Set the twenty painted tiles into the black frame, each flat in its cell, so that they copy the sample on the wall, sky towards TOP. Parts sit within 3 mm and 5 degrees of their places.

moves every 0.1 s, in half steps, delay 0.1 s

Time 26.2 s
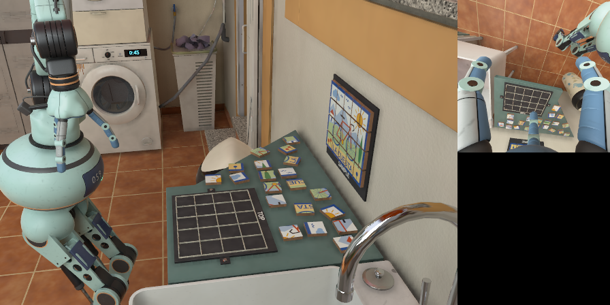C527 R413607471500600500514500599142t500418647i571541647m429541647e383512547

hold
B503499497
B511495491
B523490482
B534484472
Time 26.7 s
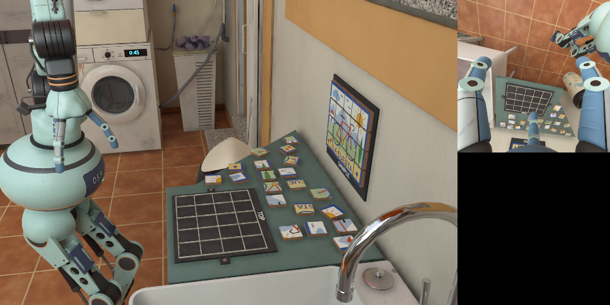C527 R414606468501600500517500599142t500418647i571541647m429541647e387512544

B542480464
B550476458
B554474455
B557473453
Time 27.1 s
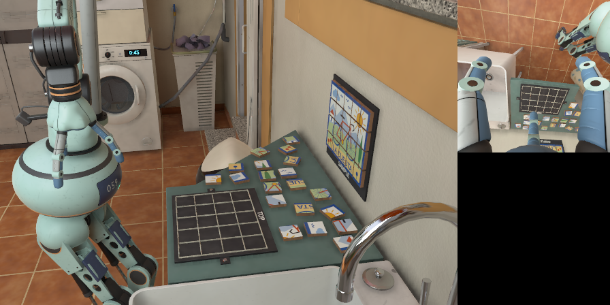C527 R421607449500600500529500596142t500418647i571541647m429541647e402512528

B557473452
B556473452
B552475456
B545479462
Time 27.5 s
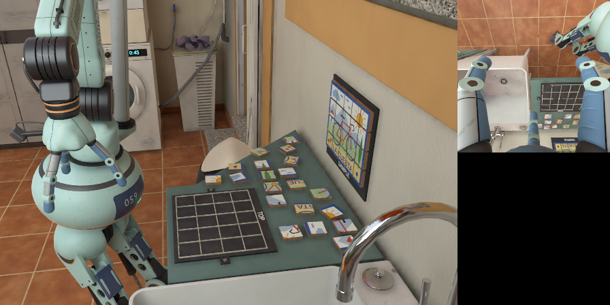C527 R426607430500600500541500591142t500418647i571541647m429541647e415512513

B537483469
B527487477
B516492486
hold
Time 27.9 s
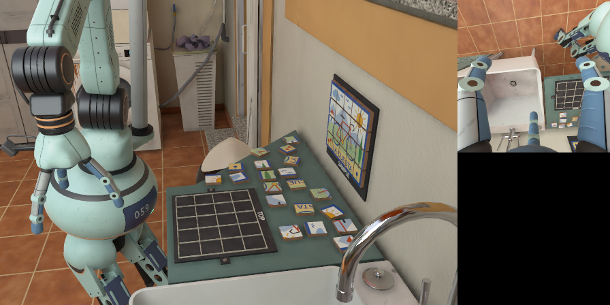C527 R428607415500600501549499587142t500418647i571541647m429541647e426512497

hold
hold
hold
hold
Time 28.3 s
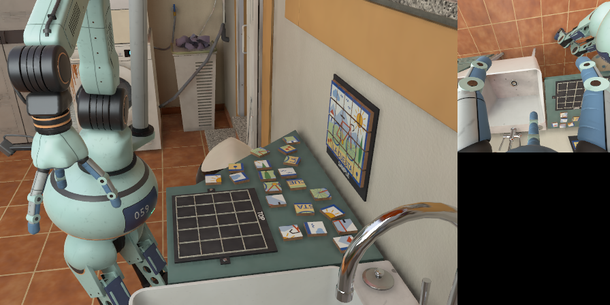C527 R427607416500600500549500587142t500418647i571541647m429541647e426512497

hold
hold
hold
hold
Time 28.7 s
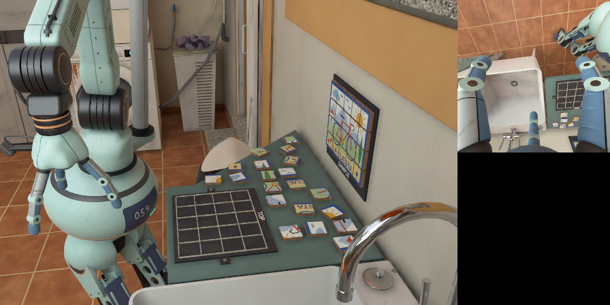C527 R427607416500600500549500587142t500418647i571541647m429541647e426512497

hold
R500498500e501510504
Re501516507
Re500520508
Re500522508
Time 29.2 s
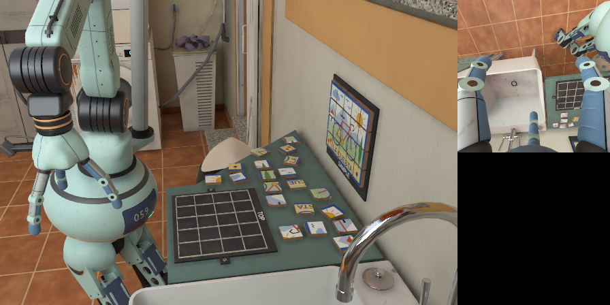C527 R427607416500600500549500587142t500418647i571541647m429541647e426513497

Re500526508
Re500528508
Re501532510
R500498500e501536510
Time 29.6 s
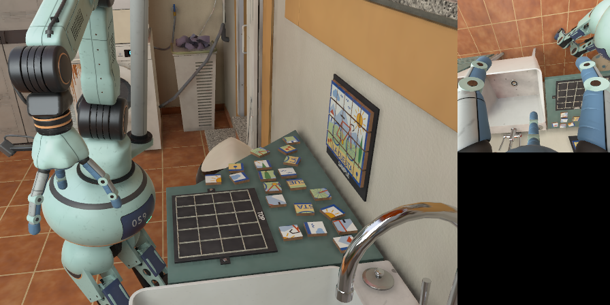C527 R427607415500600500549500587142t500418647i571541647m429541647e426519499

Re500536508
Re500538508
Re501540507
Re501540507
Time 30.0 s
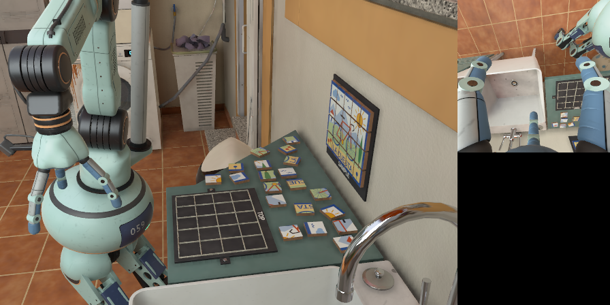C527 R427606415500600500549500587142t500418647i571541647m429541647e426529502

Re500538506
Re501538504
R500500500e501538504
Re503538503
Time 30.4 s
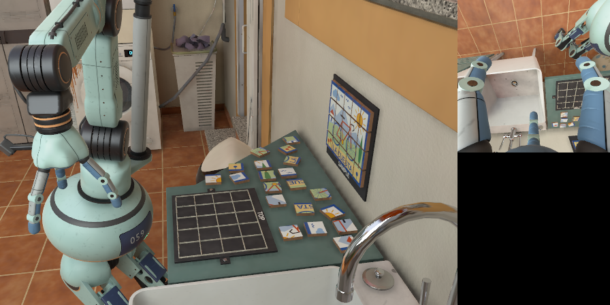C527 R427606415500600500549500587142t500418647i571541647m429541647e426537503

Re504538501
R500500500e504540501
Re506542500
Re506542497
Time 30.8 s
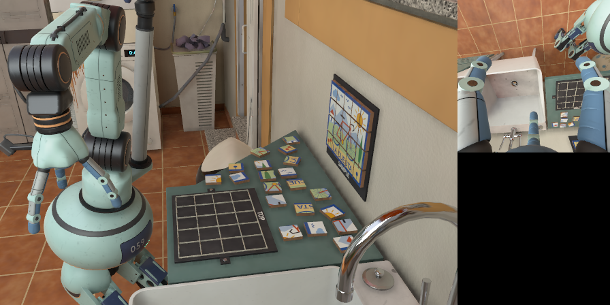C527 R427606415500600500549500587142t500418647i571541647m429541647e427546503

Re506542497
R500500500e507542496
Re507544496
R501502501e508544494
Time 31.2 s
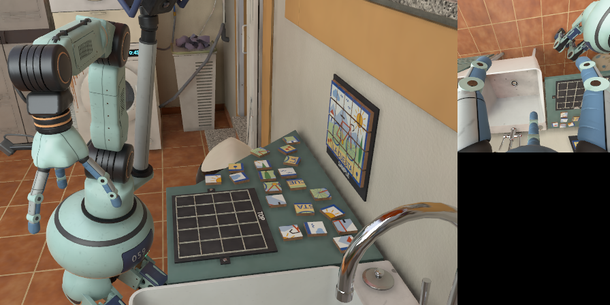C527 R427606415500600500549500587142t500418647i571541647m429541647e429555502

Re508546491
Re510544490
Re507536490
Re506526492
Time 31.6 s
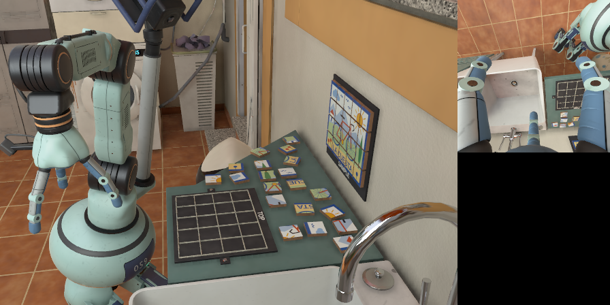C527 R427606416500600500549500587142t500418647i571541647m429541647e431564500

Re504520493
hold
Re503512497
R500504500
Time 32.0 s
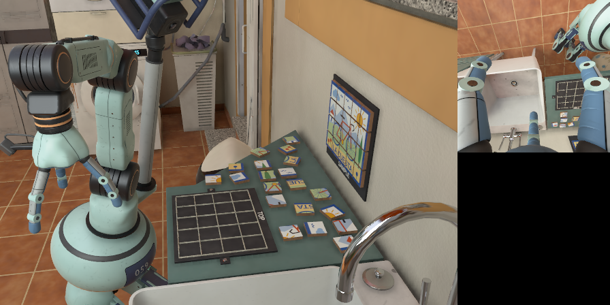C527 R427606416500600500549500587142t500418647i571541647m429541647e431567500

hold
hold
R514506506500504500500t500508500i493496500m507496500
R533514513500508500500t500512500i490494500m510494500
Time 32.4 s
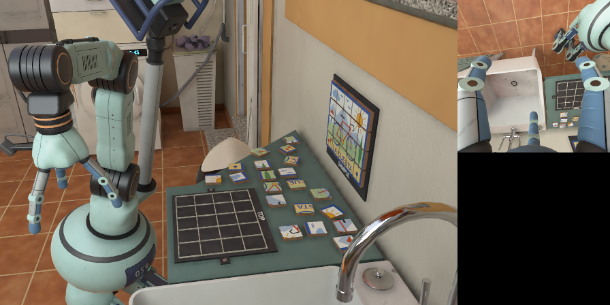C527 R428607416500600500550499587142t500420647i569540647m431540647e432568500

R558526524500512500500t500511500i490495500m510495500
R581534535500518500500t500508499i491495499m509495499
R596538542500520500500t500506500i491495500m509495500
R606540546500520500500t500505500i491494500m509494500
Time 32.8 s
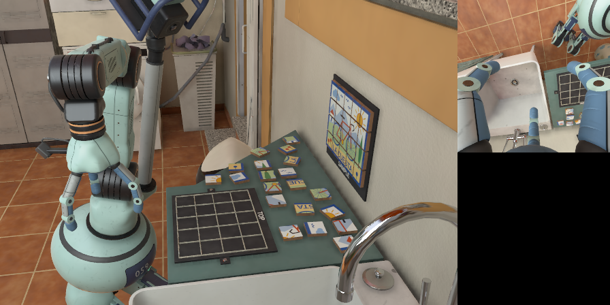C527 R442613422500600500559500581117t500432647i557533647m443533647e433567506

R610540548499522499500t500506500i490494500m510494500
R609540549500522497500t500507500i490494500m510494500
R609540549500520497500t500508500i490494500m510494500
R610540548501520499500t500508500i490494500m510494500
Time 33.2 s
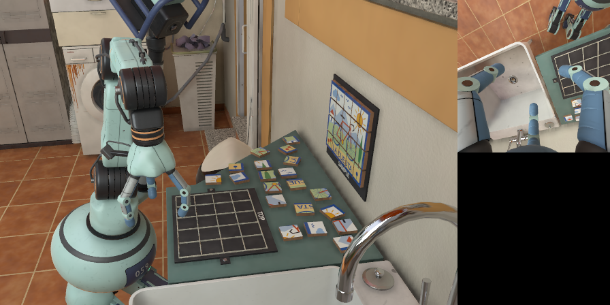C527 R468623434499600500572501569091t500441647i544525647m456525647e433566514

R612538546501522499500t500508500i491495500m509495500
R612540546500522497500t500508500i496498500m504498500
R610540548500520497500t500509500i496498500m504498500
R609540546501520496500t500503500i498499500m502499500
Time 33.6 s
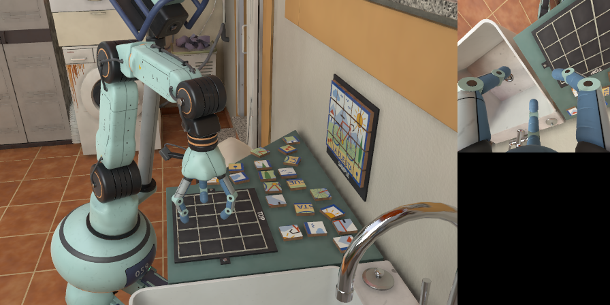C527 R492631445499600499582501557073t500452647i537521647m463521647e435566510

R612540546501522496500t500508499i486492497m514492497
R612540546501522499500t500505500i499500500m501500500
R610540545501520499500t500505500i502501500m498501500
R613542548500520497500
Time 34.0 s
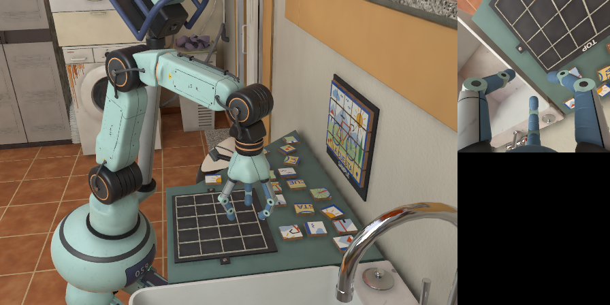C527 R513638454499600500589501545059t500458646i531518646m469518646e442569506

R612540546500520497500
R612540546501522496500
R613542545501522499500
R612540546501520499500
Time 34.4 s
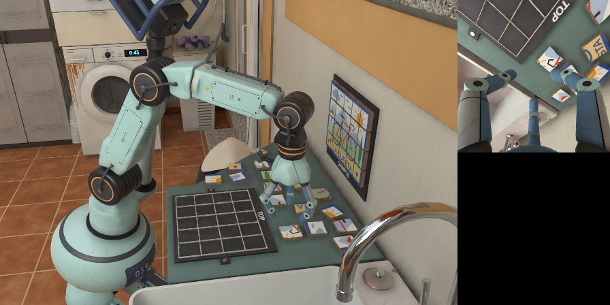C527 R540648466499600500596501528065t500459647i535520646m465520646e461579501

R613540548500520497500
R610542545500520497500
R596542539500514497500
R581540532501510499500
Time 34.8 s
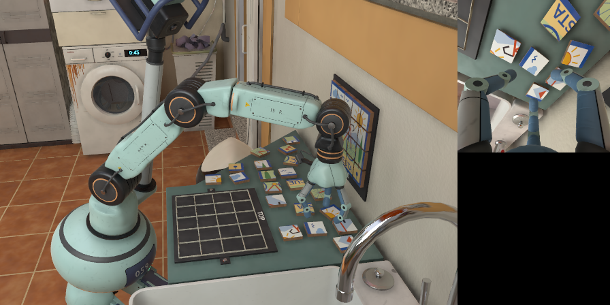C527 R563657476499600500599501515065t500459647i535520646m465520646e480594500

R555530521
R534520511
R516508507500500497500
hold
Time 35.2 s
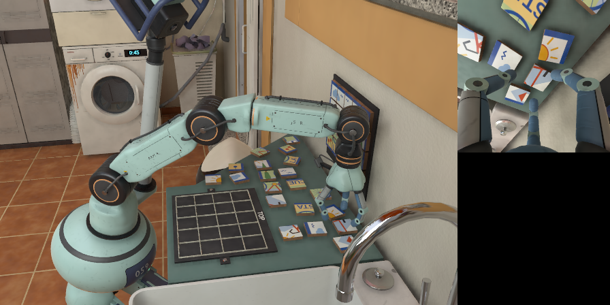C527 R572662480499600500599501513065t500459647i535520646m465520646e487602501

hold
hold
hold
R507504499500498500500
R514508500
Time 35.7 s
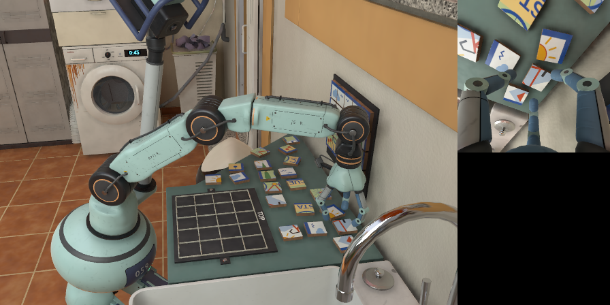C527 R572661480500600500599500513065t500459647i535520646m465520646e488603501

R514512500
R511516500
R506524500
R503530500500498500500t500506500i495497500m505497500
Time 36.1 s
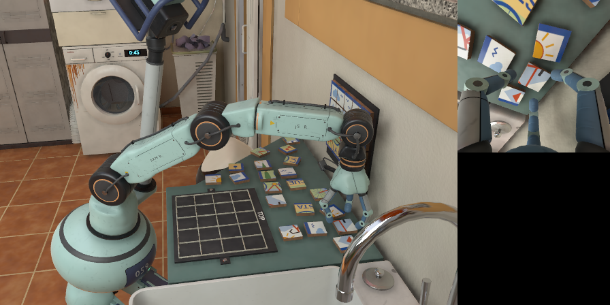C527 R575665480500600500599500514065t500459647i535520646m465520646e490606501

R500526500t500512500i490494500m510494500
R500518500t500512500i490494500m510494500
Rt500512500i496498500m504498500
Rt500501499i496499499m504499499
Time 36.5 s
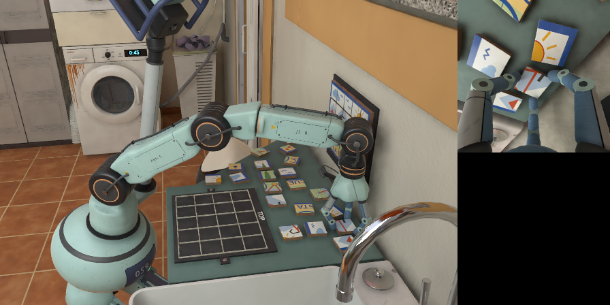C527 R575669480500600500599500515052t500468647i531517647m469517647e490606501

Rt500504498i491496497m509496497
R500504500i490496497m510496497
hold
Ri491497498m509498498
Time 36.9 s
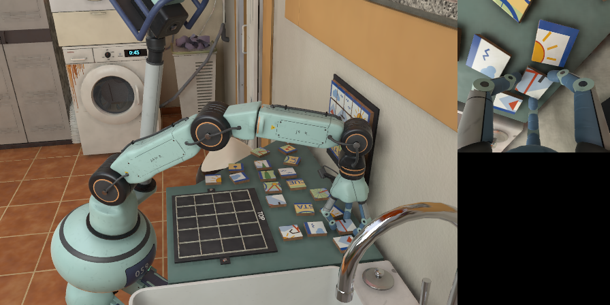C527 R575669480500600500599500515051t500469646i531517647m469516647e490606501

R500500500
R500490500i491498498
R497476500
R486462503
R470456504499500499500
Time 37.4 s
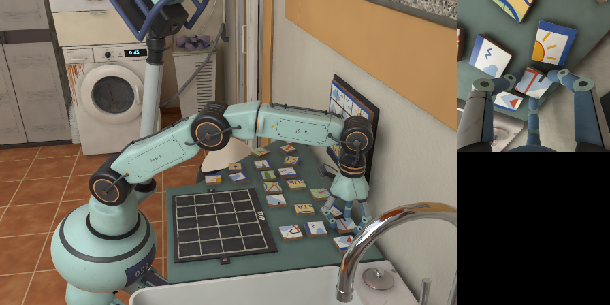C527 R574666480500600500599500515052t500469646i531517647m469517647e489604501

R439460507497500497500
R412472512496500496500
R393486514
R383496516497500497500
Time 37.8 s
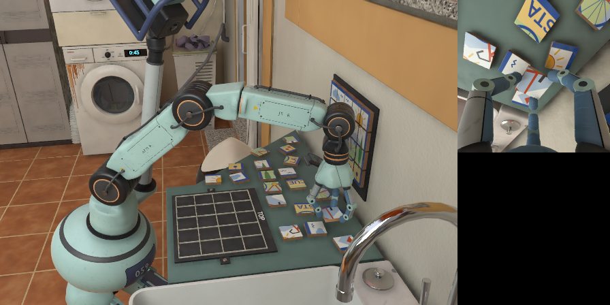C527 R560659482503600498599498515052t500469646i531517647m469517647e470584504

R380500516497500497500
R380500516496500499500
R380500516496500499500
R381502517
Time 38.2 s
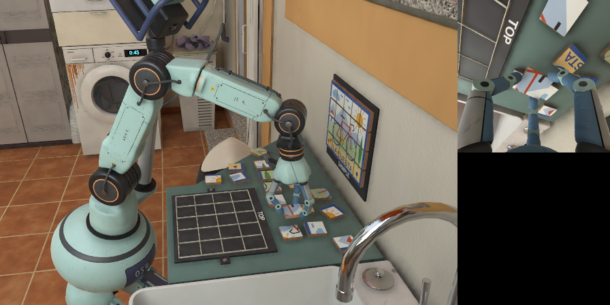C527 R537659484506600495599495515052t500469646i531517647m469517647e452572508

R381504517499500499500
R383506516496502499500t500502499m510499498
R398510514
R418514512499500501500
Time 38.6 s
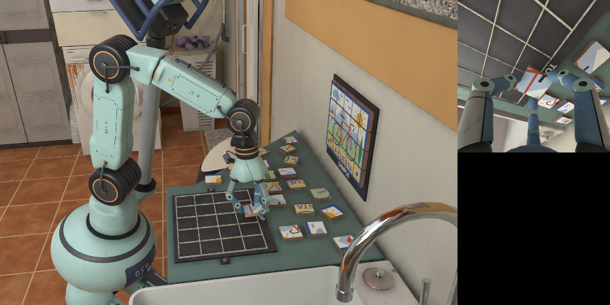C527 R508660488509599492599492514052t500469646i531517647m469517647e423564516

R445512507i490498497
R465508504
R484506501
R497506500i490499498
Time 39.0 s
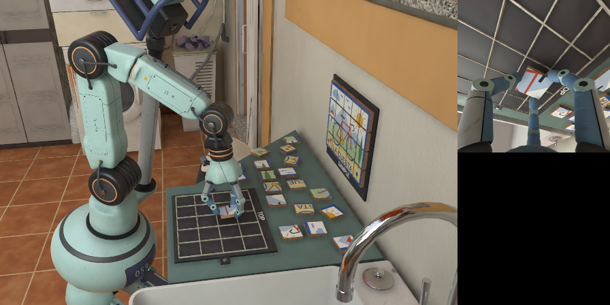C527 R497662490509599492599493515052t500469646i531517646m470518647e416563519

R500504500
hold
hold
hold
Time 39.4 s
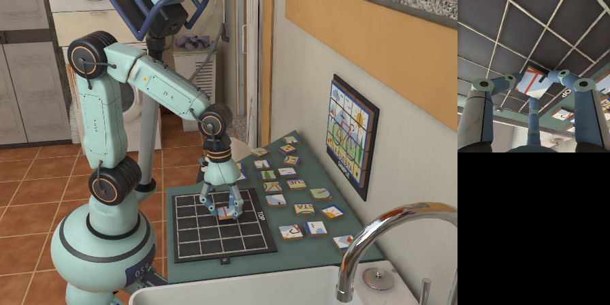C527 R497662490508599492599493515052t500469646i531518647m470518647e416563519

hold
R500506500503500497500
R500512497504498496500m510498497
R500514497
R500516500
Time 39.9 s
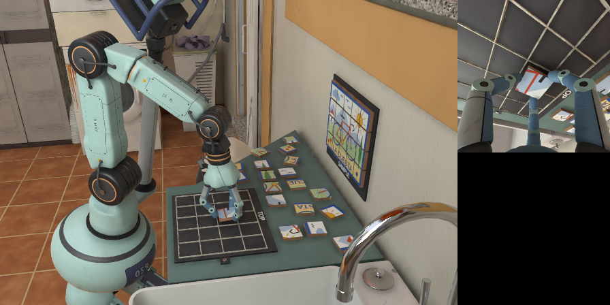C527 R497664489510599494598491515052t500469646i531518647m470518647e416563519

R497510503
R494504503
R497502500506500506500
R501504499510500510500t500501500i492498498m507498498
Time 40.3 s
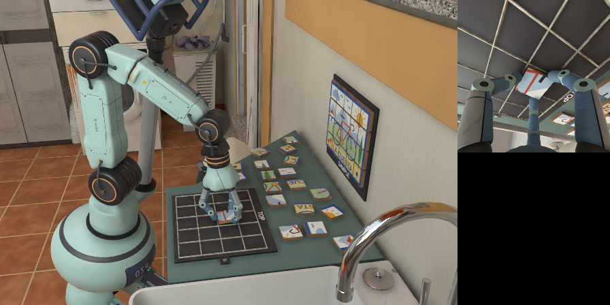C527 R496666490510599494598491515052t500469646i531518647m469518647e417563519

R501504499509500508500i498499500m503499500
Rt500499500i501500500m499501500
Rt500497500i503502500m498502500
Rt500496500i503502500m497502500
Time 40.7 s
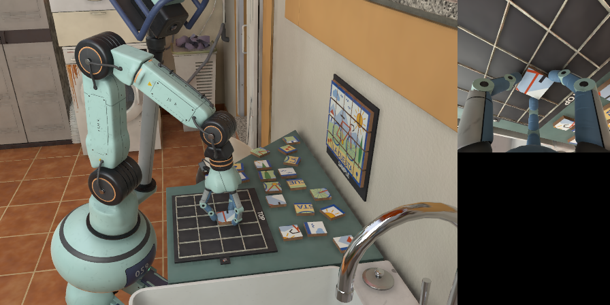C527 R496667490505600499599495515055t500468646i532519647m468519647e421564518

hold
Rt500496500i500500499m499500500
Ri499499500m501500500
hold
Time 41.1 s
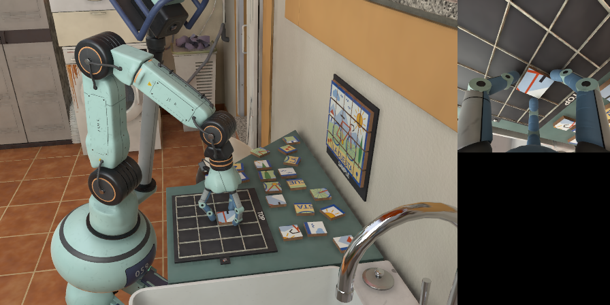C527 R496667490505600499599495515061t500463646i534519647m466520647e421564518

Rt500499500
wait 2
R500488500
R501474501500498500500t500497501i502501500m498501500
R508472506500484500500
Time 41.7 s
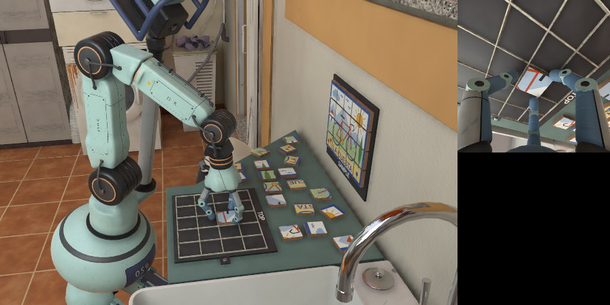C527 R496664490505600499599495515061t500462646i533519647m467520647e419564518

R523480511499466501500t500498500
R544486524497440503500
R561490535497416503500
R574496542497406503500
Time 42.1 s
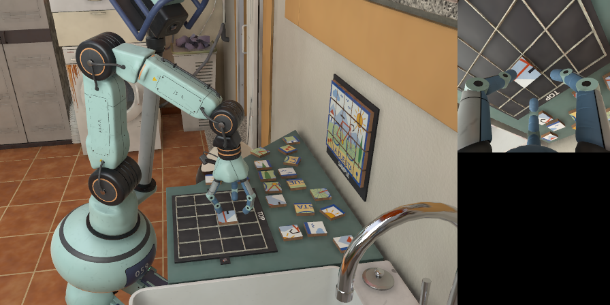C527 R505660495504600499583498556065t500460647i535520647m465520647e424564515

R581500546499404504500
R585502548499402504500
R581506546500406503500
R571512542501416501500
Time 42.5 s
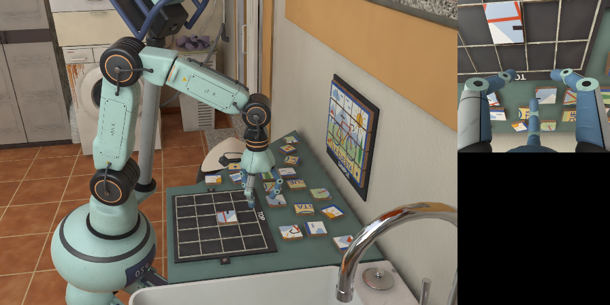C527 R523661505500600499525500597065t500460646i535520647m465521647e441568512

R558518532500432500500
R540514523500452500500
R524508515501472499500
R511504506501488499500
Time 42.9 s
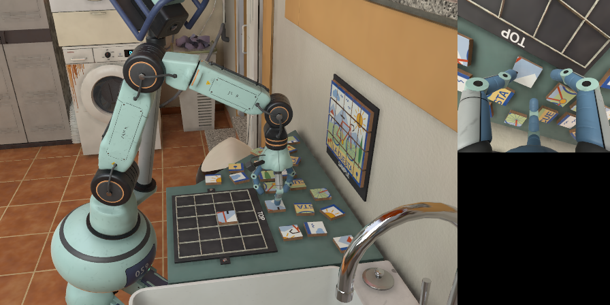C527 R532664511500600500487500599065t500460646i535520647m465521647e450571512

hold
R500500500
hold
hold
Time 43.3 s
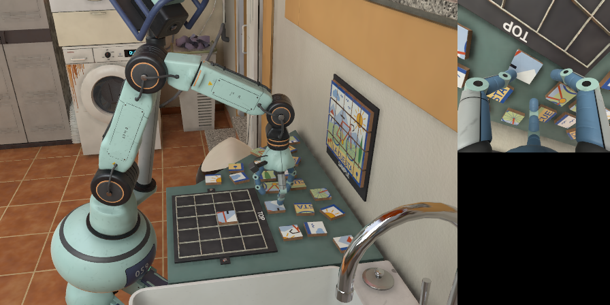C527 R532664511500600500485500599065t500460646i535520647m465521647e450571512

hold
R496500484
R491500469500502500500
R493500465
R494500469
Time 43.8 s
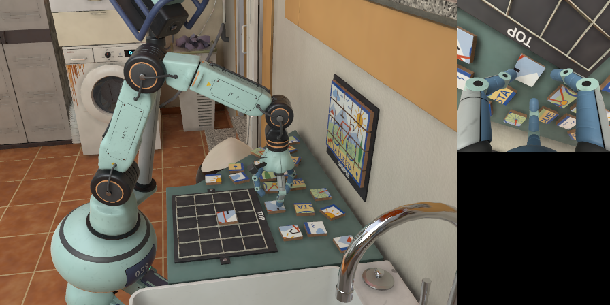C527 R531664507500600500486500599065t500460646i535520647m465521647e449571511

R497500483
R499500496
hold
hold
hold
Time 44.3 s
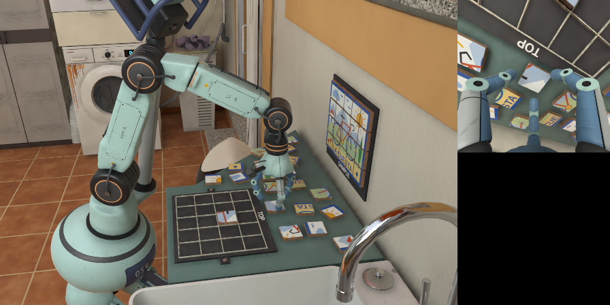C527 R531664504500600500486500599065t500460646i535520647m465521647e449571511

R503508500
R503516500
R503520500
R501520499
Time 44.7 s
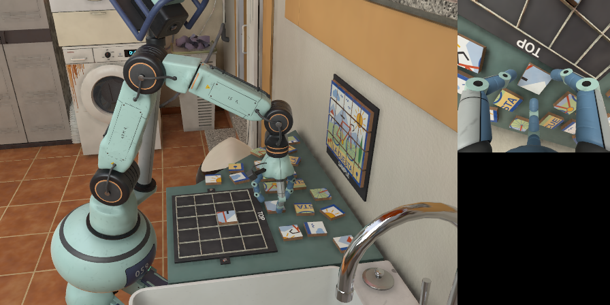C527 R531667504500600500486500599065t500460646i535520647m465521647e450571511

R501516499
R500512500
hold
Ri503501501
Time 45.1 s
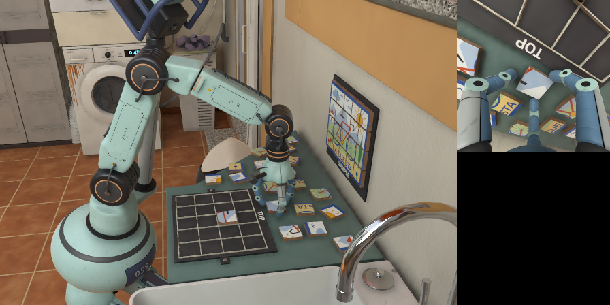C527 R532669504500600500486500599063t500460646i532519646m465521647e451572511

Rt500506500i497497501m505497500
Rt500512500i491494501m510494500
Rt500512500m511493500
Rt500512500i501501500m500500499
Rt500501499i496498498m504498498
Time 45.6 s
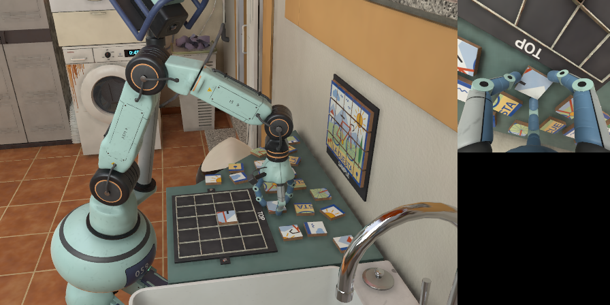C527 R531669504500600500486500599053t500468647i530517648m468518648e451572511

R500506500t500504498i492495497m509495497
Ri490494497m512494497
Rm511495498
Ri490496498m510497498
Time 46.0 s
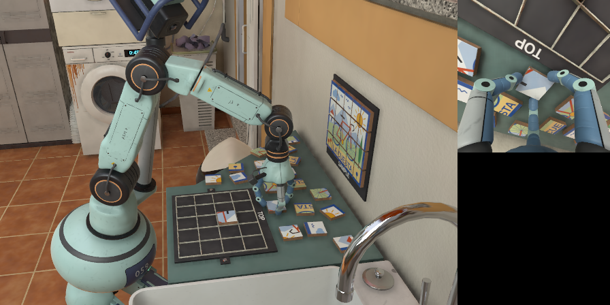C527 R531669504500600500486500599051t500470646i530517646m468518647e451572511

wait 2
R499492499
R499478499
R494462497496500499500
R483456494492498494500
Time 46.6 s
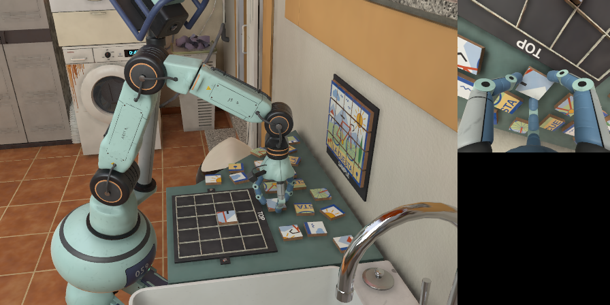C527 R531666503500600500486500599051t500470646i530516647m468518647e450571511

R442464493484496490500
R402480496480496489500
R377496499483498492500
R374510502490498496500
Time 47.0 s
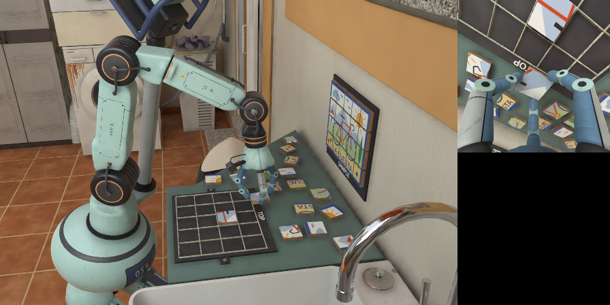C527 R513660502508599487485514598051t500470646i530516647m468518647e427565513

R395512506
R421508509
R459508504i490498498m510498498
R487508501
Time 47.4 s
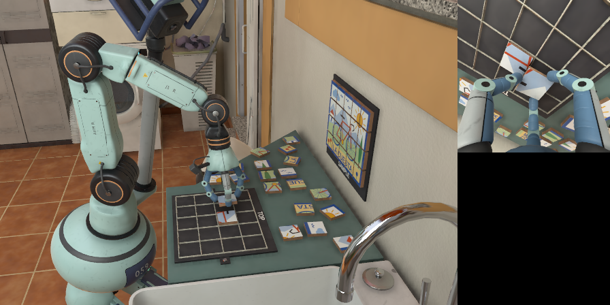C527 R495662503509598485484516597051t500470646i530516647m468518647e410564514

hold
Ri489497497
hold
hold
Ri489498497
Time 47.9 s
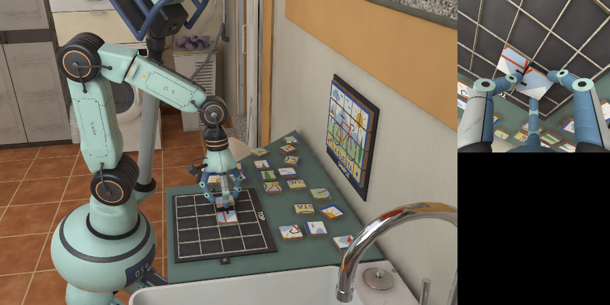C527 R495663503509599486484516597051t500471646i530517647m468518647e410564514

hold
Rt500502499
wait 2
R500504500
R501510499501502501500
R501514499
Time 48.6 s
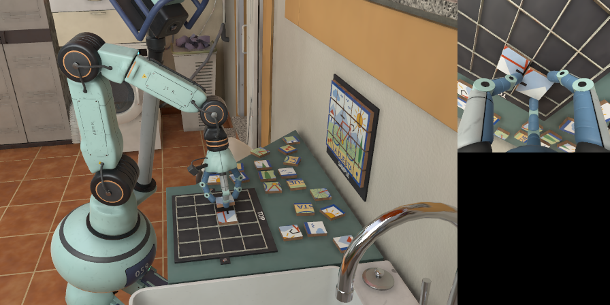C527 R495663503508599486484515598051t500471646i530517647m468518647e411564514

R500514500
R496510501
R493506504500500503500
R497504506499500507500
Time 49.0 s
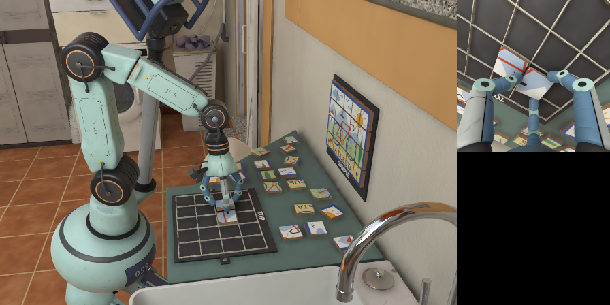C527 R495665503508599486485515598051t500470646i529517646m468518647e412564514

R503504503494502511500i492498499m508499499
Rt500501500i497499500m503500500
Rt500499500i500501500m499501500
Rt500497500i502502500m497501500
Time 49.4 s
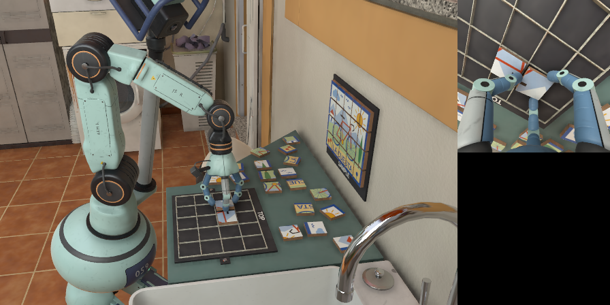C527 R495666503502599484485516597052t500470646i530517647m468518647e416564513

R500500500t500495500i503502500m496502500
hold
Rt500496500i501501499m500501499
Rt500497500m502499499
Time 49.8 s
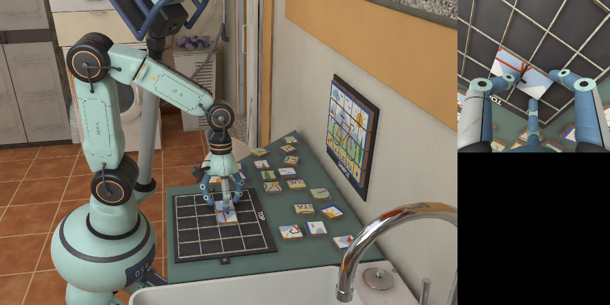C527 R495666503502599484485516597060t500465646i533519647m464520647e416564513

Rm503499500
Rt500498500
Rm501500500
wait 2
R500486500
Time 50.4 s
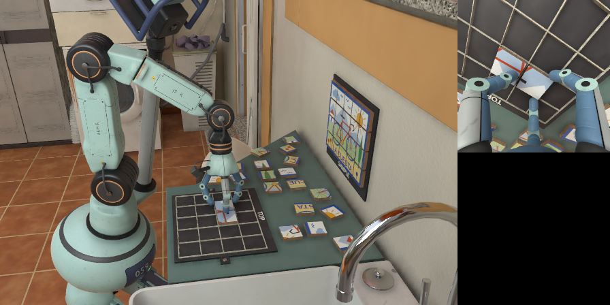C527 R495666503502599484485516597060t500462646i533519646m466519647e416564513

R501474501t500496500i504502500m497502500
R513474510503500500500
R530480521506502500500
R558486538510504501500
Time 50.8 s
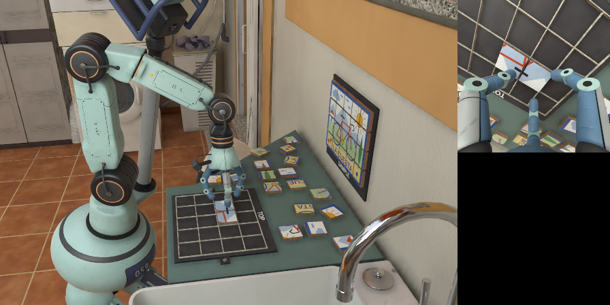C527 R497661505502599485485515598066t500458646i535520646m464520647e415564513

R582490554514506503500
R599498568516508501500
R606506572517508500500
R596516565514506500500
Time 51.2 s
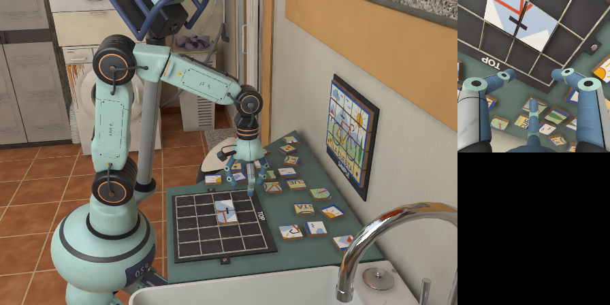C527 R515660518500600494490506599068t500458646i536521646m464521646e431565512

R581520555
R555516538504500499500
R533510524
R516506510
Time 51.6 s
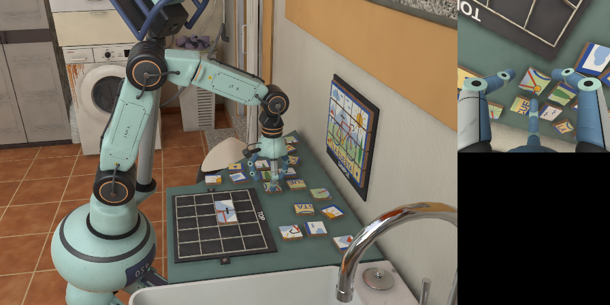C527 R531664529499600500491500600068t500458646i536521646m464521646e450571515

hold
hold
hold
hold
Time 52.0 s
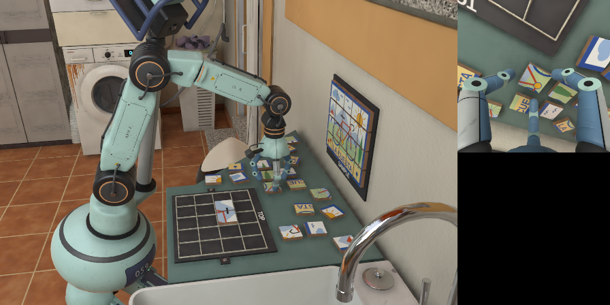C527 R531664529500600500491500600068t500458646i536521646m464521646e451571515

R500506500500502500500
R500514500
R500520500
R500522500t500505500i495498500m505497500
R500518500t500511500i490494500m510494500
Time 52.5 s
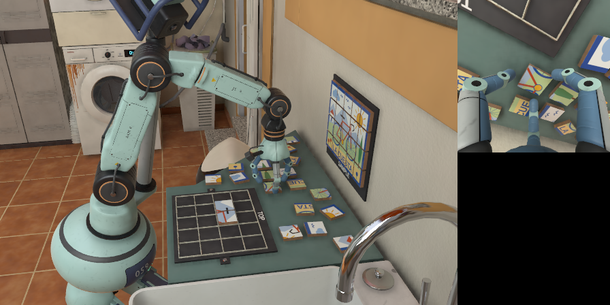C527 R531667529500600500492500600068t500458646i536521646m464521647e452571515

R500512500t500511500m510494500
R500506500t500511500i490494500m510494500
Rt500511500i501502500m499501500
R499506499500500500500t500501500i498500499m503500499
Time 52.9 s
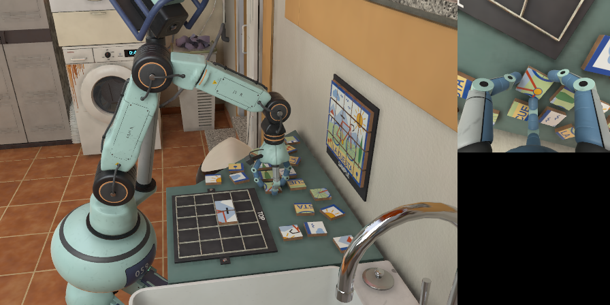C527 R531669529500600500492500600051t500470647i531517647m469517647e452572515

Rt500502499i492497498m507497498
R499504501t500501498i489494497m510494497
Ri490495498
R500502500t500503499i491496498m510496498
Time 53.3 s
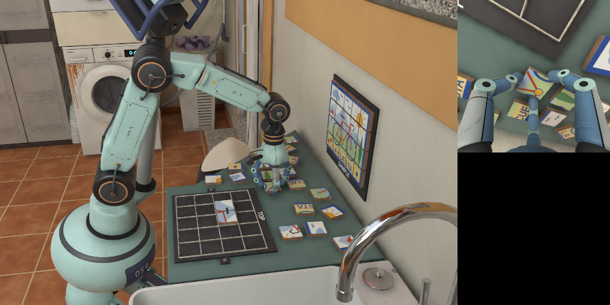C527 R531669529500600500492500600050t500471646i531517646m469516647e452571515

R500490500
R499478499500504500500
R496462496499518499500i491497498m510498498
R491456492500536497500
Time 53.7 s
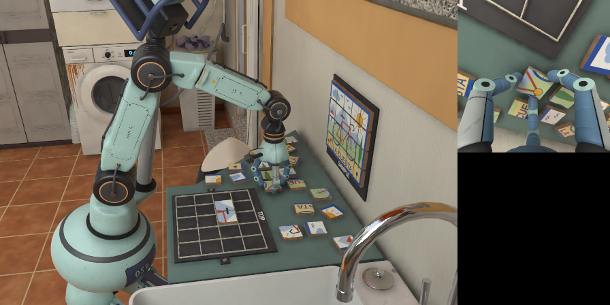C527 R531666529500600500496500600050t500471646i531516646m469516647e450571515

R482464484501566499500
R472474477504592499500
R466486472504602499500
R463496469504604499500
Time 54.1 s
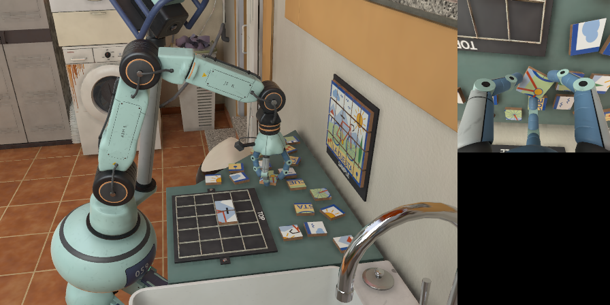C527 R527659525502600501548498588050t500471646i531516647m470517647e442568513

R465500470504604499500
R463500469506606500500
R463498469507604499500
R465500468507604499500
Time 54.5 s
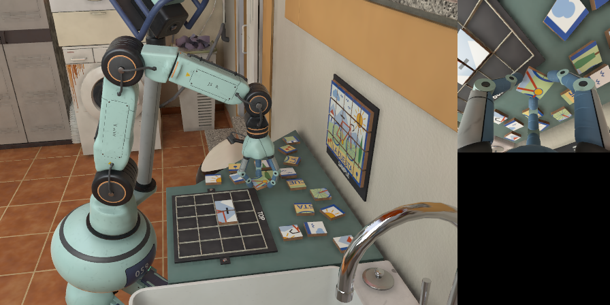C527 R519659518504600503596495527050t500471646i531516647m470517647e432566513

R463500469507606501500
R465500470508606503500i490498498
R465500470510602501500
R463500469510602501500
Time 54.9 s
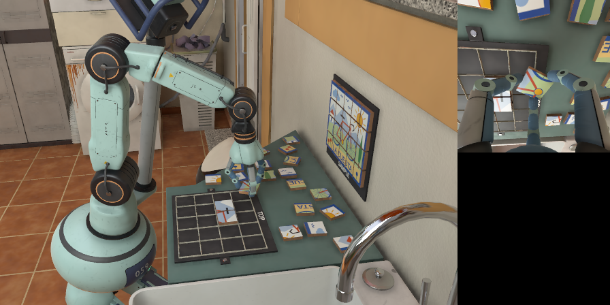C527 R511659512507600504586496450050t500471646i531517647m469517647e424564514

R463498469508602503500
R463500469508604503500t500503499
R463500469511604503500
R465500470511604503500
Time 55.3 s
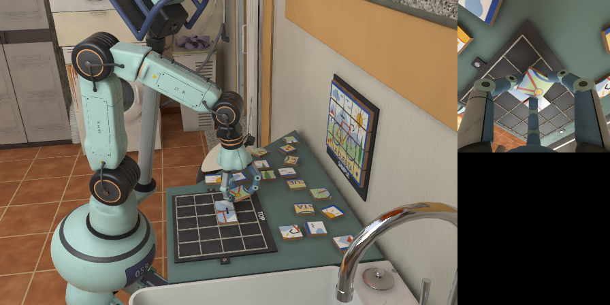C527 R504659506509599506535502406050t500471646i531517647m469517647e418564516

R465500468511604503500
R463500469513602504500
R465498470514602506500m510498498
R465500470514604506500
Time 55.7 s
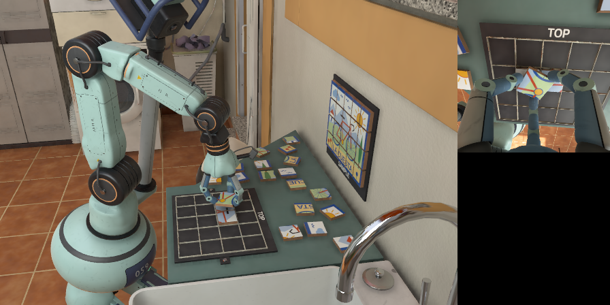C527 R496659499512599507459512410050t500471646i531517647m469517647e412563520

R465502470514602506500
R463506469514598506500i490498498
R469510472510574504500
R474514477506546503500t500502499
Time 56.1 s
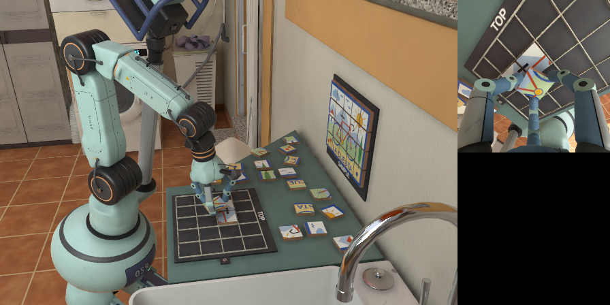C527 R488659492514599509407516466050t500471646i531517647m469517647e409563527

R483512486503522503500
R489508492
R496506496
R499506499
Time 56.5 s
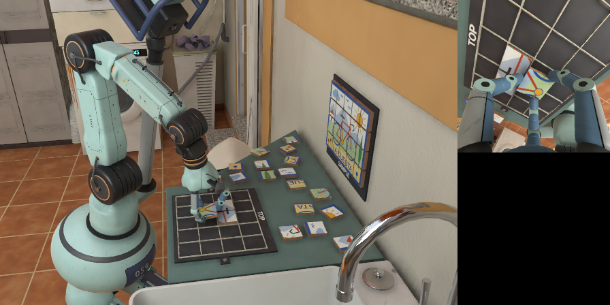C527 R484662488514599509402515487050t500471646i531517647m469517647e410564529

hold
hold
hold
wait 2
R501506499499500501500
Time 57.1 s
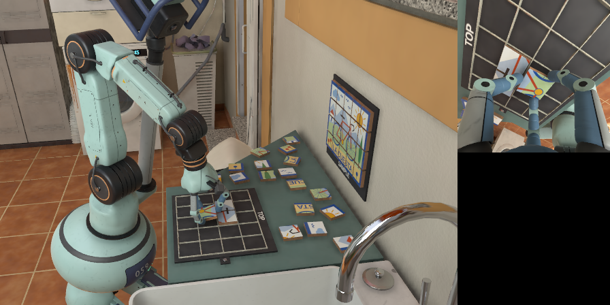C527 R484662488514599509402515487050t500471646i531517647m469517647e411563529

R501510496499500504500
R500514497
R500514500
R497510497
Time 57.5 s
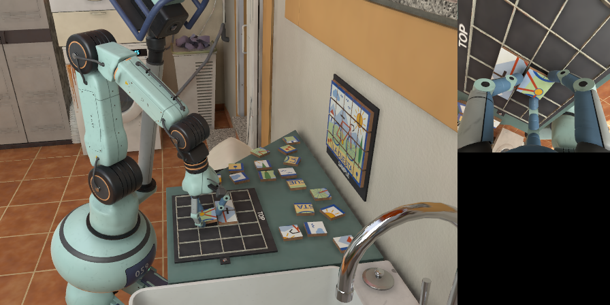C527 R484665488512599508402513487050t500471646i531517647m469517647e412563527

R496504496
R496504499493500499500t500501500
R497504500489500494500i493499498m508499498
R499500501492500494500t500501500i497500500m503500500
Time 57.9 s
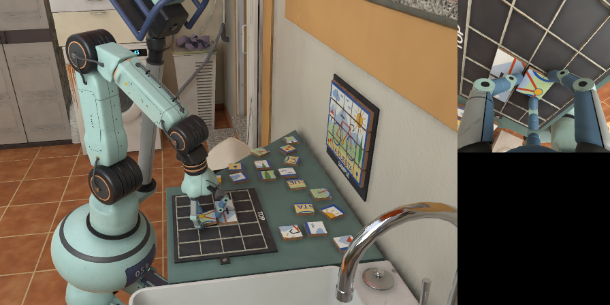C527 R483666487514599504402514486051t500470646i531517647m469517647e410563528

Rt500499500i501500500m499501500
Rt500497500i502502500m497502500
Rt500495500i504502500m496503500
hold
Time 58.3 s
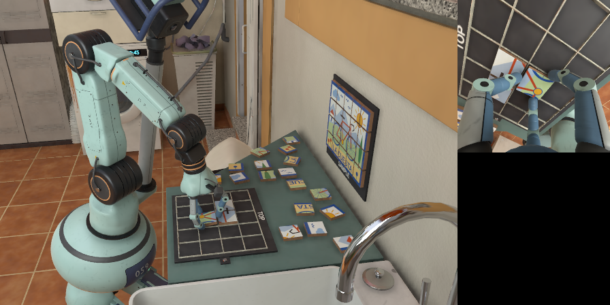C527 R483666487515599503402515486055t500468646i532518647m467518647e409564529

Rt500496500i501501500m500501500
Rt500497500
Rt500497500m502500499
hold
Ri499500500
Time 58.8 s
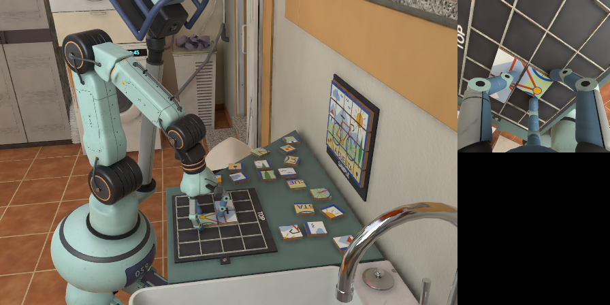C527 R483666487515599503402515486061t500463646i534519647m466519647e409564529

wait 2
R500488500
R503474500t500495500i503502499m496502500
R516472499499502501500
R535480496500502503500i503502500
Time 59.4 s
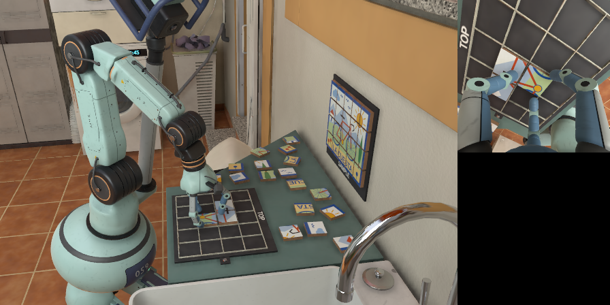C527 R484662487515599502402515486064t500460646i534520647m465520646e408564529

R566486490500502506500m499501500
R598490487500504508500
R620496484500504508500
R627498483499504507500
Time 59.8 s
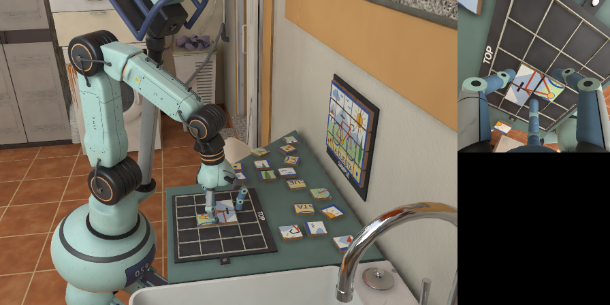C527 R500659485510600502401510489069t500457646i537521647m463521646e424564517

R630500483499504507500
R633500483499504507500
R631504481500504506500
R629508481499504504500
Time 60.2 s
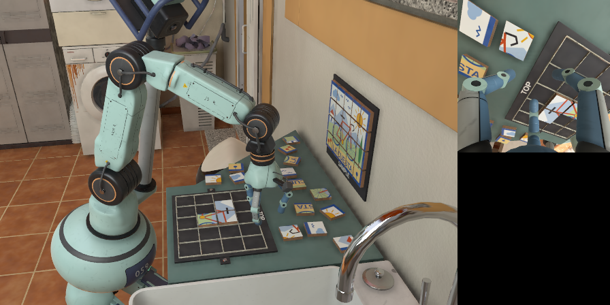C527 R529659482503600501400503491069t500457646i537521647m464521646e451572507

R616516486499502504500
R596520488499502501500
R564516490
R538510493
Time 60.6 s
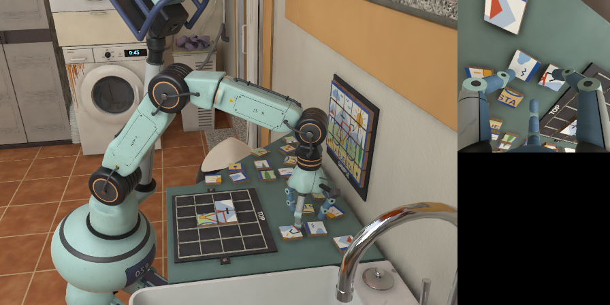C527 R552663479499600500400499493069t500457646i537521647m464521646e470585502

R517504497
R507502499
hold
hold
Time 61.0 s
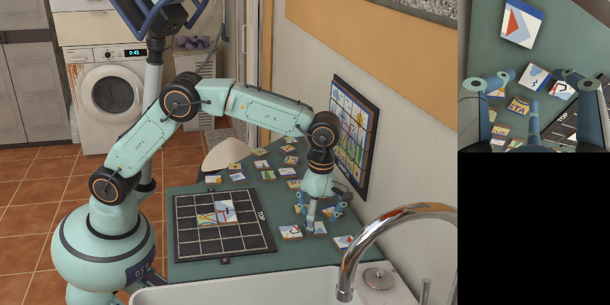C527 R555664478500600500400500493069t500457646i537521647m464521646e472586502

hold
R500508500
R500516497500502500500
R500522497
R500522500t500505500i495497500m505497500
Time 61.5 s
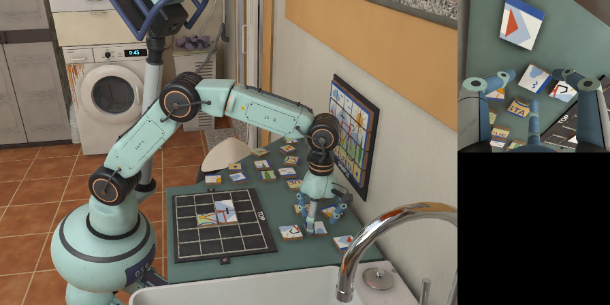C527 R555666478500600500400500494069t500457646i537521647m464521646e473587502

R500518500t500511500i490494500m510494500
R500512500t500511500i490494500m510494500
R500506500t500511500i489494500m510494500
Rt500511501i500501500m499501500
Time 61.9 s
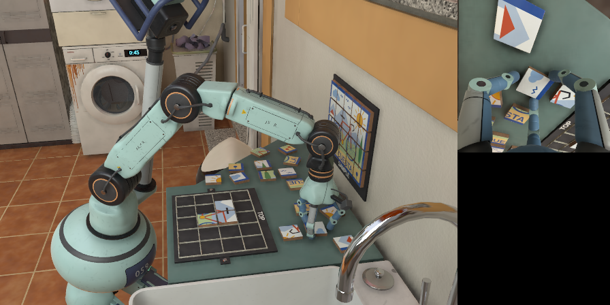C527 R555669478500600500400500494053t500468646i531518647m469517647e473587501

Rt500503500i497499499m502499499
Rt500502498i493496497m507496497
Rt500502498i489493497m511494497
Ri490494497
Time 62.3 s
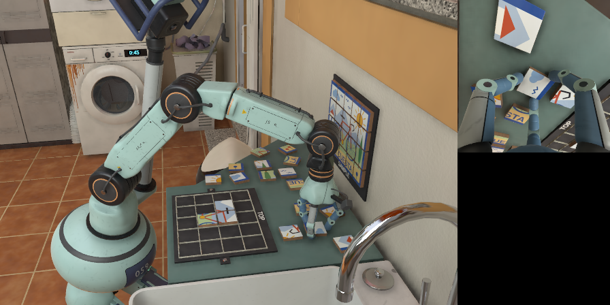C527 R555669478500600500400500494051t500470646i531517647m469517646e473587501

R501502501t500503499i490496498m509496498
R501492501
R500478500500498500500m509497498
R494460503500484500500
R486452509499464501500
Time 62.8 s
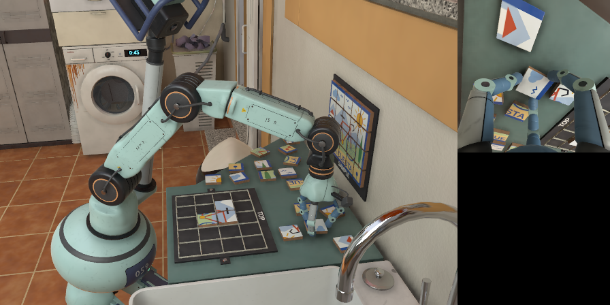C527 R555665478500600500401500489051t500470646i531517647m469516646e472586502

R472460517499436504500
R460472523500410506500
R453488527501400507500
R448496530500396508500
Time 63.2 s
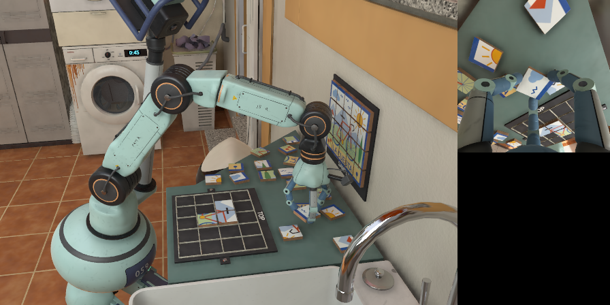C527 R548659482498600499419497442051t500470646i531517647m469517646e467582504

R446500531500396508500
R446500531503398508500
R446500531504398510500
R446500531504398510500
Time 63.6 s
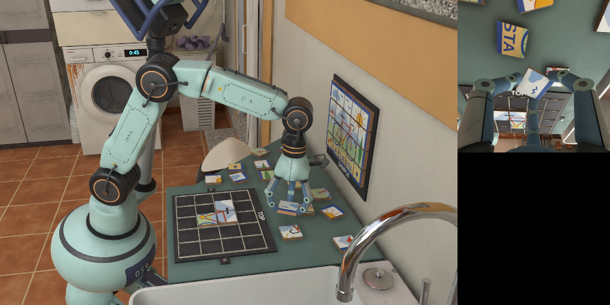C527 R535659489494600496492495400051t500470646i531517647m469517646e456574508

R446500531507396510500
R448500530506398511500
R448500530507400513500
R446500531510400513500i490497498m510498499
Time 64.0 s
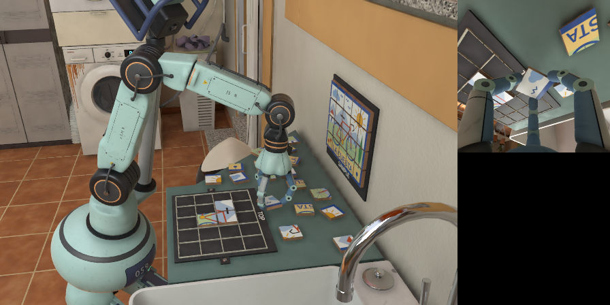C527 R525659495491599494557500418051t500470646i531517647m469517646e449571510

R446502531510398513500
R448504530510400513500
R456510527509412511500m510498498
R463514523509426511500m510498497
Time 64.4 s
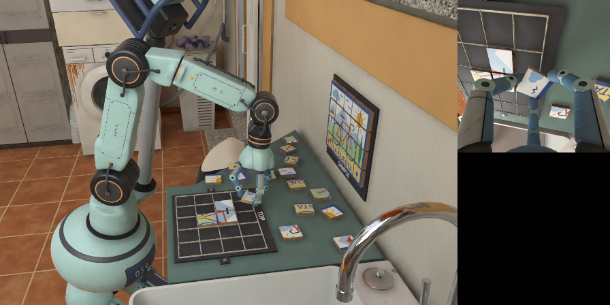C527 R512660502487599492598512486051t500470646i531517647m469517647e438567512

R475512514506450508500
R486508509504472504500i490498497
R493506504503486503500
R496506501
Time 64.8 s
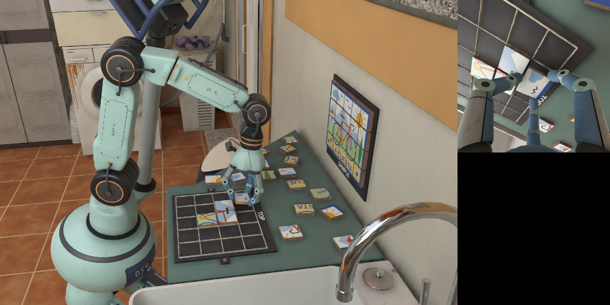C527 R508662505485599491598516514051t500471646i531517647m470517647e436566512

R500504500
hold
hold
Ri490498498
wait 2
R500506500
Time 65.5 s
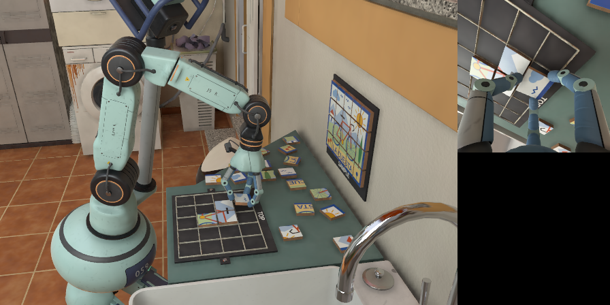C527 R508662505485598492598516513051t500471646i531518647m469517647e437567512

R501512501500502497500
R501514501
R501514501
R501512504
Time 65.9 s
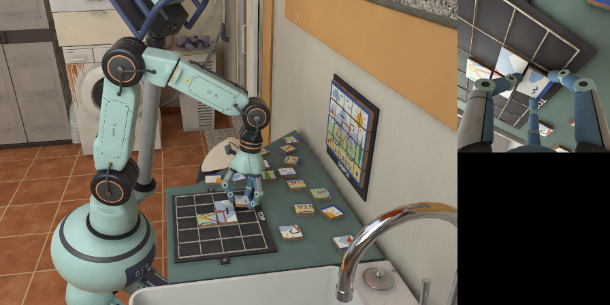C527 R508665505486599492598515513051t500471646i531518647m469517647e437567512

R504506504
R504504501506500503500
R503504500511500506500t500502499i493499499m508498498
Rt500501500i497499500m502499500
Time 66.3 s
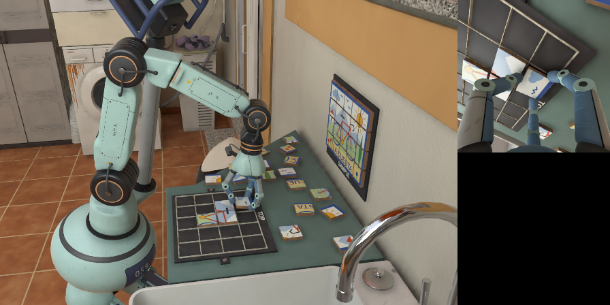C527 R509666505485599495598516513051t500471646i531517647m469517647e439567512

Rt500499500i500500499m499501500
R500500500501500501500t500497500i502501499m497502500
Rt500495500i503502499m496503500
Ri503502500
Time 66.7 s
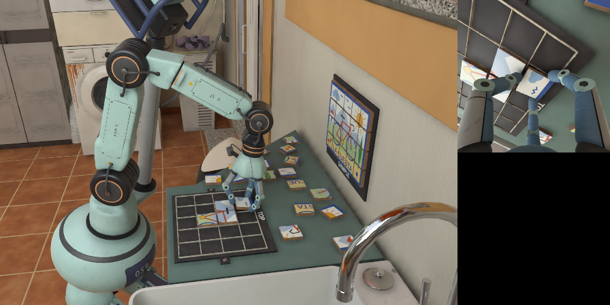C527 R509666505483599497598517514054t500469646i532518646m467518647e440567512

Rt500495500m500501500
Ri499500500
Rt500497500i499500500
Rm502499499
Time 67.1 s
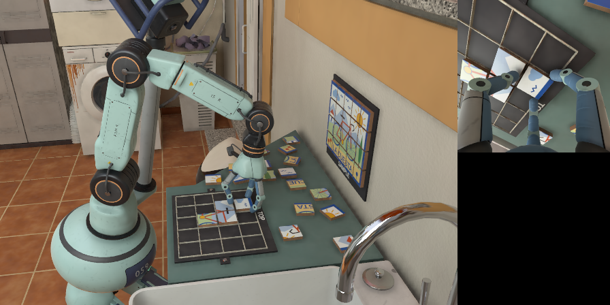C527 R509666505483599497598517514061t500463646i534519646m465520647e440568512

hold
hold
R500488500
R500474503t500496500i503502500m496502500
R501474516501496499500
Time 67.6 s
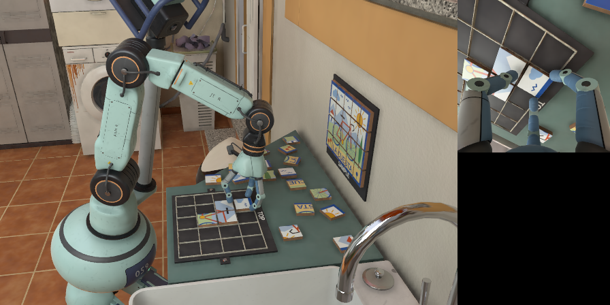C527 R509663506483599497598517514062t500461646i534519646m466519646e439567512

R506478534500492497500
R513486564501486496500
R519492592506480494500
R521496612507476493500
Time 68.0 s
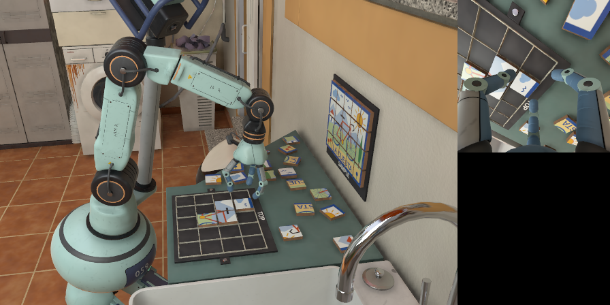C527 R511660519487599497596514524068t500458646i536521646m463521646e438567513

R524498623506474492500
R526500627504474493500
R526500627504476493500
R526502627506476492500
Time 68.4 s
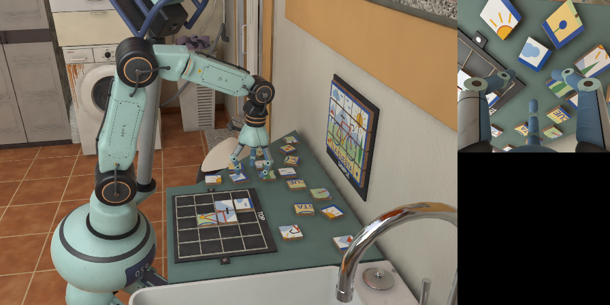C527 R517660546492600497590508542068t500458646i536521646m463521646e444568517

R526502627507476493500
R527504626504476493500
R526508622504476493500
R523514610504482493500
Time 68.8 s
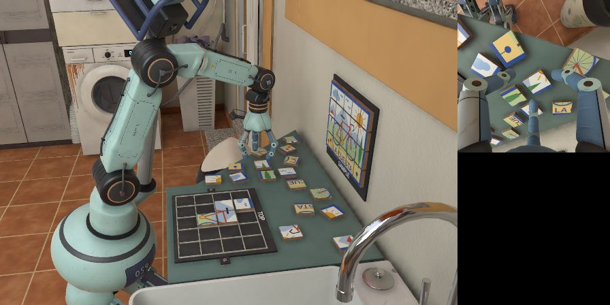C527 R522660573498600498581503558068t500458646i536521646m463521646e454572526

R519518592504488496500
R513516564
R509510537
R503504517
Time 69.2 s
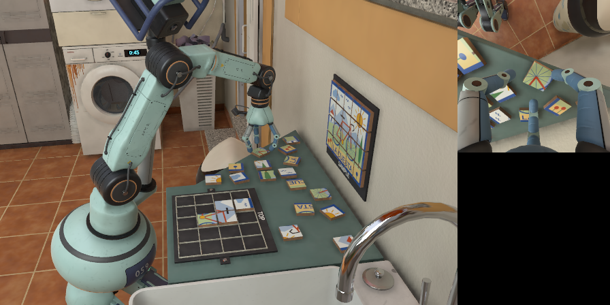C527 R525663588500600500578501562068t500458646i536521646m463521646e460576534

hold
hold
hold
hold
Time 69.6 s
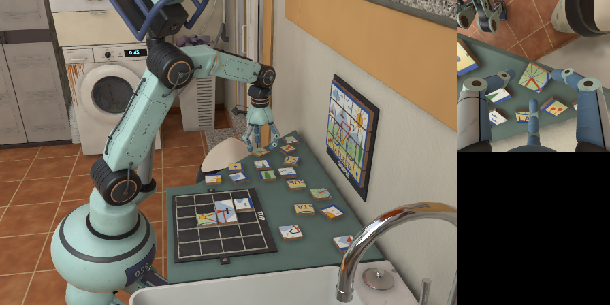C527 R525663589500600500578500562068t500458646i536521646m463521646e460576535

R500508500
R500516503500498500500
R500522503
R500522500t500505500i495497500m505497500
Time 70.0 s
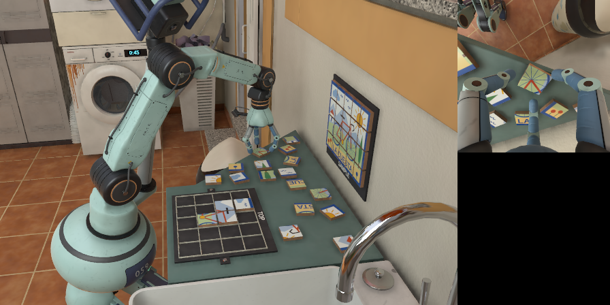C527 R525666589500600500578500563068t500458646i536521646m463521646e461577535

R500518500t500511500i490494500m510494500
R500512500t500511500m510494500
R500506500t500511500i490494500m510495500
Rt500511500i501501500m499502500
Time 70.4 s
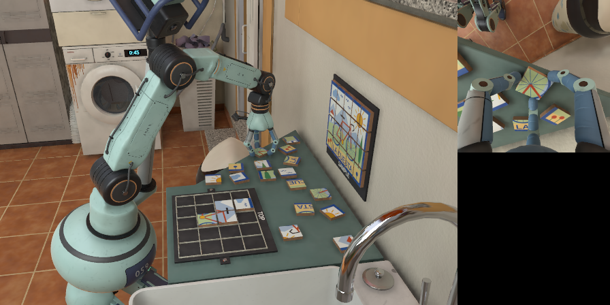C527 R525669589500600500578500563052t500469646i531517647m469517647e462577536

Rt500500499i497499499m503500499
Rt500502498i492496497m508496497
Rt500501498i490494497m511494497
Rt500503499i490496498m510495498
R500500500i491497498m509497498
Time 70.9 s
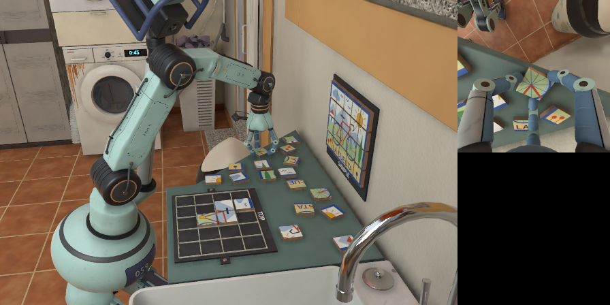C527 R525669589500600500578500563050t500471646i531516646m469517646e462577536

R500490500
R497476497i491498498
R491464486499502499500
R484458470497508497500
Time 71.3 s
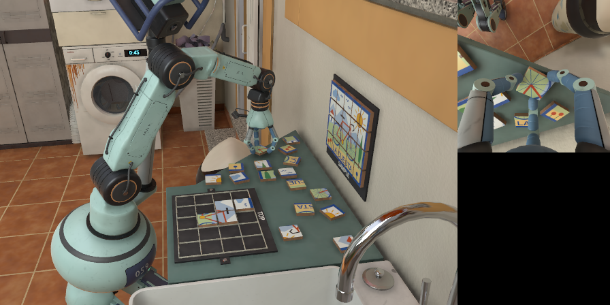C527 R524665588500600500578500562050t500471646i530516646m469517646e460576534

R470464442496514499500
R456476417496518499500
R446488398494522497500i491498498
R443496390494522497500
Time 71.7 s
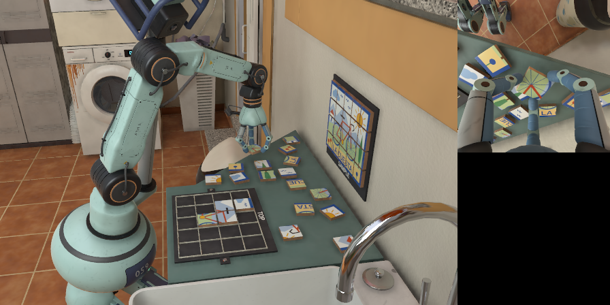C527 R516659571502600497586500552050t500471646i530516646m469517646e448569523

R442498386494522497500
R442500386494522494500
R440500387494520494500m509498498
R440500387494520497500
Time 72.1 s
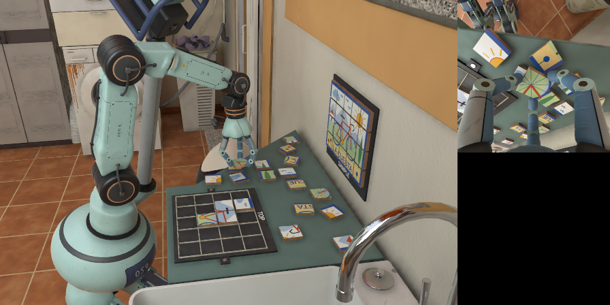C527 R503659546506600493593497538050t500471646i530516646m469517646e428565510

R440500387494522497500i491499498
R442500388493522496500
R440502387493522496500
R442504388494520494500
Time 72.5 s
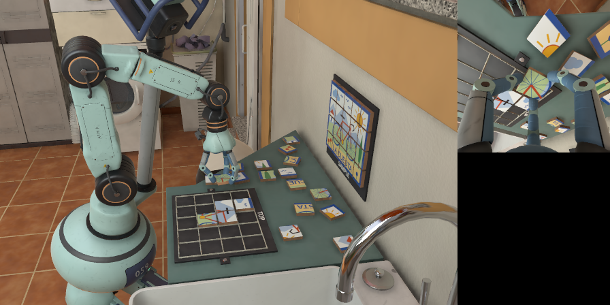C527 R491659521508599489597495522050t500471646i530517646m469517646e407565508

R450510403496516496500
R459514419496510499500
R470510442
R482506465
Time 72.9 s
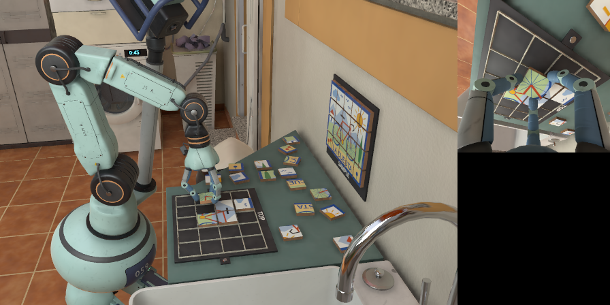C527 R482661504509599488599493514050t500471646i530517646m469517646e396565515

R494506483
R500508494t500502500
hold
Rm510498498
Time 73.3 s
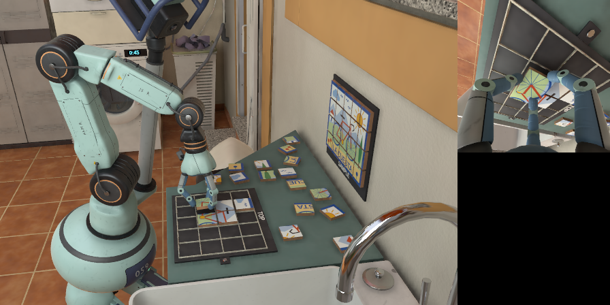C527 R481663501509599487599493515050t500471646i530517646m469517646e396565518

hold
Ri490498498
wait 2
R501504501
R503510500i490499498
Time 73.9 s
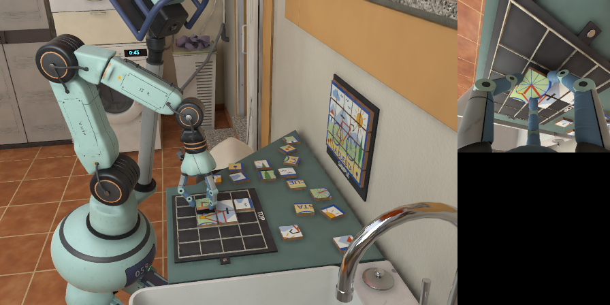C527 R481663501509599487599493514050t500471646i530517646m469517646e396565518

R503514500
R500514500m510498498
R497510503500498500500
R496504504
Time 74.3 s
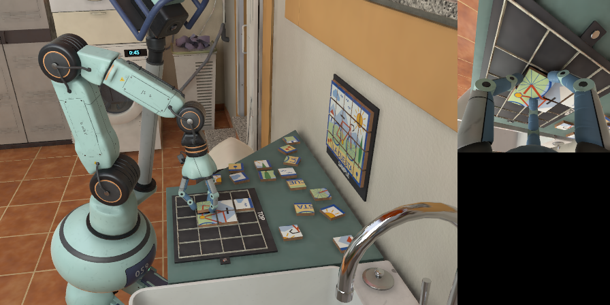C527 R481666501509599487599493515050t500472646i530518647m469517647e397565518

R497502503499500504500t500501499
R501500501496502507500i493498498m508499498
R501500501t500501500i498499500m503500500
Rt500499500i501501500m499500500
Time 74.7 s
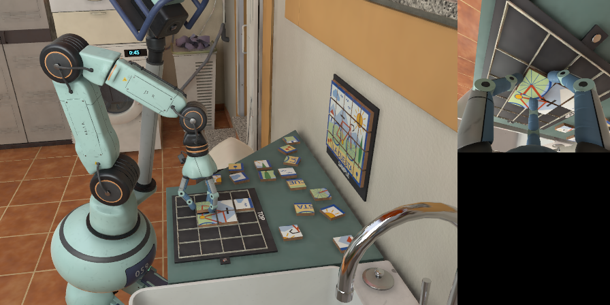C527 R481666502506599485599496515051t500471646i530517647m468518647e399565517

R497500500t500497500i503502500m497501500
Rt500494500i504503500m496502500
hold
Ri503502500m500501500
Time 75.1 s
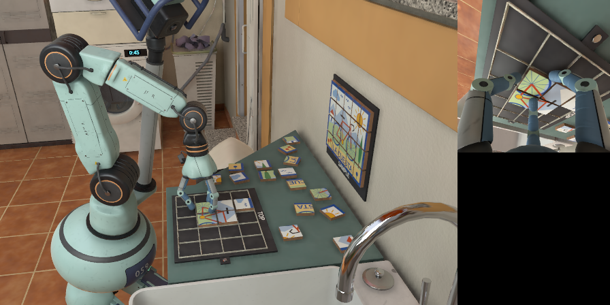C527 R480666502506599485599496515058t500467646i532519646m465519647e399565517

Ri503502500m502499500
Ri503502500
hold
Ri503502500
hold
Ri502501501
R500498500
R500488500
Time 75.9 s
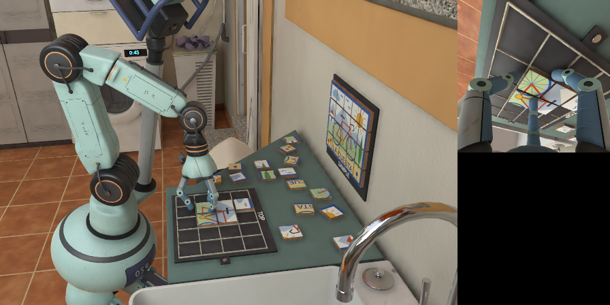C527 R480666502506599485599496515061t500465646i536522646m466519647e399565517

R501476501t500493500i503502500m497502499
R509474514i500499500m497502500
R520480528501498501500m497502500
R540486554503498503500t500497500
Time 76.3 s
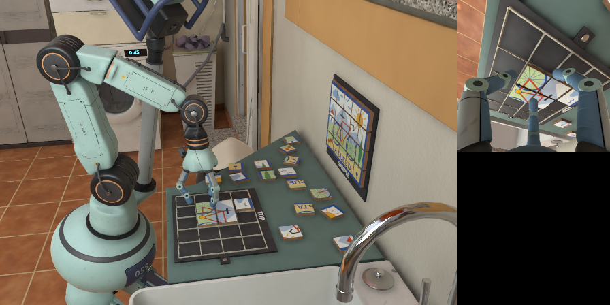C527 R482661505506599485599497515068t500459646i538522647m464520647e398565514

R558490580506498503500
R571496599506496503500m500501500
R575500609506496503500
R578500612507496501500
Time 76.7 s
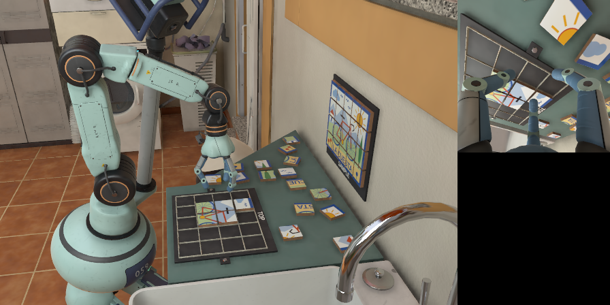C527 R497659525503599488598499517069t500458646i537521647m464521647e417564508

R577500610
R578502612506496500500
R578502609507496501500
R579500610507496501500
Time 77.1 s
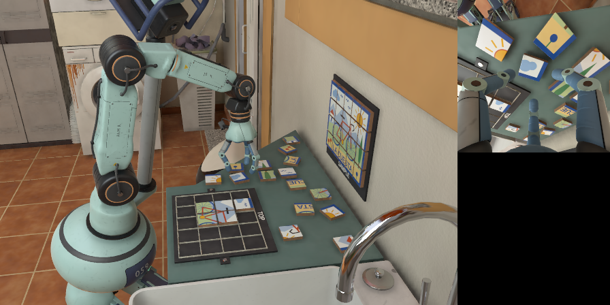C527 R513659550502600491598500520069t500458646i537521647m464521647e440567516

R578500612508496500500
R578502612
R579502610506498500500
R579502610507496501500
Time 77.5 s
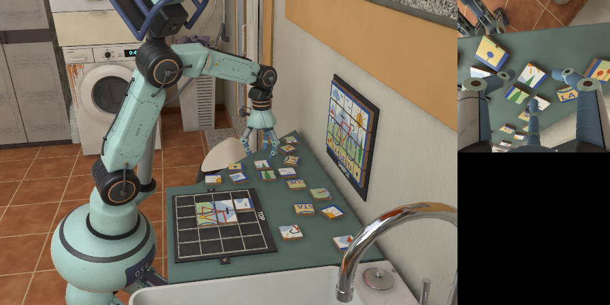C527 R530659574501600494598500522069t500458646i537521647m464521647e459575530

R579502613508496500500
R578504612507496499500
R578508609506496500500
R570516595506498500500
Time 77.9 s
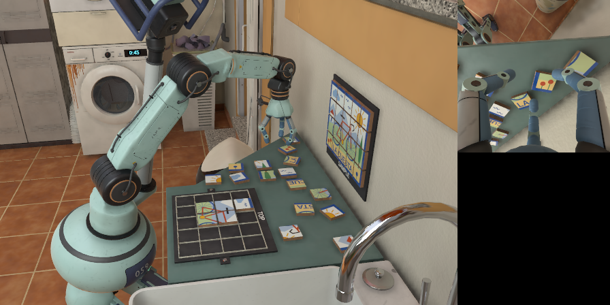C527 R546660599500600498597501525069t500458646i537521647m464521647e476591549

R558520578
R540516554
R524512532
R513506516
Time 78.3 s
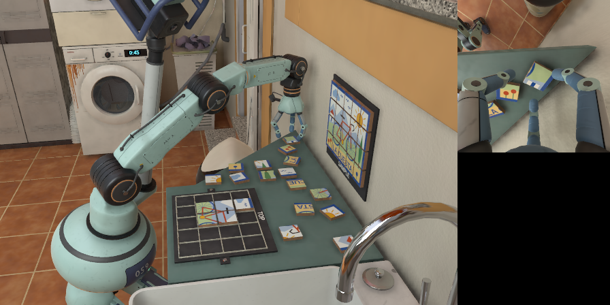C527 R555663611500600499597500525069t500458646i537521647m464521647e484607561

hold
hold
hold
hold
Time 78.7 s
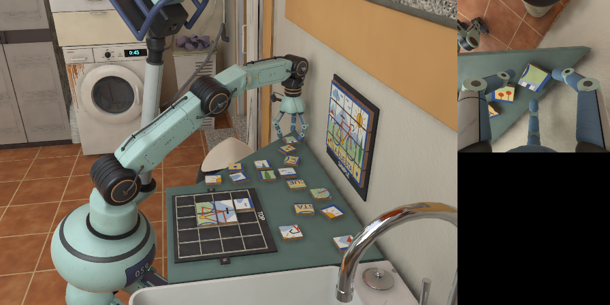C527 R555664612500600500597500525069t500458646i537521647m464521647e485608561

R501508499500498500500
R501516499
R501522499
R501522499t500505501i494497500m505497500
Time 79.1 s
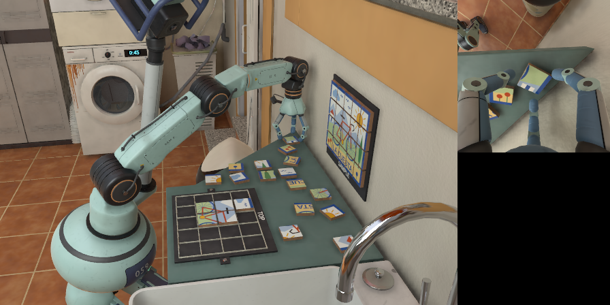C527 R556667612500600500597500526069t500458646i537521647m464521647e485608561

R500518500t500511501i489494500m511494500
R500512500t500512501i489494500m511494500
R500506500t500513500i492495500
Rt500513499i500500499m499501499
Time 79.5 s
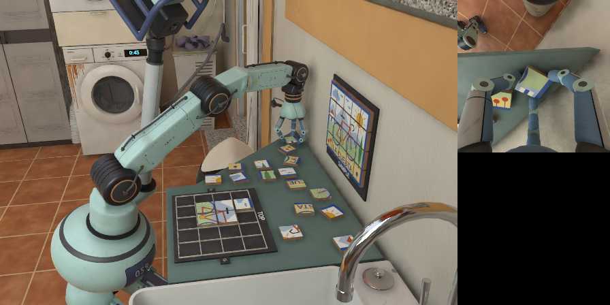C527 R556669612501600500597499526053t500469648i531518648m469517648e485607560

Rt500503498i494497498m506497498
Rt500504497i490494496m512494496
Rt500500498i488494497m513493496
Ri490496498m510496498
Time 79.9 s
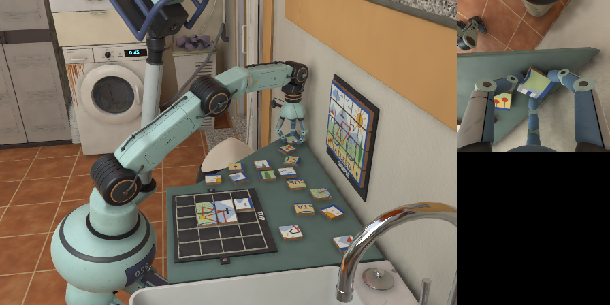C527 R556669612501600500597499526049t500472646i531516646m470516647e485607560

R499500499i489498498m510497498
R499490499m510498498
R497476497499498501500m511498498
R491462489500492500500
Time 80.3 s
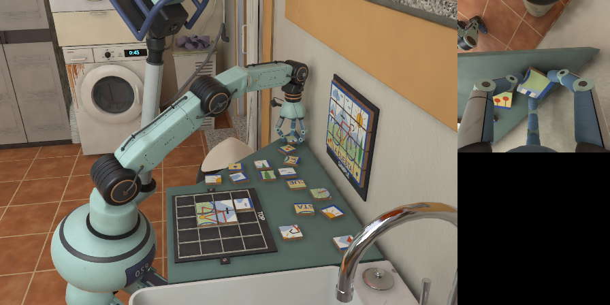C527 R556667611500600500596500526049t500472646i531516647m469516647e485607561

R480454475499484499500
R460460449496472499500m511498497
R442474428496462499500
R429484410496458499500t500501500m511499497
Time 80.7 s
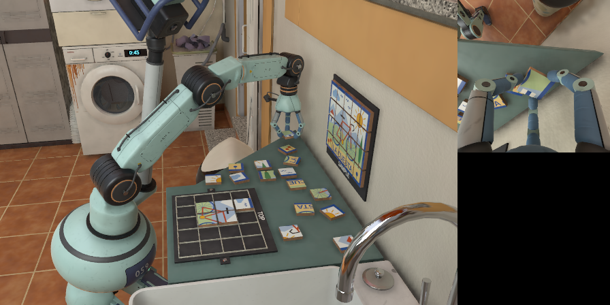C527 R548659601502600498589499545049t500472646i531516647m470516647e477592550

R423494401494456500500i489499497
R421500401493456501500
R422500403493456501500
R423500401493456501500
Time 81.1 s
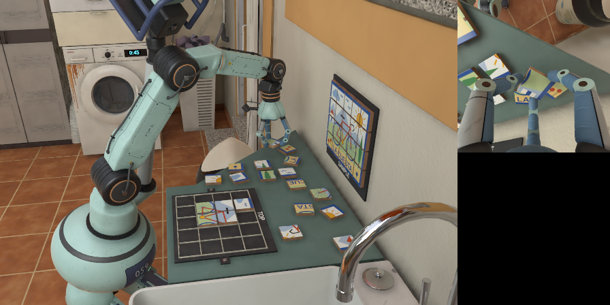C527 R531658580504600495570501572049t500472646i531517647m470517647e460575532

R422500403493458501500
R421500401492458503500
R422498400492456503500
R423498401492456503500
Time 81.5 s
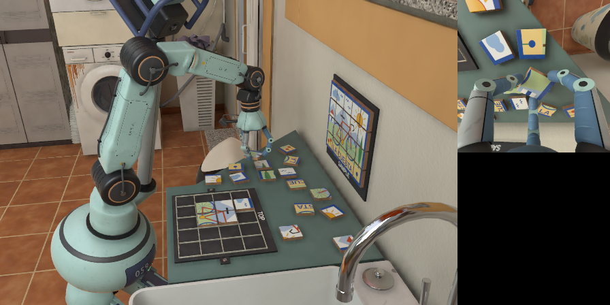C527 R514658558506600492543504590049t500472646i531517647m470517647e441567517

R423500401492458503500
R425500403490458504500
R423500401490456504500
R422502400490456504500
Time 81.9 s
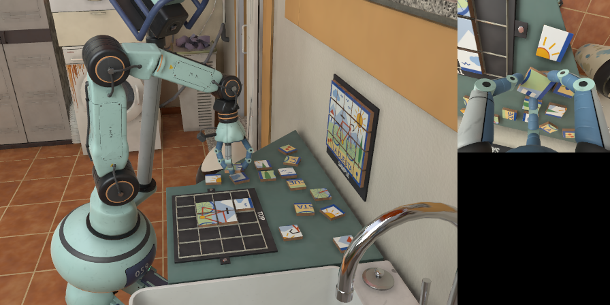C527 R498659536508599489511510599049t500472646i531517647m470517647e419565507

R422504403490460504500
R433508417492470503500m512498497
R448512431494482503500
R463510449496492501500
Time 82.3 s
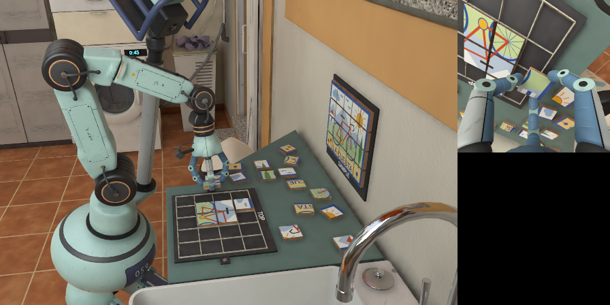C527 R483661517510599487488514598049t500472646i531517647m470517647e398566507

R479506470
R491504486499500501500
R499506496
R501504499499500501500
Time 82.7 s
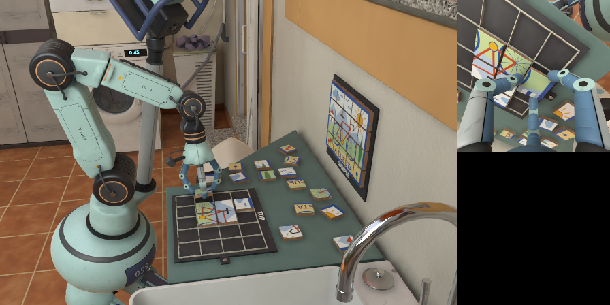C527 R480662513510599487486515598049t500472646i531517647m470517647e394567509

hold
hold
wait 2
R500504503501500501500
R500510503503498503500
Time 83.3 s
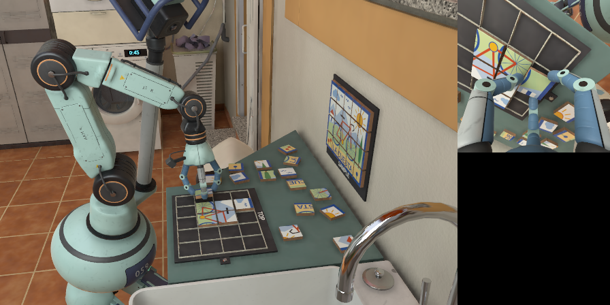C527 R480662513509599486486515598049t500472646i531517647m470517647e395566509

R500514500
R500514500
R497510503
R496504504501500501500
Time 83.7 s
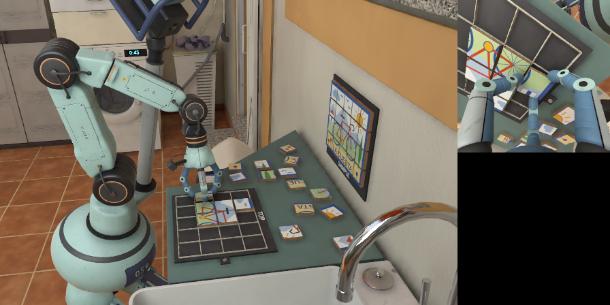C527 R480665514508599487485514598049t500472646i531517647m470517647e397566509

R497502503499500507500
R501502501494500511500t500501500i492499499m509499498
Rt500501500i497499500m503500500
Rt500499500i501500500m499501500
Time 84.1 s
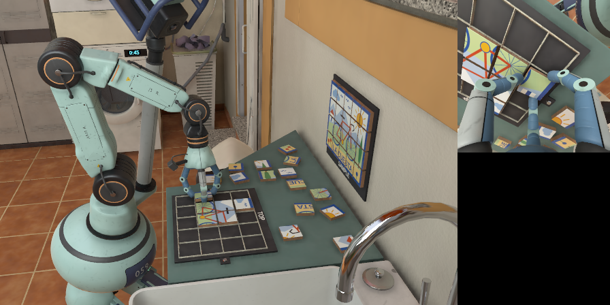C527 R480666514503599485484515598049t500472646i531517647m469517647e401565509

Rt500496500i502501500m497502500
Rt500494500i504502500m496503500
Rt500492500i505503499m497503499
Ri501501500m499501500
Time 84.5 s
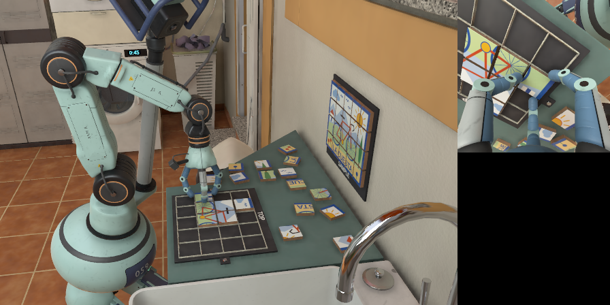C527 R480666514503599485484515598057t500468646i534518647m466519647e401565509

Rt500496501i499500500m502500500
hold
Rt500499500
hold
hold
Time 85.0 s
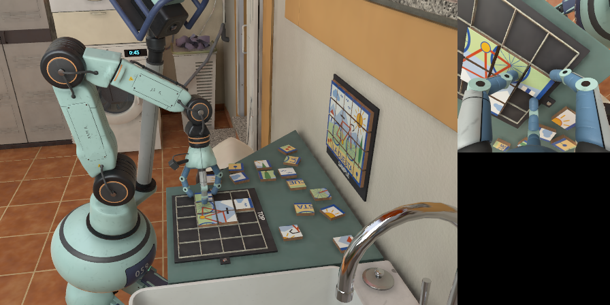C527 R480666514503599485484515598061t500462647i534519647m467519647e401565509

R500488500
R501474501t500495500i503502500m497502500
R510474510501498501500
R523480523501496501500i503502500
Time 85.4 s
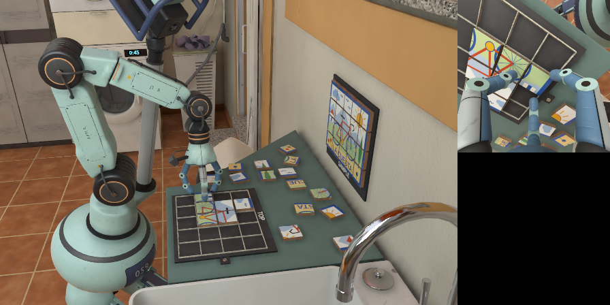C527 R480661515503599486484515598066t500459646i535520647m465520647e400566508

R541486544503492503500t500499500
R560490565503488503500
R575496578506486503500
R581498586507486501500
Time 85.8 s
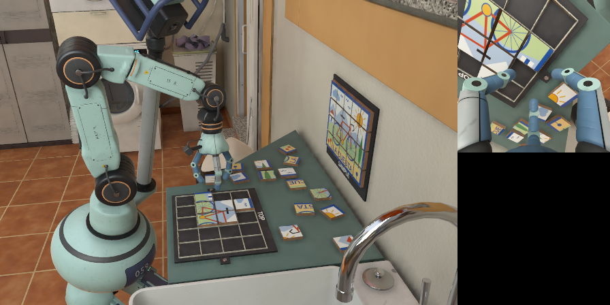C527 R492659528501599488476512596068t500458646i537521647m464521647e415565507

R581500586507486501500
R581500586507486501500
R584500589507486501500
R582500587506486500500
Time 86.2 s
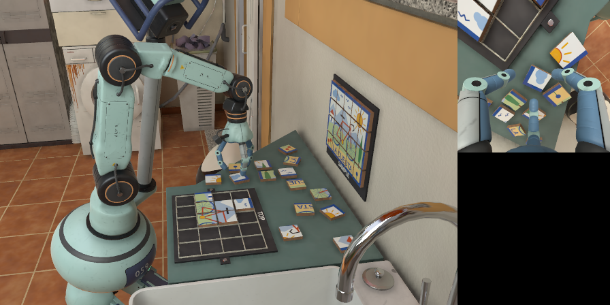C527 R508659545500600491467508594068t500458646i537521647m464521647e432566512

R582500587506486500500
R582500587507486499500
R582502587507486499500
R584502586506486500500
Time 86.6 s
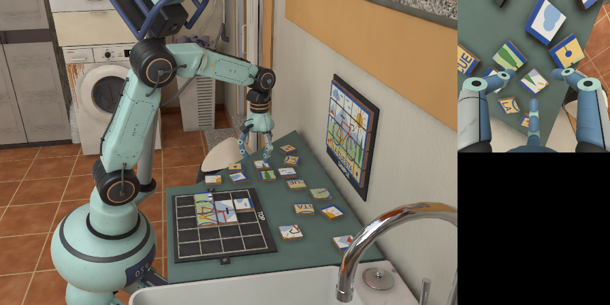C527 R525659564500600495457505590068t500458646i537521647m464521647e451571523

R585504587507486501500
R582508585508486500500
R571516573506490497500
R561522563503494497500
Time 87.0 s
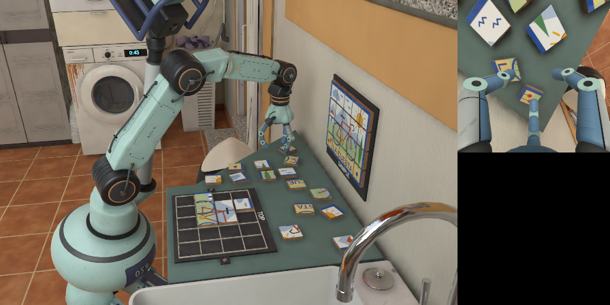C527 R543660583499600499448501585068t500458646i537521647m464521647e468581536

R541518544
R526510525
R511504511
hold
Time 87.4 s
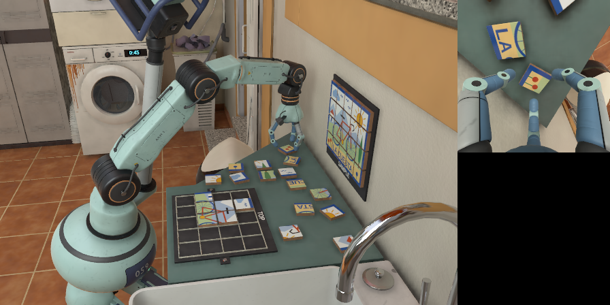C527 R551664592500600499447501585068t500458646i537521647m464521647e478591545

hold
hold
hold
R499508499
R499516499
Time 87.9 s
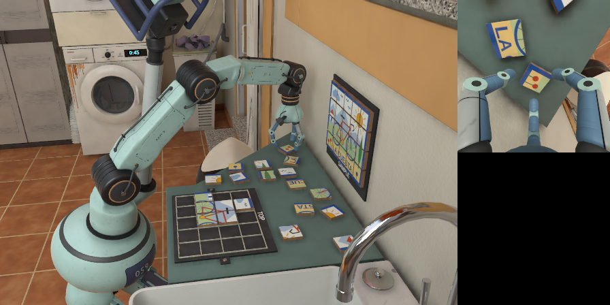C527 R551664592500600500447501585068t500458646i537521647m464521647e477591545

R499520499
R497522500t500506500i495497500m506497500
R500518500t500512500i490494500m511494500
R500512500t500512500i490494500m511494500
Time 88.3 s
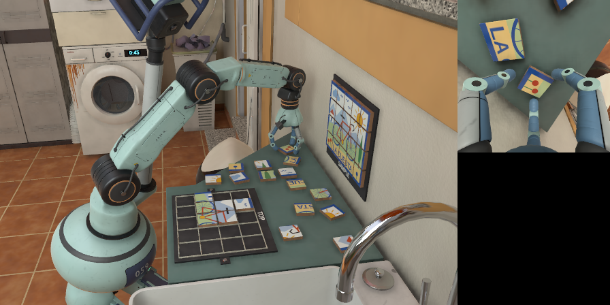C527 R550668592500600500447501585066t500459646i536520647m465521647e478591545

Rt500512500m508495500
Rt500512500i500501499m500500499
Rt500501499i496499498m505498498
Rt500502498i490496497m510495497
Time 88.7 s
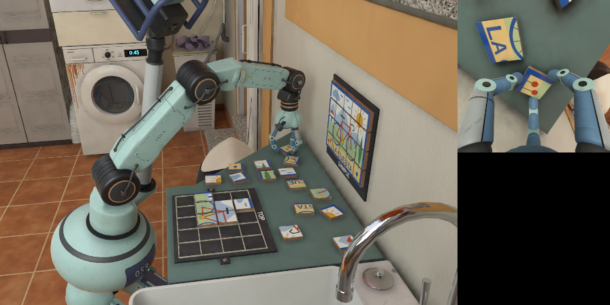C527 R550669592500600500447500585050t500473647i532518647m469518647e478591545

Rt500500498i488494497m512493497
Rt500502499i489495498m510495498
Ri490497498
R501490499
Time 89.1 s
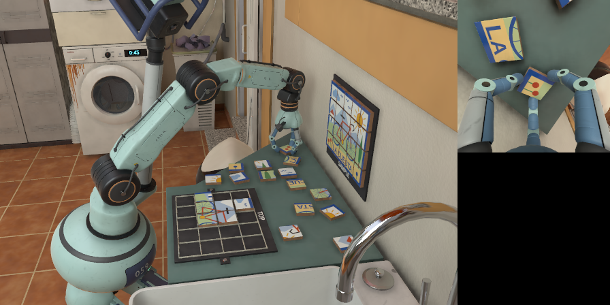C527 R550669592500600500447500585049t500472646i531516646m470516647e478591545

R500476497i490498498m511497497
R489462489500510500500t500503499
R473458476500524503500m511498497
R449464455497544503500
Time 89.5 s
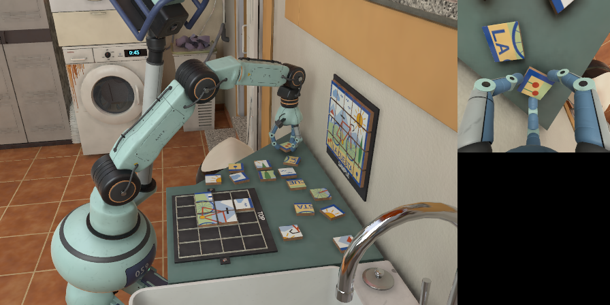C527 R549663590500600500451500587049t500472646i531516647m470516647e475588542

R428474434497562503500i490498498
R414486420497568503500
R406494413494568503500
R402500408494570503500
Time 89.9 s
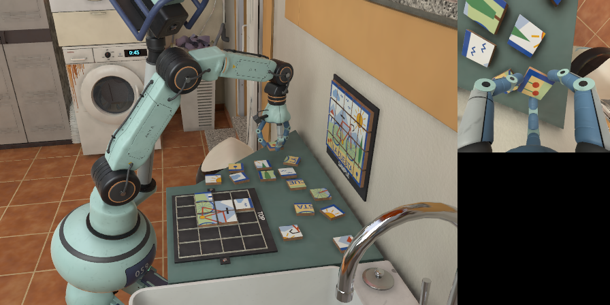C527 R533659575498600498495502600049t500472646i531516647m470516647e459575529

R401500410494568503500
R401500410494568503500t500502500
R401500410494570503500m511498498
R404500410492570503500i489499498
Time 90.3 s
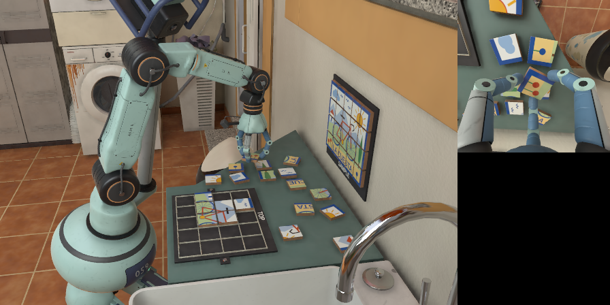C527 R511659555496600496545505589049t500472646i532516647m470516647e439567515

R404500410492568503500t500502499
R402500408493568501500m511498497
R402500408492568500500
R401502410490570501500
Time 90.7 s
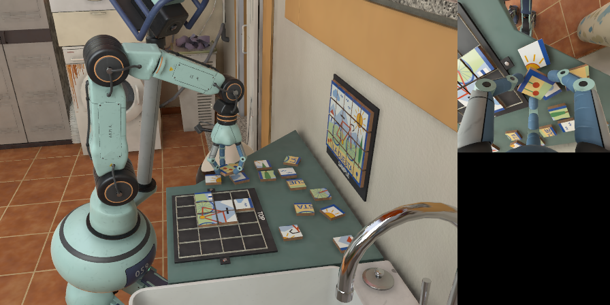C527 R493659538494600495579508560049t500472646i531517647m470517647e422565508

R405504414490566501500
R415510421492552500500
R429512435494532500500
R452510455496514501500t500501500
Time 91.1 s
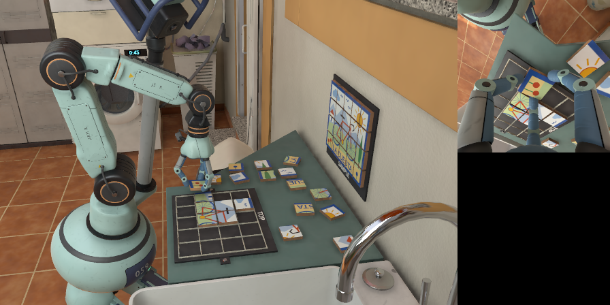C527 R471660517492599493598510515049t500472646i531517647m470517647e394567510

R472508472
R487506487
R496506496
hold
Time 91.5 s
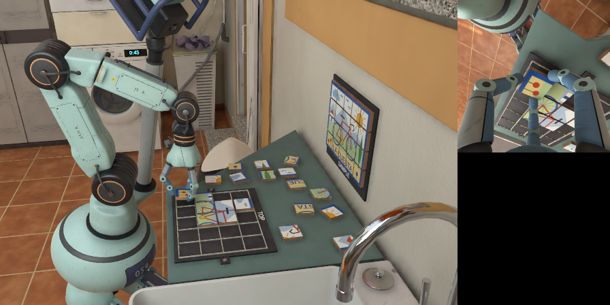C527 R465662512491599492599510511049t500472646i531517647m470517647e390567512

hold
hold
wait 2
R501506501
R501510501501498499500
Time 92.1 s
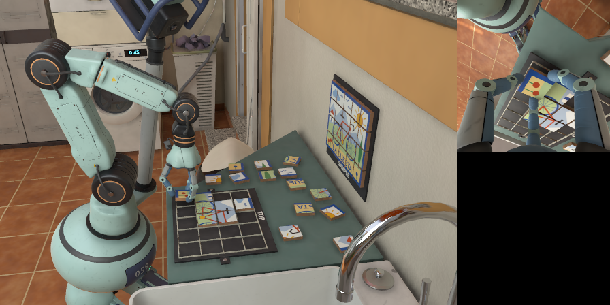C527 R465663512490599492599510511049t500472646i531517647m470517647e391567512

R503512500
R500514500501500499500
R503510503
R503504506501500499500
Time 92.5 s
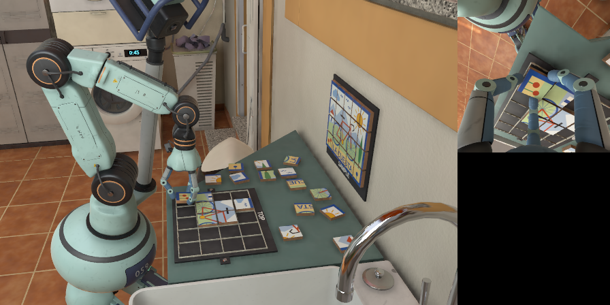C527 R465665512491599492599510512049t500472646i531517647m470517647e391567513

R500506503506500492500
R496506499508500486500t500501500i492499498m509498498
R496504499507500490500t500501500i498500500m503500500
Rt500499500i502501500m500501500
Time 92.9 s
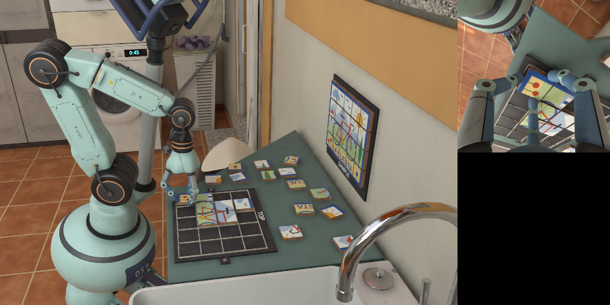C527 R465666513498600497599502512050t500472646i531517647m469517647e387568516

Rt500496500i503502500m498502500
Rt500494500i505503500m497503500
Rt500492500i505503500m497503499
Rt500494500i504503499
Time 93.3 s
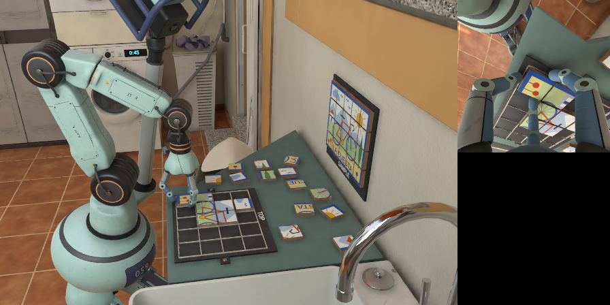C527 R465667513498600498599502512058t500467646i534519647m466519647e387568516

Rt500496500m501500499
Ri500501500
Ri497498500
hold
Ri497498500
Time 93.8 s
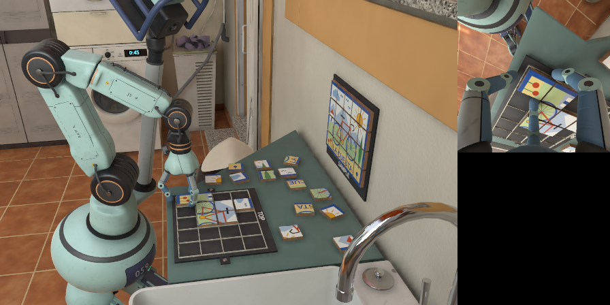C527 R465667513498600498599502512063t500462646i536521646m466520646e387568516

hold
R500498500
R500486500
R501474501500496500500t500495500i503502500m497502500
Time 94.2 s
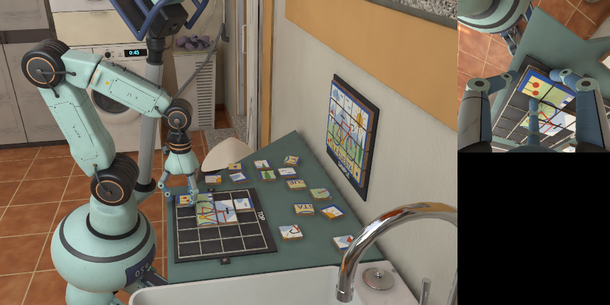C527 R465666513498600498599502512061t500462646i534519646m466519646e387568516

R511474508500482500500
R530480518501464501500
R558486538501436501500
R585490556503410500500
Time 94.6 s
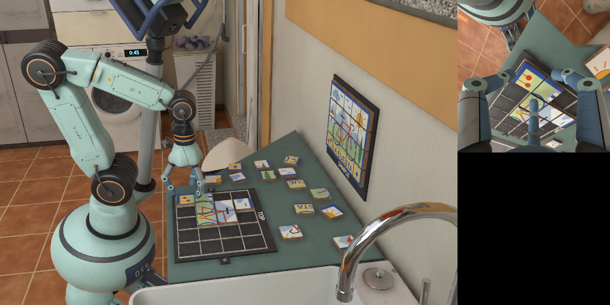C527 R470661516499600498595502532068t500458646i536521646m464521646e388568513

R602496568503398500500
R610500573501396501500
R615500575501396501500
R615500575503398500500
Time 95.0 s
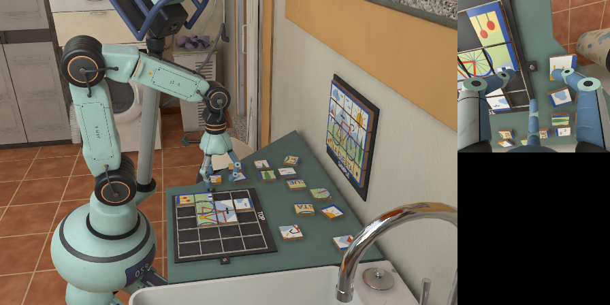C527 R493660531498600498546503589068t500457646i536521646m464521646e412565508

R613500576504398499500
R613500576504396499500
R615500575503396500500
R615502575501396499500
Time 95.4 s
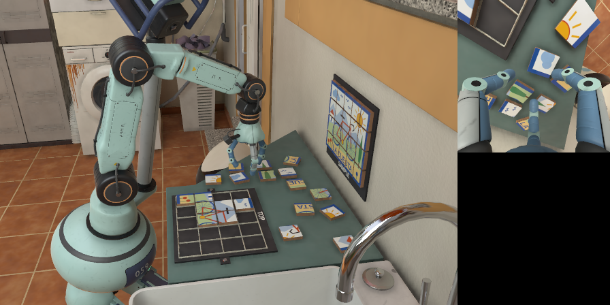C527 R517660548499600499470501595068t500457646i536521646m464521646e439567515

R616504576503394497500
R612508572503402497500
R602514565503424497500
R582518554501454499500
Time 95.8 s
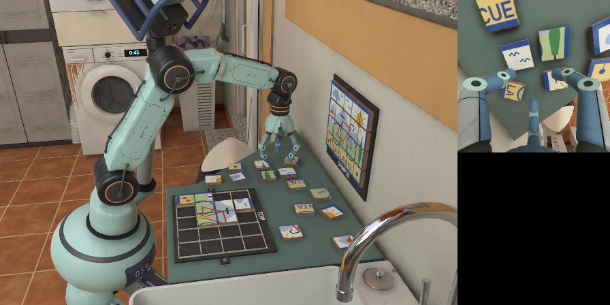C527 R544662566499600500411499545068t500457646i536521646m464521646e467580529

R557514537501478499500
R535510521
R517504508
hold
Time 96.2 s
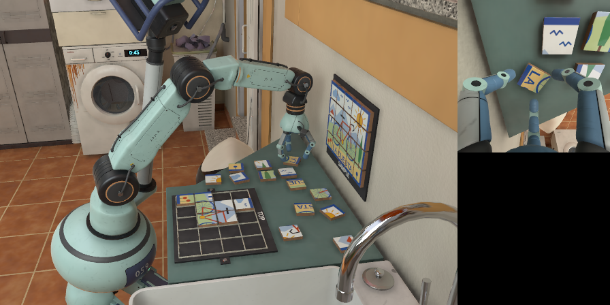C527 R552664572499600500407499536068t500457646i536521646m464521646e475586534

hold
hold
hold
R500508500
R500516500
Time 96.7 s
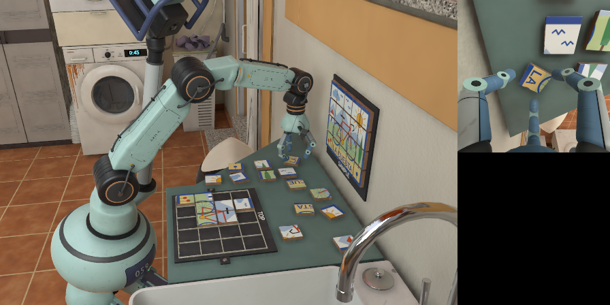C527 R552664572500600500407500536068t500457646i536521646m464521646e475586534

R500520500
R500520500t500505500i495497500m505497500
R500518500t500511500i490494500m510494500
R500514500t500511500i490494500m510494500
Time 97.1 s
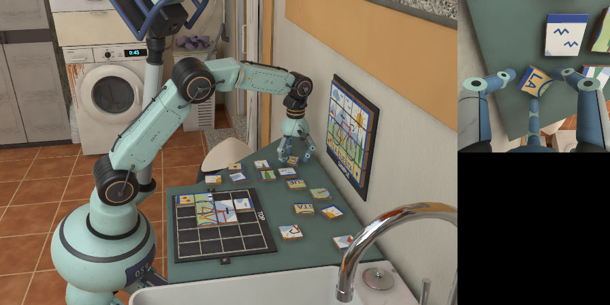C527 R552668572500600500407500536064t500460646i534520646m466520646e476587534

Rt500511500i490494500
Rt500511500i501501500m499501500
Rt500511500
Rt500501499i494497498m507497498
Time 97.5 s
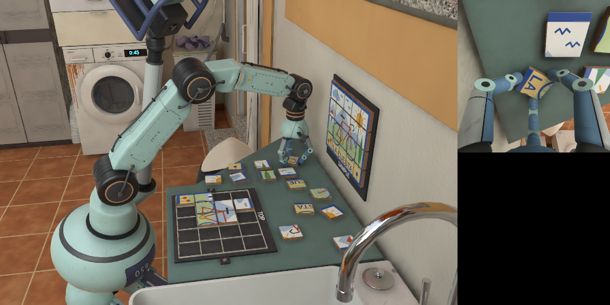C527 R552669572500600500407500536051t500472647i531517647m468518647e476587535

Rt500499498i488494497m512493497
hold
R501500499t500501499i490496498m509496498
R501490499i491497498m509498498
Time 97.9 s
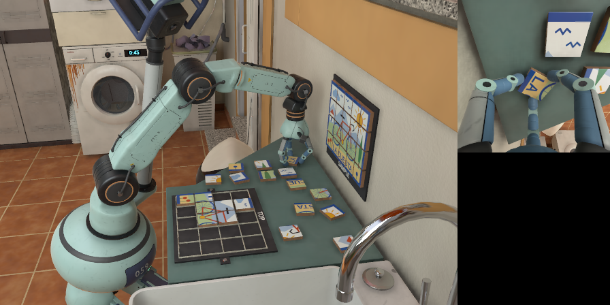C527 R552669572500600500407499536048t500473645i530515646m469515646e476587534

R499476499499502499500
R487462490501514499500i491498498
R473456479501532499500
R450462456503558500500
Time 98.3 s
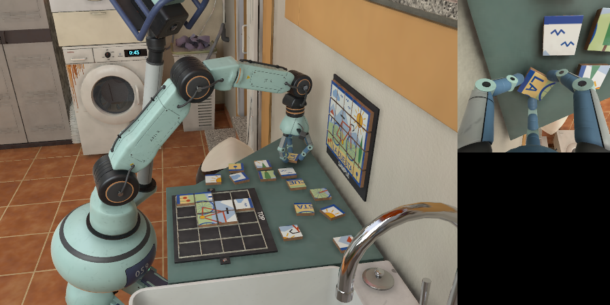C527 R551663570500600501410500543048t500473645i530515646m469515646e471583532

R428476439506578500500
R411486425506588500500
R405494420506588503500
R401500418507590504500
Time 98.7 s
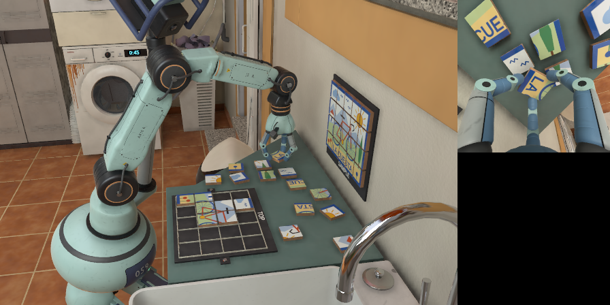C527 R537659559502600503441498581048t500473645i530515646m469515646e458574523

R401500418507590504500
R402500417506588506500
R402500417507588507500
R404500418507588507500
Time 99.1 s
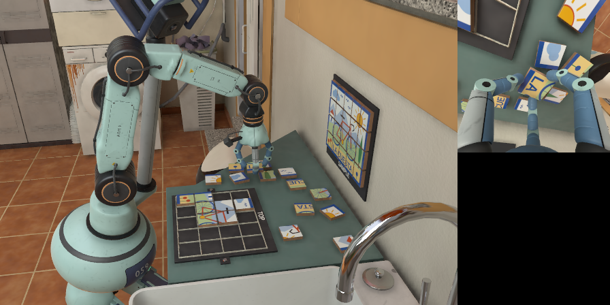C527 R513659538504600508514492599048t500473645i530515646m469515646e428565512

R404500418506588508500
R399500417507590510500
R401500418507588510500
R402502417509588511500
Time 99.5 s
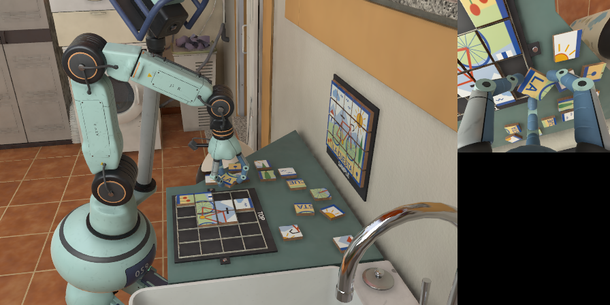C527 R492659520505599512573488567048t500473645i530515646m469515646e405564516

R405504420509584511500
R416508428504562510500
R431512442501540507500
R453512459
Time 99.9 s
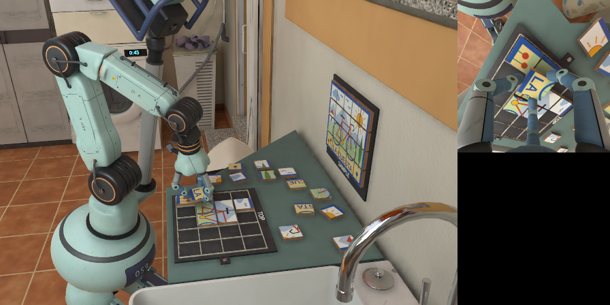C527 R472660504506599515598491519048t500473645i530515646m469515646e397566534

R470508473500504503500
R487506484
R497506494
Rm510499498
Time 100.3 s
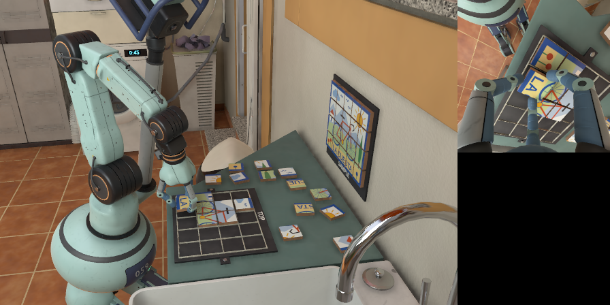C527 R467662499506599515599492514048t500473645i530515646m469515646e399566538

R500500500499500501500
hold
Ri490499498
Rm509498498
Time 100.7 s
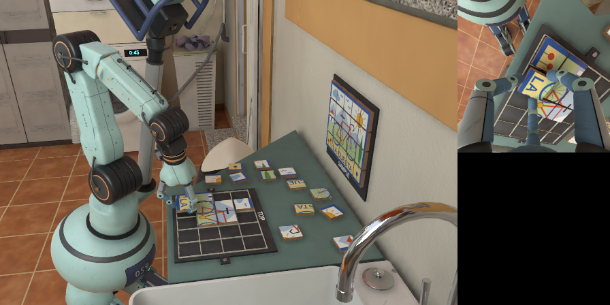C527 R467663499505599514599493514048t500473645i531515647m469516646e399566538

hold
hold
R500506500501502499500
R501510501501504499500
R501512501
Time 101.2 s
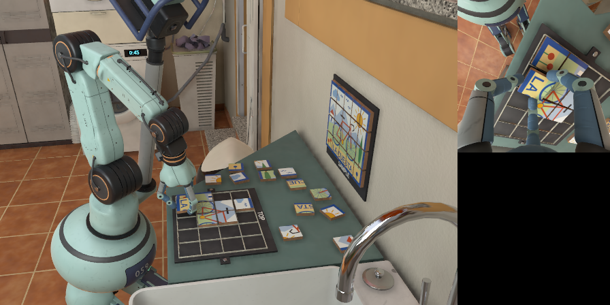C527 R467664499506599515599492513048t500473645i530515647m469516647e400566538

R500514500
R499510496
R497504494
R499500496500500503500
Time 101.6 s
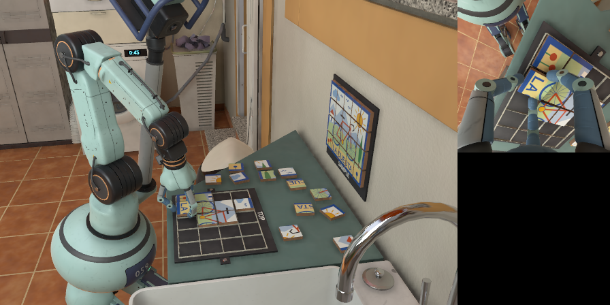C527 R467666499506599515599492513048t500473645i530515647m469516647e401565537

R500500497501500507500t500501500i492498498m507498498
R499500499503500506500t500501500i497499500m502499500
Rt500499500i501501500m499500500
Rt500496500i503502500m497501500
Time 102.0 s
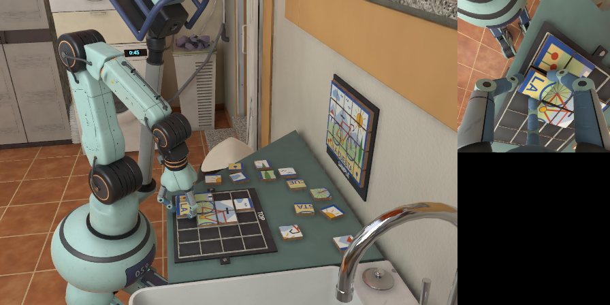C527 R467666498503599516599495512049t500474646i531516647m468516647e403565536

Rt500494500i504503500m496502500
Rt500491501i504503500m496503500
Rt500493501i501502500m500502500
Rt500495501i499501500m502501500
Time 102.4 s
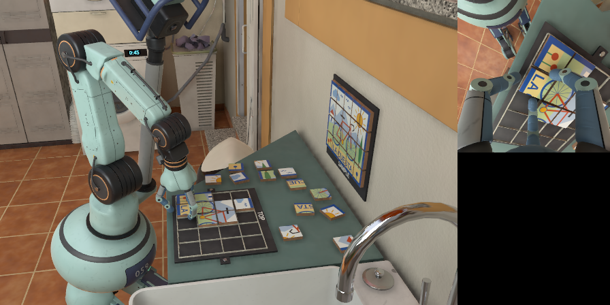C527 R466666498503599516599495512061t500465646i535519647m464519647e403565536

hold
Rt500498500
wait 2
R500488500
R503474500500502500500t500496500i503502500m497502500
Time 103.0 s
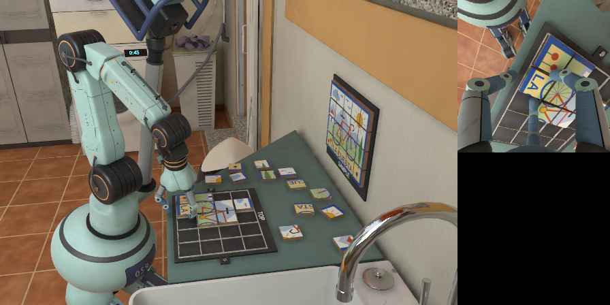C527 R466665498503599516599495512061t500462647i534519647m467519647e402565536

R513472496499512501500
R528480491499524504500
R555486481497544508500
R581490473496560510500
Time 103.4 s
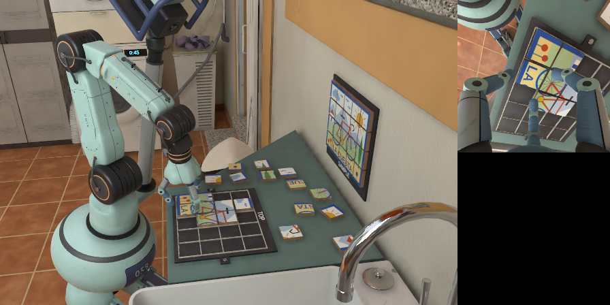C527 R471660497502599515600498499068t500458647i536521647m464521647e402565535

R599494469494570508500
R605498466493570507500
R609500464493572507500
R612500464494572506500
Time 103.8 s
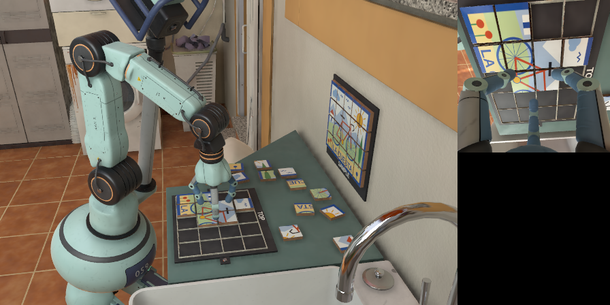C527 R492659490501600509587504450068t500458647i536521647m464521647e417563521

R610500466493570504500
R607500466492570503500
R609504464493572501500
R606508464492568500500
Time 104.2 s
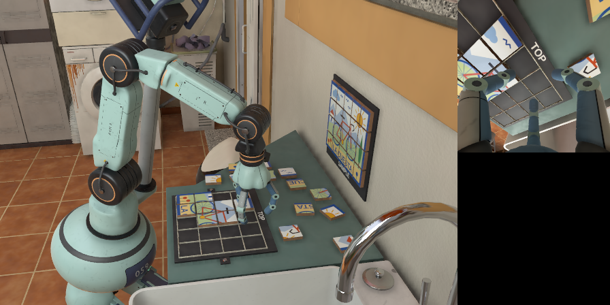C527 R516659482499600504548504413068t500458647i536521647m464521647e437567511

R593514469493550499500
R579520474496532499500
R554518483499514499500
R532512487
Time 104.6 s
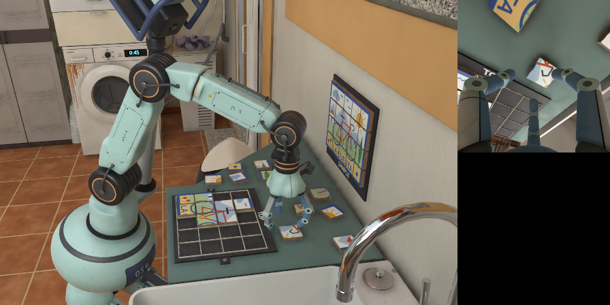C527 R536663476499600500517501401068t500458647i536521647m464521647e458576504

R514504494
hold
R500500500
hold
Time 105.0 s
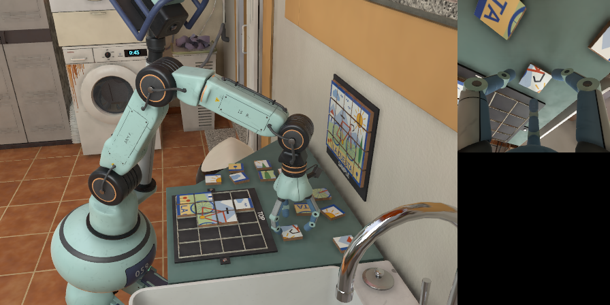C527 R538664475499600500517500401068t500458647i536521647m464521647e459577503

hold
R499506499
R500514497500502500500
R501522499
R500522500t500506500i494497500m505497500
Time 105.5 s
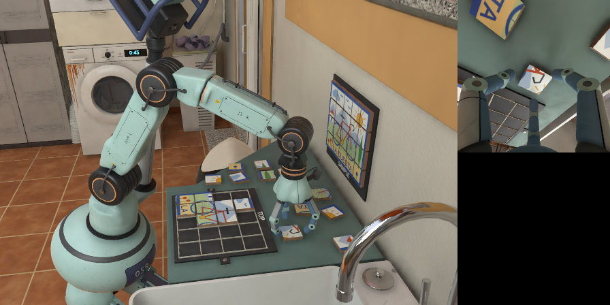C527 R538667475500600500516500401068t500458647i536521647m464521647e460578503

R500518500t500512500i489494500m511494500
R500512500t500512500i489494500m511494500
Rt500512500i496497500
Rt500512500i500501499m500501499
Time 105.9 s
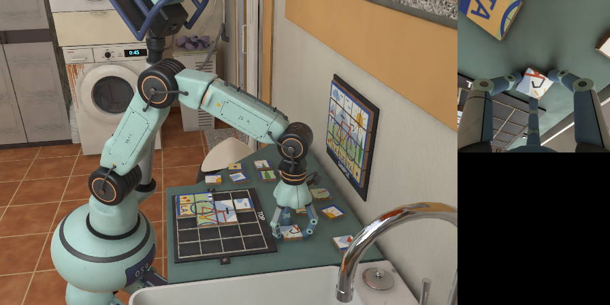C527 R538669475500600500516500401052t500470647i531517648m469517648e460578503

Rt500501499i494497498m506497498
Rt500503497i488494496m511494496
Rt500500498i487493497m512493497
R500504500i489496498m510496498
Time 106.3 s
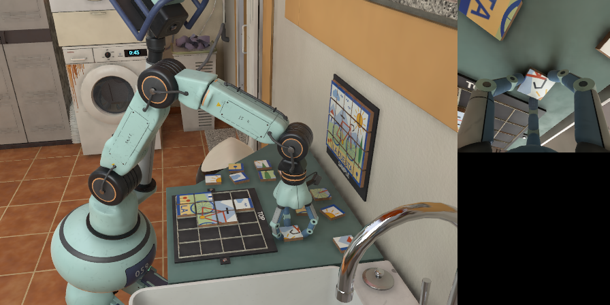C527 R538669475500600500516500401049t500472646i531516647m469516647e460578503

R500500500m510498498
R500490500500500500500
R497478500500498500500
R489462500501484499500i489498497
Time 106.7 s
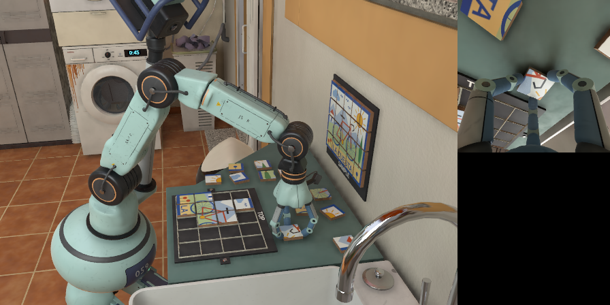C527 R538667475500600500517500401049t500472646i531516647m469516647e460577503

R476456501504466499500
R453462502506440497500
R431474502507418496500m511498497
R414486502506406494500
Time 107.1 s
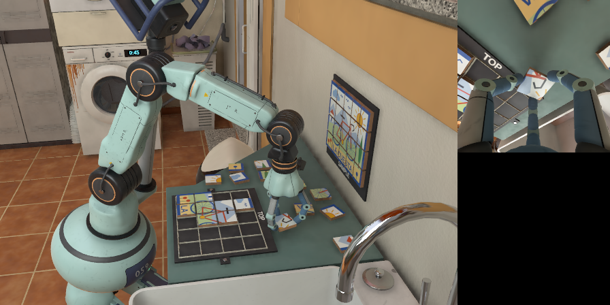C527 R528659475502600504556502417049t500472646i530516647m469516647e450572506

R409496500506406492500
R408502502506406492500m511499497
R409506503504408490500m511499498
R418510503504418490500
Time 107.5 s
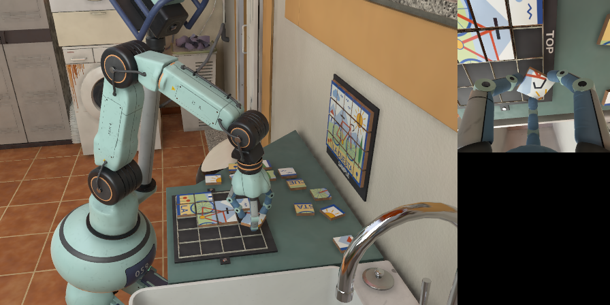C527 R509659475505599510596498473049t500472646i531516647m469516647e435566512

R434514502503432492500
R456512502501452496500
R473508501500470497500
R489506500i489498497
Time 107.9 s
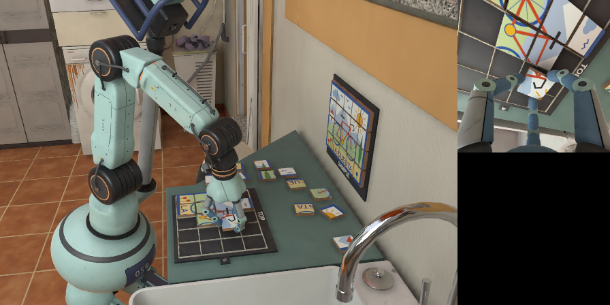C527 R498662476506599514599492511049t500472646i531516647m469517647e430565516

R496506499t500501499
R500506500500500503500t500501500
R500502500
R500500500500500500500
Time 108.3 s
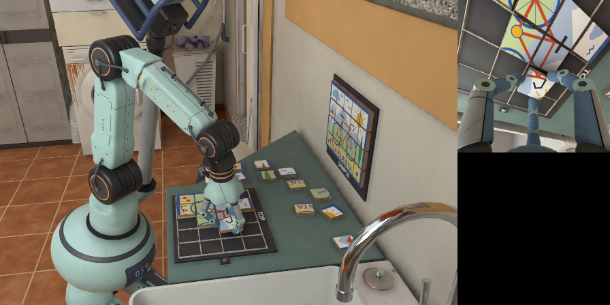C527 R497663476505599514599493512049t500472646i530517647m469517647e430565515

hold
hold
R503504500501500499500
R503510500503500497500
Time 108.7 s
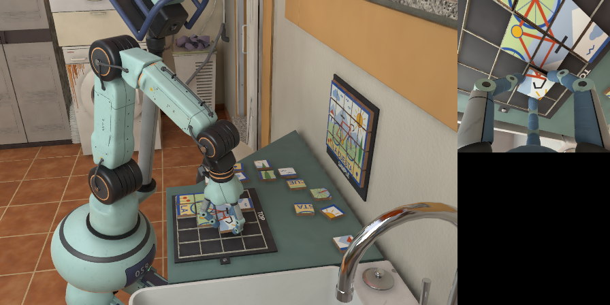C527 R497663476506599514599493512049t500472646i530517647m469517647e430565515

R503514500503500497500
R501516499
R499510496
R497504494
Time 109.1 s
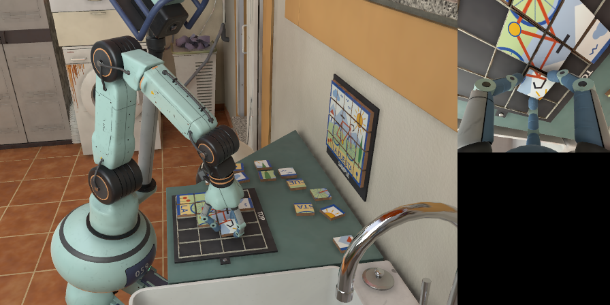C527 R498666476507599515599491512049t500472646i530517647m469517647e431565514

R499500496500500503500
R500500497501498507500i491499498m509499498
Rt500500499i497499500m503499500
R499502499501500501500t500499500i501500500m499500500
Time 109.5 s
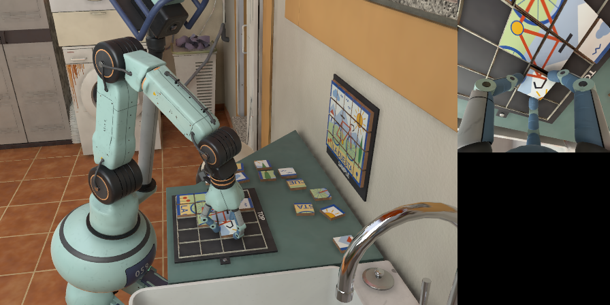C527 R498666475504599516599494513050t500472646i531517647m469517647e433566513

R497500500t500496500i502501500m497501500
Rt500494501i503502500m495502500
Rt500492500i503503499m495503499
Rt500493500i500501499m499501499
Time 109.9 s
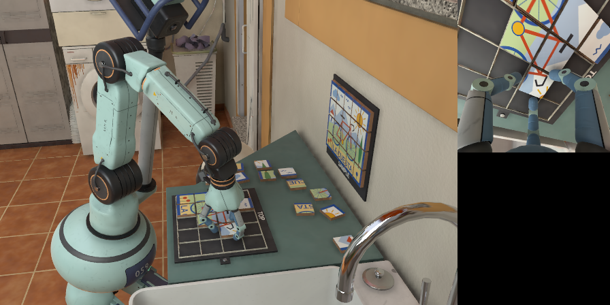C527 R497666475504599517599494513057t500468646i534519647m466518647e433566513

Rt500496500
Rm502500500
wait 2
R500486500
R501474501t500495500i503502500m497502500
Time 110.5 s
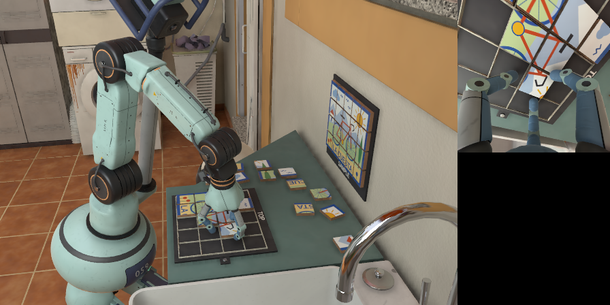C527 R497666475504599517599494513061t500462646i534519646m466519647e432566513

R511474508
R527480518497500500500
R554486534494500503500
R578490549493500501500
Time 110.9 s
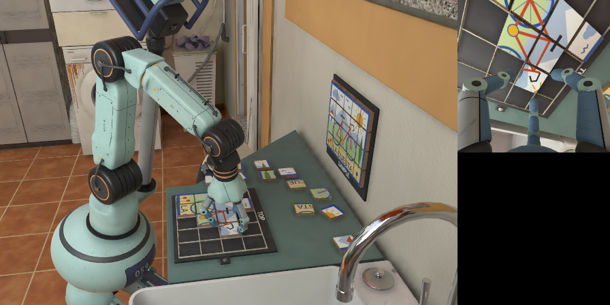C527 R501660478504599515599495513068t500458646i536521646m464521646e433566513

R593496559493500501500
R602498565494500500500
R603500566494498500500
R603500566493498499500
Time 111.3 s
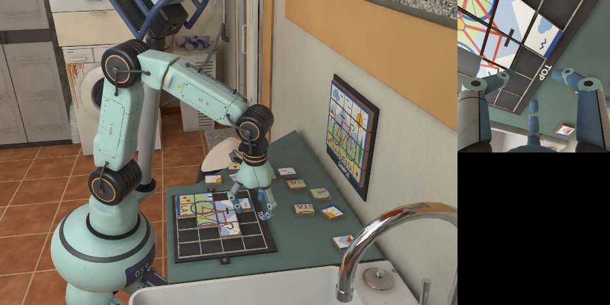C527 R519659489502600510599497513069t500457646i537521646m464521646e440568510

R605500568493500499500
R605500568494500500500
R605504568493500501500
R603510566493500501500
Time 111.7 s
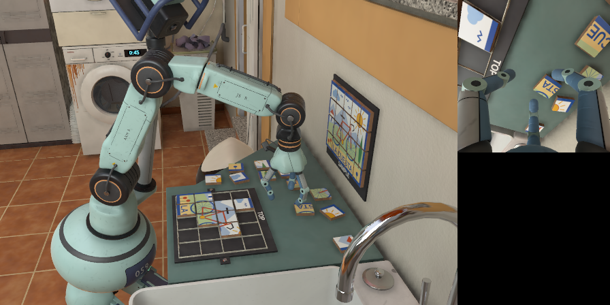C527 R545659506500600503599499514069t500457646i537521646m464521646e462577511

R591516556496500499500
R575520546497500497500
R550516532
R530512518
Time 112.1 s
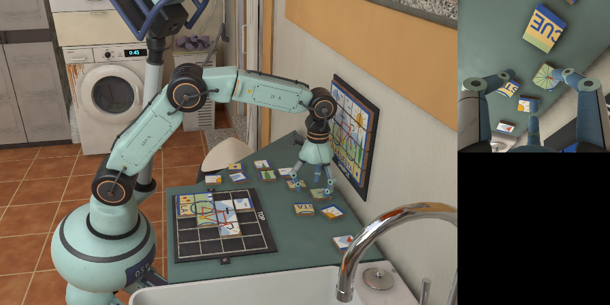C527 R563663518499600499599501514069t500457646i537521646m464521646e477588516

R514506508
hold
hold
hold
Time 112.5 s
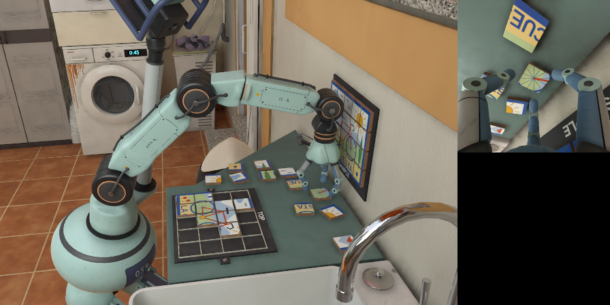C527 R565664519500600500599500514069t500457646i537521646m464521646e479589516

hold
R500508500
R500516500
R500520500
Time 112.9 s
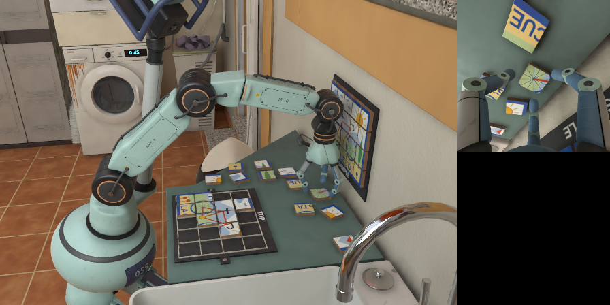C527 R565665519500600500599500514069t500457646i537521646m464521646e479589516

R500520500t500505500i495497500m505497500
R500518500t500511500i490494500m510494500
R500514500t500511500i490494500m510494500
Rt500511500i490494500
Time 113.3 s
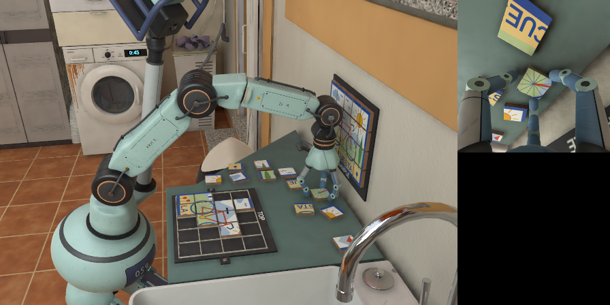C527 R565669519500600500599500514054t500467646i531517647m469517647e479590516

Rt500511501i501502500m499501500
Rt500506500i498500499m502500499
Rt500501499i493497498m508496498
Rt500500498i489494497m512494497
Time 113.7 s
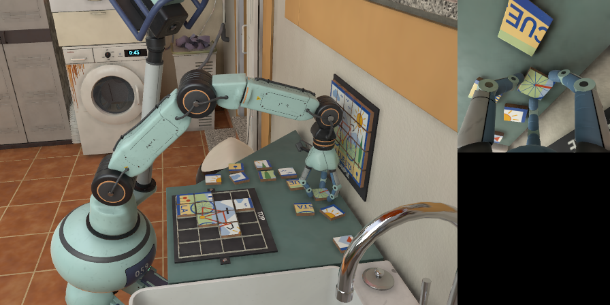C527 R565669519500600500599500514050t500473647i531518647m468518647e479590516

hold
R500500500t500502499i491496498m510497498
R500490500i491498498
R497476500
R486462494
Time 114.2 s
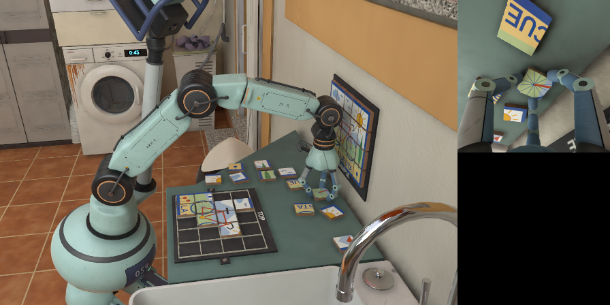C527 R566668519500600500599500514049t500471646i531516646m469516647e479590516

R472456486503500500500
R446462469504500499500m510498498
R421474455504500499500
R404486446504500499500i490499498
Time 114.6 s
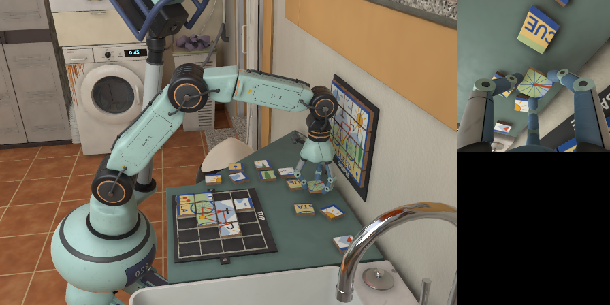C527 R557660514501600502599498514050t500471646i531516646m469516647e467580513

R398496444506500500500
R395498441506500500500
R394498439506500500500
R394500442504500499500m510498497
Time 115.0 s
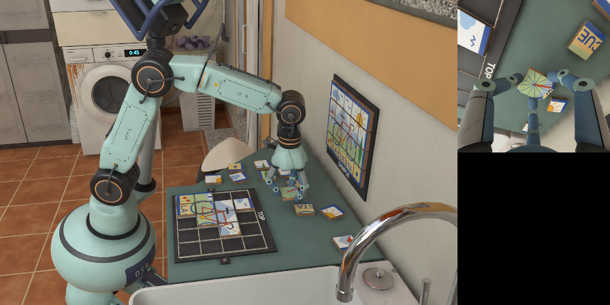C527 R537659503503600506599497514050t500472646i531517647m469516647e452572510

R394500442504500499500
R397500442506498500500
R394500439506498500500m510499498
R394502439504500501500
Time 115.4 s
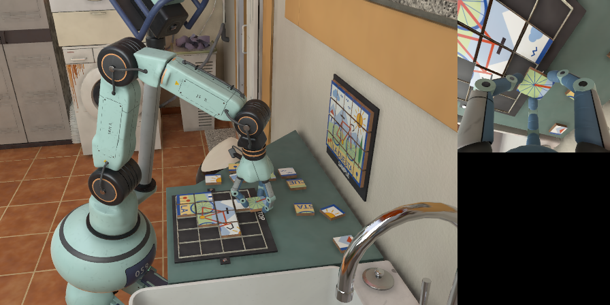C527 R511659489505599511599493514050t500472646i531517647m469516647e431565514

R397504442503500500500
R409510449503500500500
R424514458t500501499
R450510470
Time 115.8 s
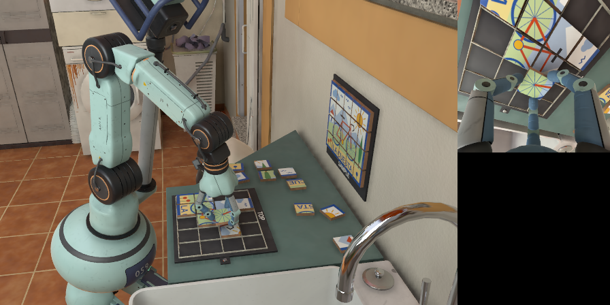C527 R490660477507599514599491514050t500472646i531517647m469517647e424564521

R470508482
R486508492t500501500
R496506496m511499497
hold
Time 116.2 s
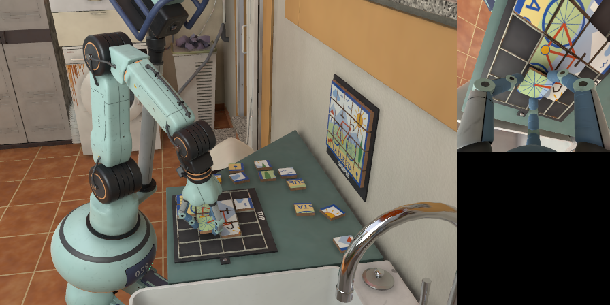C527 R484662474506599514599492514050t500472646i531517647m469517647e424564522

hold
Ri490499498m510498498
hold
hold
R501506499501502499500
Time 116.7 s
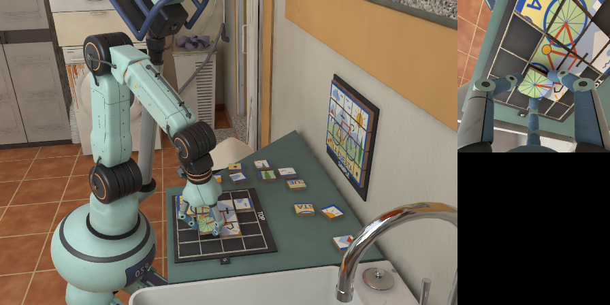C527 R484662474506599513599493514050t500472646i531517647m469517647e424564522

R501512499504502496500
R501516499
R500516500
R499510499
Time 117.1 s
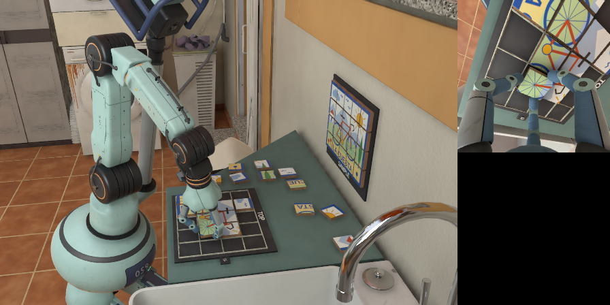C527 R485665474507599515599490513050t500472646i531517647m469517647e425564521

R496504496501500501500
R497502494501500504500
R500500497501500507500i492499498m508498498
R501500499503500506500t500499500i497499499m502499499
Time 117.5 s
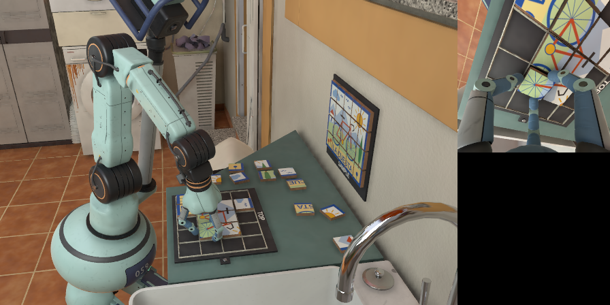C527 R484666473505599516599493513050t500472646i531518647m470518647e427564519

R499500499i501500500m499500500
Rt500496500i502501500m497502500
Rt500495500i503502500m495502500
Ri503502500m496502500
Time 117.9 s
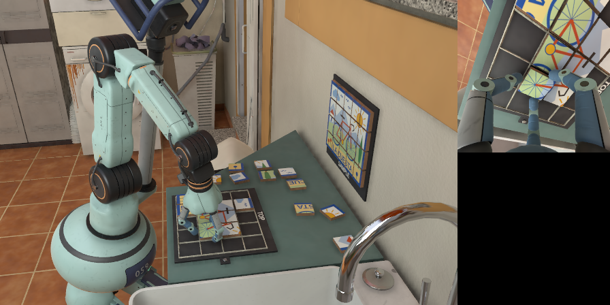C527 R484666473504598517599494513055t500470646i533518647m467519647e428564518

Rt500495501i500501500m499500500
Rt500495501i499500500m501500500
hold
hold
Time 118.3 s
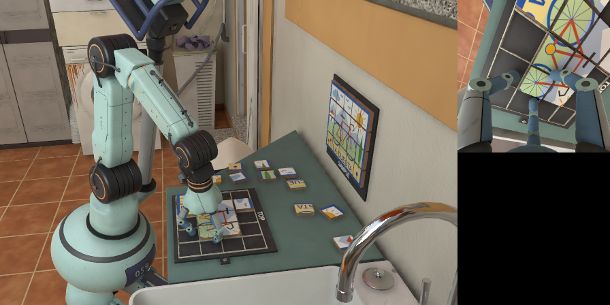C527 R484666473504598517599494513061t500463647i534519647m466519647e428564518

R500486500m501500500
R503474503t500496500i502501500m498501500
R511474511497500500500
R527480524
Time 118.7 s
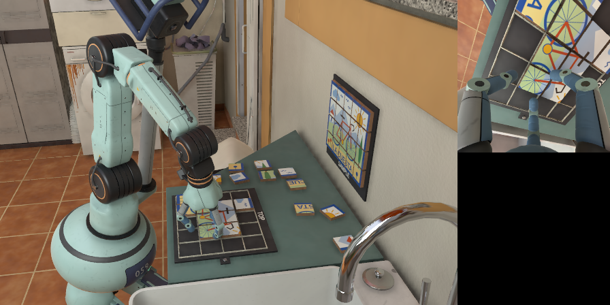C527 R484662473504598517599494513063t500460647i534520647m465520647e427564519

R551486548496500501500
R574490568493500501500
R588494582493500501500
R599498590494500500500
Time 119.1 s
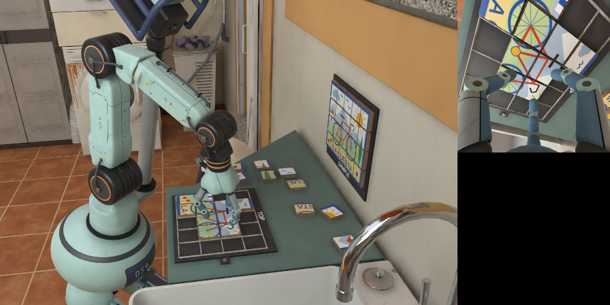C527 R497660485502599512599496513066t500459647i535520647m464520647e425564518

R601500592494500500500
R601500592494500500500
R601500592494500500500
R602502593494500500500
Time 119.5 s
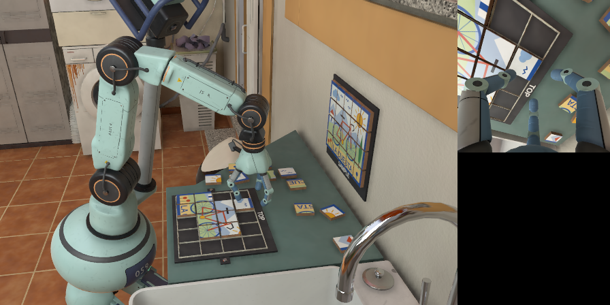C527 R521659508500600505599499514066t500459647i535520647m464520647e439567512

R601506595494500500500
R598508592494498500500
R586516580496500499500
R574522568499500499500
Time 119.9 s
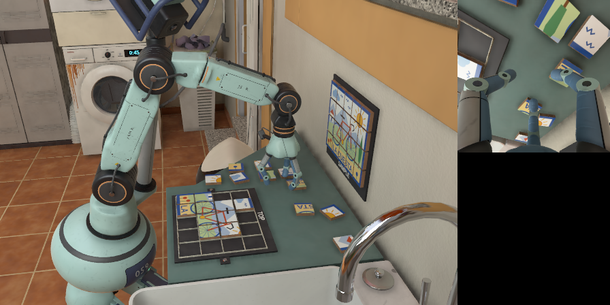C527 R540660525499600500599501514066t500459647i535520647m464520647e454572514

R551518545
R533512527
R514504511
hold
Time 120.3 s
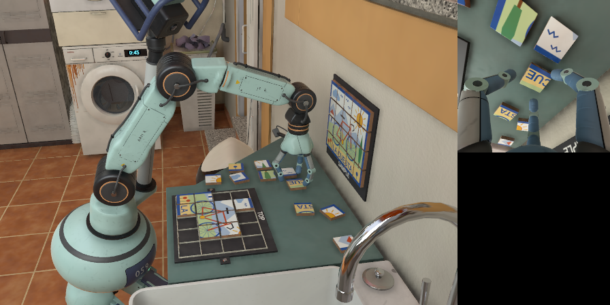C527 R549664534499600500599501514066t500459647i535520647m464520647e466579519

R500500500
hold
hold
R500508500
R500516500
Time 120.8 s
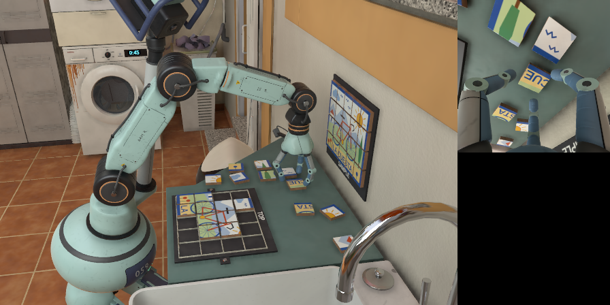C527 R549664534500600500599500514066t500459647i535520647m464520647e466579519

R501520501
R500522500t500506500i494497500m505497500
R499518501t500512500i489494500m511494500
R500512500t500512500i489494500m511494500
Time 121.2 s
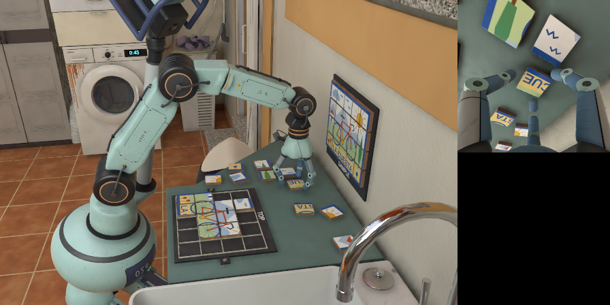C527 R549668534500600500599500514061t500462647i533519647m466519647e467580519

R500506500t500512500i499499500m501500500
Rt500509500i500501499m500502499
Rt500502499i492497498m508497498
Rt500502498i488493497m513493497
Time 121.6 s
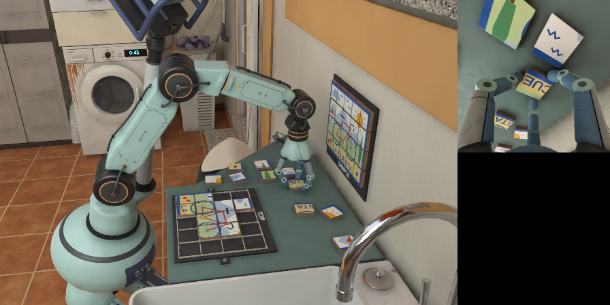C527 R549669534500600500599500514051t500474647i531518647m467519647e467580519

hold
Ri490496497m510495497
R499502501m510497498
R499492501i489498498
R496478499500498500500
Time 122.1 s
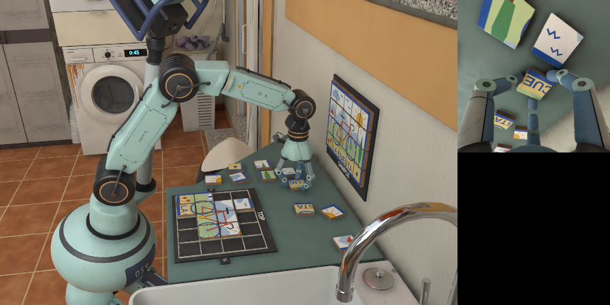C527 R549669534500600500599500514049t500472646i530515647m469516647e467580519

R489462492499490499500
R473454482500478497500i489498497m511497497
R446462466503462497500
R422474454503448497500
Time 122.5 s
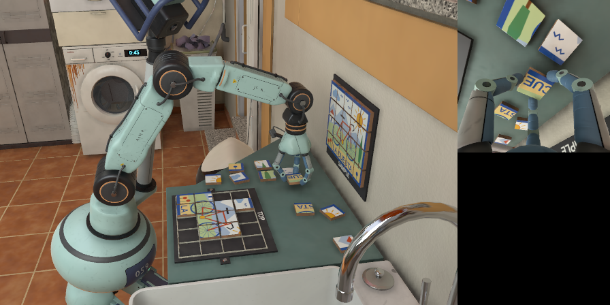C527 R545661532502600501597498526049t500472646i530516647m469516647e458574517

R405486442501440496500m511498497
R398496438500438494500
R395500435500438494500
R394500434499438493500i489498497
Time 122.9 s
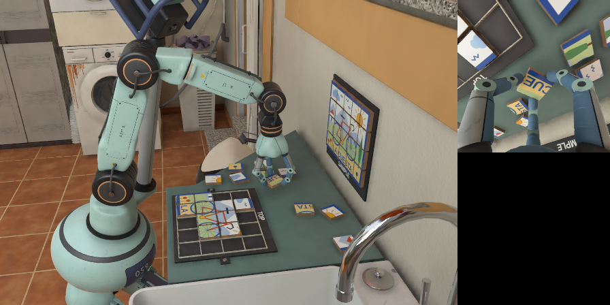C527 R525659519506600504575493565049t500472646i530516647m469517647e436566513

R397500437497438494500t500502499
R395500435497438494500
R397500437497440494500i489499497
R395500435496438493500
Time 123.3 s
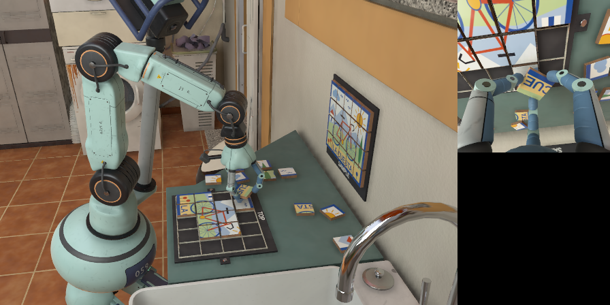C527 R502659504510599507538490592049t500472646i530516647m469517647e414563518

R395502435496438493500
R398504435494442494500
R411510445496456496500i489498497
R425514454496472499500m512498497
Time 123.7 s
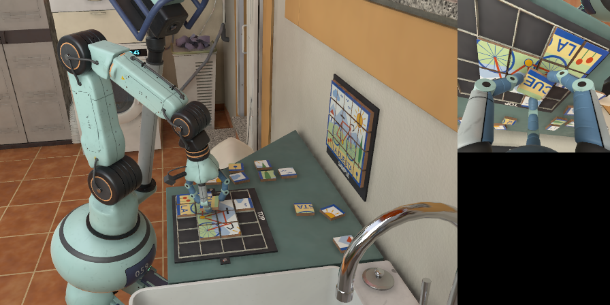C527 R480659491513599509495491599049t500472646i530517647m468517647e406564534

R449512466497486500500t500501500
R470506479
R486506489
R496506496
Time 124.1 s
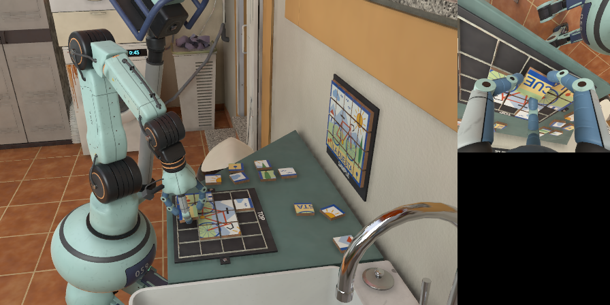C527 R470661485514599510485493599049t500472646i530517647m469517647e409565539

R499504499
R500502500
hold
hold
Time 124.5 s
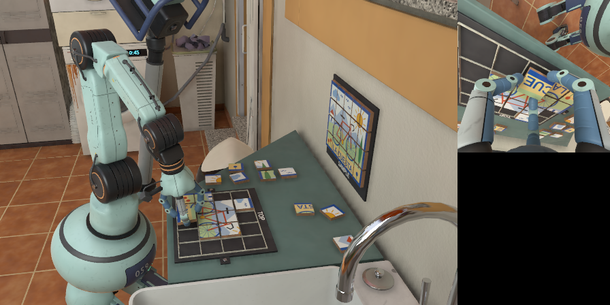C527 R470662484513599509485493599049t500472646i530517647m469517647e409565539

hold
R501504501501498501500
R501510501
R501516501503498500500
R499516501
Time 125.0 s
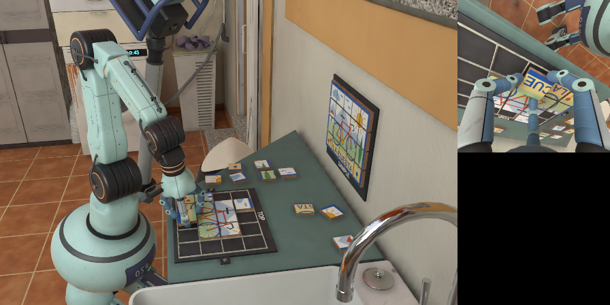C527 R470665485512599511484491598049t500472646i530517647m469517647e411564537

R497510497
R497504494
R497502497496500499500
R497500500493500496500i492498498m509499498
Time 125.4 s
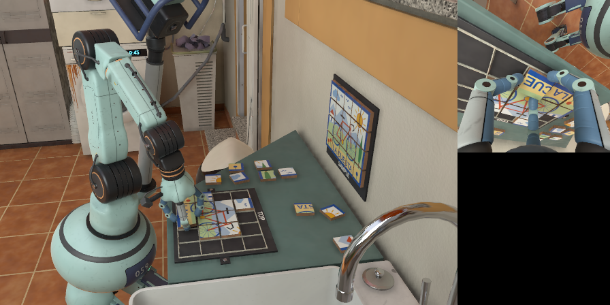C527 R470666484513599510484492598049t500472646i530517647m468517647e411564537

Rt500501500i497499500m503499500
R499500499t500499500i501500500m499500500
Rt500496500i503502500m498501500
Rt500494500i505503500m497503500
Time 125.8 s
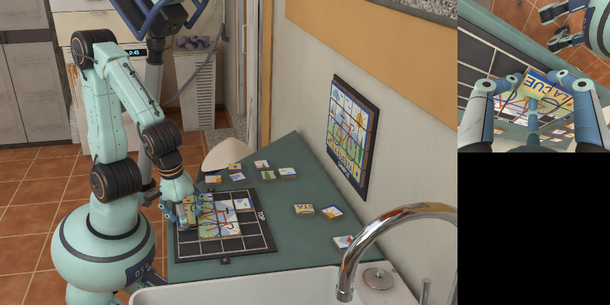C527 R469666484514599508484494599051t500472646i530517647m466517647e410565539

Rt500492500i505503499m497503499
Rt500493500i505503499
Rm502500500
Ri499500500m503499500
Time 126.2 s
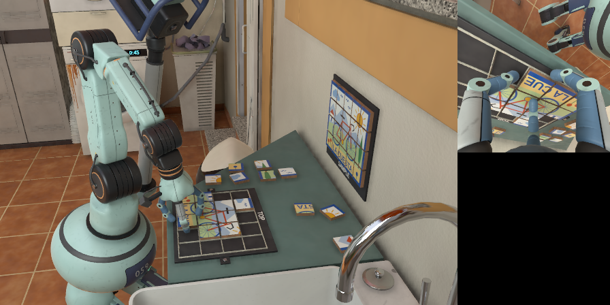C527 R469666484514599508484494599064t500462646i536520646m464520646e410565539

hold
hold
R500486500
R503474500500502500500t500496500i503501500m497502500
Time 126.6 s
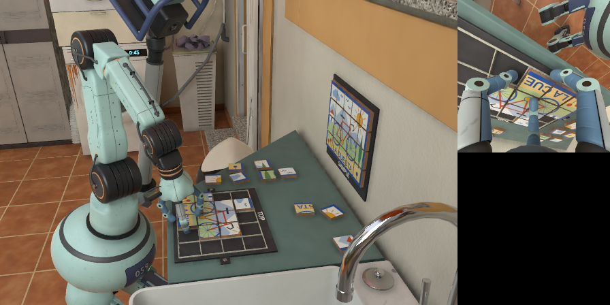C527 R469665484514599508484494599062t500462646i534520646m466519647e410565539

R514474503501514501500
R533480507501528504500
R564486513504548507500
R592490518507568510500
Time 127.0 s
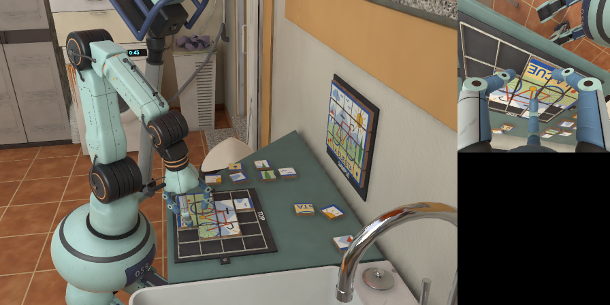C527 R477660486513599506505493600068t500458646i537521646m464521647e408564534

R612494521506578511500
R622498522504580510500
R625500525504578507500
R626500527503580506500
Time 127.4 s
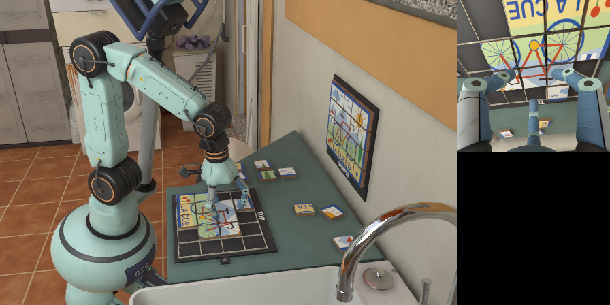C527 R502659491507600503560493580068t500458646i537521646m464521647e422564517

R625500525503580506500
R625502525503580506500
R625504522500580506500
R622508522499576504500
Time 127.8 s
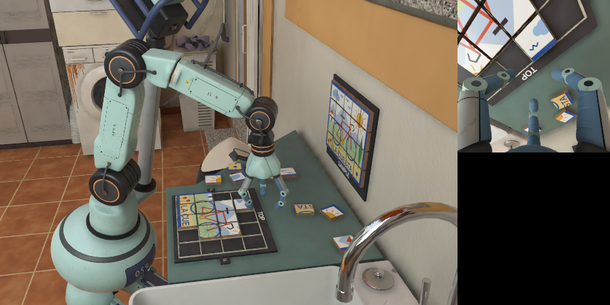C527 R526660496502600501592497539068t500458646i537521646m464521647e440567511

R609516521500556503500
R591520517499536501500
R561516510500518500500
R535510507
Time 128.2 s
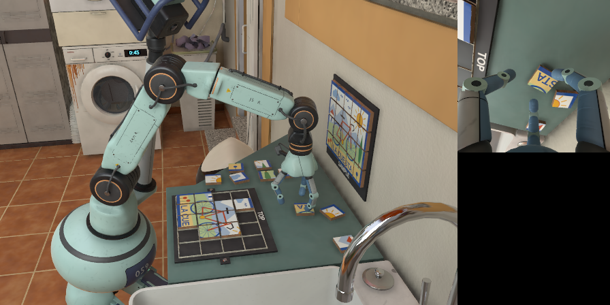C527 R547663500499600499600501503068t500458646i537521646m464521647e462577510

R516506501
hold
hold
hold
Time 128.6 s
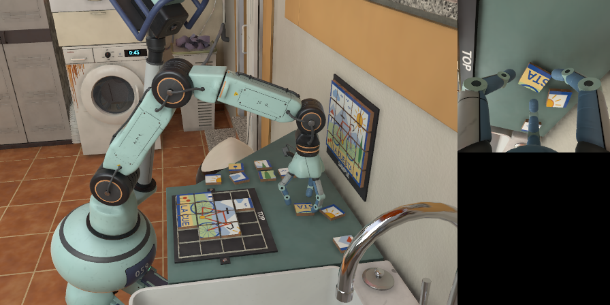C527 R550664501500600500600500502068t500458646i537521646m464521647e466580509

hold
R500506500
R500514500
R500520500
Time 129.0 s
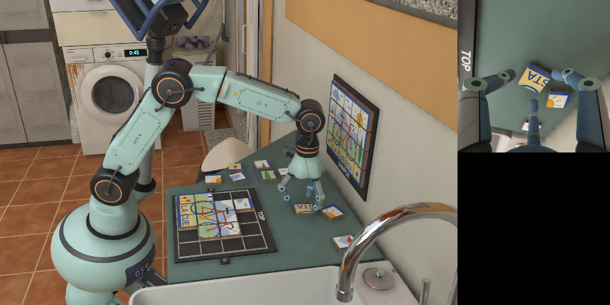C527 R550665501500600500600500502068t500458646i537521646m464521647e466580509

R500522500t500505500i495498500m505497500
R500518500t500511500i490495500m510494500
R500512500t500511500i490495500m510494500
Rt500511500i490494500m511494500
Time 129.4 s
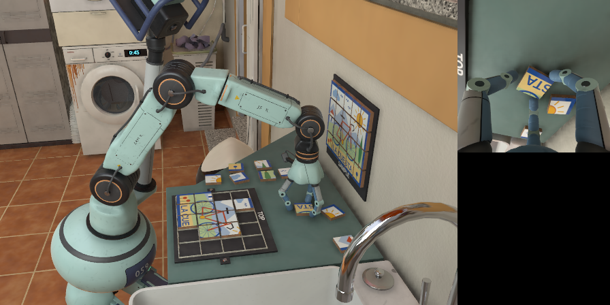C527 R550669501500600500600500502054t500467646i532518647m469517647e467581509

Rt500511500i501501500m500501499
Rt500501500i497500499m503499499
R500504500t500502498i492497497m508496497
Rt500501498i489494497m511494497
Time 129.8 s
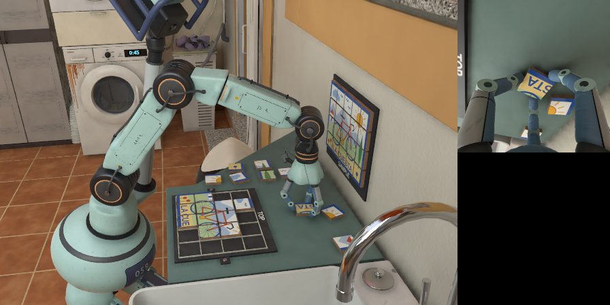C527 R550669501500600500600500502051t500471646i532518647m469517647e467581509

Ri490495498
R500500500i491497498m510496498
R500488500m510497498
R497476500500498500500
R484462496501488499500i491498498
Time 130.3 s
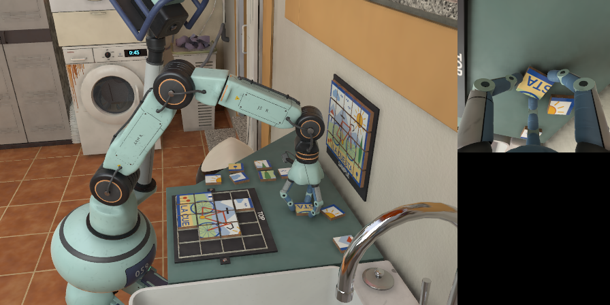C527 R551668501500600500600500502050t500471646i531516646m470516647e467581509

R469456489500472497500m510498498
R439464476501450496500
R411474468503432494500
R391486459501424493500
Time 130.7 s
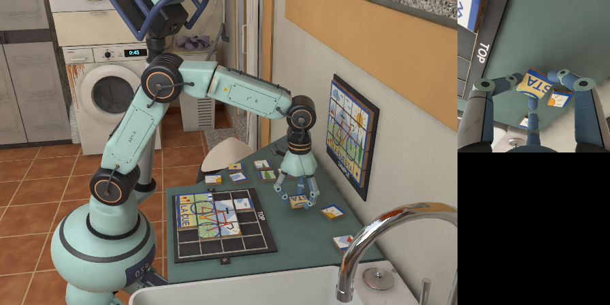C527 R541660497503600501595497530050t500471646i531516646m470516647e453573509

R384496458499424493500
R381500458499422493500
R378500455499420493500i490499498
R378500455497422492500
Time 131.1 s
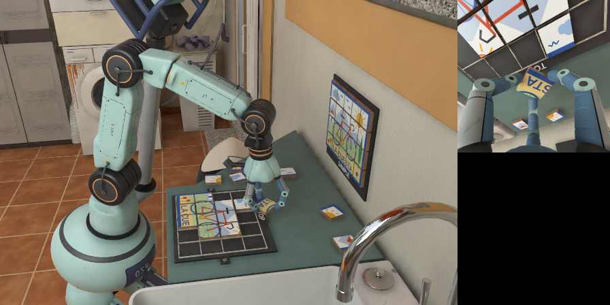C527 R519659489508600504568492573050t500471646i531516646m470516647e436566512

R378500455496422493500
R381502458494424492500
R384504458494426492500
R395510461494444494500
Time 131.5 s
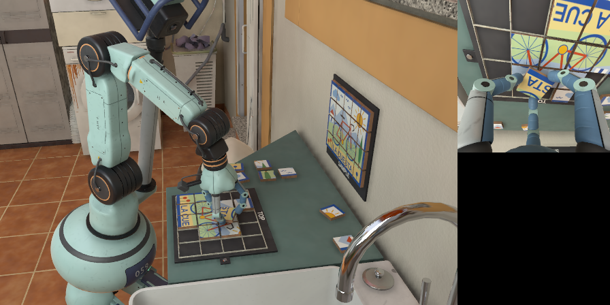C527 R489659478513599508509490599050t500471646i531517646m469516647e418563526

R416514468497466497500m511498497
R443512478497484500500
R465506485
R482506493
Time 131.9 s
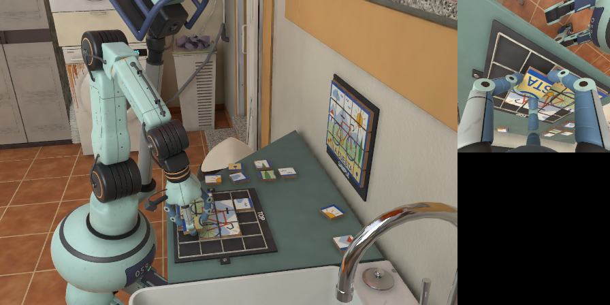C527 R473661472515598509486493599050t500471646i531517647m470516647e419564532

R494508497
hold
Rt500501500
hold
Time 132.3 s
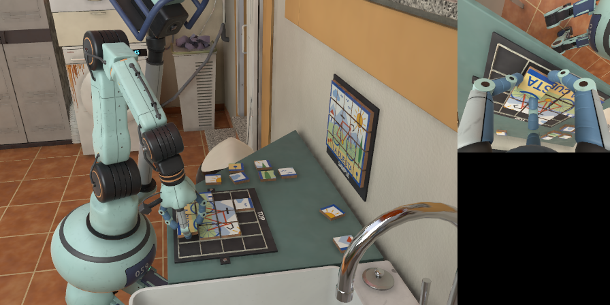C527 R472662471514599509486493599050t500471646i531517647m470516647e420564532

hold
Rm511499498
hold
hold
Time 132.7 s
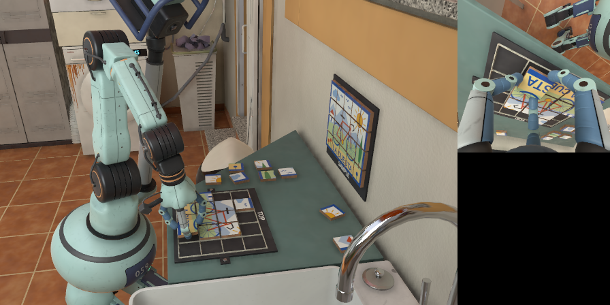C527 R472662471514599509486493599050t500471646i531517647m470517647e420564532

R501506501501496501500m511498497
R501510501
R500514500503498500500
R500516500
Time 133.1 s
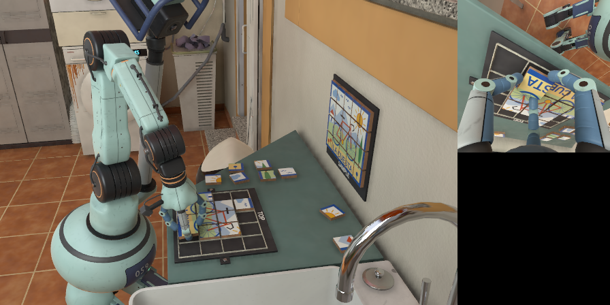C527 R472664471513599510485492598050t500471646i531517647m470517647e421564531

R499510499
R496504496
R496502496496500499500
R499502499493500496500i492499498m508499498
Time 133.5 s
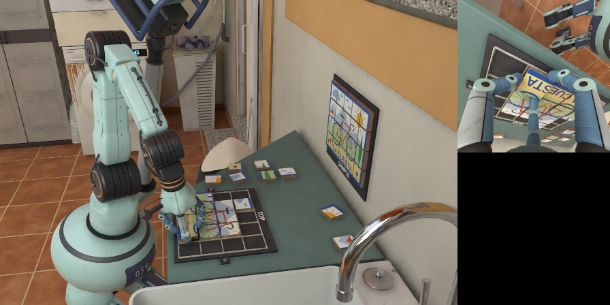C527 R472666471514599510485492599050t500471646i531518647m469517647e421564530

Rt500501500i498499500m503499500
Rt500499500i501500500m499500500
Rt500496500i503501500m498501500
R499500499t500494500i505502500m497502500
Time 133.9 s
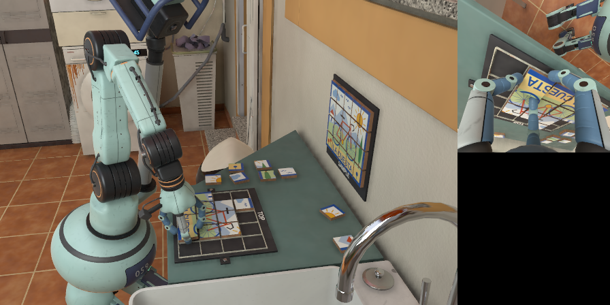C527 R471666471515599508484495599053t500470646i532518647m467518647e420564531

Ri504502500
hold
Ri503501500
Ri502501500
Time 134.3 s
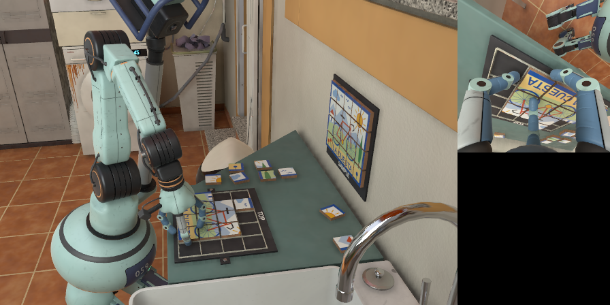C527 R471666471515599508484495599061t500465646i536520647m465519647e420564531

Ri502501500
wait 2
R500486500
R500474503499498499500t500495500i503502500m498502499
R506474514497490500500t500494500i499500500
R511480531496480501500
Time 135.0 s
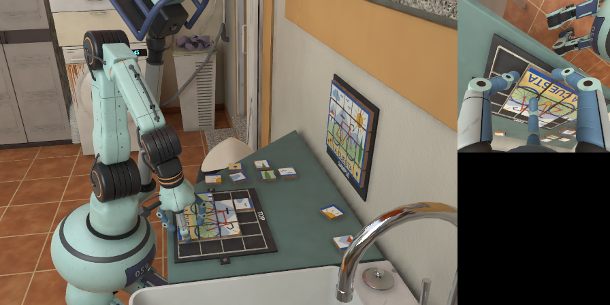C527 R471663471515599507483495598065t500463646i538521647m465520647e418564534

R523484559493464501500
R533490586493450501500
R540496605492446503500m501500500
R543500613492444503500
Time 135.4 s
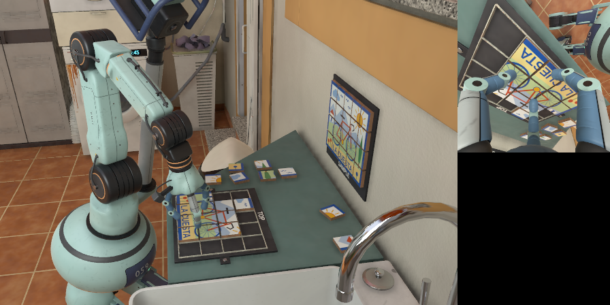C527 R477660486512599505455501589067t500459646i536520647m464521646e405564532

R544500617494444503500
R547500620494442503500
R546500619496442504500
R546500619497444503500
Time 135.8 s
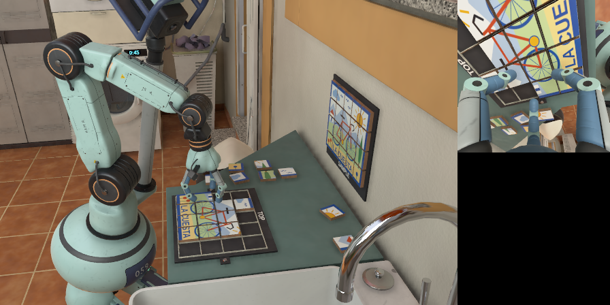C527 R487659512507600502422504562066t500459646i536520647m464521646e402564514

R547500620497444503500
R546502622499442504500
R546504622500442506500
R544508617500446506500
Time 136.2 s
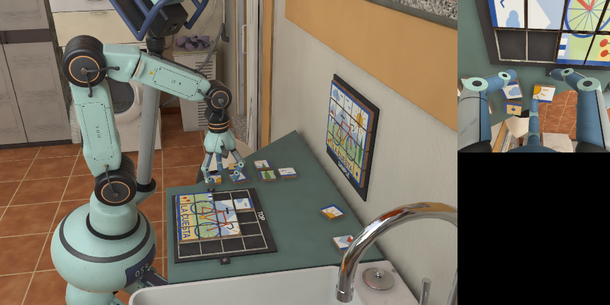C527 R496659537503600500403503524066t500459646i536520647m464521646e421565508

R540516605499458504500
R534520588500474503500
R523516559503488500500
R513512535503496500500
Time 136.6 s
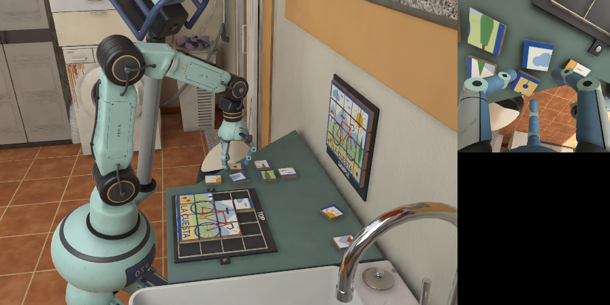C527 R504662558500600499400500497066t500459646i536520647m464521646e437566515

R507506516
R503502506
hold
hold
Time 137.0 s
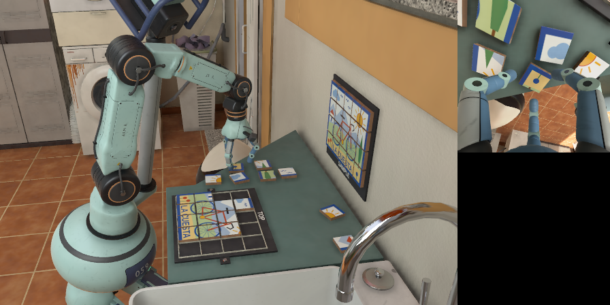C527 R505663562500600500400500496066t500459646i536520647m464521646e438567516

hold
R500508500500502500500
R497516500
R497520500500502500500
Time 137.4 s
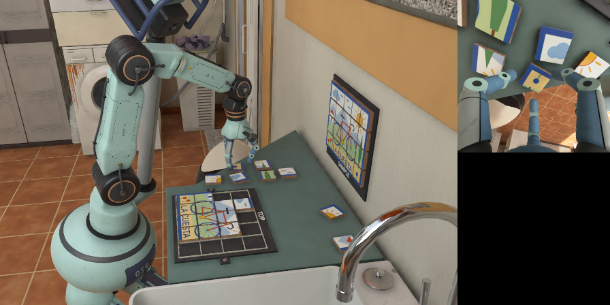C527 R505664562500600500400500497066t500459646i536520647m464521646e439567516

R500520500t500505500i495497500m505497500
R500516500t500511500i490494500m510494500
R500512500t500511500i489494500m510494500
Rt500511500i496498500
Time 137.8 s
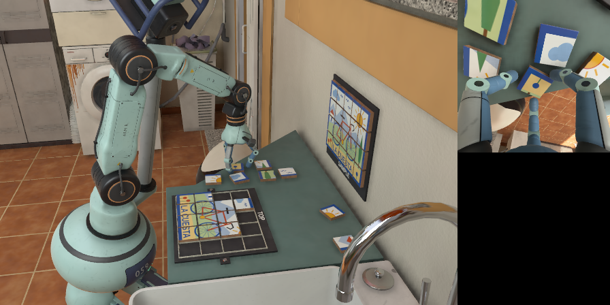C527 R504668562500600500400500498054t500467646i532517647m469518647e440567517

Rt500511501i501502500m499501500
Rt500501499i494498498m506498498
Rt500502498i488494497m510495497
Rt500499498i487493496m511495497
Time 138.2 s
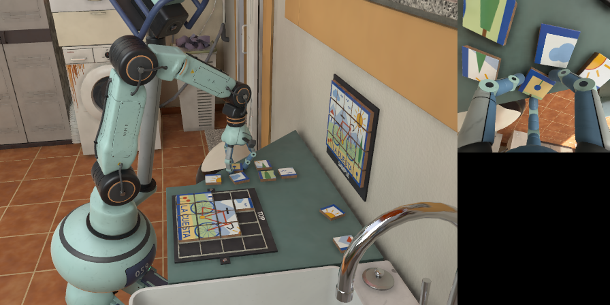C527 R504669562500600500400500498050t500473647i532518647m469517647e440567517

Ri490496497
Ri490498498m510499498
R500488500
R500476497
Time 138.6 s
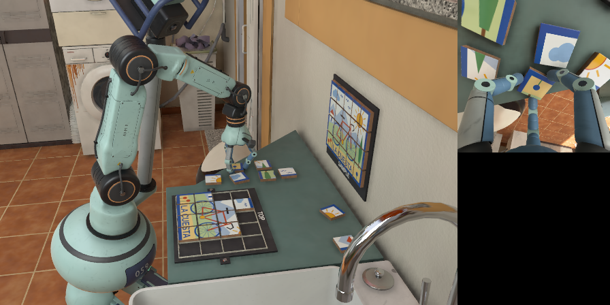C527 R504669562500600500400500497049t500472646i531516647m470516647e440567516

R497466486500508500500
R491460469501518501500
R481466439501532501500
R474478412501544501500
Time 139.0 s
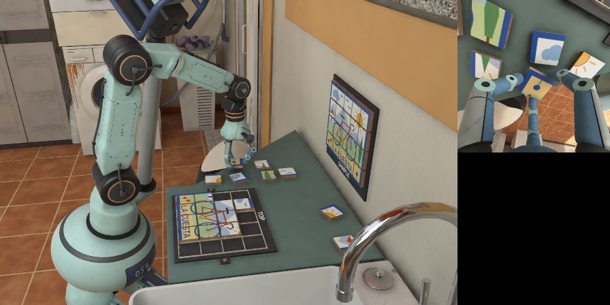C527 R503661557499600501400499507049t500472646i531516647m470516647e433566512

R469488393501550504500m510499498
R466496387500550506500
R464500383499550504500i489499498
R464500380499550504500t500501500
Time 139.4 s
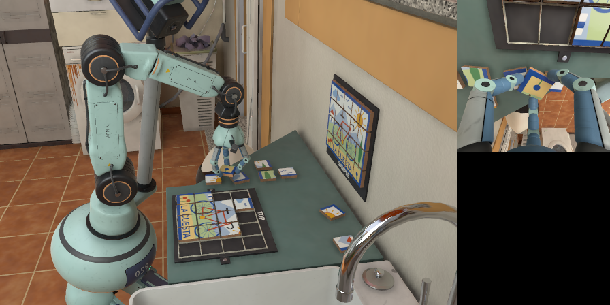C527 R497659537498600503408497538049t500472646i531516647m470516647e421565509

R464500380499550504500
R464500380497550506500
R466502381497550506500m510499498
R466500381497550506500
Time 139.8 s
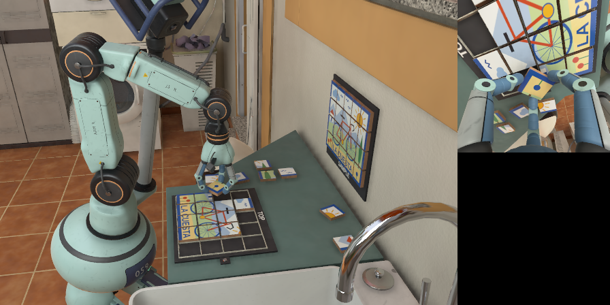C527 R489659508496600505432493573049t500472646i531517647m470516647e411563518

R466500381496550507500
R467500380496550507500
R466502378496550507500
R466506381496546507500
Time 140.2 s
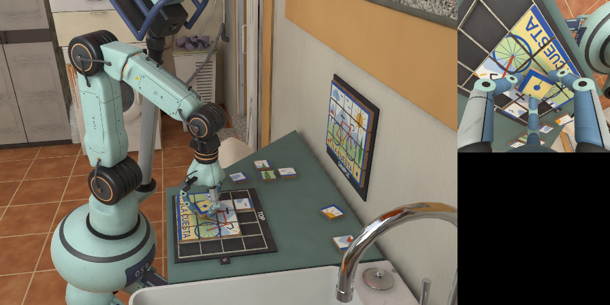C527 R482659485494600506459492591049t500472646i531517647m470516647e417563523

R470512394496536507500
R476514414496522504500
R481512439t500499500
R489508463i489499497
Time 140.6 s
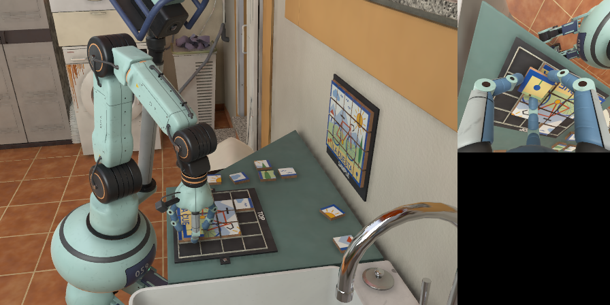C527 R476661463492599507485492599049t500472646i531517647m470516647e428564519

R497508483499500501500t500502499i491496497m509496497
R500508494
hold
Rm509498498
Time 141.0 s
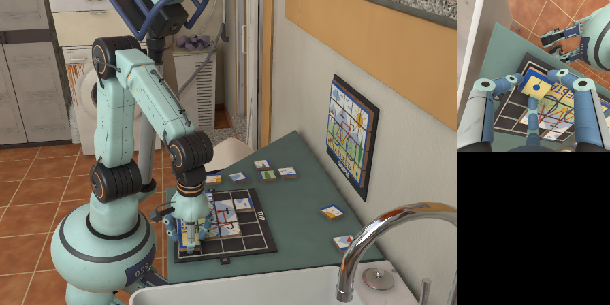C527 R474663458492599507487492599049t500472645i531515647m469515646e430565516

hold
hold
Ri490498498
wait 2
R499504501494500500500
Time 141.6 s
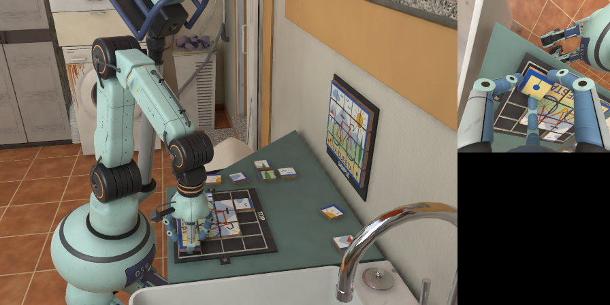C527 R474663458492599507486492599049t500472645i531515647m469515647e430565517

R497510503490502499500
R497514506492502500500
R499514501
R503510497
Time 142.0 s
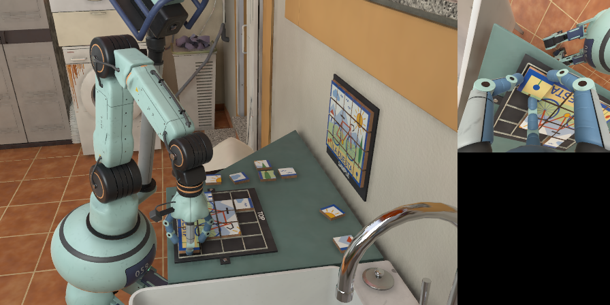C527 R474666458492600501487498599049t500472645i531516647m469515647e429565518

R504504496499500499500
R501502499496500493500
R499504501493500487500t500501500i493498499m507498499
R497504500494500489500i497499499m502499499
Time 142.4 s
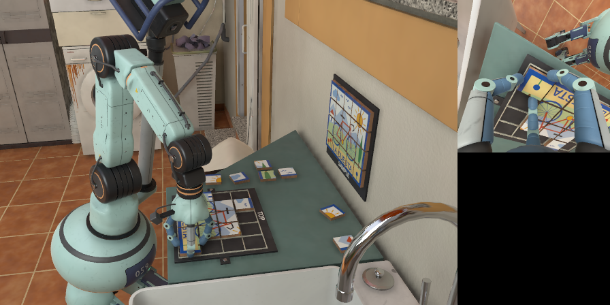C527 R475667458497600499487501599049t500473645i531516647m469516647e428564519

R499500499t500498500i501500500m499500500
R501500499t500496500i503502500m497501500
Rt500494500i504502500m496502500
Ri503502500
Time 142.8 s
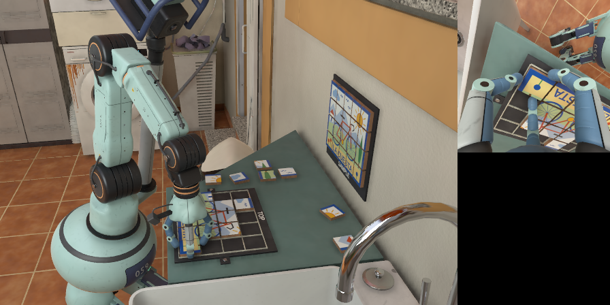C527 R475667457499600497487502599053t500470645i533517647m467516647e427564520

Rt500495501i500501500m499501500
Rt500496501m501501500
Rt500496501i498501500
Rm501501500
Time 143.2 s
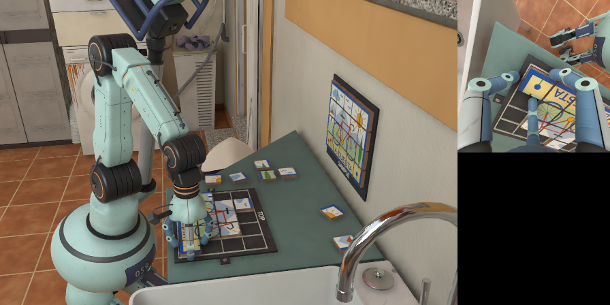C527 R475667458499600498487502599061t500463647i533519647m466519647e427564520

Rm501501500
Rt500499500
hold
R500498500
R500486500
R503474500t500496500i503502500m497502500
R514474500
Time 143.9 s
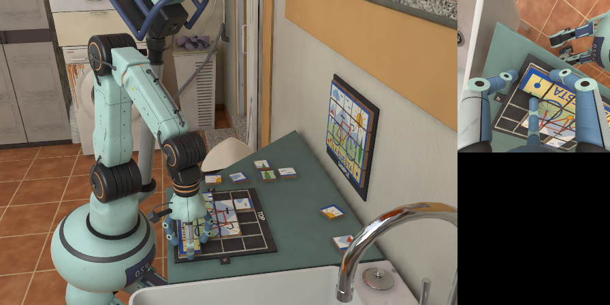C527 R475664458499600498487502599062t500461647i534519647m466520647e426564521

R533480501500498500500
R564486501
R593490503501498499500
R613496503503496500500
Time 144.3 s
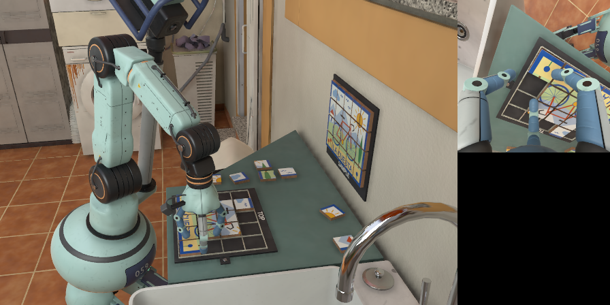C527 R488660458499600498486502599068t500458646i536521647m464521647e430565516

R623498504501496499500
R626500504
R627500505503498497500
R629502504503496497500
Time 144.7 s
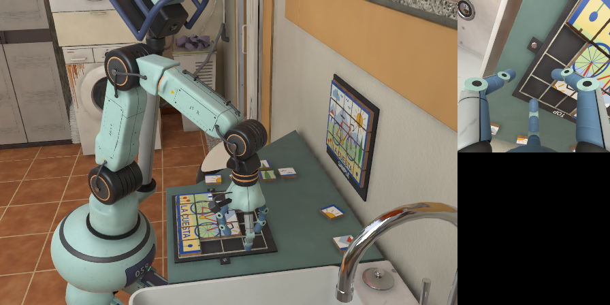C527 R515660459498600499484501599068t500458646i536521647m464521647e446571505

R627502503
R629500504500498497500
R627500505500496497500
R629504504
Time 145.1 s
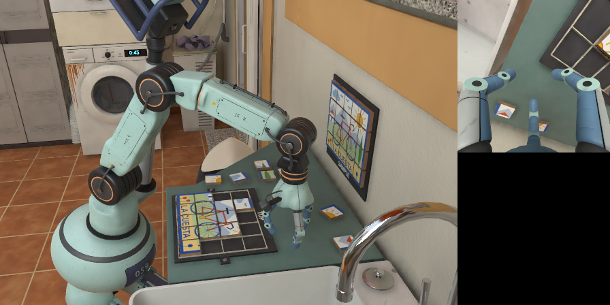C527 R539660460499600499482501598068t500458646i536521647m464521647e460579499

R624508503503498497500
R610514503503498497500
R592518501
R565516503
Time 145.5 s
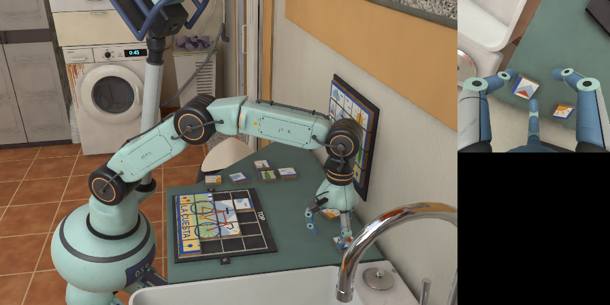C527 R564662461499600500480500598068t500458646i536521647m464521647e481598494

R538512501
R516504499
hold
R501502499
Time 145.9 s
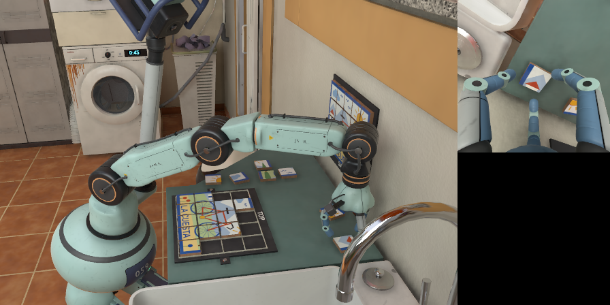C527 R572664462500600500480500598068t500458646i536521647m464521647e491612492

hold
hold
hold
R499508501
R499516501
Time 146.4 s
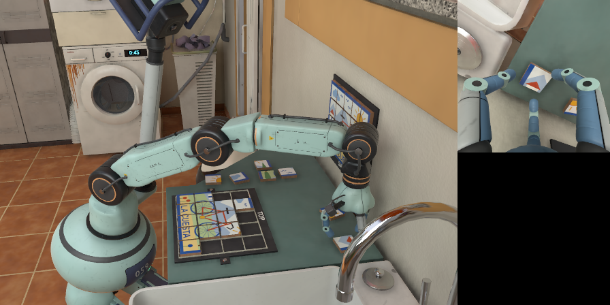C527 R572664461500600500480500598068t500458646i536521647m464521647e491612492

R500520500500498500500
R500520500t500506500i494497500m505497500
R500518500t500512500i489494500m510494500
R500512500t500512500i489494500m511494500
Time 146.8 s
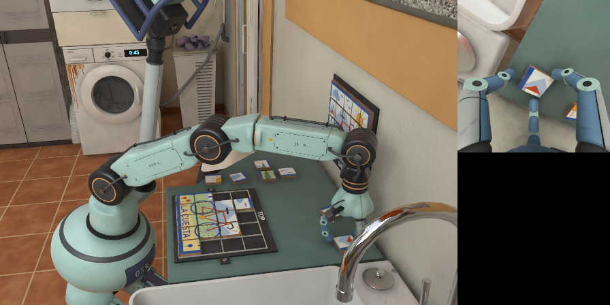C527 R572669462500600500479500598062t500461647i534520647m466520647e490611492

Rt500512500i492495500m504498500
Rt500512500i500500499m499501499
Rt500501499i495498498m506498498
Rt500502498i491494497m512494497
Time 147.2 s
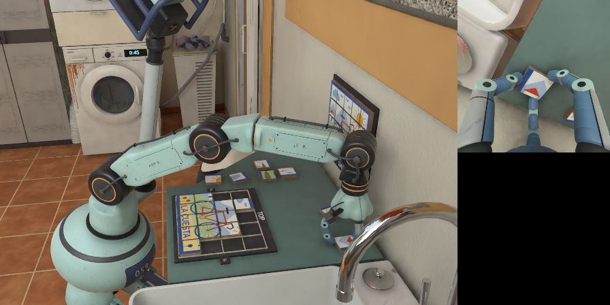C527 R571669462500600500479500598051t500472647i530518648m467518647e490611492

Ri488493497m514493497
Ri490496498m511495498
Rt500502499i489498498m510497498
R500490497
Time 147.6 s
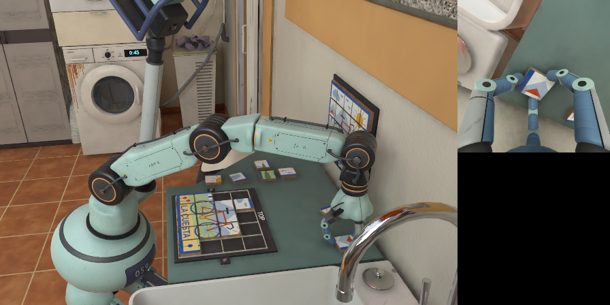C527 R571669462500600501479499598049t500472646i530515647m469516647e490611492

R499476499499504499500
R490462507497516500500
R476454518499534501500
R455462534499564501500i489499497
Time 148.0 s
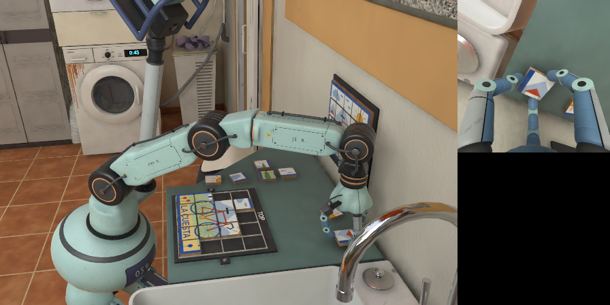C527 R569662463500600499492501600049t500473646i530516647m469516647e488606494

R435472548497590503500
R421484560496600504500m511498497
R414496564494602503500
R411500564496600501500
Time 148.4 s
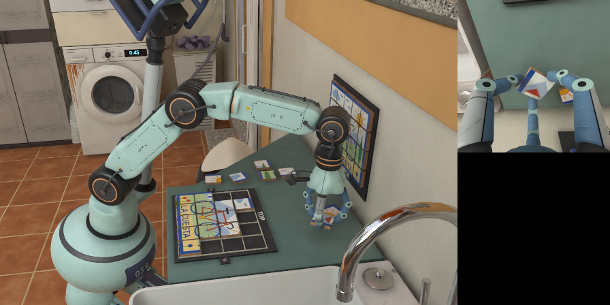C527 R553659475497600497559504580049t500473646i530516647m469516647e471586502

R410500565496602501500
R411500567493602501500t500501500
R411500567493602501500
R412500565493600501500
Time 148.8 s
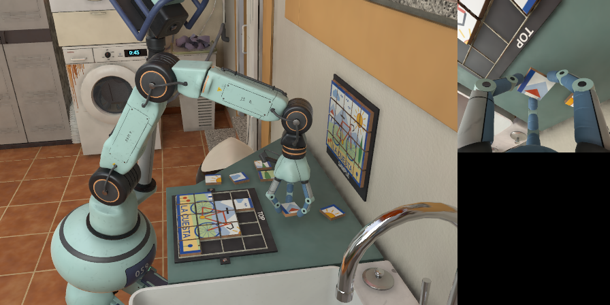C527 R536659488495600495596506526049t500472646i530516647m469516647e458575507

R412500565492602500500
R412500565490602499500
R412500565490600499500m512499497
R414502564490600499500
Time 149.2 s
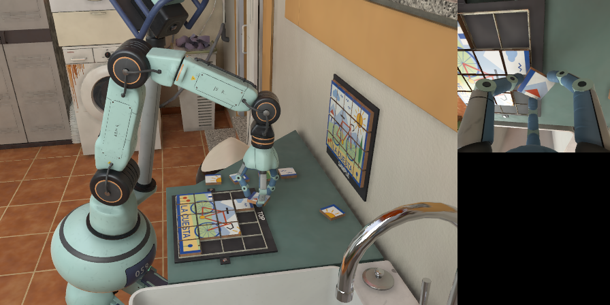C527 R513659504491599492582503443049t500472646i530516647m469516647e437567512

R415504562490600499500
R424508557490588499500
R439512547493572499500
R459512533496552499500
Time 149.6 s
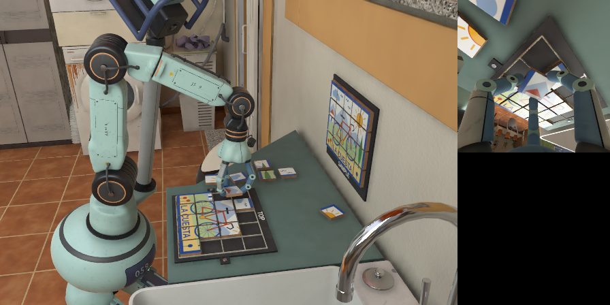C527 R497661516488599491530495405049t500473646i530516647m469517647e424564512

R476508518497530500500
R487506510499514501500
R497506503
R500504500
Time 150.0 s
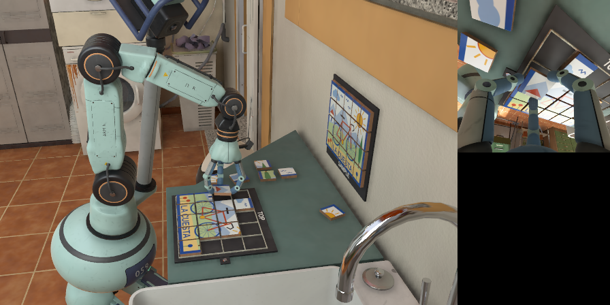C527 R493662518487599491517493402049t500473646i530516647m469517647e422564511

hold
hold
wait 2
R501506499499502499500
R501510499497502500500
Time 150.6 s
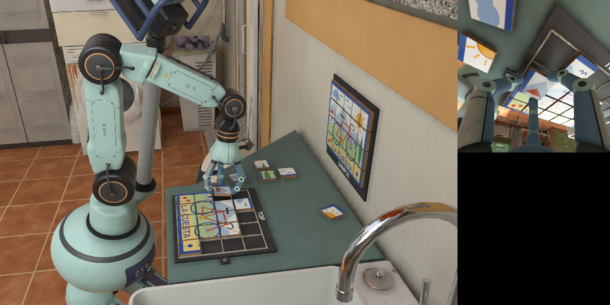C527 R493663518487599491516493402049t500473646i530516647m469517647e423564512

R501514499
R501514499
R501510501
R503504506
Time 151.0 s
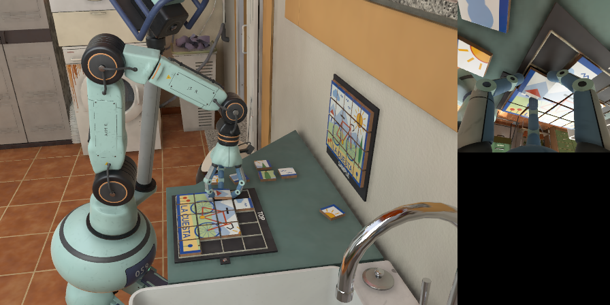C527 R494666518487599490516492402049t500473646i530516647m469517647e424565512

R503502503504500501500
R503500500506500503500i491499498m509498498
Rt500500499i497499500m503499500
R500500503501500501500t500499500i501500500m499500500
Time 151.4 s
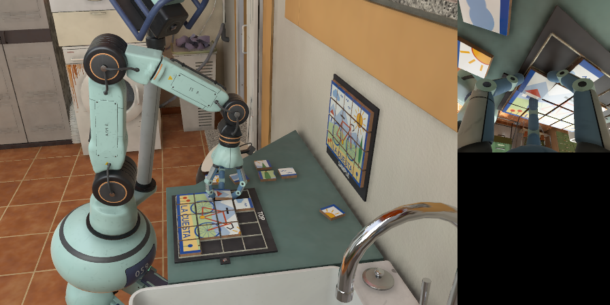C527 R494666518485599493516495401049t500473646i530517647m468517647e425565512

Rt500496500i503501500m498501500
Rt500494501i505502500m497502500
Rt500491500i505503499m496503499
Rt500493501i501501500m499501500
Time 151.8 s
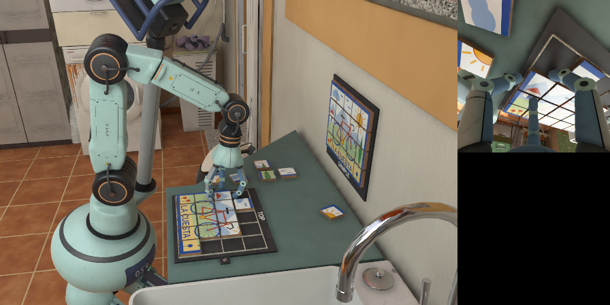C527 R494666519485599493516495401059t500467646i534519647m465519647e426565512

Rm502500500
Ri498500500m503499500
Rt500499500
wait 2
R500486500
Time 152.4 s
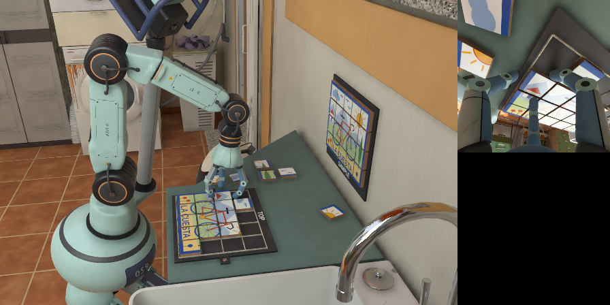C527 R494666519485599493516495401061t500462647i533519647m467519647e426565512

R501474501t500496500i503502500m497502500
R506474514503496497500
R513480532506488492500
R526488562508478486500
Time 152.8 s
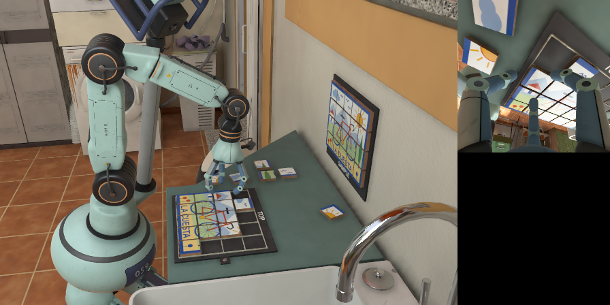C527 R495661521487599494518496402066t500459647i535521647m465520647e423564511

R537496588511470483500t500499500
R540510593510476484500
R536518586507484490500
R527516561504492496500
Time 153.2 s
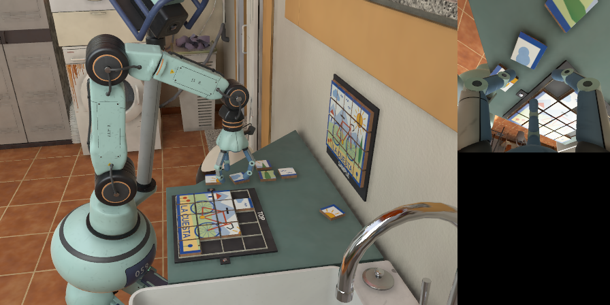C527 R502661537498600498534499406068t500458647i536521647m464521647e427565511

R517512537503498497500
R509506517
hold
hold
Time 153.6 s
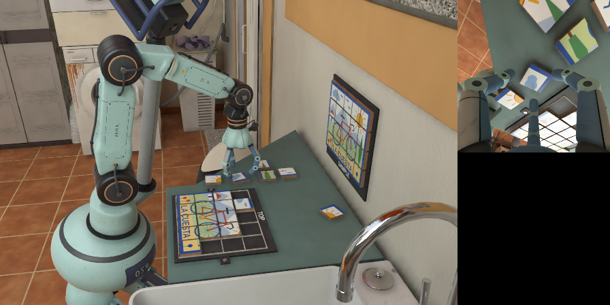C527 R506664546500600500537500407068t500458647i536521647m464521647e433566512

hold
hold
R500508500
R500516500
R501520501
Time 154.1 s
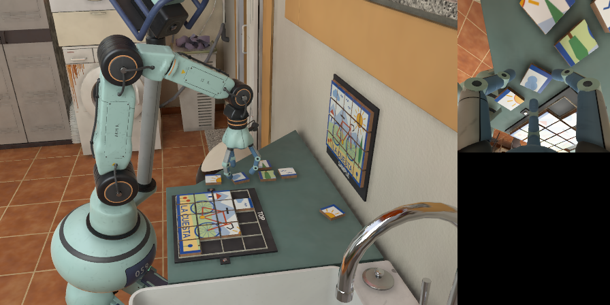C527 R506665546500600500537500407068t500458647i536521647m464521647e433566513

R500520500t500506500i495497500m505497500
R500518500t500512500i490494500m511494500
R500512500t500512500i490494500m511494500
R500506500t500512500
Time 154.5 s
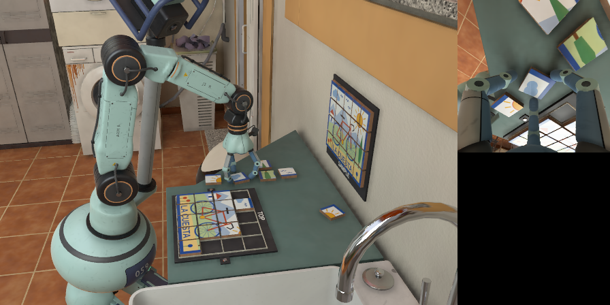C527 R506669546500600500537500407055t500466647i532518647m469518647e435566513

Rt500512500i500501499m500501499
Rt500512500
Rt500501499i494498498m505498498
Rt500501498i488494497m511493497
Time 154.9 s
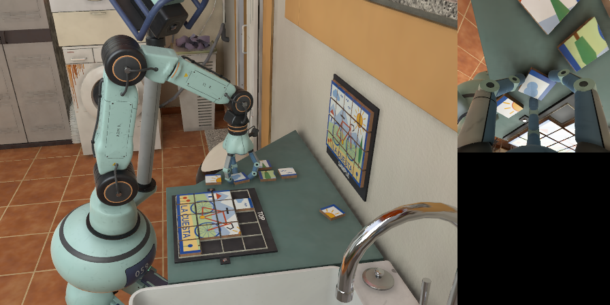C527 R506669546500600500537500407048t500478647i532519647m468519647e435566513

Rt500500498i487493497m513493497
R500500500i490495498m511496498
R500490500i490497498
R500476500500496500500
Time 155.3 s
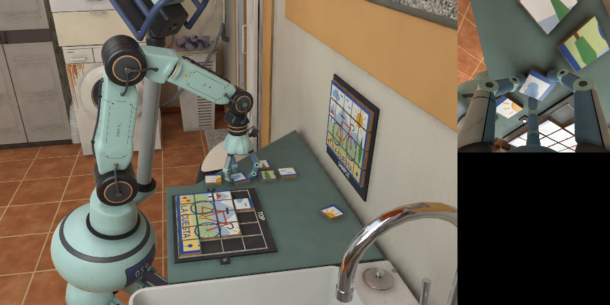C527 R506669546500600500537500407046t500476646i531516646m470516646e435566513

R499460493499484501500i489498498m511498498
R500452483496468504500
R500458469494442508500
R501472456492418514500
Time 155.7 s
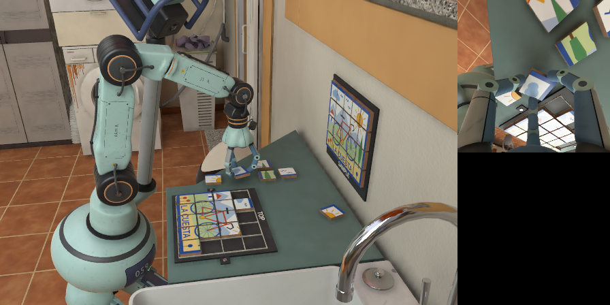C527 R506660543498600498553499415046t500476646i531516647m470516647e432566512

R500486446492408517500i489498497
R498498442493408518500
R498504439496406521500m511498497
R500506441497410523500
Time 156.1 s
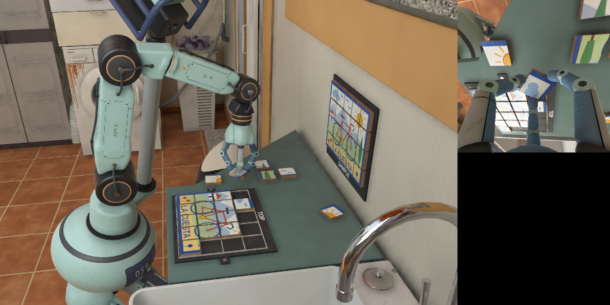C527 R505658531490599489595506468046t500476646i531516647m470516647e433566513

R500510446497432517500
R500512458499460510500i489499497
R499510470500482506500t500501499
R500508483
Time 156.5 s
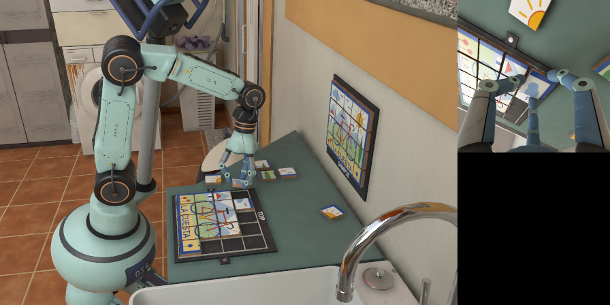C527 R505660520485598483598517511046t500476646i531516647m470516647e435566513

R500508492t500501500m511499498
R500508497m512499497
hold
hold
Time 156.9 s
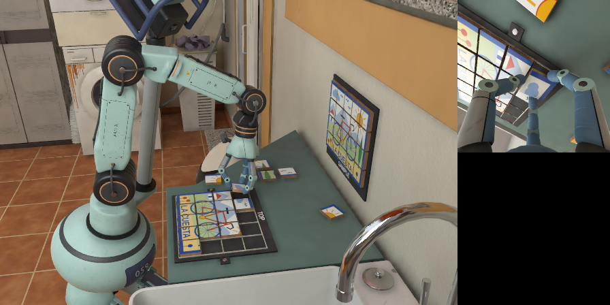C527 R505661519485597483598517512046t500476646i531516647m470517647e435566513

hold
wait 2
R499504501499498499500
R499510501499498496500i488499498
R499516501
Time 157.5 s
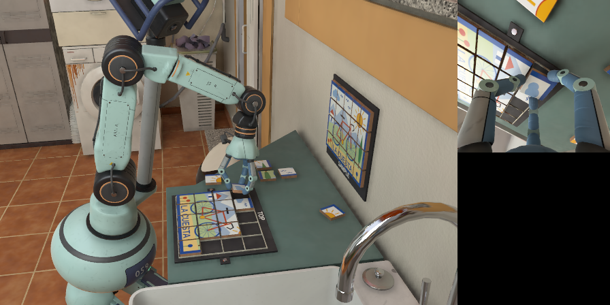C527 R505662519486598482598516513046t500476646i531517647m470517647e435566513

R499516501m511498497
R503510503
R504504504i491498498m508499498
R500502503i497499500m503500500
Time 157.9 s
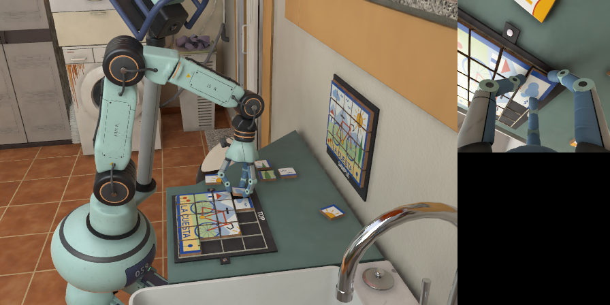C527 R505665519487598482598515513047t500476646i530517647m469516647e436566513

Rt500499500i502500500m500501500
Rt500496500i504502500m498502500
Rt500494500i505503499m497503499
Rt500488500i505503499m495505499
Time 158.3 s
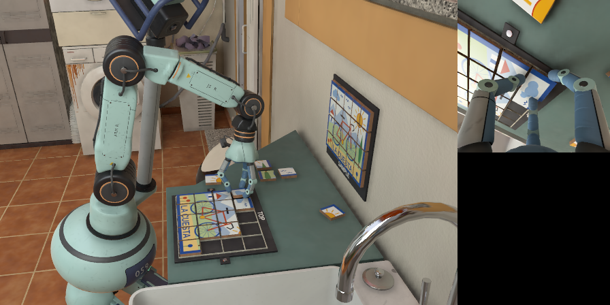C527 R505665520487598482598515513052t500474646i533518647m467518647e436566513

Rt500489501i500501500
Rm500501500
Rm503498500
hold
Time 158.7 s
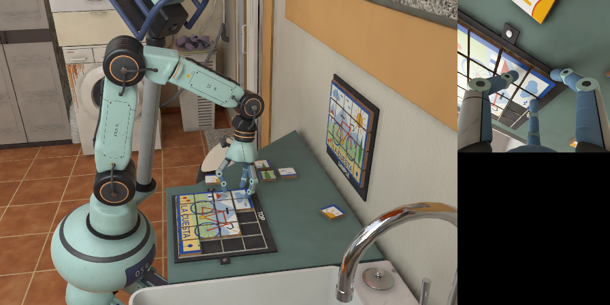C527 R505665520487598482598515513064t500463647i534520647m464521646e436566513

hold
hold
R500486500
R501474501t500497500i502501500m498501500
R511474514504500496500
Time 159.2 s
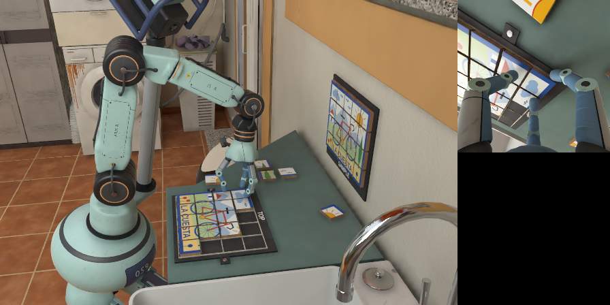C527 R505664520487598482598515513061t500462647i534520647m466519647e435566513

R527478532510502493500t500497500
R551488562517504489500
R574500587523506483500
R577514593518504484500
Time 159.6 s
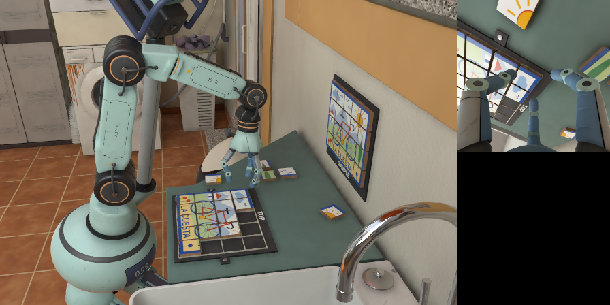C527 R513659530493599492599508512066t500459647i535520647m464520647e439567514

R570522586513502490500
R552522564508502494500
R531514537
R513506516
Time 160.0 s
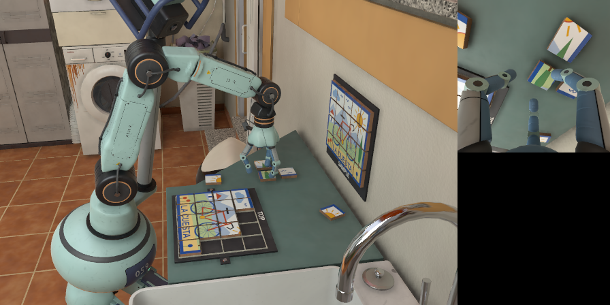C527 R527663546499600500600501510066t500459647i536521647m464520647e450570518

hold
hold
R500500500
hold
hold
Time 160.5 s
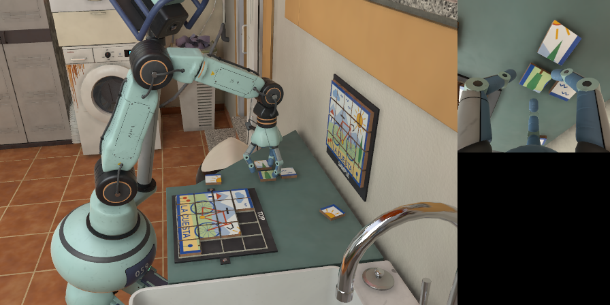C527 R528664547500600500600500510066t500459647i536521647m464520647e451571519

R500508500
R500516500
R501520501
R500520500t500506500i494497500m505497500
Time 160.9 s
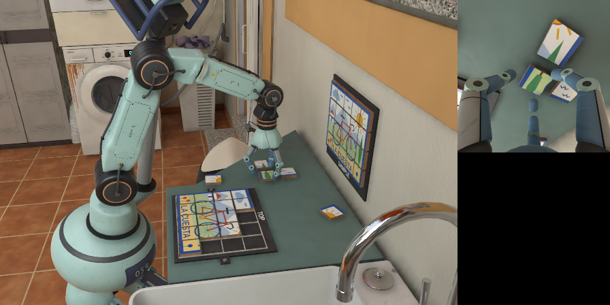C527 R528666548500600500600500510066t500459647i536521647m464520647e452571519

R500516500t500512500i489494500m510494500
R500512500t500512500i489494500m510494500
Rt500513500i496497500m501500500
Rt500513500i500501499m499502500
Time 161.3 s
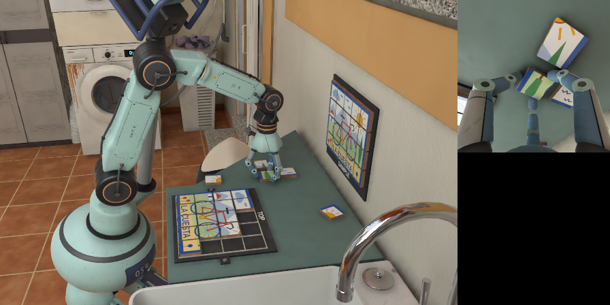C527 R528669548500600500600500510051t500471647i530517648m468517647e452571519

Rt500502499i494497498m506498498
Rt500501497i489494496m513493496
Rt500499498i488494496m514493496
Ri490497498m511496498
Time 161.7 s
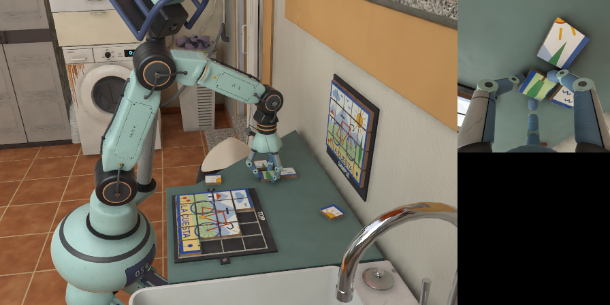C527 R528669548500600500600500510048t500474646i530516646m468516646e452571519

Ri492499499m508498499
R500500500t500501500i497500500m502499500
R500498500t500499500i501501500m499501500
Rt500497500i503502500m497502500
Rt500495500i504503500m496503500
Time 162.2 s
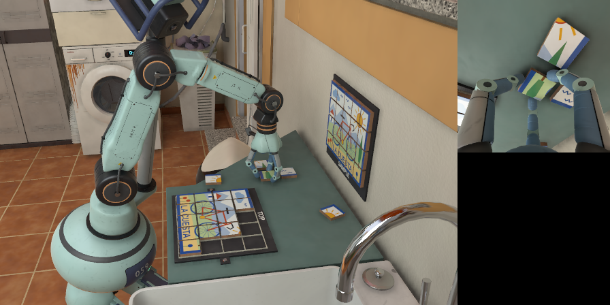C527 R528669548500600500600500510051t500473646i532516647m467517647e452571519

Rt500486501i509506500m492506500
Rt500487501i505504500m495504500
Ri502503500m499502500
Rt500496500m502500500
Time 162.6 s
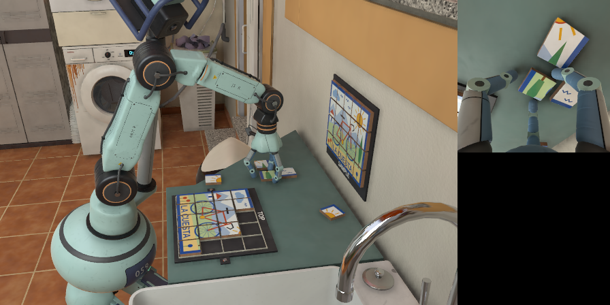C527 R528669548500600500600500510070t500459647i538521647m461521647e452571519

hold
hold
R500486500
R500474500t500501500i498499500m502499500
R500478500t500505499i494496499m506497499
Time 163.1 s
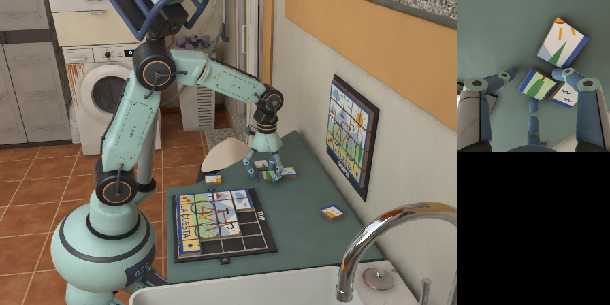C527 R528667548500600500600500510069t500458647i537521647m463521647e451571519

R500490500t500501500i499499500m501500500
R500494500
R500494500m498501500
R500496500i501501500
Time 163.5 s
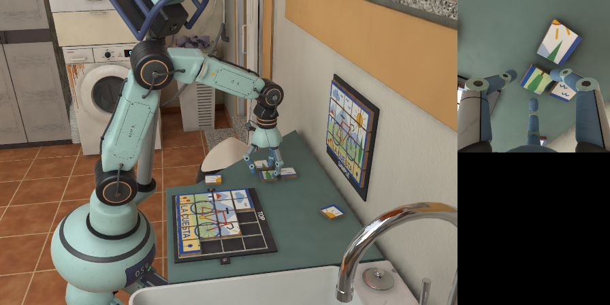C527 R528664547500600500600500510065t500459647i535520647m465520647e451571519

hold
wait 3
R503508500500502500500
R506514500
R506520500500502500500
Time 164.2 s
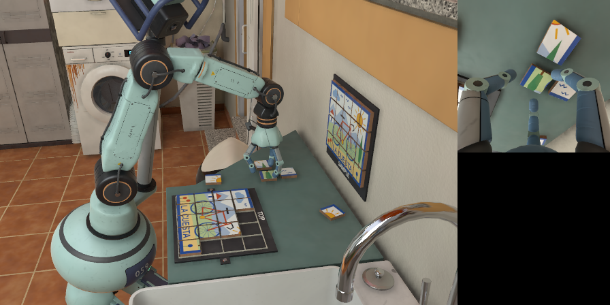C527 R528665548500600500600500509066t500459647i536520647m464521647e452571519

R503522500t500506500i495497500m505497500
R500518500t500512500i489494500m510494500
R500510500t500512500m510494500
Rt500512500i496498500m501500500
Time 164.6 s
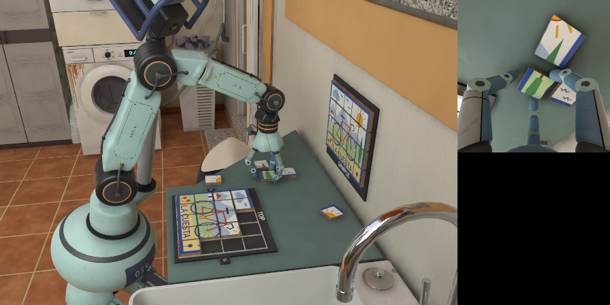C527 R529669548500600500600500508054t500467647i531517647m468517647e453572519

Rt500512500i501501499m499502499
Rt500502499i493497498m507497498
Rt500501498i489494497m513493497
R500502500i488494497m513493497
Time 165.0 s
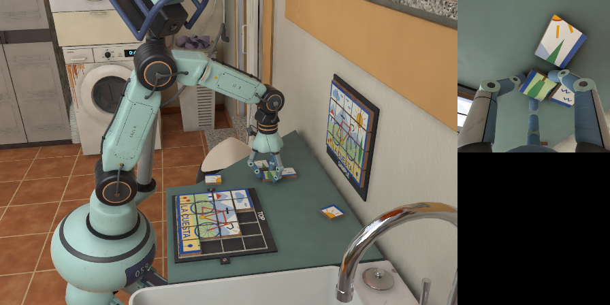C527 R529669548500600500600500508048t500475647i531517647m468518647e453572519

Ri490497498m510497498
Ri492499498m507499498
R500500500t500501500i497500500m503500500
R500498500t500499500i501501500m499501500
Rt500497500i503502500m498502500
Rt500494500i504503500m496503500
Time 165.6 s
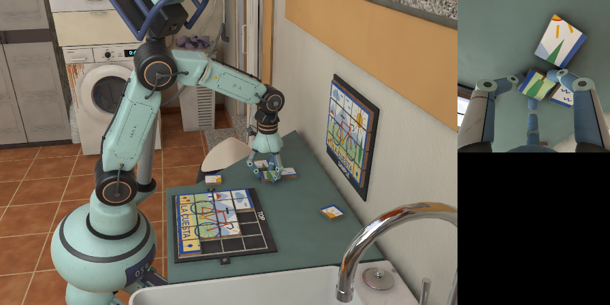C527 R529669548500600500600500508050t500473646i531516647m467516647e453572519

Rt500486501i509506500m491507500
Ri505504500m494505500
Ri502502500m499502500
Rt500496500
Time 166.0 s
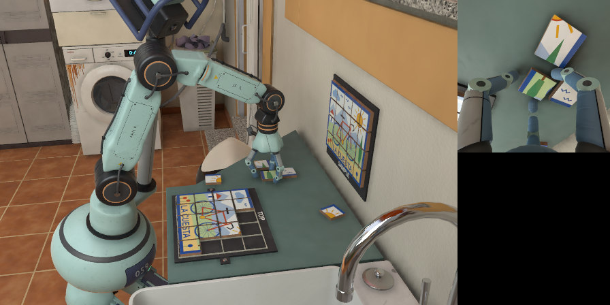C527 R529669548500600500600500508070t500460647i538521647m461522647e453572519

Ri499500500
hold
R500498500
R500486500
R500476500
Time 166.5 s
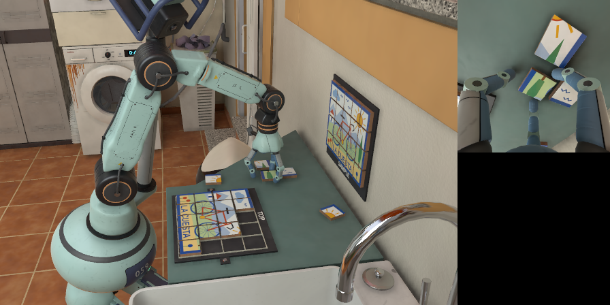C527 R529668548500600500600500508070t500457647i537521647m463521647e453571519

R500478500
R500488500
R500494500
R500496500
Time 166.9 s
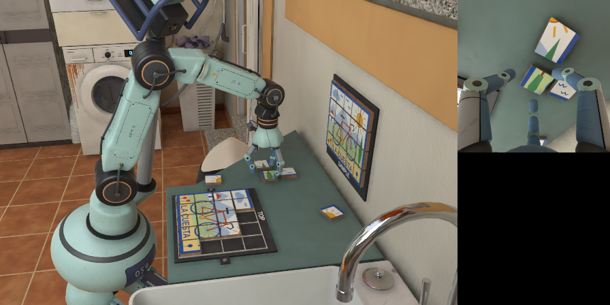C527 R529664547500600500600500508070t500457647i537521647m463521647e451571519

hold
hold
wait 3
R504506501500502500500
R507514501500504500500
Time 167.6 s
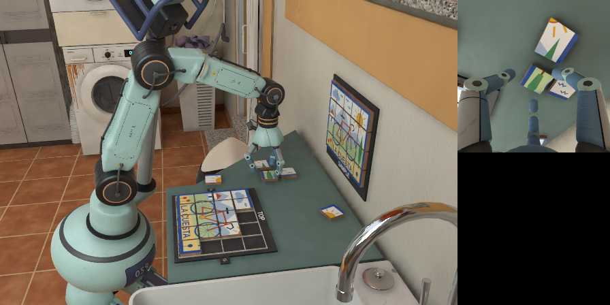C527 R529664547500600500600500508070t500457647i537521647m463521647e451571519

R506520500
R501520499t500506500i494497500m506497500
R500516500t500512500i489494500m511494500
R500512500t500513500i489494500m511494500
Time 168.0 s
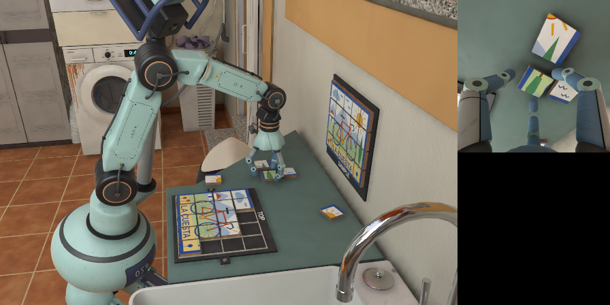C527 R530668548500600500600500507068t500458647i536520647m464521647e453572519

Rt500513500i489494500m511494500
Rt500513499i499501499m500501499
Rt500502499i495498498m505498498
Rt500504497i490495496m510495496
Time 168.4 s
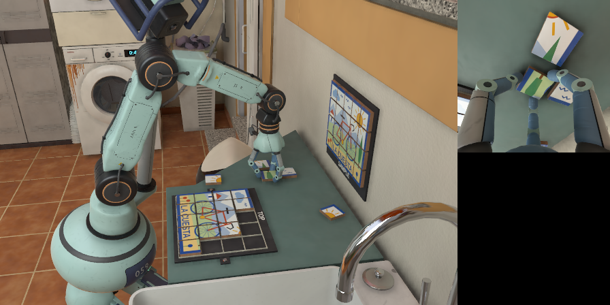C527 R529669548500600500600500507050t500474648i531518648m468518648e454572519

Ri488493496m513493496
Ri489495497m511495497
R500500500i490497498m510497498
R500490500i489497498
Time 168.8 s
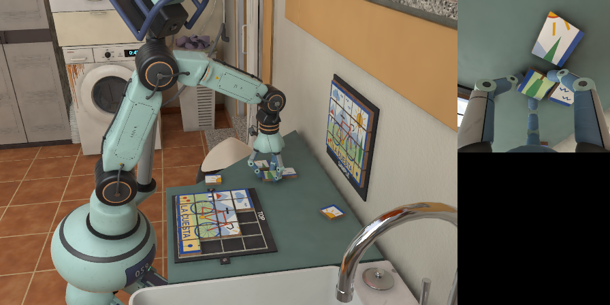C527 R530669548500600500600500507049t500472646i531516647m469516646e454572519

R499476499500498500500
R493462487500490500500
R484456470500478503500
R472464441501460504500
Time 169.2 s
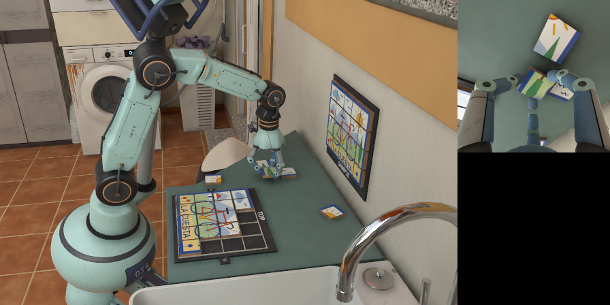C527 R528663546500600500599500512049t500473646i530516647m469516647e450570518

R460476415503442506500
R452488398503436506500
R447496388503434506500i489498497m511498497
R446500387504436504500
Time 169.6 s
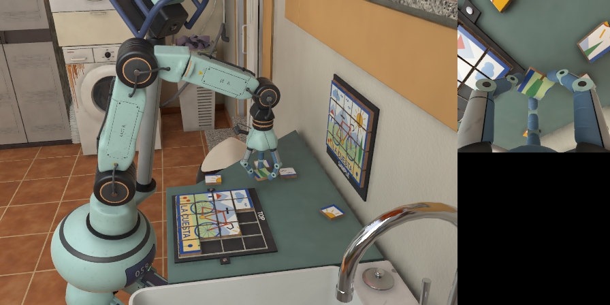C527 R520659527496600502586502552049t500473646i530516647m469516647e439567513

R446500384504434504500
R445500386504436504500
R445500386504436504500
R446500384506434506500t500502500
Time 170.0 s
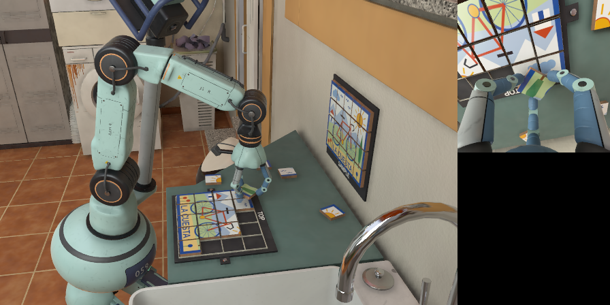C527 R509658505493600504556500583049t500473646i530517647m469517647e432566513

R446500384506434506500m512498498
R446502384507434504500
R446506387506438503500
R452510398504454501500
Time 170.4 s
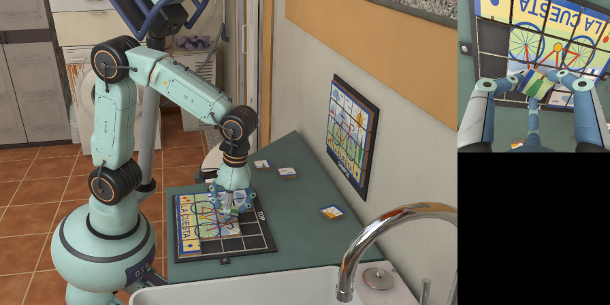C527 R496659477488599506505494600049t500473646i530517647m469517647e433566513

R460514415503470503500
R476512442i488498497
R484510465m512498497
R493508484
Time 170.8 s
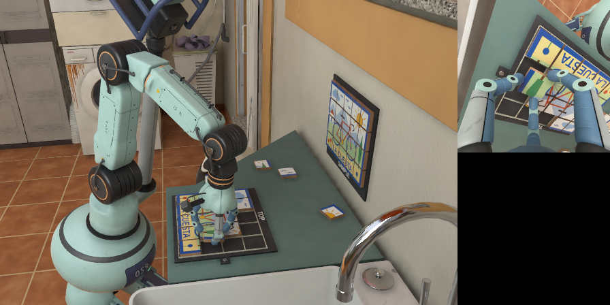C527 R489661462486599507486491599049t500473646i530517647m469517647e436567510

R497506494
R500504500
hold
hold
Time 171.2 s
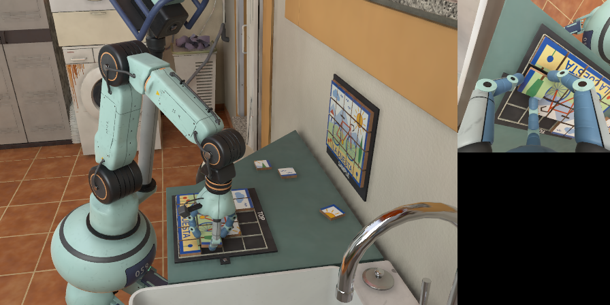C527 R488662459486599506486492599049t500473646i530517647m469517647e437567510

hold
hold
R500506500
R500512503
R500514503
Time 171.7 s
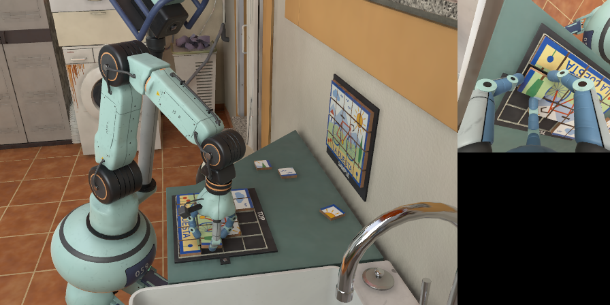C527 R488664460486599506486492599049t500473646i530517647m469517647e437567510

R500514500
R503512497
R504506496
R506502497497500500500
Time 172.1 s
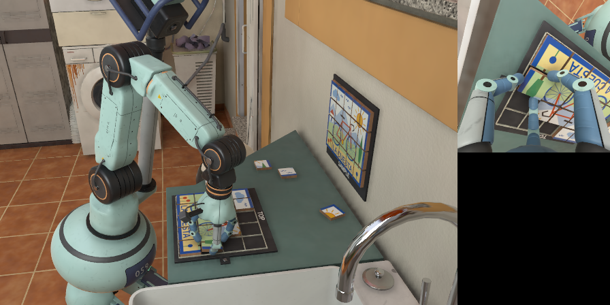C527 R488666459486599506486492599049t500473646i530517647m469517647e438567509

R503500500494500503500t500501500i491498498m509498498
R500500500494500503500i497499500m503499500
R501500499t500499500i501500500m499500500
Rt500496500i502501500m497501500
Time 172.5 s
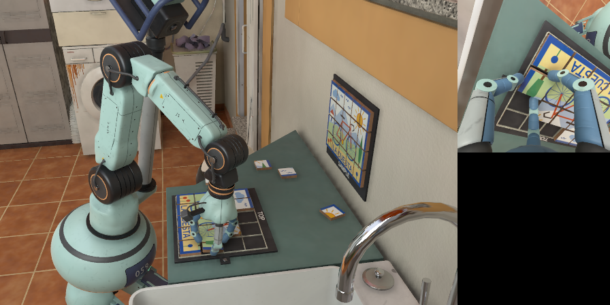C527 R489666459484599503486495599050t500473646i532517647m469518648e438567509

Rt500494500i504502500m496502500
Rt500490500i504504499m495503499
Ri502502499m495503499
Ri499500499
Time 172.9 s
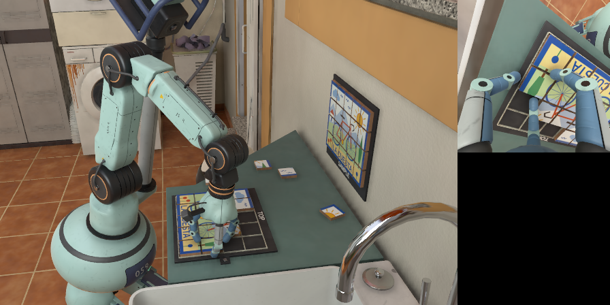C527 R489666459484599503486495599063t500463646i536520647m464520647e438567509

Ri498499500m502499500
hold
hold
Ri499500500m502499500
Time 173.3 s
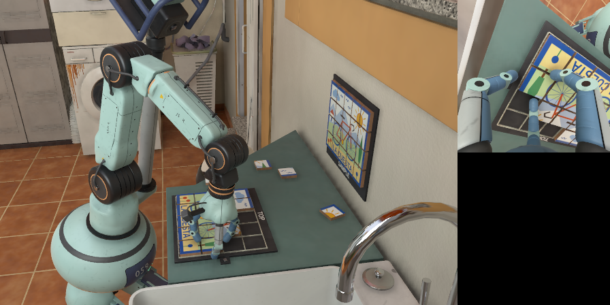C527 R489666459484599503486495599061t500462646i534519647m466519647e438567509

hold
R500498500
R500486500
R500474503500498500500t500496500i503502500m497502500
R504474516501492499500
R511480531503482497500
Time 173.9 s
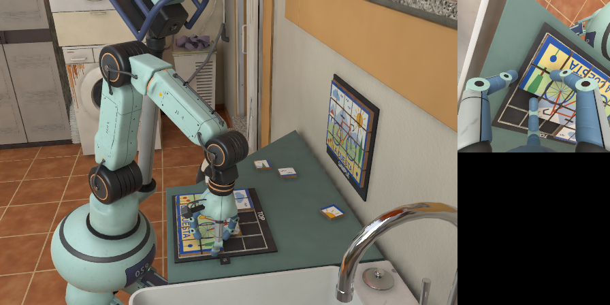C527 R489663459484599503486495599062t500461646i534520647m466519647e437567510

R521486561504466496500
R531490590506452494500
R537496607507448493500
R541500617507448493500
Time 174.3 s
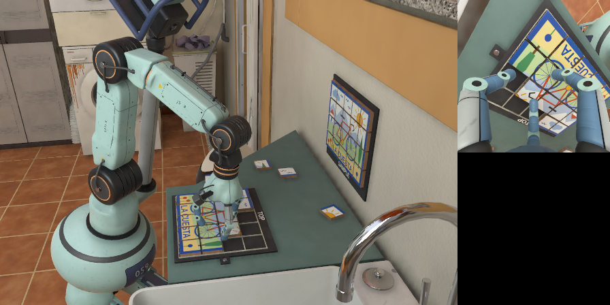C527 R493660472487599502462493592068t500458646i536521647m464521647e432565514

R543500622507448493500
R543500622507446493500
R543500622506446494500
R543500622506448494500
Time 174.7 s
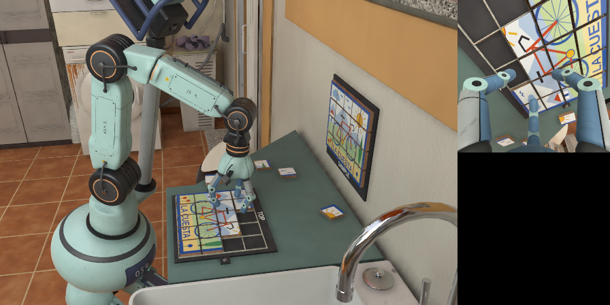C527 R503660501491600500425493566068t500458646i536521647m464521647e429565513

R544502623506446494500
R544502620506446494500
R546500622506446494500
R544502623504446493500
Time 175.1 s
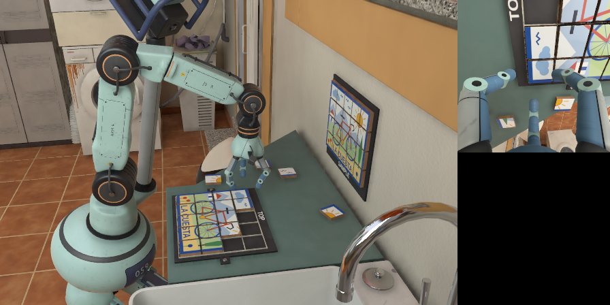C527 R512660525494600500407495536068t500458646i536521647m464521647e434566513

R543504622504448493500
R543508619503450494500
R540514607501462496500
R531520588503476497500
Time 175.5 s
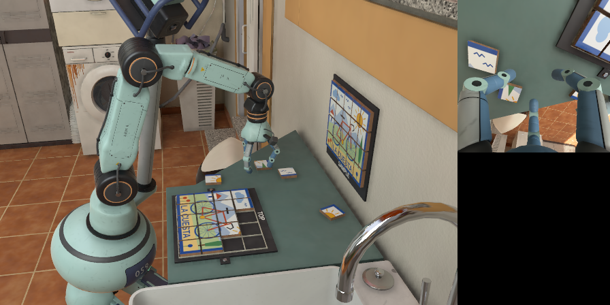C527 R522661554499600499400499493068t500458646i536521647m464521647e449570520

R521516561
R514510537501496499500
R507506518
hold
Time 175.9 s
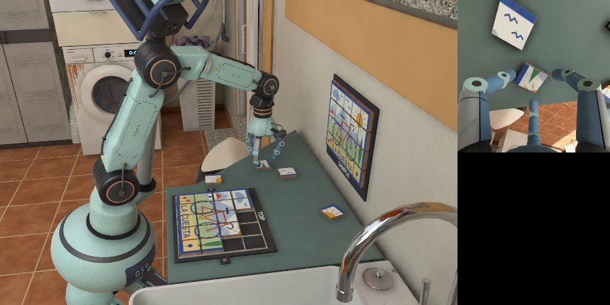C527 R526663566500600499401500485068t500458646i536521647m464521647e455572524

hold
hold
hold
R501508499
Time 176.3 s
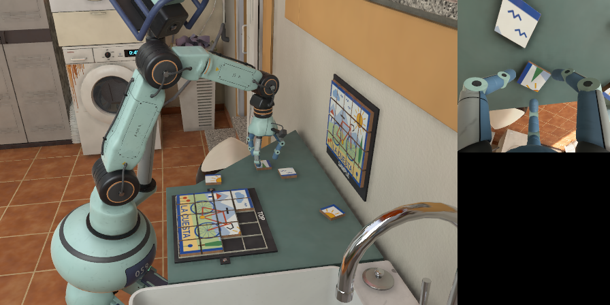C527 R526664566500600500401500485068t500458646i536521647m464521647e455572524

R504516499
R504520499
R501522499t500506500i495497500m505497500
R500518500t500512500i490494500m511494500
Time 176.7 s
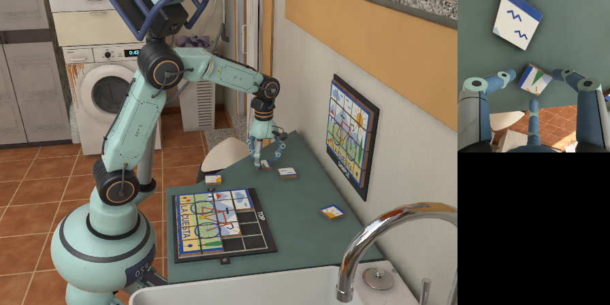C527 R527666566500600500401500485068t500458646i536521647m464521647e456573525

R500512500t500512500i490494500
Rt500512500i490494500
Rt500509500i500501499m499501499
Rt500502499i494497498m506497498
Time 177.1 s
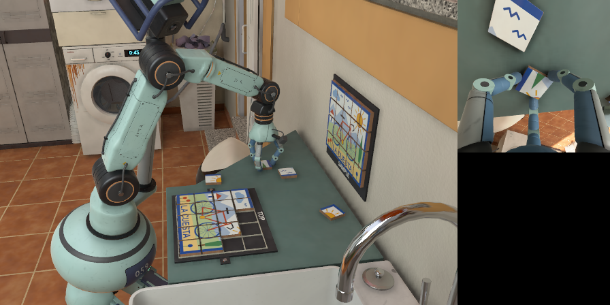C527 R527669566500600500401500485052t500470647i531517648m469518647e456573525

Rt500503498i491495497m511494497
Ri490494497
Ri491496498m509496498
Ri491497498m509497498
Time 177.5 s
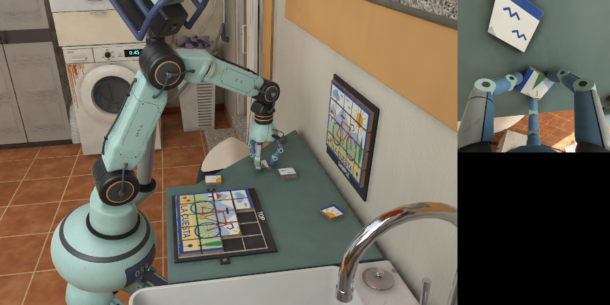C527 R527669566500600500401500485050t500471646i531516647m469517646e456573525

R500490500
R500476497500502500500i491498498
R497464486501508501500
R491460469501518501500
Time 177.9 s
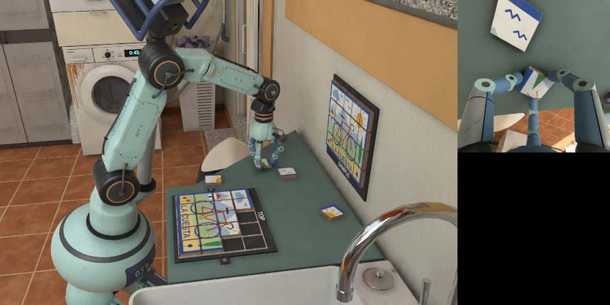C527 R527666565500600500401500487051t500471646i531516647m469517646e455572524

R484464439500534503500
R479474414500548506500m510498498
R473488394500552506500
R471496384500552506500
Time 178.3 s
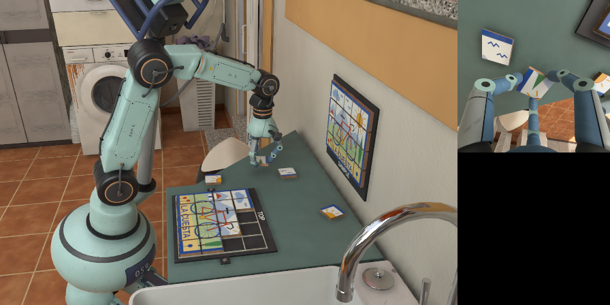C527 R523659550497600502401497515051t500471646i531517647m469517647e446569517

R471498381499554507500i490498498
R471500381496554507500t500503499
R471500381496554507500
R470500383496552507500i490498498
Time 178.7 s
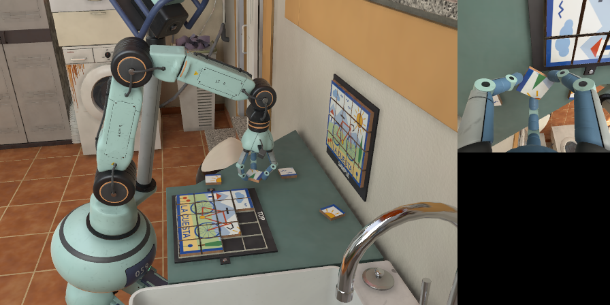C527 R517659528494600503413493548051t500471646i531517647m469517647e439567513

R471500381496554507500
R471500381496552507500t500502499
R471500381494552508500i490498498
R470500380492554509500
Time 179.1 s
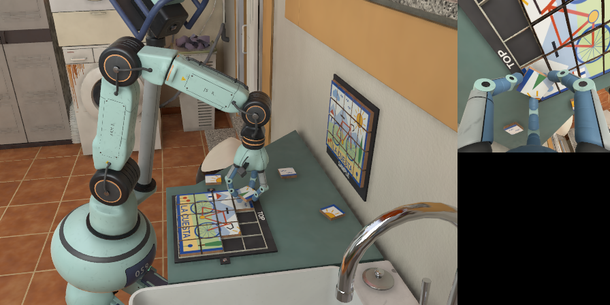C527 R510659499490599505443490581051t500471646i531517647m469517647e436566512

R471502381492554509500
R471506384493550507500
R476510394494538506500
R480514412496522504500
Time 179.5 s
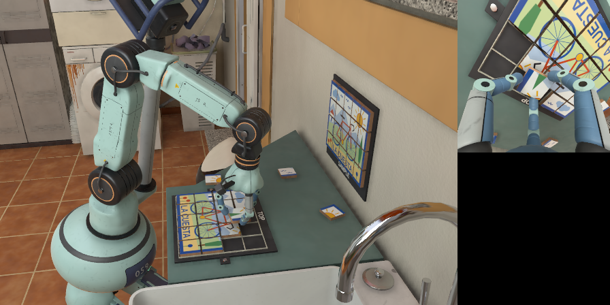C527 R504659474487599506478491597051t500471646i531517647m469517647e440568509

R487512439496510504500i490499498
R493508465
R497508483m510498498
R499508496
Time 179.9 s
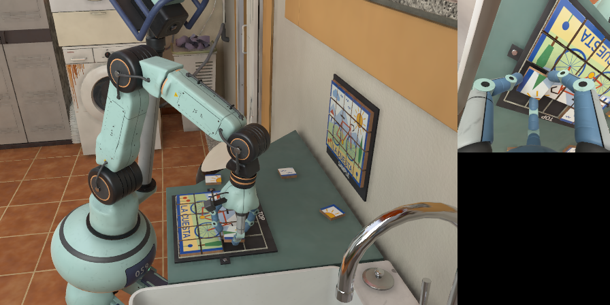C527 R501662462485599506486492599051t500471646i530518647m469518647e443569506

hold
Rt500501500
Ri490498498
hold
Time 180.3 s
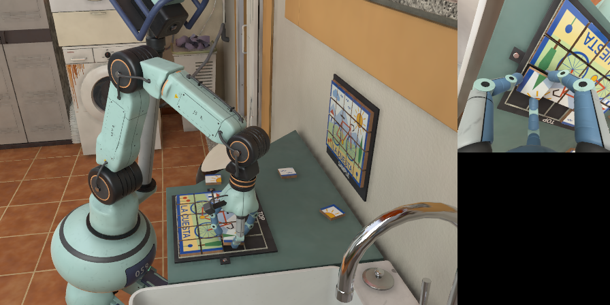C527 R501663462485599505485493599051t500471646i530518647m469518647e443570506

hold
R500506500503500500500
R501512501504500501500
R501514501
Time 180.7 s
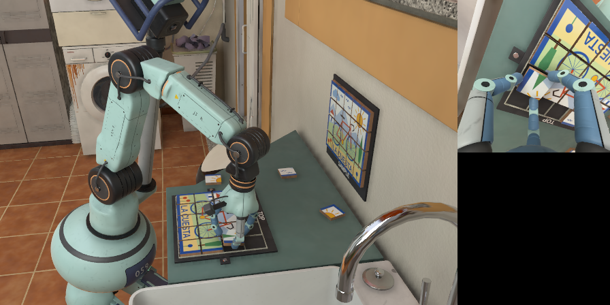C527 R501663462485599506485492599051t500471646i530518647m469518647e444570505

R500514500
R501512499
R504506496
R506500497496500501500
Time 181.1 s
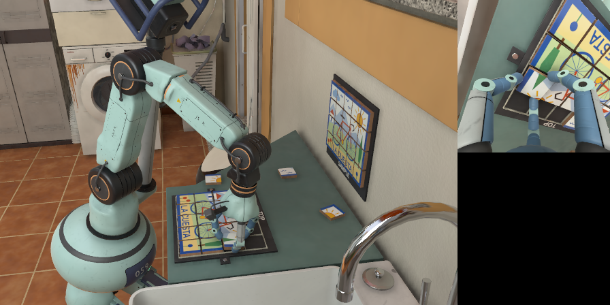C527 R502666462484599507485491598051t500471646i530518647m469518647e445571504

R503500500493498501500i493498498m508499498
R501500501496498501500t500501500i497499500m503499500
R501500499t500499500i501500500m499500500
Rt500496500i502502500m497502500
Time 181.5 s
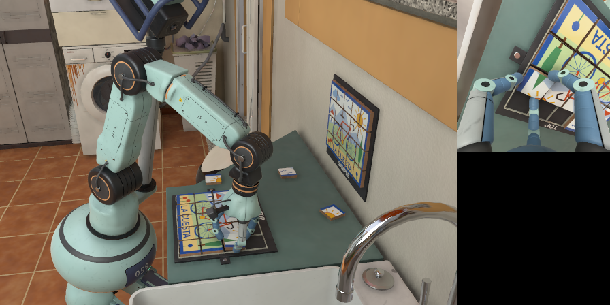C527 R502666462483598504485494599052t500471646i532518647m469518647e446571504

Rt500494500i503502500m496502500
Rm496502500
Rt500495500i500500499m500500499
hold
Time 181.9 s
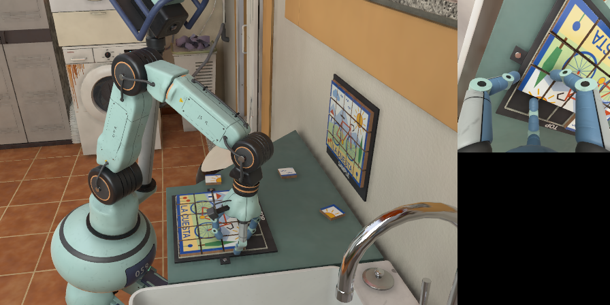C527 R502666462483598504485494599060t500465646i534520647m465520647e446571504

Rm501499500
Rt500499500
hold
Rm501500500
hold
R500498500
R500486500
R501476501t500495500i504502500m497502500
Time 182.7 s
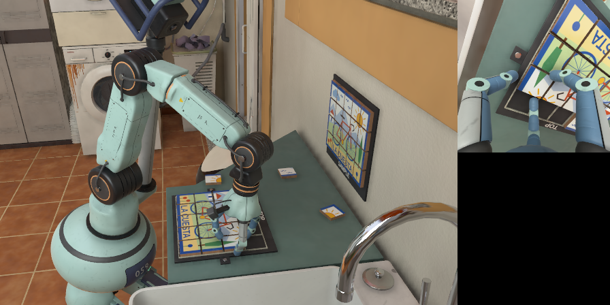C527 R502666462483598504485494599061t500462646i533519646m467519647e446571504

R511474506499498499500
R525480514500496497500
R552486527500492494500
R575490538501488493500
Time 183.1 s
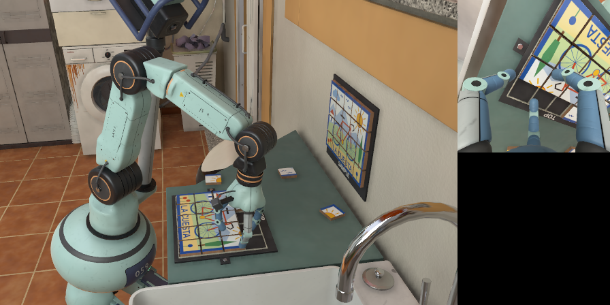C527 R508660465485599503481495598068t500458646i537521646m464521647e446571505

R592494546501486493500m499500500
R598500549500486492500
R602502551501486490500
R603500552501486490500
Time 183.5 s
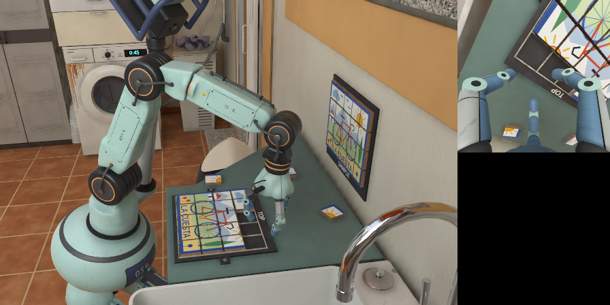C527 R529660475490600502471496595069t500458646i537521646m463521647e456575504

R602500551499488490500
R602502551499488490500
R602504551501486490500
R602508551501486490500
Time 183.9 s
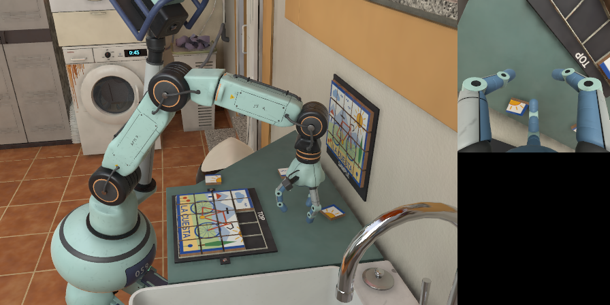C527 R552660487496600500461498592069t500458646i537521646m463521647e470583505

R588516545500490492500
R574520537500494494500
R552516524
R531512514
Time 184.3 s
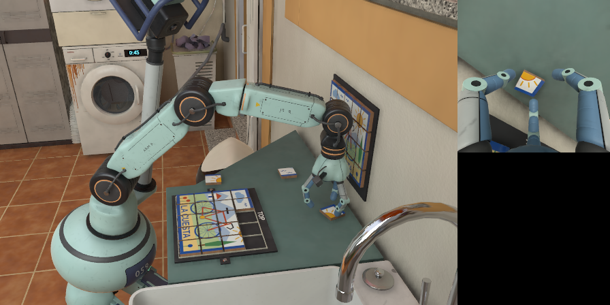C527 R568663495499600500456499590069t500458646i537521646m463521647e482594507

R514506506
hold
R500500500
hold
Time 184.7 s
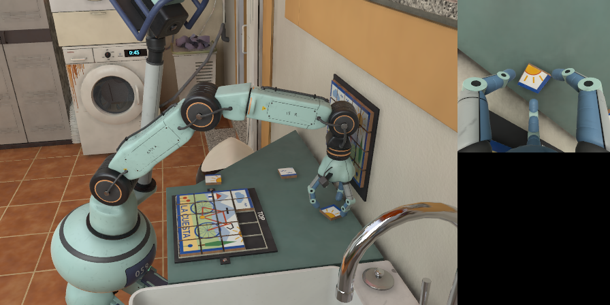C527 R569664496500600500456500590069t500458646i537521646m463521647e483595507

hold
hold
R501506501
R503514500500498500500
R503520500
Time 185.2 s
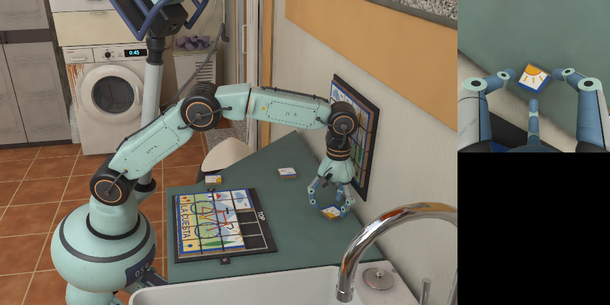C527 R570666496500600500456500590069t500458646i537521646m463521647e483595507

R500522500t500505500i495497500m505497500
R499518501t500511500i490494500m510494500
R500510500t500511500i490494500m510494500
Rt500511500i490494500m511494500
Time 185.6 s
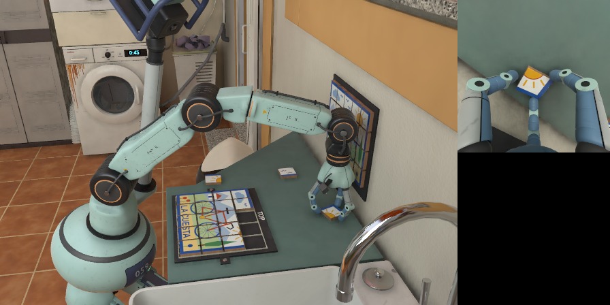C527 R570669496500600501455500590054t500467646i531517647m469517647e484596507

Rt500511501i501501500m500501500
Rt500501500i496499499m505499499
R500504500t500503498i491496497m510495497
Ri488494497m511494497
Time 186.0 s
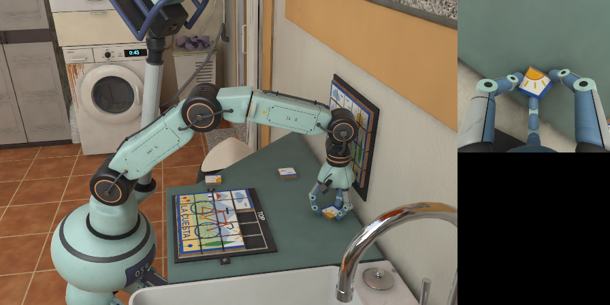C527 R570669496500600501455500590051t500471647i532517647m469517647e484596507

Ri489495497m509496497
R501500499i491497498m509497497
R501490499i491498498
R499476499499502499500
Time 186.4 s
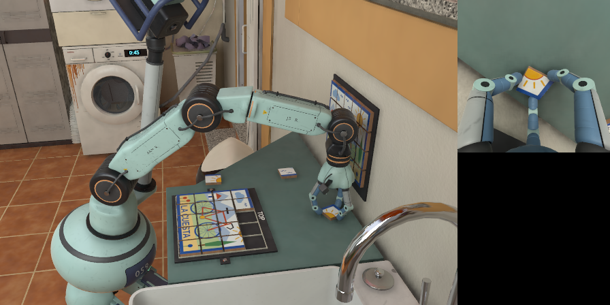C527 R570669496500600501455499590050t500470646i531516647m469516647e484596507

R487462493497514500500
R472456486497532503500m510498498
R448462473496560504500i490498498
R425472459496584504500
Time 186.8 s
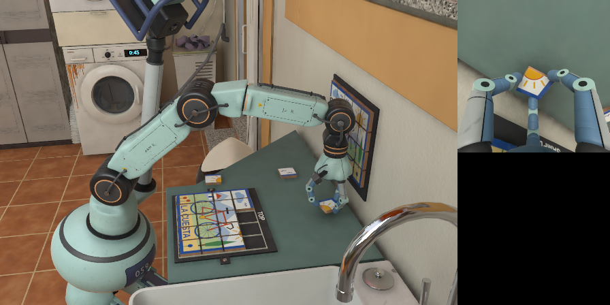C527 R564660493498600498479501598050t500470646i531516647m469516647e478590507

R408486448493594504500
R401496444492594506500i490498498m510498498
R398500444490596504500
R395500444489596503500
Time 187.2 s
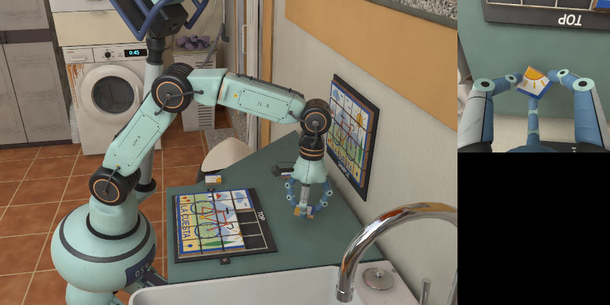C527 R543659481494600495548507587050t500470646i531517647m469516647e463579505

R397502442486596503500
R399504445486594503500
R411510451487582501500
R428514459489568500500
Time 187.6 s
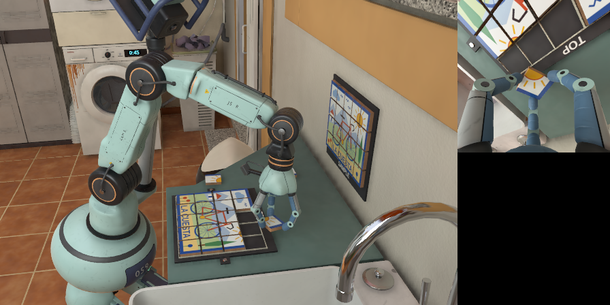C527 R521660469489599492592513537050t500470646i531517647m469516647e451572505

R450512473493546501500
R472508483496528501500i490498497
R486506492496514501500t500501499
R496506499m510499497
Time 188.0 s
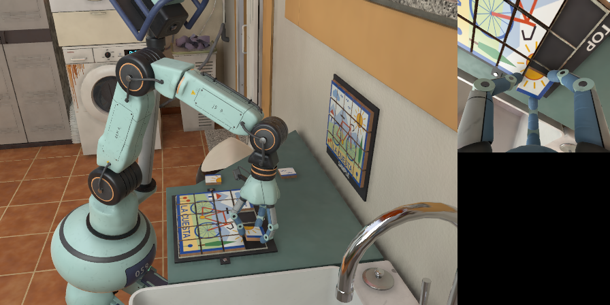C527 R514662464486599491598515512050t500470646i531517647m469516647e448571506

R500504500i490499498
Rm510499498
R500500500t500501500
hold
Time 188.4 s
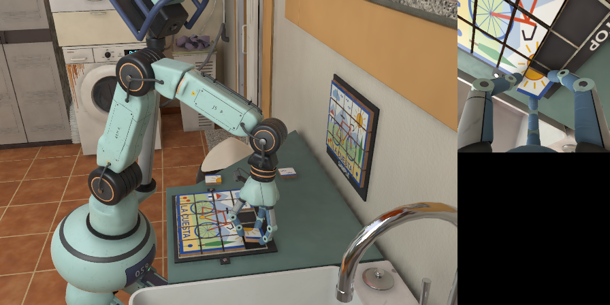C527 R514662464486599490598515512051t500470645i531517647m469517647e448571506

hold
hold
R501506501504498499500
R501512501506498497500
R500516500
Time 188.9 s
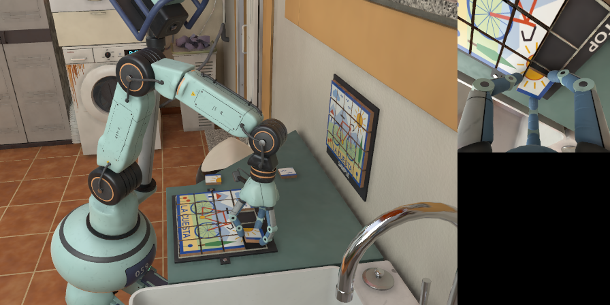C527 R514664465487599492598514513051t500470646i531517647m469517647e448571505

R501516501501500499500
R503510503
R504504504
R503504503506500503500
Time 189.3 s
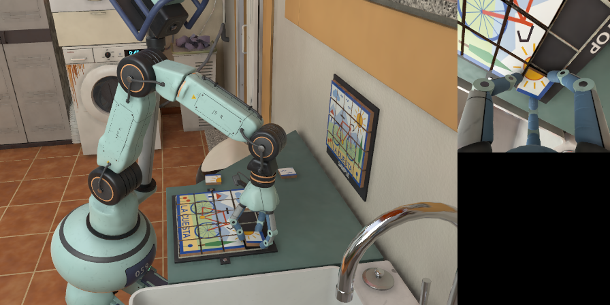C527 R514666465488599493598513513051t500470646i531517647m469517647e449572505

R501502499511500506500i492499498m508499498
R501502499510500504500i498500500m503500500
Rt500499500i501501500m499501500
Rt500497500i503502500m498502500
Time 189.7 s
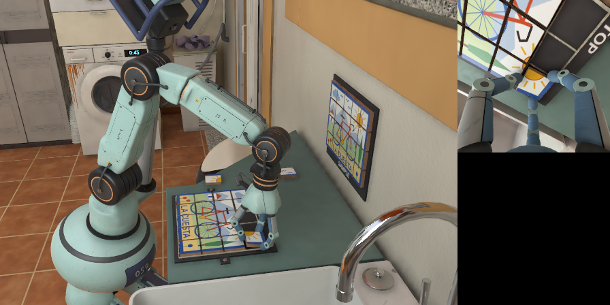C527 R514666465485599499598515514052t500470646i531518647m468517647e451573503

R500500500t500495500i504502500m497503500
hold
Rt500497500i501500500m499501500
Rt500497501m501500500
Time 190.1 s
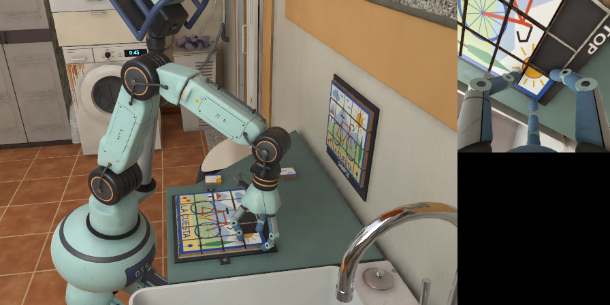C527 R514666465485599499598515514061t500464646i534519647m466519647e451573503

Rt500497501i499500500
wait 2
R500486500t500499500
R500474503t500495500i503502500m497502500
R504474513
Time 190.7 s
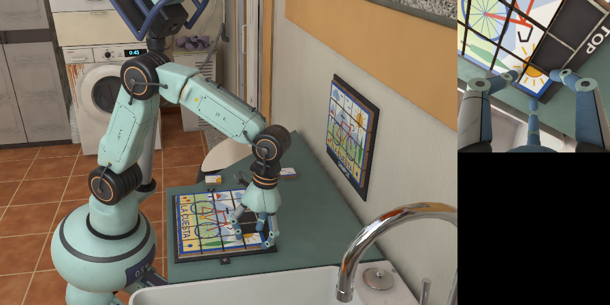C527 R514664465485599499598515514061t500462647i534519647m466519647e451573504

R510480530
R520486557500500497500
R530490583500500494500
R534494602501500493500
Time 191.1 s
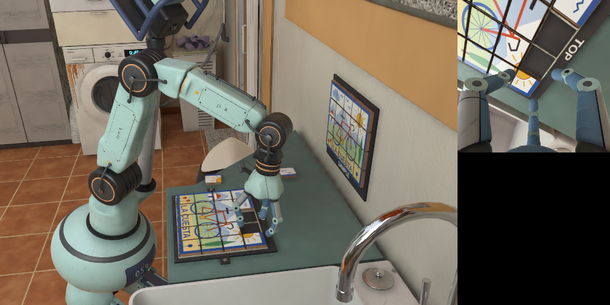C527 R519660477487599498598513514068t500458647i536521647m463521647e448571507

R537500607501500493500
R538500612501500493500
R538500612503498494500
R540500613503498494500
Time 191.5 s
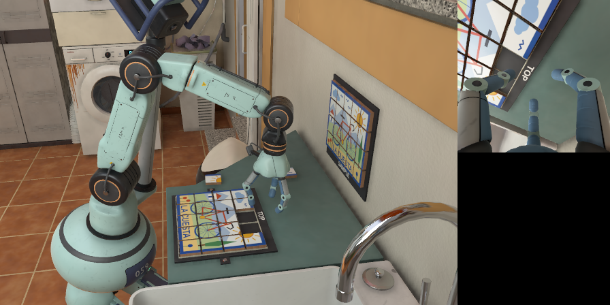C527 R526660498491600498599509514068t500458647i536521647m463521647e448571510

R540502613503500492500
R540502613503500492500
R537500610503500494500
R540504613503500494500
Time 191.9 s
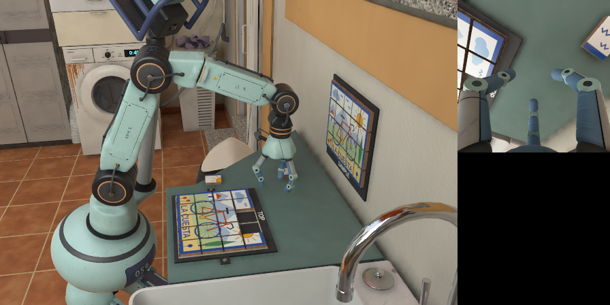C527 R535660526496600499599504515068t500458647i536521647m463521647e454572515

R540508610503498494500
R536514597503498494500
R528518579
R519516555
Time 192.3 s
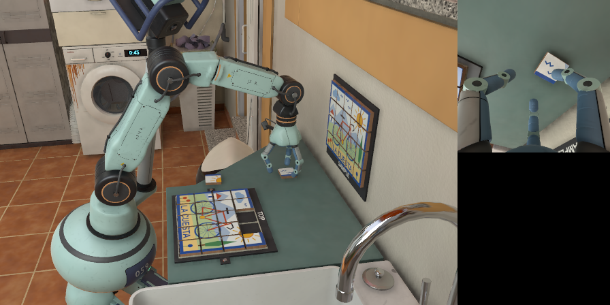C527 R543662547499600499599501516068t500458647i536521647m463521647e462576522

R511510534
R507504516
hold
hold
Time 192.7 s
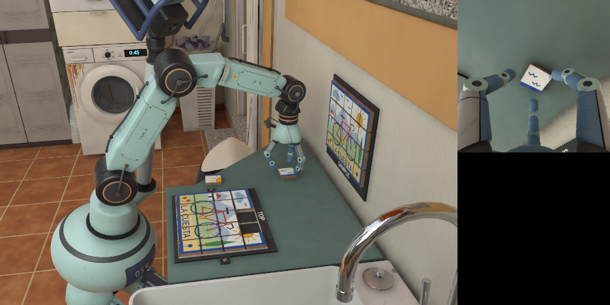C527 R544664552500600500599500516068t500458647i536521647m463521647e465578524

hold
hold
R501508499
R504516499
R503520500
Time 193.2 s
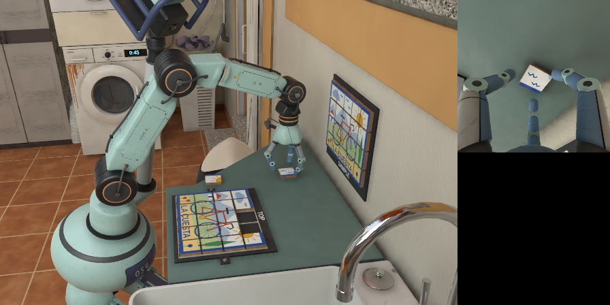C527 R544665552500600500599500516068t500458647i536521647m463521647e465578524

R500520500t500506500i495497500m506497500
R500518500t500512500i489494500m511494500
R503512500t500512500i489494500m511494500
R500506500t500512500m508495500
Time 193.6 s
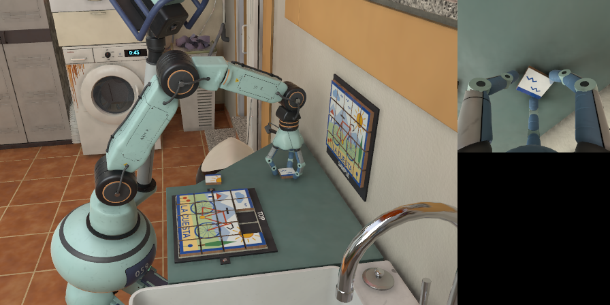C527 R545669552500600500599500516053t500468647i531517647m469517648e466579524

Rt500512500i500501499m501501499
Rt500502499i493497498m507497498
Rt500503497i488494496m511494496
Rt500500498m512493497
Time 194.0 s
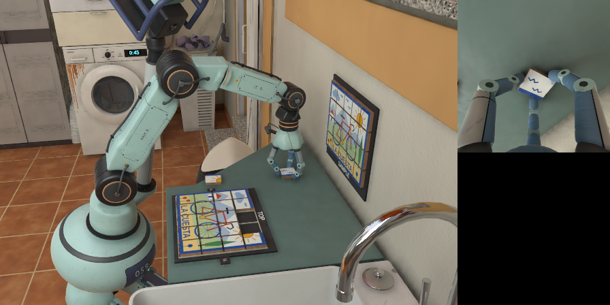C527 R545669552500600500599500516050t500472646i531517647m469517647e466579524

R500504500i490496497m510495497
R500500500m510497497
R500490500
R499476499500498500500t500503499i490498498m511497498
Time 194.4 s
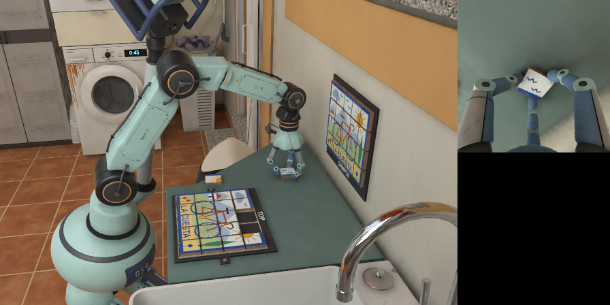C527 R545668552500600500599500516049t500471646i531516647m469516647e466579524

R493464487500486500500
R484458470501470501500i489498498m511498498
R467462442503446506500
R453474417504426507500
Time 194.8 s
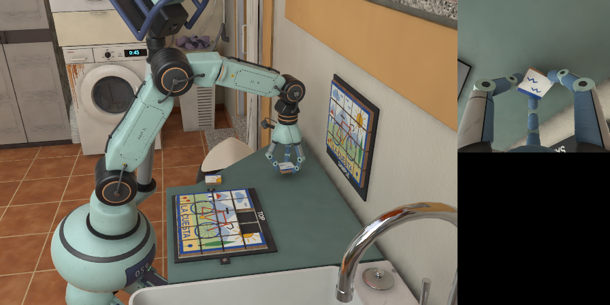C527 R541660545498600501592501539049t500472646i531517647m470516647e461575521

R445488400506416508500
R442496391507412507500t500502499
R440500390508414506500
R438500390508414506500
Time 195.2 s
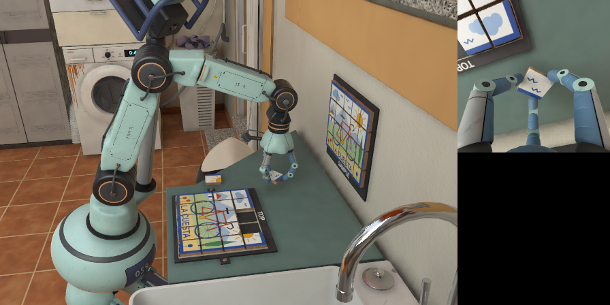C527 R529659522493600504551500586049t500472646i531517647m470516647e450571514

R436502388508412506500m511498497
R439506391508418506500i489498497
R447510403507438504500
R456514419504460501500t500501500
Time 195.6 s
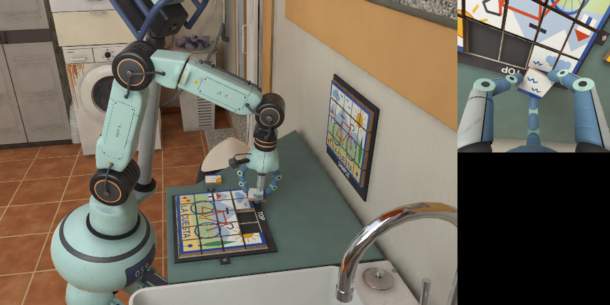C527 R516660499487599506495493600049t500472646i531517647m470517647e443568511

R470512445501482501500
R480508466
R491506483
R499506496
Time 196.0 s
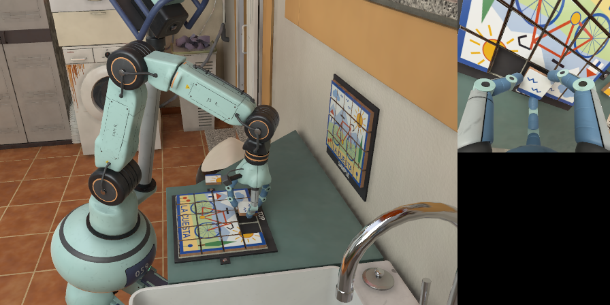C527 R511662490486599506487492599050t500471646i531517647m470516647e441568510

R500506500
hold
hold
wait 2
R500504503501498501500
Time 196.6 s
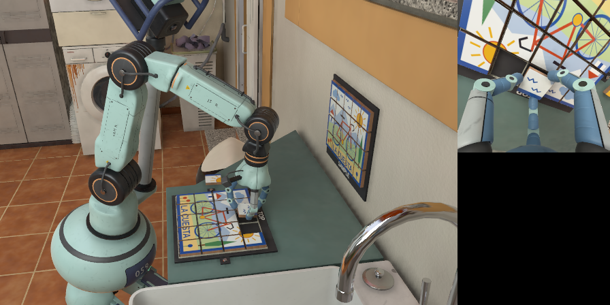C527 R511663490486599506488492599050t500471646i531517647m470516647e442568510

R499510504
R500514503501500501500
R500516500
R503512497
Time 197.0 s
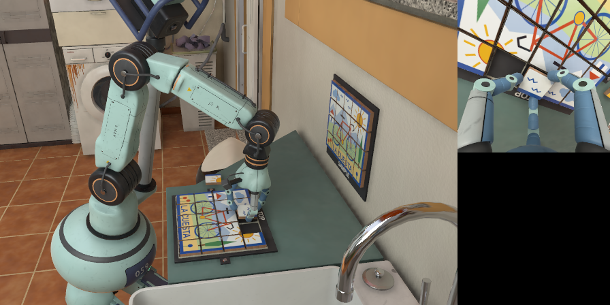C527 R511665491485599507487491599050t500471646i531517647m470516647e443569510

R504504496
R504500499497500500500
R501500501493498501500t500501500i491499498m509499498
Ri497499500m503499500
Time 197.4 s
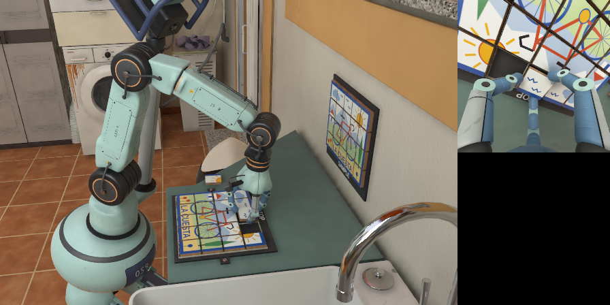C527 R511666490485599505487493599050t500471646i531517647m470517647e444569509

R501500499499500501500t500499500i501500500m499500500
Rt500496500i503502500m497501500
Rt500494500i504503500m496502500
Rt500493500i503503499m496503499
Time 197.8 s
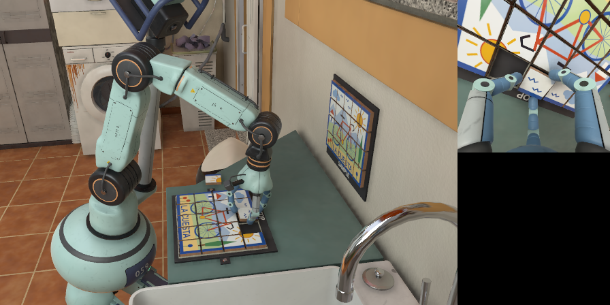C527 R512666490484599504487494599055t500469646i533518647m468517647e444569509

Rt500494500i500501499m499502499
hold
Ri498499500m501500500
hold
hold
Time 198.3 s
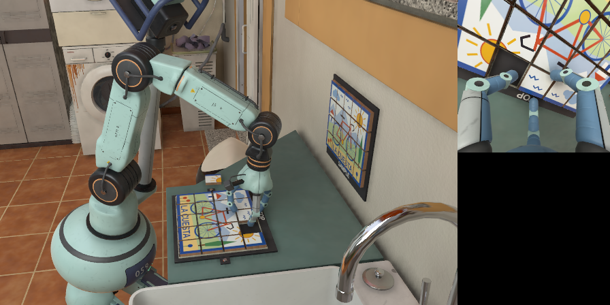C527 R512666490484599504487494599062t500462646i534519646m466519647e444569509

R500488500m501500500
R499474501500498500500t500496500i503502500m497502500
R493474516501486499500
R485480533504468496500i503502500
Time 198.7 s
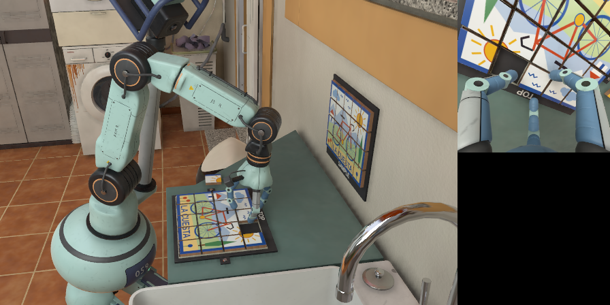C527 R511663491484599504485494599064t500460646i534520646m465520647e443569510

R470484561506442492500
R459490589508420489500
R451496609508410489500
R445500618508408489500
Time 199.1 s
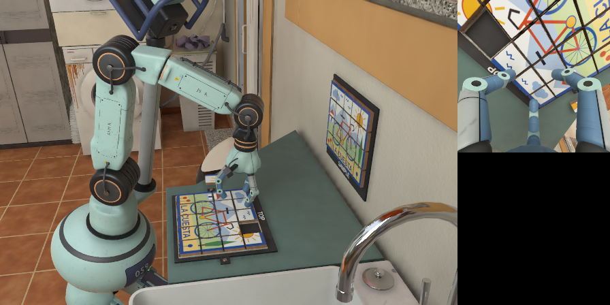C527 R504660506489599501440493580068t500458646i536521646m463521647e432566513

R444502622507408490500
R445506618506410492500
R451514606504420493500
R461518588504436493500
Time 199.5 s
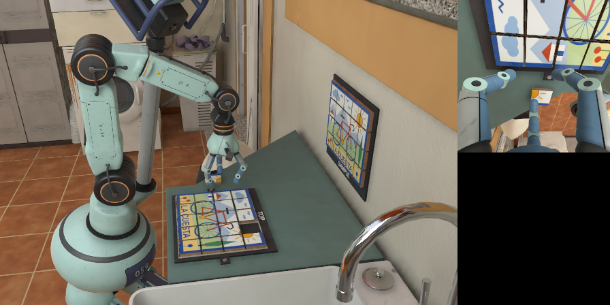C527 R491661534497600499402498518068t500458646i536521646m463521647e417565508

R473516561503454494500
R485510538503472497500
R493506518503488500500
R497502506501496501500
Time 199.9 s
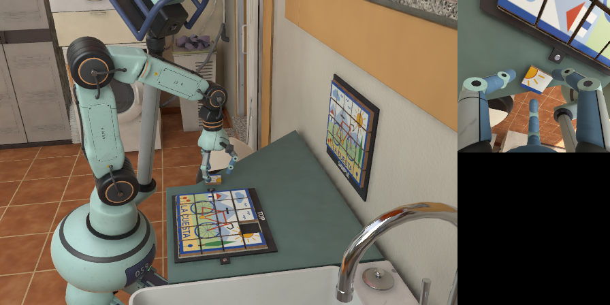C527 R487663543500600500400500494068t500458646i536521646m463521647e417565505

hold
hold
hold
R500508500
R500514500500498500500
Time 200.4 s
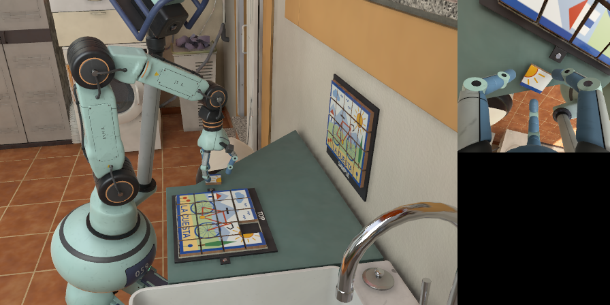C527 R487664544500600500400500493068t500458646i536521646m463521647e417565505

R499518499
R499520499t500505500i495497500m505497500
R500516500t500511500i490494500m510494500
R500512500t500511500i490494500m510494500
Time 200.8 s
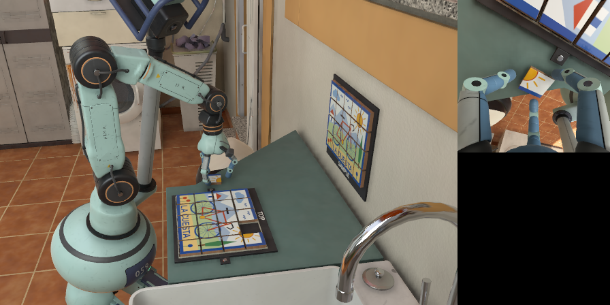C527 R487667543500600500400500492067t500459646i536520646m464521647e418565506

Rt500511500i490494500m511494500
Rt500511501i501501500m499501500
Rt500511500
R501504501t500500499i494498498m506498498
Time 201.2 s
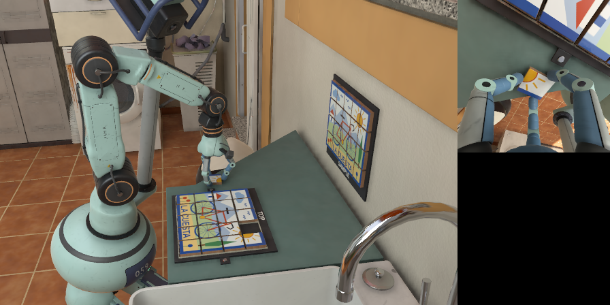C527 R487668543500600500400500492050t500472647i531516648m469517648e419565507

Rt500500498i487494497m512494497
Ri486493497m513493497
R500500500t500502499i489495498m511495498
R500490500i490497498
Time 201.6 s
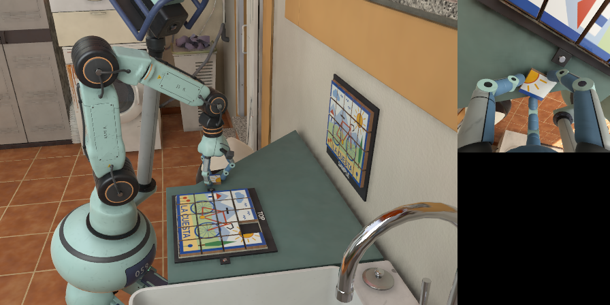C527 R487669544500600500400500492047t500474646i530515647m469515647e419565507

R501476499500502500500
R506462486497514500500m511498497
R513454467496530501500
R524462439493552501500
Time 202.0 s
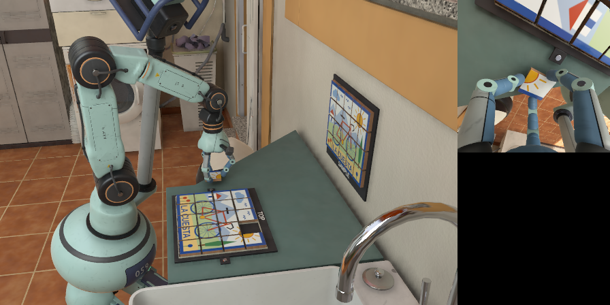C527 R488663541500600499400500500047t500474646i530515647m469515647e416565506

R534474412489574503500
R544488394486582503500
R548496384484584501500
R548500378483586497500
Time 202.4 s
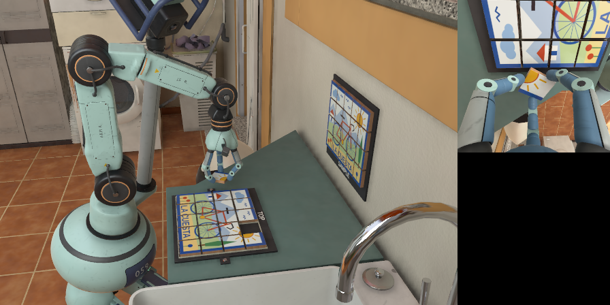C527 R494658525496600494410499544047t500474646i531515647m469515647e417564510

R546500380482584496500
R548502378480582494500i489498497
R549506380480580494500
R541512394483560494500
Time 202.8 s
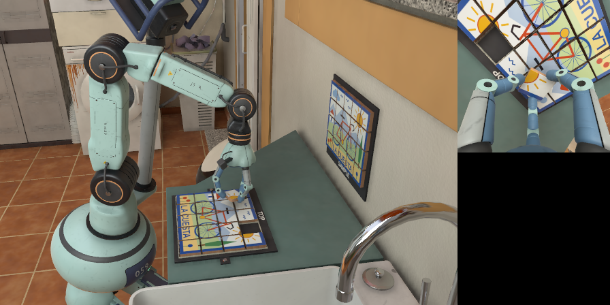C527 R505658498492599487454508589047t500474646i530515647m469515647e428565513

R534514412487536496500
R524512439492518497500
R517508463
R507506484
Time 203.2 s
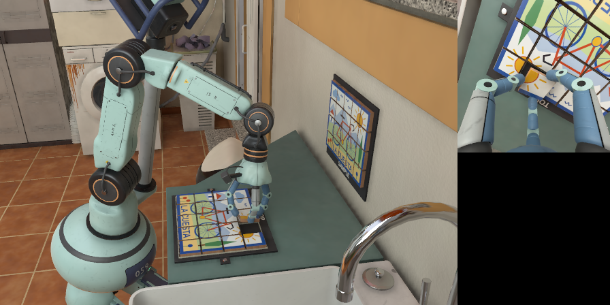C527 R512660479489598482485516597047t500474646i530515647m469515647e440568511

R501508496
hold
R500502500t500502499
hold
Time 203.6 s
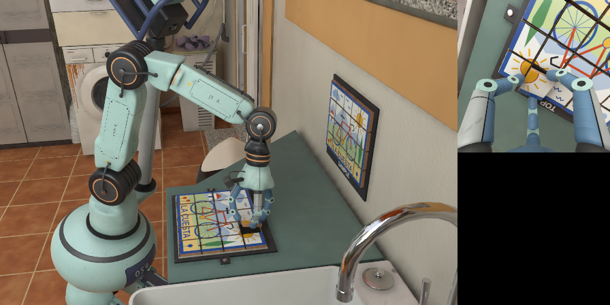C527 R513662477489598481485517597047t500474646i530515647m469515647e441568510

hold
hold
R500506500501502501500
R503510500504502501500
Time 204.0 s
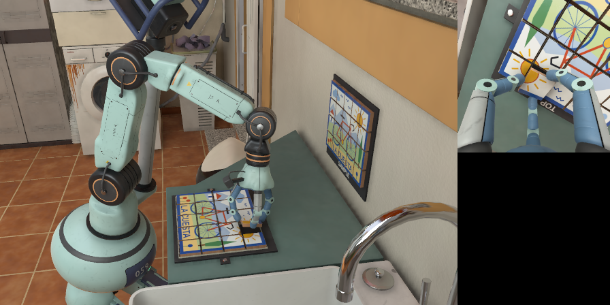C527 R513662477489598481485518597047t500474645i530515647m469515647e441568510

R503514500
R501514501501500501500
R500510503t500501500
R503506503i491499498m508498498
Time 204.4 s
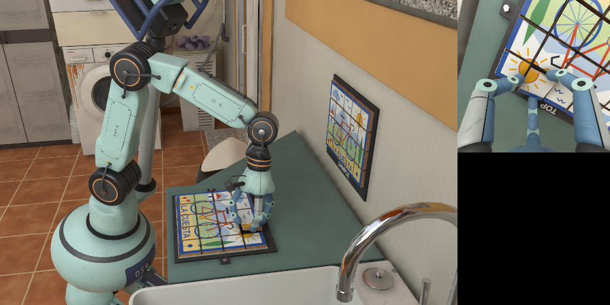C527 R513665477488598483486516598047t500474646i530515647m469515647e443569510

Ri497500500m503499500
R503500500t500499500i501501500m499501500
Rt500497500i503502500m497502500
Rt500495500i504503500m495503500
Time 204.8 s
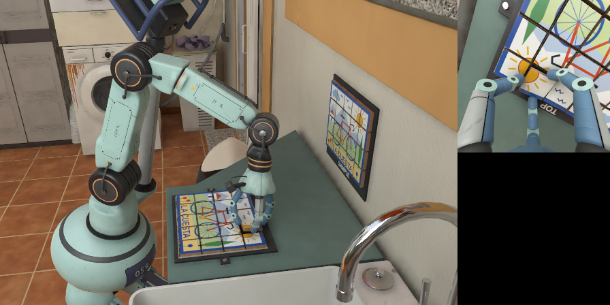C527 R514665477488598483486516598049t500474646i532515647m468516647e444569510

Rt500490500i504504499m496503499
Ri501503499m500502499
Rt500494501i499502500
Rt500497501i498500500
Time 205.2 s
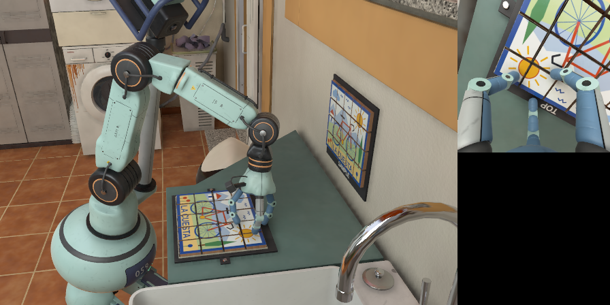C527 R514665477488598483486516598061t500463646i535519647m466519646e444569510

Ri498500500
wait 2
R500486500
R499468501t500494500i505503500m496503501
R492444506503500497500t500482500i515509500m485509501
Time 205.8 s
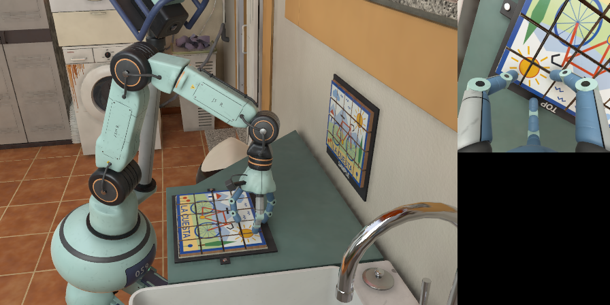C527 R514662478488598483486516598063t500461647i534520647m466520646e443569510

R484424513507500496500t500479500i518510500m483510500
R472414523510500493500
R460414534516500490500m493504499
R451414541517500489500
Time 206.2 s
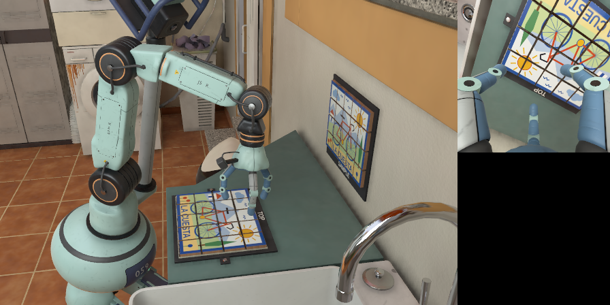C527 R508644483494599490486509599102t500441647i551529647m450529647e430565514

R446412545517500489500
R451412541513500493500
R462418533508500497500
R475436523
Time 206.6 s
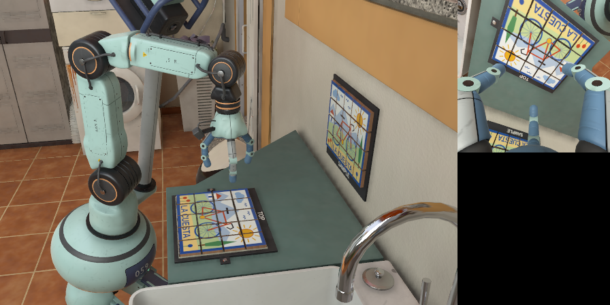C527 R498625491500600499486501599104t500440647i552530647m448530646e414563519

R483454514
R492476506
hold
hold
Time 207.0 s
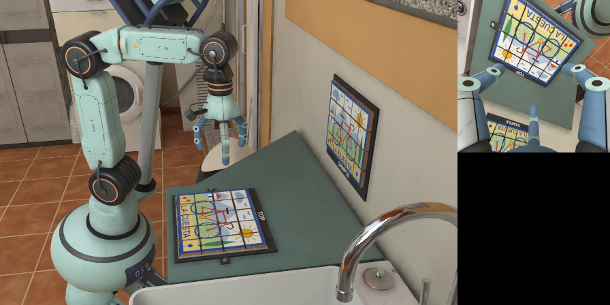C527 R496619493500600500487500599104t500440647i552530647m448530646e412563519

hold
hold
hold
hold
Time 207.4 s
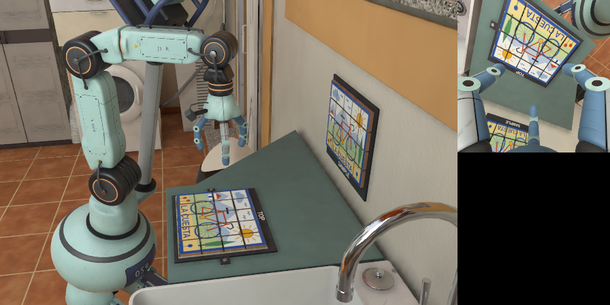C527 R496619493500600500487500599104t500440647i552530647m448530646e412563519

hold
hold
hold
hold
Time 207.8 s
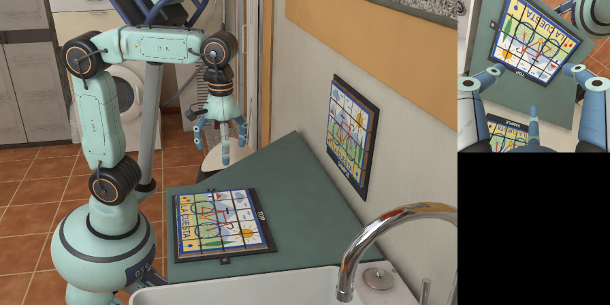C527 R496619493500600500487500599104t500440647i552530647m448530646e412563519

done
